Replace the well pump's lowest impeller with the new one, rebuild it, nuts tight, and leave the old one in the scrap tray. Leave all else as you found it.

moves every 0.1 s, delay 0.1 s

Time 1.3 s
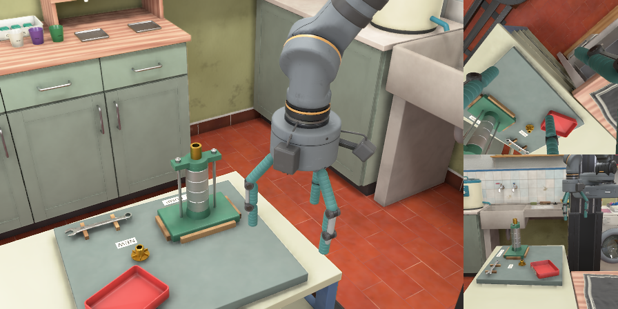C532 R530637411499600501547501412128e569520402

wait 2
R500500499
R501500498 B500499500
B500498500
R501500498 B500497500
R502500498 B500496500
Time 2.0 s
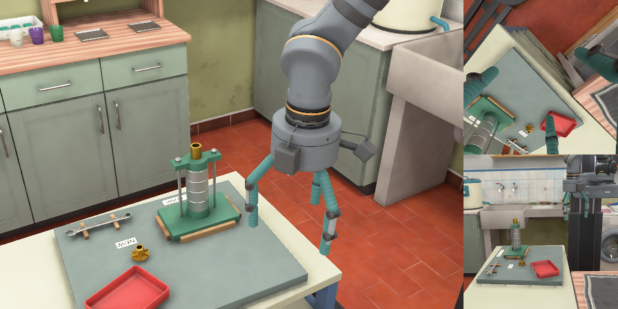C532 R530637411499600501547501412128e569520402

R502500496 B500495500
R502500496 B500495500
R503500495 B500495500
R504500495 B500494500
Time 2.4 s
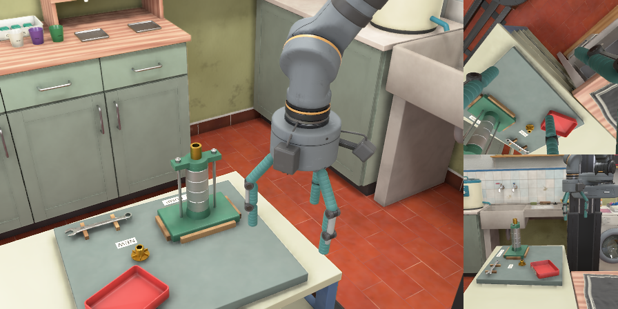C532 R530637411499600501547501412128e569519403

R504500494 B500493500
R504500494 B501493500
R504500494 B501493500
R504500492 B500492500
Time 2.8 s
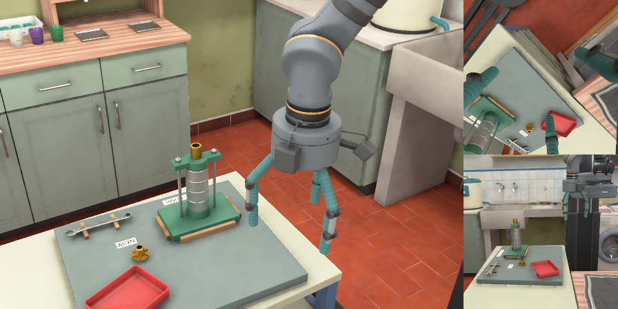C532 R530637411499600501547501412128e569519404

R505500492 B500491500
R505500492 B500490500
R505500492 B500489500
R505500491 B500489500
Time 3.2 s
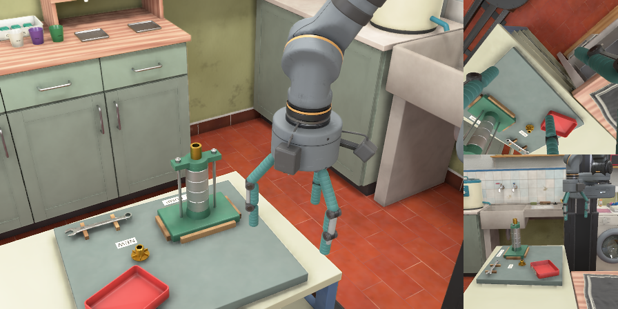C532 R531637411499600501547501412128e568518405

R505500490 B500489500
R506500489 B501488500
R507500489 B501488500
R506500489 B500487500
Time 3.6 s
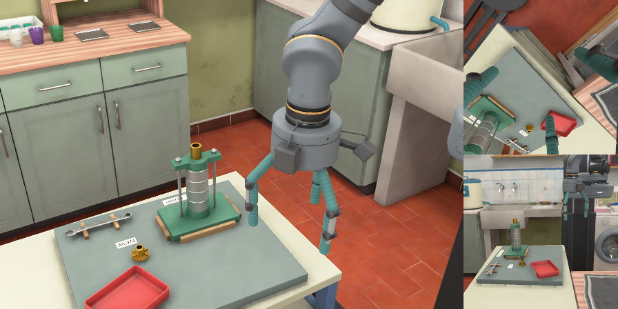C532 R530637411499600501547501412128e568518407

R507500489 B500487500
R508500489 B500486500
R507500488 B500486500
R507500487 B501485500
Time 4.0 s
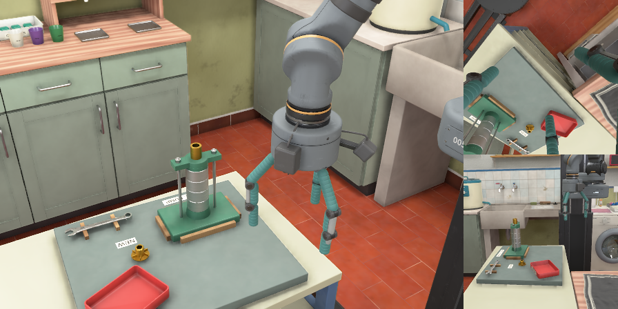C532 R531637411499600501547501412128e567517409

R507500487 B501485500
R508500487 B500485500
R508500487 B500485500
R509500487 B500484500
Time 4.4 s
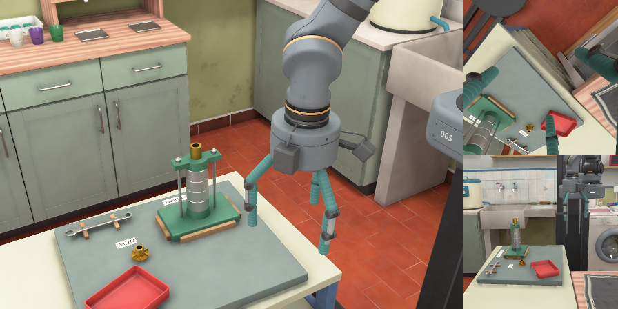C532 R530637411499600500547501412128e567517411

R508500486 B500484500
R508500486 B501483500
R508500486 B501483500
R508500486 B500483500
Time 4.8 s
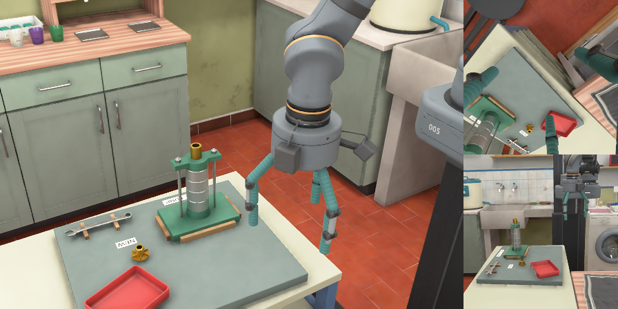C532 R530637411499600500547501412128e566516414

R509500486 B500483500
R510500485 B500483500
R509500484 B500483500
R509500485 B501483500
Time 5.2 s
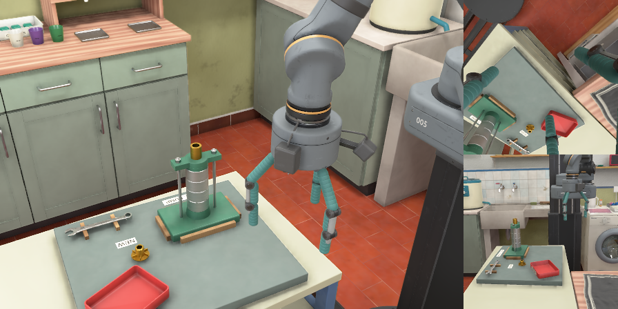C532 R530637411499600500547501412128e565516416

R509500485 B501482500
R508500485 B500482500
R509500485 B500482500
R509500485 B501482500
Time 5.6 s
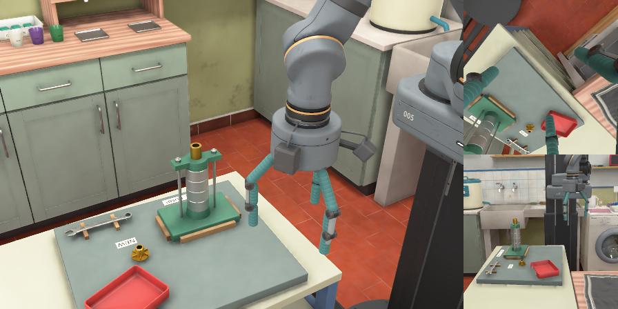C532 R530637411499600500547501412128e564516419

R509500485 B501482500
R509500485 B500483500
R510500485 B500483500
R510500485 B500483500
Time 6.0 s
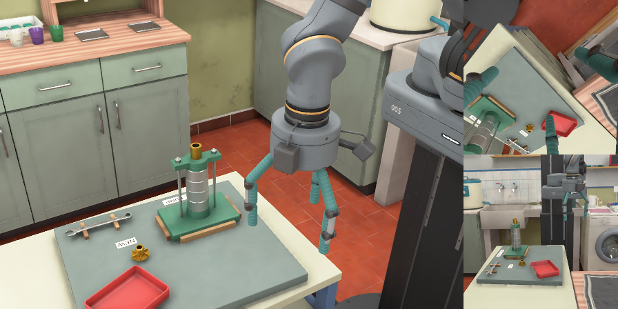C532 R530637411499600500547501412128e564516422

R508500485 B500482500
R508500486 B501482500
R508500486 B501483500
R508500486 B500483500
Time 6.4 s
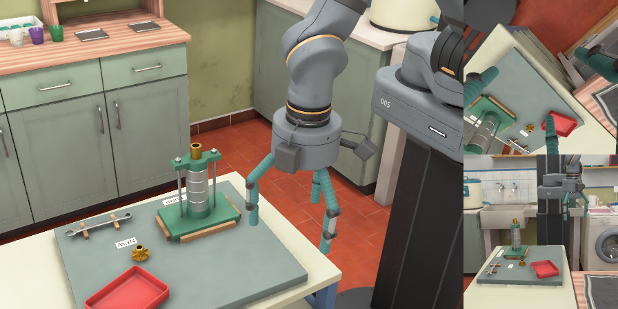C532 R530637411499600500547501412128e563516425

R510500485 B500483500
R509500486 B501484500
R507500487 B501484500
R508500486 B500484500
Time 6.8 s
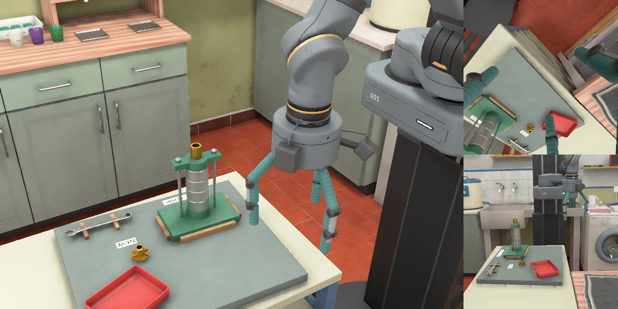C532 R530637411499600500547501412128e562516428

R509500486500500500500 B500484500
R508500487 B500485500
R507500487 B500486500
R507500488 B501486500
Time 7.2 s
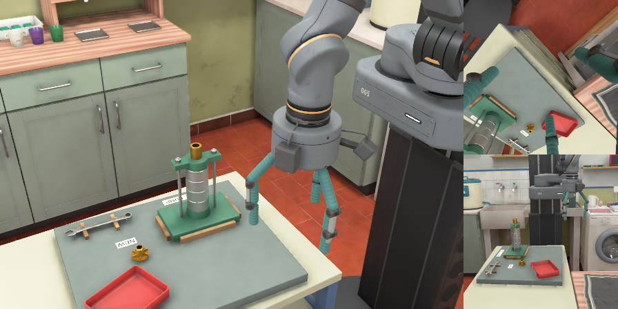C532 R530637411499600500547501412128e561517431

R507500488 B501486500
R507500488 B500486500
R507500489 B500487500
R507500490 B500487500
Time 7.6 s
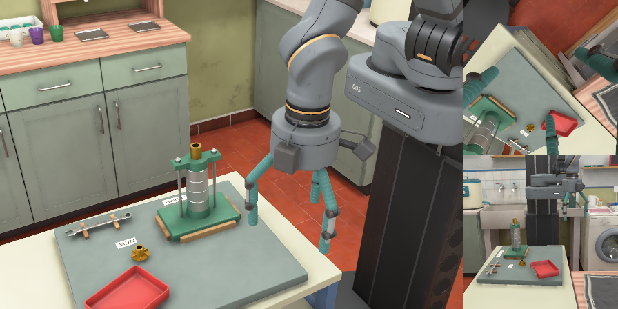C532 R530637411499600500547501412128e560518433

R506500490 B500488500
R506500490 B501488500
R506500490 B501489500
R505500491 B500489500
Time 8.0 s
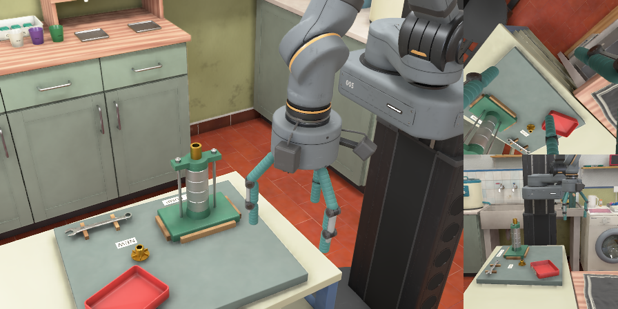C532 R530637411499600500547501412128e559518435

R505500491 B500490500
R505500492 B500490500
R504500492 B500491500
R504500493 B500492500
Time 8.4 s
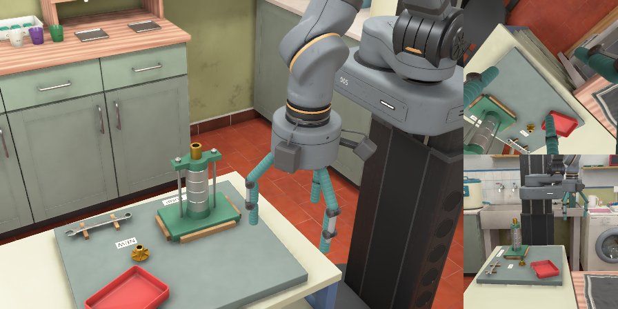C532 R530637411499600500547501412128e559519437

R504500494 B500492500
R504500494e505504497 B500493500
R503500494 B500494500
R503500495 B501494500
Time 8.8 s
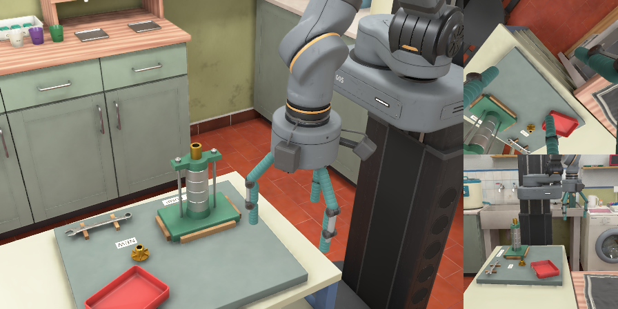C532 R530637411499600500547500412128e559520439

R503500495 B500494500
R501500496 B499495500
R503500498 B500496500
R502500497 B501497500
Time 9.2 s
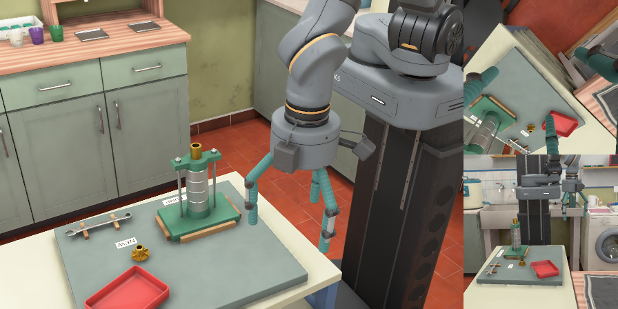C532 R530637412499600500547500412128e559520440

R501501497 B500498500
B500498500
R502499500
hold
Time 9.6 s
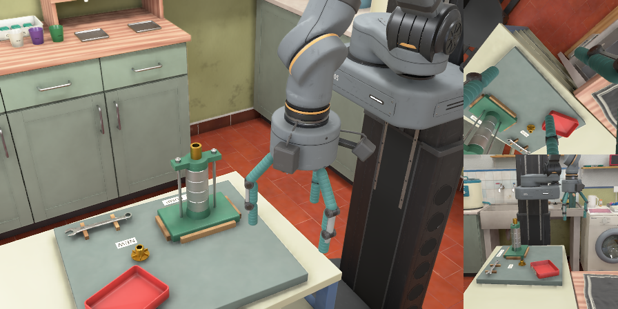C532 R530637412499600500547500412128e559520440

R500500499
hold
hold
hold
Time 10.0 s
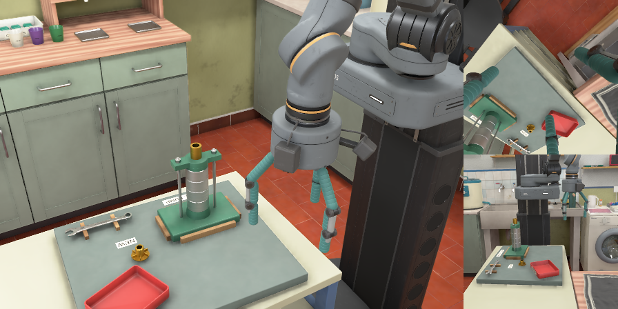C532 R530637411499600500547500412128e559520440

R493499504500509500460
R483497508500518499460
R469495515500522499460
R458494521500523499460
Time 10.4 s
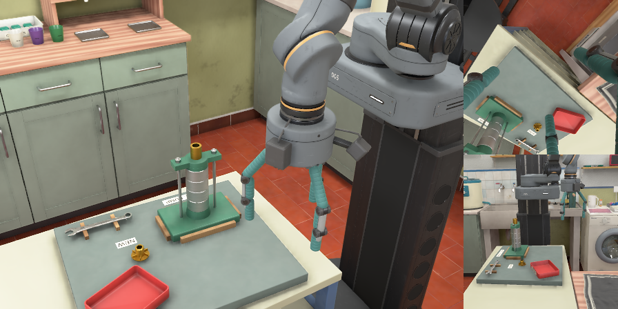C532 R525636414500600500532500405120e554520442

R453493524500522500460
R452493524500522500460
R452493525500522500460
R451493525500522500460
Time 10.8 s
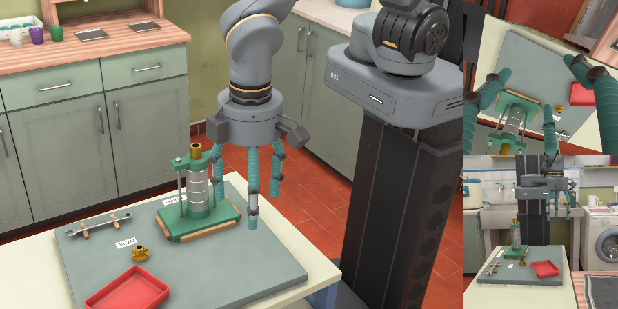C532 R505633424501600500498500400085e541521449

R451492525500521501460
R452492524500521501460
R452493524500522501463
R451495524500522500500
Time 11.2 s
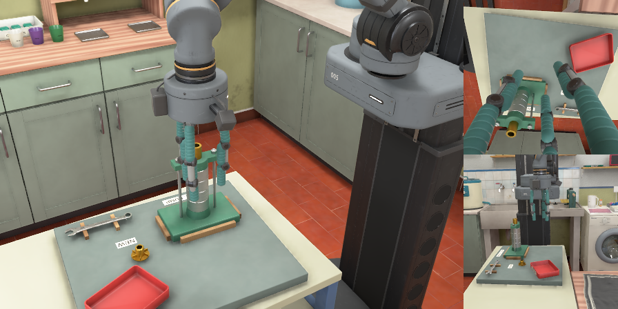C532 R485630436500600500466500406049e528524455

R451498524500521500500
R451500525500521501500
R452503525500522501500
R452507524500522501500
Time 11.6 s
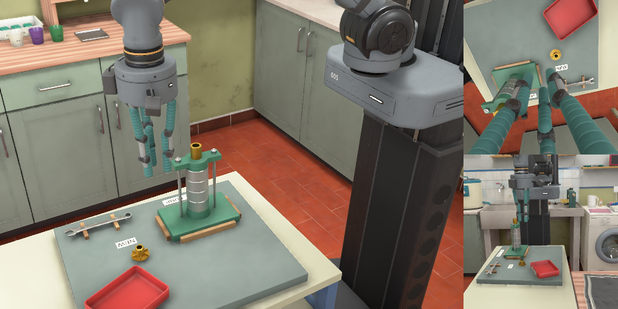C532 R464629447500600500437500422026e513531462

R451511524500522500500
R453515523500522500500
R458524521500522501500
R464534518500521502500
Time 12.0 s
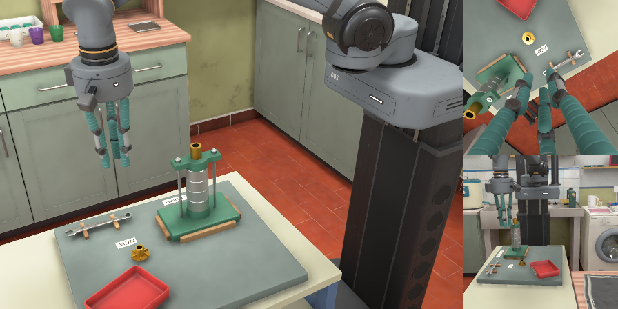C532 R444634458501600500415501447026e496544469

R472543513500521502500
R480549509500521501500e483546505
R487552505500522501500e488546502
R492552503500522501500
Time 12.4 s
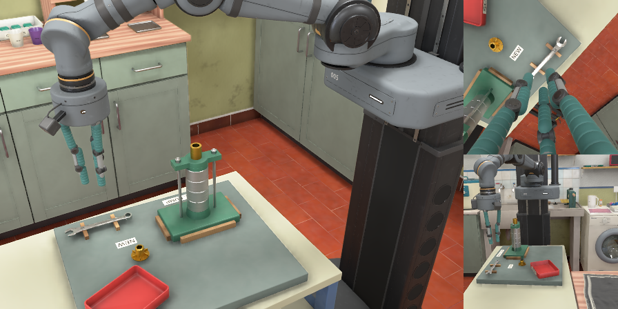C532 R433653464501600500403501477026e487564473

R496542501500520502500
R498531500500518502500
R499516498500511501500
R500507499
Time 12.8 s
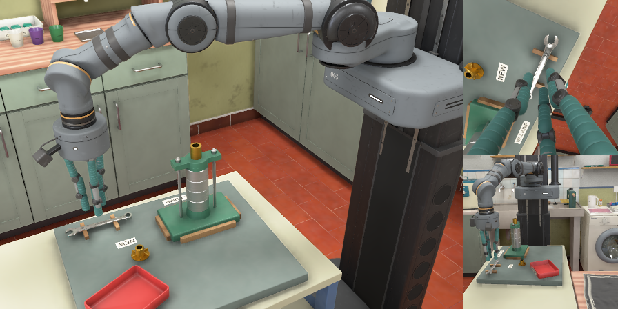C532 R431670465500600500400500506026e485575473

hold
hold
hold
hold
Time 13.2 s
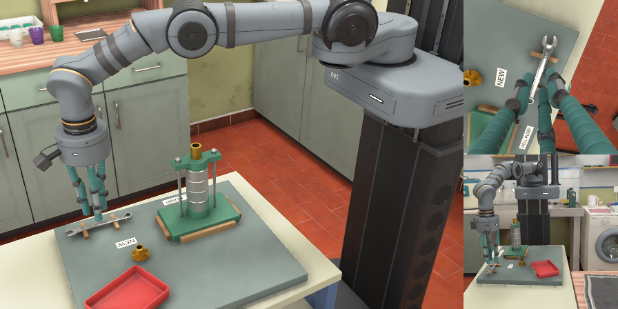C532 R431671464500600500400500507026e485575473

R499505501
R500510502
R500516502500501500500
R500518501
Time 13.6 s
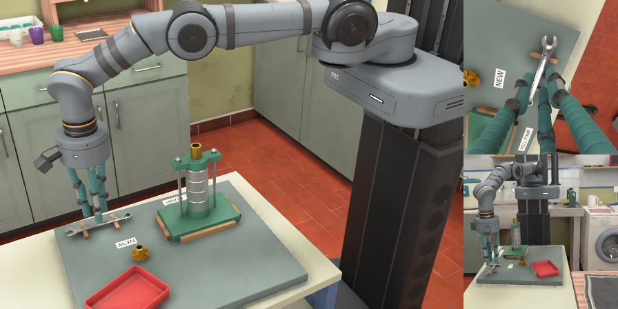C532 R431673465500600500400500507026e485578474

R500514500
R500508500
R500504500
hold
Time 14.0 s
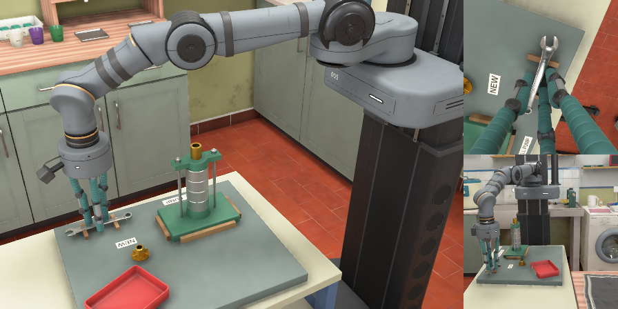C532 R431679465500600500400500508026e484582474

hold
R500500500500500500474
hold
hold
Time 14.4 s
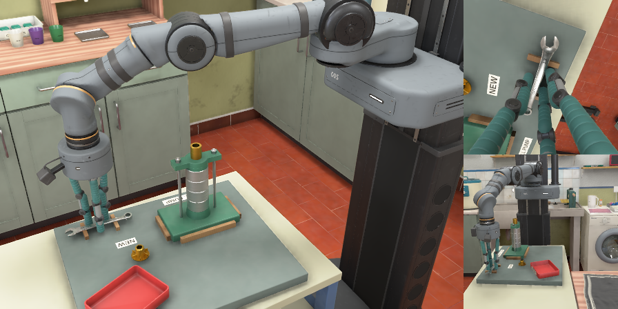C532 R431679465500600500400500508021e484582474

hold
hold
hold
hold
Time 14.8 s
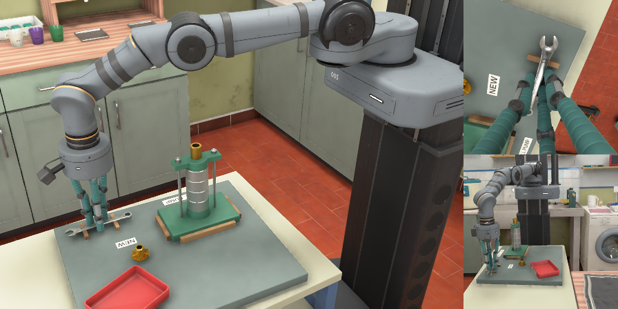C532 R431679465500600500400500508019e484582474

hold
hold
hold
R500493500
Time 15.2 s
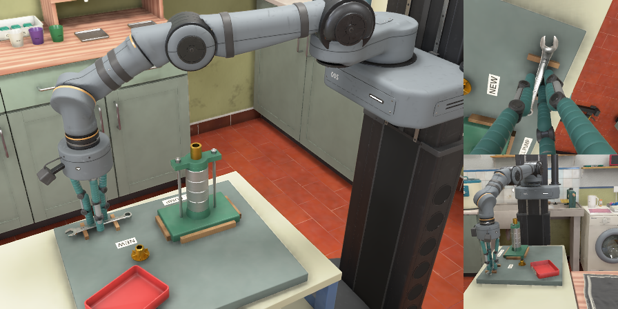C532 R431679465500600500400500508018e484582474

R500484500500498500500
R501470500500491500500
R502458501500483500500
R505449502500476500500
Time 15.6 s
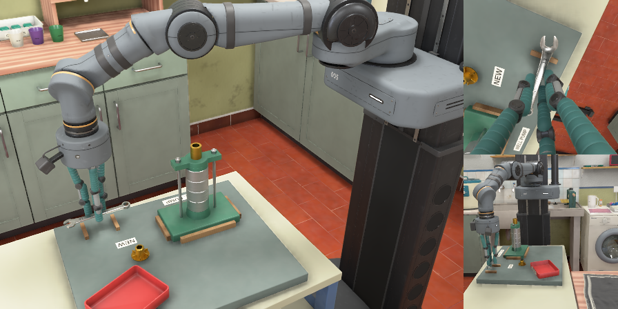C532 R431667465499600500400499494018e486571473

R509446505500473500500
R514446508500472499500
R520449511500471499500
R528457516500471499500
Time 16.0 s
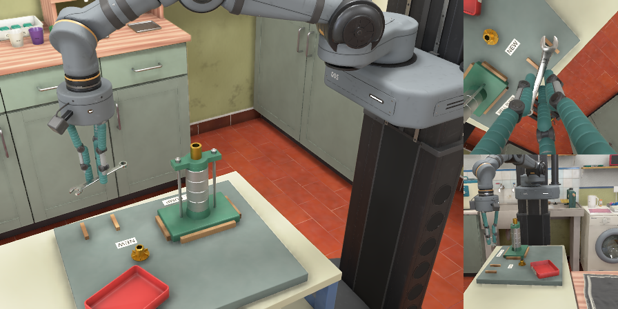C532 R437644468499600500411499454018e493549474

R535466520500472499500
R542478523500472499500e532464509
R547489526501471499500e535471508
R547498526501471499500e531476509
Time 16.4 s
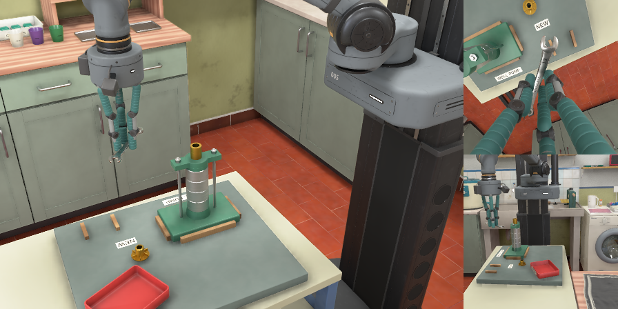C532 R454634477498600499438498422018e508533478

R544502524501473498500
R533504519501480498500
R522505513501488499500
R512503507
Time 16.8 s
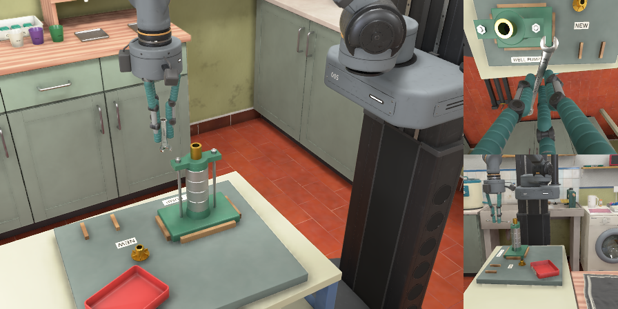C532 R469635485499600500464500407018e516526481

R505501503500499499500
hold
hold
hold
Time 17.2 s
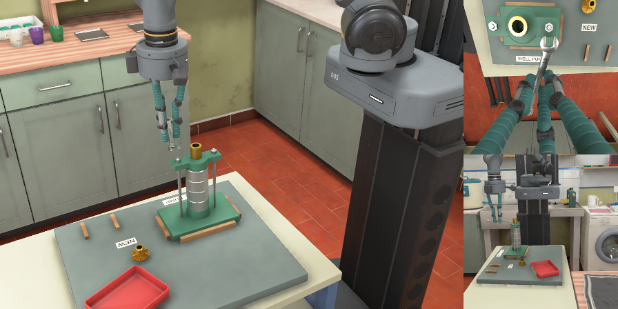C532 R470636486500600500465500406018e517526481

hold
R501504499
R501508499
R501510498500501500500
R502509496
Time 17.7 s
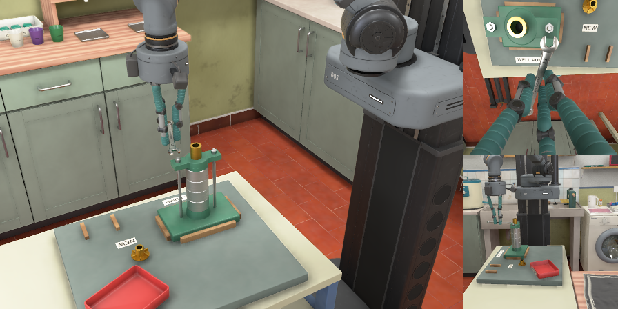C532 R470638485500600500465500406018e516527481

R503506495
R504502494
R504500493
R503499493
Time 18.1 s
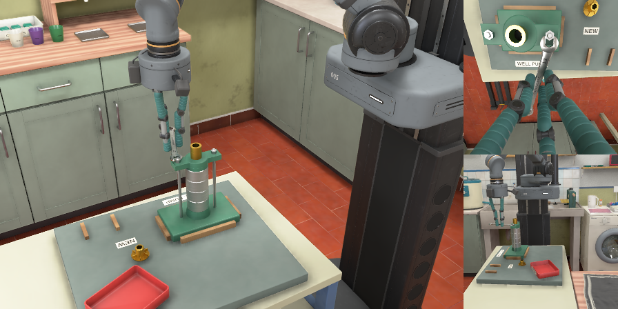C532 R472640483500600500464500407018e516527480

R502499496500501500500
hold
R499500499500497500500
R496500498500492500500
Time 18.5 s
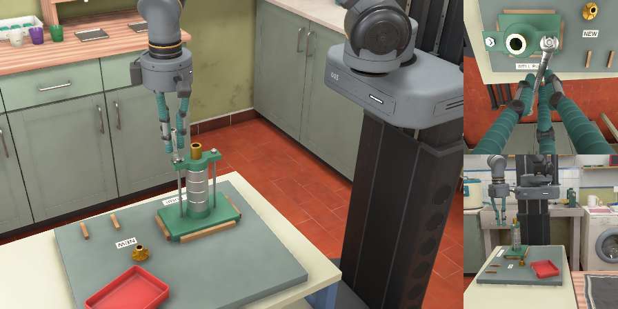C532 R472640482500600500465500406018e517527479

R494500497500489500500
R493500497500487501500
R494499497499490502500
R496499498499494502500
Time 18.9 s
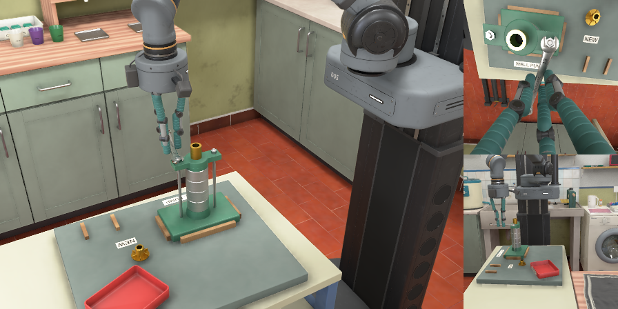C532 R471640481502600500475501403018e514528479

hold
hold
R494499497499489502500
R491499495499483502500
R490499494499481502500
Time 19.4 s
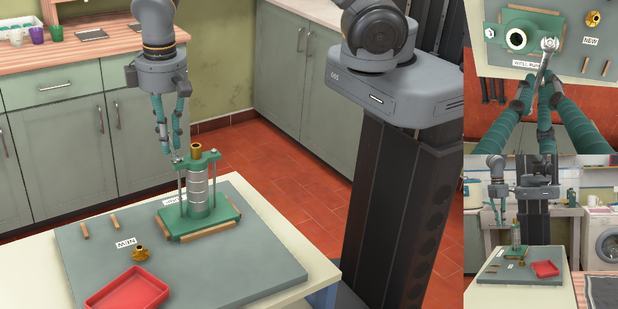C532 R469640481501600501484501401018e514528478

R493500494499484501500
R494500494499485500500
R494500494499485500500
R494500493499485500500
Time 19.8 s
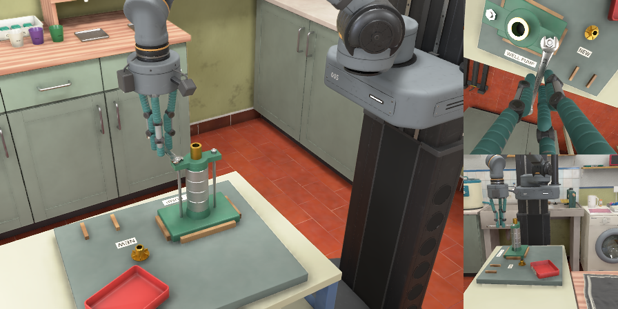C532 R466640479501600500510500400018e511529478

R495499494500486501500
R497499496500491501500
hold
hold
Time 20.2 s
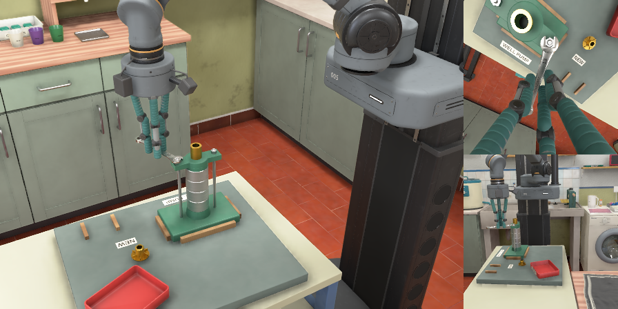C532 R464640477500600501527501404018e511529477

hold
R498500501
R494499503
R491498504
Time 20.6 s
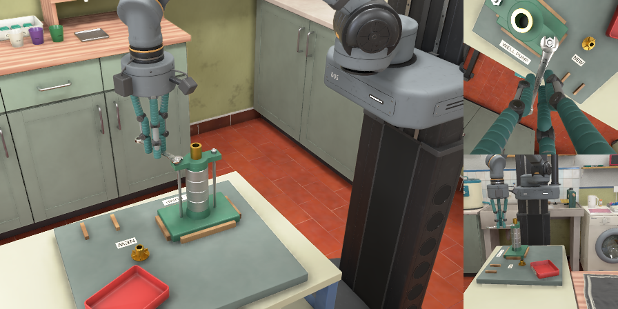C532 R464640477500600500526500403018e510530477

R490496505
R494492504499501500500
R499489505499503500500
R508491513500511500500
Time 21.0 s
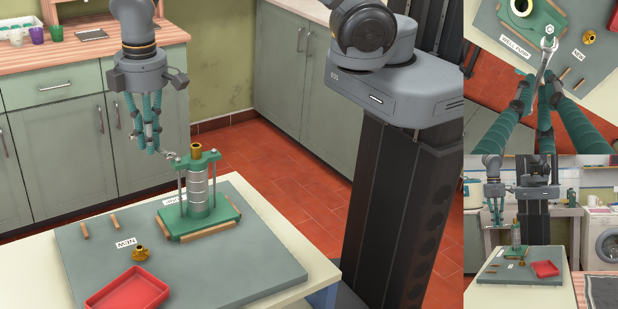C532 R461637479500600500525499403018e509529479

R517494524501518500500
R526497531500521500500
R532499533500522500500
R539502525501523499500
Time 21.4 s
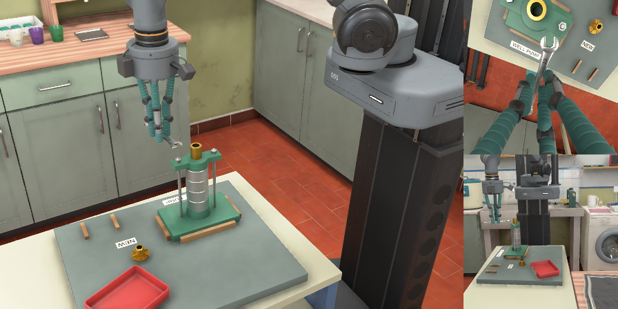C532 R469635489499600499499499400018e517524485

R542503514501521499500
R537503506501518499500
R528502502501514499500
R515501500500508498500
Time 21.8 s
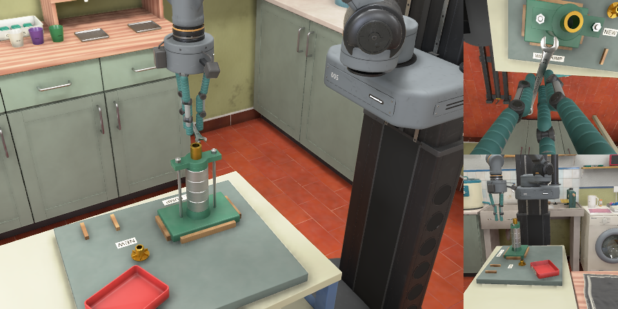C532 R486636495499600500470499405018e526519486

R506501500500503499500
Re502504499
hold
R500499500
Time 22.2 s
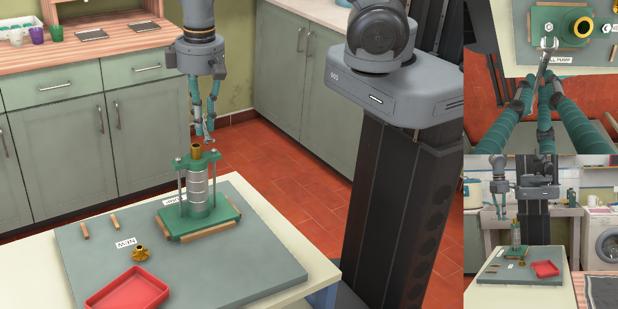C532 R488637495500600500465500406018e527520485

hold
hold
hold
R501503499
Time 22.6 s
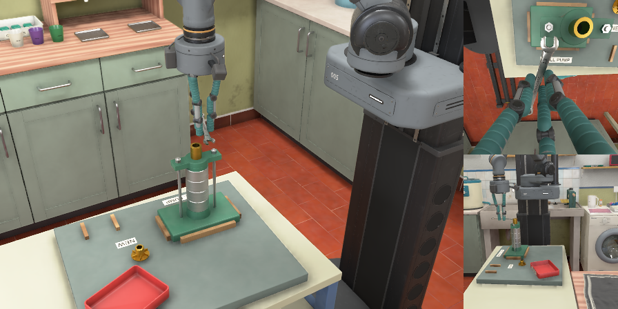C532 R488637495500600500466500406018e527520485

R502506498500501500500
R503508497
R504507496500501500500
R504504495500501500500
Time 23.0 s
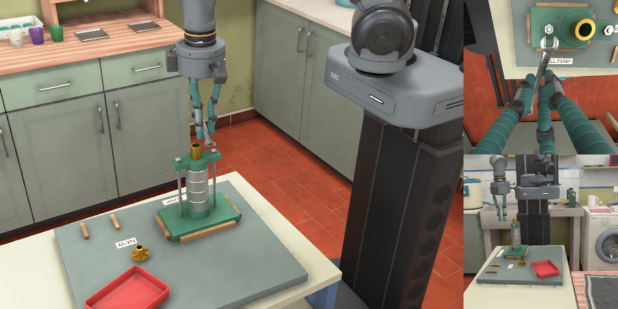C532 R489639494500600500465500406018e527521485

R503501494
R503500493
R504500492
R503500496500501500500
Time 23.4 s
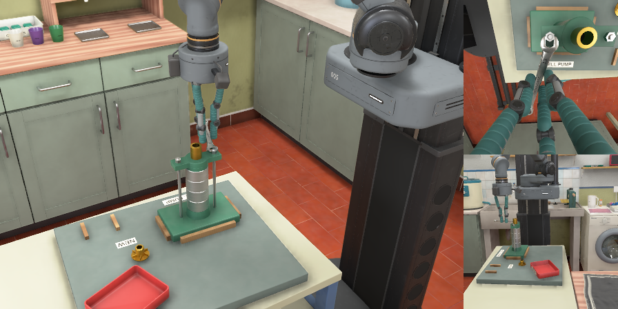C532 R490640491500600500464500407018e527521484

hold
R499500499500497500500
R496499498500491500500
R494499497500488500500
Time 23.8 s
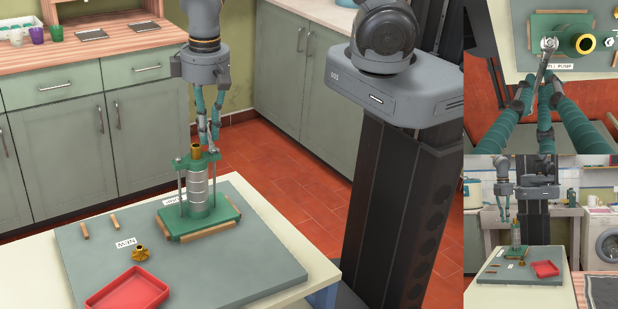C532 R490640491500600500466500406018e527521483

R495500497499489500500
R496500498500492501500
hold
R498499499500495501500
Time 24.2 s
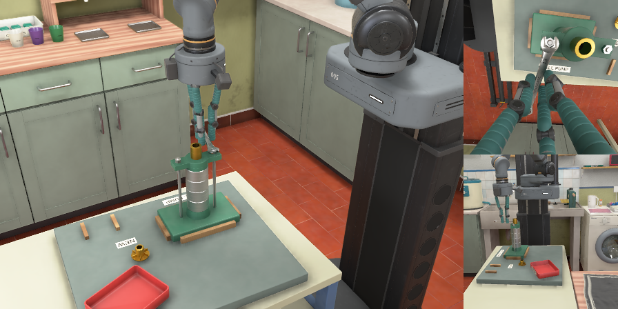C532 R489640490501600500475500403018e526521483

hold
hold
R495500497499490501500
R492500495499483501500
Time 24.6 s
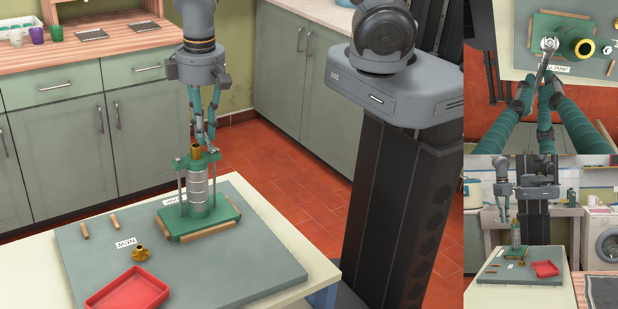C532 R489640490501600500476501403018e525522483

R491500494499480501500
R492500494499481501500
R494500495499484501500
R494500494500485501500
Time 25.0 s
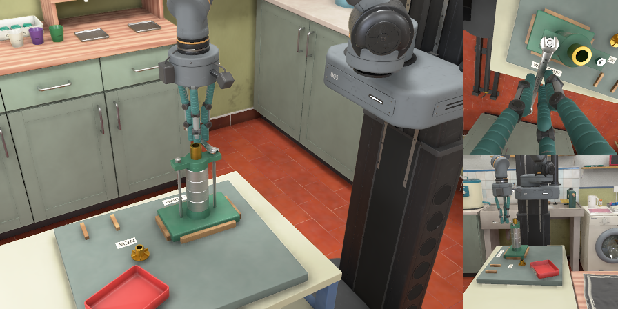C532 R485640488500600500503500400018e523522482

R495500494500484500500
R495500494500485500500
R498500496499491500500
hold
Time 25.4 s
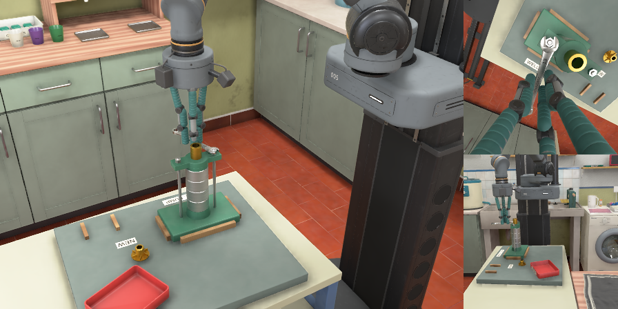C532 R483640485501600500525500403018e522523481

hold
R498499502
R495499503
R491498505
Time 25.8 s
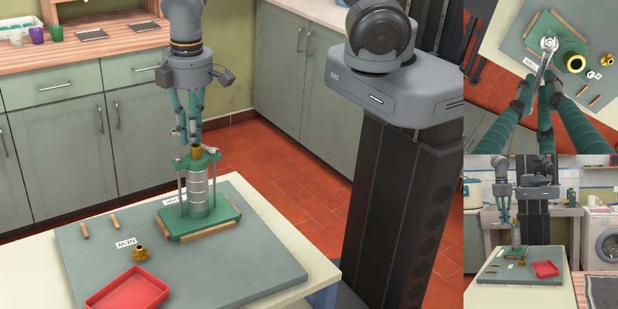C532 R482640486500600500525499403018e521523481

R490496506
R492491505
R495489505500503501500
R494491514501514501500
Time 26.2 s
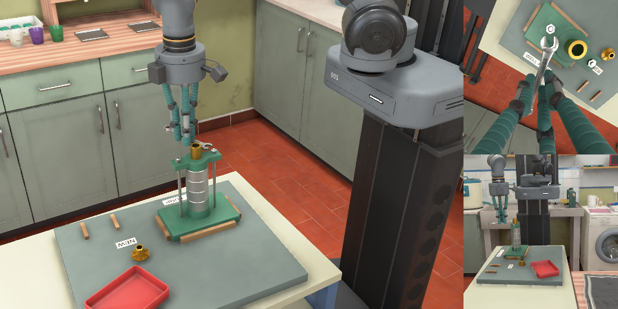C532 R479637488501600499525499403018e520522483

R491494523500524500500
R483498520500529499500
R475500510500530500500
R468500496501530500500
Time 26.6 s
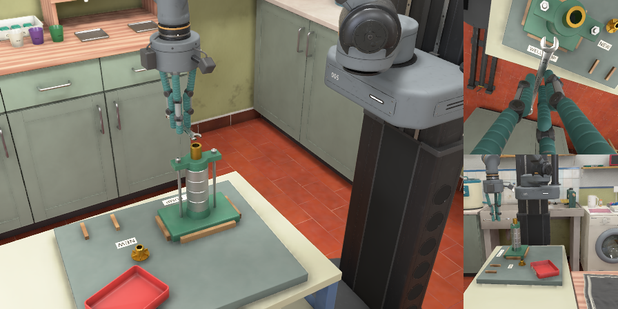C532 R473635496501600500490500401018e516524487

R463500485500530500500
R462500480500530501500
R462500478500530501500
R463500476500530501500
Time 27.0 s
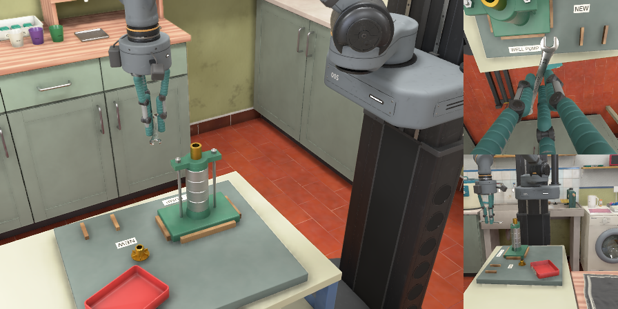C532 R458635490501600500447500415018e506532484

R462501474500531501500
R462507472500531501500
R464514472500530501500
R470526473500530501500
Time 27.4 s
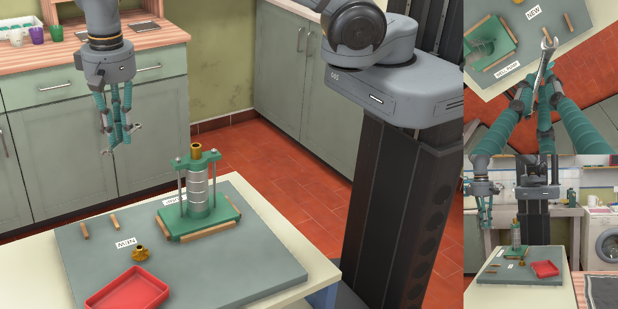C532 R441637479501600500415501448018e494544480

R476538474500530501500
R484548477500530501500e488550487
R491553480499529502500e493550488
R496556485499523502500e494545492
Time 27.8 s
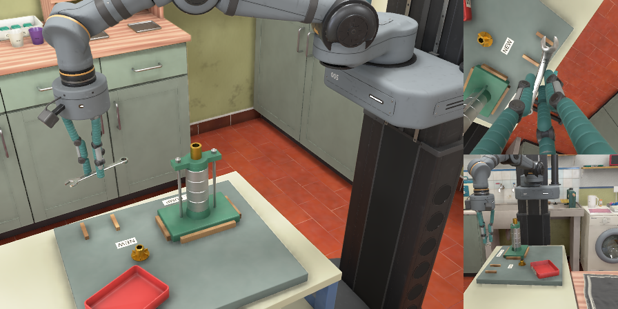C532 R432654469501600501401501490018e487565475

R498554491500516501500
R498544496500508501500
R499532499
R500518500
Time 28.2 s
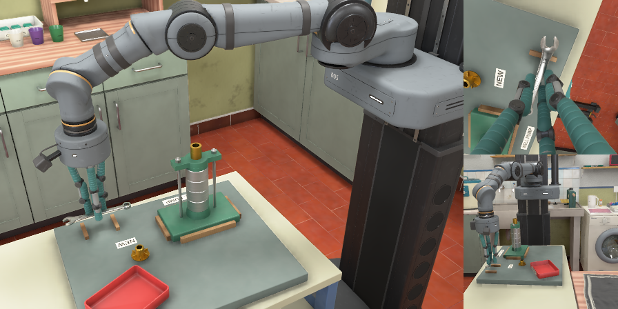C532 R431675465501600500401501510018e485580474

R500510501500500501510
R500504500500500500507
R501501500500500500500
R500500500
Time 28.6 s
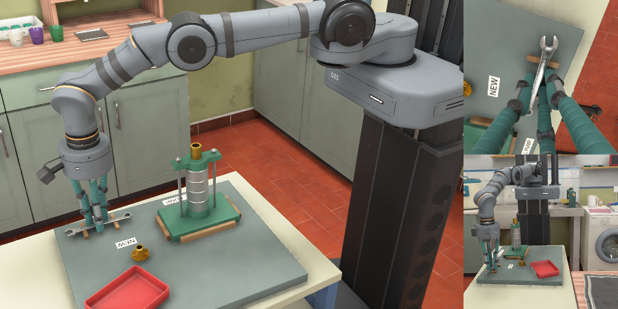C532 R431679465500600500401500510025e485581474

hold
hold
hold
R500492500
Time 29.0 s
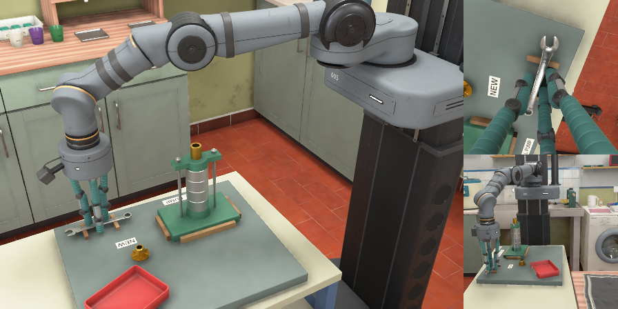C532 R431679465500600500401500510025e485582474

R500481500500502500492
R501466500500507500500
R502454500500512500500
R504447501500514500500
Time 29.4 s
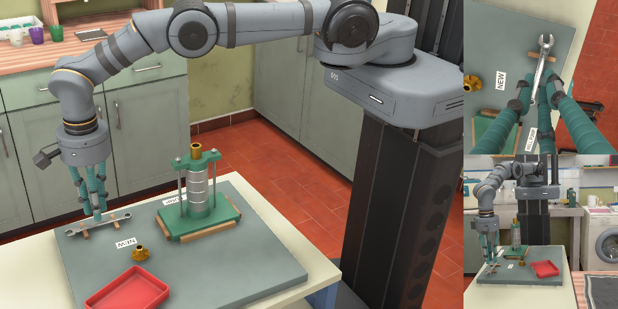C532 R431666465499600500402499520017e487571473

R507445501500514499500
R511446502500514499500
R515448503501514499500e519464498
R523451504501514499500e524466497
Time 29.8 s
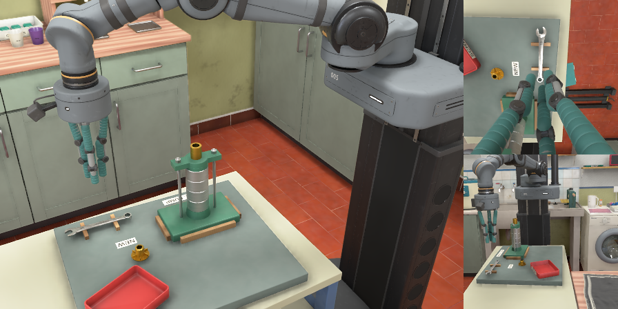C532 R436642466499600500408499540017e493554472

R530456505500514499500e529464499
R539467507500514499500
R546480509501515498500
R551490509501515498500
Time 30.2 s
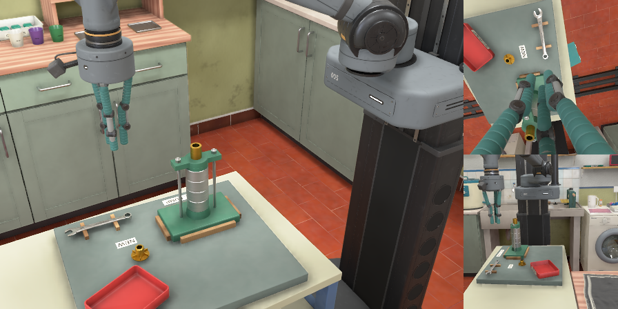C532 R451628469499600499419499558017e509539472

R554497509501514498500
R555500510501514499500
R555501511501514499500
R555501511501514498500
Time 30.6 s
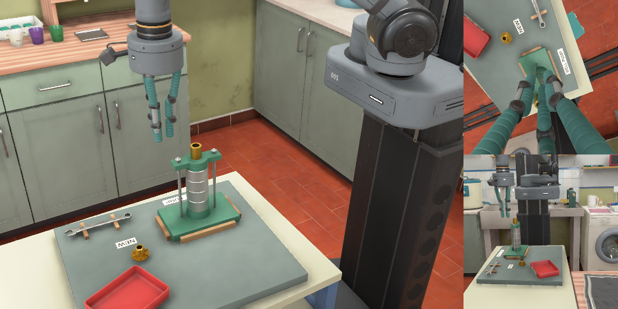C532 R475627472498600500433499574017e529529473

R553502510500514498500
R543507508500514499500
R531512506501513499500
R516518503501509498500
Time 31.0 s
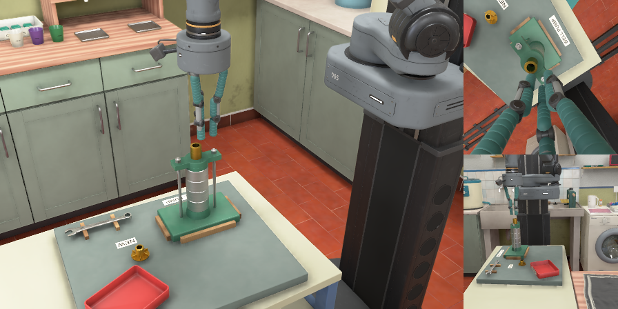C532 R493630476499600499449500586017e543523474

R505520501
R501515500
R500506500
hold
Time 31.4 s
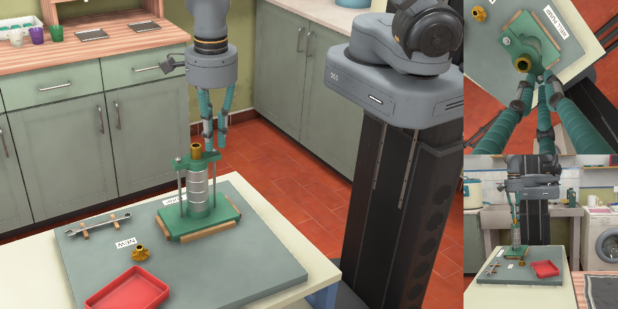C532 R495636476500600500452500588017e541525475

hold
hold
R500504500
R500508500e500508501
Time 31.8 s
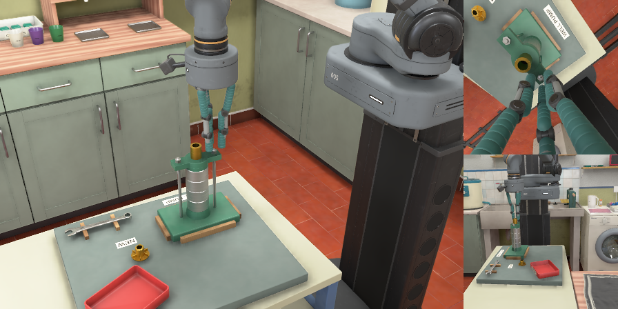C532 R495636476500600500452500588017e541526475

R500508500e501508501
R500506500e499503500
hold
hold
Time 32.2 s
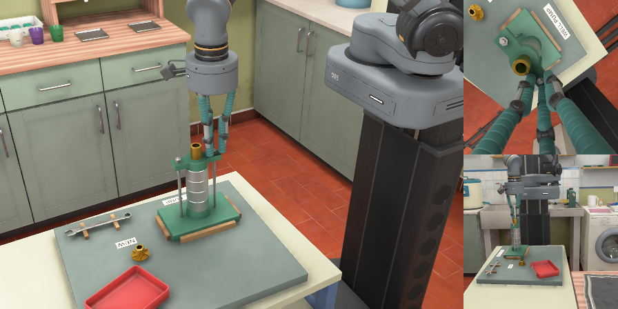C532 R494639476500600500452500588017e540528475

hold
R501500500500500500483
hold
hold
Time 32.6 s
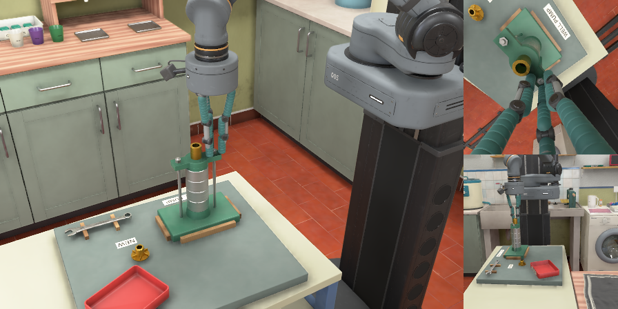C532 R495639476500600500452500588014e540528475

hold
hold
hold
hold
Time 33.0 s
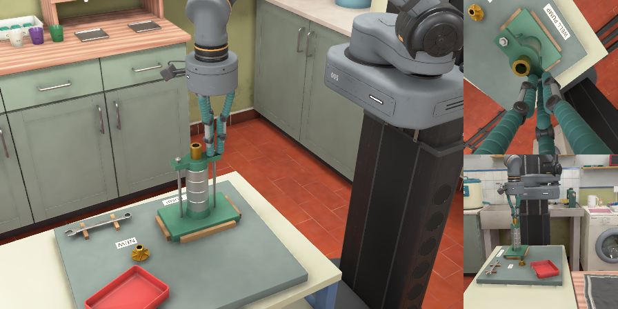C532 R495639476500600500452500588010e540528475

hold
R500500500500488500500
R500500500500466500500
R500500500500451501500
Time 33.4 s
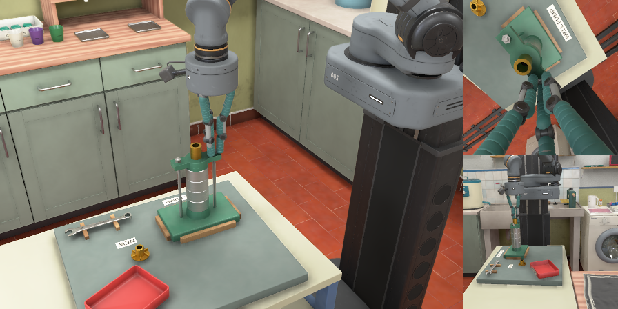C532 R495639476500600500433500574009e540528475

R500500500500446501500
R500500500499446501500
R500500500499446501500e501500501
R500500500499446500500
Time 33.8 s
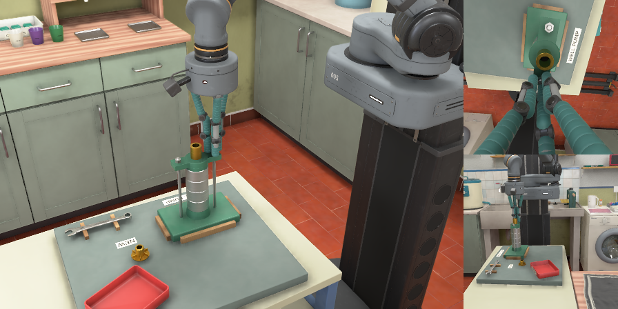C532 R495639476500600500400500503009e540527474

R500500500499446500500
R500500500499445500500
R500500500499445500500e501500501
R500500500499446500500
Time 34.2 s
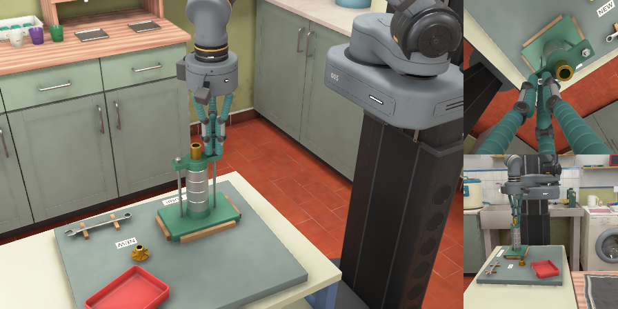C532 R495639476500600501429501430009e540527474

R500500500499446500500
R500500500499446500500
R500500500499446500500
R500500500499445500500e500502501
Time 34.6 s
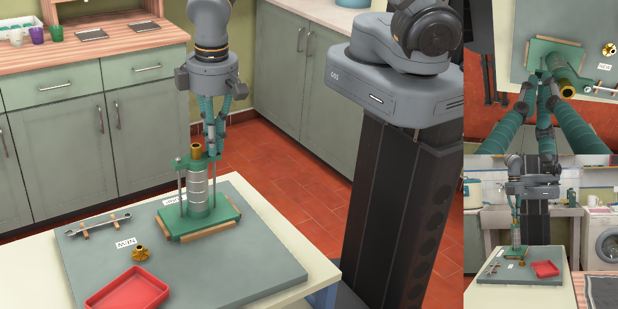C532 R495639476500600501502501400009e539526474

R500500500499445500500
R500500500499446500500
R500500500499446500500
R500500500499446500500
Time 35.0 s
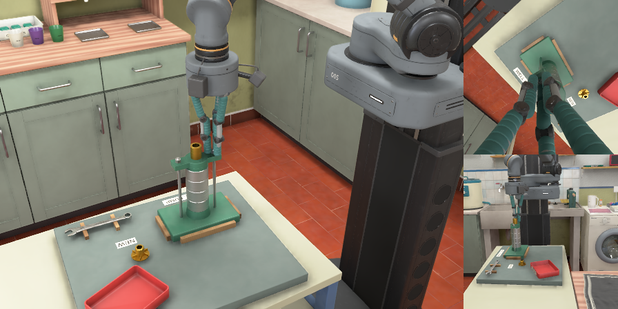C532 R495639476500600501574501433009e539526474

R500500500499446500500
R500500500499445500500
R500500500499445500500e500500501
R500500500499446500500
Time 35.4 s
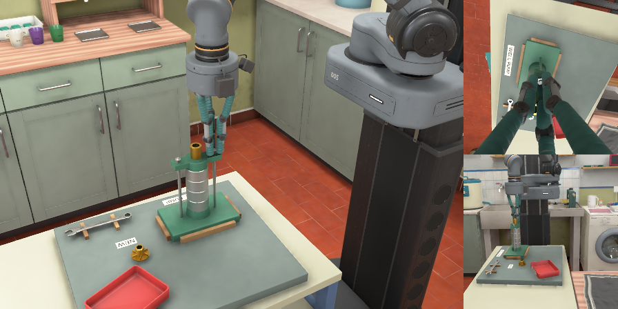C532 R495639476500600500600500507009e538525474

R500500500500446500500
R500500500500445500500
R500500500499445500500
R500500500499458500510e499500501
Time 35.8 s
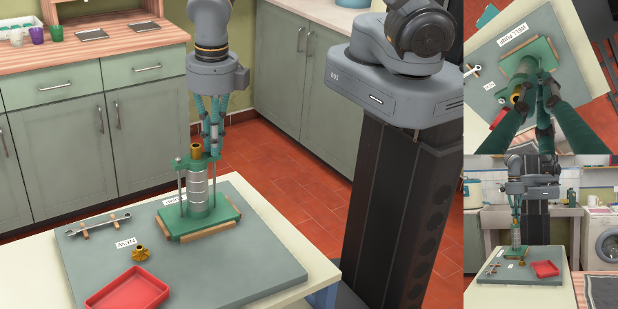C532 R495639476500600500563500577009e538524474

R500500500500480500508
R500500500500495500500
hold
hold
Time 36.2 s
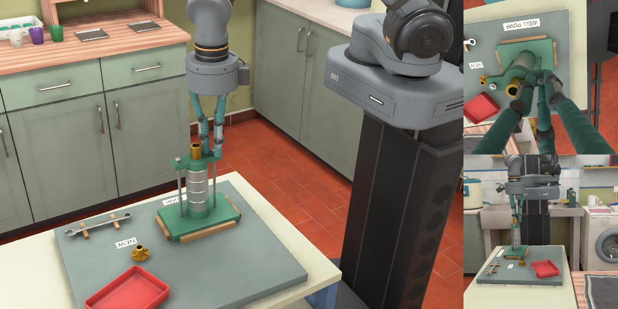C532 R495639476500600500548500588018e538525474

hold
R500500500500522500500
R500500500500545500500
R500500500500554500500e502504501
R500500500500554500500
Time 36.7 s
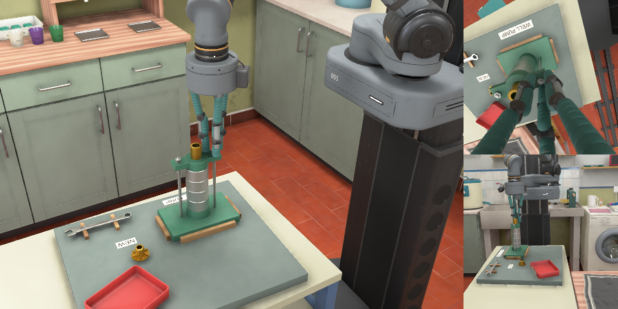C532 R495639476500600500580500560017e538525474

R500500500500554500500
R500500500500554499500
R500500500500554499500
R500500500501554500500
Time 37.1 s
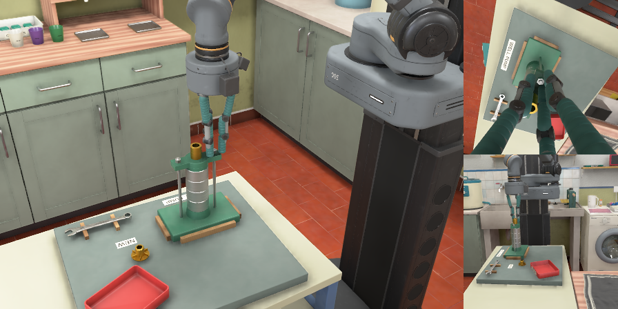C532 R495639476500600500599500484017e538525474

R500500500501554500500e504504500
R500500500500553500500
R501500500500554500500
R500501500500554499500
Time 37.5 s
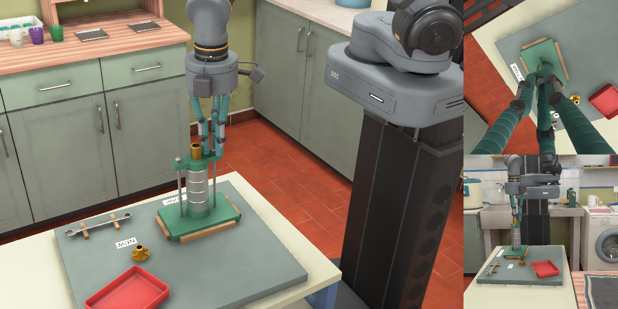C532 R495639476500600500557500418017e539526474

R499500500500554499500
R500500500500554500500
R501500500501554500500
R500500500501554500500e503502499
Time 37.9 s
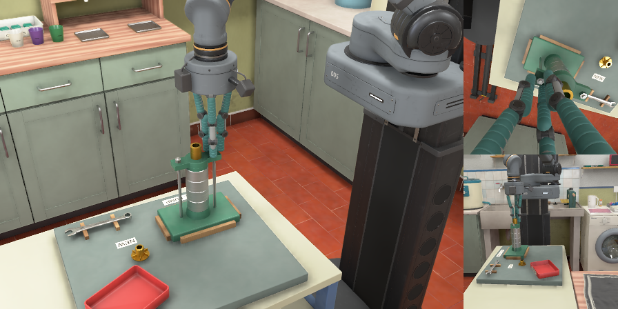C532 R495639476500600500480500402017e539526475

R499500500500554500500
R500500500500554500500
R500499500501554500500
R500500500500554499500
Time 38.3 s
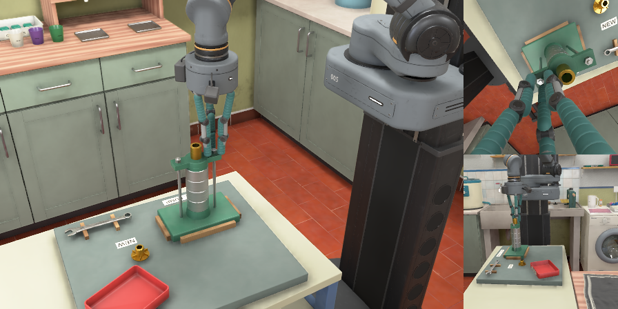C532 R495639476500600500415500447017e540527474

R500500500500554500500e501502501
R500500500501554500500
R501500500501554500500
R500501500500554500500
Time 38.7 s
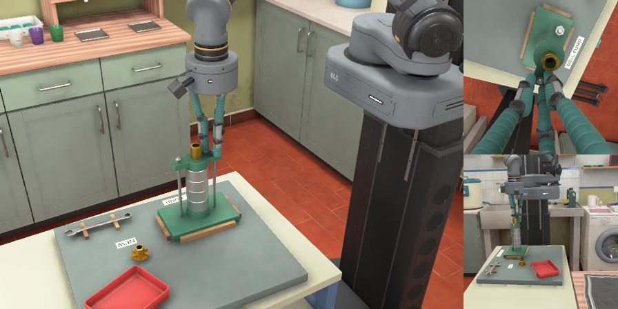C532 R495638476500600500403500524017e540527474

R499500500500554500500e503502501
R500500500500551499483
R501500500500535500500
hold
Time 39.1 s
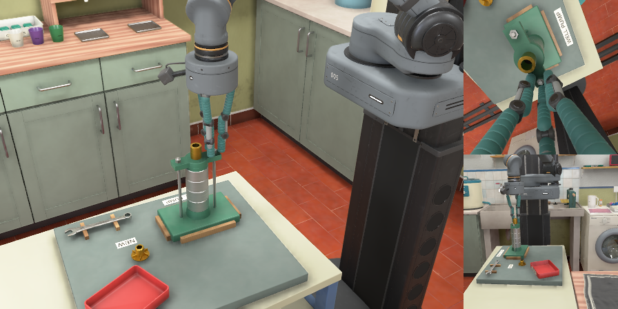C532 R495639476500600500446500584013e540528475

R500500500500484500500
R500500500500459500500
R500499500500447500500
R500499500500444500500e502502500
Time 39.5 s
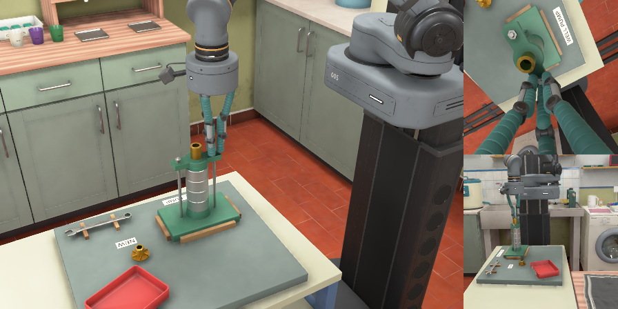C532 R495639476500600500422500562010e540527475

R500499500500445501500
R500499500499445501500
R500499500499445500500
R500499500499445500500
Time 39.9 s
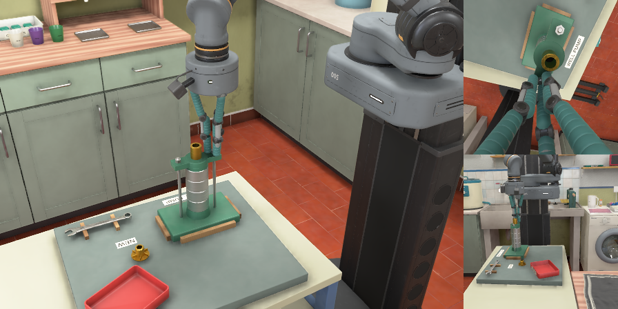C532 R495639476500600500401500485009e540527475

R500499500499445500500
R500499500499445500500
R500499500499445500500
R500499500499445500500e502502501
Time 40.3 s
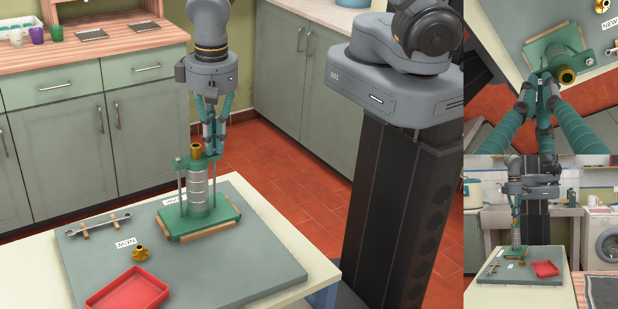C532 R495639476500600500444500417009e539526474

R500500500499445500500
R500500500499445501500
R500500500499445500500
R500500500499445500500
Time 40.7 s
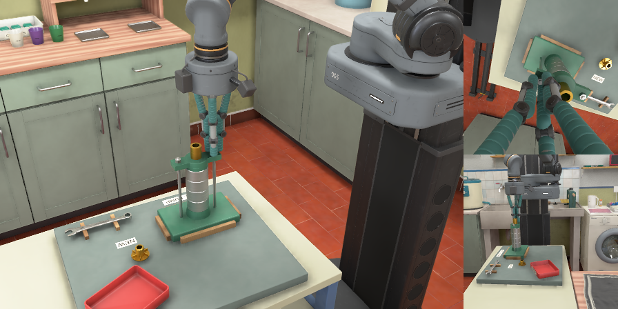C532 R495639476500600500522500403009e539526474

R500500500499445500500
R500500500499445500500
R500500500499445500500
R500500500499445500500e501502501
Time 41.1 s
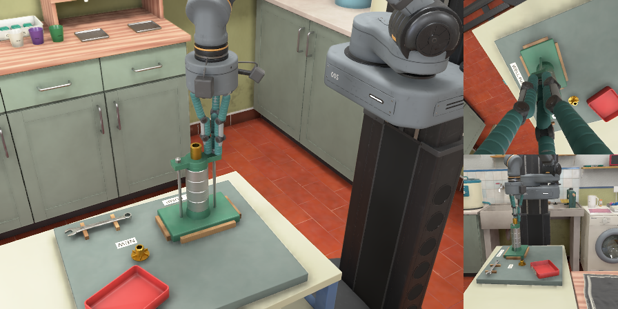C532 R495639476500600500587500450009e538525474

R500500500499445500500
R500500500499445500500
R500500500499445500500
R500500500499445500500
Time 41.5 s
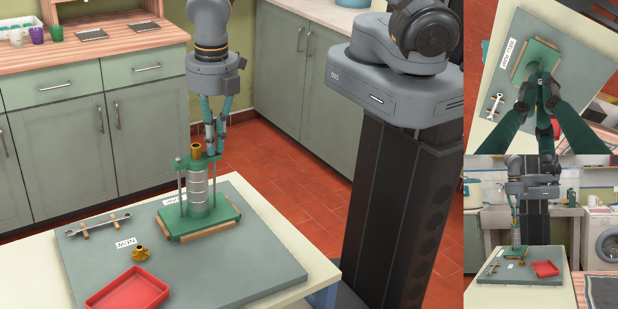C532 R495639476500600500596500529009e538525474

R500500500499445500500
R500500500499449500510
R500500500499468500508
R500500500500488500500
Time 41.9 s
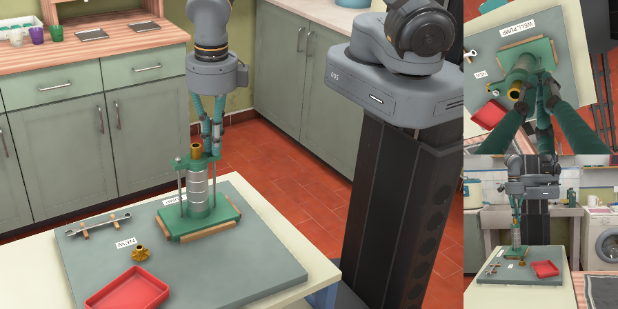C532 R495639476500600500549500587012e537524474

hold
hold
hold
R500500500500523500500
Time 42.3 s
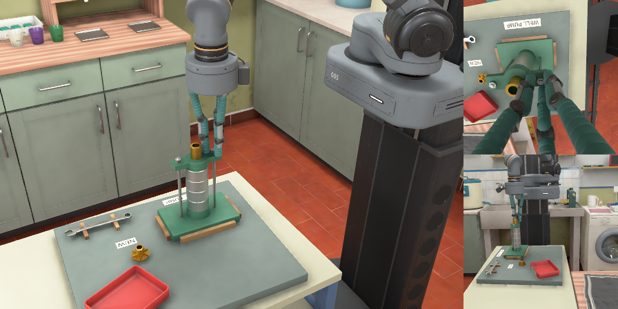C532 R495639476500600501545499589017e537524474

R500500500500545500500e503503501
R500500500500554500500
R500500500500554500500
R500500500500554500500
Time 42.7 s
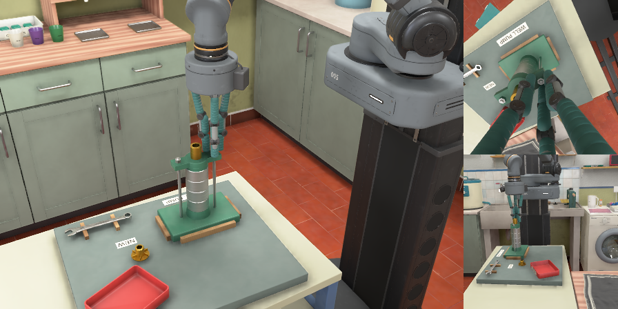C532 R495638476500600500589500545017e538525474

R500500500500555500500
R500500500501555499500e503504500
R500500500501554499500
R500500500500554500500
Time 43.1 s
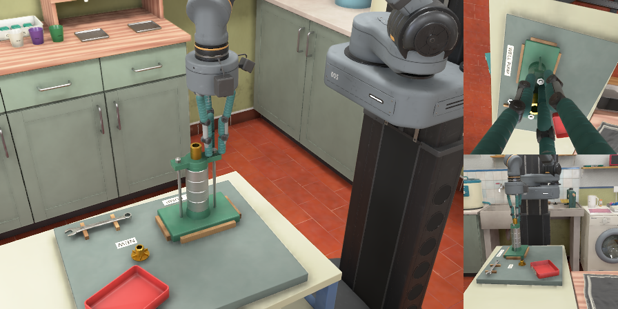C532 R494638476500600500594500467018e539526474

R500501500500555500500
R500500500500554500500
R500500500500554500500
R500500500500554500500
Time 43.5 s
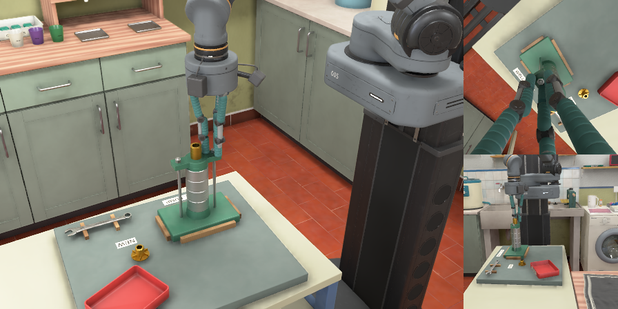C532 R495639476500600500541500409017e539526475

R500500500501554499500e501503499
R500500500501554499500
R500500500500555500500
R500499500500555500500
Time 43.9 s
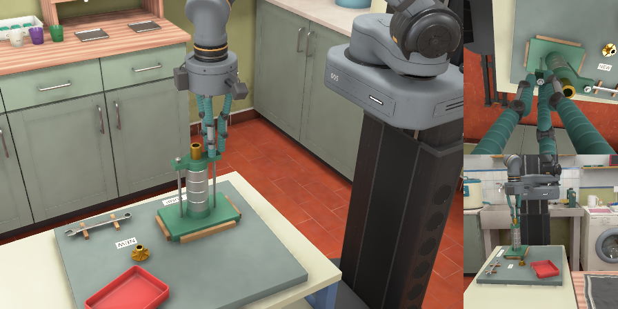C532 R494639476500600500462500408017e539527474

R501500500500554500500
R500500500501554500500e503502500
R500500500501554500500
R500500500500554500500
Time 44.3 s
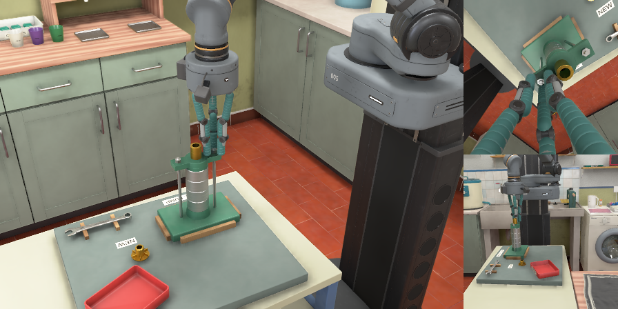C532 R495638476500600500407500464017e540527475

R500501500500554500500
R500500500500555500500
R500500500501555499500e503504500
R500500500501554499500
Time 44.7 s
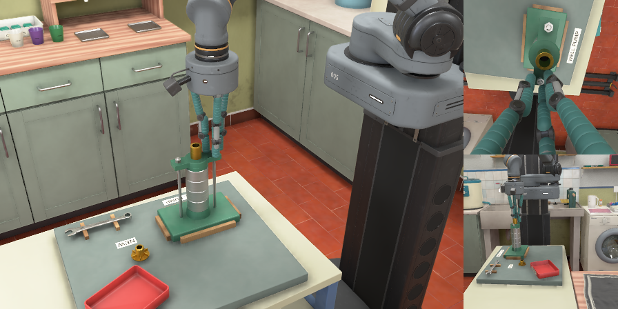C532 R495639476500600500410500544017e540528475

R500500500500551500483
R500500500500536500500
hold
R500500500500484500500
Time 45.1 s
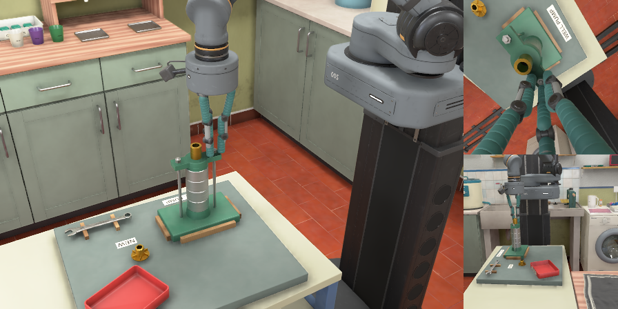C532 R495639476500600500452500588011e541528475

R500500500500458500500
R500499500500447501500
R500499500500445501500
R500499500500445500500
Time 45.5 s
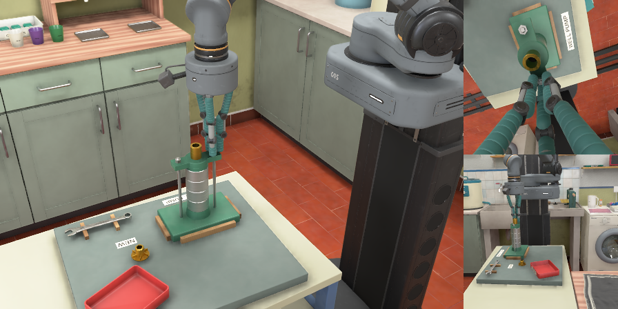C532 R495639476500600500411500545010e540527474

R500499500499445500500e501501501
R500499500499444500500
R500499500499444500500
R500499500499445500500
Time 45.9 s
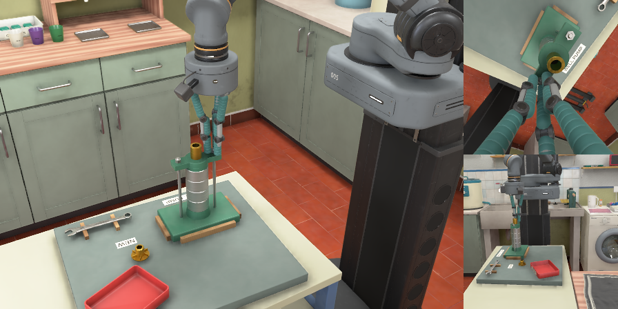C532 R495639476500600500406500465009e540527474

R500499500499445500500
R500498500499445500500
R500498500499445500500e501501501
R500498500499445500500
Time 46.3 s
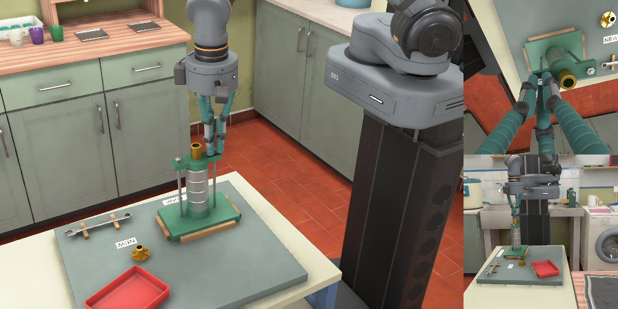C532 R495639476500600501462501408009e540526474

R500498500499445500500
R500498500499445500500
R500498500499445500500
R500498500499445500500
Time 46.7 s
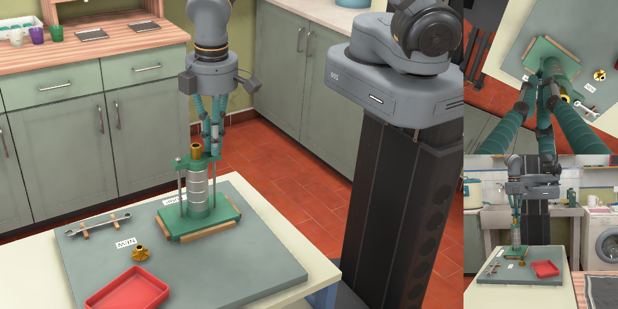C532 R495638476500600501542501409009e539526474

R500498500499445500500
R500497500499445500500e500500501
R500497500499445500500
R500497500499445500500
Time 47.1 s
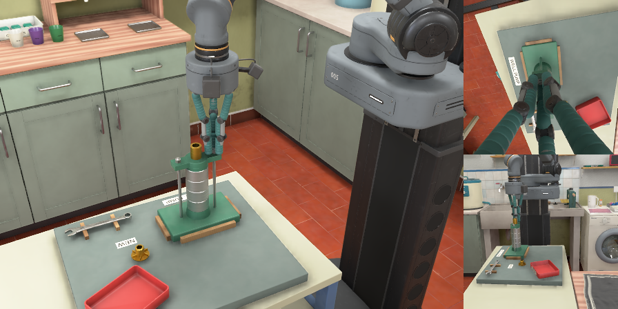C532 R495638476500600501595500469009e539525474

R500497500499444500500
R500497500499444500500
R500497500499445500500e501500501
R500497500499445500500
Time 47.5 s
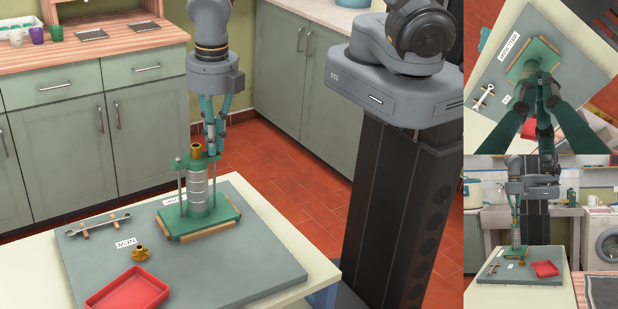C532 R495638476500600500587500549009e538525474

R500497500499449500500
R500497500500468500500
R500497500500488500500
hold
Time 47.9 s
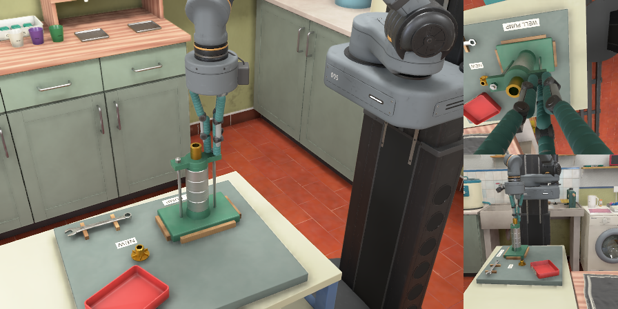C532 R495638476500600501545499589009e538525474

hold
R500497500500500500510
R500497500499500500508
hold
hold
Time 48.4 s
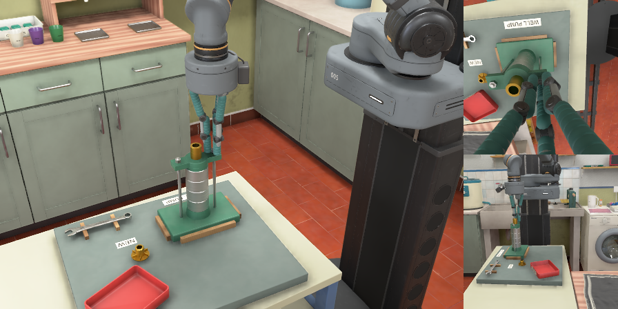C532 R495638476500600500545500589009e538525474

hold
hold
R501500500500504500500
R501501500501522500500
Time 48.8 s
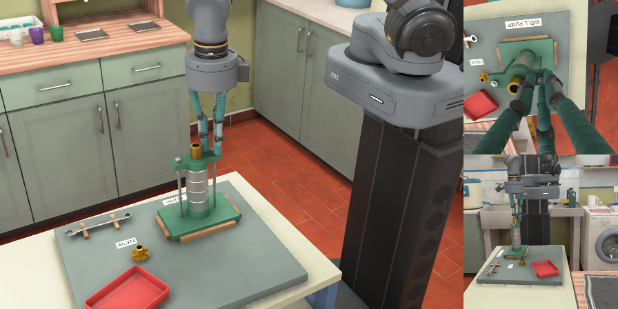C532 R494637476500600500547500588018e538524474

R501501500501542500500
R500501500500551500500
R500500500500553500500
R500500500500553499500e503505501
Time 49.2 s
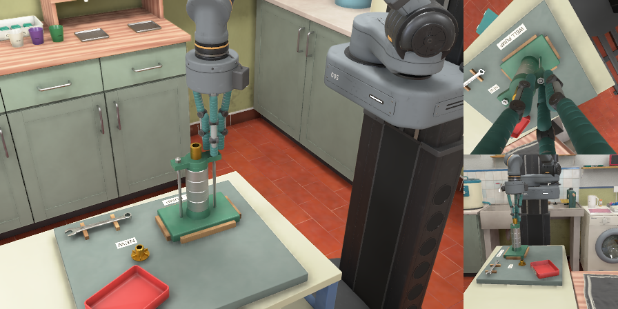C532 R495638476500600500593500538017e538524474

R500500500500553499500
R501500500500553500500
R500500500500554500500
R500501500500553500500
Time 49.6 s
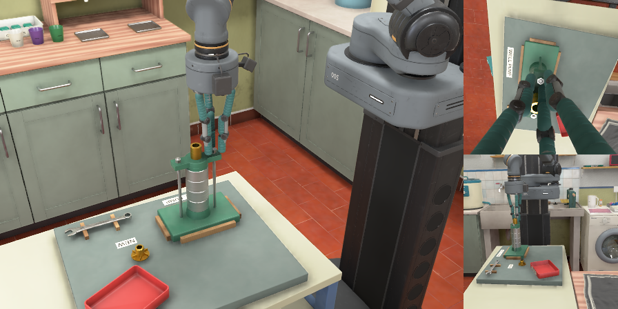C532 R495638476500600500592500460017e539525474

R500501500501553499500
R500500500501553499500
R499500500500553500500
R500500500500553500500e503502501
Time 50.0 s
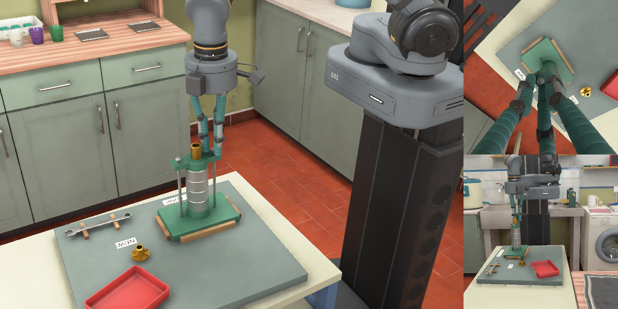C532 R494638476500600500537500407017e539525474

R501500500500554500500
R500500500501554500500
R500500500501553500500
R500500500500553500500
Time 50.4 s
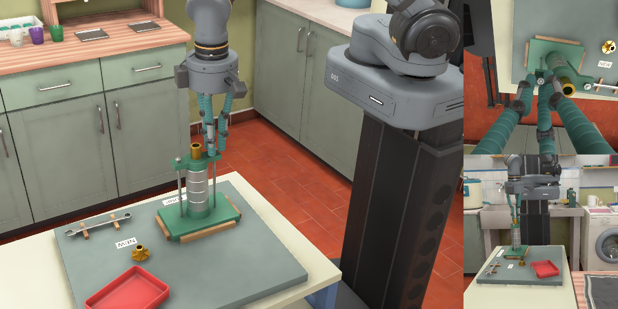C532 R495638476500600500459500409017e539526474

R500500500500553500500e502502501
R500500500500553500500
R500501500500553500500
R500501500500553500500
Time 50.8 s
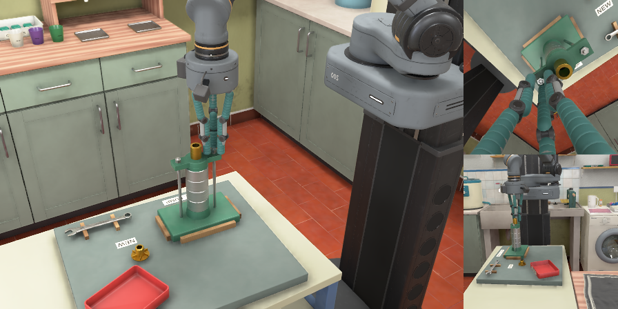C532 R495638476500600500406500465018e540526475

R500500500501553499500e502504500
R500500500501553499500
R500500500501553500500
R500500500500553500500
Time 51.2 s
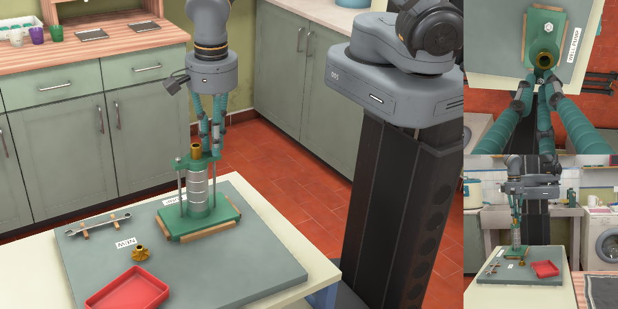C532 R495638476500600500410500543018e540528475

R500500500500550500482
R500500500500535500500
hold
R500500500500484500500
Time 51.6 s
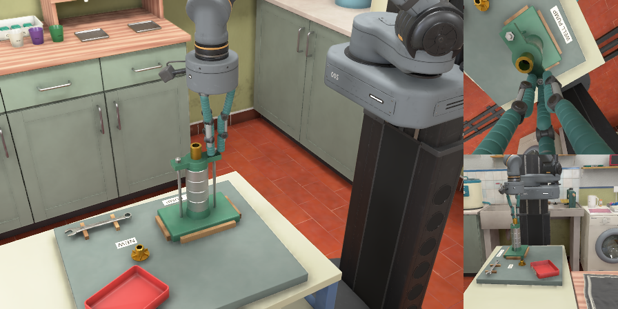C532 R495638476500600500442500581011e540527475

R500500500500458500500
R500500500500446501500
R500499500500444501500e503502500
R500499500500444500500
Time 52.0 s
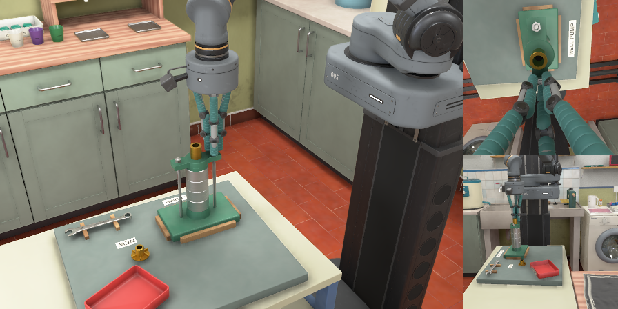C532 R495638476500600500403500524010e540527475

R500499500500444500500
R500499500499443500500
R500499500499443500500
R500499500499444501500
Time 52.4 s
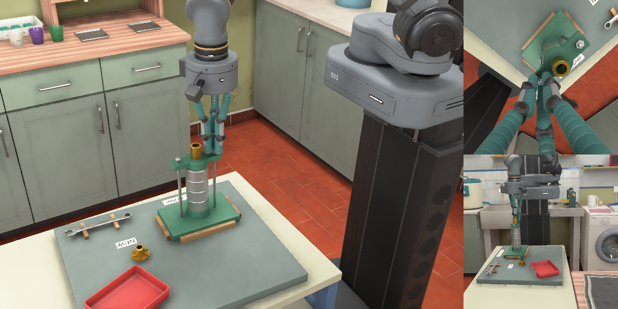C532 R495638476500600500418500443009e540527474

R500499500499444500500
R500498500499444500500e501501501
R500498500499444500500
R500498500499444501500
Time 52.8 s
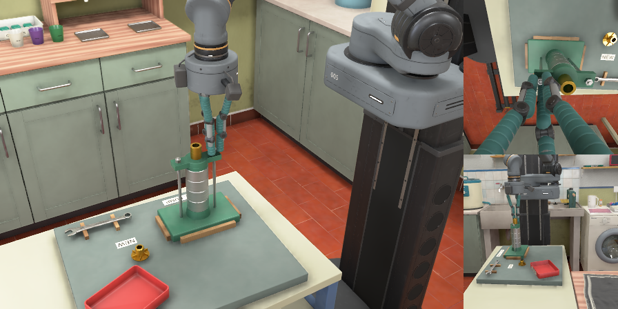C532 R495638476500600500487500401009e540527474

R500498500499444500500
R500498500499444500500
R500498500499444500500
R500498500499444500500
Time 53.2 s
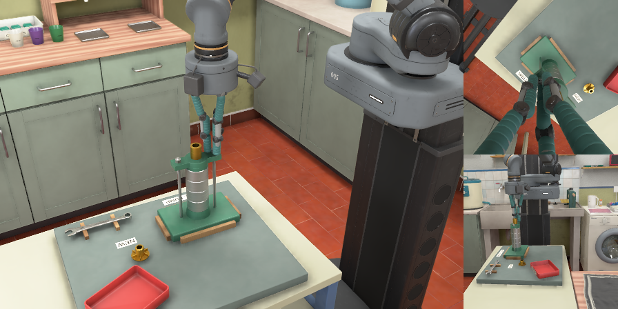C532 R495638476500600500565500424009e539525474

R500498500499443500500e502501501
R500497500499444500500
R500497500499444501500
R500497500499444500500
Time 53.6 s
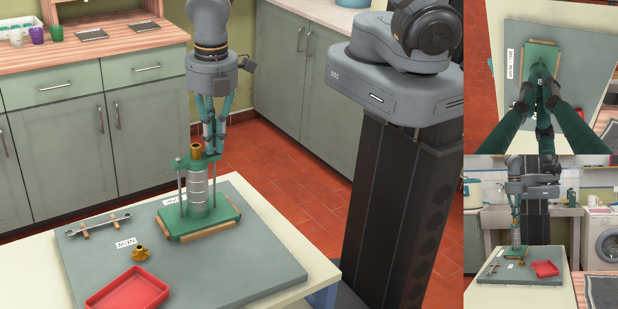C532 R495638476500600500600500497009e539525474

R500497500499444500500
R500497500499444500500
R500497500499448500500
R500497500499467500500
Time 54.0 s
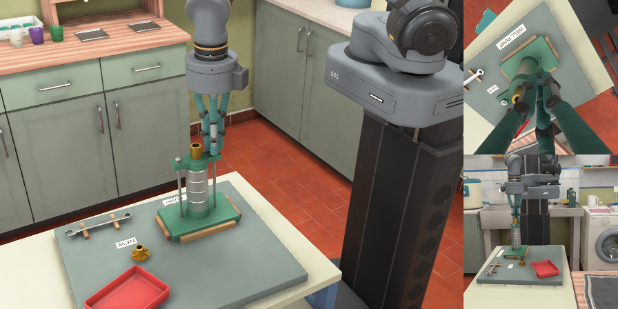C532 R495638476500600501571499571009e538524474

hold
hold
hold
R500497500500500500510
R500497500500500501508
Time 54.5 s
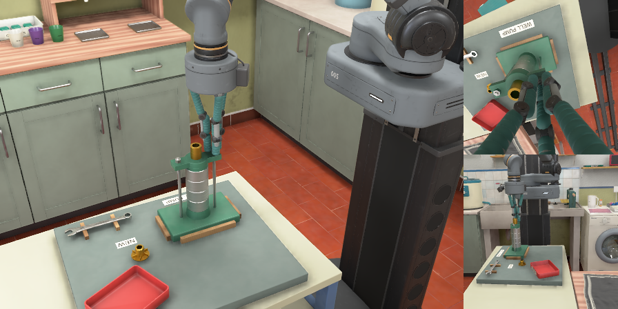C532 R495638476500600501563499578009e538524474

hold
hold
R500501500499511499500
R500501500500533499500e501503500
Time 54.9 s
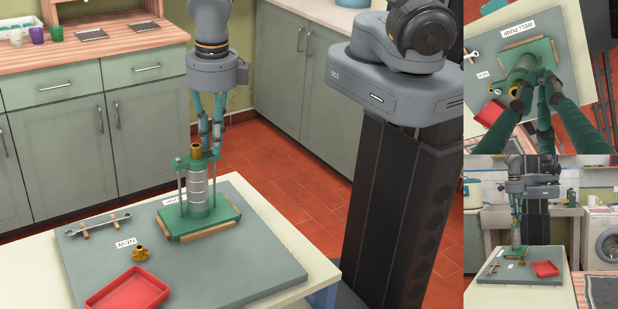C532 R494637476500600500564500577018e538524474

R500500500500548500500
R501500500500552500500
R501500500500553499500
R500501500500553499500
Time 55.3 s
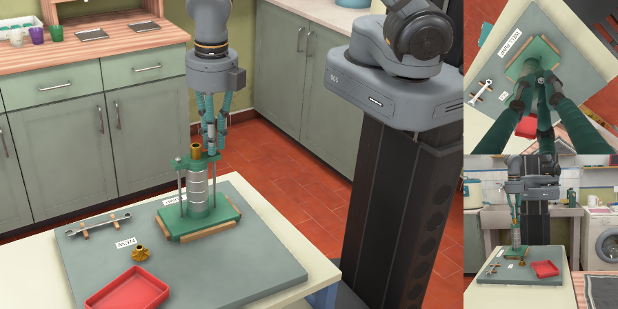C532 R495637476500600500598500518018e539525474

R499500500501553500500e503504500
R500500500501553500500
R501500500500554500500
R500501500500554500500
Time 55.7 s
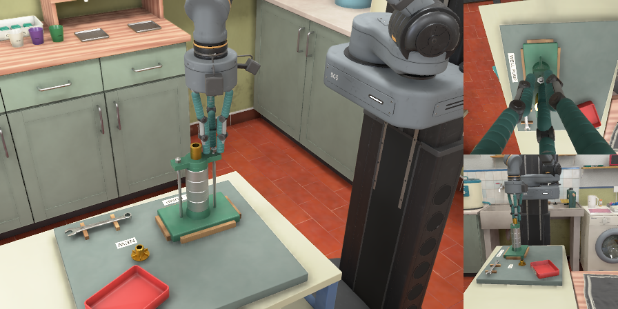C532 R495637476500600500582500443018e539526474

R499500500500553500500
R500500500500553500500
R501500500500553500500
R500500500500553499500e502503501
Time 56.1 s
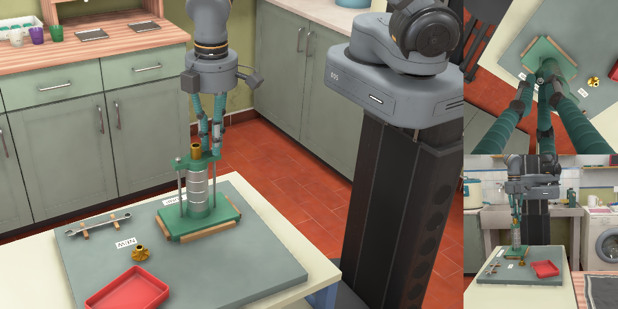C532 R495638476500600500516500401018e539525474

R500500500500553499500
R500500500501553500500
R500501500501554500500
R500501500500553500500
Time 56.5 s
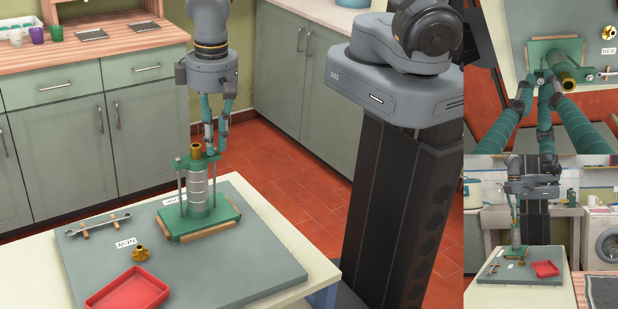C532 R495638476500600500441500419018e540526474

R500500500500553500500
R500500500501553500500e503502499
R500500500501553500500
R500500500500553500500
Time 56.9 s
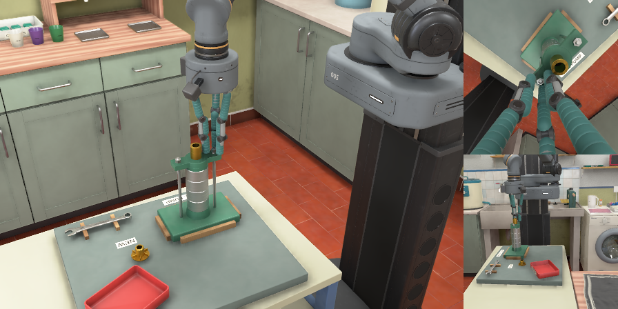C532 R495638476500600500401500486018e540527474

R500500500500553500500
R500500501500554499500
R500500500500553499500e501502501
R500500500501553500500
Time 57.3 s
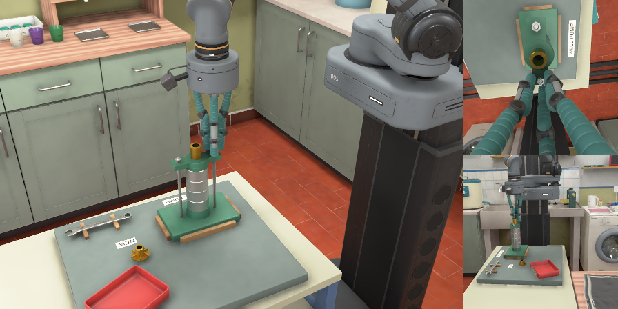C532 R495638476500600500421500561018e540527475

R501501500501543500482
R500501500500526500500
R499500499500500500500
R500499500500469500500
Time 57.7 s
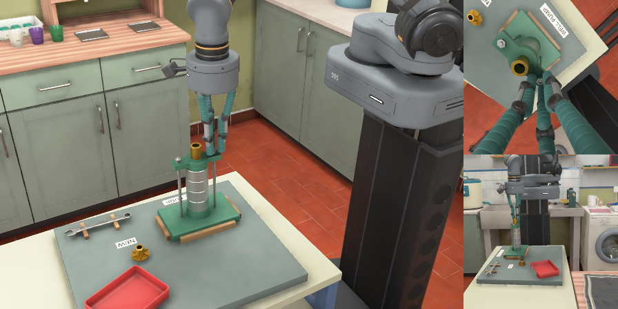C532 R495638476500600500460500592011e540527475

R500499500500450500500e502502500
R500499500500444500500
R500499500499444501500
R500499500499444501500
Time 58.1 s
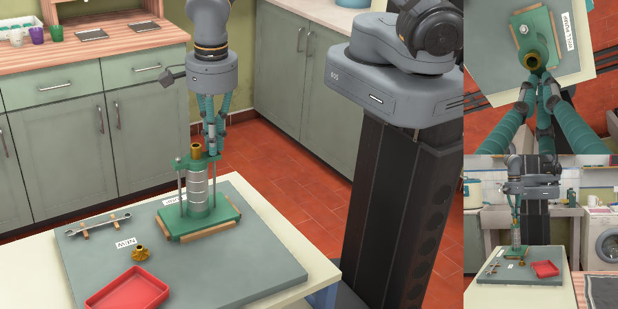C532 R495638476500600500410500543010e540527475

R500498500499444500500
R500498500499444500500
R500498500499444501500
R500498500499444500500
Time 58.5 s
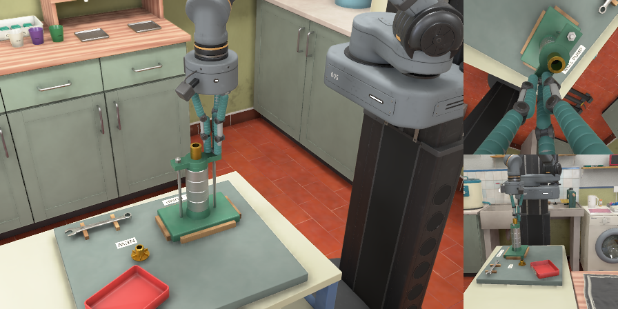C532 R495638476500600500408500462009e540526474

R500498500499444500500e501501501
R500498500499444500500
R500498500499444500500
R500498500499444500500
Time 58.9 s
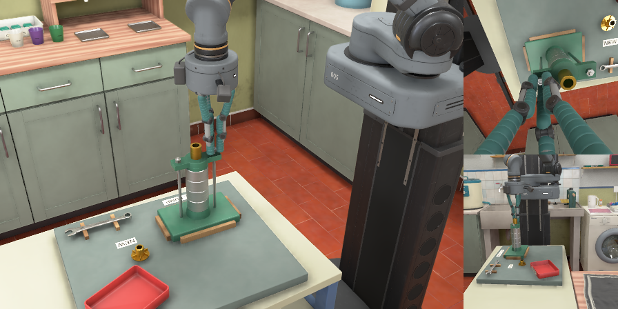C532 R495638476500600501466501406009e540526474

R500497500499444500500
R500497500499444500500
R500497500499444500500e502500501
R500497500499444500500
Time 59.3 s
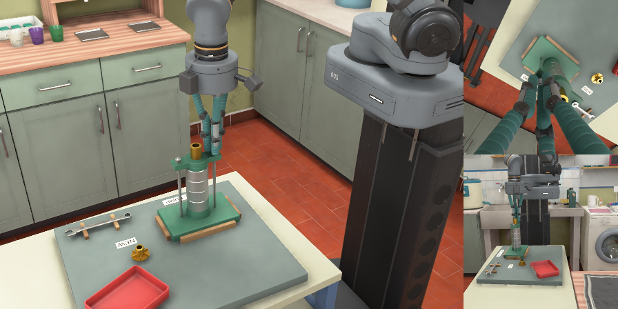C532 R495638476500600501547501412009e539526474

R500497500499444500500
R500497500499444500500
R500497500499444500500
R500497500499444500500
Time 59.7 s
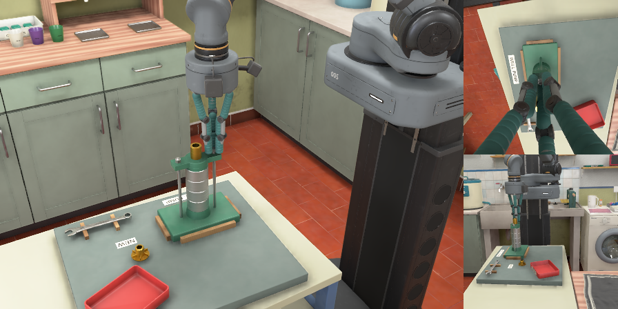C532 R495638476500600501597500476009e539525474

R500497500499444500500
R500496500499444500500e502499501
R500496500499444500500
R500496500499444500500
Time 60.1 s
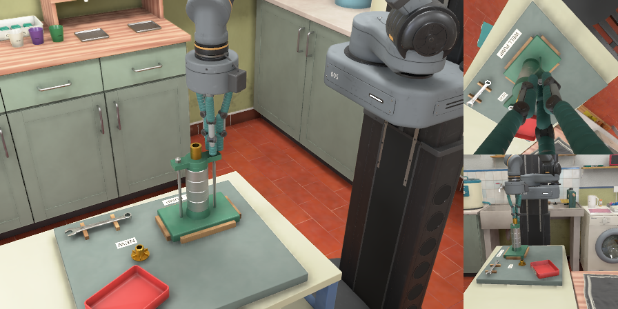C532 R495638476500600500583500556009e539525474

R500496500499456500500
R500498500500478500500
hold
hold
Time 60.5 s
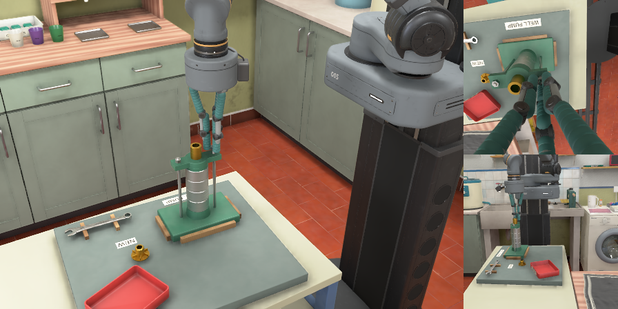C532 R494637476500600500545500589009e538524474

hold
hold
R500494500499506500500
R501488499500514500500
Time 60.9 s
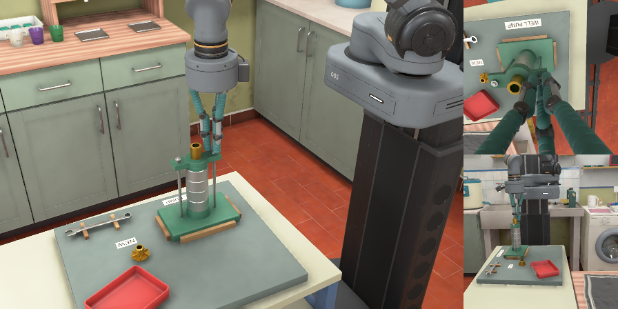C532 R494636475500600500548500588009e539523474

R505485496500527500500
R510486489500540499500
R519489478500547499500
R527495469501548499500e526496486
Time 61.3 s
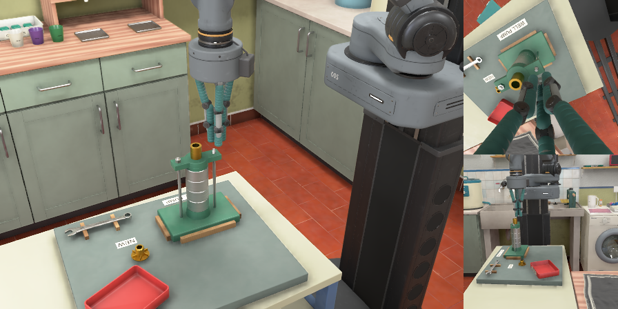C532 R499630471500600500586500551009e545520472

R529503468501548500500
R526511472501548500500
R520524477500548499500
R516537481499549499500
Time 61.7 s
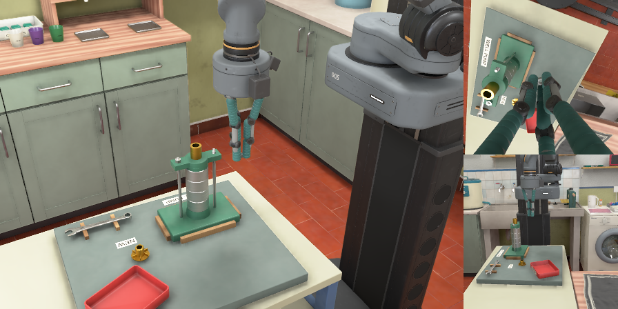C532 R510635458500600501598500482009e551521466

R512545486500549500500
R510548490500548501500e488529491
R506549493500548501500e488533493
R504550496500549501500
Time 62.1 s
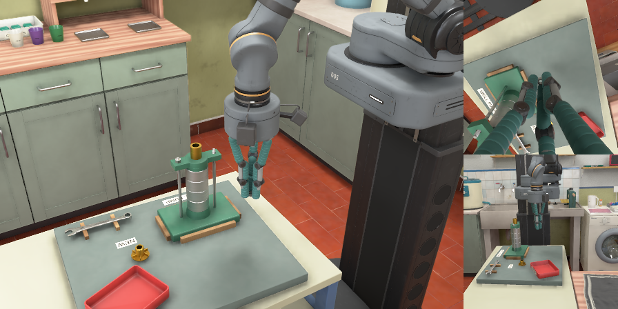C532 R514656453501600500562500422009e546533461

R502550498500548501500
R501548498500547501500
R500538499500544501500
R499528500500538501500
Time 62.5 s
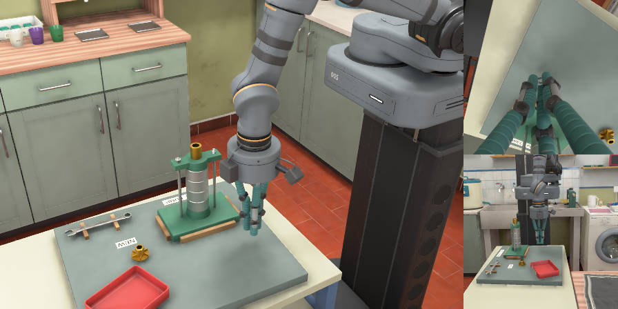C532 R515676452501600500498500400009e538548458

R499517501500522501500
R500509500
R501503500500501500500
R500501500
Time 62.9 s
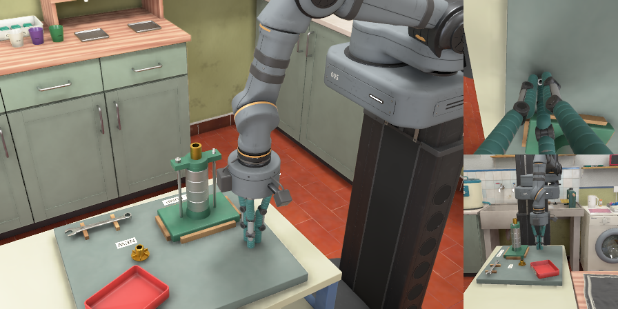C532 R514680452500600500478500402009e537552458

hold
hold
R500501500500500500510
hold
hold
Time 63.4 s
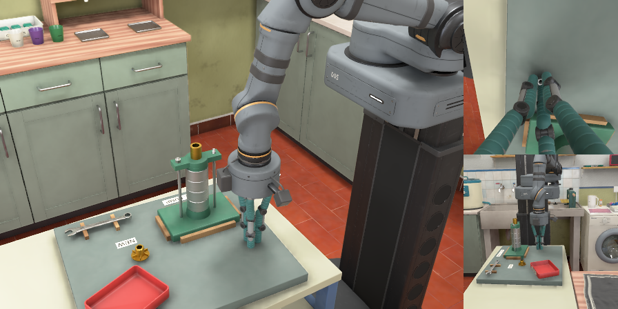C532 R515680452500600500478500402011e537552458

hold
hold
hold
R500498500500503499500
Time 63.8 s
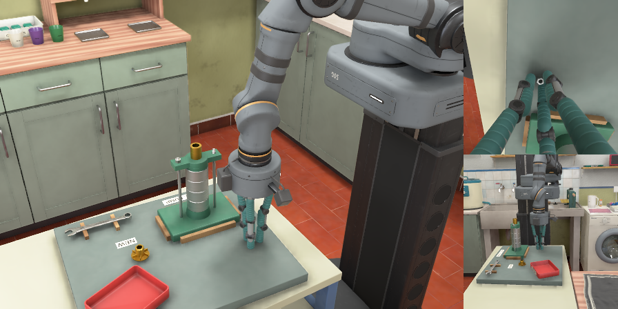C532 R515680452500600500478500402018e537552458

R500491500500507499500
R499477500500517500500e511483504
R499462501500531500500
R498452501500540500500
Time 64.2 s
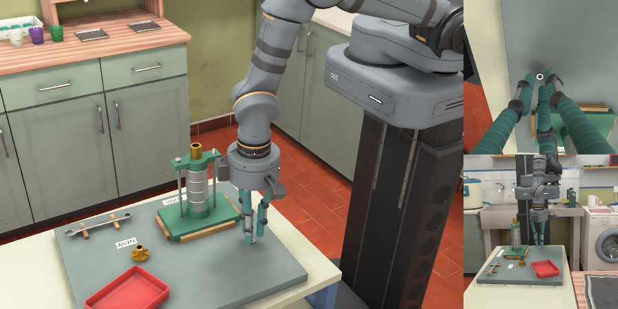C532 R514671452500600500453499412019e541545460

R496450502501542500500
R492449502501542499500
R489449503500542499500
R485451506500542499497
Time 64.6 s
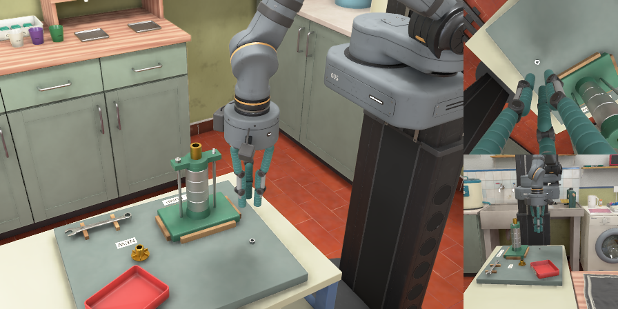C532 R511649453499600500410499456020e548530463

R479454508500543499500
R471461510500543499500e497488508
R463471513501542499500e485499506
R457482516501542499500e476506506
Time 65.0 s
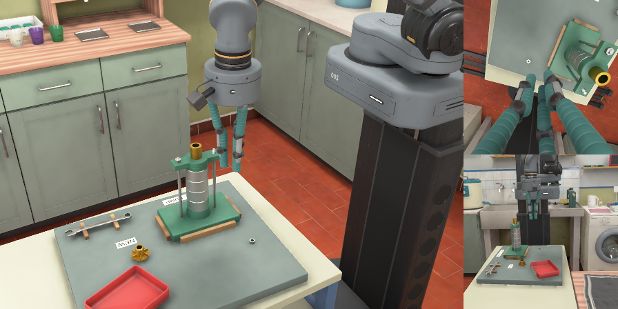C532 R500632458500600500402500518017e547524466

R452492517500543499500
R453500517500543500500
R458506516501542500500
R470510511500536500500
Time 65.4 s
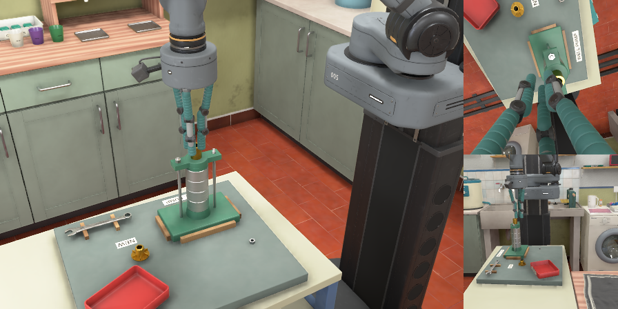C532 R481631465501600500432500573017e533530469

R483513506500525501500
R494512503500514501500
R499507501500506501500
hold
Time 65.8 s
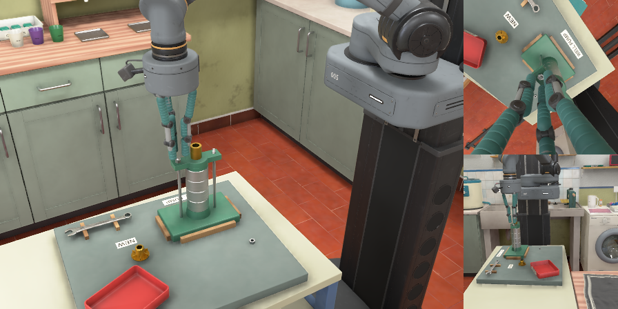C532 R476635467500600500453500588016e528534470

hold
hold
R501505500
R501508500
R500509500
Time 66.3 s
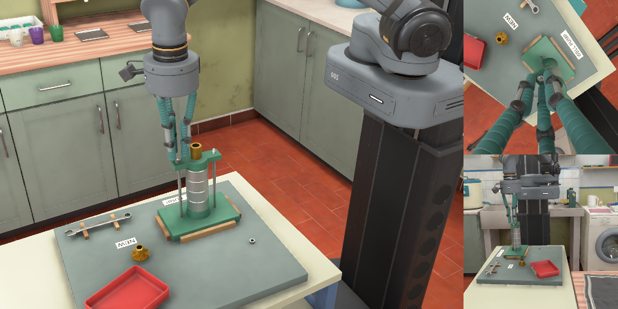C532 R477637467500600500453500588017e528535470

R500506500
R500503500
hold
hold
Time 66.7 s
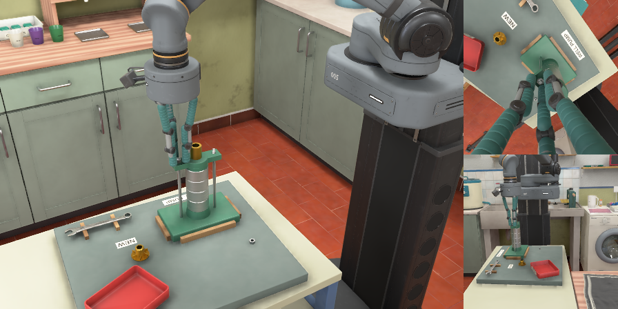C532 R477639467500600500453500588016e527535470

R500500500500500500484
hold
hold
hold
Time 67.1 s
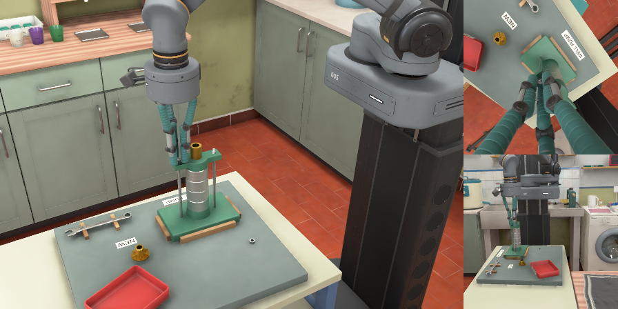C532 R477639467500600500453500588010e527535470

hold
hold
hold
R500500500
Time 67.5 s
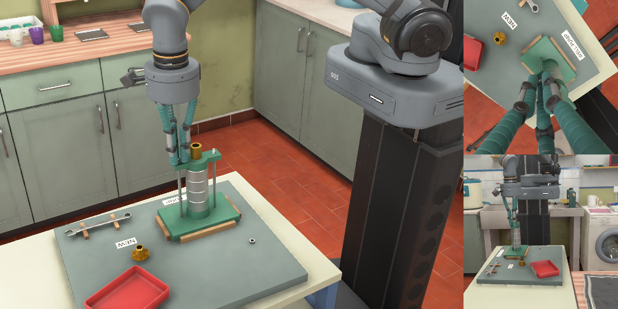C532 R477639467500600500453500588010e527535470

R500500500500496500500
R500500500500476500500
R500500500500456500500
R500500500500446500500e501499499
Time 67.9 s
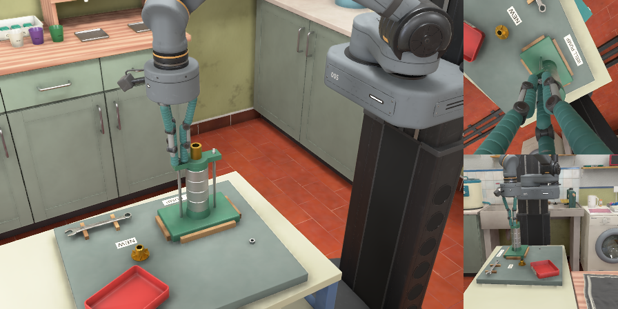C532 R476639467500600500426500567009e527535469

R500500500499444501500
R500500500499444501500
R500500500499444500500
R500500500499444500500
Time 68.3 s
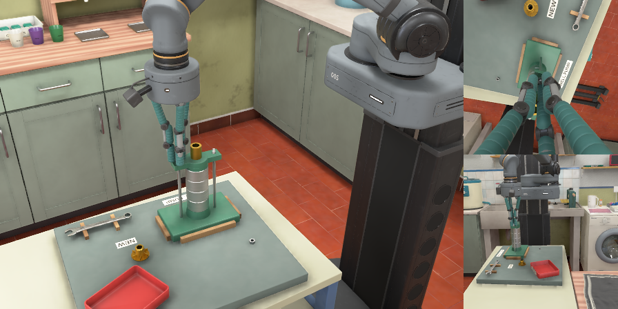C532 R477639467500600500400500490009e526534469

R500500500499444500500
R500500500499444500500
R500500500499444500500
R500500500499444500500e498498501
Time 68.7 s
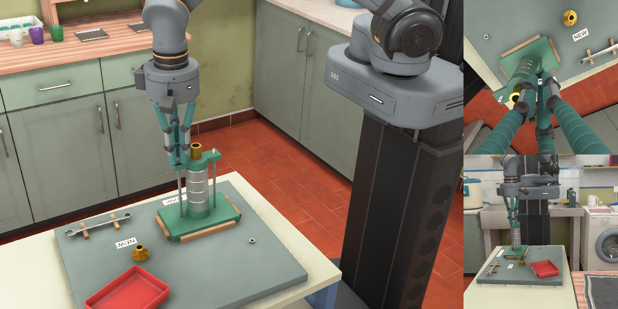C532 R477639467500600500441500419009e525532469

R500500500499444500500
R500500500499444500500
R500500500499444500500
R500500500499444500500e499498501
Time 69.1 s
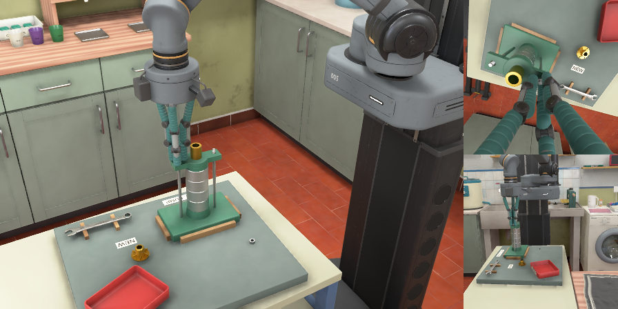C532 R477639467500600500520500402009e524530469

R500500500499444500500
R500500500499444500500
R500500500499444500500
R500500500499444500500
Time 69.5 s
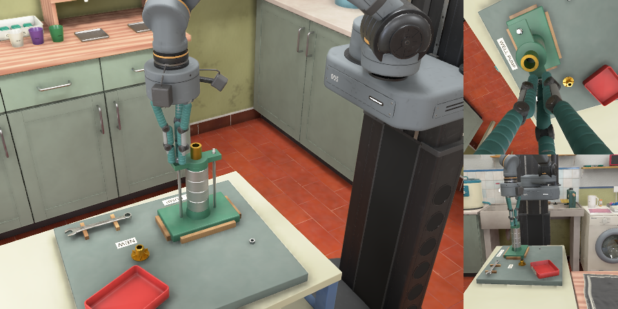C532 R477639467500600500586500449009e523529470

R500500500499444500500e498498501
R500500500499444500500
R500500500499444500500
R499500500499444500500
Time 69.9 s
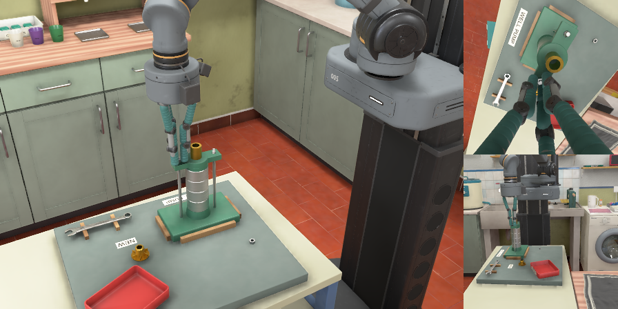C532 R477639467500600500595500530009e522528470

R500500500499447500510
R500500500499467500508
R500500500500488500500
R500500500
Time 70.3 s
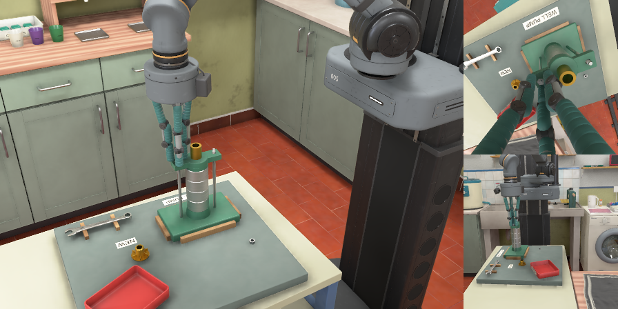C532 R476639467500600500569500573017e521527470

hold
hold
R500500500500523500500e503503499
R500500500500546500500
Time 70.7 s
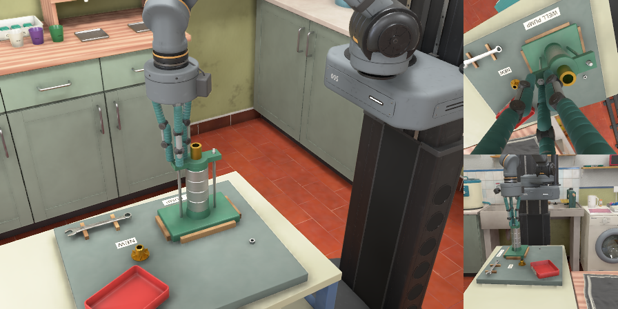C532 R476639467500600500577500563017e522527470

R500500500500554500500
R500500500500554500500
R500500500500554500500
R500500500500554499500e504505500
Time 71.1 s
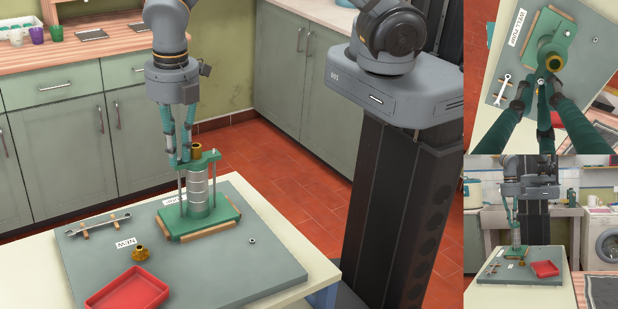C532 R476639467500600500599500488017e523528470

R500500500500555499500
R500500500501555500500
R500500500501554500500
R500500500500554500500
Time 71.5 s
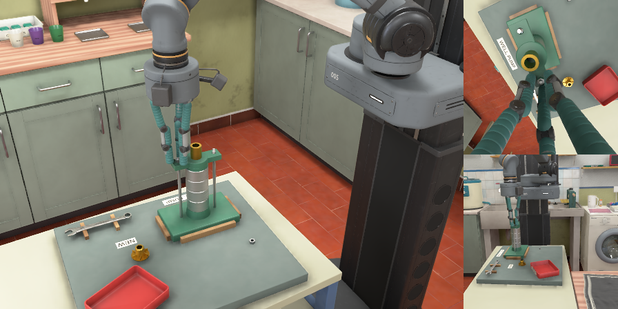C532 R477639467500600500559500419017e524530470

R500500500500554500500
R500500500501554500500e504504499
R500500500501554499500
R500500500500555500500
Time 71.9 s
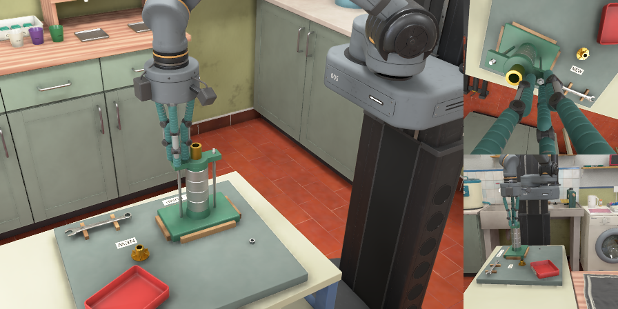C532 R477639467500600500482500402017e525531469

R500500500500555500500
R501500500500555500500
R500500500500554500500e504505500
R500500500501554500500
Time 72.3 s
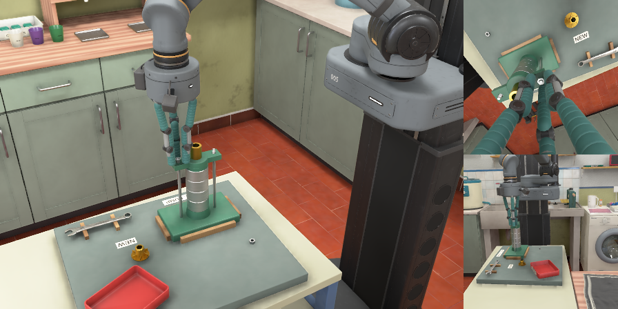C532 R477639467500600500416500446017e526533470

R500500500501554500500
R500500500500554500500
R499500500500555500500
R500500500500555499500
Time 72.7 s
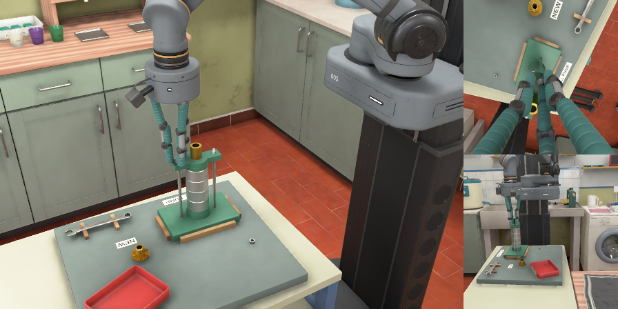C532 R477639467500600500403500524017e527534470

R500500499501554499500
R500500500501554500500
R500500500501554500500
R500500501500552500483
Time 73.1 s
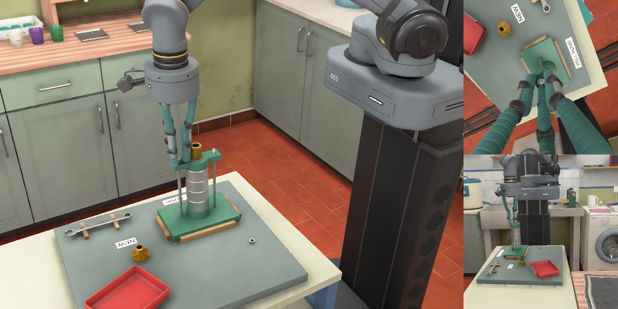C532 R477639467500600500450500587017e527534469

R500500500500536500500
hold
R500500500500484500500
R500500500500460500500
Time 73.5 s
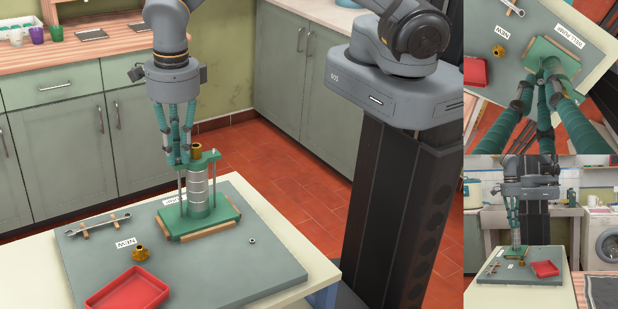C532 R477639467500600500470500595017e527535470

R500500500500449500500
R500500500500446500500
R500500500499446500500e502503500
R500500500499446500500
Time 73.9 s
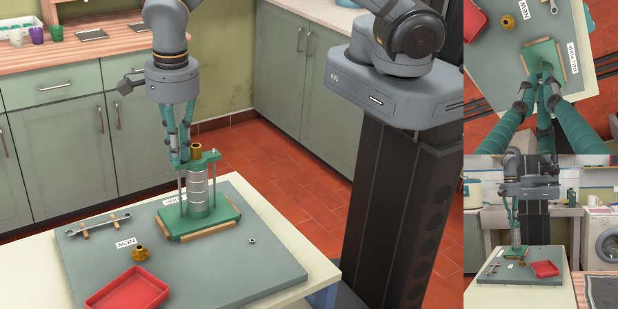C532 R477639467500600500411500546011e527534469

R500500500499446501500
R500500500500446501500
R500500500500446500500
R500500500500446500500
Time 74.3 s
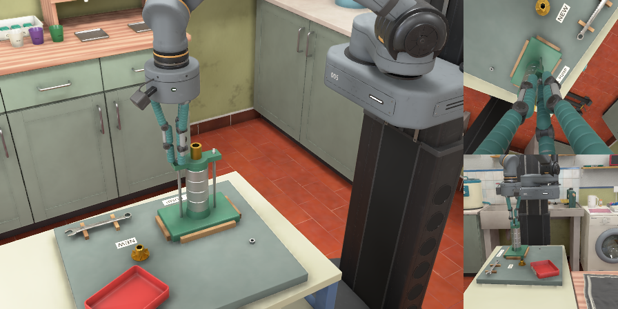C532 R477639467500600500405500468011e526533469

R500500500499446500500e500498501
R500500500499446500500
R500500500500446500500
R500500500500446500500
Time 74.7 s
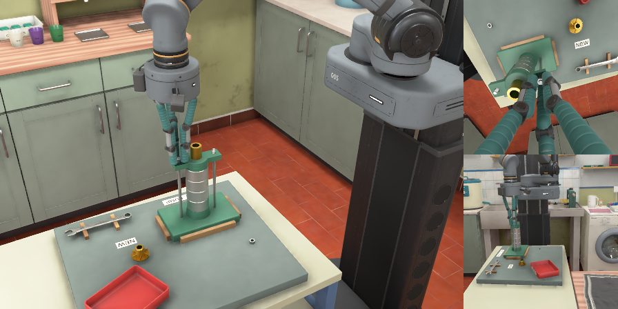C532 R477639467500600500458500409010e525532469

R500500500499446500500
R500500500499446500500
R500500500500446500500e499500499
R500500500500447500500
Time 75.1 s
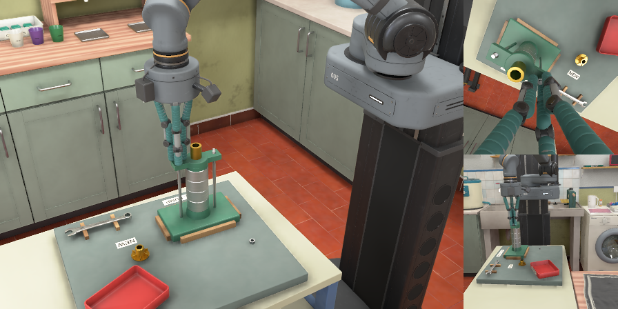C532 R477639467500600500536500407010e524530470

R500500500500446500500
R500500500500446500500
R500500500499446500500
R500500500499446500500
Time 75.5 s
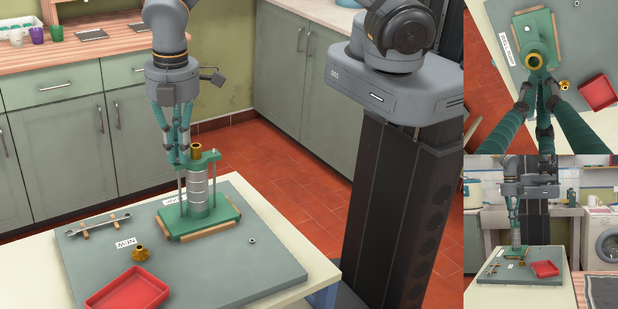C532 R477638467500600500592500461010e523529470

R500500500500446500500
R500500500500447501500e500499500
R500500500499447501500
R500500500499446500500
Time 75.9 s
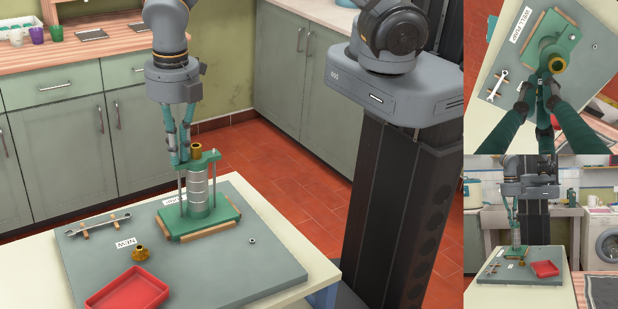C532 R477638467500600500592500539010e522528470

R500500500500446500500
R500500500500450500510
R500500500500468500508
hold
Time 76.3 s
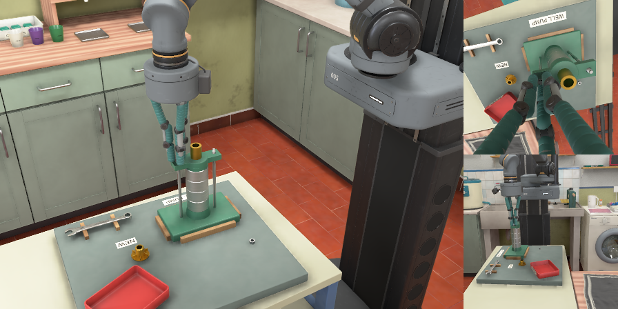C532 R477638467500600500548499588015e521526470

hold
hold
R500500500500500500500
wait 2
R500500500500523500500
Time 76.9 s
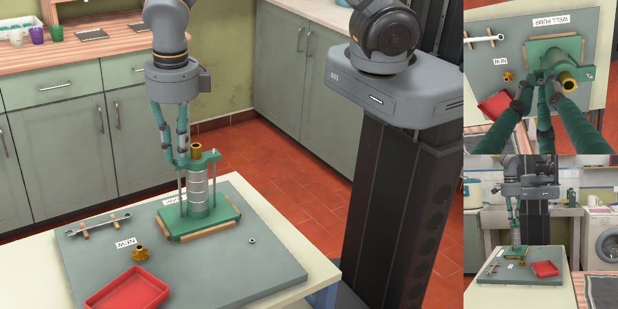C532 R477638467500600501546499589018e521526470

R500500500500545500500
R500500500500554500500e506507499
R500500500500554500500
R501500500500555500500
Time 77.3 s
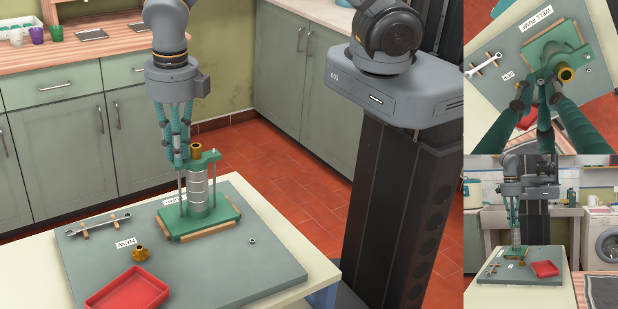C532 R476638467500600500590500544018e523528470

R499501500501555500500
R499501500501554499500
R500500500500554499500
R500499500500555500500
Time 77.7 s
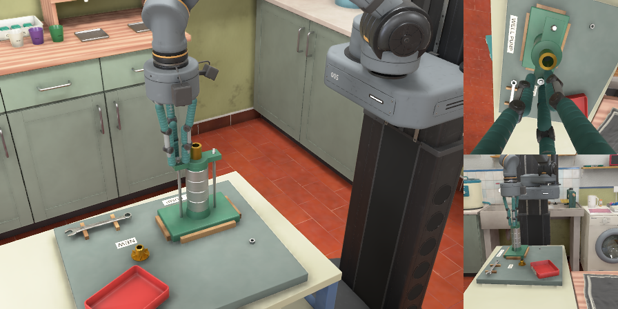C532 R476639467501600500594499465018e523529470

R500500500501555500500
R500500500501554500500
R500500500500554500500e505506500
R500500500500555500500
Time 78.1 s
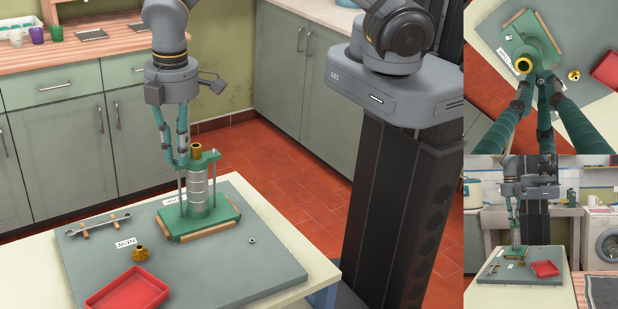C532 R476639467500600500539500408018e524531470

R501500500501555500500
R500501500501555500500
R499500500500554500500
R500500500500554500500
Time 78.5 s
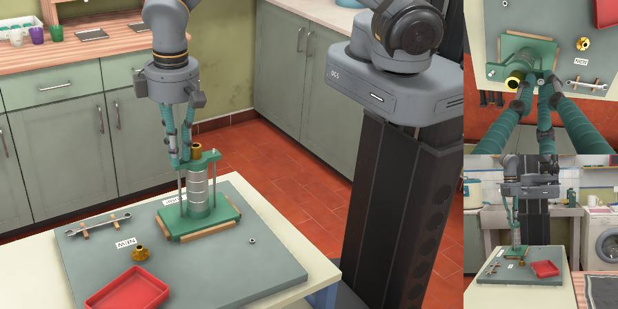C532 R476639467500600500459500409018e525532469

R501500500500555500500
R500500500501555500500
R500500500501554500500e504506499
R500500500500554500500
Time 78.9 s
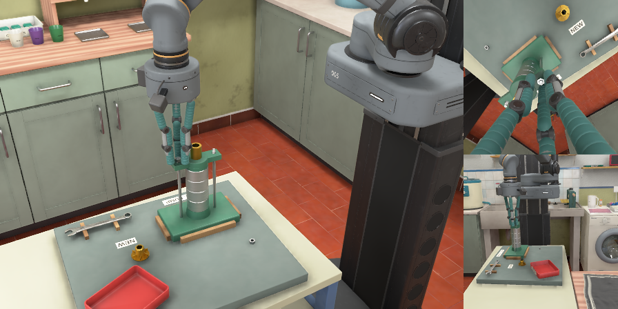C532 R476639467500600500406500467018e526533469

R500500500500555500500
R500500500500555500500
R500501500501555499500
R500500500501554499500
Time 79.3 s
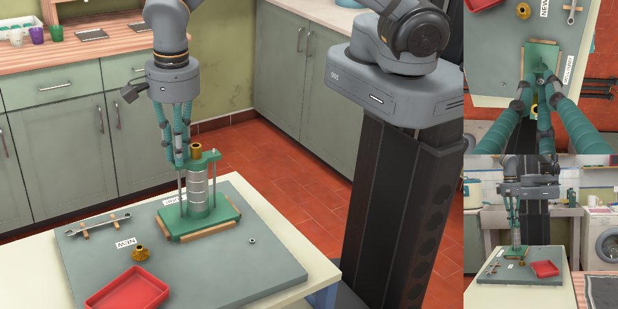C532 R477639467500600500411500546018e527534469

R500499500500551500482
R500500500500536500500
Re503504499
R500500500500483500500
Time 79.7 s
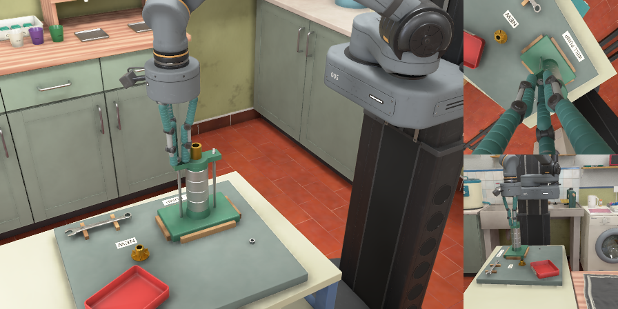C532 R477639467500600500455500589011e527535470

R500500500500457501500
R500500500500446501500
R500500500500444500500e499500499
R500500500500444500500
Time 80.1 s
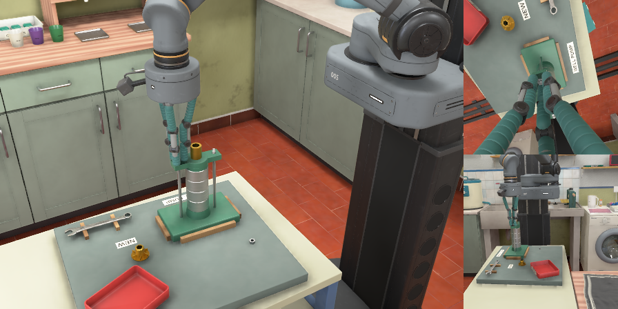C532 R477639467500600500412500547010e527534469

R500500500499444500500
R500500500499444500500
R500500500499444500500
R500500500499444500500
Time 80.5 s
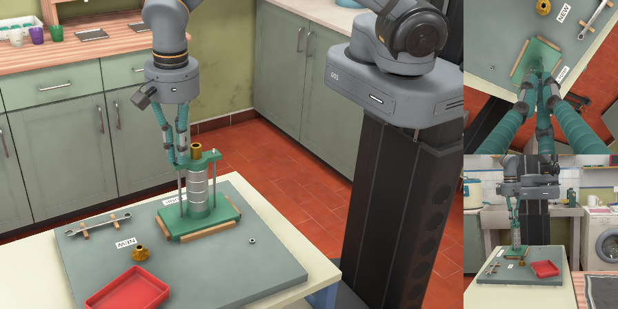C532 R477639467500600500406500466009e526533469

R500500500499444500500
R500500500499444500500e501497501
R500500500499444500500
R500500500499444500500
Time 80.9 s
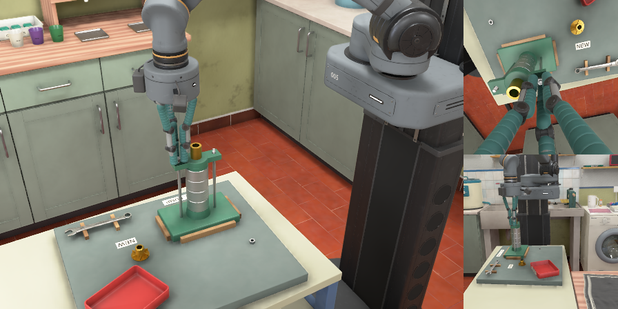C532 R477639467500600501462501407009e525532469

R500500500499444500500
R500500500499444500500
R500499500499444500500
R500499500499444500500e499498501
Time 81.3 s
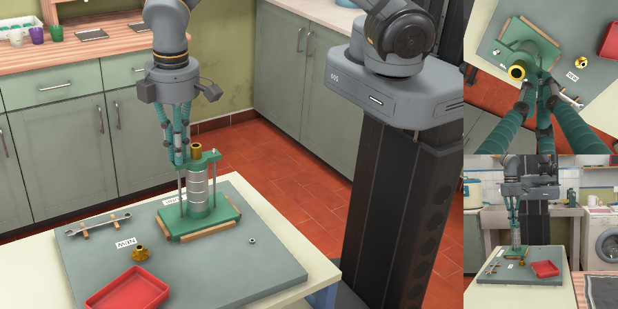C532 R477638467500600501544501410009e524530469

R500499500499444500500
R500499500499444500500
R500499500499444499500
R500499500499443499500
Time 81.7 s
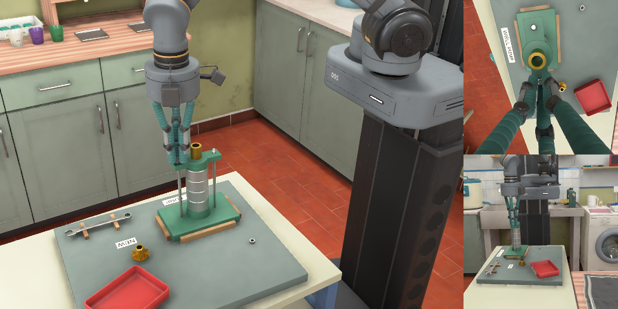C532 R477638467500600501596500472009e523528470

R500499500499444500500e498499501
R500499500499444500500
R500499500499444500500
R500499500499444500500
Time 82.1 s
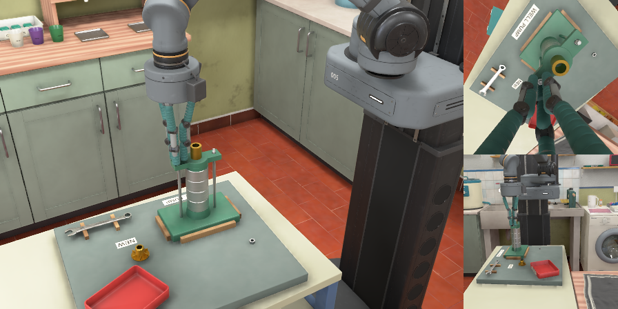C532 R477638467500600500585500553009e522527470

R500499500499448500510
R500499500499467500508
R500499500500488500500
R500500500500498500500
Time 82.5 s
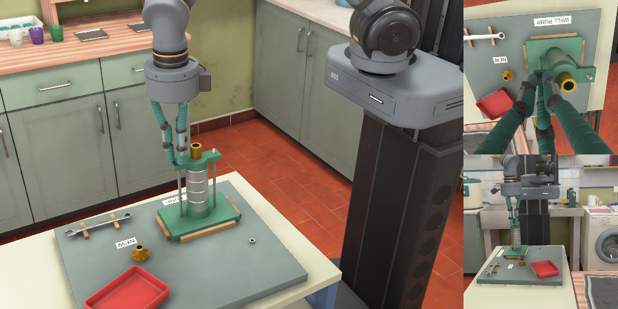C532 R476638467500600500540500592018e521526470

hold
hold
R500500501500523500500
R500500501500545500500
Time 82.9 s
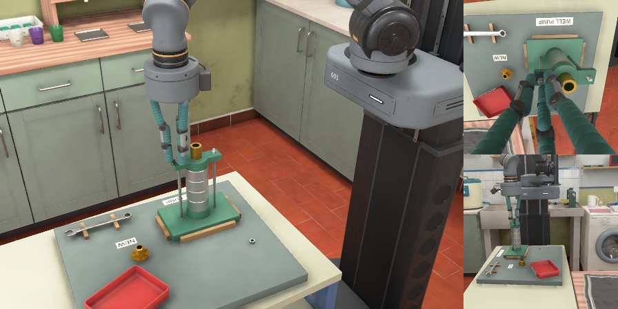C532 R476638467500600500543500590018e521526470

R501500500500554500500e505506499
R501501499500555499500
R500501499501554499500
R499500500501554500500
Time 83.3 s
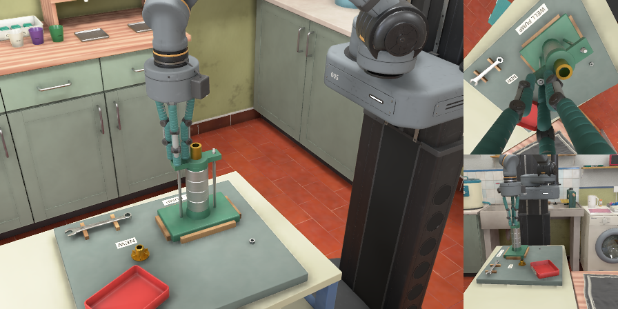C532 R477638467500600500595500533017e522528470

R499500501501554500500
R501500500500554500500
R501500500500554500500
R500500500500554500500e504505500
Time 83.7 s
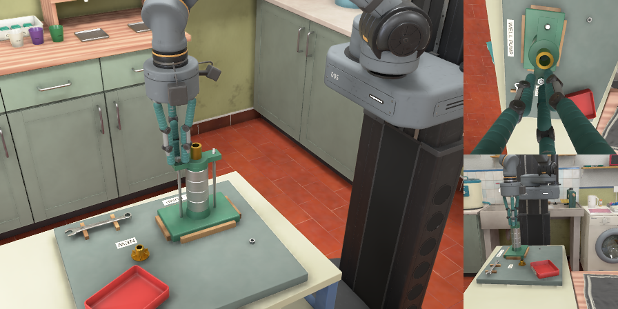C532 R477638467500600500589500454017e523529470

R500500500500555500500
R500500500501555500500
R500500500501554499500
R500500500500554499500
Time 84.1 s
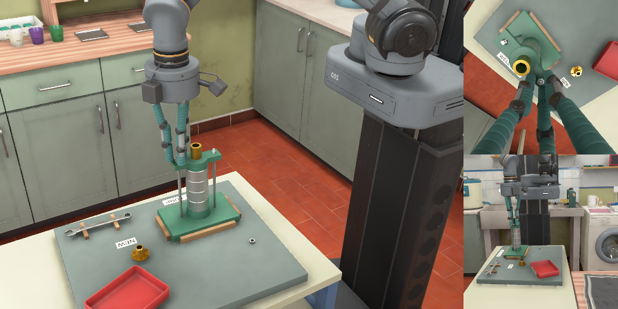C532 R477638467500600500528500404017e524531469

R500500500500554500500
R500500500500554500500e505506500
R500500500501554500500
R500500500501554500500
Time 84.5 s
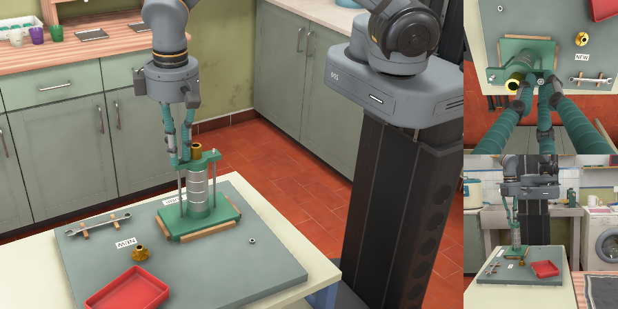C532 R476638467500600500450500413017e526532469

R500501500500555500500
R500500500500555500500
R500500500501554500500
R500500500501554500500
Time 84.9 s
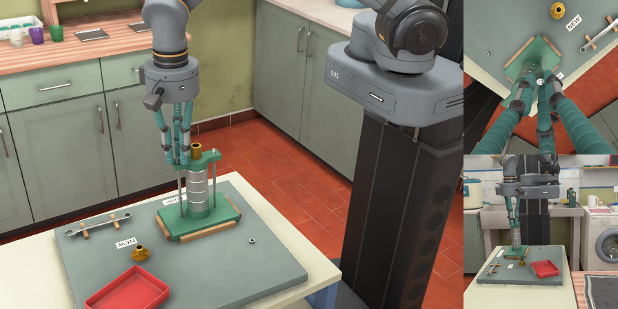C532 R477638467500600500403500477017e526533469

R500500500500554500500e504506500
R500500500500554500500
R500500500501554499500
R500500500501551499483
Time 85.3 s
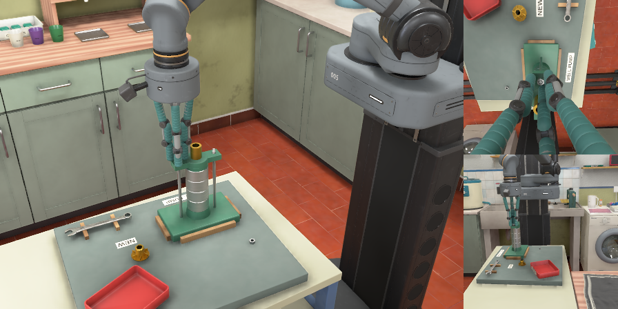C532 R477638467500600500416500555018e527535470

R500500500500536500500
R500500500
R500500500500484500500
R500499500500459500500
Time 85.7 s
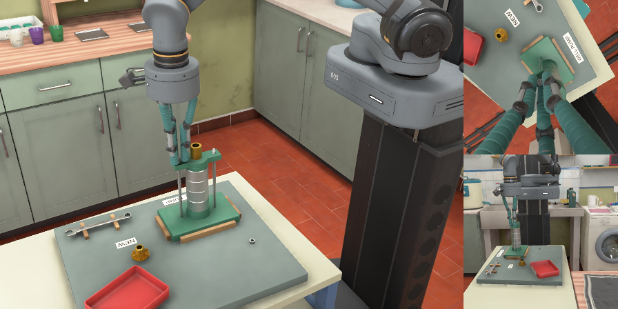C532 R477639467500600500443500582010e527535470

R500499500500448500500
R500499500500446501500
R500499500499446501500e502500500
R500499500499446500500
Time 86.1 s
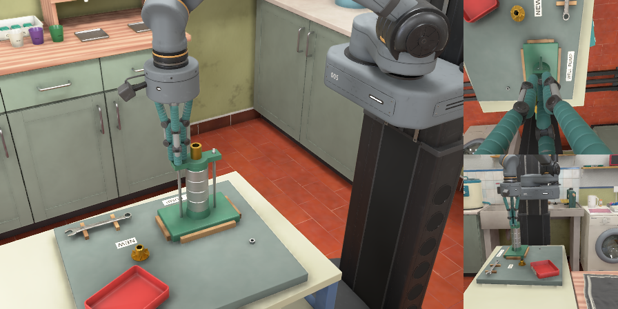C532 R477638467500600500402500521010e527534469

R500499500499445500500
R500498500499445500500
R500498500499446500500
R500498500499446500500
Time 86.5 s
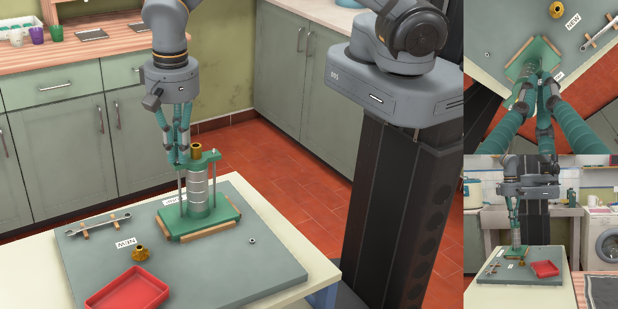C532 R477638467500600501418500443009e526533469

R500498500499446500500
R500498500499446500500
R500498500499446500500
R500498500499446500500e499497501
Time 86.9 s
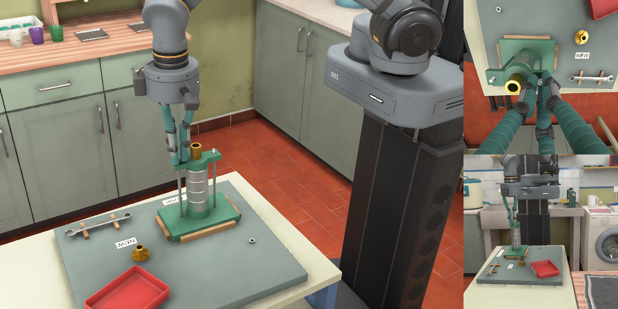C532 R477638467500600501484501401009e525531469

R500498500499446500500
R500498500499446500500
R500497500499446500500
R500497500499446500500
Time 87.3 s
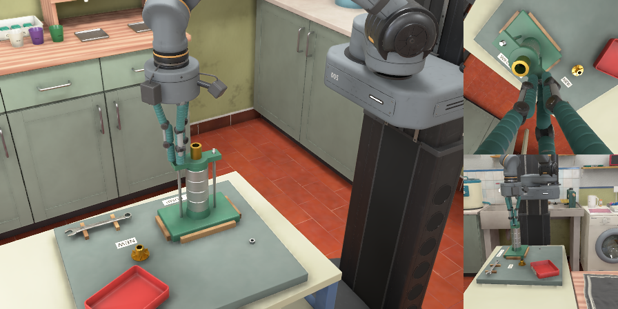C532 R477638467500600501561501421009e524529469

R500497500499446500500e499499501
R500497500499445500500
R500497500499445500500
R500497500499446500500
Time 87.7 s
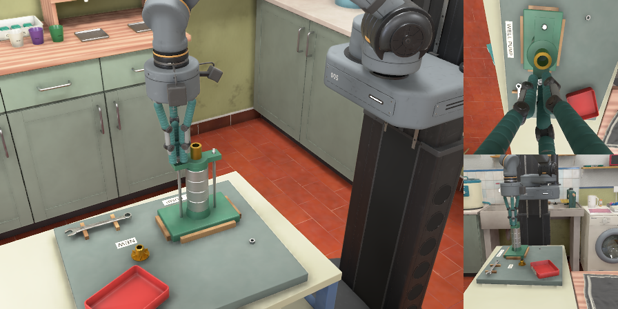C532 R477638467500600500599500490009e523528470

R500497500499446500500
R500497500499446500500
R500496500499446500500
R500496500499449500500
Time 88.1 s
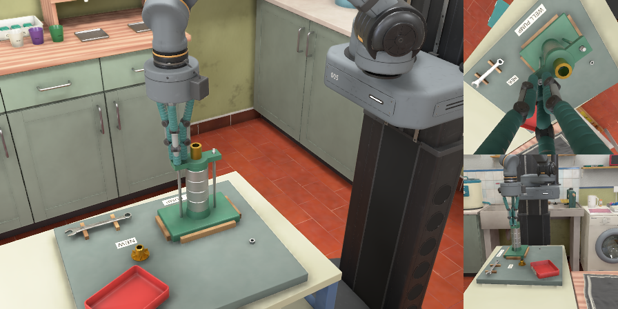C532 R477638467500600501576500565009e522527470

R500496500499468500500
hold
hold
hold
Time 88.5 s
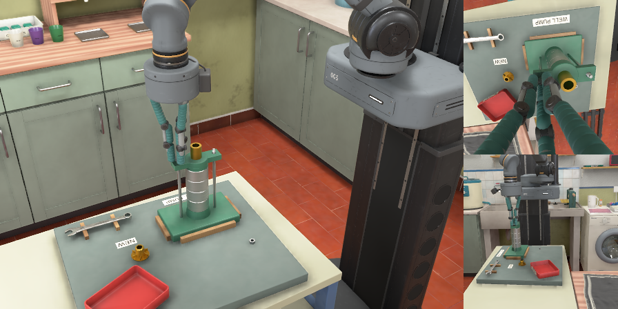C532 R477638467500600501546499589009e521526470

R500496500499500500510
R500496500499500500508
R500497500500500500500
hold
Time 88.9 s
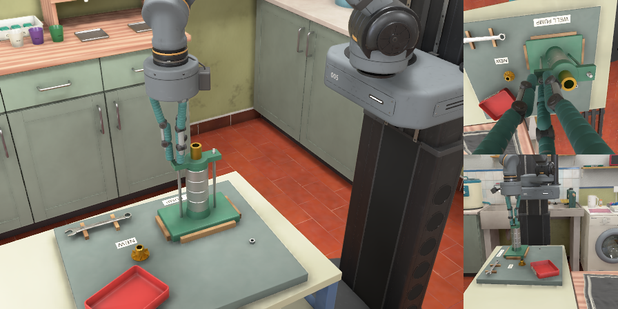C532 R476637467500600500546500589018e521525470

R501502500500512500500e504505499
R501501500500533500500
R501500500500548500500
R500501500500552499500
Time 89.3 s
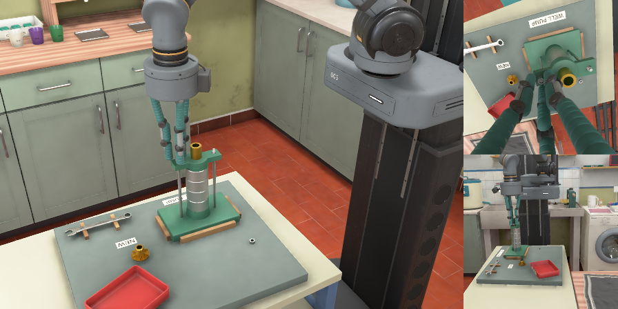C532 R477637467500600500572500569017e523527470

R500501500500553499500
R500500500501553500500
R501500500501553500500
R500500500500553500500
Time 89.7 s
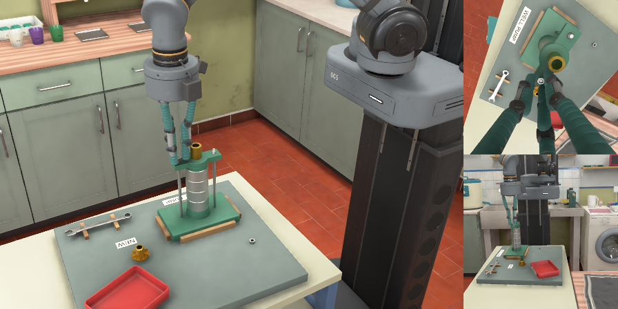C532 R477637467500600500600500498017e523528470

R500501500500554500500e503505500
R500501500500554499500
R500500500500553499500
R500499500501553500500
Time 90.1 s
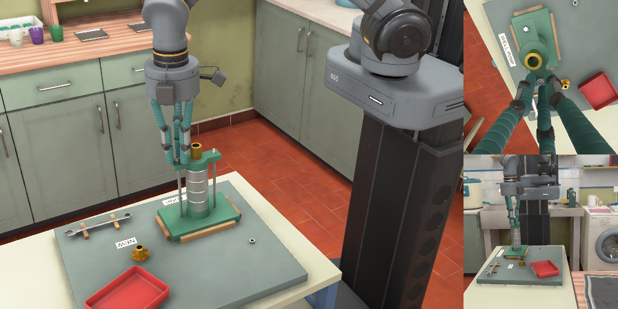C532 R476638467500600500568500427017e524529470

R500500500501553500500
R500500500500553500500e504505500
R500500500500553500500
R501501500500553500500
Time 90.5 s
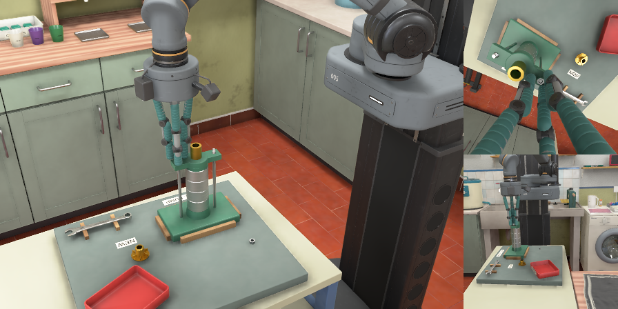C532 R476638467500600500496500400017e525531470

R500501500501553500500
R499500500501553500500
R500500500500553500500
R500500500500553500500e503506500
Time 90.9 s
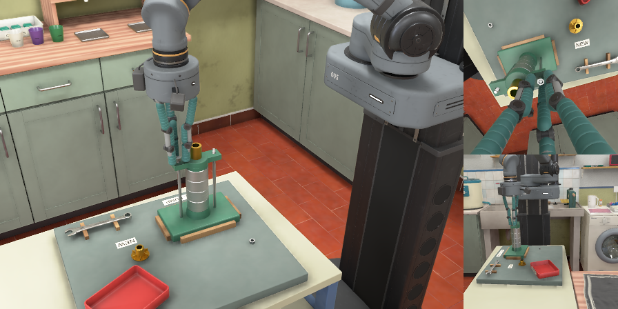C532 R476638467500600500426500433017e526532470

R500500500500553500500
R500500500501553500500
R500501500501554499500
R500501500500554499500
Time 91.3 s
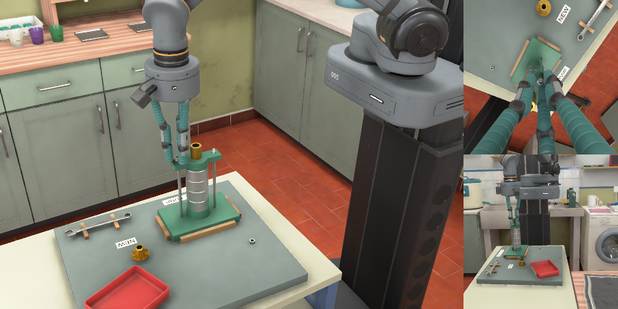C532 R477638467500600500400500506017e527534469

R500500501500553500500
R500500500501553500500
R501500499501543500483
R500500500500526500500e503504499
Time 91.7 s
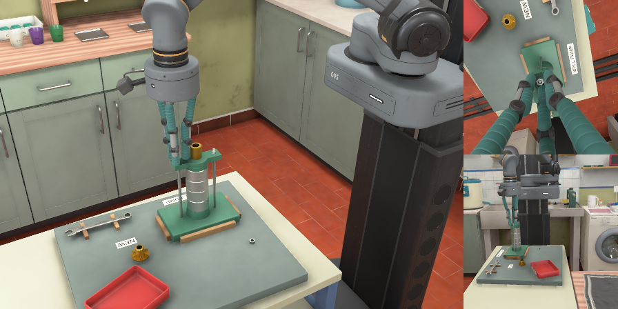C532 R477638467500600500433500575017e527534469

R499500501500499500500
R500499500500470500500
R500499500500452500500
R500499500500447500500
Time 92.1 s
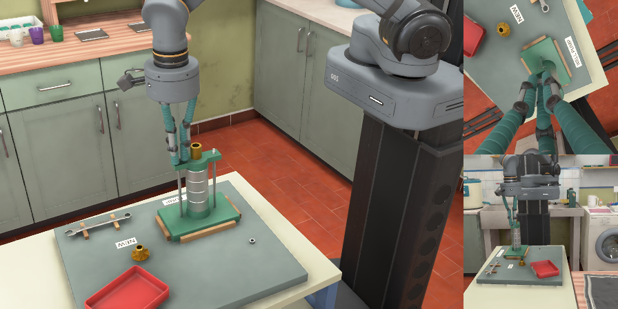C532 R477638467500600500422500563010e527534469

R500499500499446501500
R500499500499446501500
R500499500500446500500
R500498500499446500500e501500500
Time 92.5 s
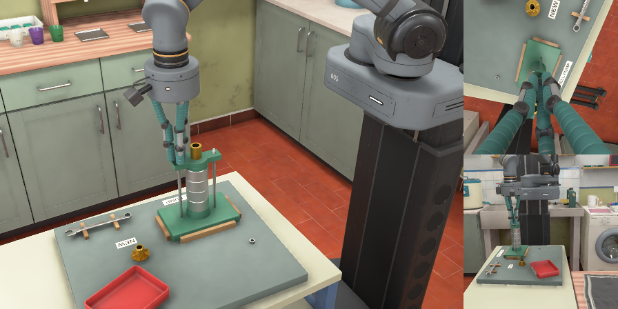C532 R477638467500600500401500488009e526533469

R500498500499446500500
R500498500499446501500
R500498500499446501500
R500498500499446500500
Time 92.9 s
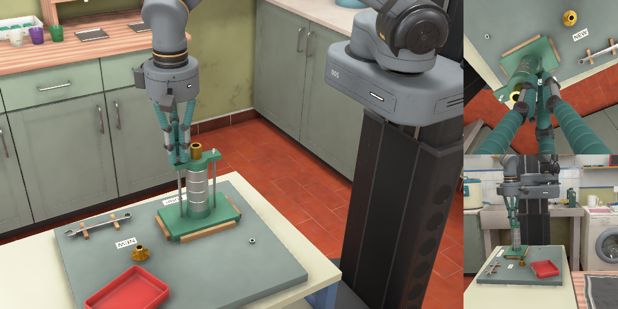C532 R477638467500600500440500420009e526532469

R500498500499446500500
R500498500499446500500
R500498500499447500500
R500498500499447500500
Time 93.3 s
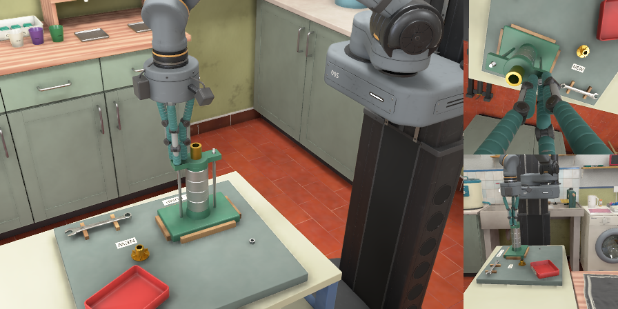C532 R477638467500600501516501401009e524530469

R500497500499446500500e500498501
R500497500499446500500
R500497500499446500500
R500497500499446500500
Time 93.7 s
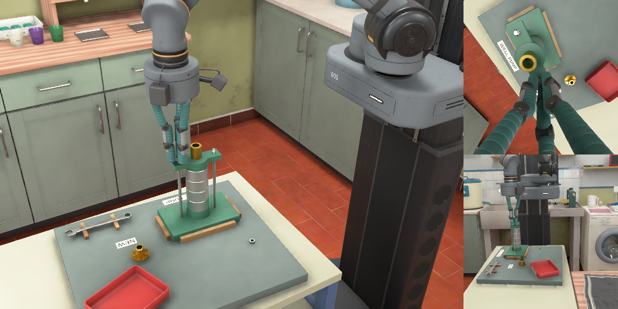C532 R477638467500600501582500443009e524529469

R500497500499446500500
R500497500499446500500
R500497500499446500500
R500497500499446500500e499499501
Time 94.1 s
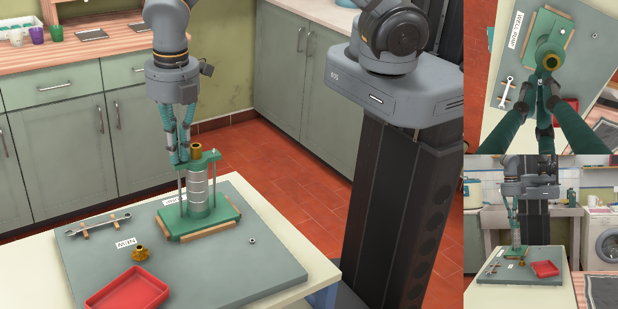C532 R477638467500600501598500520009e523527470

R500496500499446500500
R500496500499446500500
R500496500499458500500
R500498500499480500500
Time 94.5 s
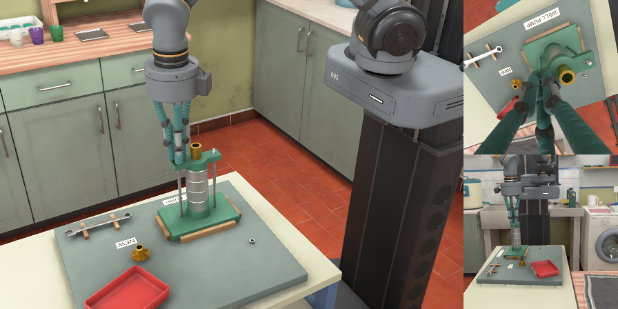C532 R476637467500600500555500584009e522526470

R501501500500495499500
hold
hold
R500495500500504500500
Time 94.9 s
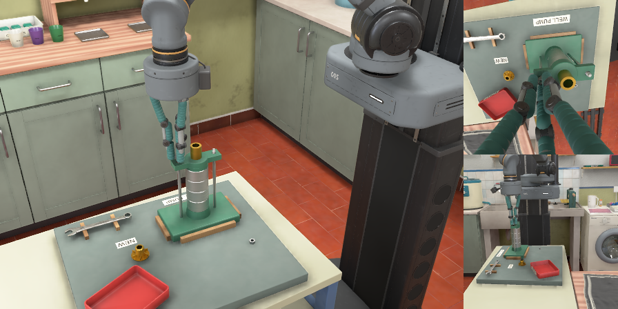C532 R476637467500600500546500589009e522526470

R500489499500509500500
R501485494500517500500
R503485486500525500500
R505489471501529500500
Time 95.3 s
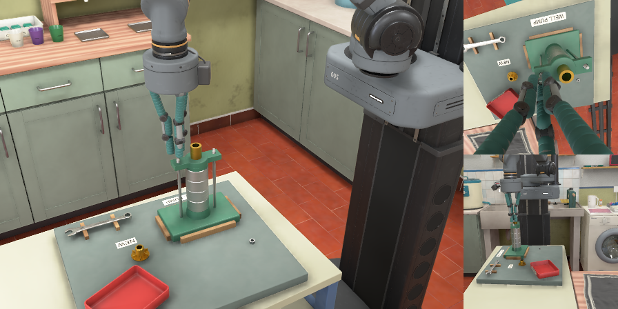C532 R477632465500600500562500578009e525524469

R507495459501529499500
R508504455500529499500
R506511459500530500500
R505524466500530500500e500521479
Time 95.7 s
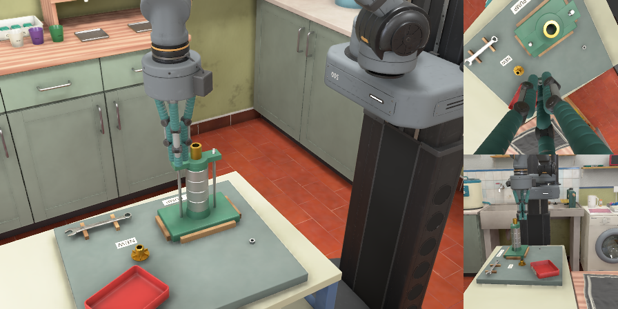C532 R479632448501600501590499544009e527527459

R504535472500530501500
R504544479499530501500
R502548485499530501500
R501551490499530501500
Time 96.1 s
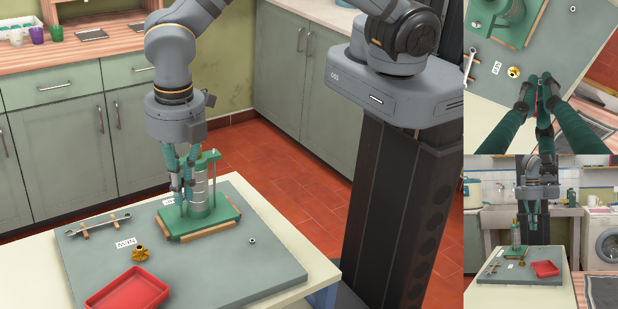C532 R481647437501600501600499501009e523539451

R500551494500530501500
R500551496500530501500
R500548498500529501500e493537495
R500539500499527501500e497533499
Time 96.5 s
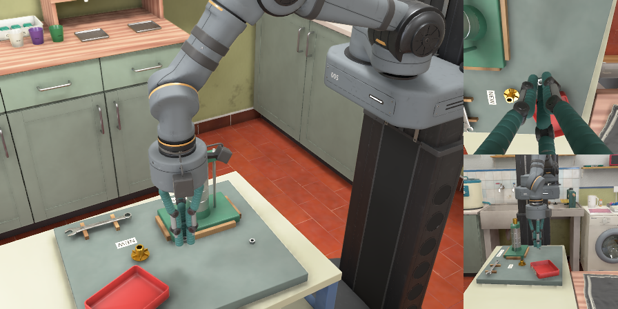C532 R481669434501600501591500458009e519555448

R500528501499523501500
R500517501500514500500
R499509501
R499504500
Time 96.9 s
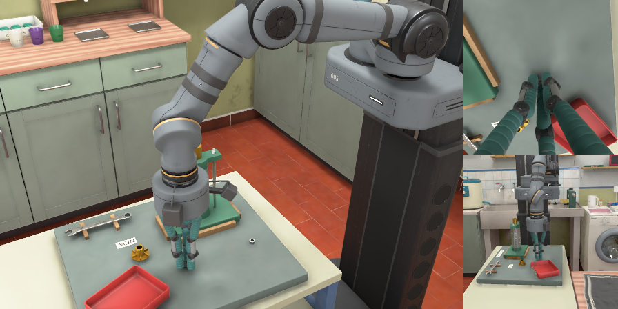C532 R481680434501600500576500435009e518563448

R500501501500500501510
hold
hold
R499501500
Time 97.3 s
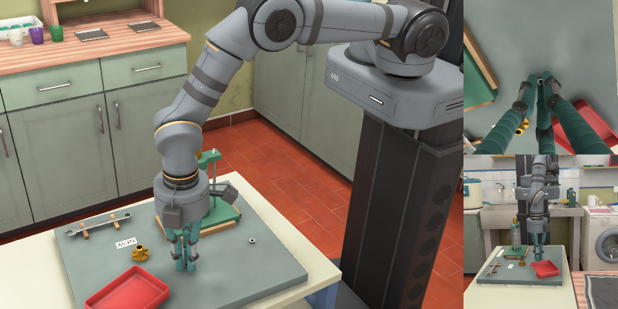C532 R481680434500600500576500435018e518562448

hold
hold
R500493500
R500482500500502499517
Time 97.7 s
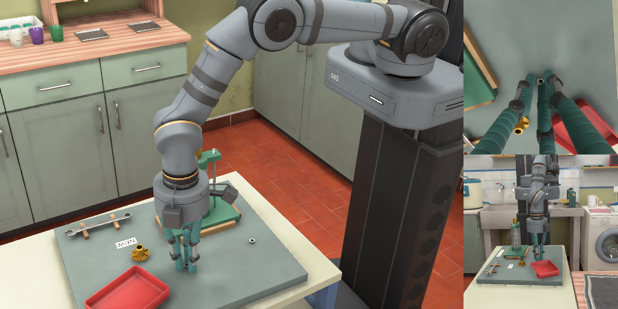C532 R481680434500600500576500435019e518562448

R500465501500505499500
R500453502500507500500
R500446503500507500500
R501445506500507499500
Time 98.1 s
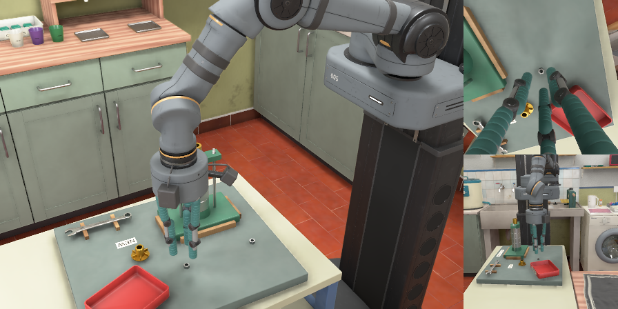C532 R481664434499600500571500429037e523548450

R501445509500507499500
R501447513500508499500
R502448519501508499500
R503452525501507499500
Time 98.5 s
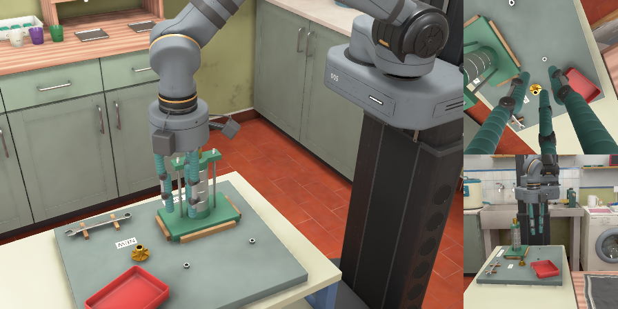C532 R482640439499600499562500422036e530532455

R504462533500507499500
R504474542500508499500e512482524
R505487549501508499500e508489524
R505497551501507499500e505493524
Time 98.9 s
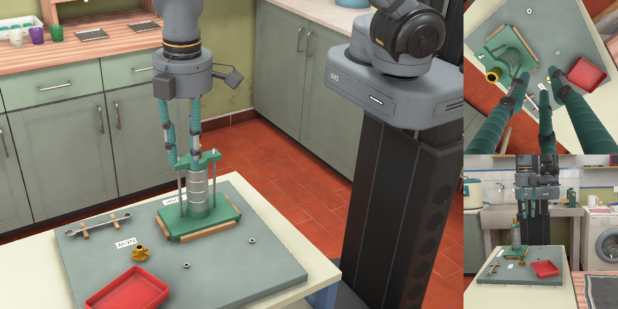C532 R483626454499600499553500415036e535523465

R504506543501507499500
R503513531500507499500
R501521516501505500500
R501526506
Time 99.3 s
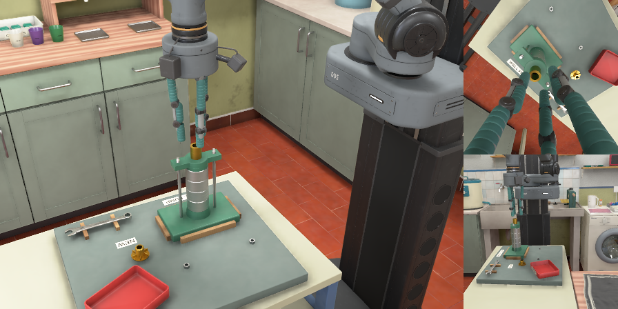C532 R485629471500600499544499410036e534524472

R501523500
R500516500
R500507500
R500502500
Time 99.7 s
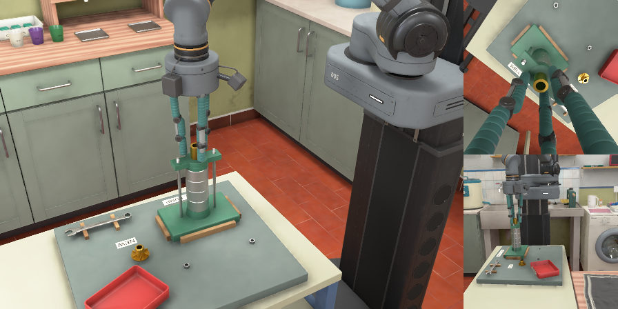C532 R486638471500600500544500410036e532527472

hold
R500500500500500500464
hold
hold
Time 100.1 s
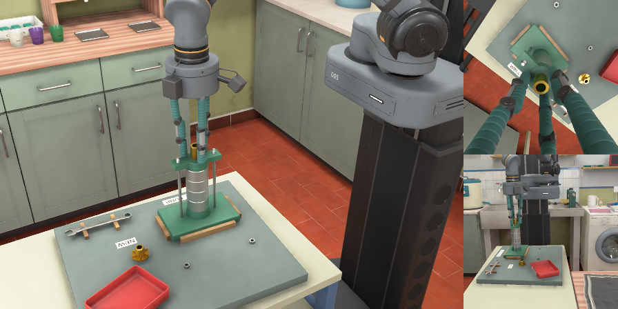C532 R486638471500600500544500410030e532527472

hold
hold
hold
hold
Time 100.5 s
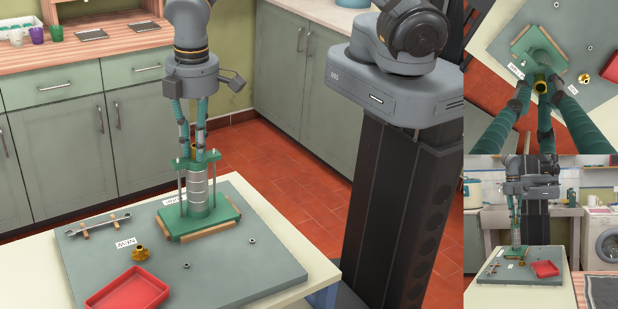C532 R486638471500600500544500410022e532527472

hold
hold
hold
R500494500
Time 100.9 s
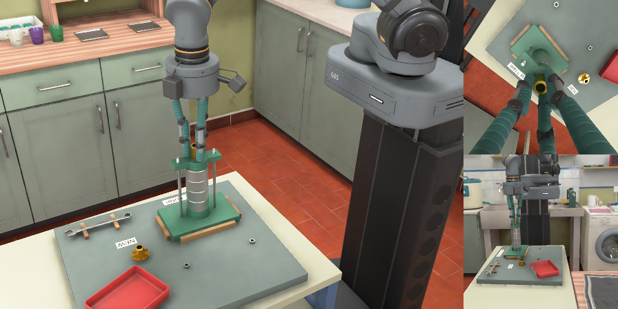C532 R486638471500600500544500410021e532527472

R500488500
R499479500
R500472499
R500473493
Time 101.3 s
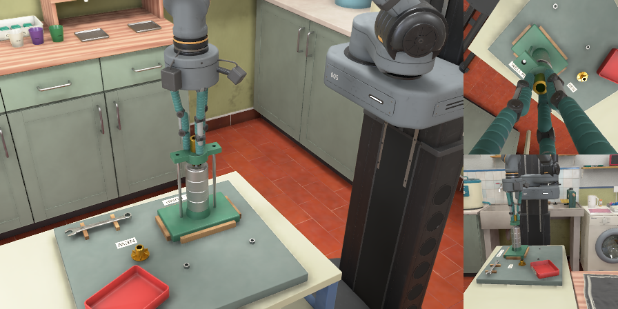C532 R486631471500600500544500410021e534524472

R502479483
R503488467
R504494453
R505497446
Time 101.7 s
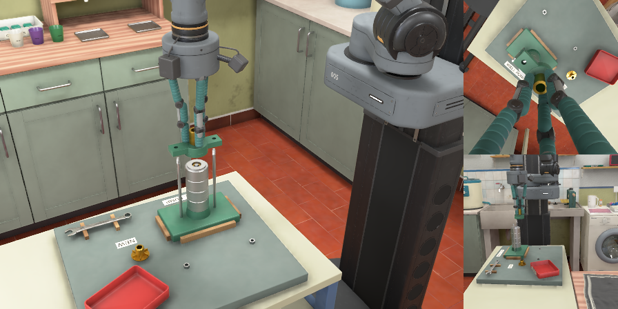C532 R486625458500600501544500410021e537522465

R505498444
R505500445
R505503447e501514473
R504513451
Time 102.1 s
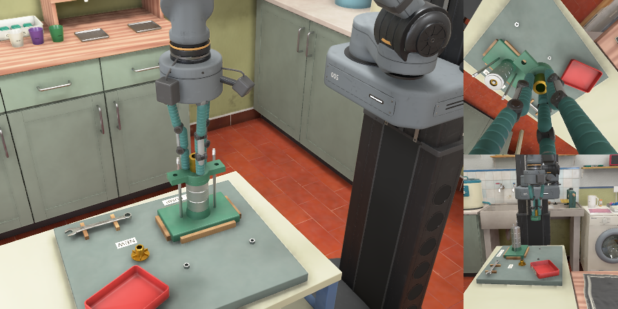C532 R488626434500600501544501410021e537526453

R504525456
R502537466
R502545475
R501550483
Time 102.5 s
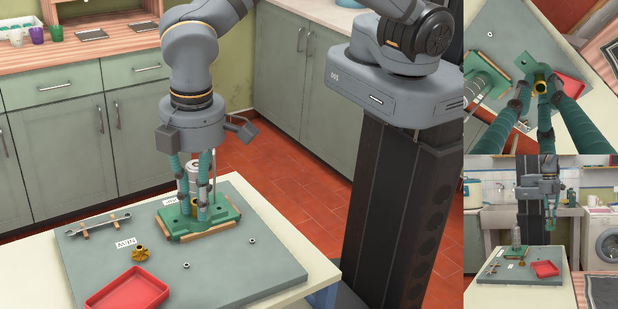C532 R489641418500600501544500410021e533538443

R501552489
R500552494e490537490
R500551497
R500543499
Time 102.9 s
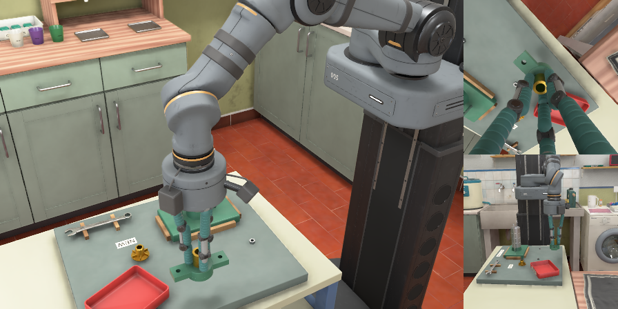C532 R489664414500600500544500410021e529554438

R500533501
R499519502
R499511502500500500513
hold
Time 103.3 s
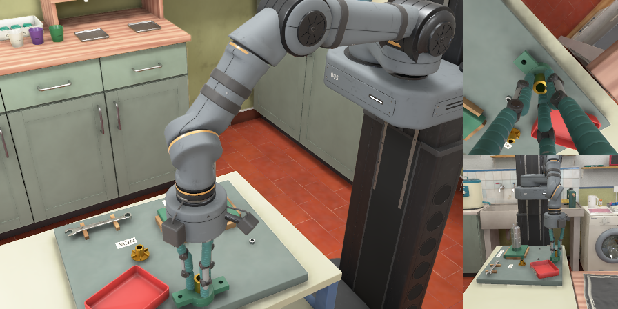C532 R489674414500600500544500410021e527561436

R500502501
hold
hold
hold
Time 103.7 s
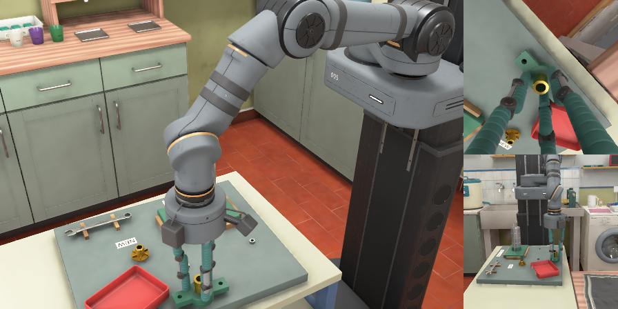C532 R489675414500600500544500410034e526561436

hold
hold
R500492500
R500483500
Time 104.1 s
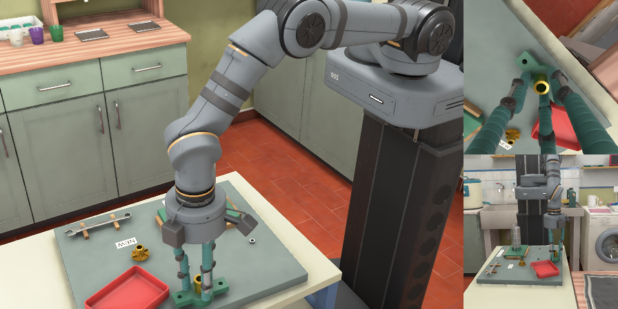C532 R489674414500600500544500410034e527560437

R500469501
R501457501500500500524
R500450503
R500448506e511467510
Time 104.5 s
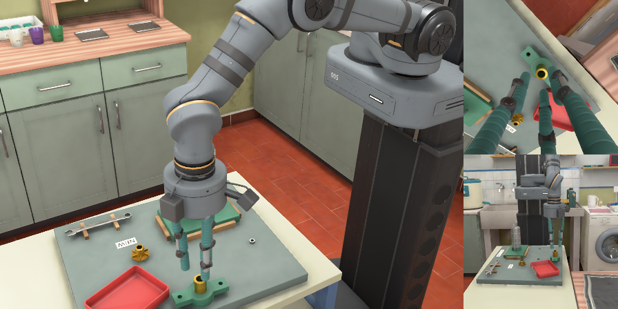C532 R489657415499600500544500410039e530548439

R499449512e510469513
R499451517e511469516
R498456525
R497463534
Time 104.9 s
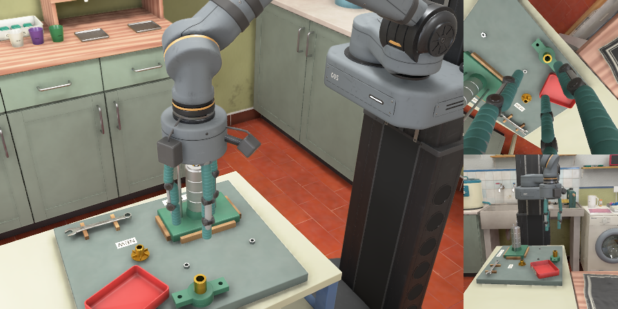C532 R489636422499600500544500410058e536534446

R496475542
R495486549
R495495552
R496499552
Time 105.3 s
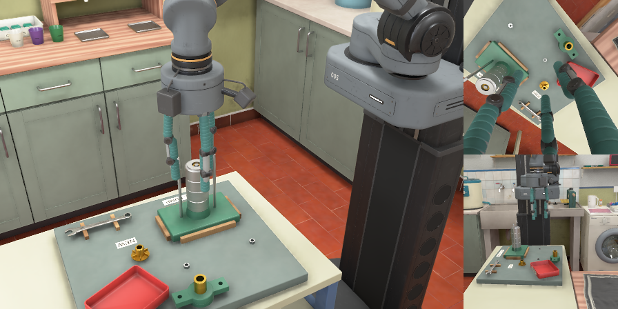C532 R487628442500600500544500410059e537526457

R496500552
R496500552
R496503547
R496507540e495504518
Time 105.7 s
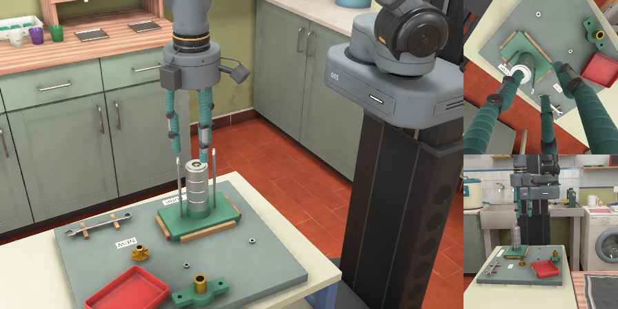C532 R486629464500600500544500410059e535523468

R498515525e493507512
R500523511
R499536503
R499546501
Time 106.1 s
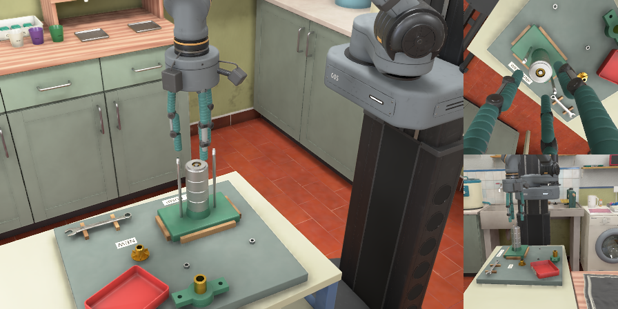C532 R485639471500600500544500410059e531528472

R501551500
R501551500
R500547499
R500539499
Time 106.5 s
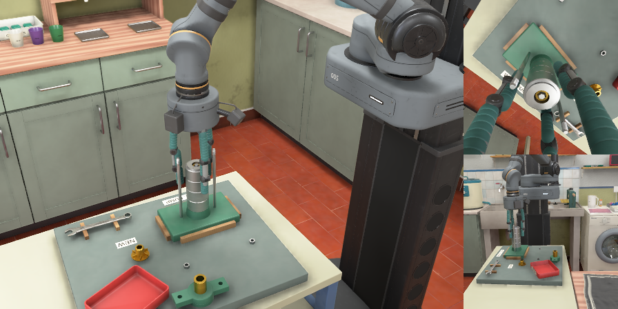C532 R486660471501600500544500410059e522540472

R500527499
R500516500
R500507500
hold
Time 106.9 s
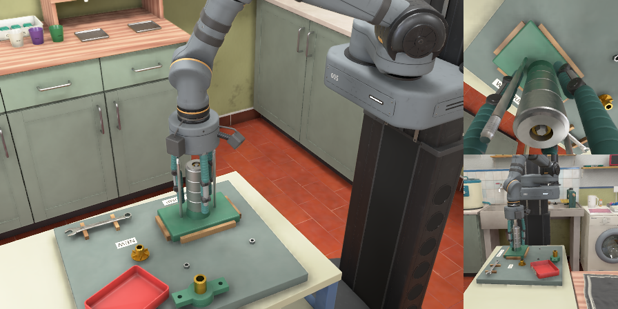C532 R486669471500600500544500410059e519546472

R500500500
R500500500500500500460
R500500500500500500460
R500500500500500500460
R500500500500500500460
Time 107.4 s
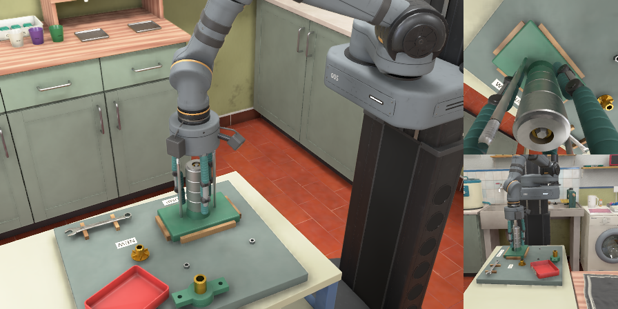C532 R486669471500600500544500410049e519546472

R500500500500500500490
R500500500500500500490
R500500500500500500490
hold
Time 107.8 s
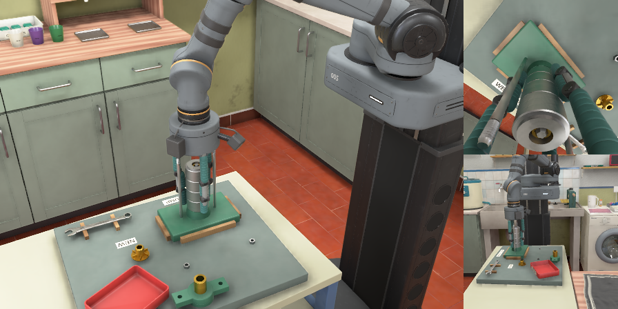C532 R486669471500600500544500410047e519546472

hold
hold
R500497500
R500494500
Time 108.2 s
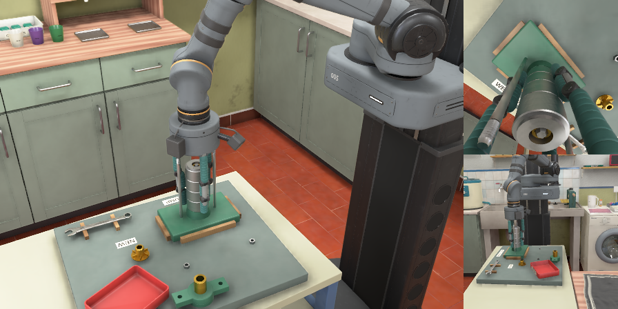C532 R486669471500600500544500410047e519546472

R499487500
R500479500
R500470500
R500461500
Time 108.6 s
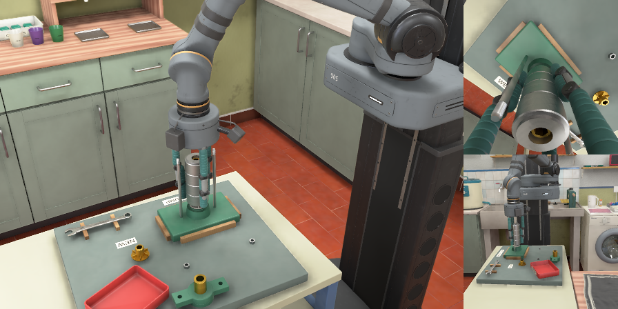C532 R486662471500600500544500410047e522541472

R500459500
R500462501
R500463501
R500462500
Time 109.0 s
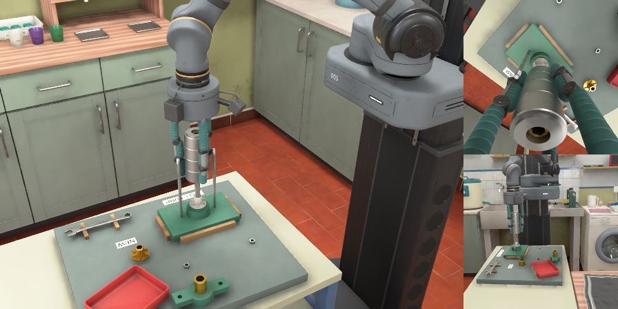C532 R486646471500600500544500410047e528530472

R500461499
R501463498e519486499
R506471489e519493494
R513481477e518495488
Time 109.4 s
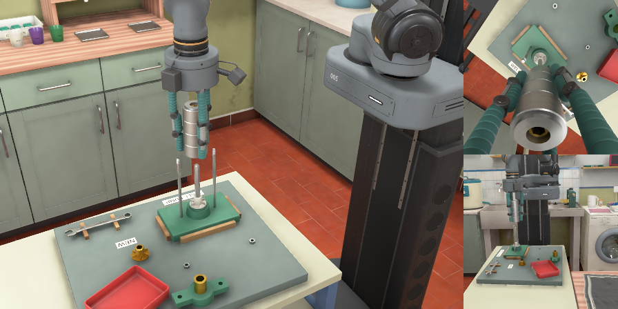C532 R487632469501600500544500410047e535524471

R520490464e518495482
R524498456e517497478
R524510456
R521521462
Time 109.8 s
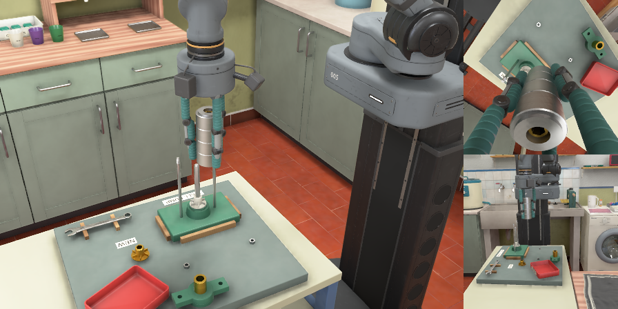C532 R495632452500600501544501410047e542524462

R517534471
R513543478
R509549485
R506550491
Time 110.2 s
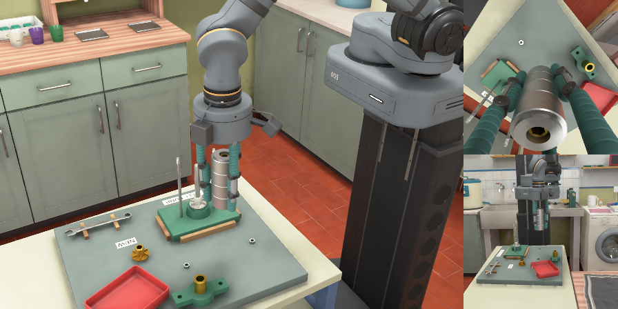C532 R501651441501600501544500410047e539534454

R503549495e486535491
R501545498e489535494
R500533500e489527496
R499519501e493517498
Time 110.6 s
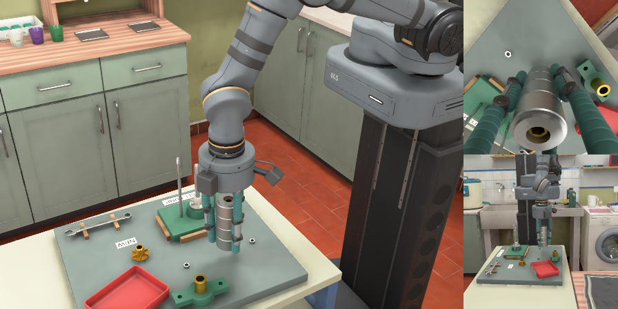C532 R502671439501600500544500410047e533548451

R500507502e496507500
hold
hold
R500496500
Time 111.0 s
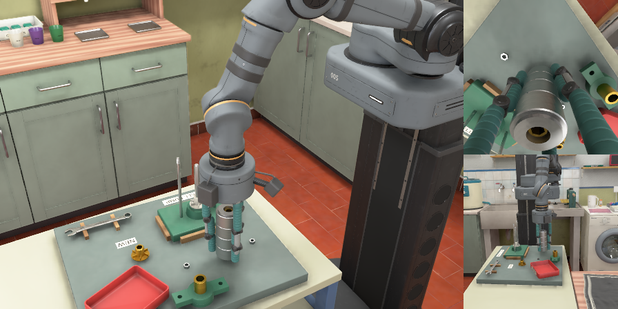C532 R502674440500600500544500410047e532550451

R500498500
R500501500
R500505501
R500507501
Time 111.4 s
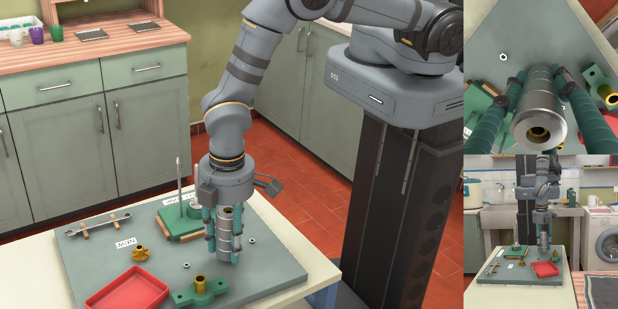C532 R502676439500600500544500410047e531552450

R500507501
R500505500
R501505500500500500514
R501503500
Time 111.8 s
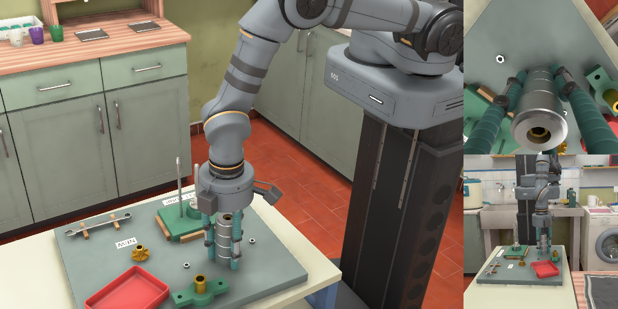C532 R502679440500600500544500410048e530555450

hold
hold
hold
hold
R500492500
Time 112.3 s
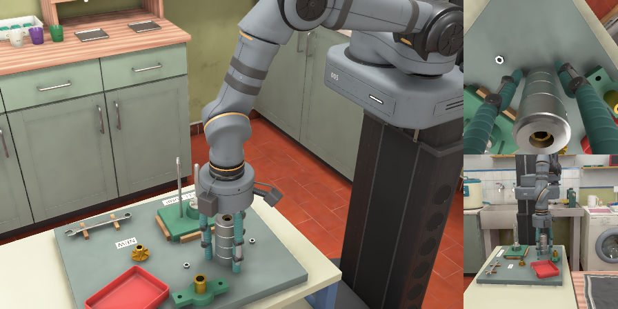C532 R502680440500600500544500410061e530555450

R500482500
R500468500
R500456500
R500450500
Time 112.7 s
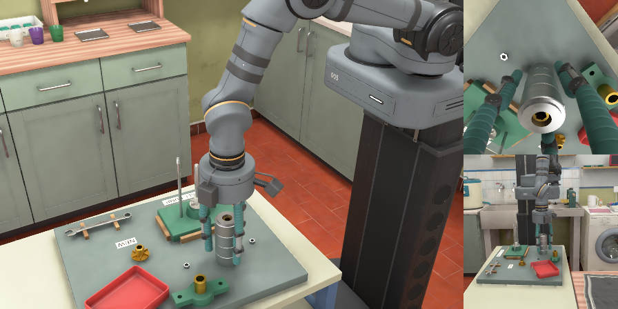C532 R502669439500600500544500410061e534544451

R501448501
R500447502e521468509
R498448504500500499485
R494451511
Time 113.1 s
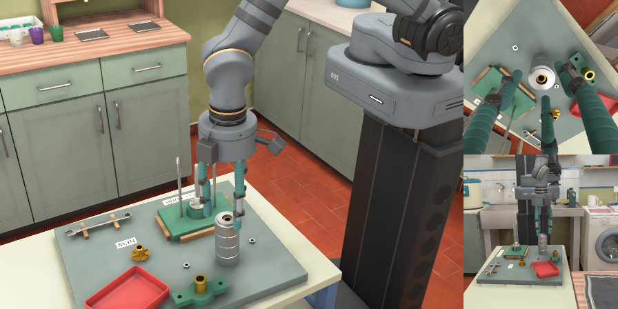C532 R502647440500600500544500410061e542530455

R489457520
R483467529
R479478537
R476489544
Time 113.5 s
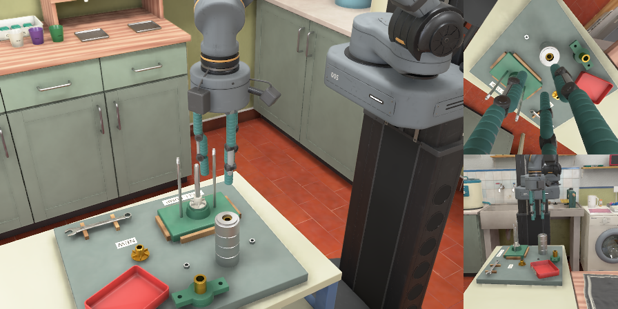C532 R497630450500600500544500410046e543522463

R475497545
R478504539500500500500
R483510531
R490519518
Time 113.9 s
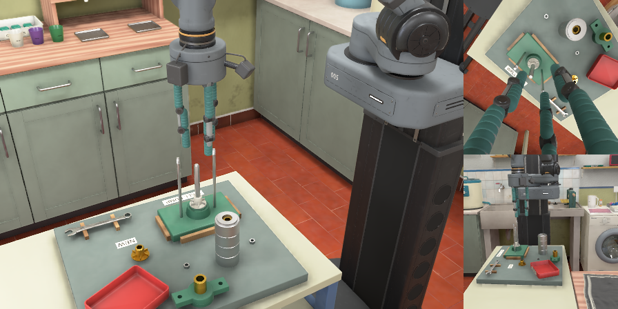C532 R487630468500600499544499410046e535523471

R496529507
R500541501e486523499
R501549500e485529498
R500551500
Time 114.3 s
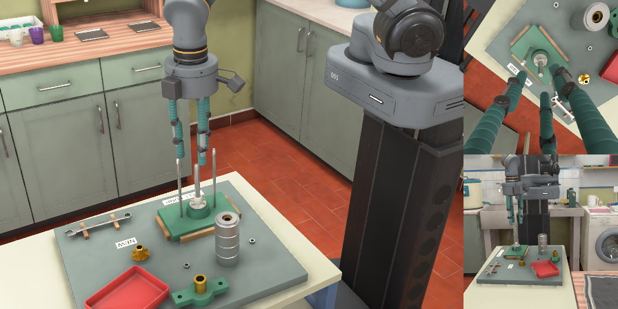C532 R486644471501600500544499410046e528532472

R499549500
R500543500
R500533500
R500521500
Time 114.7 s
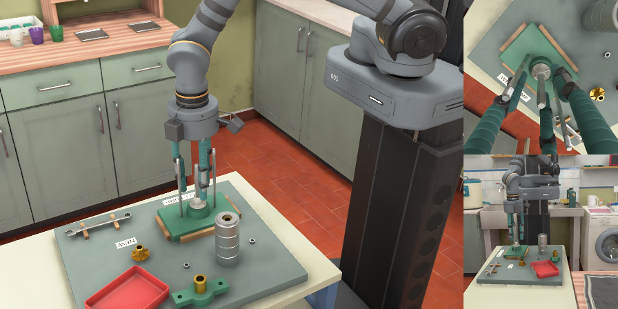C532 R486664471501600500544499410046e520544472

R500512500
R500506500
hold
hold
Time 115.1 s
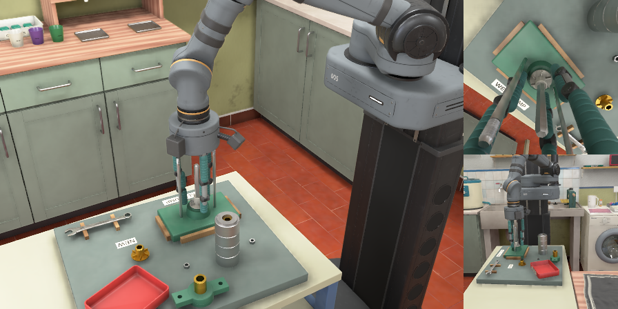C532 R486669471500600500544500410046e519547472

R500499500500500500460
R500499500500500500460
R499500500500500500460
R500500500500500500460
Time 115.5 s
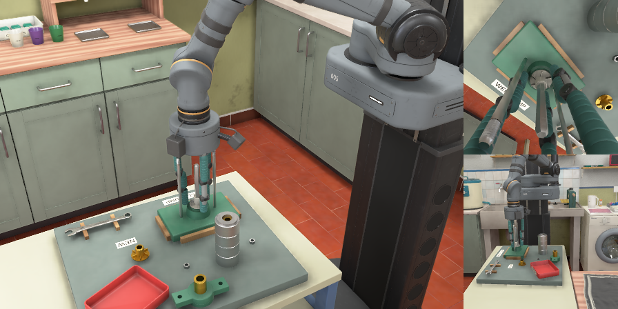C532 R486669471500600500544500410037e519547472

R500500500500500500463
hold
hold
hold
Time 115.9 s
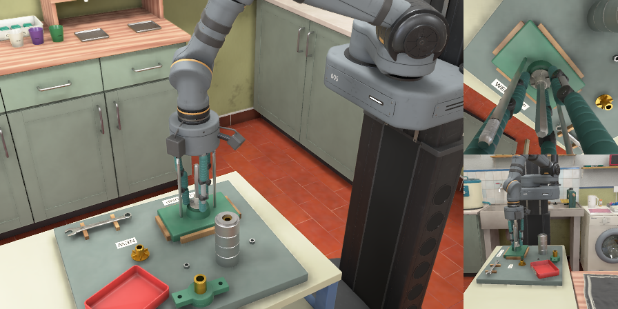C532 R486669471500600500544500410036e519547472

hold
hold
R500498500
R500496500
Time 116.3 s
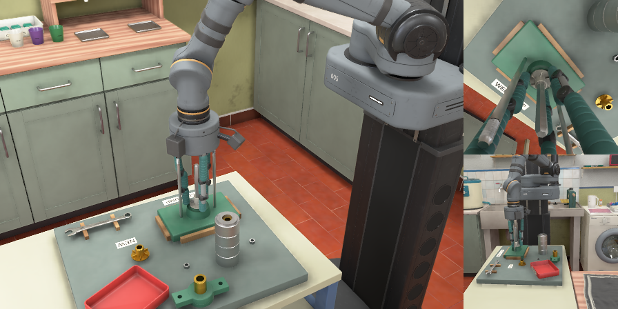C532 R486669471500600500544500410035e519547472

R500494500
R500493500
hold
R500496500
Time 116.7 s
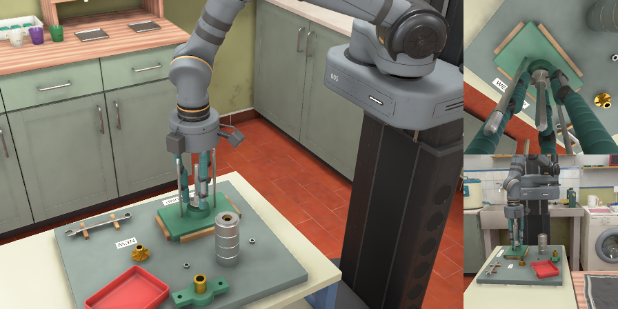C532 R486667471500600500544500410035e520545472

hold
hold
R500493500
R500487500
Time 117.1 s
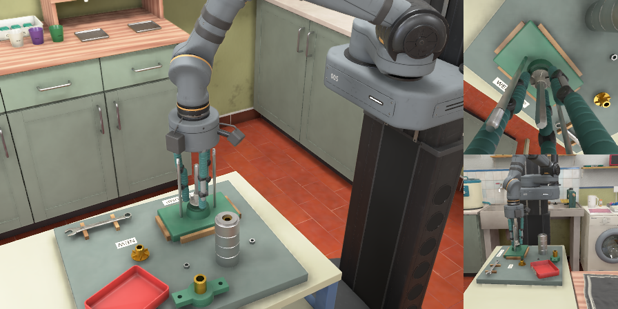C532 R486666471500600500544500410035e520544472

R500483500
R500481500
R500470500
R500459500e518475500
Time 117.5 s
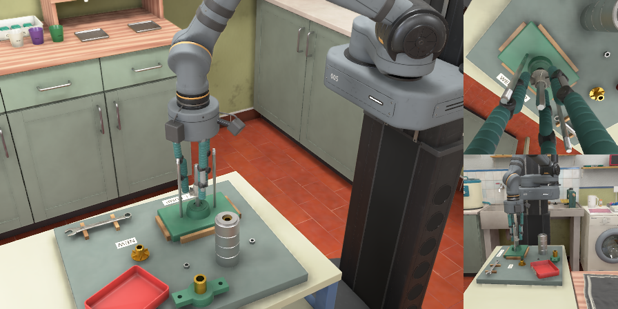C532 R485657471500600500544500410035e524538472

R500451500
R500449500
R500454499
R499464496
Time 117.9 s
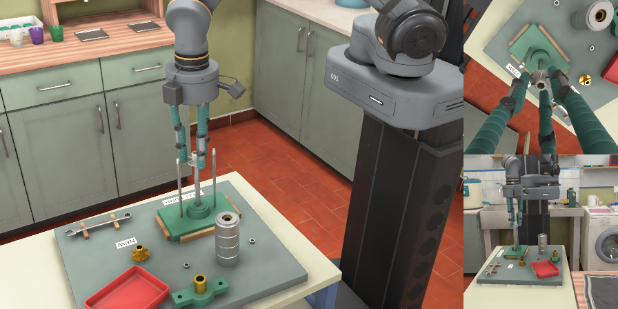C532 R485636471499600500544500410035e532526472

R494478486
R488488474
R483496462
R480499455
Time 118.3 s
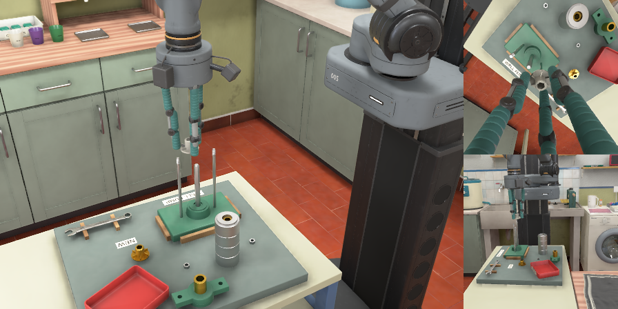C532 R481630461501600500544500410035e531526467

R479500451
R478500451
R478500451
R477501451
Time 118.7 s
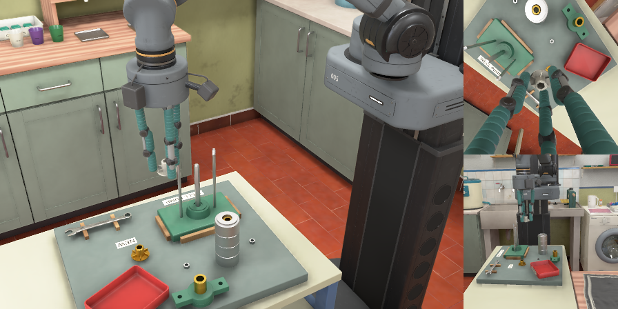C532 R471630440501600501544500410035e522533456

R478505452
R479512454
R481523459e480537478
R484534466
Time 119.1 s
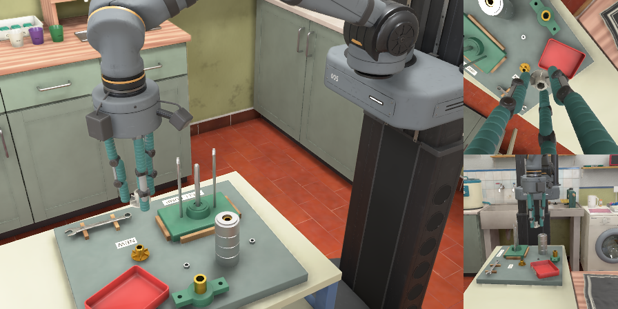C532 R462635421501600501544500410035e512546446

R488544475
R491550483
R494550490
R496547495
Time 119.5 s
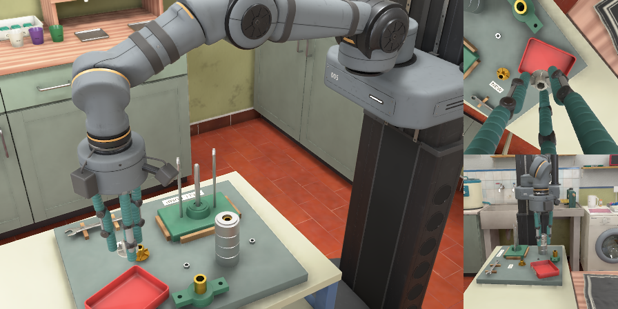C532 R458655413501600501544500410035e506563441

R498535498
R499522500
R499510500
R500503501500500500500
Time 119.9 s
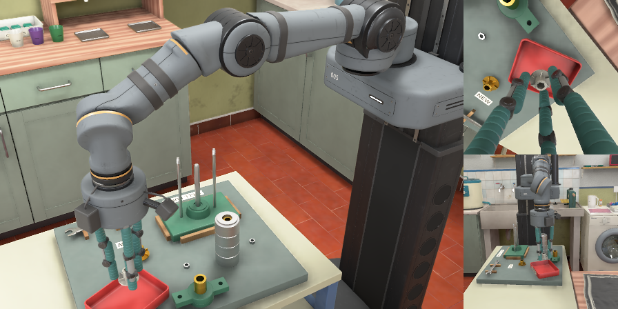C532 R458666412500600500544500410035e505571440

hold
hold
R500505499
R500511497
R499520498
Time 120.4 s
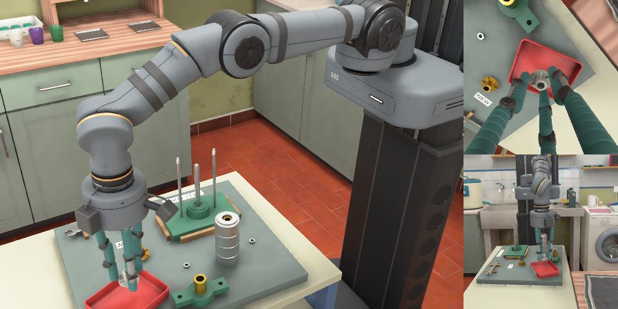C532 R458667412500600500544500410035e504573440

R499525499
R500523500
R500515499
R500509500e500511500
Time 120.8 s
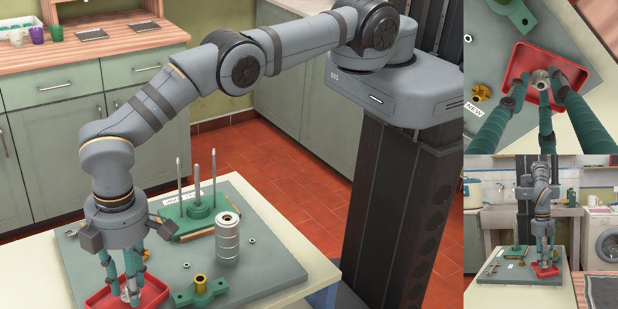C532 R457677411501600500544500410035e503580440

R500505500
R500503500
hold
hold
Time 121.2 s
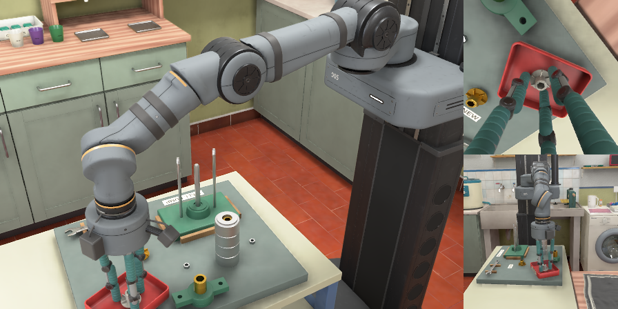C532 R457678411500600500544500410035e504582440

R500501500
R500501500500500500510
R500500500500500500507
hold
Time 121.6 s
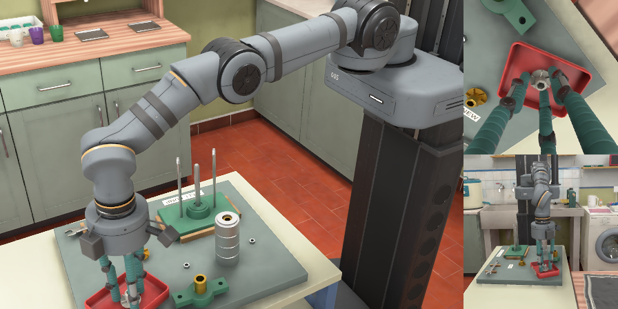C532 R457678411500600500544500410040e504582440

hold
R500499500
R500493500
R500485501
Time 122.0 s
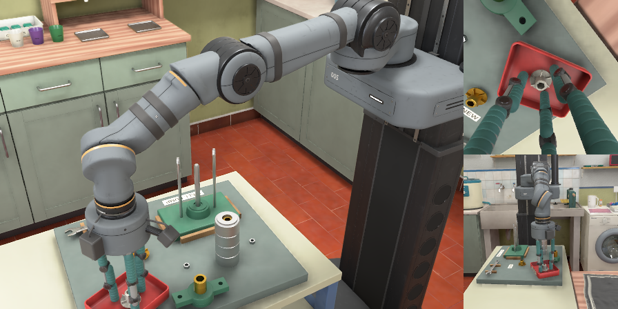C532 R457677411500600500544500410042e504581440

R500478502
R501475505500499500509
R500479516
R499486529501499500500
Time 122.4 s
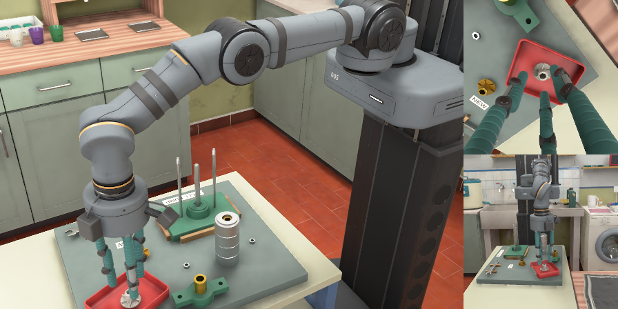C532 R457668414500600499545500410048e505571441

R499493542
R499498547500499499500e501484524
R499503547500498499500e501491525
R499508541
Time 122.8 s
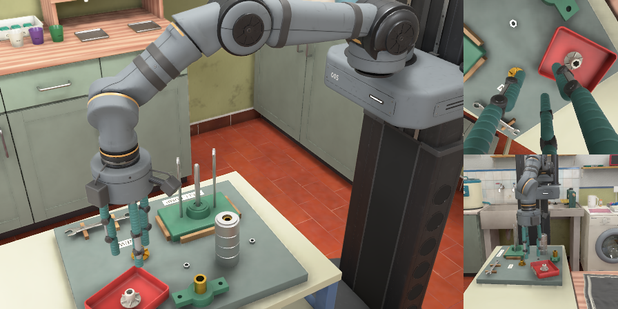C532 R457666433500600499546499411051e506564451

R499511528501499500500
R499513515501499500500
R501510505
hold
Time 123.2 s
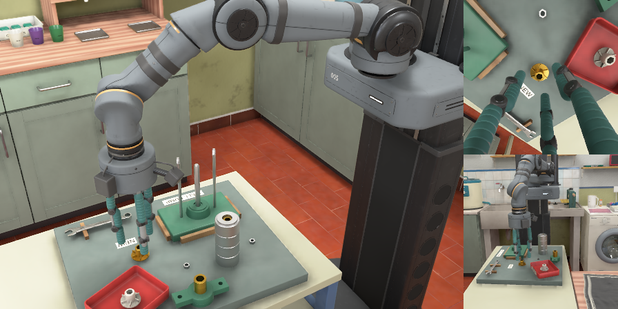C532 R457671442500600500548500412051e505565455

R500501500
hold
hold
hold
R500504501
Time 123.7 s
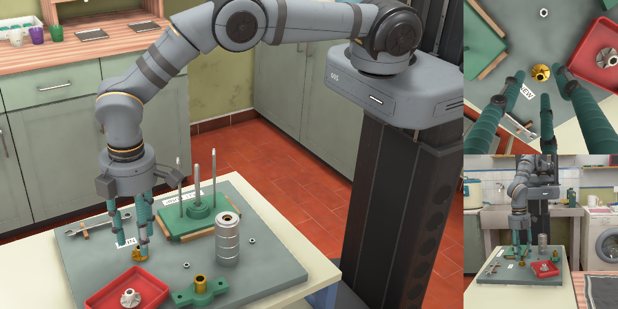C532 R457671442500600500548500412051e505565455

R500510501
R500515500
R499517500
R500514500
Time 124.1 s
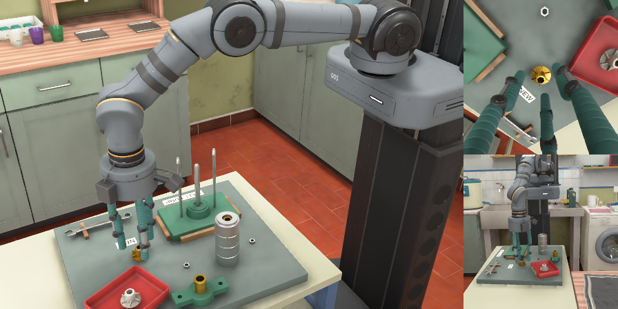C532 R457676442500600500548500412051e504570455

R500508500
R500503500
hold
R500500500
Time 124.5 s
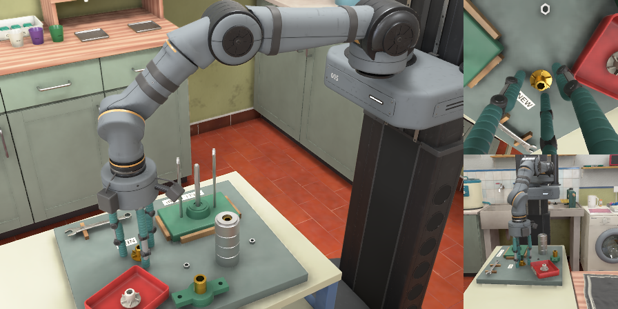C532 R457679442500600500547500412051e503571455

R500500500500499500460
R500500500500499500460
R500500500500500500460
R500500500500500500460
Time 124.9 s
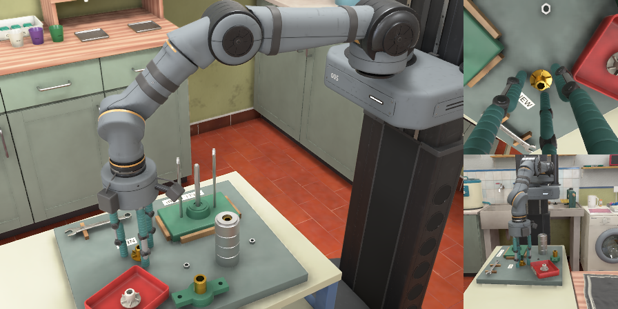C532 R457679442500600500548500412040e503571455

R500500500500500500460
hold
hold
hold
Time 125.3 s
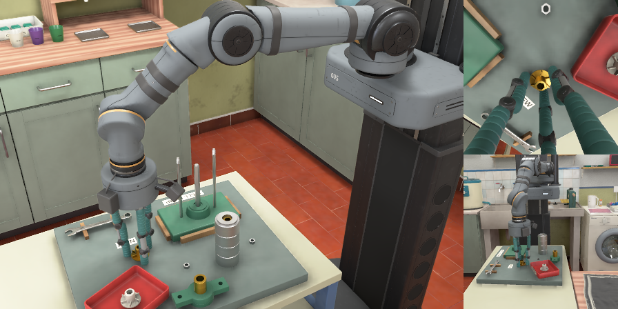C532 R457679442500600500548500412036e503571455

hold
hold
R500493500
R500485500
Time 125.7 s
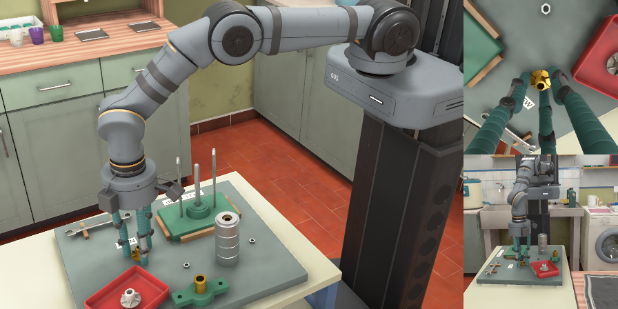C532 R457678442500600500548500412035e503570455

R501471500
R502459501500501500500
R503451503
R504450504
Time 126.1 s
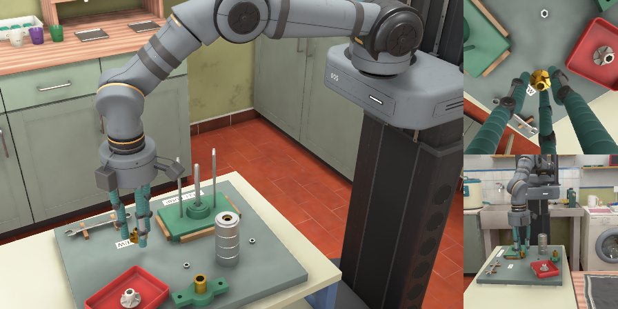C532 R458662442499600499547500412035e507558456

R506450507501501499500
R509451509e515467506
R513453514500501499500e518470509
R517457519
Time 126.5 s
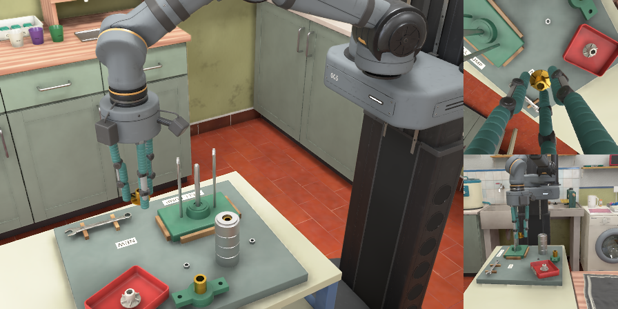C532 R461641446499600500546500411035e514543459

R523466525500501499500
R528476529
R532487534501501499500
R534495536
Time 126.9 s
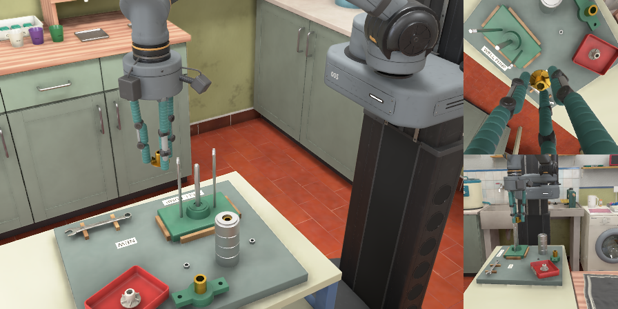C532 R473630458499600499545500411035e526530465

R532502535501501499500
R528506530
R518513520
R509519510501501499500
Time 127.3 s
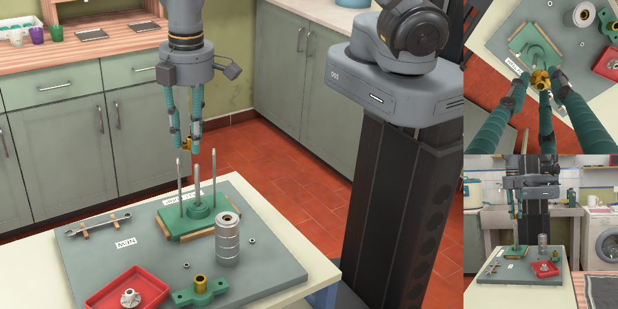C532 R485632470499600499544500410035e534525472

R503522504
R501521501
R500513500
R500505500
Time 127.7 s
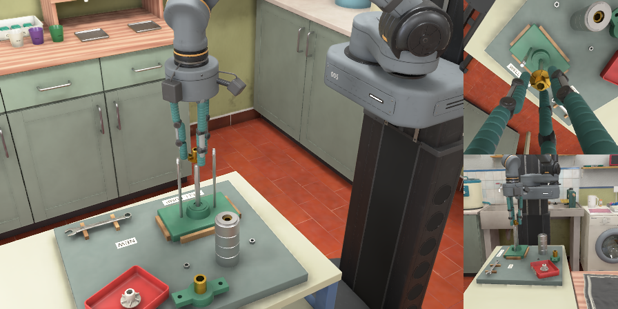C532 R486641471500600500544500410035e531529472

hold
hold
R500501500
R500503500
R500504500
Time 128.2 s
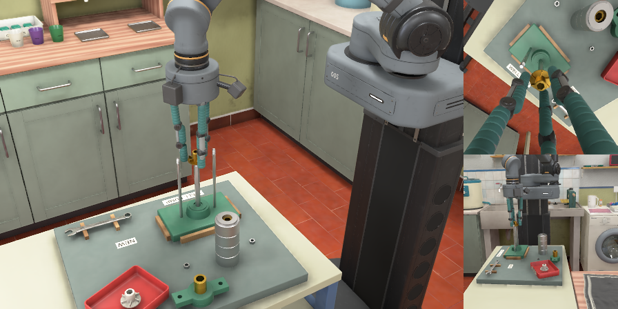C532 R486641471500600500544500410035e531530472

R500505500
R500505500
R500505500
hold
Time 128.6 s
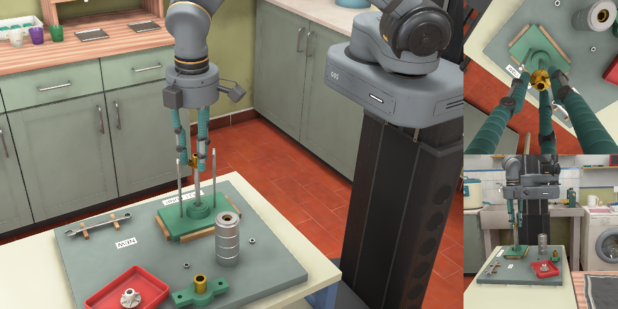C532 R486644471500600500544500410035e530531472

hold
hold
R500507500
R500515500
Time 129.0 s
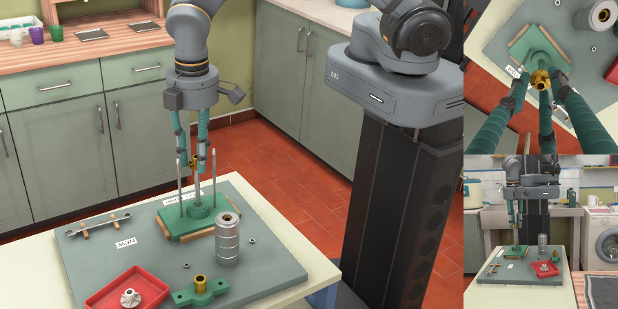C532 R486644471500600500544500410035e529532472

R500525500e494518501
R500531500
R500535500
R500534500
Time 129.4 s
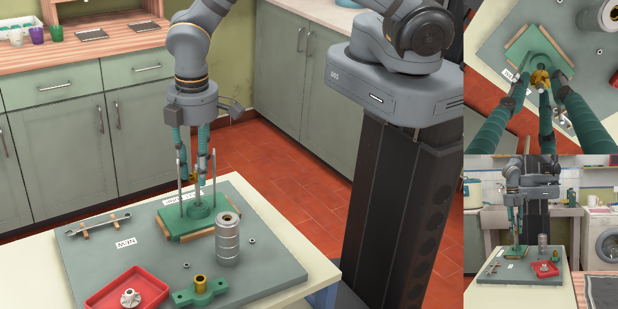C532 R486656471500600500544500410035e525541472

R500530500
R500523500
R500515500
R500508500
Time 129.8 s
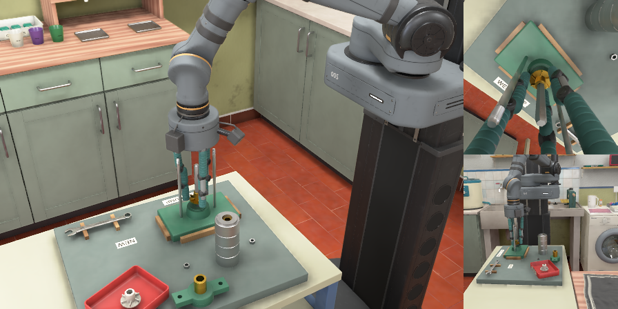C532 R486668471500600500544500410035e521548472

R500503500
hold
hold
R500501500500500500510
R500501500500500500508
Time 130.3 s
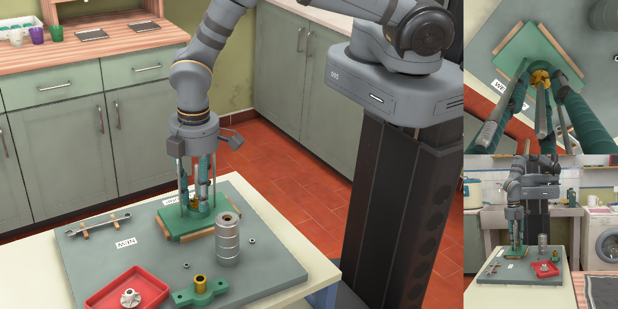C532 R485669471500600500544500410035e521548472

hold
R500500500
R500498500
R500494500
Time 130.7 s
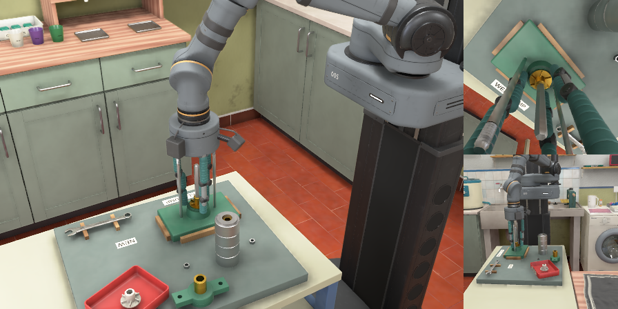C532 R485669471500600500544500410043e521548472

R500489500
R500483500
R500473500
R500459500
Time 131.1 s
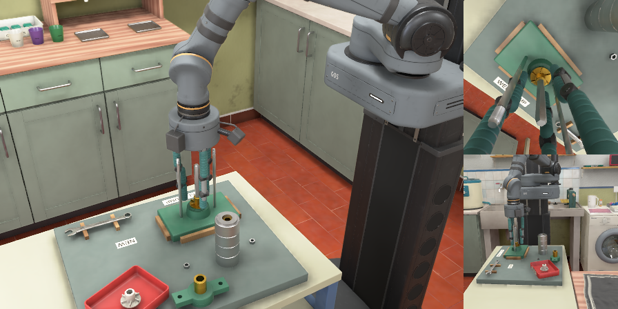C532 R485663471500600500544500410043e524542472

R500449500
R500445500
R500449500e519472500
R500457499e516480499
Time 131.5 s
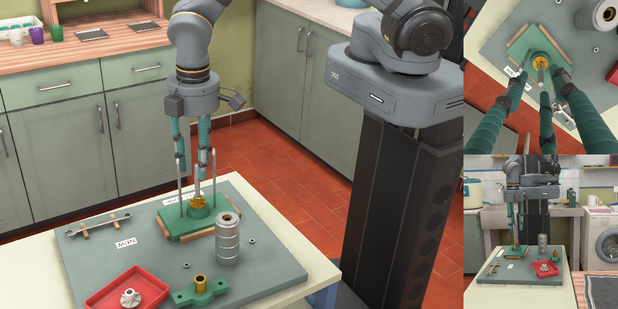C532 R486641471499600500544500410043e532528472

R504468492500500499521e514486497
R510480480
R518491467
R524498457
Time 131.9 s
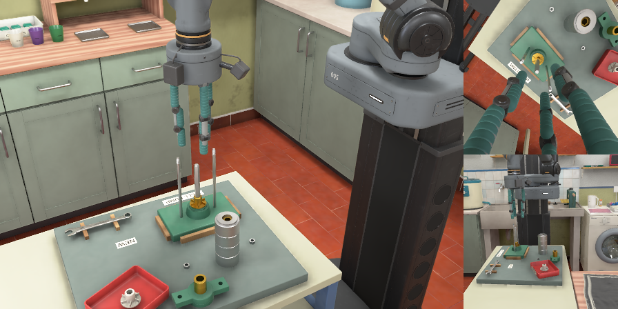C532 R488629466500600500544500410054e539523468

R525505454
R524514456
R521526463
R515538472
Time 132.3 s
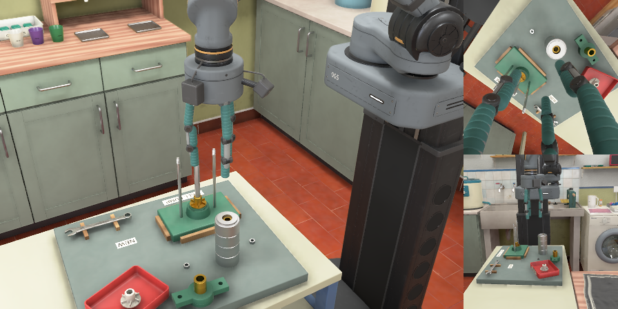C532 R498633446500600500544500410064e544525458

R509541483
R504535492e493523492
R501523498
R500511500
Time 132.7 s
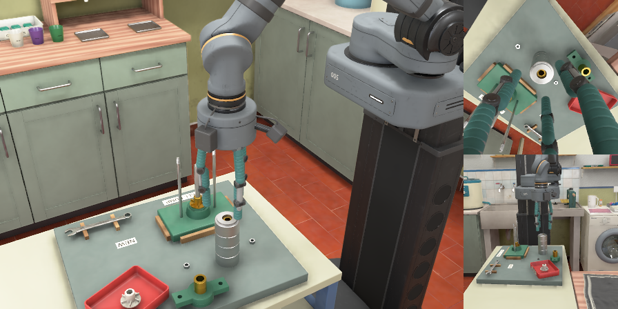C532 R502649440500600500544500410064e541534454

R500503500
hold
R500500500
hold
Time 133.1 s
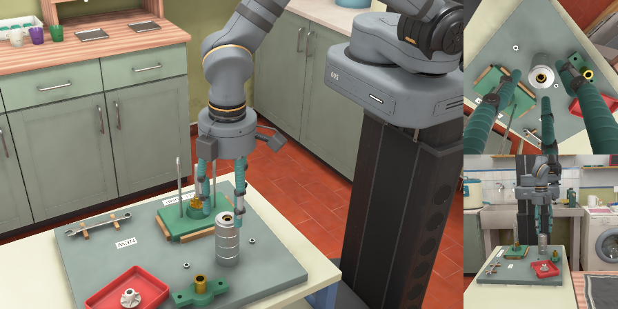C532 R502651440500600500544500410064e541535454

hold
R499506500
R498513500
R498525500
R499534500
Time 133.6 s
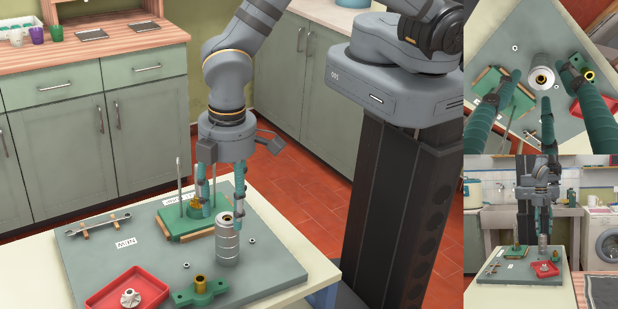C532 R501655440500600500544500410064e538539453

R500541500
R500542500
R500536500
R500528500
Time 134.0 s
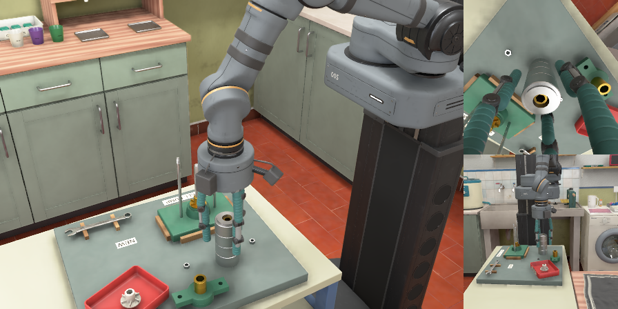C532 R501672440501600500544500410064e532551451

R500517500
R500509500
R500504500
hold
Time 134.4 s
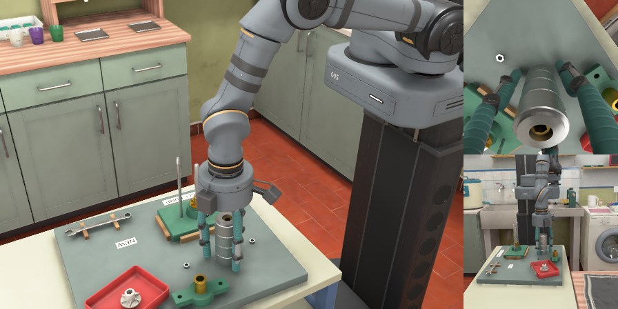C532 R501679440500600500544500410064e530555450

hold
R500499500500500500460
R500500500500500500460
R500500500500500500460
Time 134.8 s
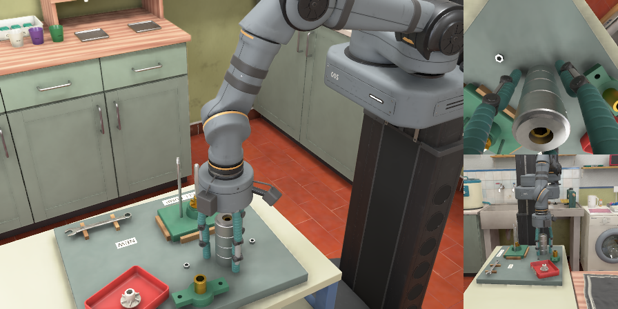C532 R501679440500600500544500410061e531555450

R500500500500500500460
R500500500500500500460
R500500500500500500490
R500500500500500500490
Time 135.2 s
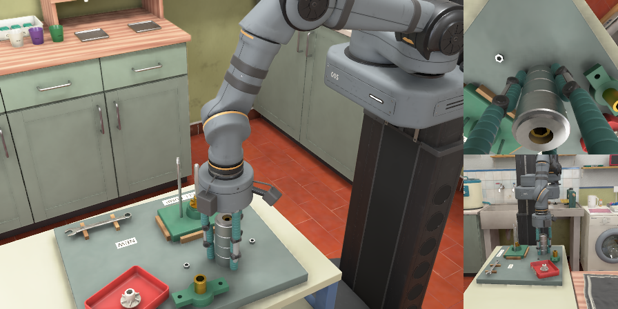C532 R501679439500600500544500410048e530555450

R500500500500500500490
hold
hold
hold
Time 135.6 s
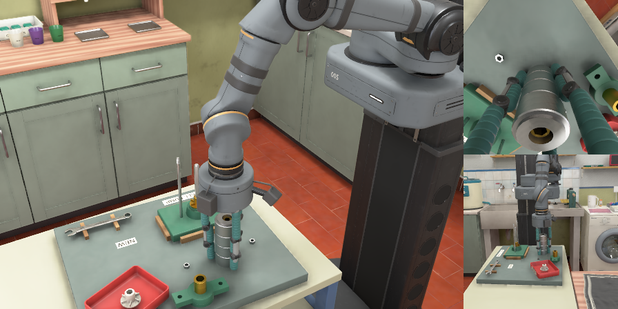C532 R501679439500600500544500410047e531555450

hold
R500492500
R500483500
R499465500e512474505
R500449501
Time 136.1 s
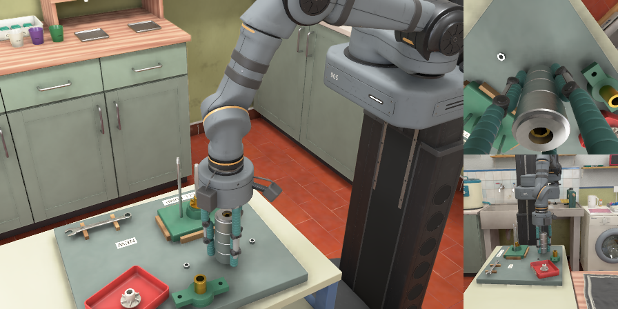C532 R501673439500600500544500410047e533550451

R499441502
R498442503
R496444507
R494445511
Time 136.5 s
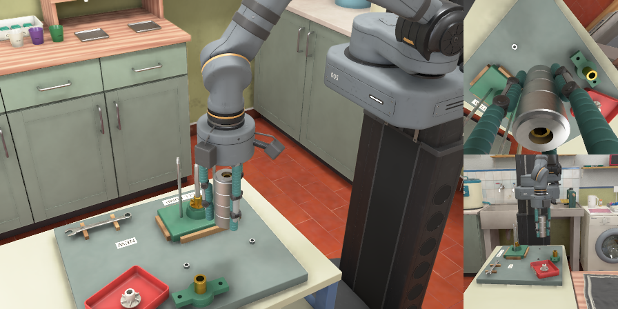C532 R501649441500600500544500410047e540533455

R490449519
R486456526e506481518
R481468535
R478481541
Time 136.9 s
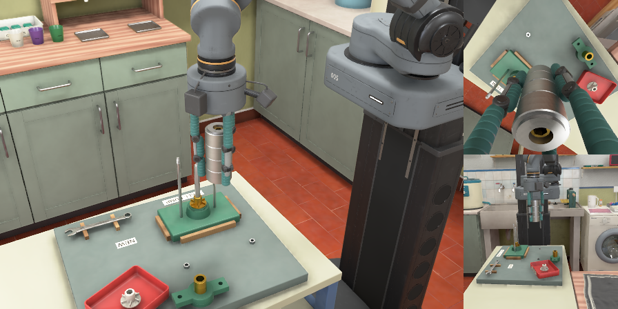C532 R495631452500600500544500410047e543524462

R476492544
R477499543
R484506532
R491512519
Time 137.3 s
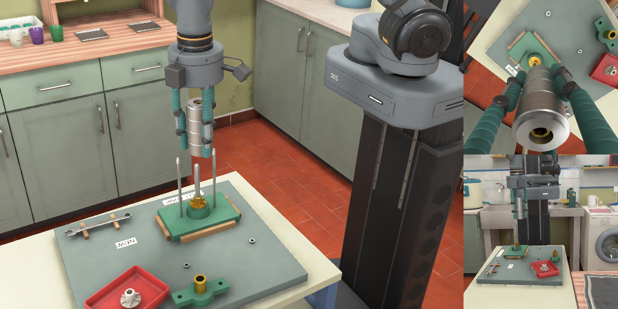C532 R487632469501600500544499410047e535525471

R496517508
R499518502
R501511500
R501503500
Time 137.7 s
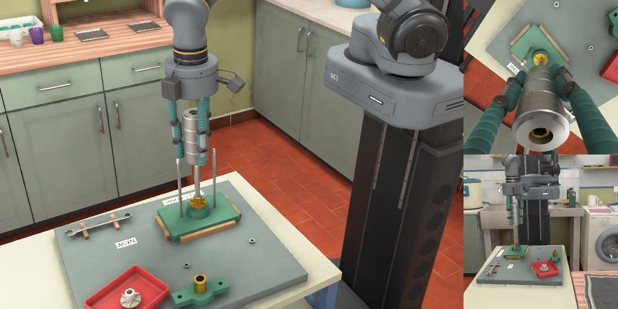C532 R485640471500600500544500410047e531529472

hold
hold
hold
R500499500
R500502500
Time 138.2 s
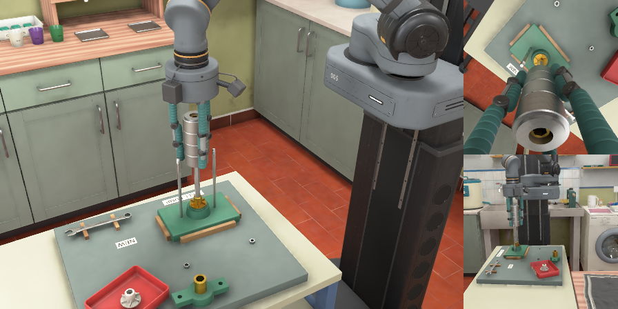C532 R485641471500600500544500410047e531529472

R500505500
R500507500
R501509500
R501510500
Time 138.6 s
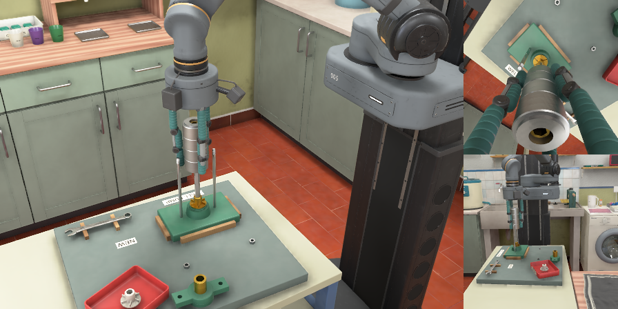C532 R485645471500600500544500410047e529532472

R501510500
R501510501
R500510501
R500511500
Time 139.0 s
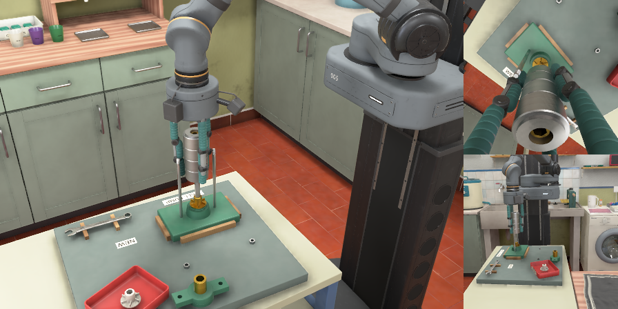C532 R485651471500600500544500410047e527535472

R500510500e498509501
R501510500e499509500
R501510501e499508501
R501510500
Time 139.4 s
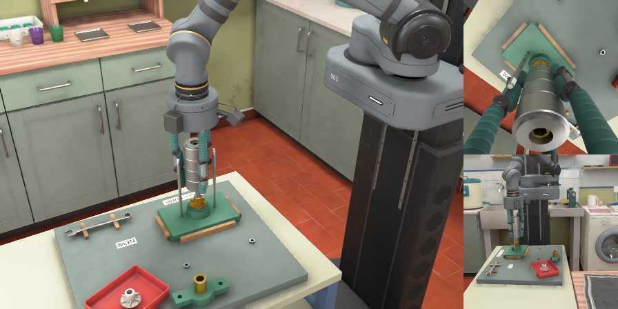C532 R486657471500600500544500410047e525540472

R500509500
R500507500
hold
hold
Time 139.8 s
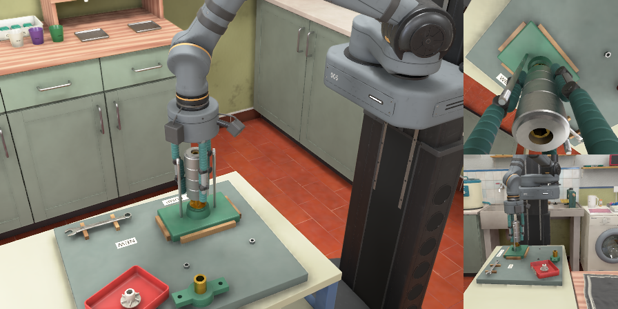C532 R485662471500600500544500410047e524543472

hold
R501497500
hold
hold
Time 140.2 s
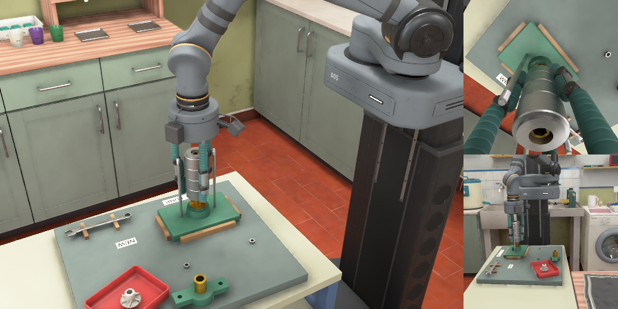C532 R485661471500600500544500410047e524543472

hold
R501500501
R501505501
R500508501
R500508500
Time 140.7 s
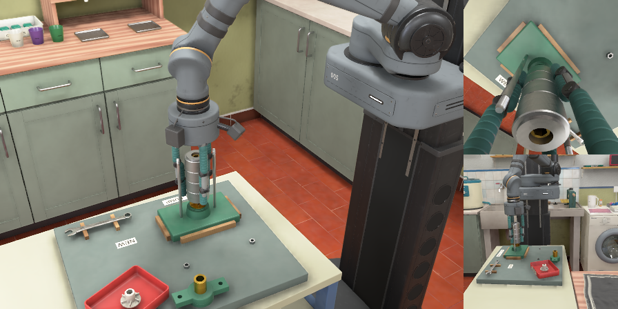C532 R485665471500600500544500410047e523545472

R500507500
R501506500
R500503501
R500501501
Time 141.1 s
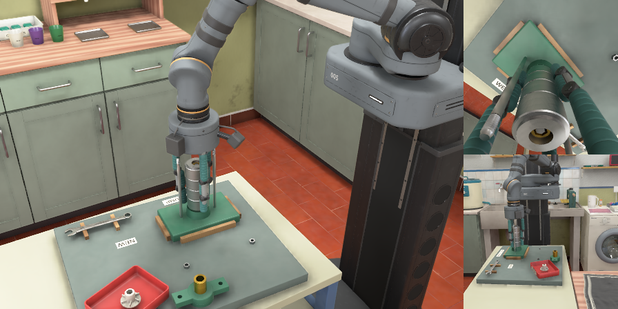C532 R485668471500600500544500410047e521548472

hold
hold
hold
R501500500500500500510
hold
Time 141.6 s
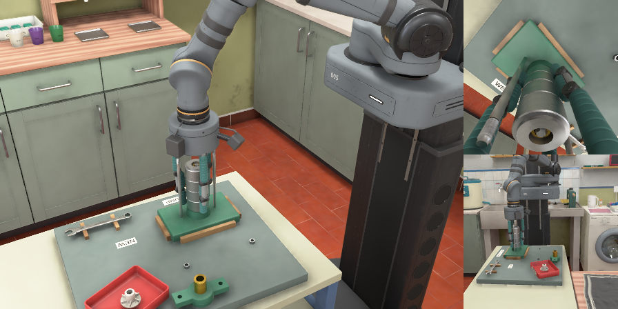C532 R485669471500600500544500410047e521548472

hold
hold
R500500500
R500492500
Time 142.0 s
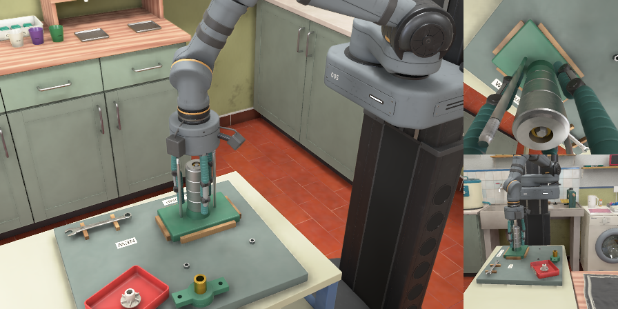C532 R485669471500600500544500410058e521548472

R500481500
R501466500
R500454500
R500447500
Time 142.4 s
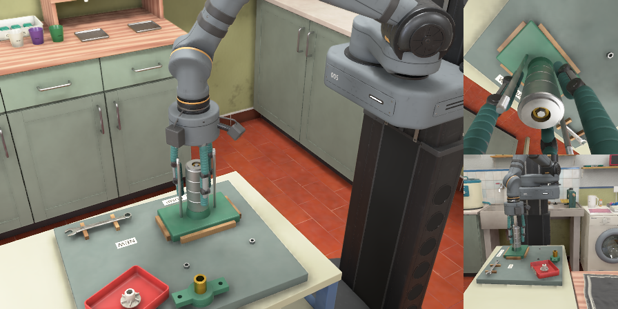C532 R485658471499600500544500410058e526538472

R500447500
R500451499
R501457497500500499482
R501469488e511489494
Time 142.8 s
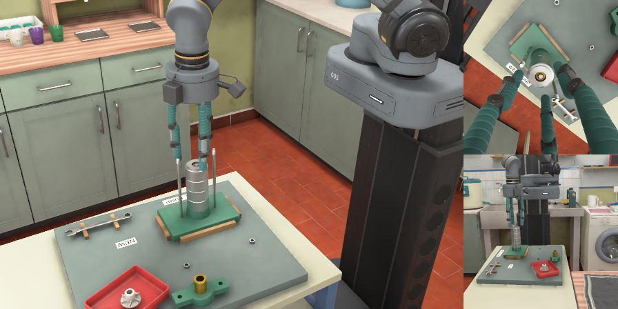C532 R485636471499600500544500410057e534525472

R502482478e509498489
R503492462
R504497451
R505500445
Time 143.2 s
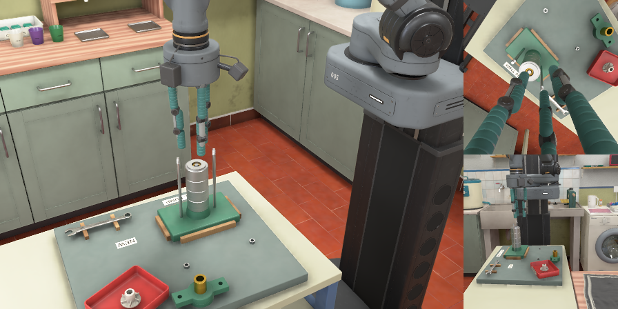C532 R486629459500600500544500410039e537525464

R505501445
R505502445
R504505446
R504516450
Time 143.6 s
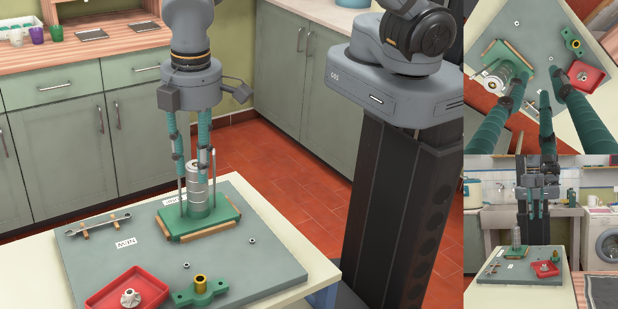C532 R488629435500600501544500410040e536529452

R504528457
R503539467
R501547476e492534482
R500552485499499500500
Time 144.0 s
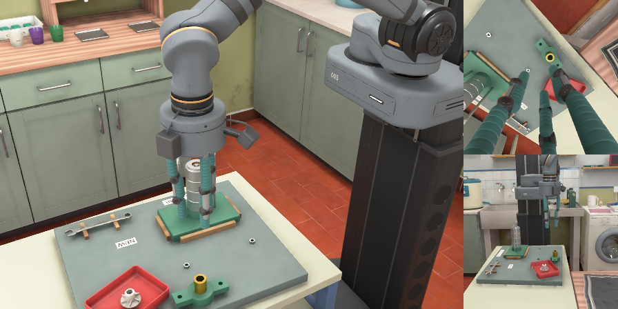C532 R489643418500600501544501410039e533541441

R500552491
R500543496499500501500
R499531500
R499516501
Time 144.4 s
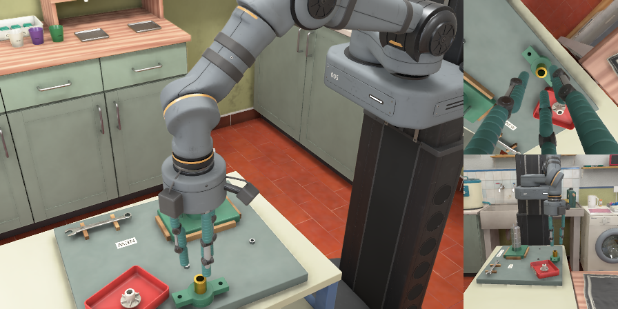C532 R489663414501600501544500410039e529554438

R499506501
hold
hold
R500500500
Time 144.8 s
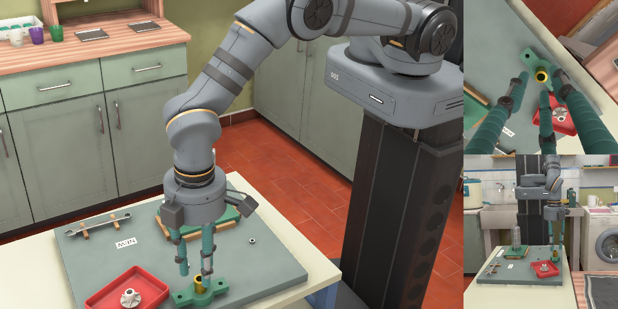C532 R489665415500600500544500410040e529555438

hold
R500501500
R500505500500501500500
R500511500500502500500
R499517500500503500500
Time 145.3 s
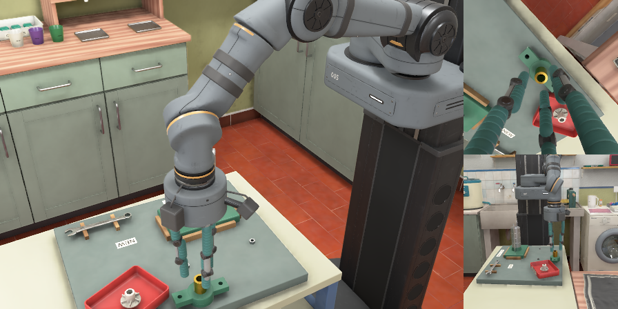C532 R489668414500600500543500410040e528556437

R500519500500503500500
R500515500
R500509500
hold
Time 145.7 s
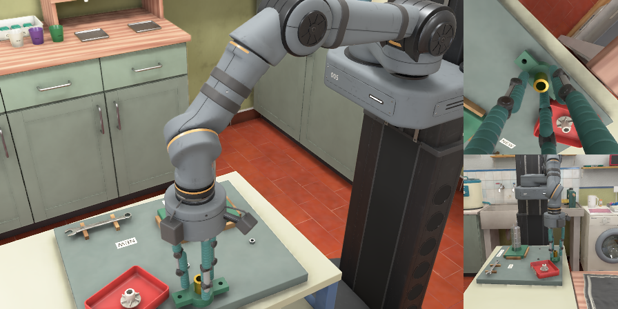C532 R489674414500600500540500409040e527561437

R500501500
hold
R500500500500500500461
hold
hold
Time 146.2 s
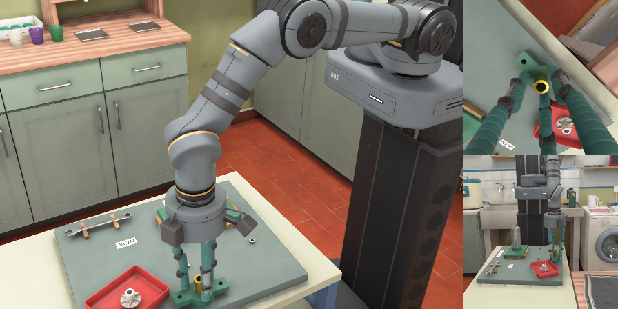C532 R489674414500600500540500409033e527561437

hold
hold
hold
hold
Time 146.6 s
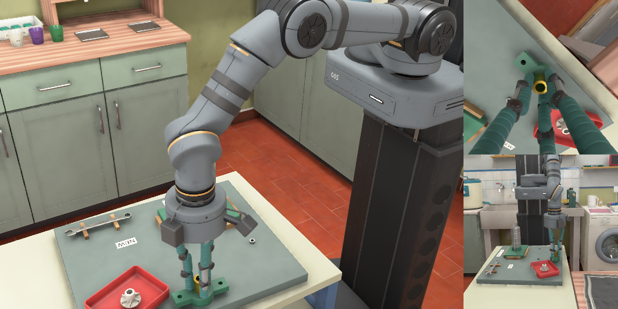C532 R489674414500600500540500409022e527561437

hold
hold
hold
R500493500
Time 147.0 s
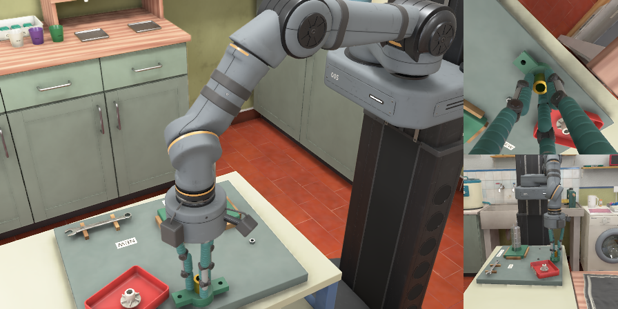C532 R489674414500600500540500408022e527561437

R500483500
R499467500
R500454502500499500500e511470507
R500445504
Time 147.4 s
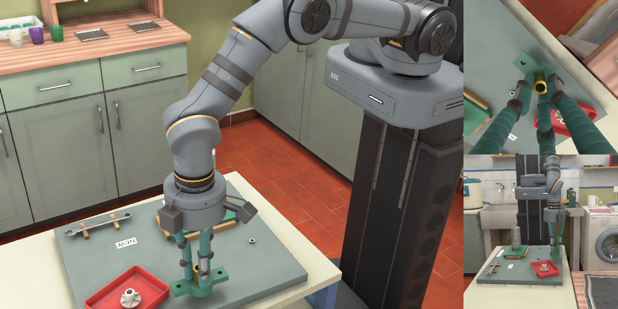C532 R489662415500600500541500409021e530553438

R500444507
R499445512
R498448516500499500500
R498451524
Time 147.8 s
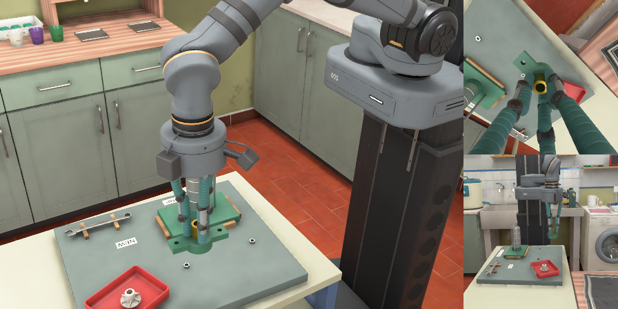C532 R489640419500600500542500409021e535537444

R498457531
R497469540500500499500
R496481547
R495491552500499500500e502490527
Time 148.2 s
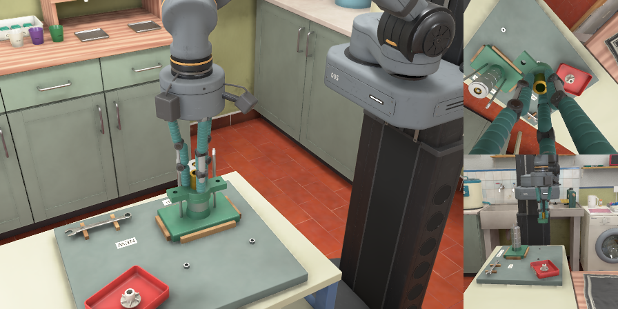C532 R488626436500600499542499409021e538526454

R495496553
R497498554
R496499553
R496502549501499499500
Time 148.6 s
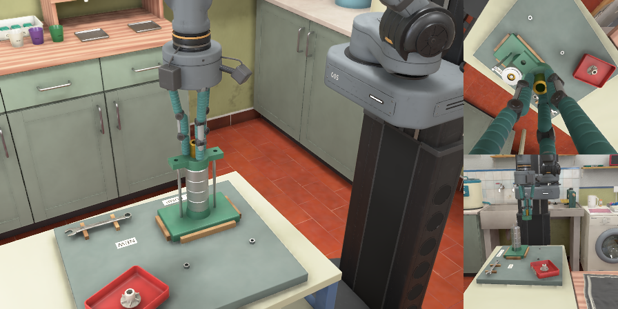C532 R486626459499600499543500410021e538523466

R497505541
R498509526
R499512512
R500509503
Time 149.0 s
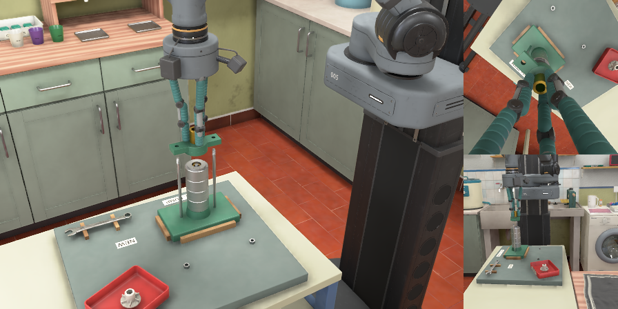C532 R486630471500600500544500410021e535524472

R500503500
R500499500
hold
hold
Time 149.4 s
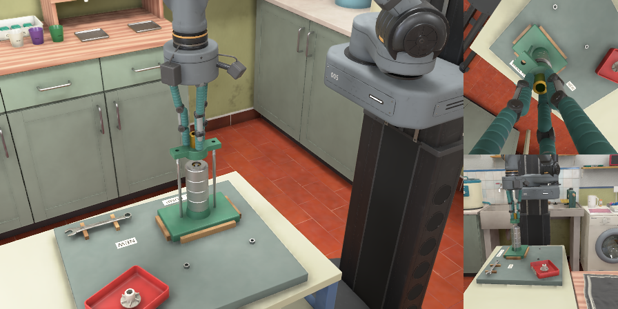C532 R486631471500600500544500410021e534524472

R500499500
R500500500
R500504500500501500500
R501507500
R501507500
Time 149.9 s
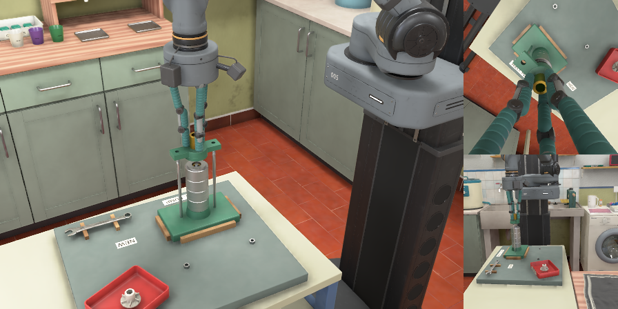C532 R485633471500600500543500410021e533526472

R500506500
R500505501
R500504501
R501502500
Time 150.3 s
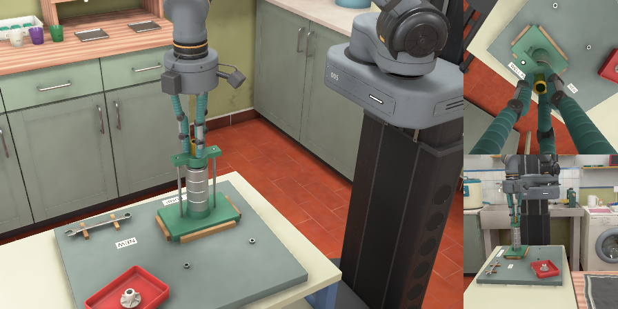C532 R485636471500600500543500410021e532527472

R501502500
R500502500
R500502500
hold
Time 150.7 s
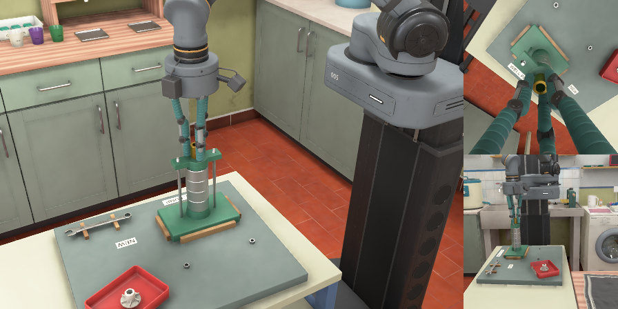C532 R486638471500600500543500410021e532528472

hold
R501501500500500500511
hold
hold
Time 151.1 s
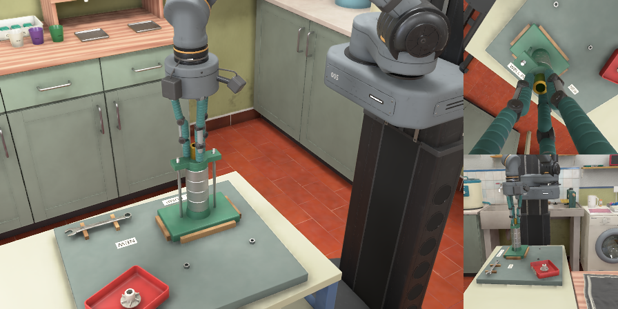C532 R486638471500600500543500410023e532528472

R500501500
R500499500
R500491500
R500483500
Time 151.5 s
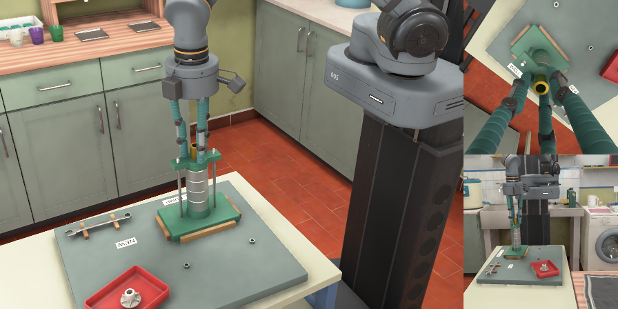C532 R486638471500600500543500410033e532527472

R500476498500497500500
R499474494500495500489
R498480480500494500500
R497490465500493500500
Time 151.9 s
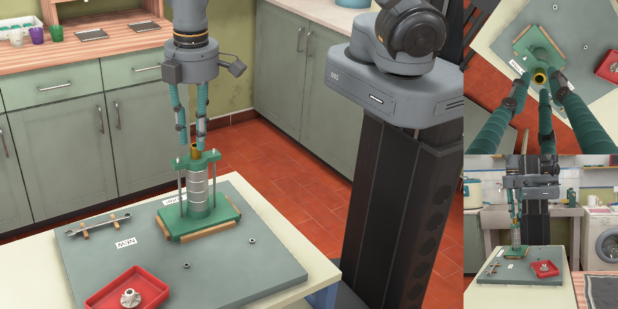C532 R485628469500600500547500412032e535523470

R495498454500493500500e497510477
R494506449500493500500
R496519452499493500500
R496531459499492500500
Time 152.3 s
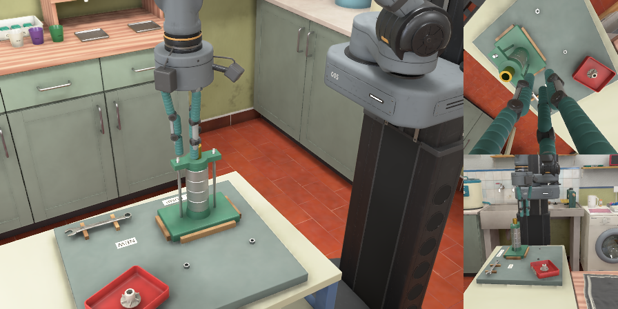C532 R483628449500600501557500418022e533528459

R496542469499493500500
R497549477499493501500
R498553485499493501500
R499555489499493501500
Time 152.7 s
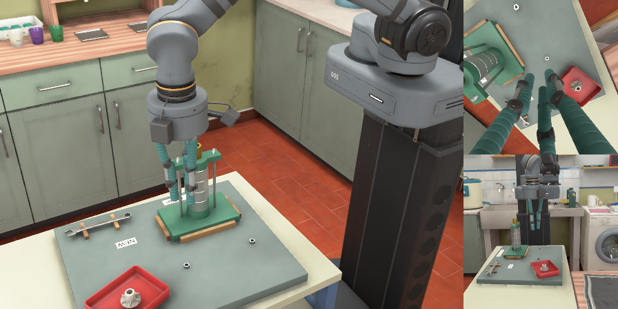C532 R481647437501600500565500424022e526541451

R498556494499493501500e489539493
R499553497499493501500
R500543499499493501500
R499531500500494501500
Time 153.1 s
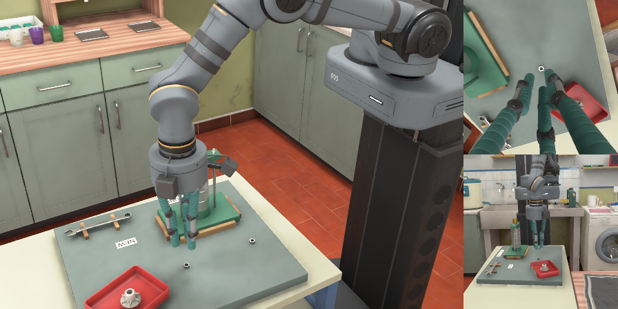C532 R481670434501600500573499432022e520556448

R500518501500496501500
R500507501
R500501500
hold
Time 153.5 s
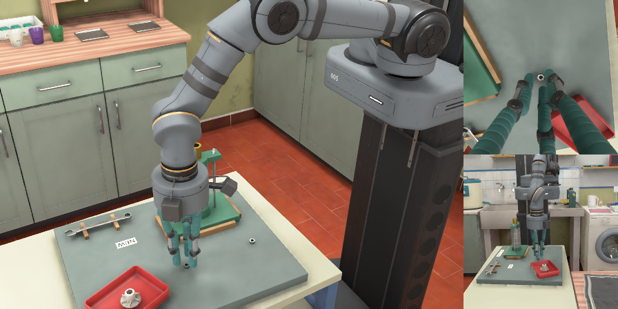C532 R481676434500600500576500435022e519560448

hold
R500505500500501500500
R500509501500502500500
R500510501
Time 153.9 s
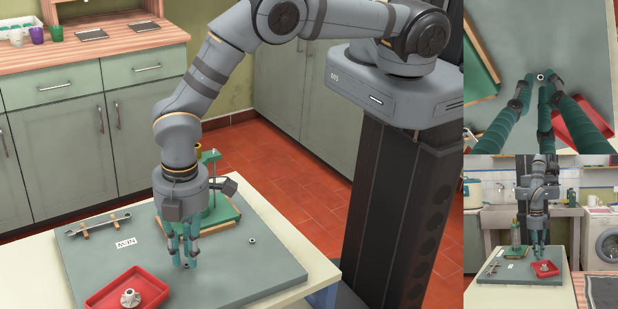C532 R481678434500600500576500435022e519561448

R500508500500501500500
hold
R500501500
hold
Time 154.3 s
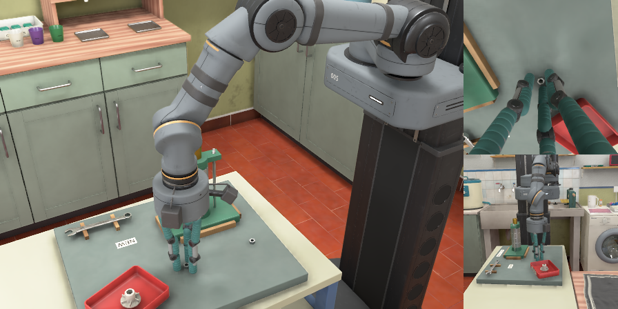C532 R481680434500600500575500434022e518563448

R500500500500500500478
hold
hold
hold
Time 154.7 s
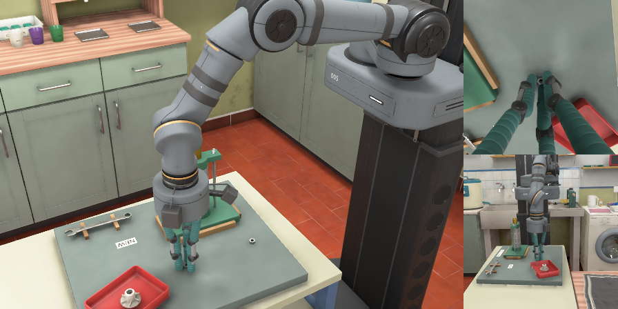C532 R481680434500600500575500434011e519563448

hold
hold
hold
hold
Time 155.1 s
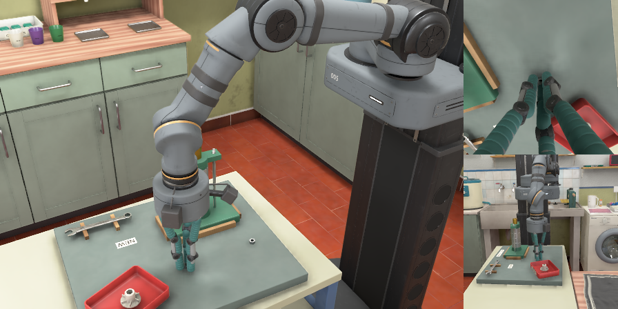C532 R481680434500600500575500434010e519563448

hold
hold
R500493500500497500500
R500484500500492500500
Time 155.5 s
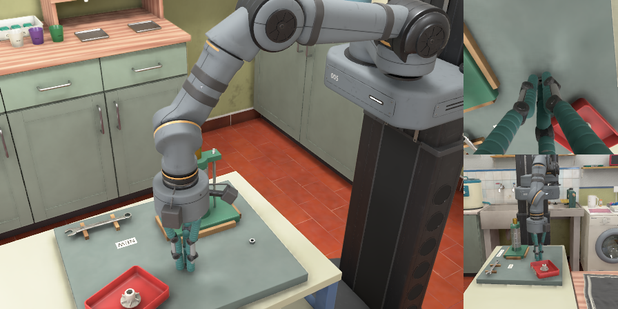C532 R481679434500600500576500435009e519562448

R500469501500483500500
R500458502500475499500
R500451503500471499500
R499450504500470499500
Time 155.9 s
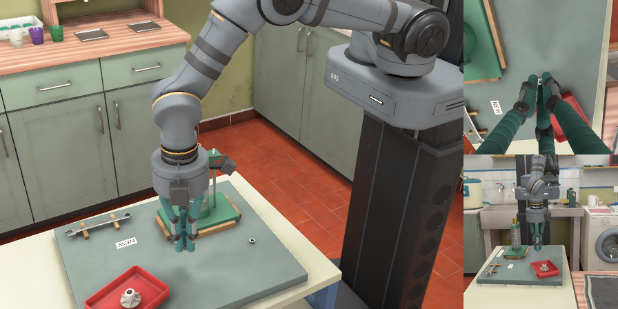C532 R481663435499600500593500463009e522548450

R499449506500471499500
R498450509500471499500
R498451514500471499500e511471513
R497454519500470499500
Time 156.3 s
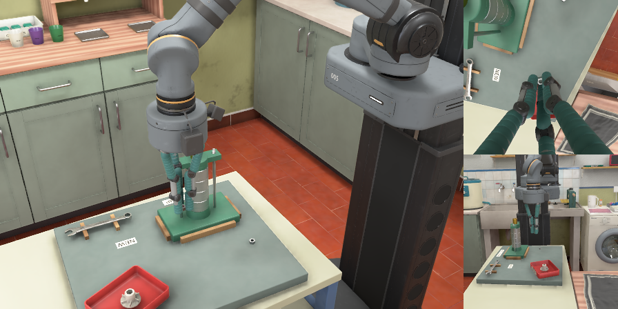C532 R480641439500600500600500506009e527533454

R496464526500470500500
R495475532500471500500
R493487540500471499500
R492497544500471499500
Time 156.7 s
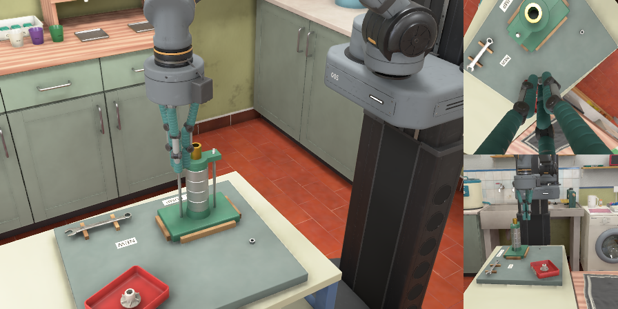C532 R479629452500600500588500548009e528525463

R492505541500471500500
R494508533500472501500
R497512519501480500500
R499514508501489500500
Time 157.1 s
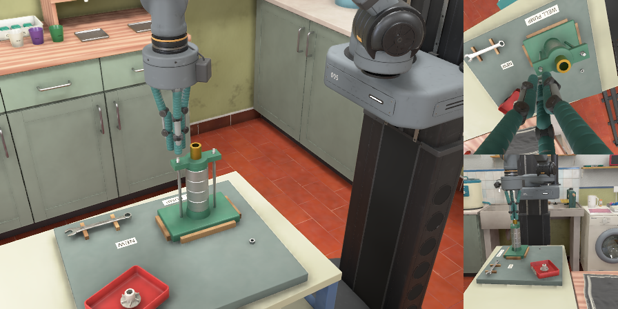C532 R477632467500600499564500577009e524524470

R500511501
R500505500
hold
R500500500
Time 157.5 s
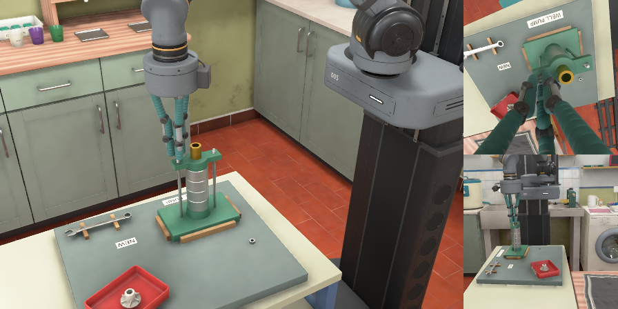C532 R476635467500600500561500579009e523526470

hold
hold
R500501499500493500500
R501502499500486500500
R500503500500484500500
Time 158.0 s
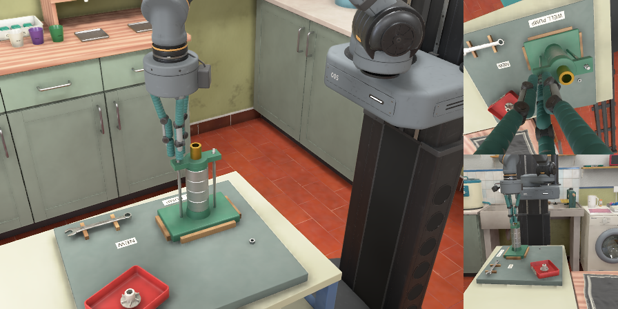C532 R477636467500600500553500585009e523526470

R500504500500486500500
R500505500500491500500
R500505500500496500500
hold
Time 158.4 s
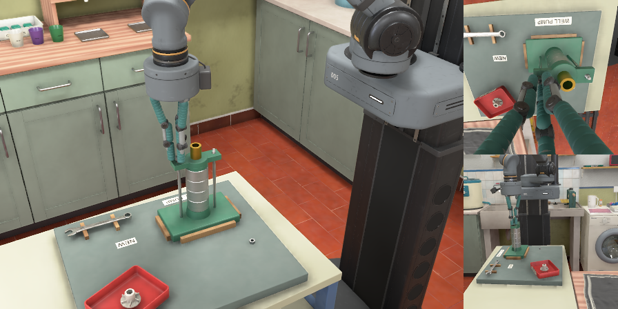C532 R477638467500600500540500592009e522526470

hold
R500502500500523500500e504506499
R500502500500546500500
R500502500500556500500
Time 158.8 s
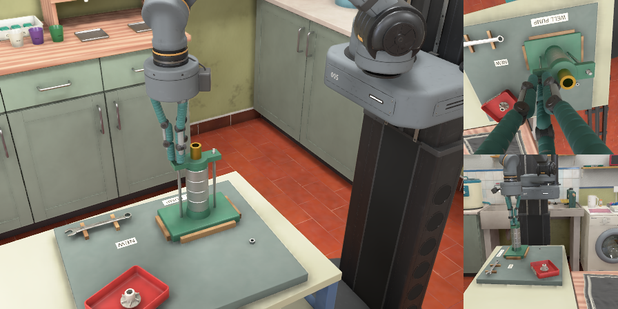C532 R477638467500600500567500574009e523528470

R500502500500557500500
R500502500501557499500
R500501500501557499500
R500501500500556500500
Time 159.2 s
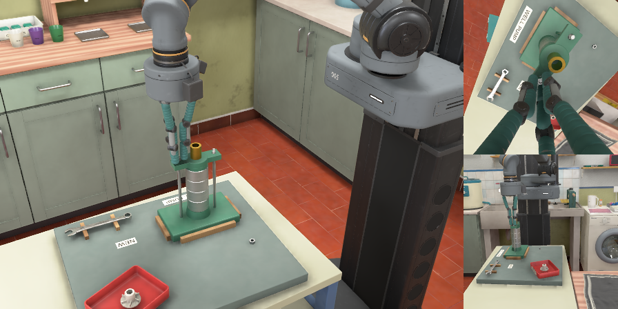C532 R477638467500600500600500500009e523528470

R500501500500556500500
R500501500500556499500e503508500
R500501500500557499500
R500501500501557500500
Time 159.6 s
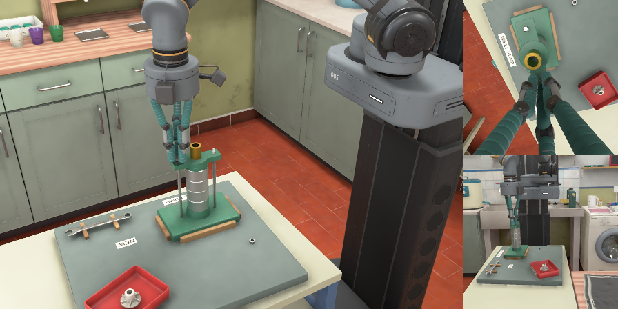C532 R477638467500600500566500425009e525531470

R500501500501556500500
R500501500500556499500
R500501500500556499500
R500501500500556499500
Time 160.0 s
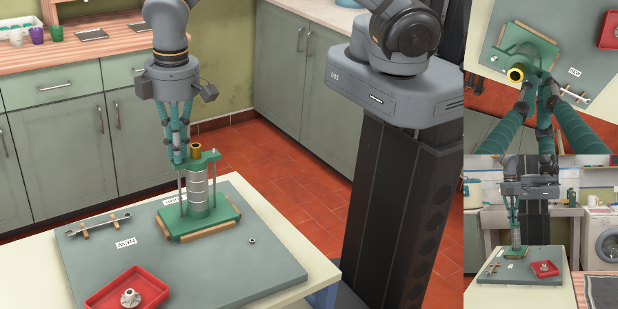C532 R477638467500600500489500401009e525531470

R500501500501556499500
R500501500501556499500e504506499
R500501500500556499500
R500501500500556500500
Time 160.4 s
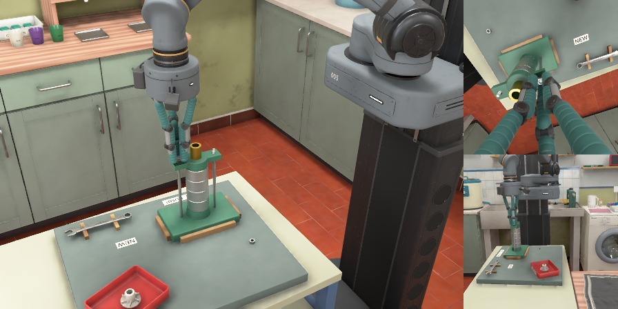C532 R477638467500600500419500442009e527533470

R500501500501556499500
R500501500501556499500
R500501500500556499500
R500501500500556499500e502505500
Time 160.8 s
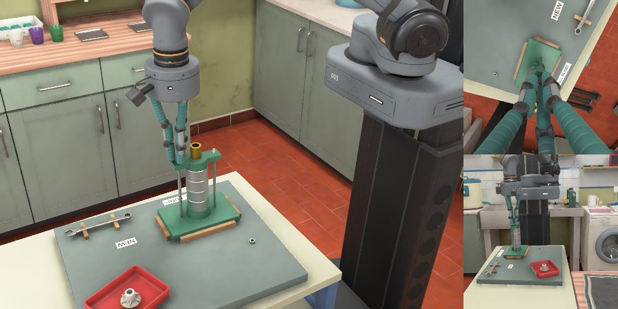C532 R477638467500600500402500521009e527534470

R500501500501556499500
R500500500501556499500
R500500500501553499510
R500500500500533499508
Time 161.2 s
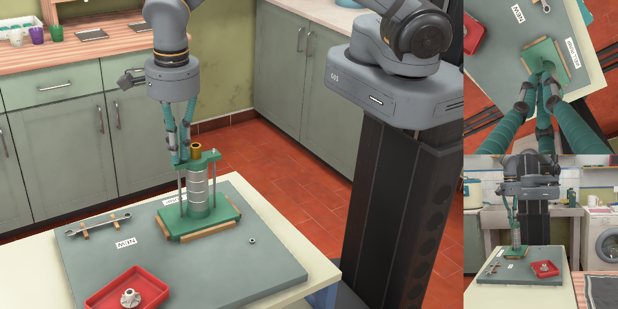C532 R477638467500600500449500586010e528535470

R500500500500512500500
hold
hold
hold
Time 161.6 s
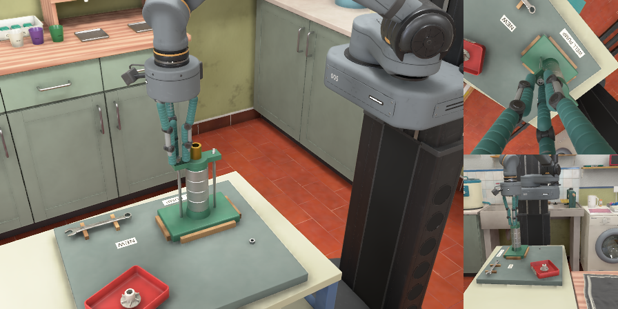C532 R477638467500600500458500591018e528535470

R500500500500477500500
R500500500500455500500
R500500500500446500500e498500499
R500500500500446500500
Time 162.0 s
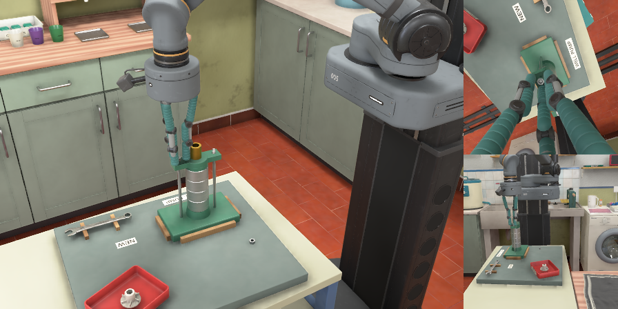C532 R476638467500600500418500557018e528535469

R500500500499446500500
R500500500499445500500
R500501500499445500500
R500500500500446501500
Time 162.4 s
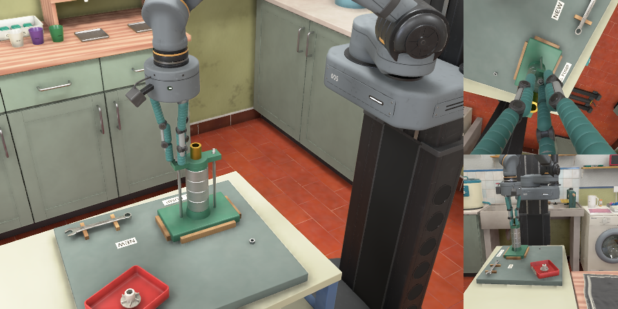C532 R477638467500600500402500480017e527533470

R500500500500445501500e500500499
R500500500500445500500
R500500500499446500500
R499500500499446500500
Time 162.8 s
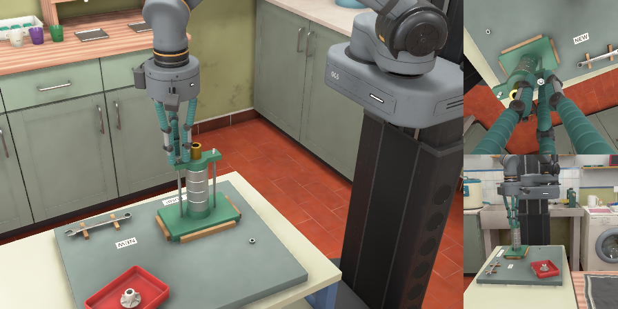C532 R477638467500600500447500415017e526532469

R500500500500446500500
R501500500500446500500
R500500500499446500500
R499500500499445500500e499498501
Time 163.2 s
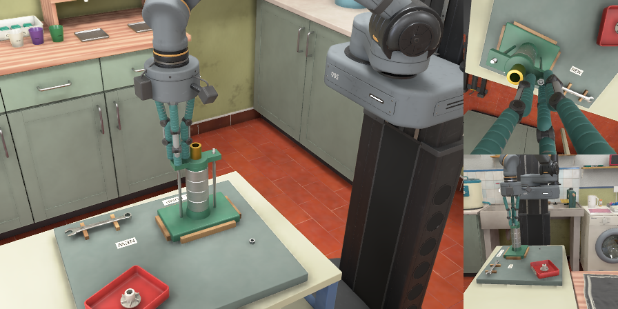C532 R477638467500600500525500403017e525530470

R500500500500445500500
R501500500500446500500
R500500500500446500500
R500500500499446500500
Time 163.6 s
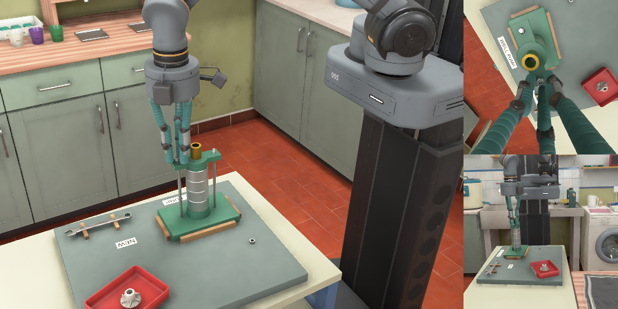C532 R477638467500600500588500452017e524529469

R500500500499445500500e499498501
R500500501500445500500
R500500500500446500500
R499500500499446500500
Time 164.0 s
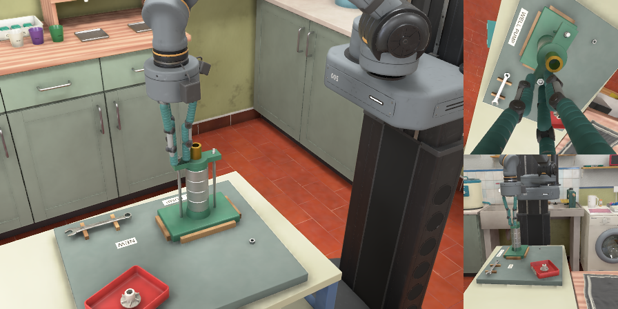C532 R477638467500600500595500531018e523528470

R500500500499446500500
R500500500500449501483e501499499
R500500500500464501500
hold
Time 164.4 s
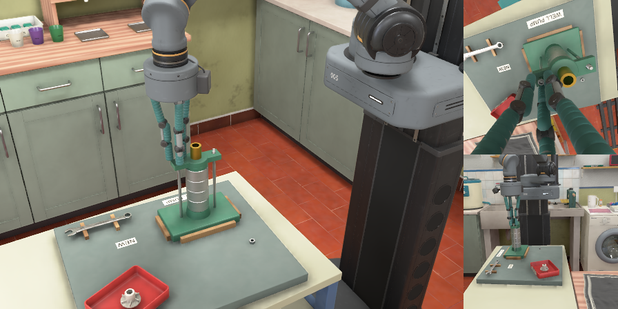C532 R477638467500600500553500585011e522527470

R500500500500516500500
R500500500500543499500
R500500500500555499500
R500500500500556500500
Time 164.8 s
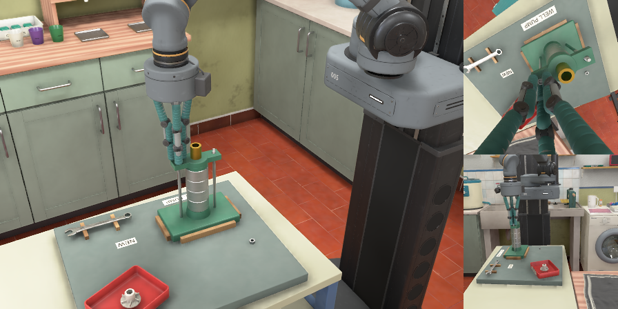C532 R477638467500600500587500550010e523528470

R500500500501556500500
R500500500501556499500e503505499
R500500500500556499500
R500500500500556500500
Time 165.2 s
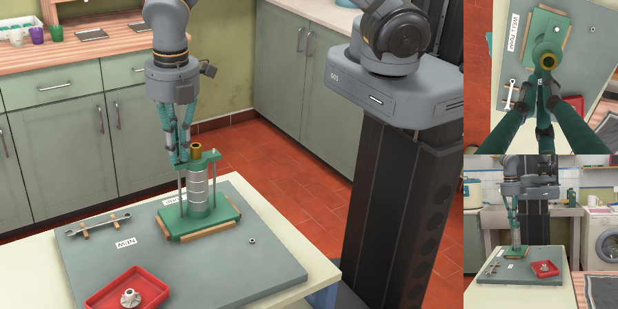C532 R477638467500600500595500469009e524529470

R500500500500556499500
R500500500500556499500
R500500500501556499500e503504499
R500500500500556499500
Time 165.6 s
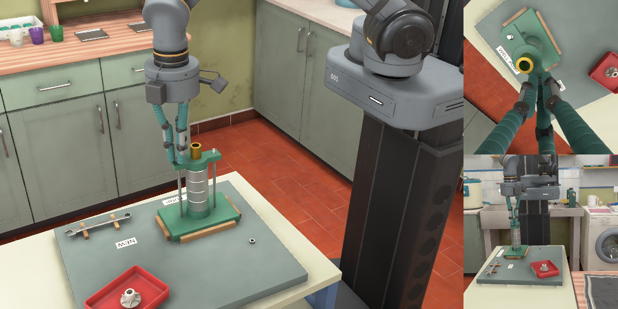C532 R477638467500600500541500409009e525531470

R500500500500556500500
R500500500501556500500
R500500500500556499500e503505500
R500500500500556499500
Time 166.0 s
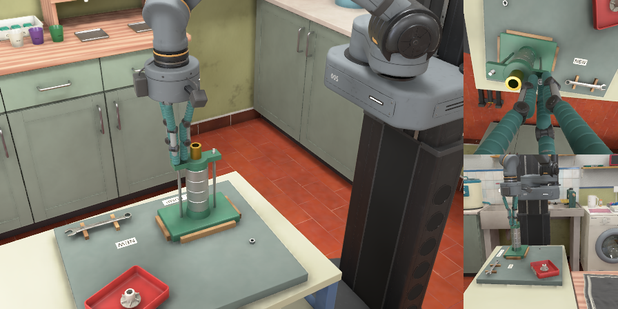C532 R477638467500600500460500408009e526532470

R500500500501556499500
R500500500501556499500
R500500500501556499500
R500500500501556500500
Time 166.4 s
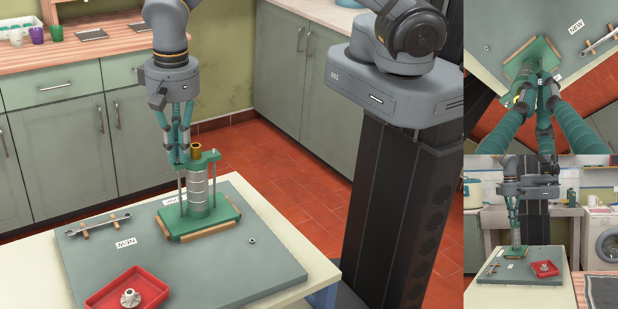C532 R477638467500600500405500469009e527533470

R500500500501556500500
R500500500500557499500e503506499
R500500500501556499500
R500500500501556499500
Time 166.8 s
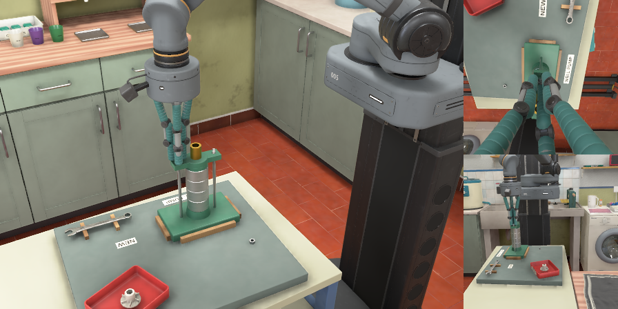C532 R477638467499600500413500550009e528535470

R500500500500556499500
R500500500500552499510
R500500500500533499508
hold
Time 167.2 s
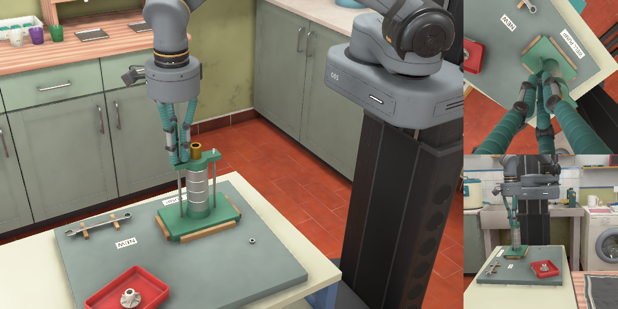C532 R477638467500600500465500594016e528536470

R500500500500502500500
hold
hold
R500500500500477500500
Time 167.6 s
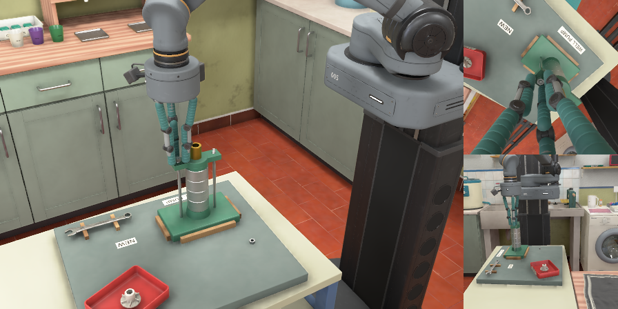C532 R477638467500600500467500594018e528536470

R500500500500454500500e498499500
R500500500500446500500
R500500500500446500500
R500500500499445500500
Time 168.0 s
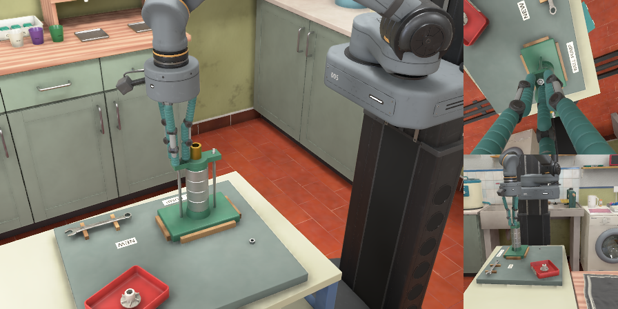C532 R477638467500600500412500548017e527535469

R500500500499445500500e500500500
R500500500500445501500
R501500500500445501500
R500500500499446500500
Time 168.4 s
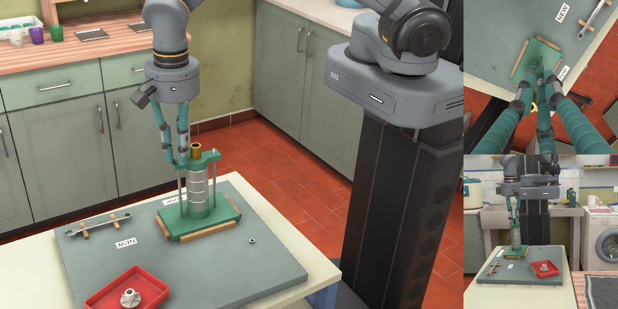C532 R477638467499600500405500469017e527534469

R499500500499446500500
R499500501500445500500
R500500500500445500500
R501500500499446500500
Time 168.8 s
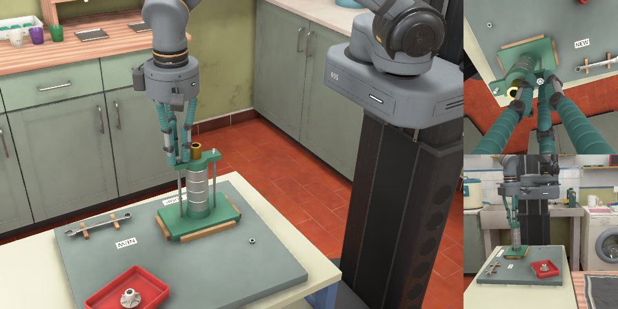C532 R477638467500600500458500409017e526532469

R500500500499446500500e500498501
R500500500500445500500
R500500499500445500500
R500500500499445500500
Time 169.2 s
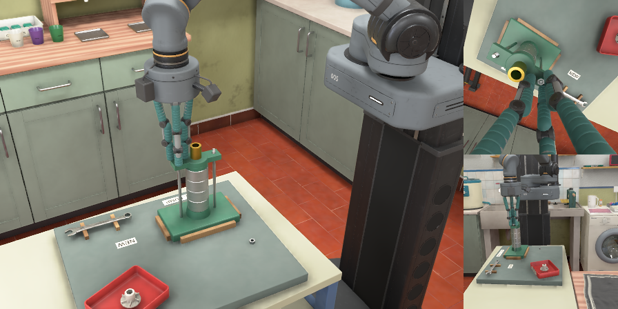C532 R477638467500600500537500407017e525531469

R500500500499445500500
R500500500500446500500
R500500500500446500500e499500499
R500500500499445500500
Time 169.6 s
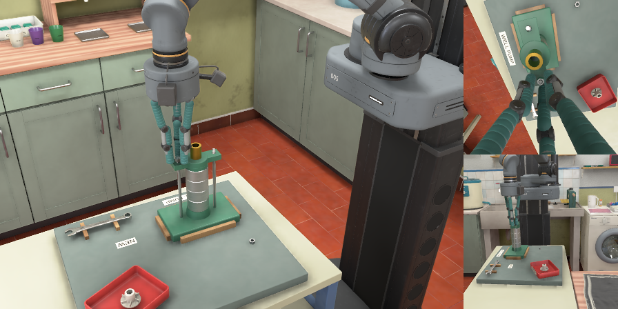C532 R476638467500600500593500463017e524530470

R500500500499445500500
R500500501500445501500
R500500500500445501500
R500500500500446500500
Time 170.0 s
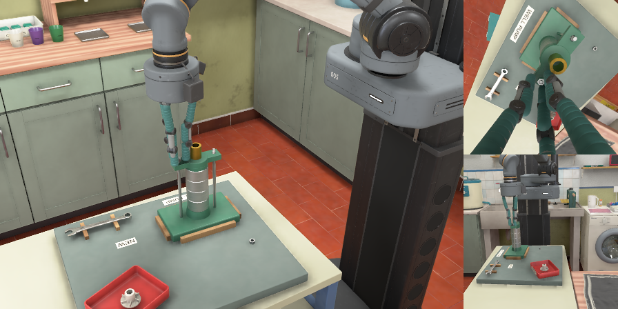C532 R477638467500600500590500543017e523528470

R500500500500449500483
R500500500500464500500e499499500
hold
R500500500500517500500
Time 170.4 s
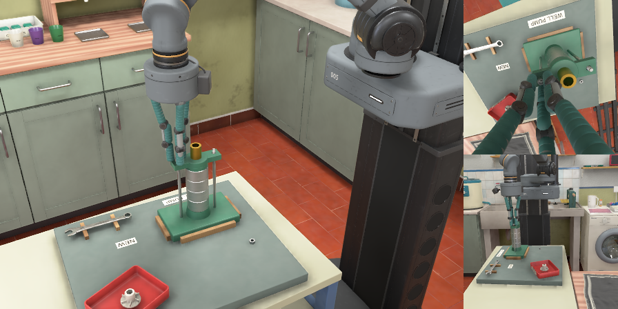C532 R476638467500600500557500582011e522527470

R500500500500543500500
R500499500500554500500
R500499500500556500500e503504500
R500499500500556499500
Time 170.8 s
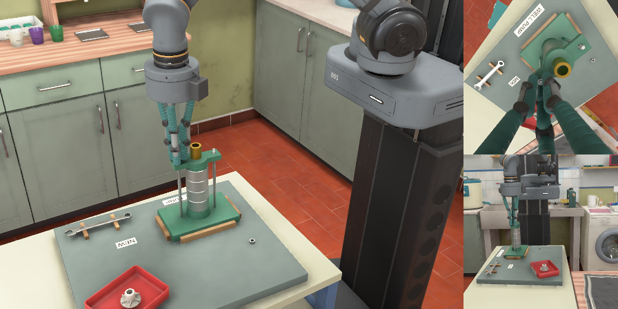C532 R476638467500600500597500524010e523528470

R500499500500556499500
R500499500500557500500e504506499
R500499500500556500500
R500499500501556500500
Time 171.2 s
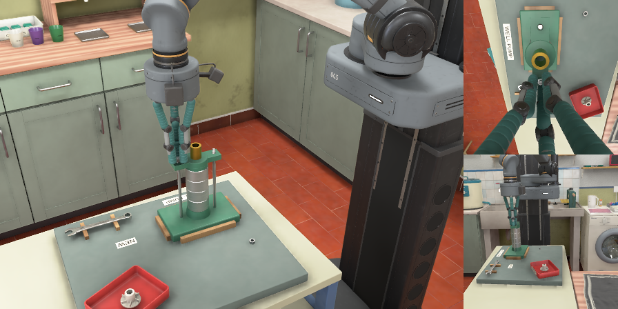C532 R477638467500600500583500444009e524530470

R500499500501556499500
R500499500500556499500
R500499500500556500500
R500499500500556500500
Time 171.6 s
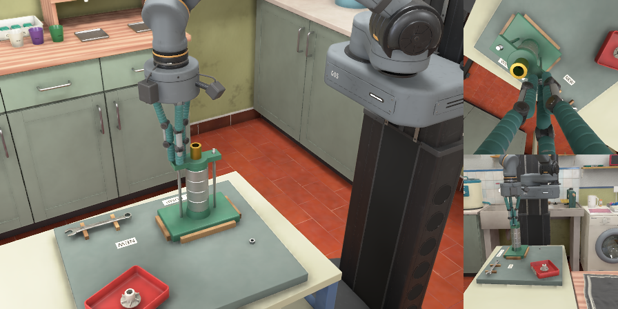C532 R477638467500600500514500401009e525531469

R500499500500556500500e504506500
R500499500500556500500
R500499500500556500500
R500499500500556499500
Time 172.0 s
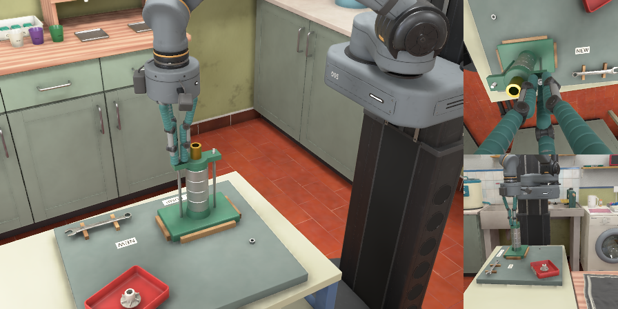C532 R477639467500600500436500423009e526533470

R500499500500556499500
R500499500501557499500
R500499500501556499500
R500499500501556500500
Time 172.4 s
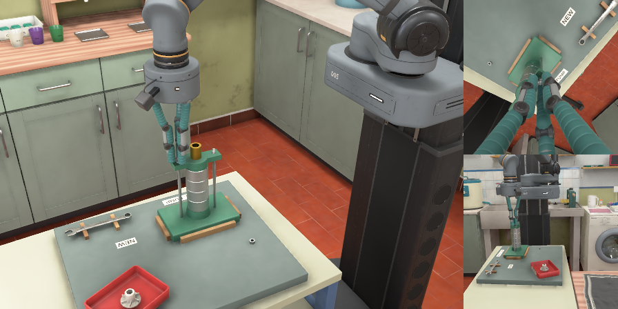C532 R477639467500600500400500497009e527534470

R500499500501556500500
R500499500501556499500
R500499500501556499500
R500499500501556499500
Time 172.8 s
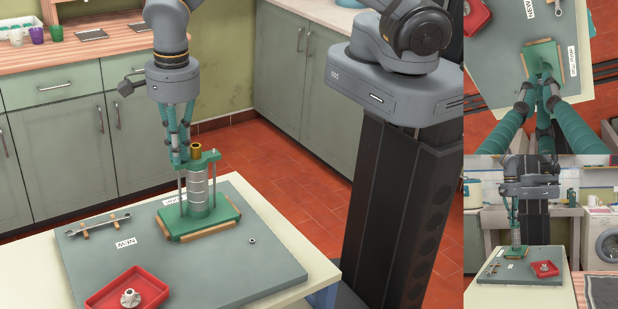C532 R477639467500600500431500572009e527535469

R500499500500552499510
R500499500500533499508
hold
hold
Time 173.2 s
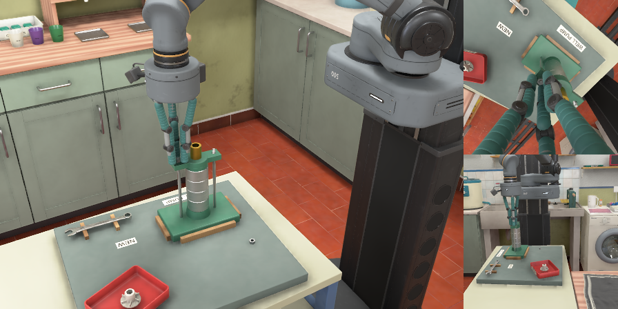C532 R476638467500600500474500597018e528535470

R501501500500500500500
Re504508499
hold
hold
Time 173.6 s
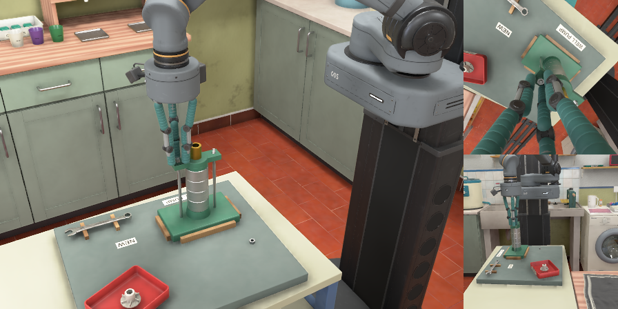C532 R477638467500600500474500597017e528536470

hold
R500500500500478500500e501502500
R500500500500455500500
R500500500500446500500
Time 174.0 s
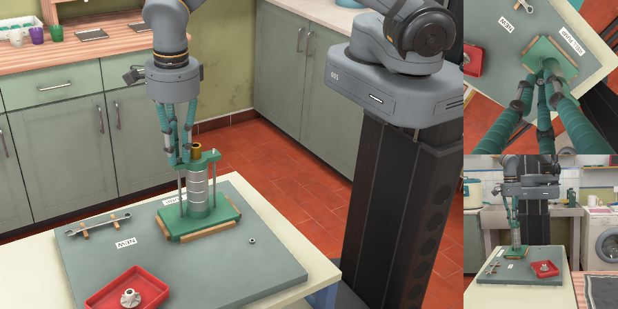C532 R477638467500600500445500583017e528536470

R499500500500446500500
R499500500499446500500
R500500500499446500500
R500500500499446501500
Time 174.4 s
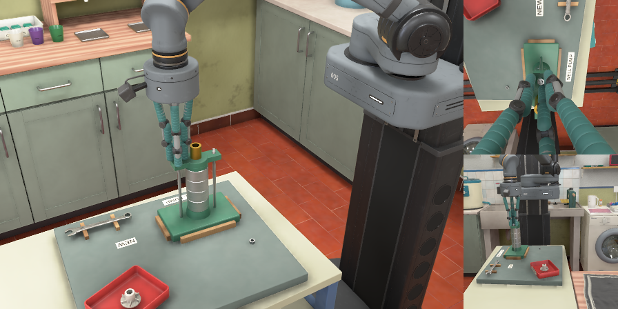C532 R476638467500600500402500518017e527534469

R501500500499446501500e501500500
R500500500500446500500
R500500500500446500500
R500500500500446500500
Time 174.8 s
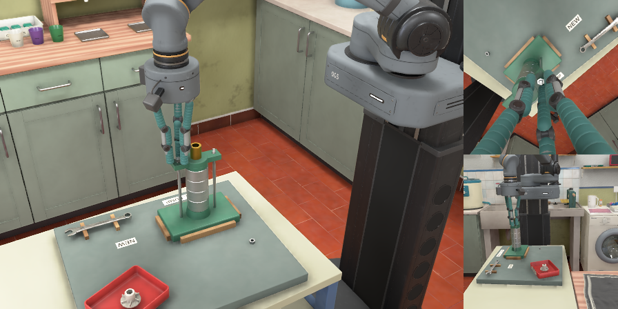C532 R477638467500600500419500441017e526534469

R500500501499447500500
R500500500499446500500
R500500500499446500500
R500500499499446501500
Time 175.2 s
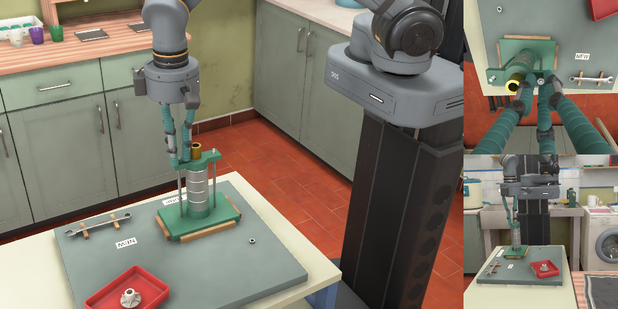C532 R477638467500600500486500401017e525532469

R500500500500446500500e500500499
R500500500500446500500
R500500500500446500500
R500500501499447500500
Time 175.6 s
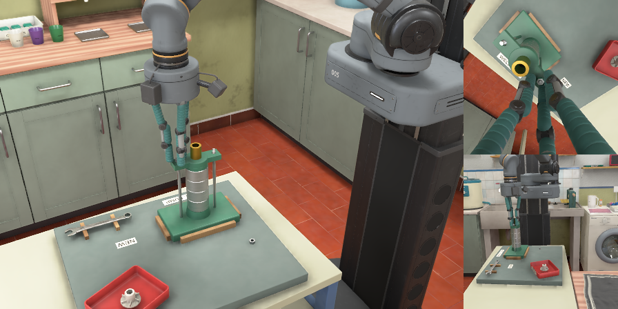C532 R477639467500600500562500422017e524531469

R499500500499447500500
R500500500500446500500
R500500500500445501500
R500500500499446500500e500500501
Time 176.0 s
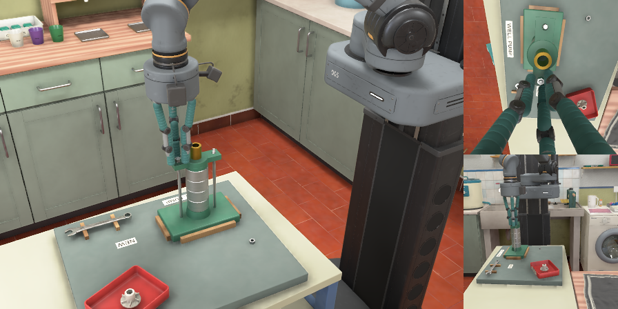C532 R476639467500600500600500490017e523529469

R500500500499446500500
R500500500500446500500
R500499500500449500482
R500500500500465500500
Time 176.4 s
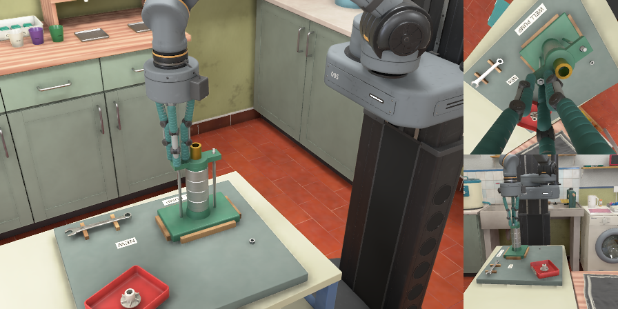C532 R476638467500600500577500564017e522528470

hold
R500500500500517500500
R500500500500542500500
R500500500500554500500
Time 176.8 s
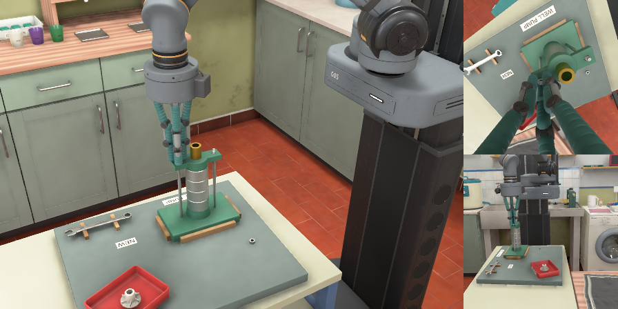C532 R476639467500600500587500550010e523528470

R500500500500556500500
R500500500501557500500e504504499
R500500500501556499500
R500500500500556499500
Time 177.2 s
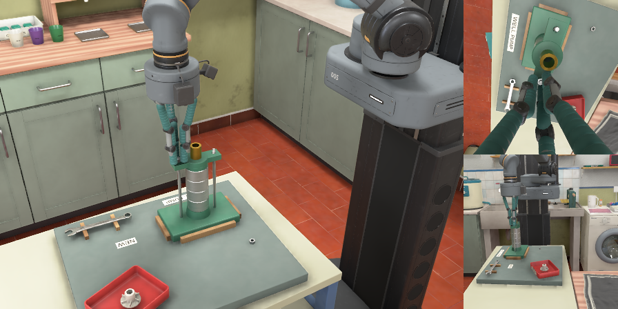C532 R477639467500600500595500469009e524530470

R500500500500556500500
R500500500500556500500e504504500
R500500500500556499500
R500500500500556499500
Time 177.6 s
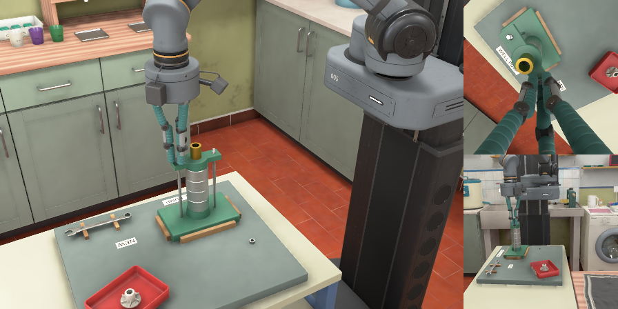C532 R477639467500600500541500409009e525531470

R500500500501556499500
R500500500501556499500
R500499500500556500500
R500500500500556500500e505505500
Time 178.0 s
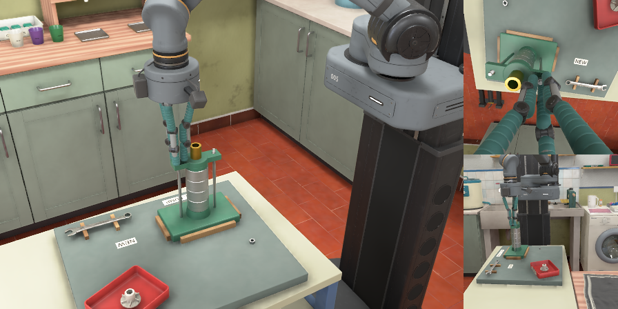C532 R477639467500600500459500409009e525532470

R500500500500556499500
R500499500501557499500
R500499500501557499500
R500499500501556500500
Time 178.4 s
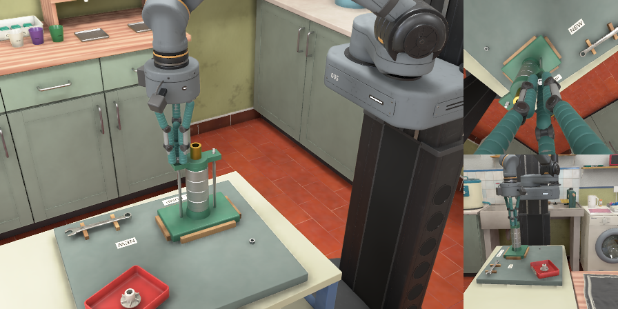C532 R477639467500600500405500470009e527534470

R500499500501556500500
R500499500501556500500
R500499500501556499500
R500499500501556499500
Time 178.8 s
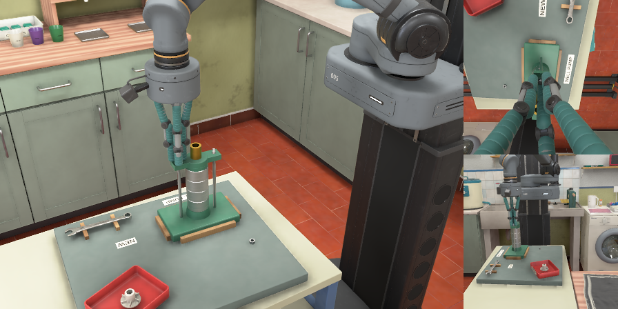C532 R477639467500600500414500550009e527534470

R500499500501556499500
R500499500501556499500
R500499500500552499510
R500499500500533500508
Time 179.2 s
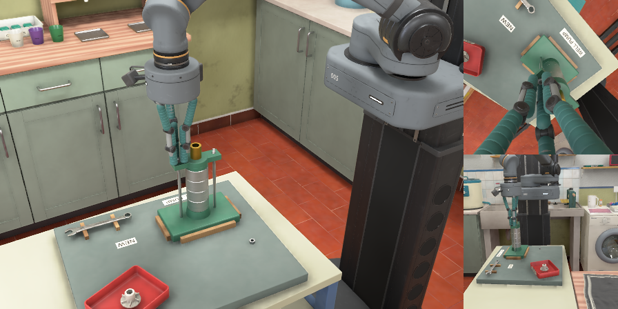C532 R477639467500600500477500597010e528535470

Re503508499
Re502508500
R501501500500500499500
hold
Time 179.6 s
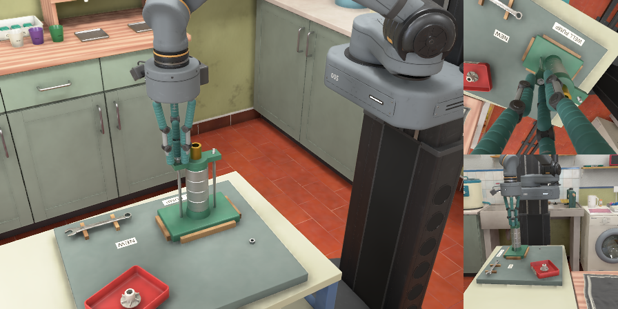C532 R477639467500600500488500599018e528537470

hold
hold
R500500500500477500500
R500500500500455500500
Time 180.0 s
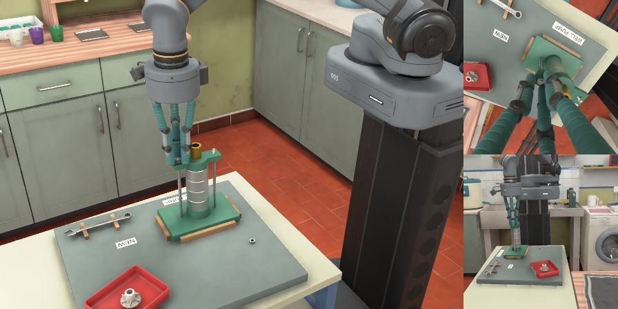C532 R477639467500600500475500597018e528536470

R500500500500447500500e499498500
R500500500500446501500
R500500500499446501500
R500500500499446500500
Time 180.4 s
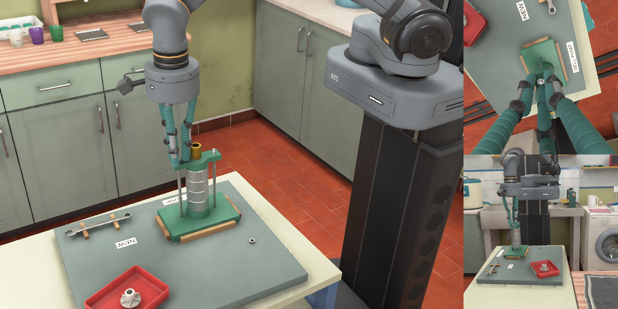C532 R477639467500600500413500550018e528535469

R499500500500445500500
R500500500500445500500e499500499
R501500500499446500500
R501500501499446500500
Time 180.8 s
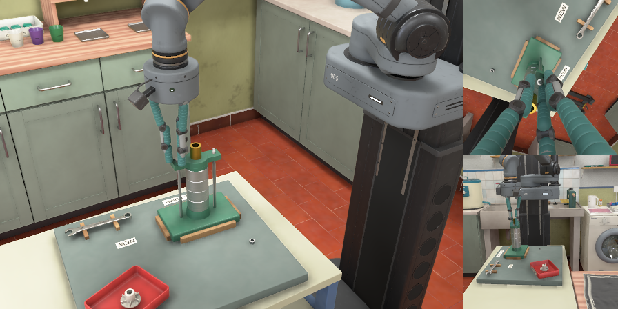C532 R477639467500600500404500471018e527534469

R500500500500446500500
R499500500500446500500
R500500500499446501500
R500500500499446500500
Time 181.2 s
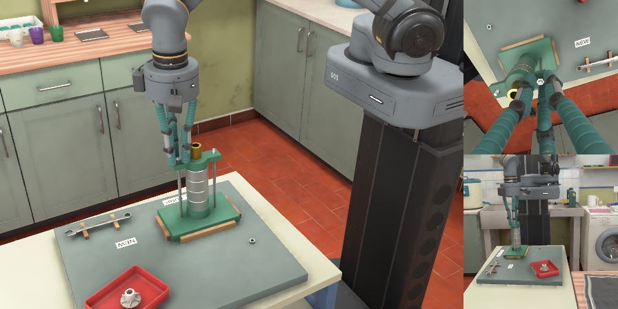C532 R477639467500600500455500411017e526532470

R500500500500446500500e499501499
R500500500500446500500
R500500500499446500500
R500500500499446500500
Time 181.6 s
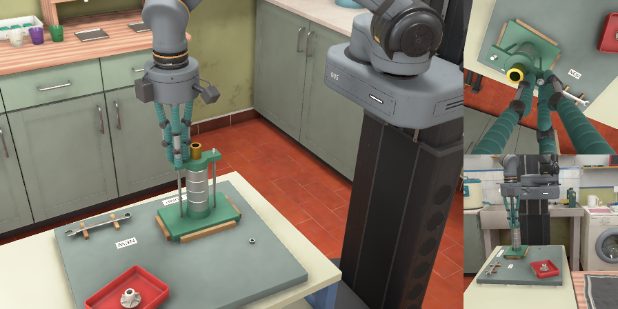C532 R477639467500600500533500406018e525532469

R500500500499446500500
R500500500500446500500
R500500500500446501500
R500500500500446500500
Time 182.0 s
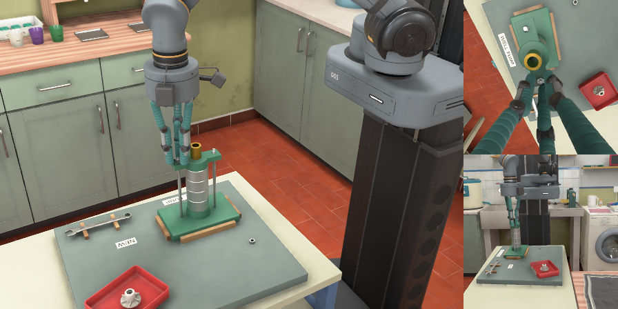C532 R477639467500600500591500459018e524530470

R499500500500446500500e499498500
R500500500499446500500
R500500500499446500500
R500500500500449500482
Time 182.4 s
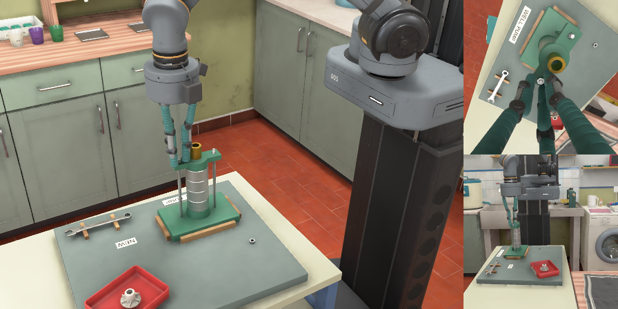C532 R477639467500600500593500537017e523528470

R500500500500464500500
hold
R500500500500515500500
R500500500500539500500e505506499
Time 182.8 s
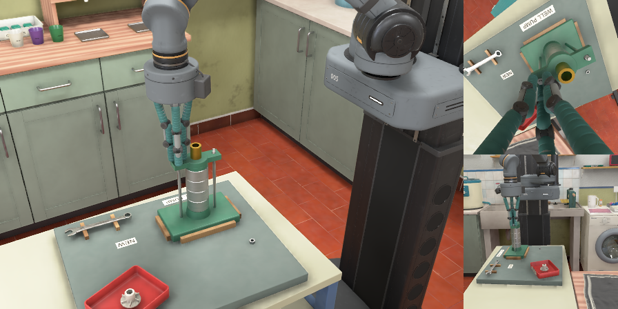C532 R477639467500600500582500557010e522528470

R500499500500550500500
R500499500501552500500
R500499500501552500500
R500499500500552500500
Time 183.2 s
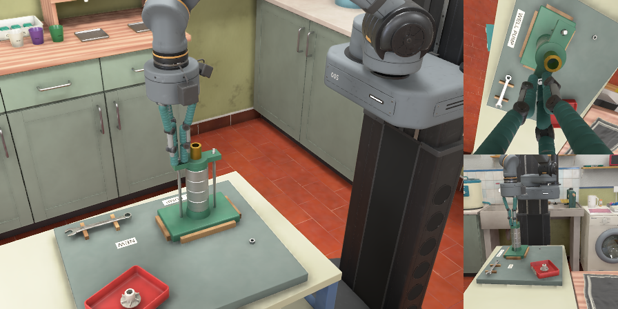C532 R477639467500600500599500485009e524530469

R500499500500553500500
R500499500500553500500
R500499500500552499500
R500499500500552499500e503506500
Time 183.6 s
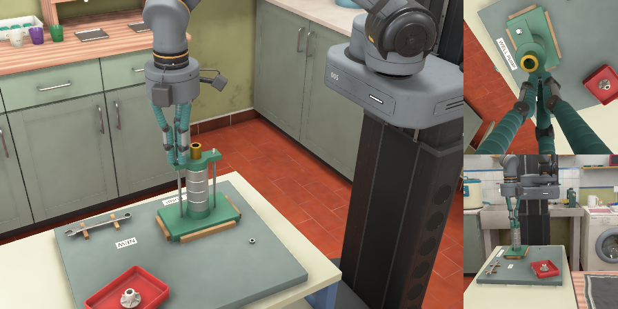C532 R477639467500600500559500419009e524531470

R500499500501552499500
R500499500501552500500
R500499500500552500500
R500499500500552500500
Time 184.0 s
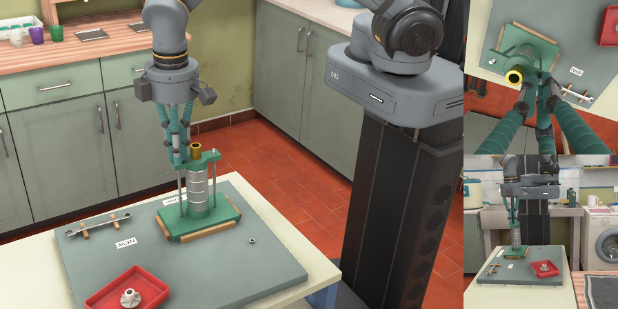C532 R477639467500600500486500401009e526532470

R500499500501552500500
R500499500501553499500
R500499500500553499500
R500499500500552500500e504505500
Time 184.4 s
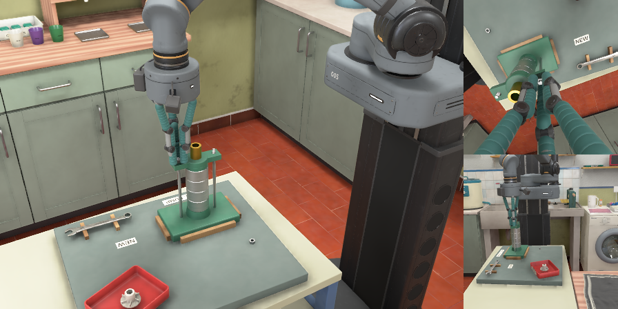C532 R477639467500600500420500440009e526533470

R500499500500552500500
R500499500500552499500
R500499500501552499500
R500499500501552499500
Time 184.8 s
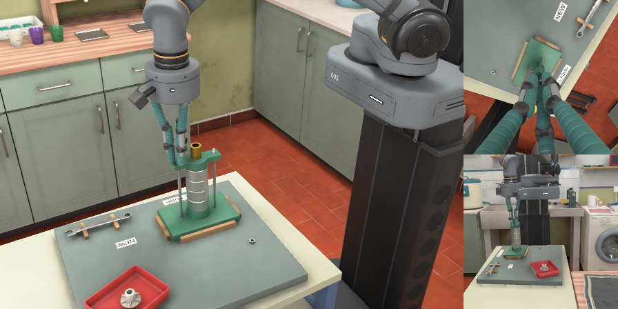C532 R477639467500600500401500513009e527535470

R500499500500552499500
R500498500500551500500
R500498500501541500500
R500498500500528499510
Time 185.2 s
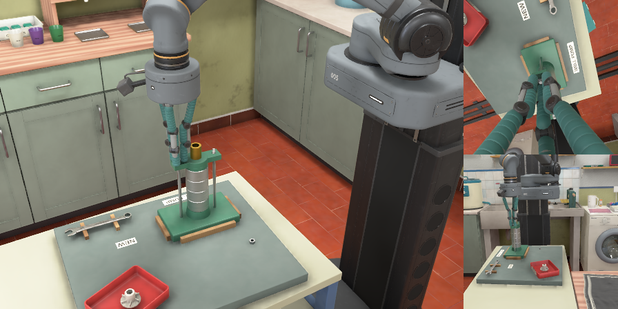C532 R477639467500600500434500575009e528535470

R500498500500514499508
R500499500
R501501500501500500500
hold
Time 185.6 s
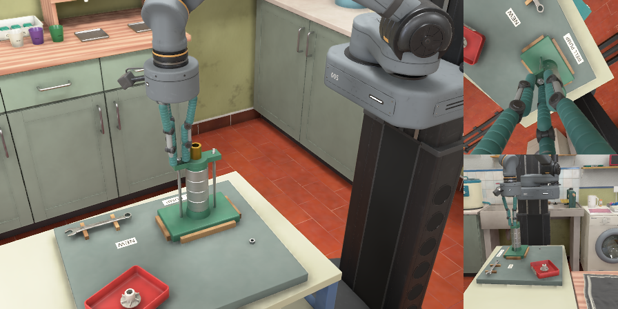C532 R476639467500600500444500583017e527535469

hold
R500500500
hold
hold
R500492500500495500500
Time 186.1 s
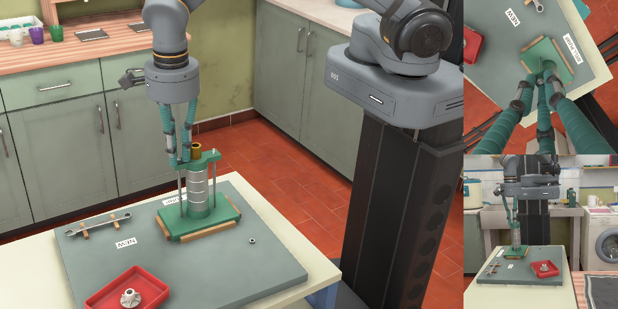C532 R476639467500600500444500583018e528535469

R501485500500489500500
R506481498499478500500
R513483495499467500500
R526488490500463500500
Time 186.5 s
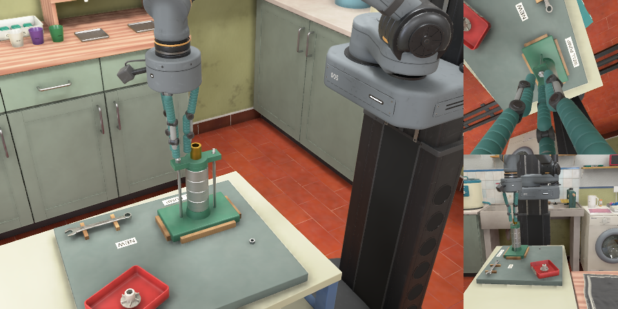C532 R479632466500600500421500561018e531530469

R539494485500462500504
R547499483500462500500e538489494
R549505483500462500500e536492494
R544516484500462500500e527498494
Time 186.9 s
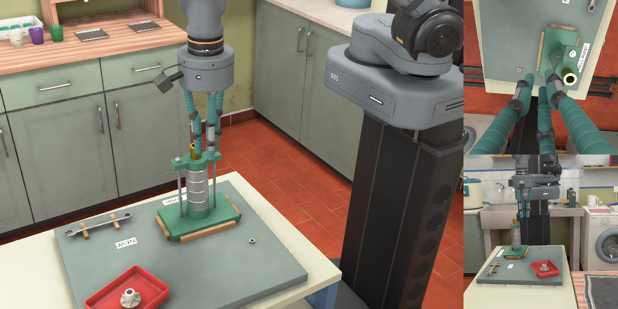C532 R498631459499600500400499508022e546524466

R537527486500462500500e515504493
R529539489501462499500e506512492
R523546492501462499500
R516550495500463500500
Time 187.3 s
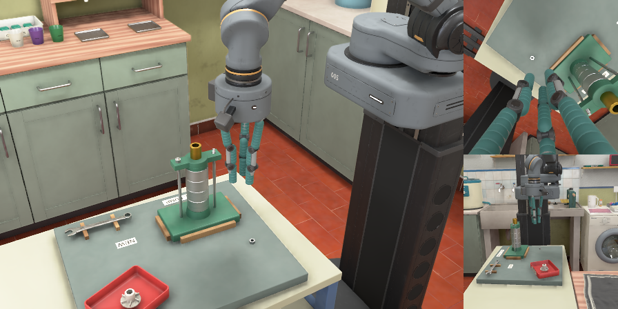C532 R511647453500600500412500453022e549529463

R511550497499463500500
R506550498499462500500
R504548498500462500500
R502539499500465500500e488530495
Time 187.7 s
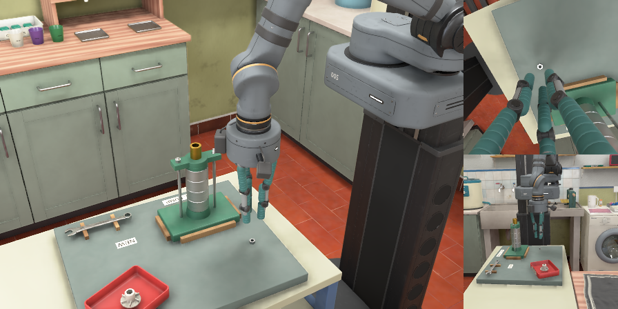C532 R514669452501600500451501413022e542543459

R501527500499469501500e494521499
R500514501499481501500e498512501
R500505500e499505500
hold
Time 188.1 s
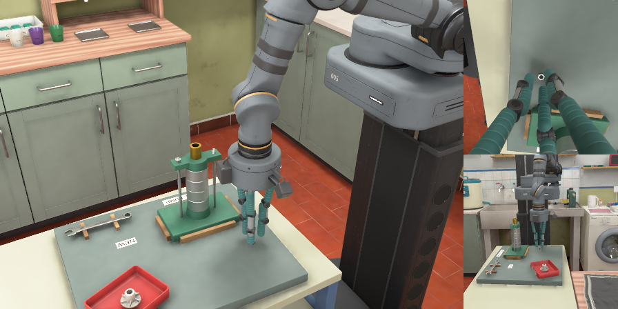C532 R515676452500600500479500402021e540550459

hold
hold
hold
R500505500500501500500
R500509500
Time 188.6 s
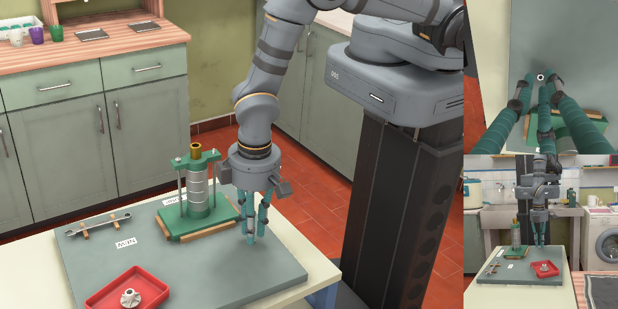C532 R515676452500600500478500402022e539550459

R500510500500501500500
R500507500
R500504500
hold
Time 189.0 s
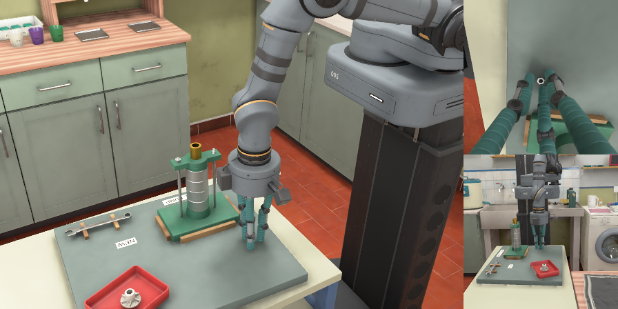C532 R515680452500600500477500403022e538553459

hold
R500500500500500500479
hold
hold
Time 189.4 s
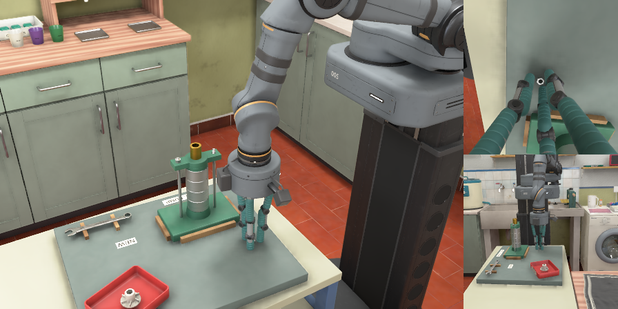C532 R515680452500600500477500403015e538553459

hold
hold
hold
hold
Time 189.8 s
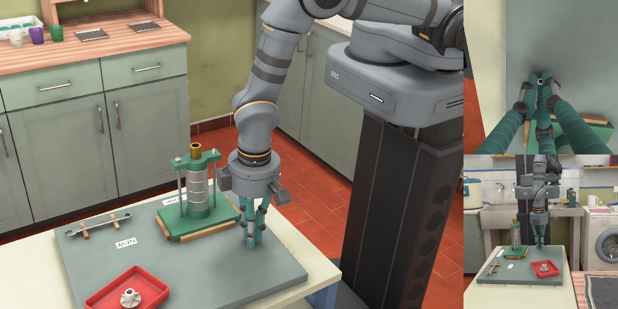C532 R515680452500600500477500403010e538553459

hold
hold
hold
R500493500500495500500
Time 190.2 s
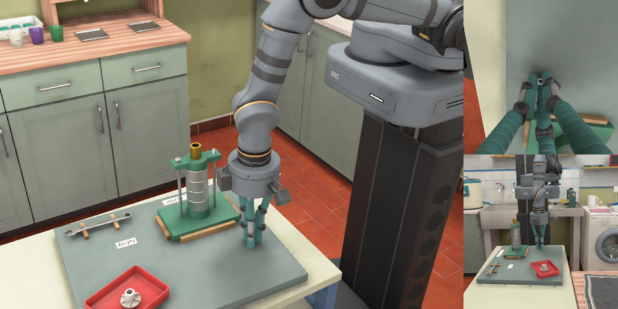C532 R515680452500600500477500403009e538553459

R500484500500487500500
R500470501500473500500
R499458501500459500500
R499451502500453499500
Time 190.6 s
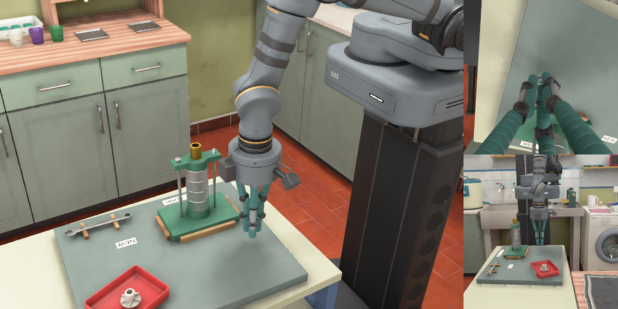C532 R514668452499600500515500401009e542542460

R498450502500452499500e517466507
R496450504500452499500e519469509
R495449506500452499500
R492451509500452499500
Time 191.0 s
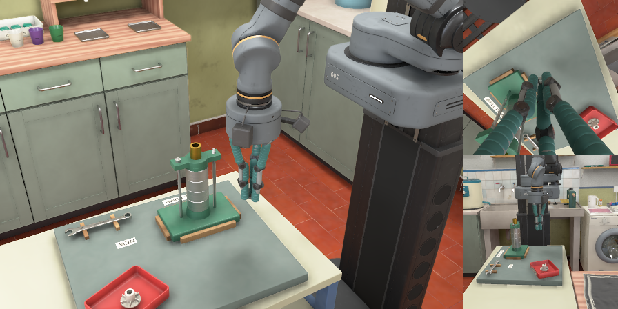C532 R513646454499600500576500435009e550528464

R488454512500452499500
R484464517500452499500
R480475522500452500500
R474487529500452500500
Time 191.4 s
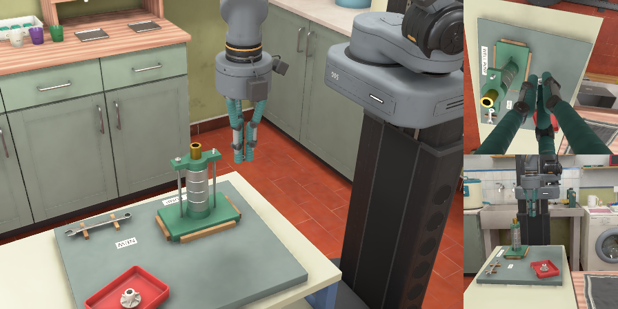C532 R507630461500600500600500501009e552519468

R471496532500452500500
R473505530500452500500e478509513
R478509525500454501500
R487512515500467501500
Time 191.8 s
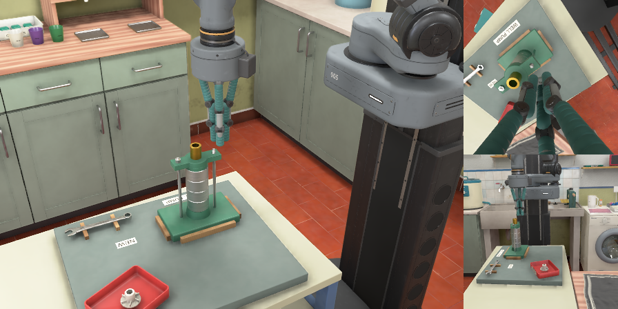C532 R496631474501600500576500565009e543522473

R495514506500482501500
R499511501500493501500
R500505500
R500501500500500500500
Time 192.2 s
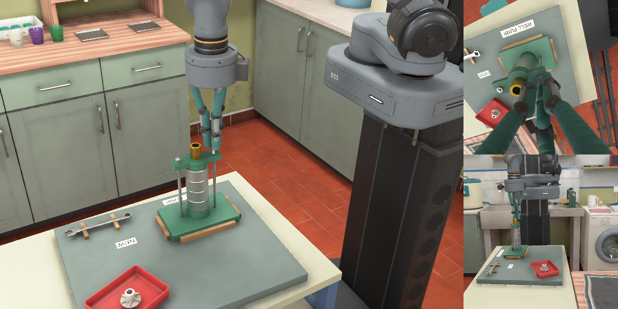C532 R495635476500600500564500577009e540524474

hold
hold
R500501499500495500500
R500502500500489500500
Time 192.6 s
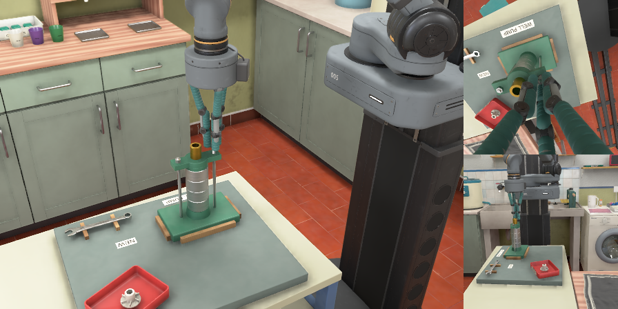C532 R495636476500600500562500579009e540524474

R500503500500487500500
R500504500500488500500
R501504500500492500500
R500504500
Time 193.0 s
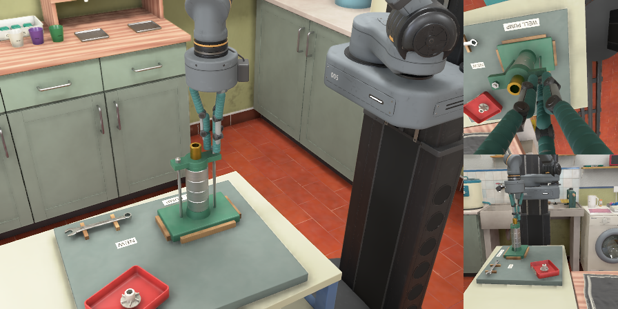C532 R495637476500600500548500588009e539525474

R500503500
hold
hold
R500501500500523500500
R500501500500546500500
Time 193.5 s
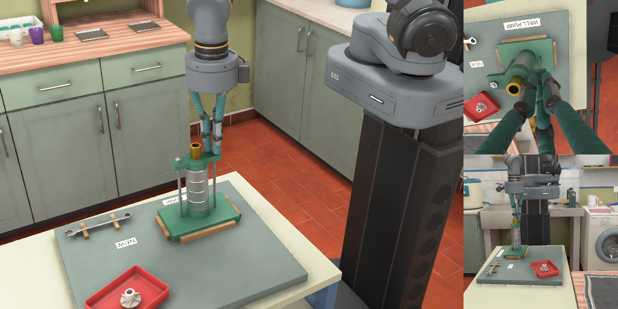C532 R495638476500600500551500586009e539525474

R500501500500556500500e502504501
R500501500501557500500
R500501500501556500500
R500501500500556499500
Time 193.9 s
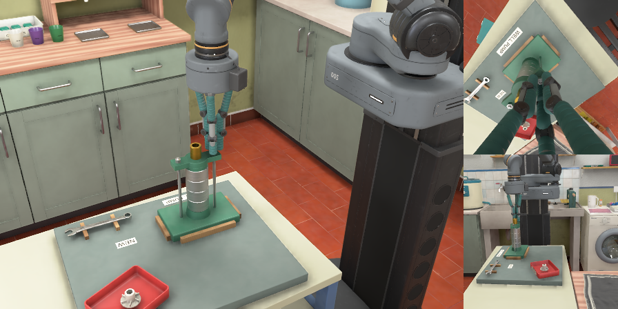C532 R495638476500600500598500522009e539526474

R500501500500556499500
R500501500500556499500e501504501
R500501500500556499500
R500501500500556499500
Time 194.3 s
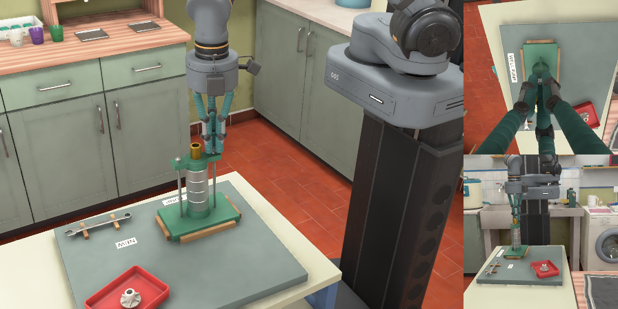C532 R495638476500600500582500442009e540526474

R500501500500557499500
R500501500500556499500
R500501500500556499500
R500501500500556499500e502504501
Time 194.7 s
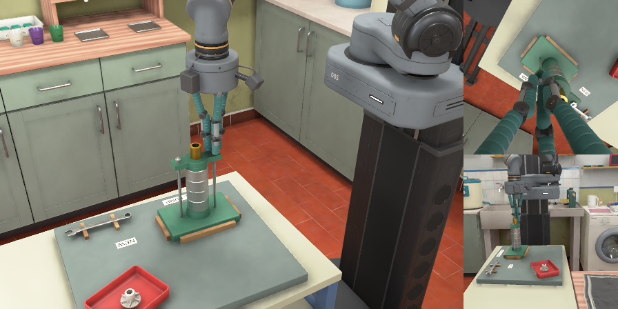C532 R495638476500600500512500401009e540526475

R500501500500556499500
R500501500501556499500
R500501500501557499500
R500501500500556499500
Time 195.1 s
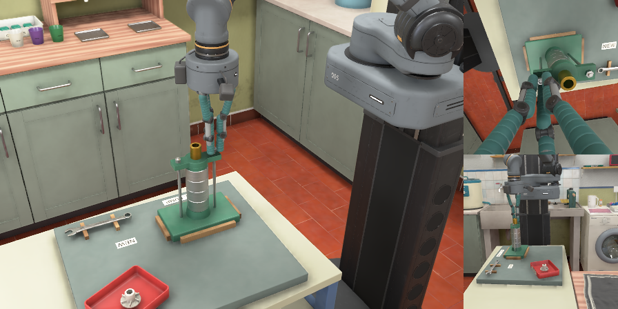C532 R495638476500600500434500425009e540527475

R500501500500556499500
R500501500500556499500e502503501
R500501500500556499500
R500501500501557499500
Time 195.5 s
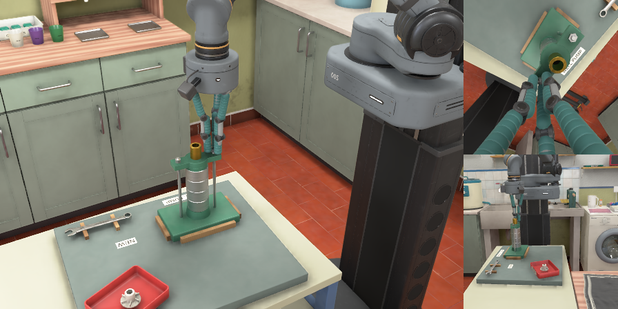C532 R495638476499600500400499498009e541527475

R500501500500557499500
R500501500500556499500
R500501500500556499500e501504501
R500501500500552499510
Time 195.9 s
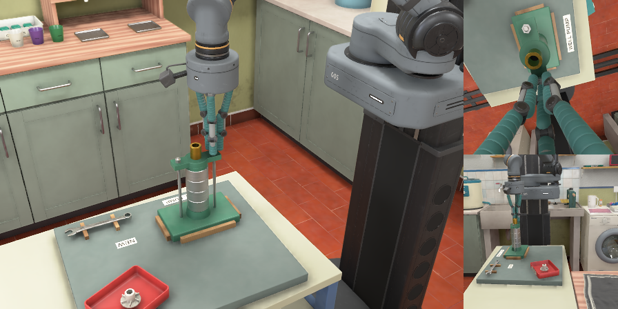C532 R495638476499600500432500574009e541528475

R500501500500533499508
R500501500500512499500
hold
R500499500
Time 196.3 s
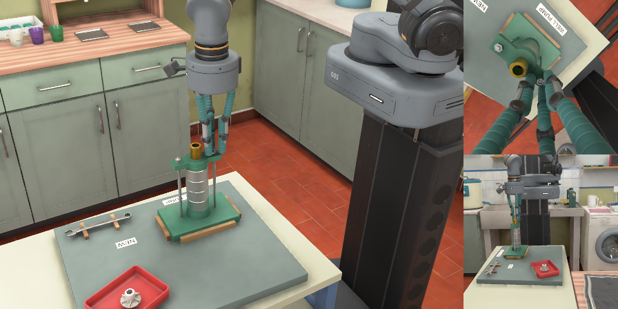C532 R495638476500600500466500594017e541528475

hold
hold
hold
R500500500500478500500
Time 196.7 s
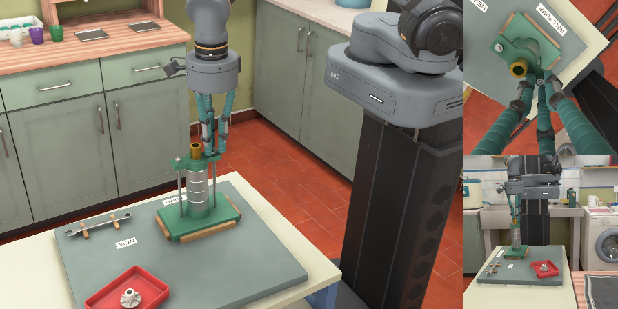C532 R495638476500600500466500594018e541528475

R500500500500455501500
R500500500500446501500
R500500500500445500500
R500500500500445500500e501502500
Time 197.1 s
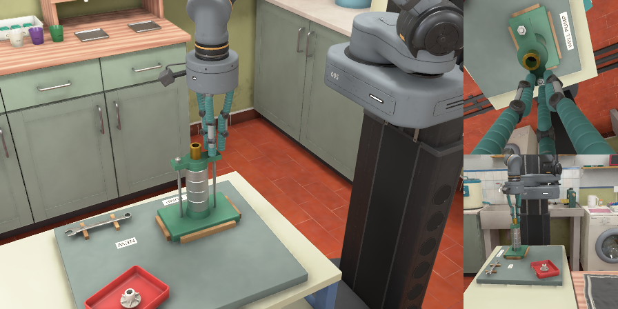C532 R495638476500600500412500547017e541527475

R500500500499445500500
R501500500499446500500
R500500500499446500500
R499500500500445500500
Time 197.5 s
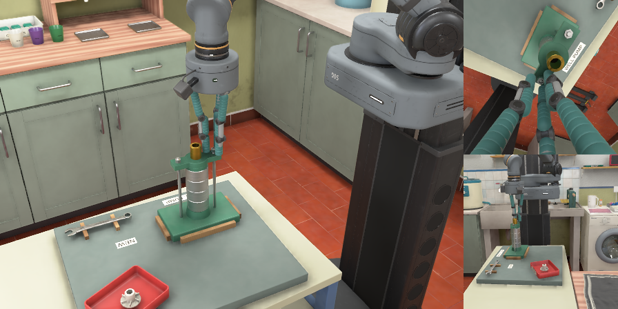C532 R495638476500600500405500469017e540527475

R499500500500445501500
R500500500499446500500
R501500500499446500500e501500501
R500500500500445500500
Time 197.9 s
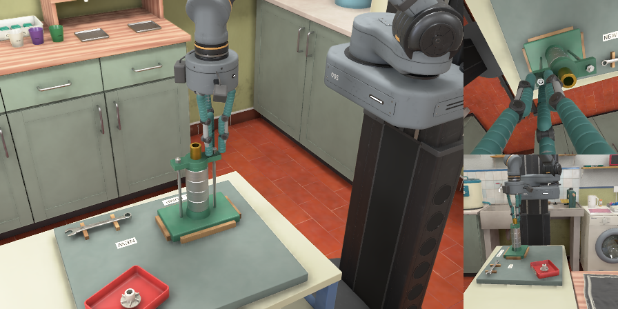C532 R495638476500600500458500409017e540527475

R500500500500445500500
R500500500499446500500
R499500500499446500500e501501501
R500500500500445500500
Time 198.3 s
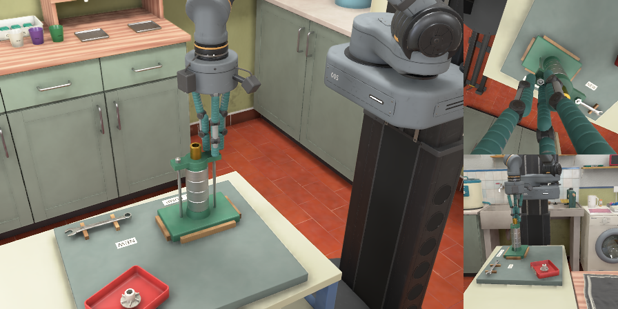C532 R494638476500600500537500407017e540527475

R501500500500445501500
R500500500499446500500
R499500500500446500500
R500500500500445500500
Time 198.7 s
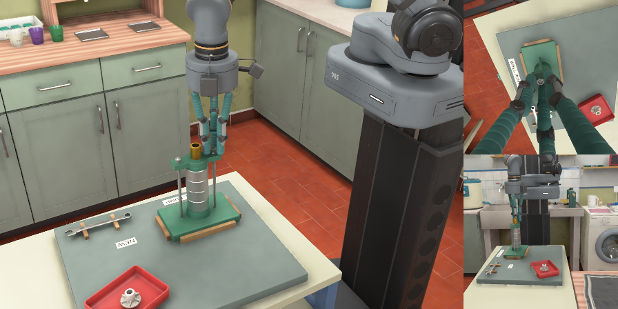C532 R494638476500600500593500463018e539526474

R501500500500445500500
R500499500499446500500e501502501
R499500500499446500500
R500500500500445501500
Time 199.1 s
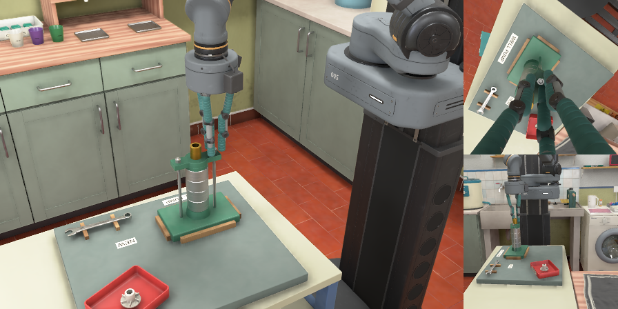C532 R495638476500600500591500542018e539526474

R500500500500448501483
R500500500500464500500
hold
R500500500500515500500
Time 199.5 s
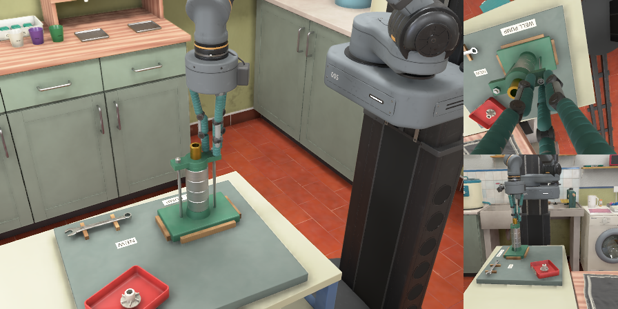C532 R495638476500600500557500582018e539525474

R500500500500539500500
R500500500500550500500
R500500500500552499500e503503501
R500500500500552499500
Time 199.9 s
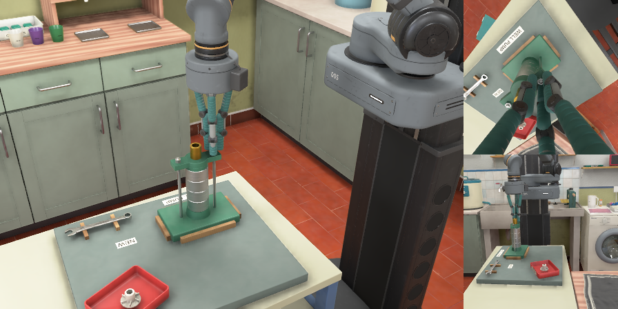C532 R495638476500600500596500529012e539526474

R500500500501552500500
R500500500501552500500
R500500500500552500500
R500500500500552500500
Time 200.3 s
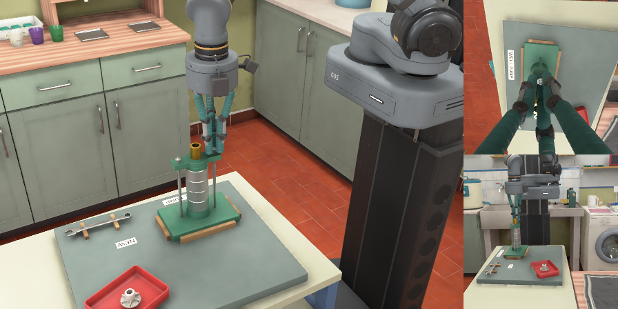C532 R495638476500600500589500454010e539526474

R500500500500552500500
R500500500500552500500e502504501
R500500500500552500500
R500500500500552500500
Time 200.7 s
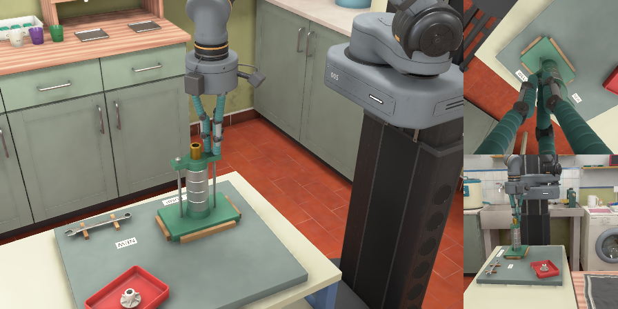C532 R495638476500600500531500405010e540527474

R500500500500552499500
R500500500500552499500
R500500500500552500500
R500500500500552500500e502503501
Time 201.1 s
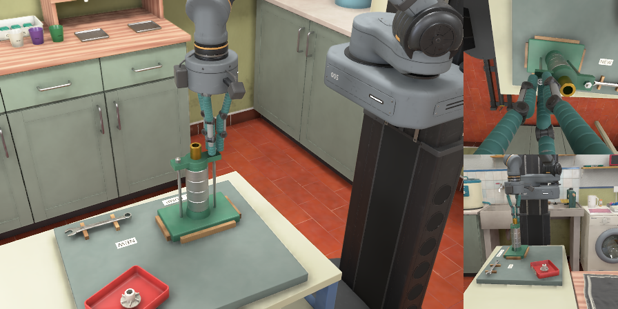C532 R495638476500600500455500411010e540527475

R500500500500552499500
R500500500501552500500
R500500500501553500500
R500500500500552499500
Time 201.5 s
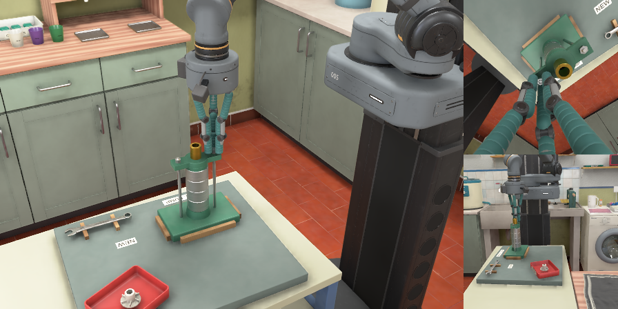C532 R495638476500600500405500468010e541527475

R500500500500552499500e501504501
R500500500501552499500
R500500500501552500500
R500500500501552500500
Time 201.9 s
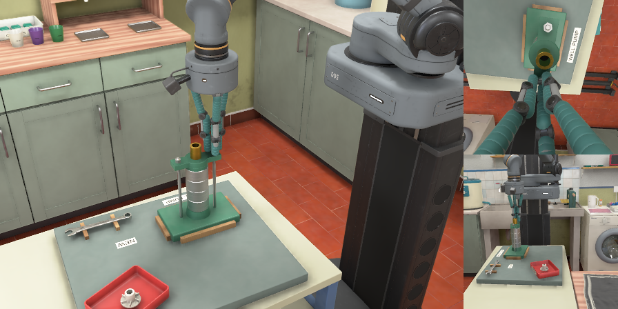C532 R495638476500600500410500544010e541528475

R500500500500552500500
R500500500500552499500
R500500500501549499510
R500500500501531500508
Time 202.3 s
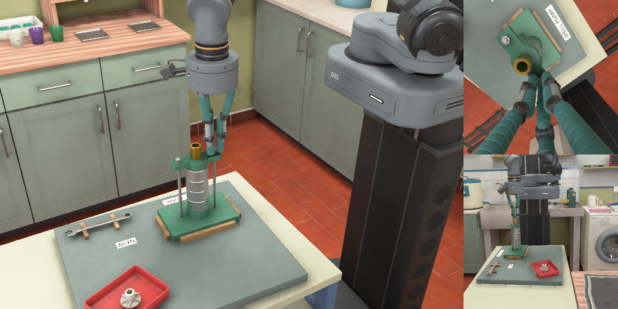C532 R495638476500600500465500594012e541528475

R500500500500511500500
hold
hold
hold
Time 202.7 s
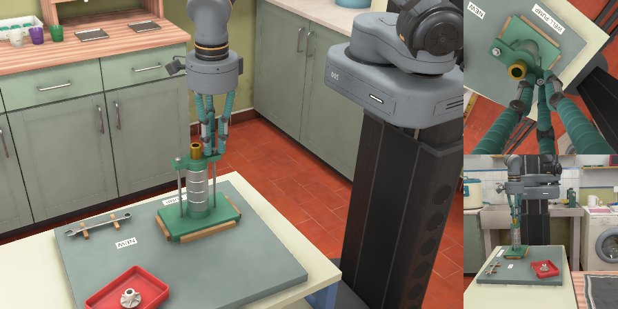C532 R494638476500600500474500597018e541528475

R500500500500478500500e503504501
R500500500500456500500
R501500500500448500500
R500500500499447500500
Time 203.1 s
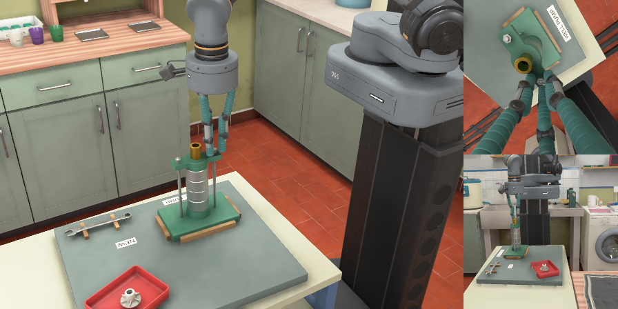C532 R495638476500600500430500572018e541528475

R499500500499447500500
R500500500500447501500
R500500500500447501500
R500500500499448500500
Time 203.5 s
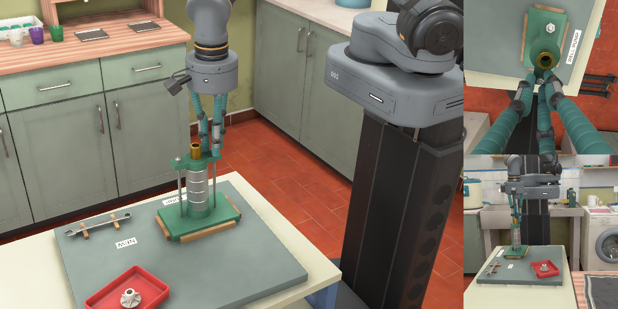C532 R495638476500600500400500501018e541527475

R499500500499448500500e500501501
R500500500500447500500
R501499500500447500500
R500499499499447500500
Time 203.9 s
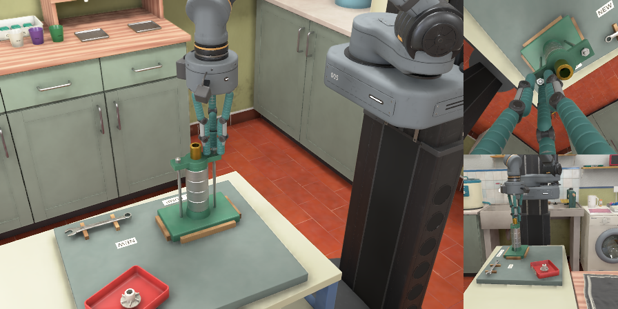C532 R495638476500600500429500430018e540527474

R499501500499447500500
R500501500500447500500e502502500
R500500500500448500500
R501500500499448500500
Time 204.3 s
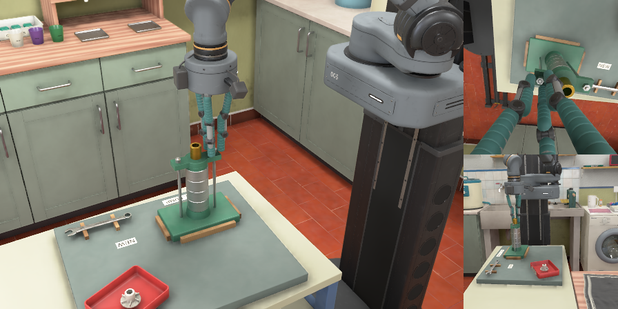C532 R494638476500600500499500400018e540527475

R500500500499447500500
R499500500500447501500
R500500500500447501500
R501500500500447500500
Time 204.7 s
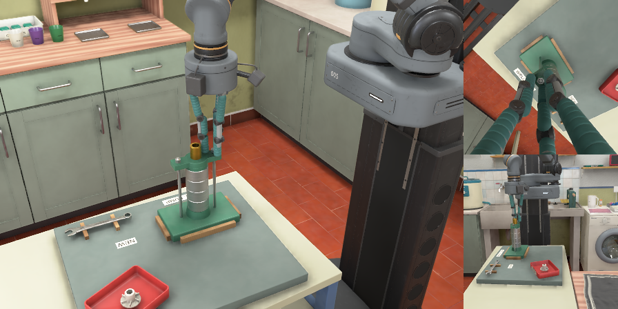C532 R495638476500600500571500429018e540526474

R500500500500448500500
R500500500500451500482e502502500
R500500500500465500500
R501500500500485500500
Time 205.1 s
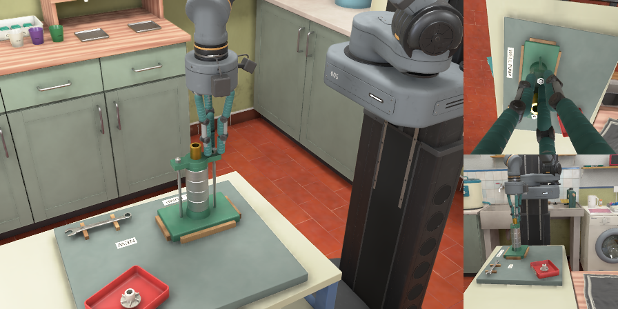C532 R495638476500600500599500489011e540526474

R500500500500514500500
R500500500500539499500
R500500500500550500500
R500500500500552500500
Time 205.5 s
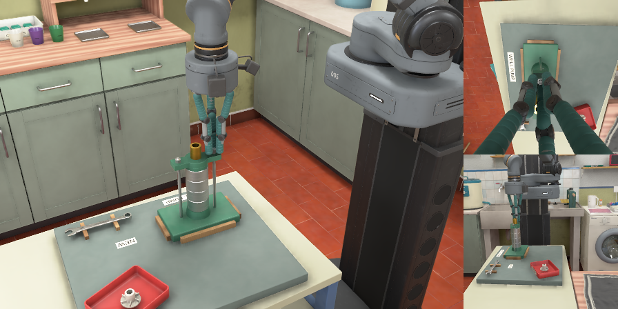C532 R495638476500600500585500448010e540526474

R500500500500551500500
R500500500500551499500
R500500500500552499500e502504501
R500500500501552499500
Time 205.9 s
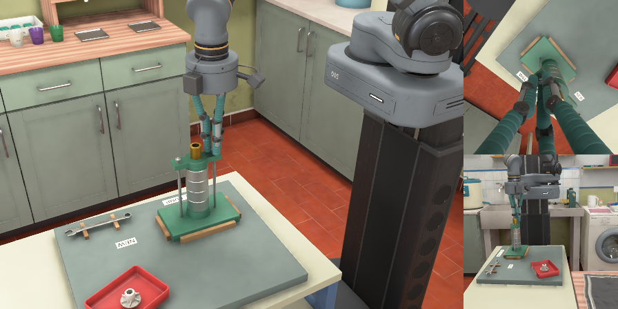C532 R495638476500600500525500403009e540527475

R500500500501551500500
R500500500500551500500
R500500500500551499500
R500500500500552499500
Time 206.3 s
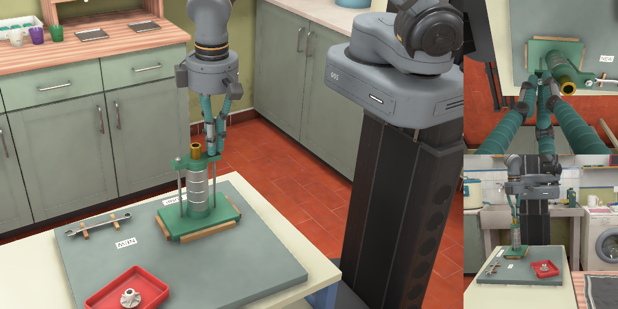C532 R495638476500600500451500413009e540527475

R500500500501552499500
R500500500501551499500e503504500
R500500500500551500500
R500500500500551500500
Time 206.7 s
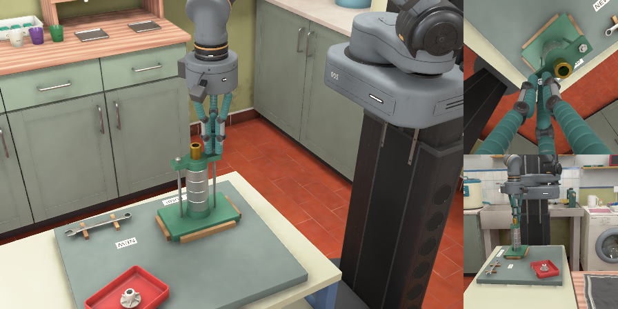C532 R495638476500600500404500471009e541528475

R500500500501552499500
R500500500501552499500
R500500500500551500500
R500500500500551500500
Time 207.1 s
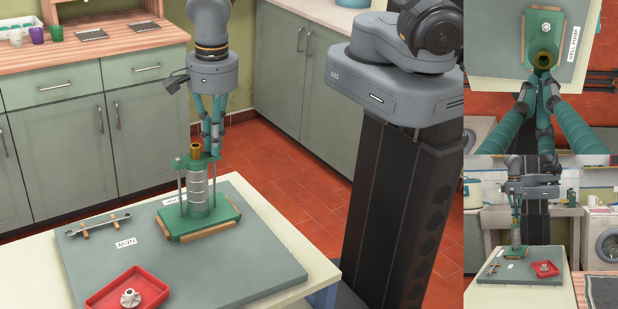C532 R495638476500600500411500546009e541528475

R500500500500552499500e500502500
R500500500501552499500
R500500500501551499500
R500500500500548499510
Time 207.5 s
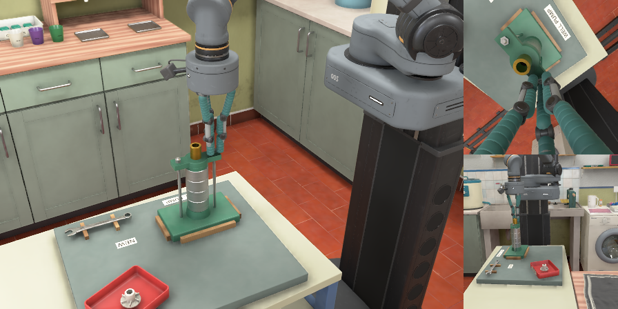C532 R495638476500600500468500595009e541528475

R500500500500530499508
hold
hold
R500500500500500500500
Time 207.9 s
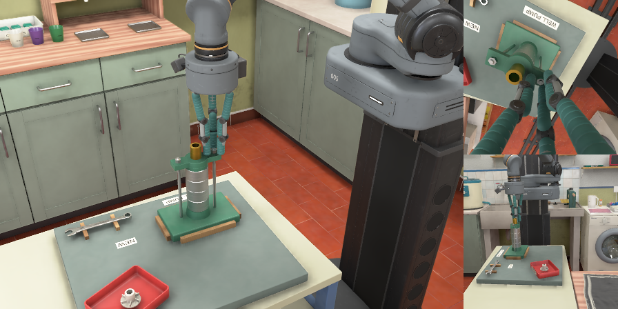C532 R495638476500600500494500600018e541528475

hold
hold
hold
R500500500500476500500e502503501
R500500500500453500500
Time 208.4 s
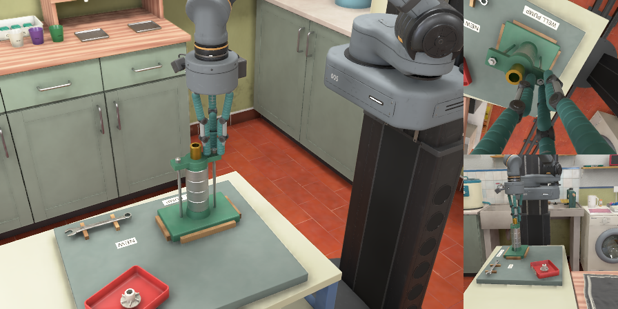C532 R495638476500600500481500598018e541528475

R500500500500445501500
R500500500500444501500
R500500499500443500500
R500500500499444500500
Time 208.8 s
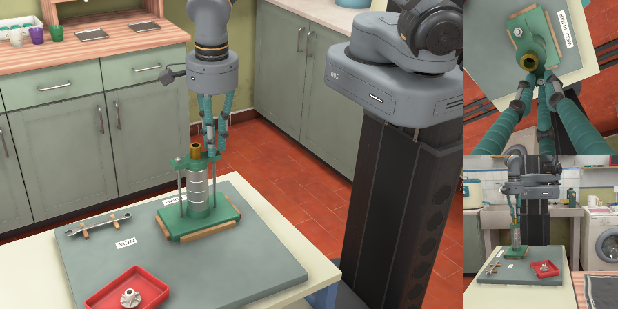C532 R495638476500600500415500552018e541528474

R500500501499444500500e499500501
R500500500499444500500
R500500499500444501500
R500500500500444501500
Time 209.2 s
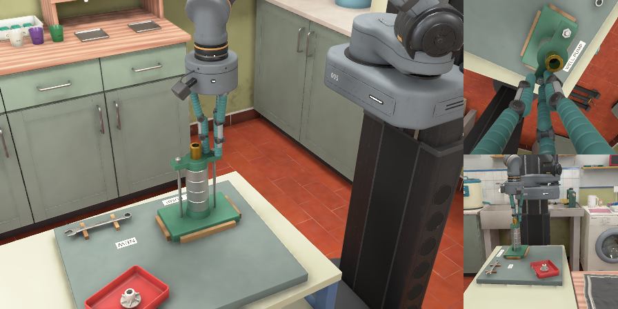C532 R495638476500600500404500472018e540527474

R500500500500444500500e500502500
R500500500499444500500
R500500500499444500500
R500500500500444500500
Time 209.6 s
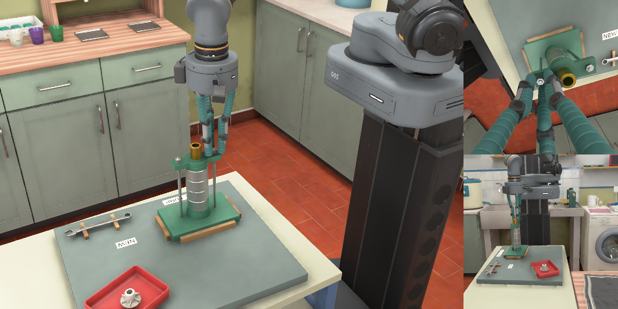C532 R495638476500600500456500410018e540527475

R499500500500444500500
R500500500499444500500
R501500500499444500500e501502501
R500500501500444500500
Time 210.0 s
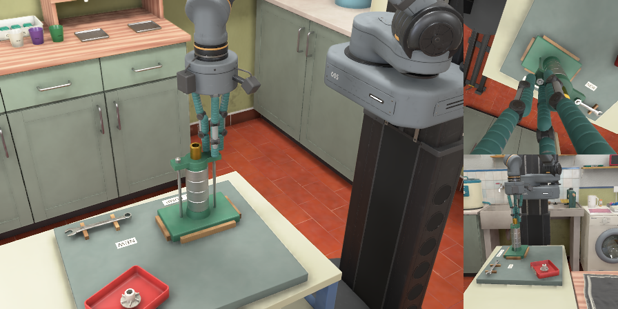C532 R495638476500600500537500407018e540527475

R500500500500443501500
R499500500500446501482
R500500500500458500500
R501500500500476500500
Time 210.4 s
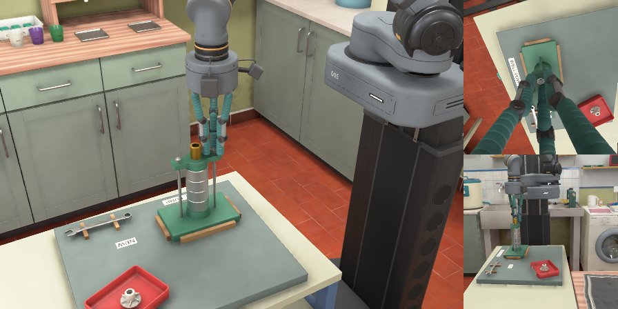C532 R494638476500600500591500459014e539526474

R500500500500507500500
R500500500500536499500
R500500500500549499500
R500500500500551500500e504504501
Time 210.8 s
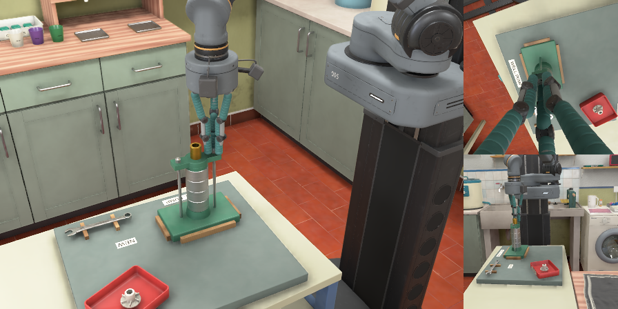C532 R495638476500600500570500429010e539526474

R500500500500551500500
R500500500500551500500
R500500500501551500500
R500500500501551499500
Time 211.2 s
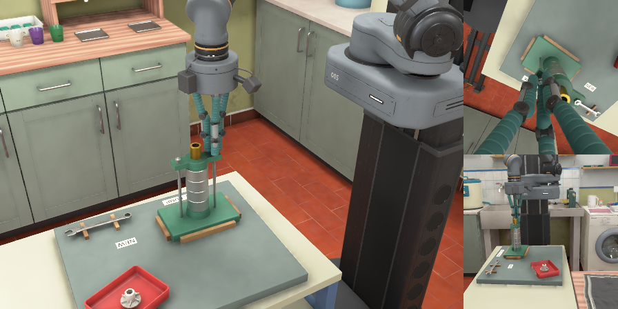C532 R495638476500600500501500400009e540527475

R500500500500551499500
R500500500500551500500
R500500500500551500500e502504501
R500500500500551499500
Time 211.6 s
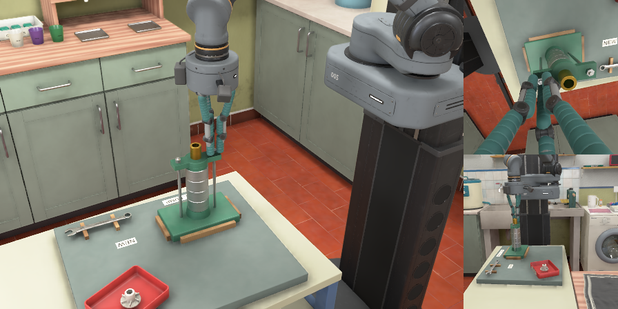C532 R495638476500600500432500427009e540527475

R500500500501551499500
R500500500501551499500
R500500500500551499500
R500500500500551500500
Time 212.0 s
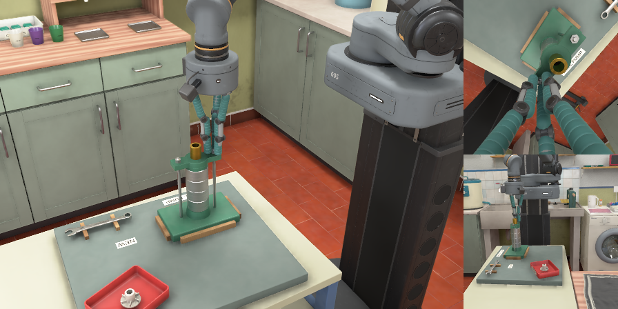C532 R495638476500600500400500494009e540527475

R500500500500551499500
R500500500500551499500e502504501
R500500500501551499500
R500500500501551499500
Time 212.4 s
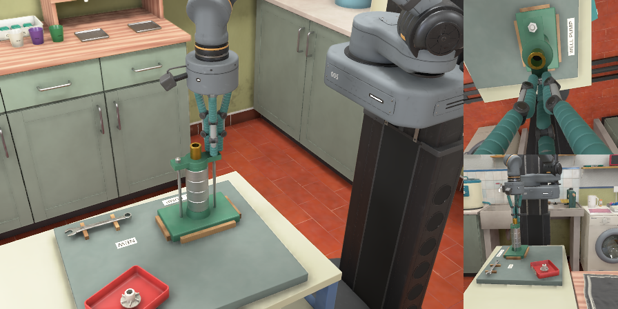C532 R495639476500600500424500565009e541528475

R500500500501551499500
R500500500500548499510
R500500500500530499508
hold
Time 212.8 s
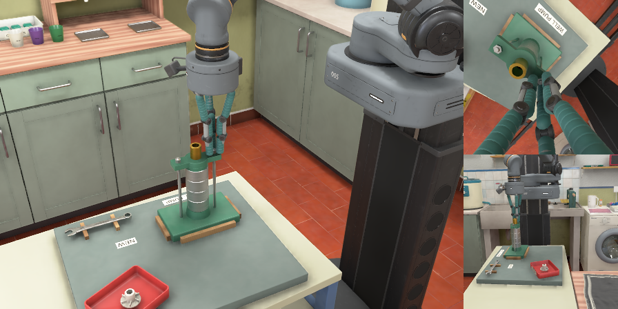C532 R495638476500600500477500597015e541528475

hold
R500500500500500500500
hold
hold
R500500500500477500500
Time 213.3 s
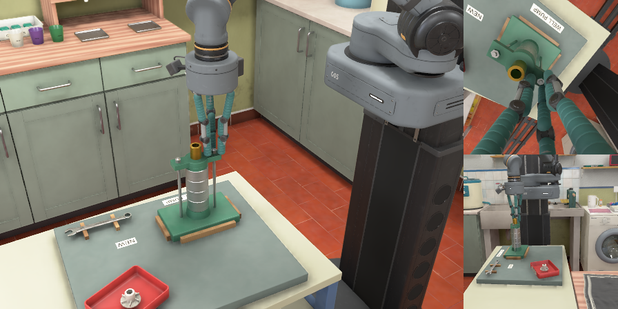C532 R495638476500600500478500598018e541528475

R500500500500453500500
R500500500500444501500e502502500
R500500500500444501500
R501500500500444500500
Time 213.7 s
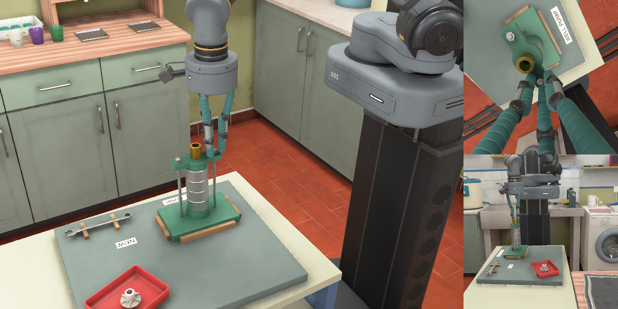C532 R494639476500600500424500565018e541528475

R500500500500444500500
R499500500499444500500
R500500500499444500500
R500500500499444500500e500502501
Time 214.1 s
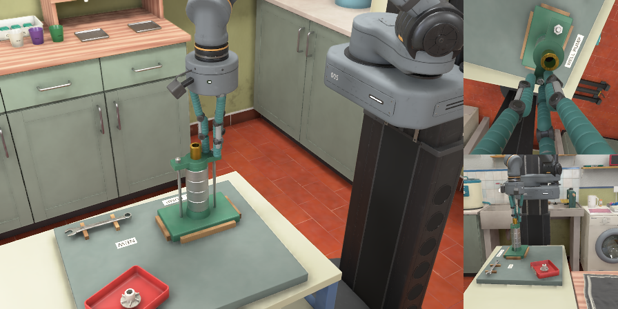C532 R494638476500600500401500487018e540527475

R500500500500444500500
R500500500500444501500
R500500500499443500500
R500500500499443500500
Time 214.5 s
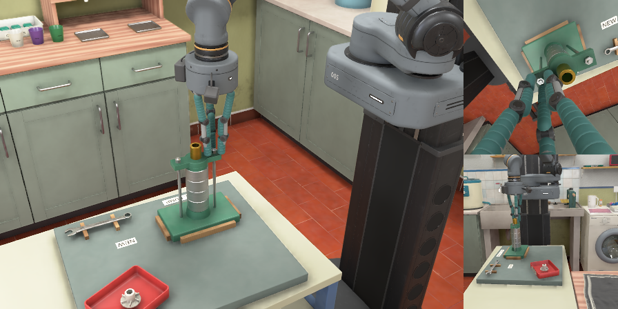C532 R495639476500600500443500418018e540527475

R500500500500444500500
R500500500500444500500e500500499
R500500500500444500500
R500500500499444500500
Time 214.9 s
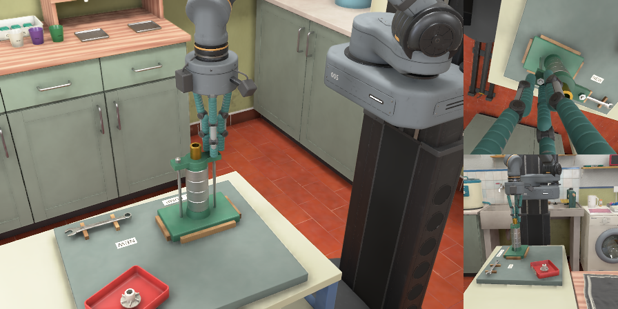C532 R495639476500600500524500403018e540527474

R500500500499444500500
R500500500500444500500e501502500
R500500500500447500482
R501500500500461500500
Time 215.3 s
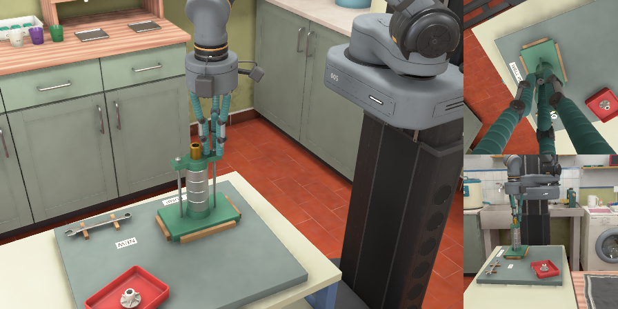C532 R494638476500600500588500452018e539527474

R500501500500481500500
R500500500500513500500
R500500500500541500500
R500500500500554500500
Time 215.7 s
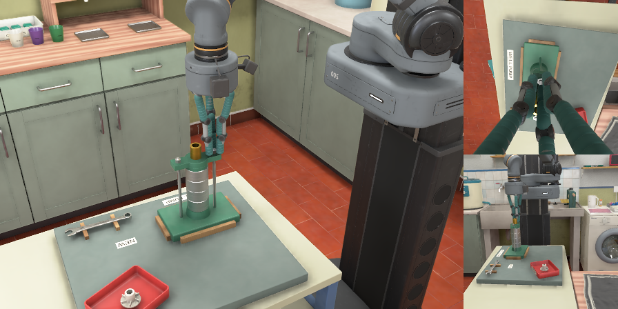C532 R495639476500600500591500459010e539527474

R500500500500556500500
R500500500500557500500
R500500500500556500500e502504501
R500500500500556499500
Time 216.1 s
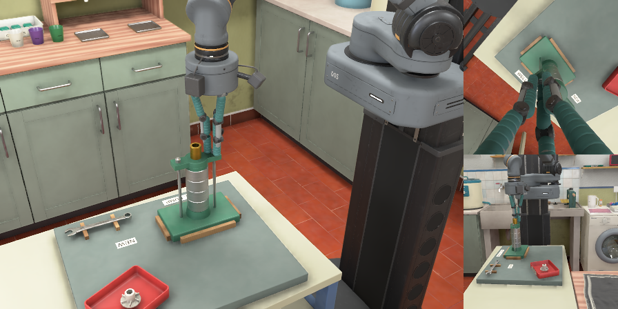C532 R495639476500600500530500405009e540527475

R500500500501556499500
R500500500501556499500
R500500500500556500500
R500499500500556500500
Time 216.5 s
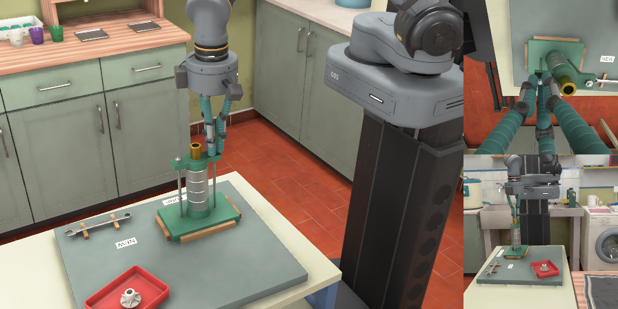C532 R495639476500600500450500414009e540527475

R500499500501556499500e503504500
R500499500501556499500
R500499500500556500500
R500499500500557500500
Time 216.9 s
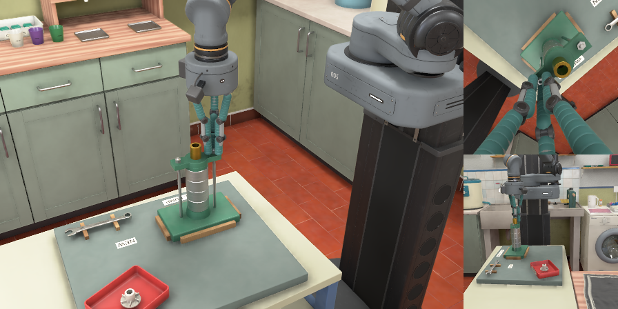C532 R495639476500600500402500480009e541528475

R500499500501556500500
R500499500501556499500
R500499500501556499500
R500499500501556499500e503504500
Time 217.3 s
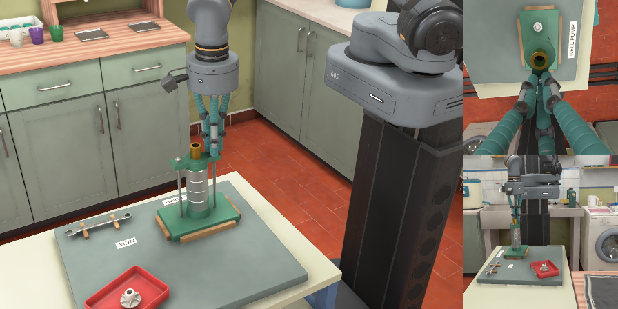C532 R495639476500600500419500559009e541528475

R500499500501553499510
R500499500500533500508
R500499500500512500500
hold
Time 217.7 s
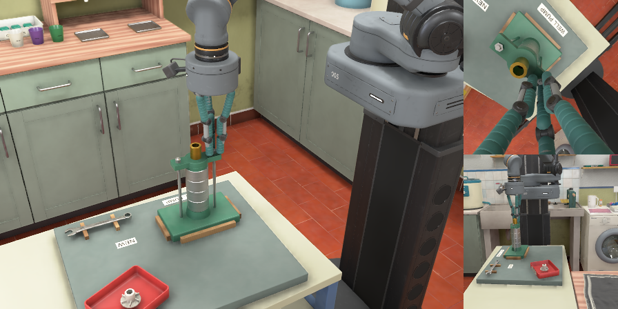C532 R494638476499600500468500595017e542529475

hold
hold
R500500500500477500500
R500500500500453500500
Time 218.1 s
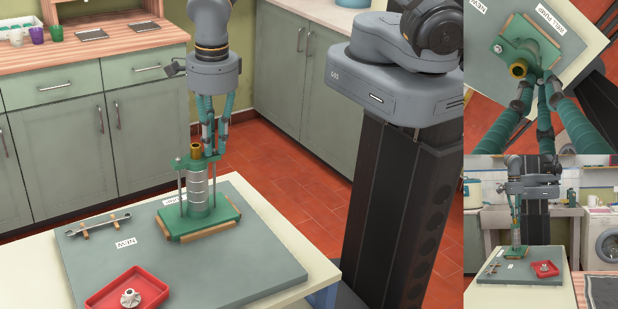C532 R495638476500600500456500590018e541528475

R500500500500444500500
R500501500500444500500
R500500500499444500500
R500500500499444500500
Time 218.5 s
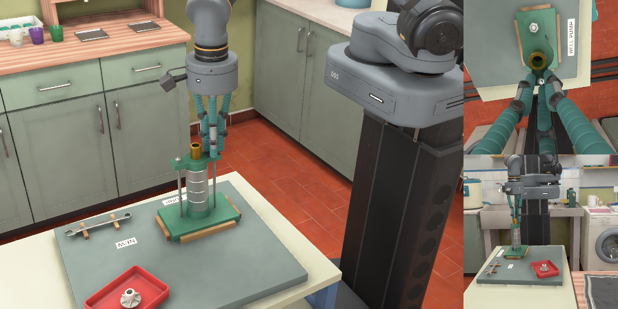C532 R495639476500600500404500528018e540528475

R500500500499444500500e502502501
R500500500500444501500
R501500500500444501500
R500500500500444500500
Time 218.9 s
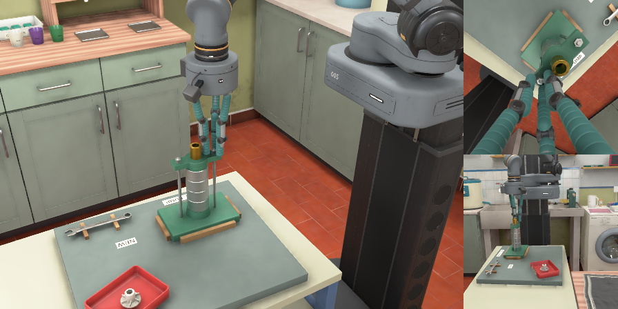C532 R495638476499600500415500447018e541528475

R500500500499444500500
R500500500499444500500
R500500500500444500500
R500500500500444500500e500500499
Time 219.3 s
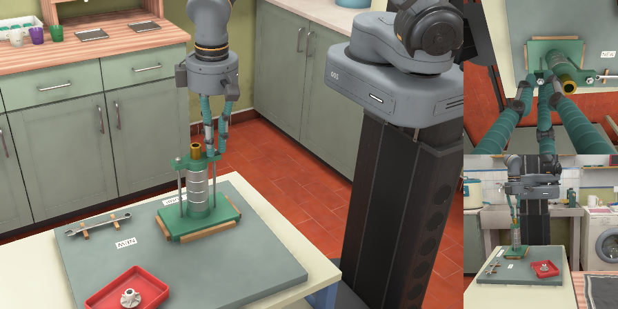C532 R495639476500600500482500402018e540527474

R500500500499444500500
R500500500499444500500
R500500500500444500500
R500500500500444500500e501502500
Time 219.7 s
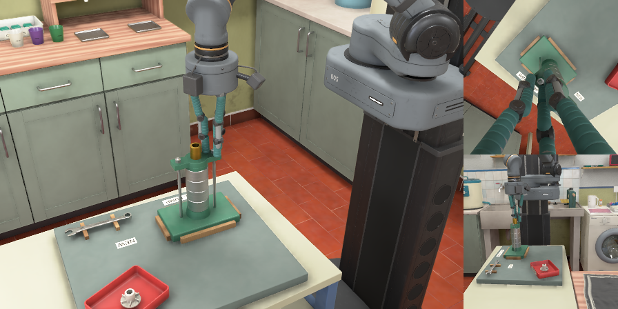C532 R495639476500600500561500421018e539526474

R500500500500444500500
R501500500500446500482
R500501500500461500500
R499500500499482500500
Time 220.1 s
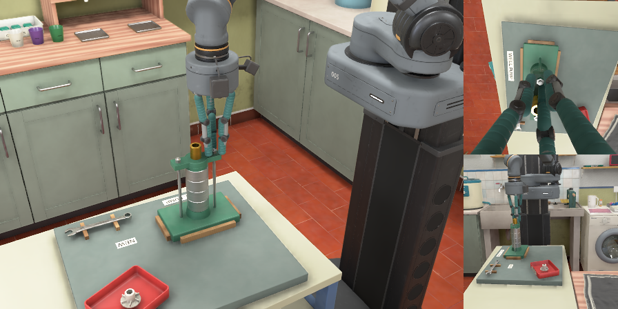C532 R495639476500600501598500483012e539527474

R500500500500513500500
R500500500500538500500
R500500500500549500500
R500500500500551500500
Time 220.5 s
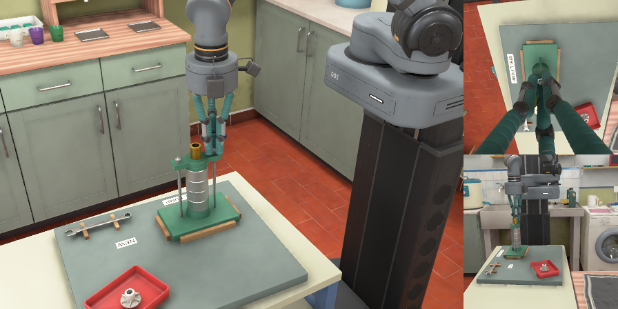C532 R495639476500600500583500444010e539526475

R500500500500550500500
R500499500501550499500e503504500
R500499500501550499500
R500499500500551500500
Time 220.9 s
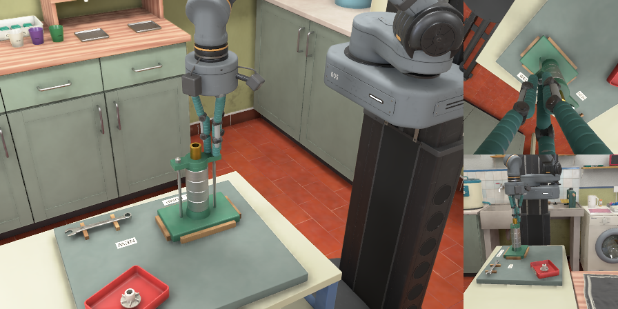C532 R495639476500600500523500403009e540528475

R500499500500551500500
R500499500500551500500
R500499500501551500500
R500499500501550500500
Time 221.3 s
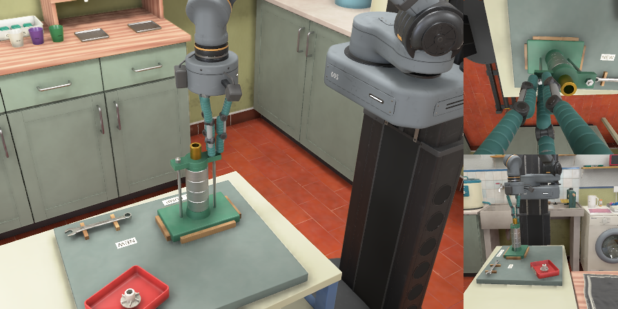C532 R495639476500600500449500414009e540527475

R500499500501550499500
R500499500500551499500e502504501
R500499500500551500500
R500499500501550500500
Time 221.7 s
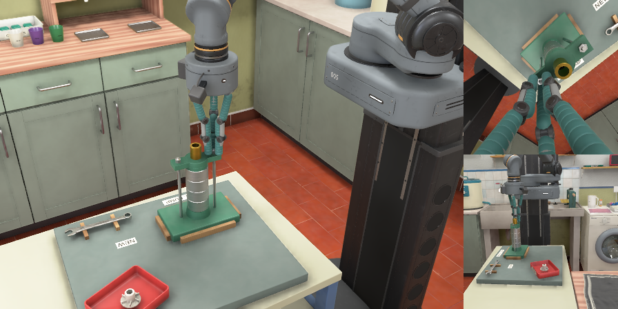C532 R495639476500600500404500472009e541528475

R500499500501550499500
R500499500501551500500
R500499500501551500500
R500499500500549499500
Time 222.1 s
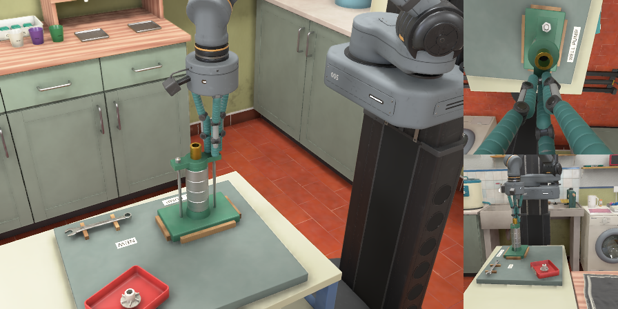C532 R495639476500600500411500545009e541528475

R500499500500539499500
R500499500500528499510e502504501
R500499500500516500508
hold
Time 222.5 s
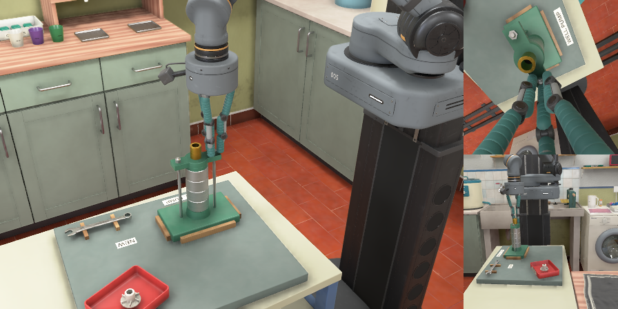C532 R494639476499600500438500579018e541529475

hold
hold
hold
hold
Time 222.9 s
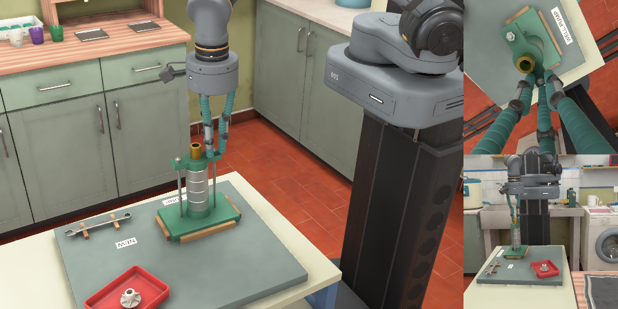C532 R495639476499600500439500579018e541529475

hold
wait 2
R500492500500499500500
R499485500500497500508
R496481499500494500500
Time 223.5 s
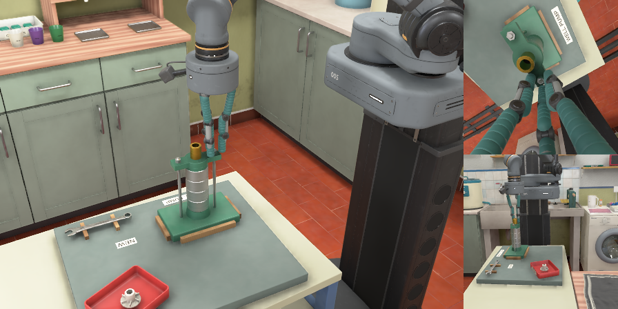C532 R494636476499600500438500578018e542527475

R490481498500491500500
R476486495500489499500
R461492493500489499500
R452498491500489500500
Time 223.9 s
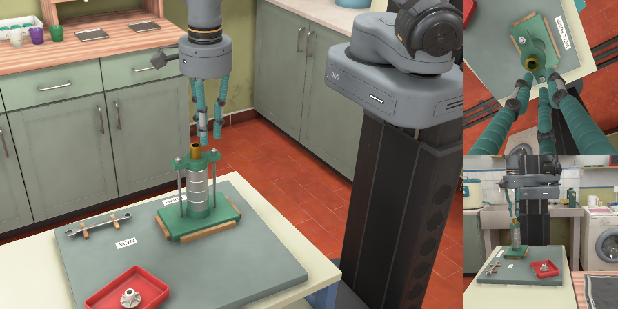C532 R487629474500600500428500569026e536527473

R449501490500489500500
R449501490500489501500
R449500490499489501500
R448501490499489501500
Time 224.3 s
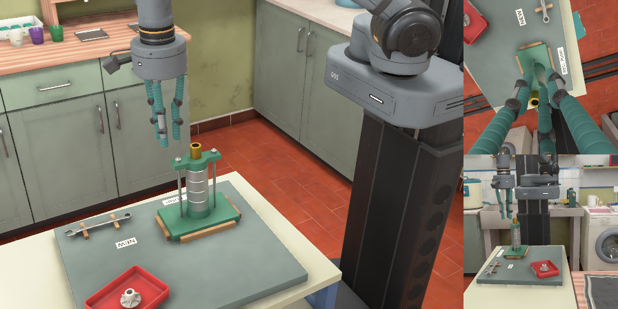C532 R466629471501600501417500556026e518536471

R448504491499488501500
R452512491499488501500
R457522492499489501500
R464534493499489502500
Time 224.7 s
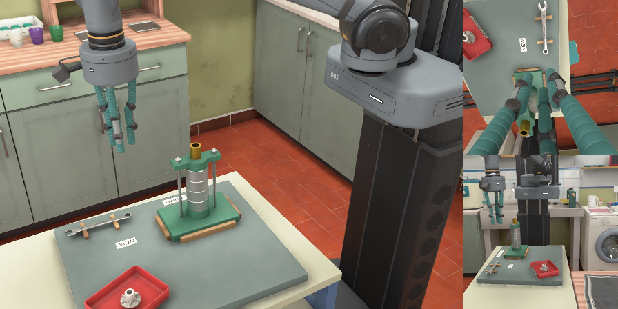C532 R444632467501600501409501541026e498547472

R472543494499489502500
R480548495499489502500
R486550497499489502500
R491551498499489501500
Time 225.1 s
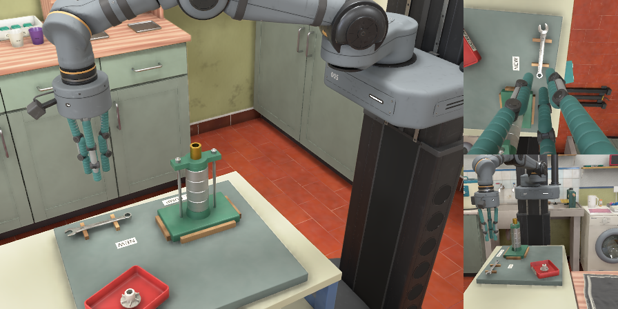C532 R434651465501600501403501526026e488563473

R494549499499489501500
R497539499499490501500
R499527499499491502500e500520499
R500514499
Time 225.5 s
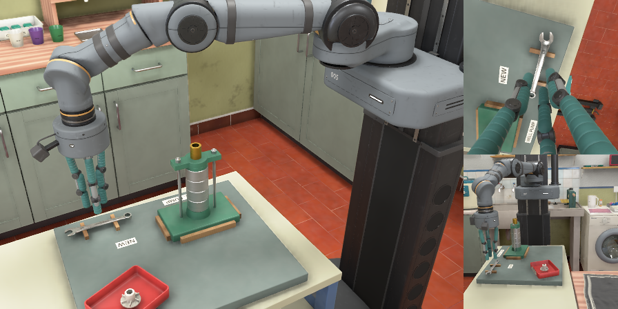C532 R431669465501600500401501510026e486576473

R500506499500499501500
hold
hold
hold
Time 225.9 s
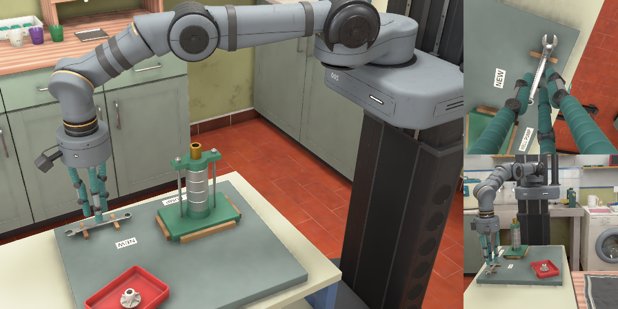C532 R431672465500600500400500508026e486577473

hold
R500504500
R500509500
R500513500
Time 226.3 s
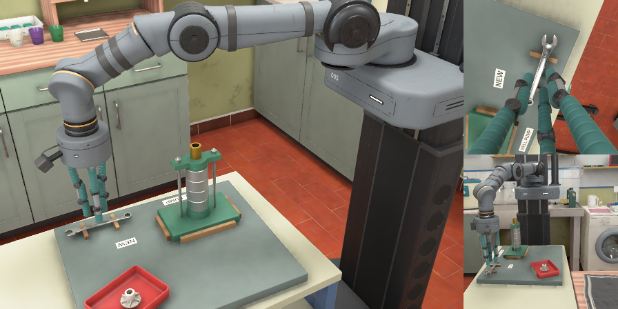C532 R431673465500600500400500508026e486578473

R499514500
R500512500
R500507500
R500503500
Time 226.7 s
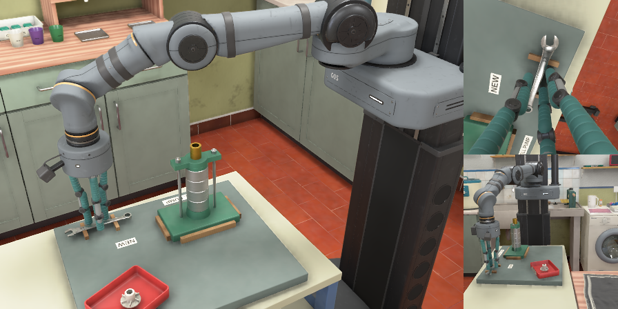C532 R431678465500600500400500508026e485582474

hold
hold
R499500500500500500474
hold
R500500500
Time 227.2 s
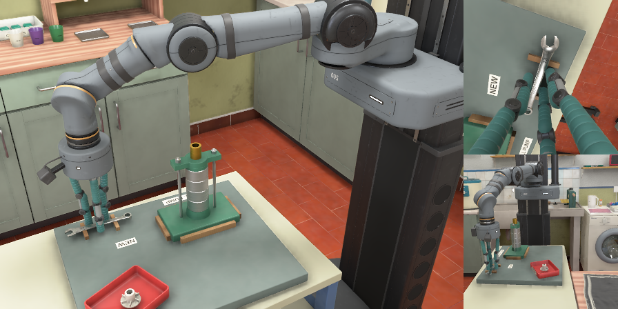C532 R431679465500600500400500508024e485582474

hold
hold
hold
hold
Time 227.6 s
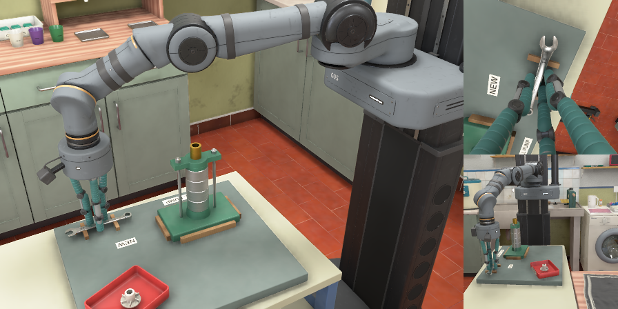C532 R431679465500600500400500508019e485582474

hold
hold
hold
R500493500
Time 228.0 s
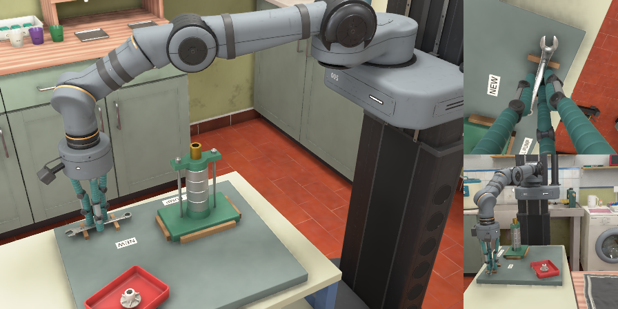C532 R431679465500600500400500508018e485582474

R500486500500498500500
R500480500500489500500
R501478500500479500500
R501477500500472500500
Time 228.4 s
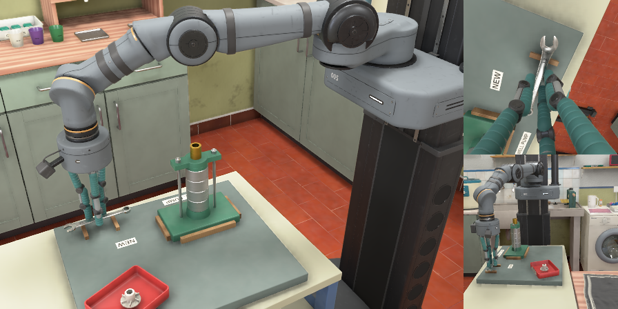C532 R431672465499600500400499496018e486575473

R502478500500468499500
R502478500500466499500
R502478500500465500500
R502478499500465500500
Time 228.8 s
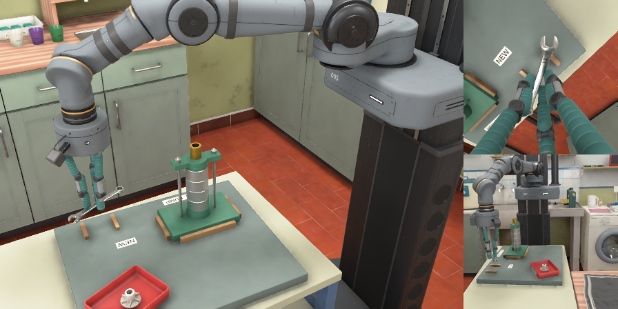C532 R432663465500600500413500450018e486565473

R503478499500465500500
R504479499500465499500
R505479499499465499500
R505479499499465500500
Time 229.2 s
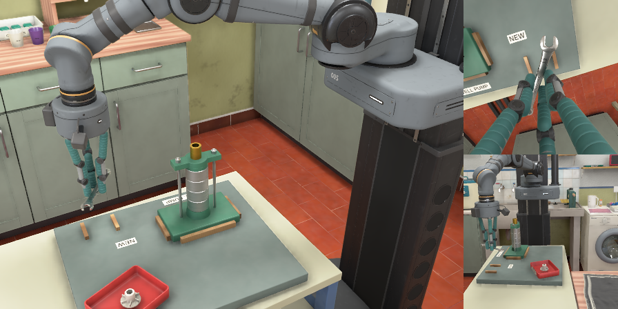C532 R433653464500600500450500413018e487556474

R506479499500466500500e506483499
R508479497500466500500
R509480497500465500500
R510481497500465499500
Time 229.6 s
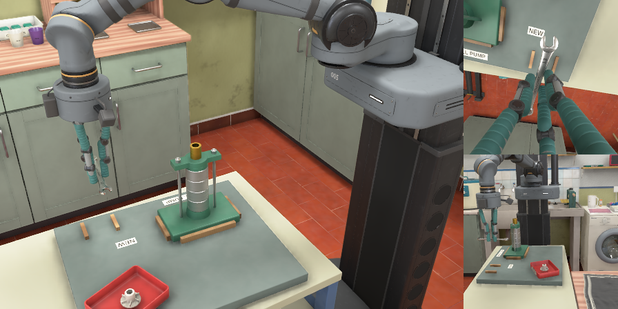C532 R436644463499600500500500400018e491547473

R511482497500466499500
R514485496500466500500
R516487495500465500500
R518489494500465500500
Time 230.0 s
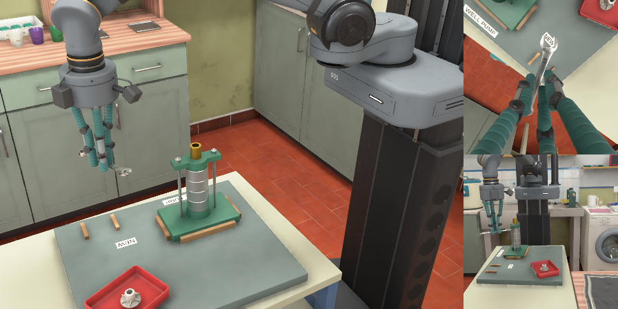C532 R441637462499600500550500413018e495539473

R519492494500465499500
R521496494500465499500
R521499494500466500500
R521501494500466500500
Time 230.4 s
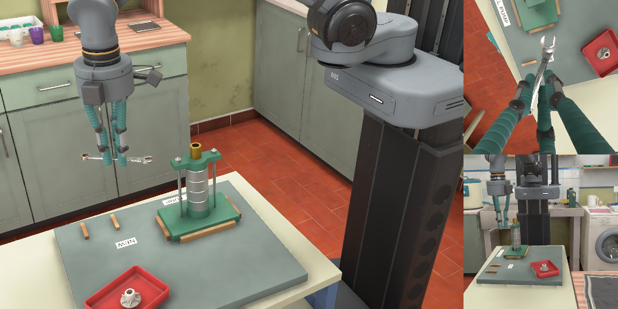C532 R450634459500600500587500450018e501532471

R521502494500467499500
R519503494500475499500
R517504495500485500500
R511503497500493500500
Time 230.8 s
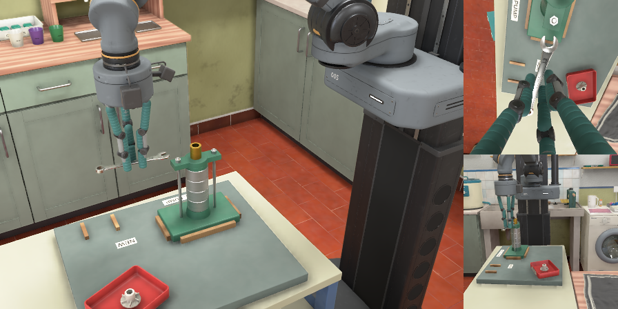C532 R458636456500600500599500490018e505528469

R505501499
hold
hold
hold
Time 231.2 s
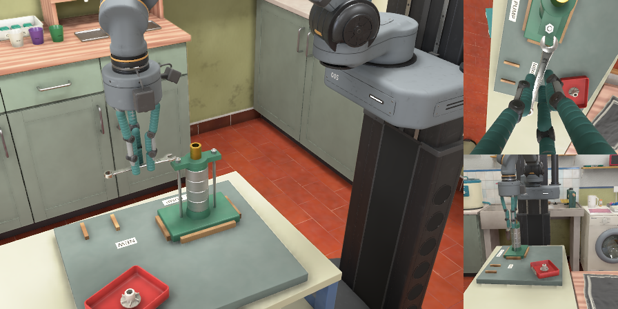C532 R460636456500600500600500493018e505527469

hold
R500503501500502500500
R500506503500504500500
R501508504500504500500
R502507504500503500500
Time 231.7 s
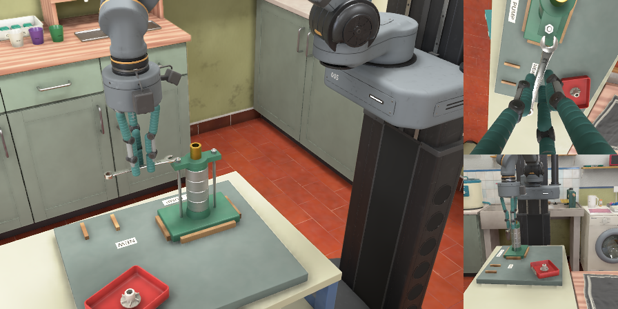C532 R460638456500600500599500490018e505528469

R504504505500502500500
R505501505
R505500504
R504500503
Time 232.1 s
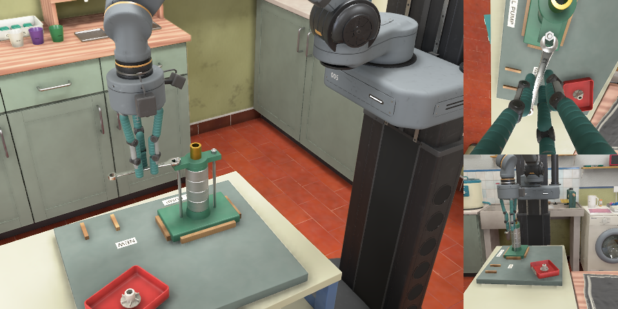C532 R462639458500600500599500487018e505527470

R504500502500499500500
hold
R500499502500503500500
R498500505501509499500
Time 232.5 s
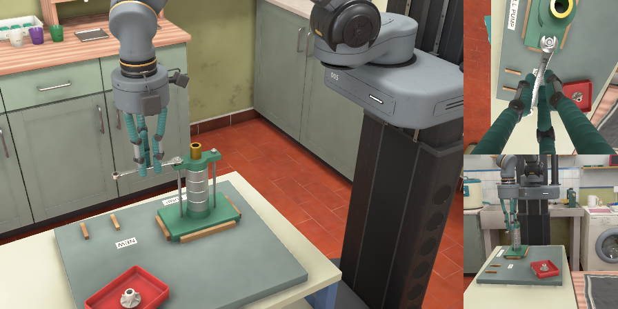C532 R463639459500600500599500488018e506527471

R497500507501514499500
R497500509500517500500e501503503
R497499510500518501500
R498500510500518500500
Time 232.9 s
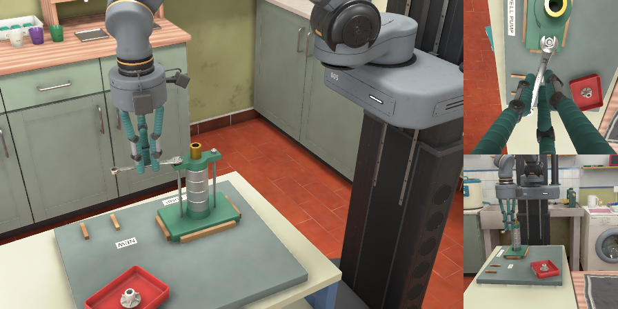C532 R462639462500600500594500467018e506528472

R498500510500518500500
R499500510500518499500
R500500510500518500500
R500500510501518500500
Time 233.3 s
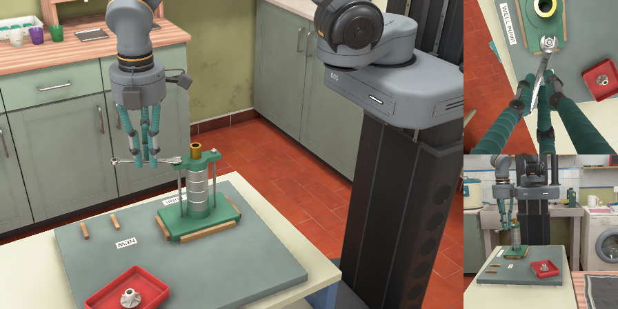C532 R461640466500600500582500443018e506528474

R501500510501518500500
R501500510500518500500
R502500510500518500500
R502500510500518500500
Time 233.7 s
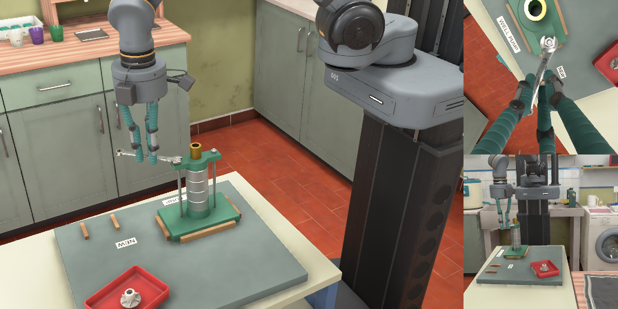C532 R461639470500600500564500423018e506527476

R503500510500518500500
R504500510500518499500
R504500509500518499500
R504500509500517500500
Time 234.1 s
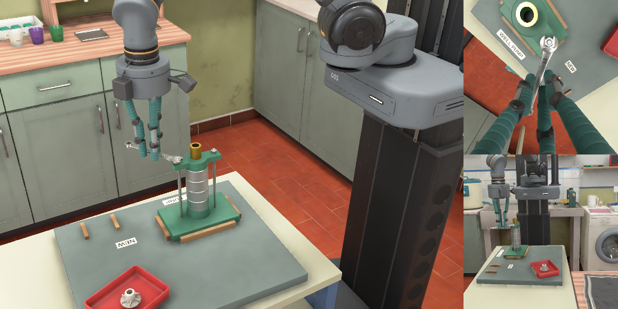C532 R463640474500600500542500409018e507527478

R503500506500511500500
hold
R500500501500501500500
hold
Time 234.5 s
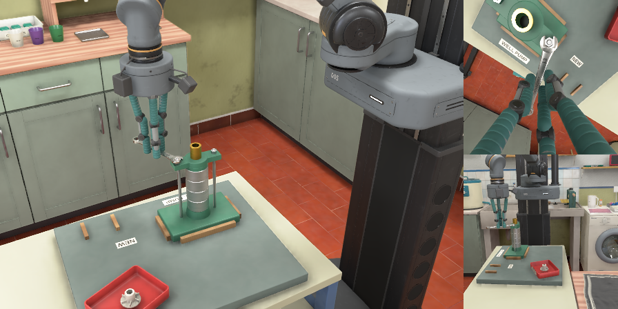C532 R464640476500600500530500404018e508526479

hold
R503500504500509500500
R505500507500517500500
R507500508500520500500
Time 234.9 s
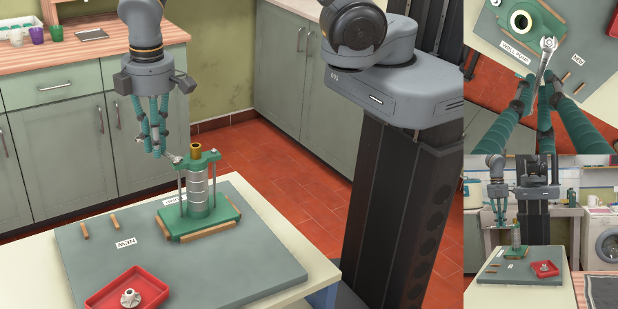C532 R465640477500600500518500402018e508526479

R507500507500518500500
R505500505500512500500
hold
hold
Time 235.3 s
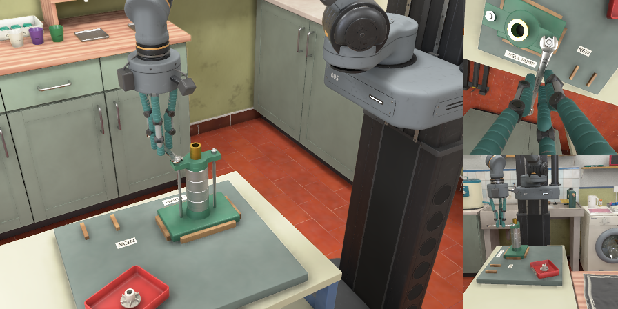C532 R467639479500600500501500400018e510525480

hold
R504500503500509500500
R508500506500517500500
R509500506500521500500
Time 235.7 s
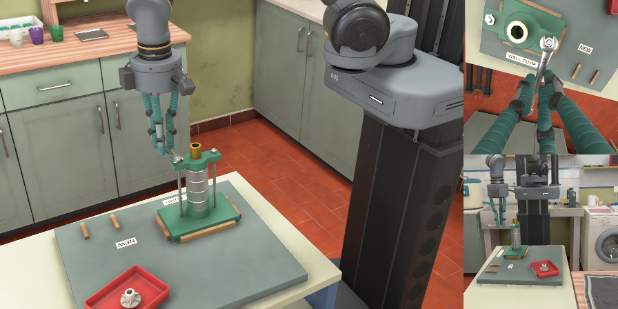C532 R468639480500600500490500401018e511525480

R509500506500519499500
R506500504500513499500
hold
hold
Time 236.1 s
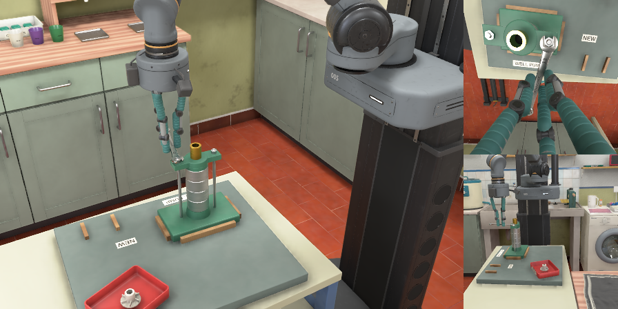C532 R471639481500600500473500404018e512524480

hold
R505500502500509501500
R509500504500517501500
R511500504500521500500
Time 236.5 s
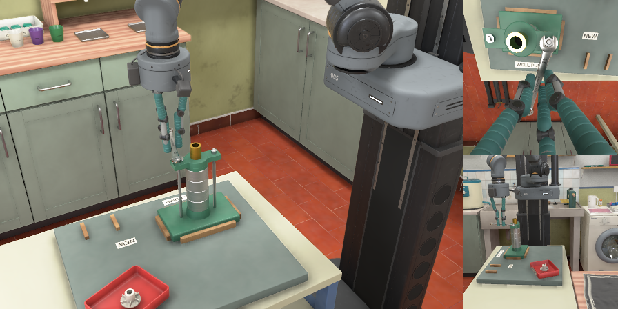C532 R473639482500600500462500408018e514523481

R511500503500520500500
R507500502500514500500
hold
hold
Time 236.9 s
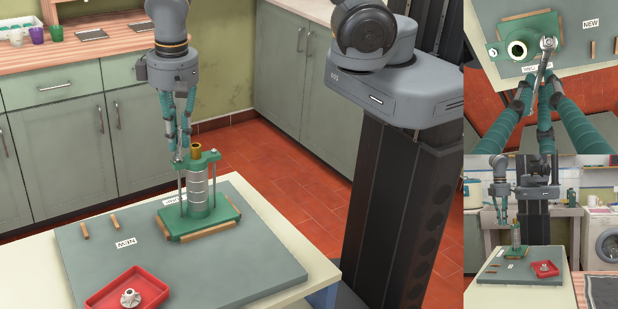C532 R475639482500600500446500416018e516523480

R506501501499510500500
R510501501500518500500
R512500500500522500500
R512500500500521499500
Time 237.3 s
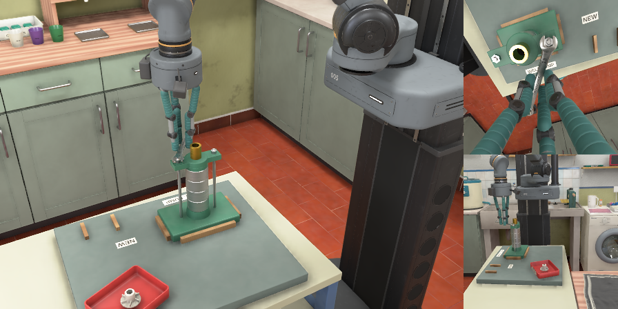C532 R478639482500600500432500427018e518522480

R508500500500514499500
hold
hold
R500500501500499499500
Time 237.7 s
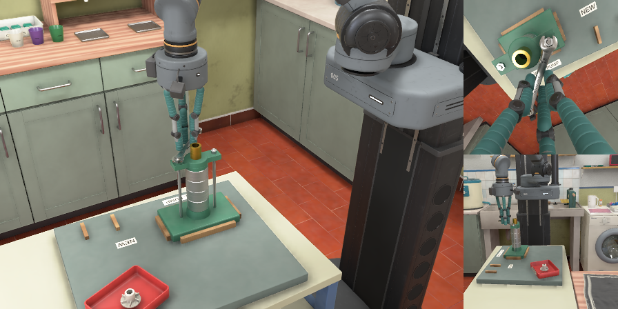C532 R480639482500600500425500434018e519521480

R498500502500495499500
R497500504
R498500506
R499498509500499501500
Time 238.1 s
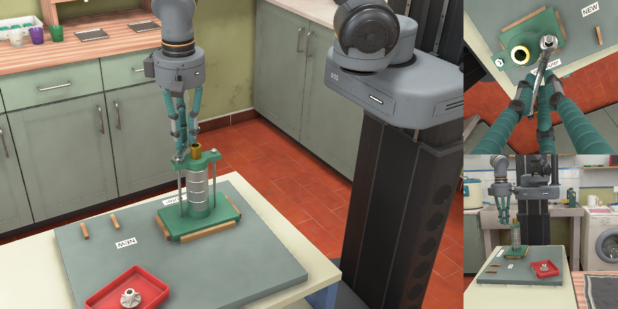C532 R479639484501600500428500431018e518522481

R499496511
R500492508
R498490503500497500500
R492491501500487500500
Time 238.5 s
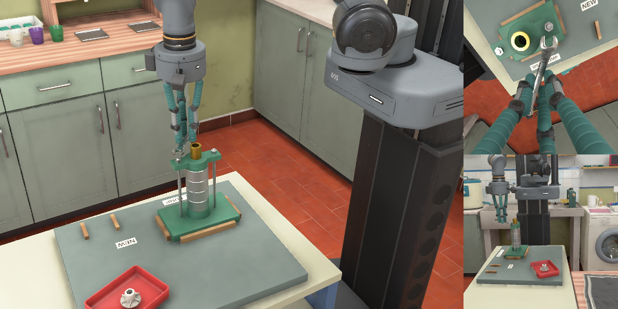C532 R479636487500600500429500429018e519520483

R485494500500476500500
R481497499500471500500
R480499497500471500500
R481500494499471500500e489509498
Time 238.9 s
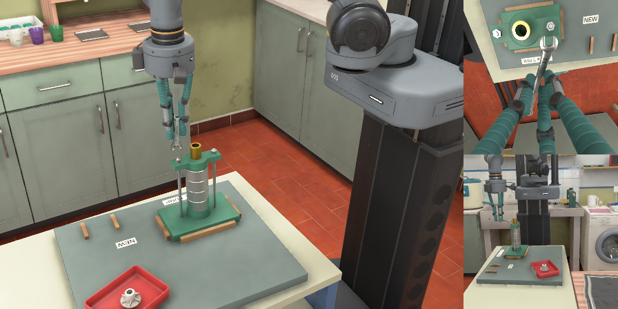C532 R471635487500600500462501408018e514521484

R481501491499471500500e489508497
R483502489500471501500
R484502488500471501500
R487502487499475500500
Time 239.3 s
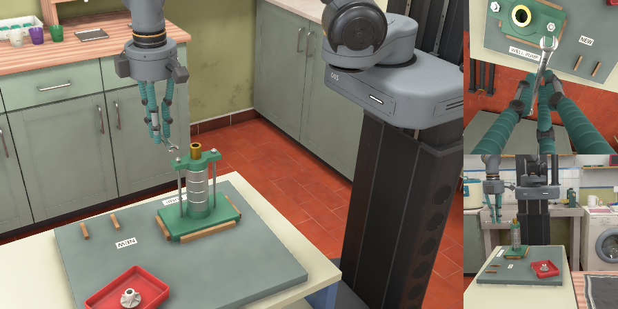C532 R464635483500600500505500400018e509525482

R490502488499480500500
R494502492500488501500
R497501497500496501500
hold
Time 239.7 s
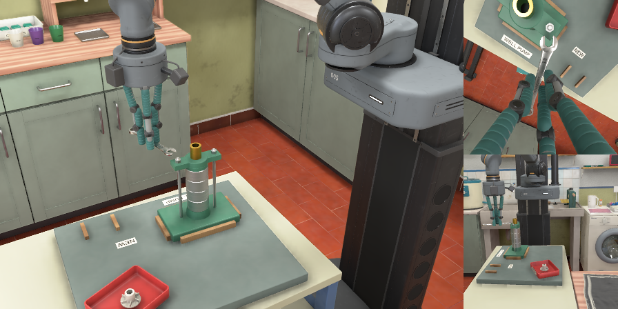C532 R461636479500600500524500403018e507526480

hold
R500504499500499500500
R502509497500497500500
R504508495
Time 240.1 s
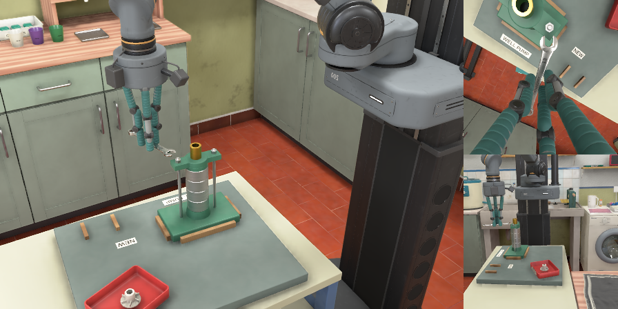C532 R461638478500600500526500403018e506527480

R507504495500499500500
R508501496
R508500496
R504500497500499500500
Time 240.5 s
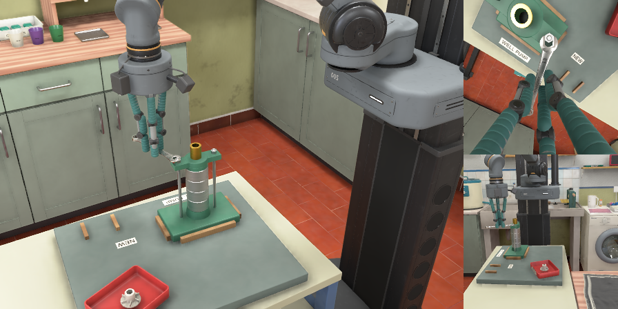C532 R464639476500600500527500404018e508526479

R501500498500498500500
R502500501500503499500
R503500504500509499500
R505500505500512500500
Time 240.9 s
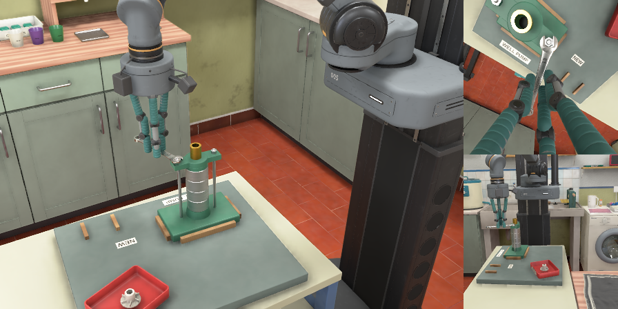C532 R465639477501600500522500402018e508526479

R504499504500511500500
R504500503500509500500
hold
hold
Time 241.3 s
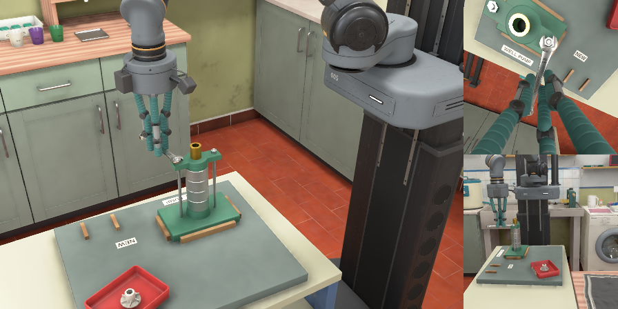C532 R465639478500600500515500401018e509526479

hold
R505500504500512500500
R508500507500519499500
R507500505500515499500
hold
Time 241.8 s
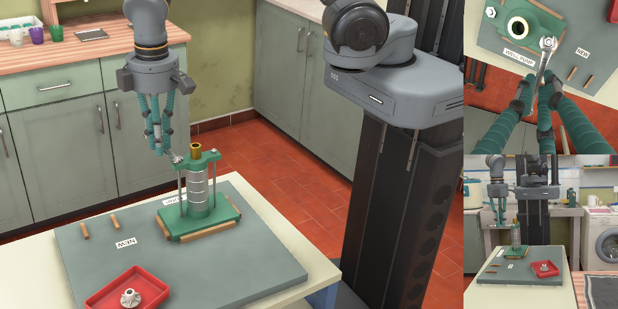C532 R467639479500600500502500400018e510525480

hold
R506500504500512499500
R509500505500519499500
R508500504500516499500
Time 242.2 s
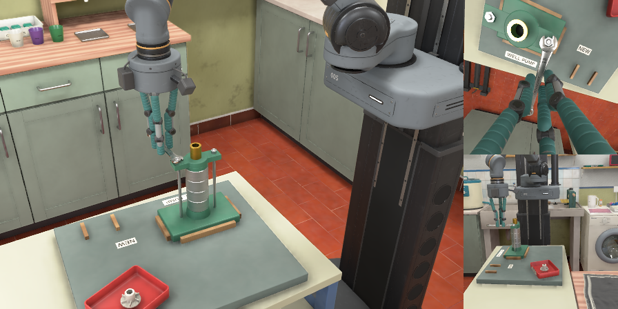C532 R468639480500600500493500400018e511525480

hold
R503500501
hold
R503500501500506499500
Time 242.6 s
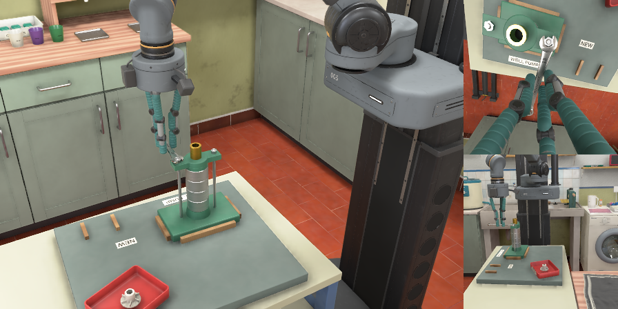C532 R469639480500600500487500401018e511524480

R507500503500513500500
R510500504500519500500
R508500503500515499500
hold
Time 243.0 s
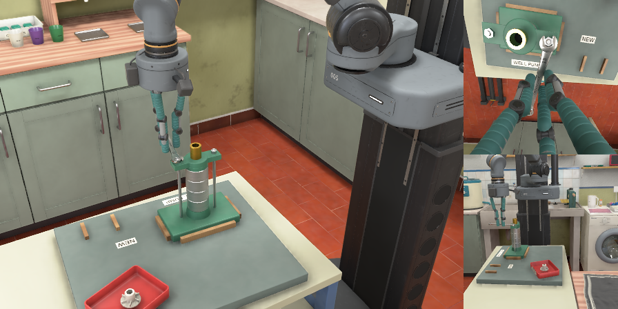C532 R471639481499600500474500404018e513524480

R503500501500506499500
hold
hold
R500500500500500499500
R498500499500495499500
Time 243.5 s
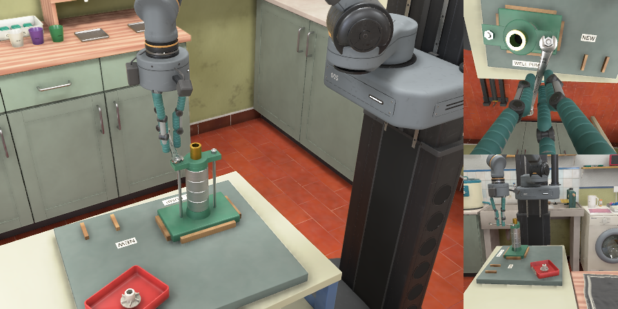C532 R471639481500600500474500404018e513524480

R496500501500495500500
R495499504500497500500
R494497508
R493496509
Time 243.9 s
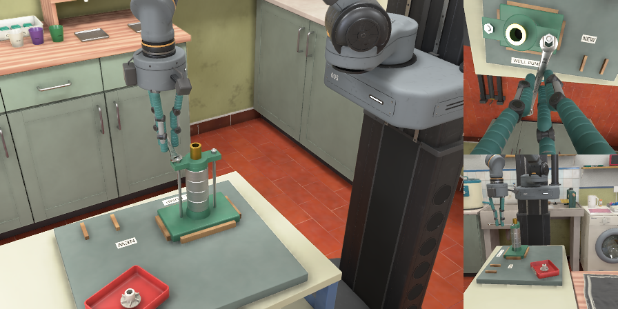C532 R469639483500600500478500402018e511524482

R496493507
R499489505500501501500
R507490510500505501500
R515494517500509500500
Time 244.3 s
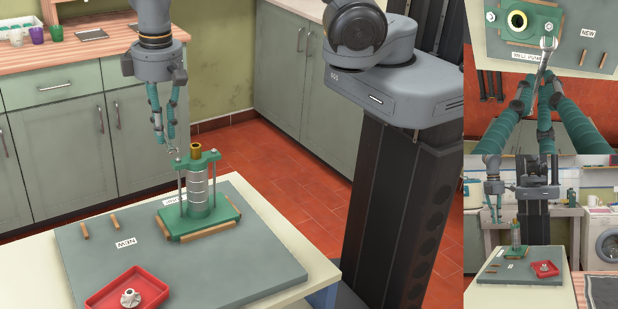C532 R469635486499600500475500403018e513522484

R522498523500510499500
R527500524500510499500
R534502517500510499500
R538502508501510499500
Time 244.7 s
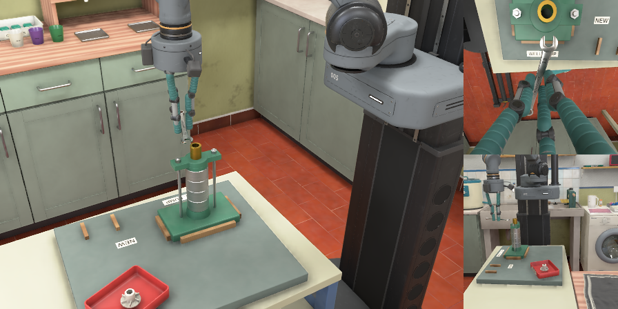C532 R480635495500600499461499408018e520518488

R532502502501509500500
R523502500501506499500
R512502500500503499500
R504501500500501499500
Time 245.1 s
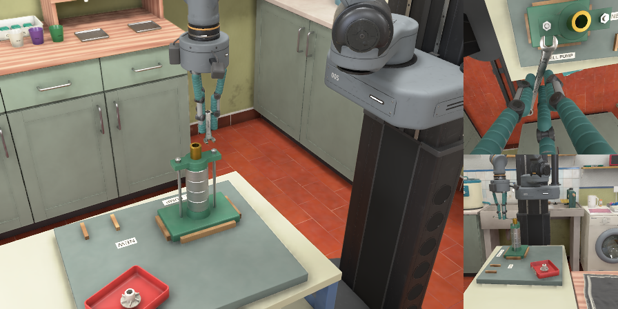C532 R491636496500600500452500412018e526515488

hold
hold
R500503499
R501506498
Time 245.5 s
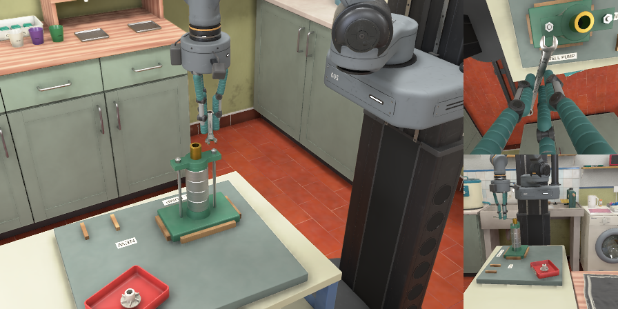C532 R491637495500600500452500412018e525516488

R502507496500501500500
R502506495
R502504494
R502502493
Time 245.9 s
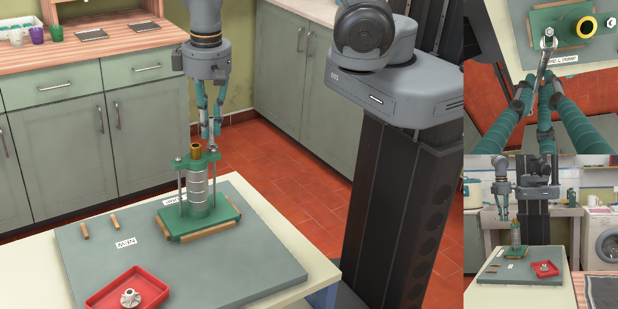C532 R492639493500600500451500413018e524517487

R502500493
R502499494
R501500496500499500500
R500500498
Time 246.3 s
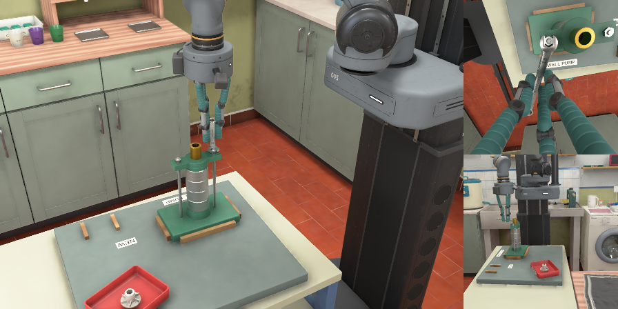C532 R492639491500600500451500413018e525517485

R502500500500503500500e505502498
R505500500500508500500
R506499500500511500500
R507499500500512499500
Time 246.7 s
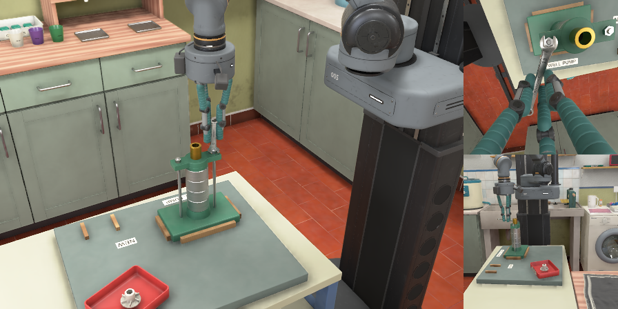C532 R494639491499600500445500417018e527517484

R505500500500509499500
hold
hold
hold
R506500499499511499500
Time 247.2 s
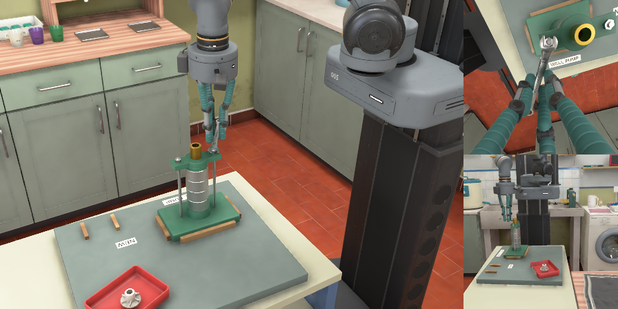C532 R495639491500600500440500420018e528517484

R509500499500517499500
R507499499500514499500
hold
hold
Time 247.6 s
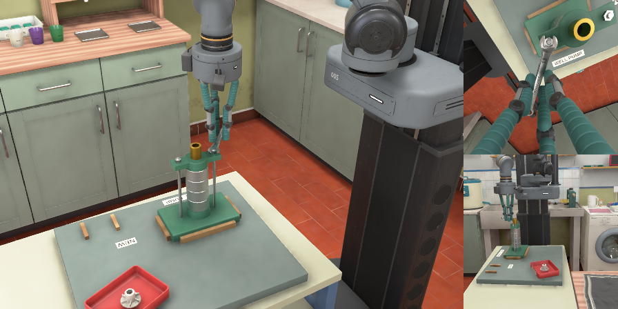C532 R497639491500600500429500430018e529516484

R501500499
R502500499499504500500
R505500498499510500500
R509499497500517499500
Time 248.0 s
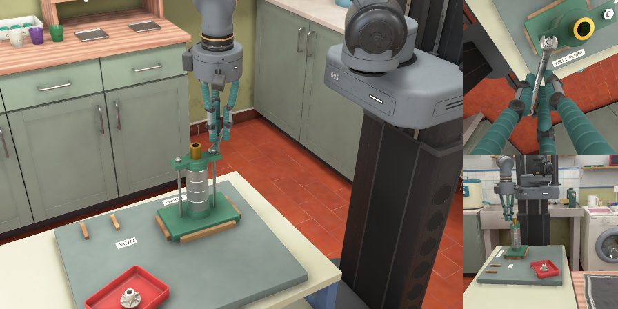C532 R497639491499600500427499432018e530516484

R511499496500522499500
R510500496500521499500
R506500497499514499500
R503500498
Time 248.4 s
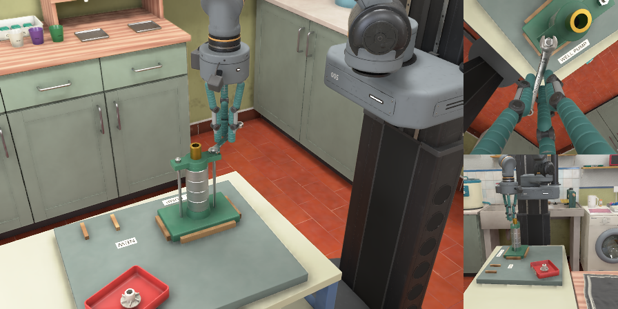C532 R501639490499600501412500452018e532516483

hold
hold
R505499497500511499500
R508499494500519499500
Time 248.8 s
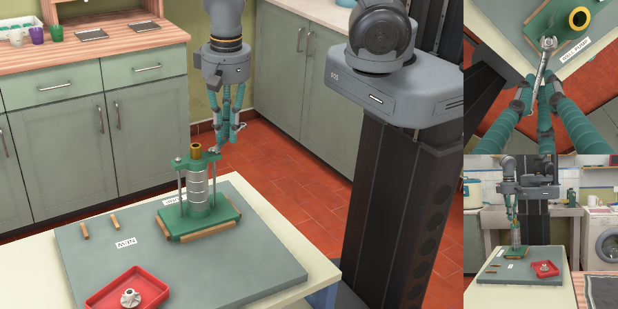C532 R501639490500600500411500454018e533515483

R509500493499522500500
R508500493499521500500
R505500495499515499500
R502500497
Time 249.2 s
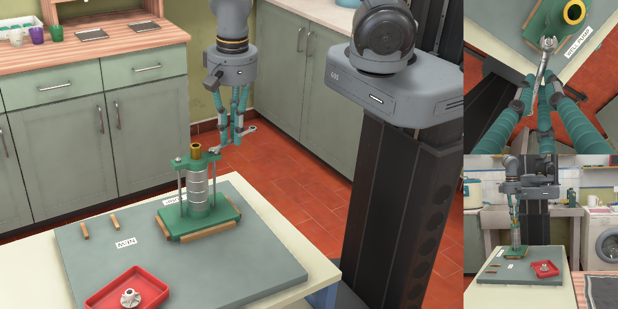C532 R505639487499600501402500478018e535515481

hold
hold
R504500495500512500500
R506500492500520500500
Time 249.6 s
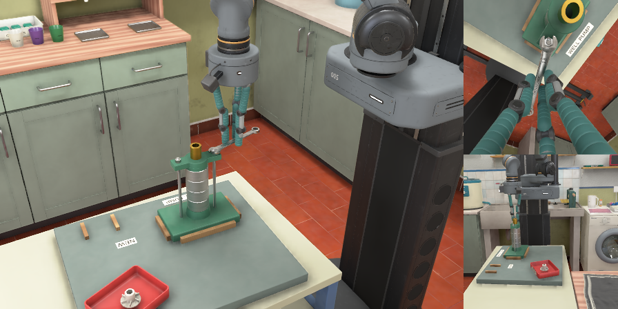C532 R505639487500600500402500481018e535515481

R507500491499523500500
R506500491499522500500
R503500493499515499500
hold
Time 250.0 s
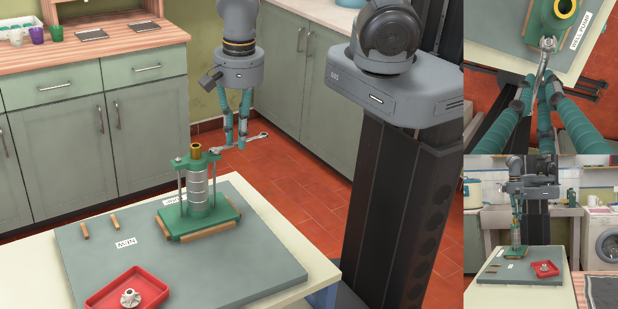C532 R508639484499600500400499508018e537515479

R500500498
hold
R500500497500505500500
R502500494500512500500
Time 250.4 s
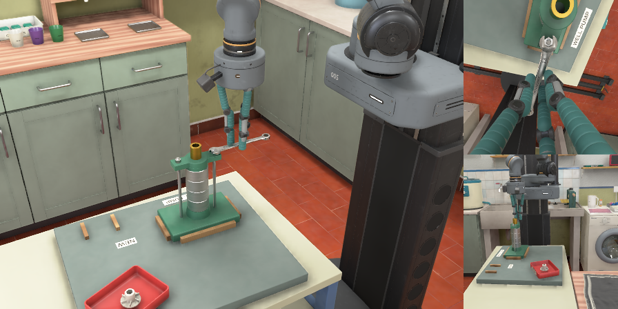C532 R508639484500600500400500510018e537515479

R503500491499519500500
R503500489499523500500
R503500489500523500500
R501500492500516500500
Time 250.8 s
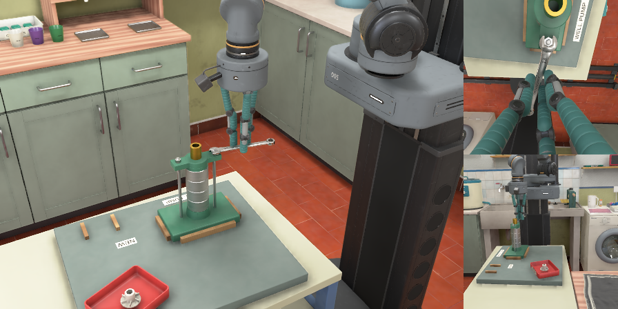C532 R510639480500600501406500533018e539514477

hold
hold
hold
R500500494499513500500
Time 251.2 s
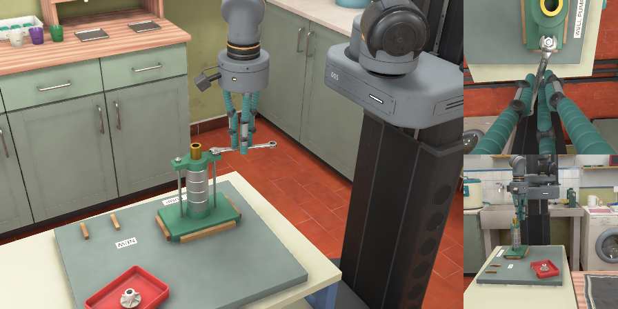C532 R510639480500600501407500537018e539514477

R500500490499520500500
R500500492500516500500
hold
hold
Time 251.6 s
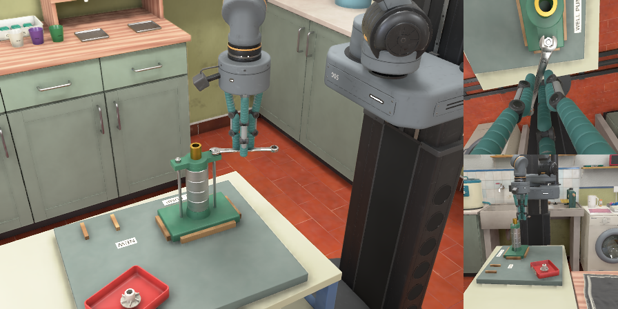C532 R510639478500600500413500550018e540515475

hold
R498500501499500500500
R498500503499496500500
R501500504500496501500
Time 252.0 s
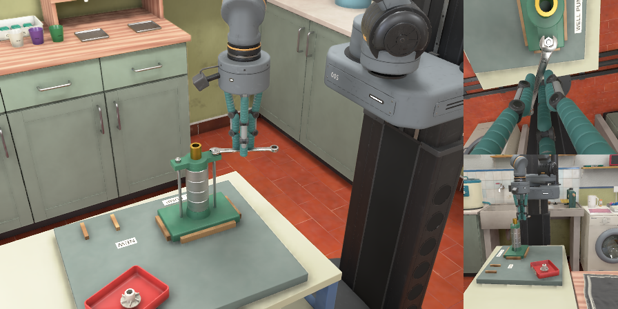C532 R510639478501600500412501547018e539515476

R504499504
R508497504
R510496505
R507493504
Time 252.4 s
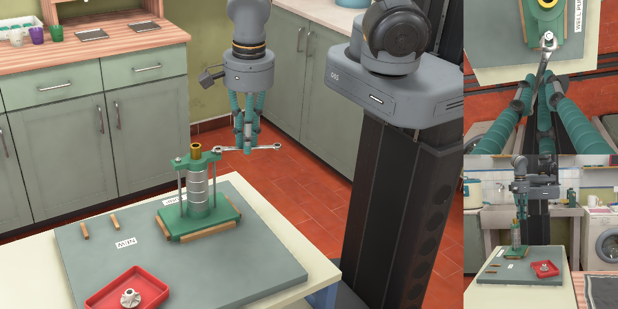C532 R513638479499600500411499546018e542513477

R503491503500498499500
R499492507500488499500
R495495513500477500500
R493497516500472500500
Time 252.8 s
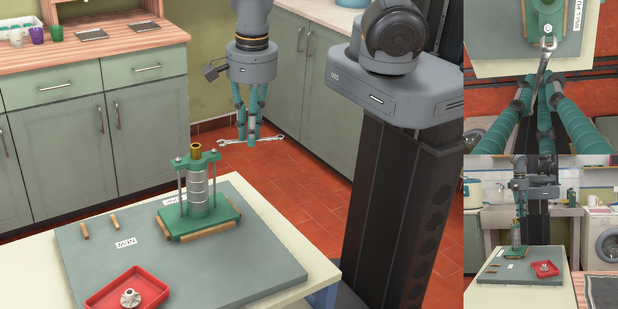C532 R513635483500600500404500530018e544511478

R491498516500471500500
R488499515500471500500
R487499515500472500500
R486500514500472500500
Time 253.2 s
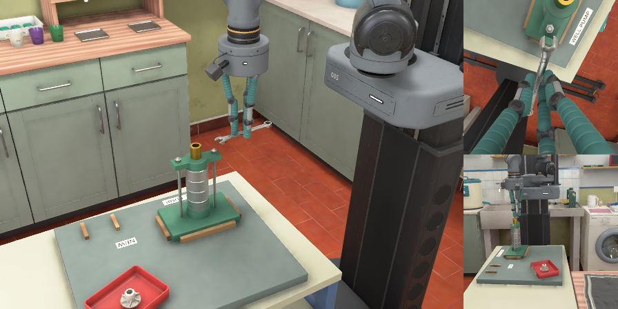C532 R508634490500600500401500487018e540511482

R485500512499471501500
R483500510499471501500e490504507
R482500508500471500500e490506504
R481501505500471500500e488506503
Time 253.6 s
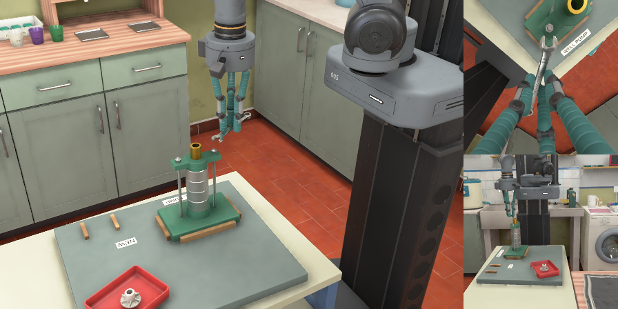C532 R502635494500600500415500447018e535513485

R481501503500471501500e487505503
R481501502500471501500e486503503
R481501500500471501500
R480501497500471501500
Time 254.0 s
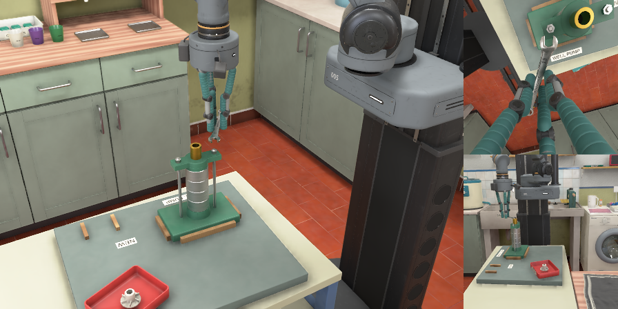C532 R493635495500600500446500416018e529515486

R481501495500471500500
R482500494499471500500
R482501492499472501500
R485501492499476501500
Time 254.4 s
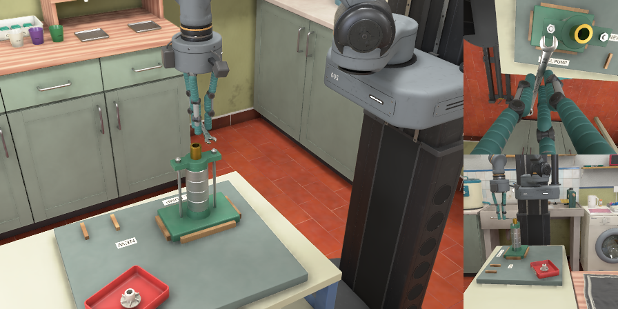C532 R485636493500600500486500401018e523517486

R488501492500481500500
R492501495500489500500
R496501498
hold
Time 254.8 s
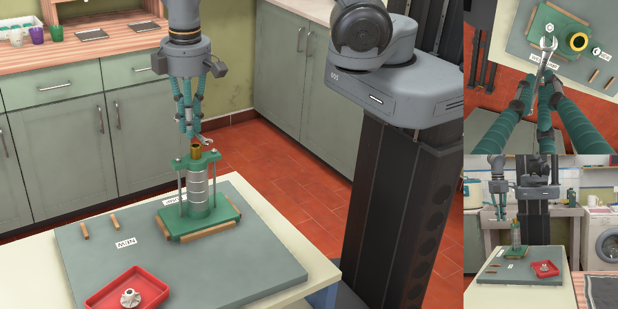C532 R481636491500600500505500400018e520518485

hold
R501503499
R502506498
R503508498
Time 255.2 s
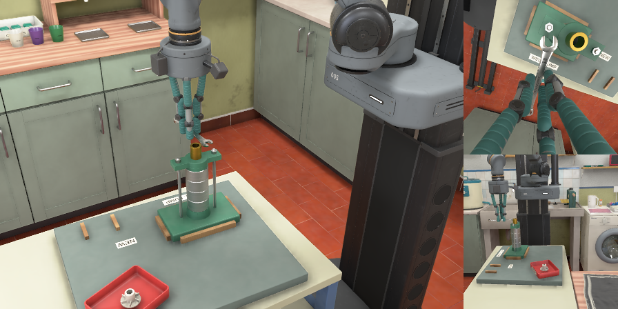C532 R482637490500600500505500400018e520519485

R504507497
R505504496
R505501495
R506500495
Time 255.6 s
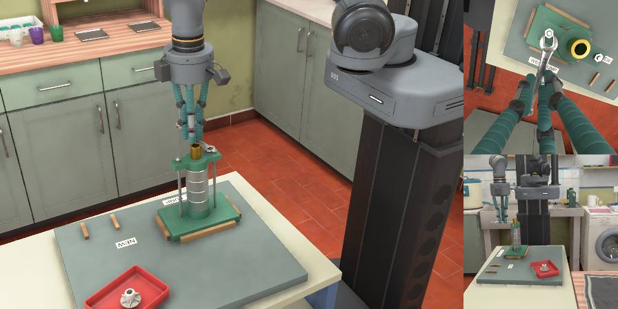C532 R483639489500600500504500400018e520519484

R504499496
R502500497500499500500
R501500499
R502500501500503500500
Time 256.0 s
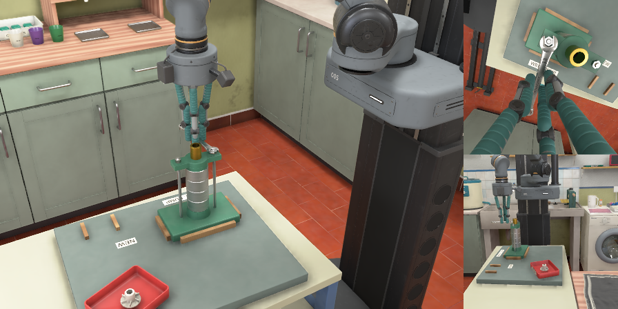C532 R485639487500600500505500400018e521519483

R504500503500508500500
R505500504500511500500
R505500504500512499500
R505500503
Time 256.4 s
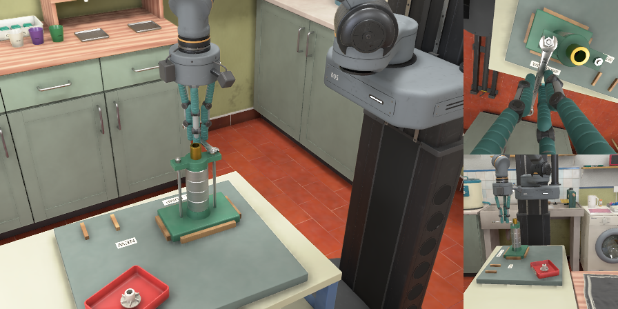C532 R486639488499600500495500400018e522518484

R504500502500508499500
hold
hold
R501500500500500499500
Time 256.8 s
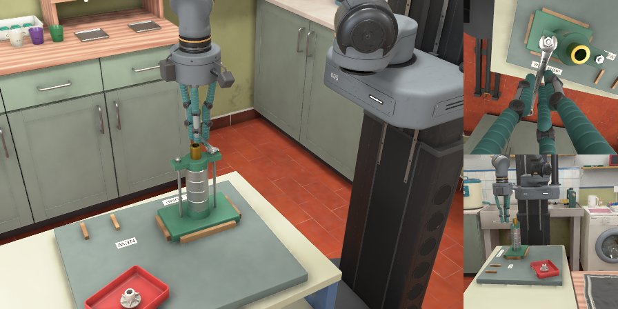C532 R486639488499600500493500400018e522518484

R498500499500495499500
R496500500500494499500
R494499503
R492498507
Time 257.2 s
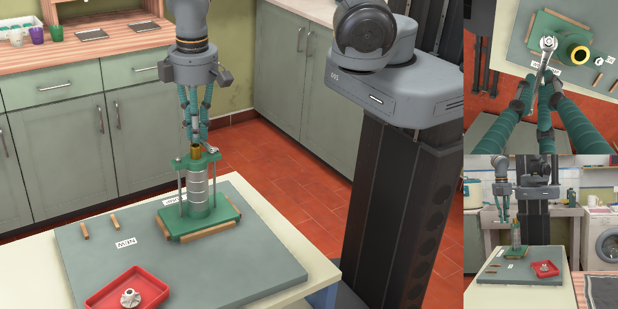C532 R484639489501600500499500400018e520519484

R492496508
R494492506500501500500
R496488505500503501500
R495490512500512501500
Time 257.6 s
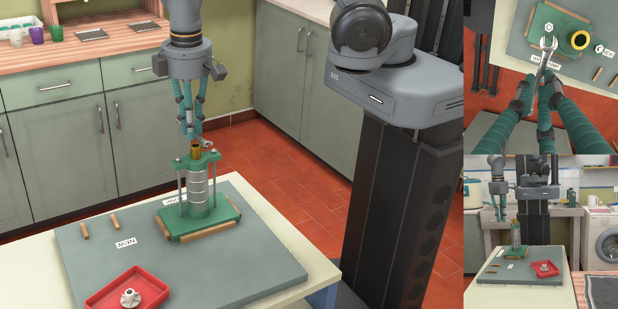C532 R482636492500600500497500400018e520518486

R491494520500521500500
R482498516500525499500
R473500504500525500500
R466500490500526500500
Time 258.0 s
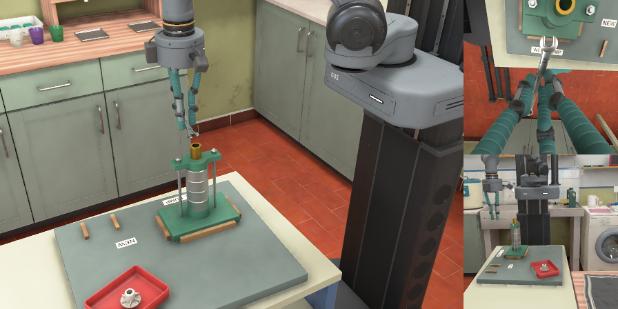C532 R475635497501600500464500407018e516520489

R462500481500526500500
R460500477501526501500
R459500475500526501500
R460500474500525501500
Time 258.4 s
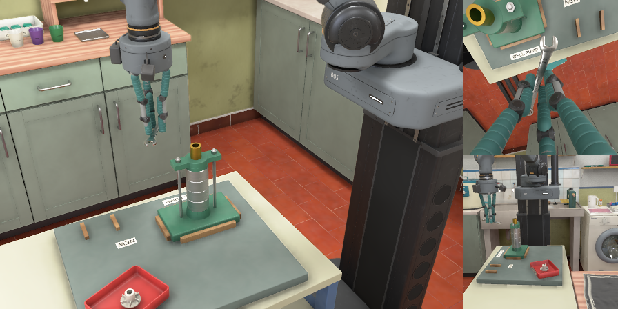C532 R458635489501600500431501428018e506528485

R460501473500526501500
R460507472500526501500
R461515471500526501500
R467527472499526502500
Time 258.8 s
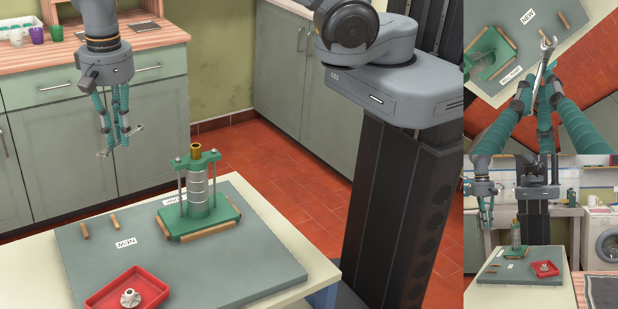C532 R441638477502600501408502460018e494541480

R473538475499526502500
R482547478500526501500
R489554482500525501500
R494557487500519502500
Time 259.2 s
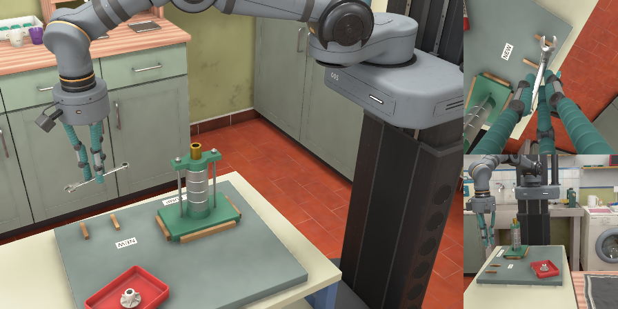C532 R432657467502600501400502497018e485561475

R497554491499513502500e498545494
R499543496499507501500e498537498
R499532499
R499520501500500501500
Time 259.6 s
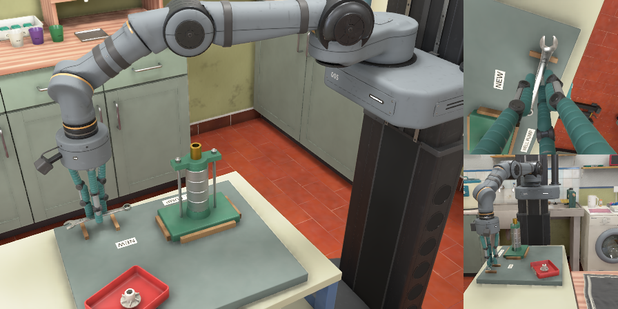C532 R431676465501600500401501510018e484577474

R500511500500500501510
R500504500500500501508
hold
hold
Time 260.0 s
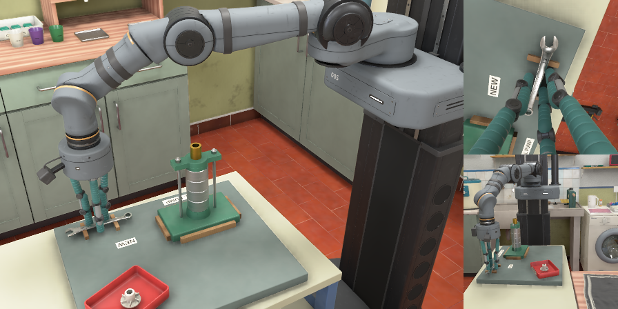C532 R431679465500600500400500510026e484579474

hold
hold
R501493500
R500484500
R500470500
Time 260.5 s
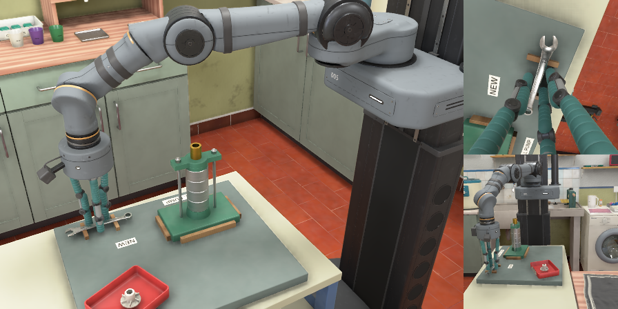C532 R431677465499600500400499510026e484576474

R501460500500500499540
R504453501500500499540
R507452503500500500540
R512455504500500500537
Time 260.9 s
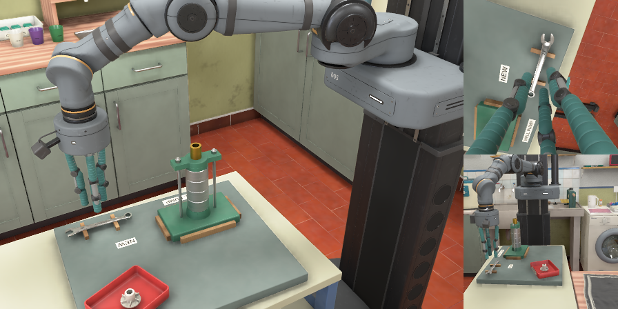C532 R432659465499600500400499510037e487561474

R516462505
R514473505
R510484503
R505493502
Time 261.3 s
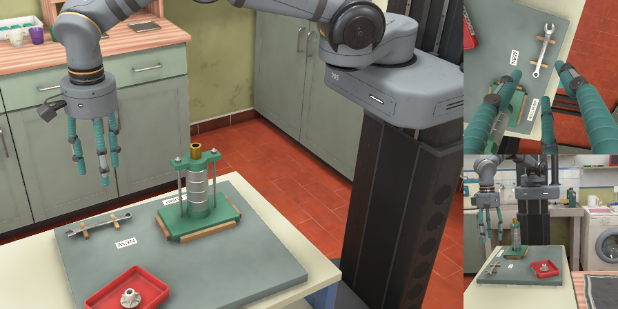C532 R438645467499600500400499510070e493549474

hold
hold
hold
hold
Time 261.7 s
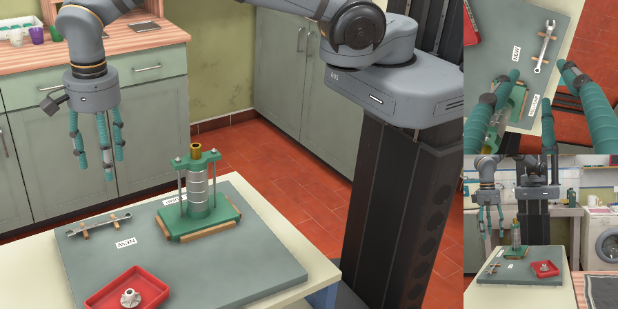C532 R439644467500600500400500510070e493548474

hold
hold
hold
hold
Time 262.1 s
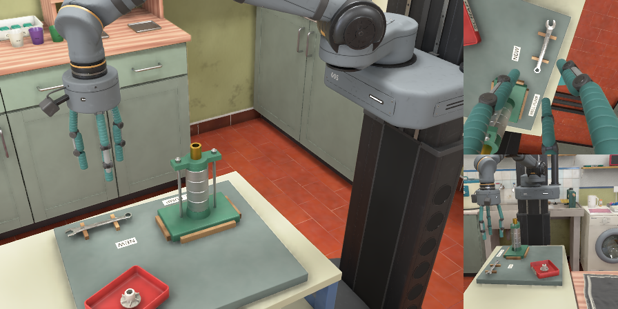C532 R439644467500600500400500510070e493548474

hold
hold
hold
hold
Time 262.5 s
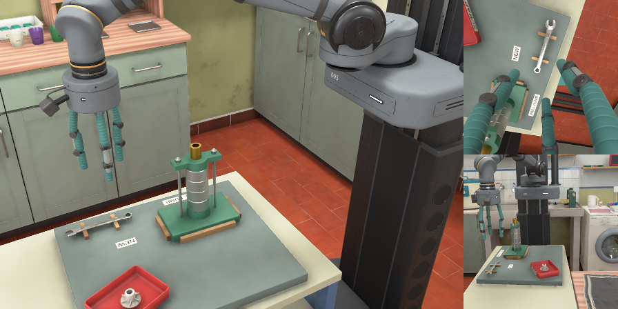C532 R439644467500600500400500510070e493548474

done
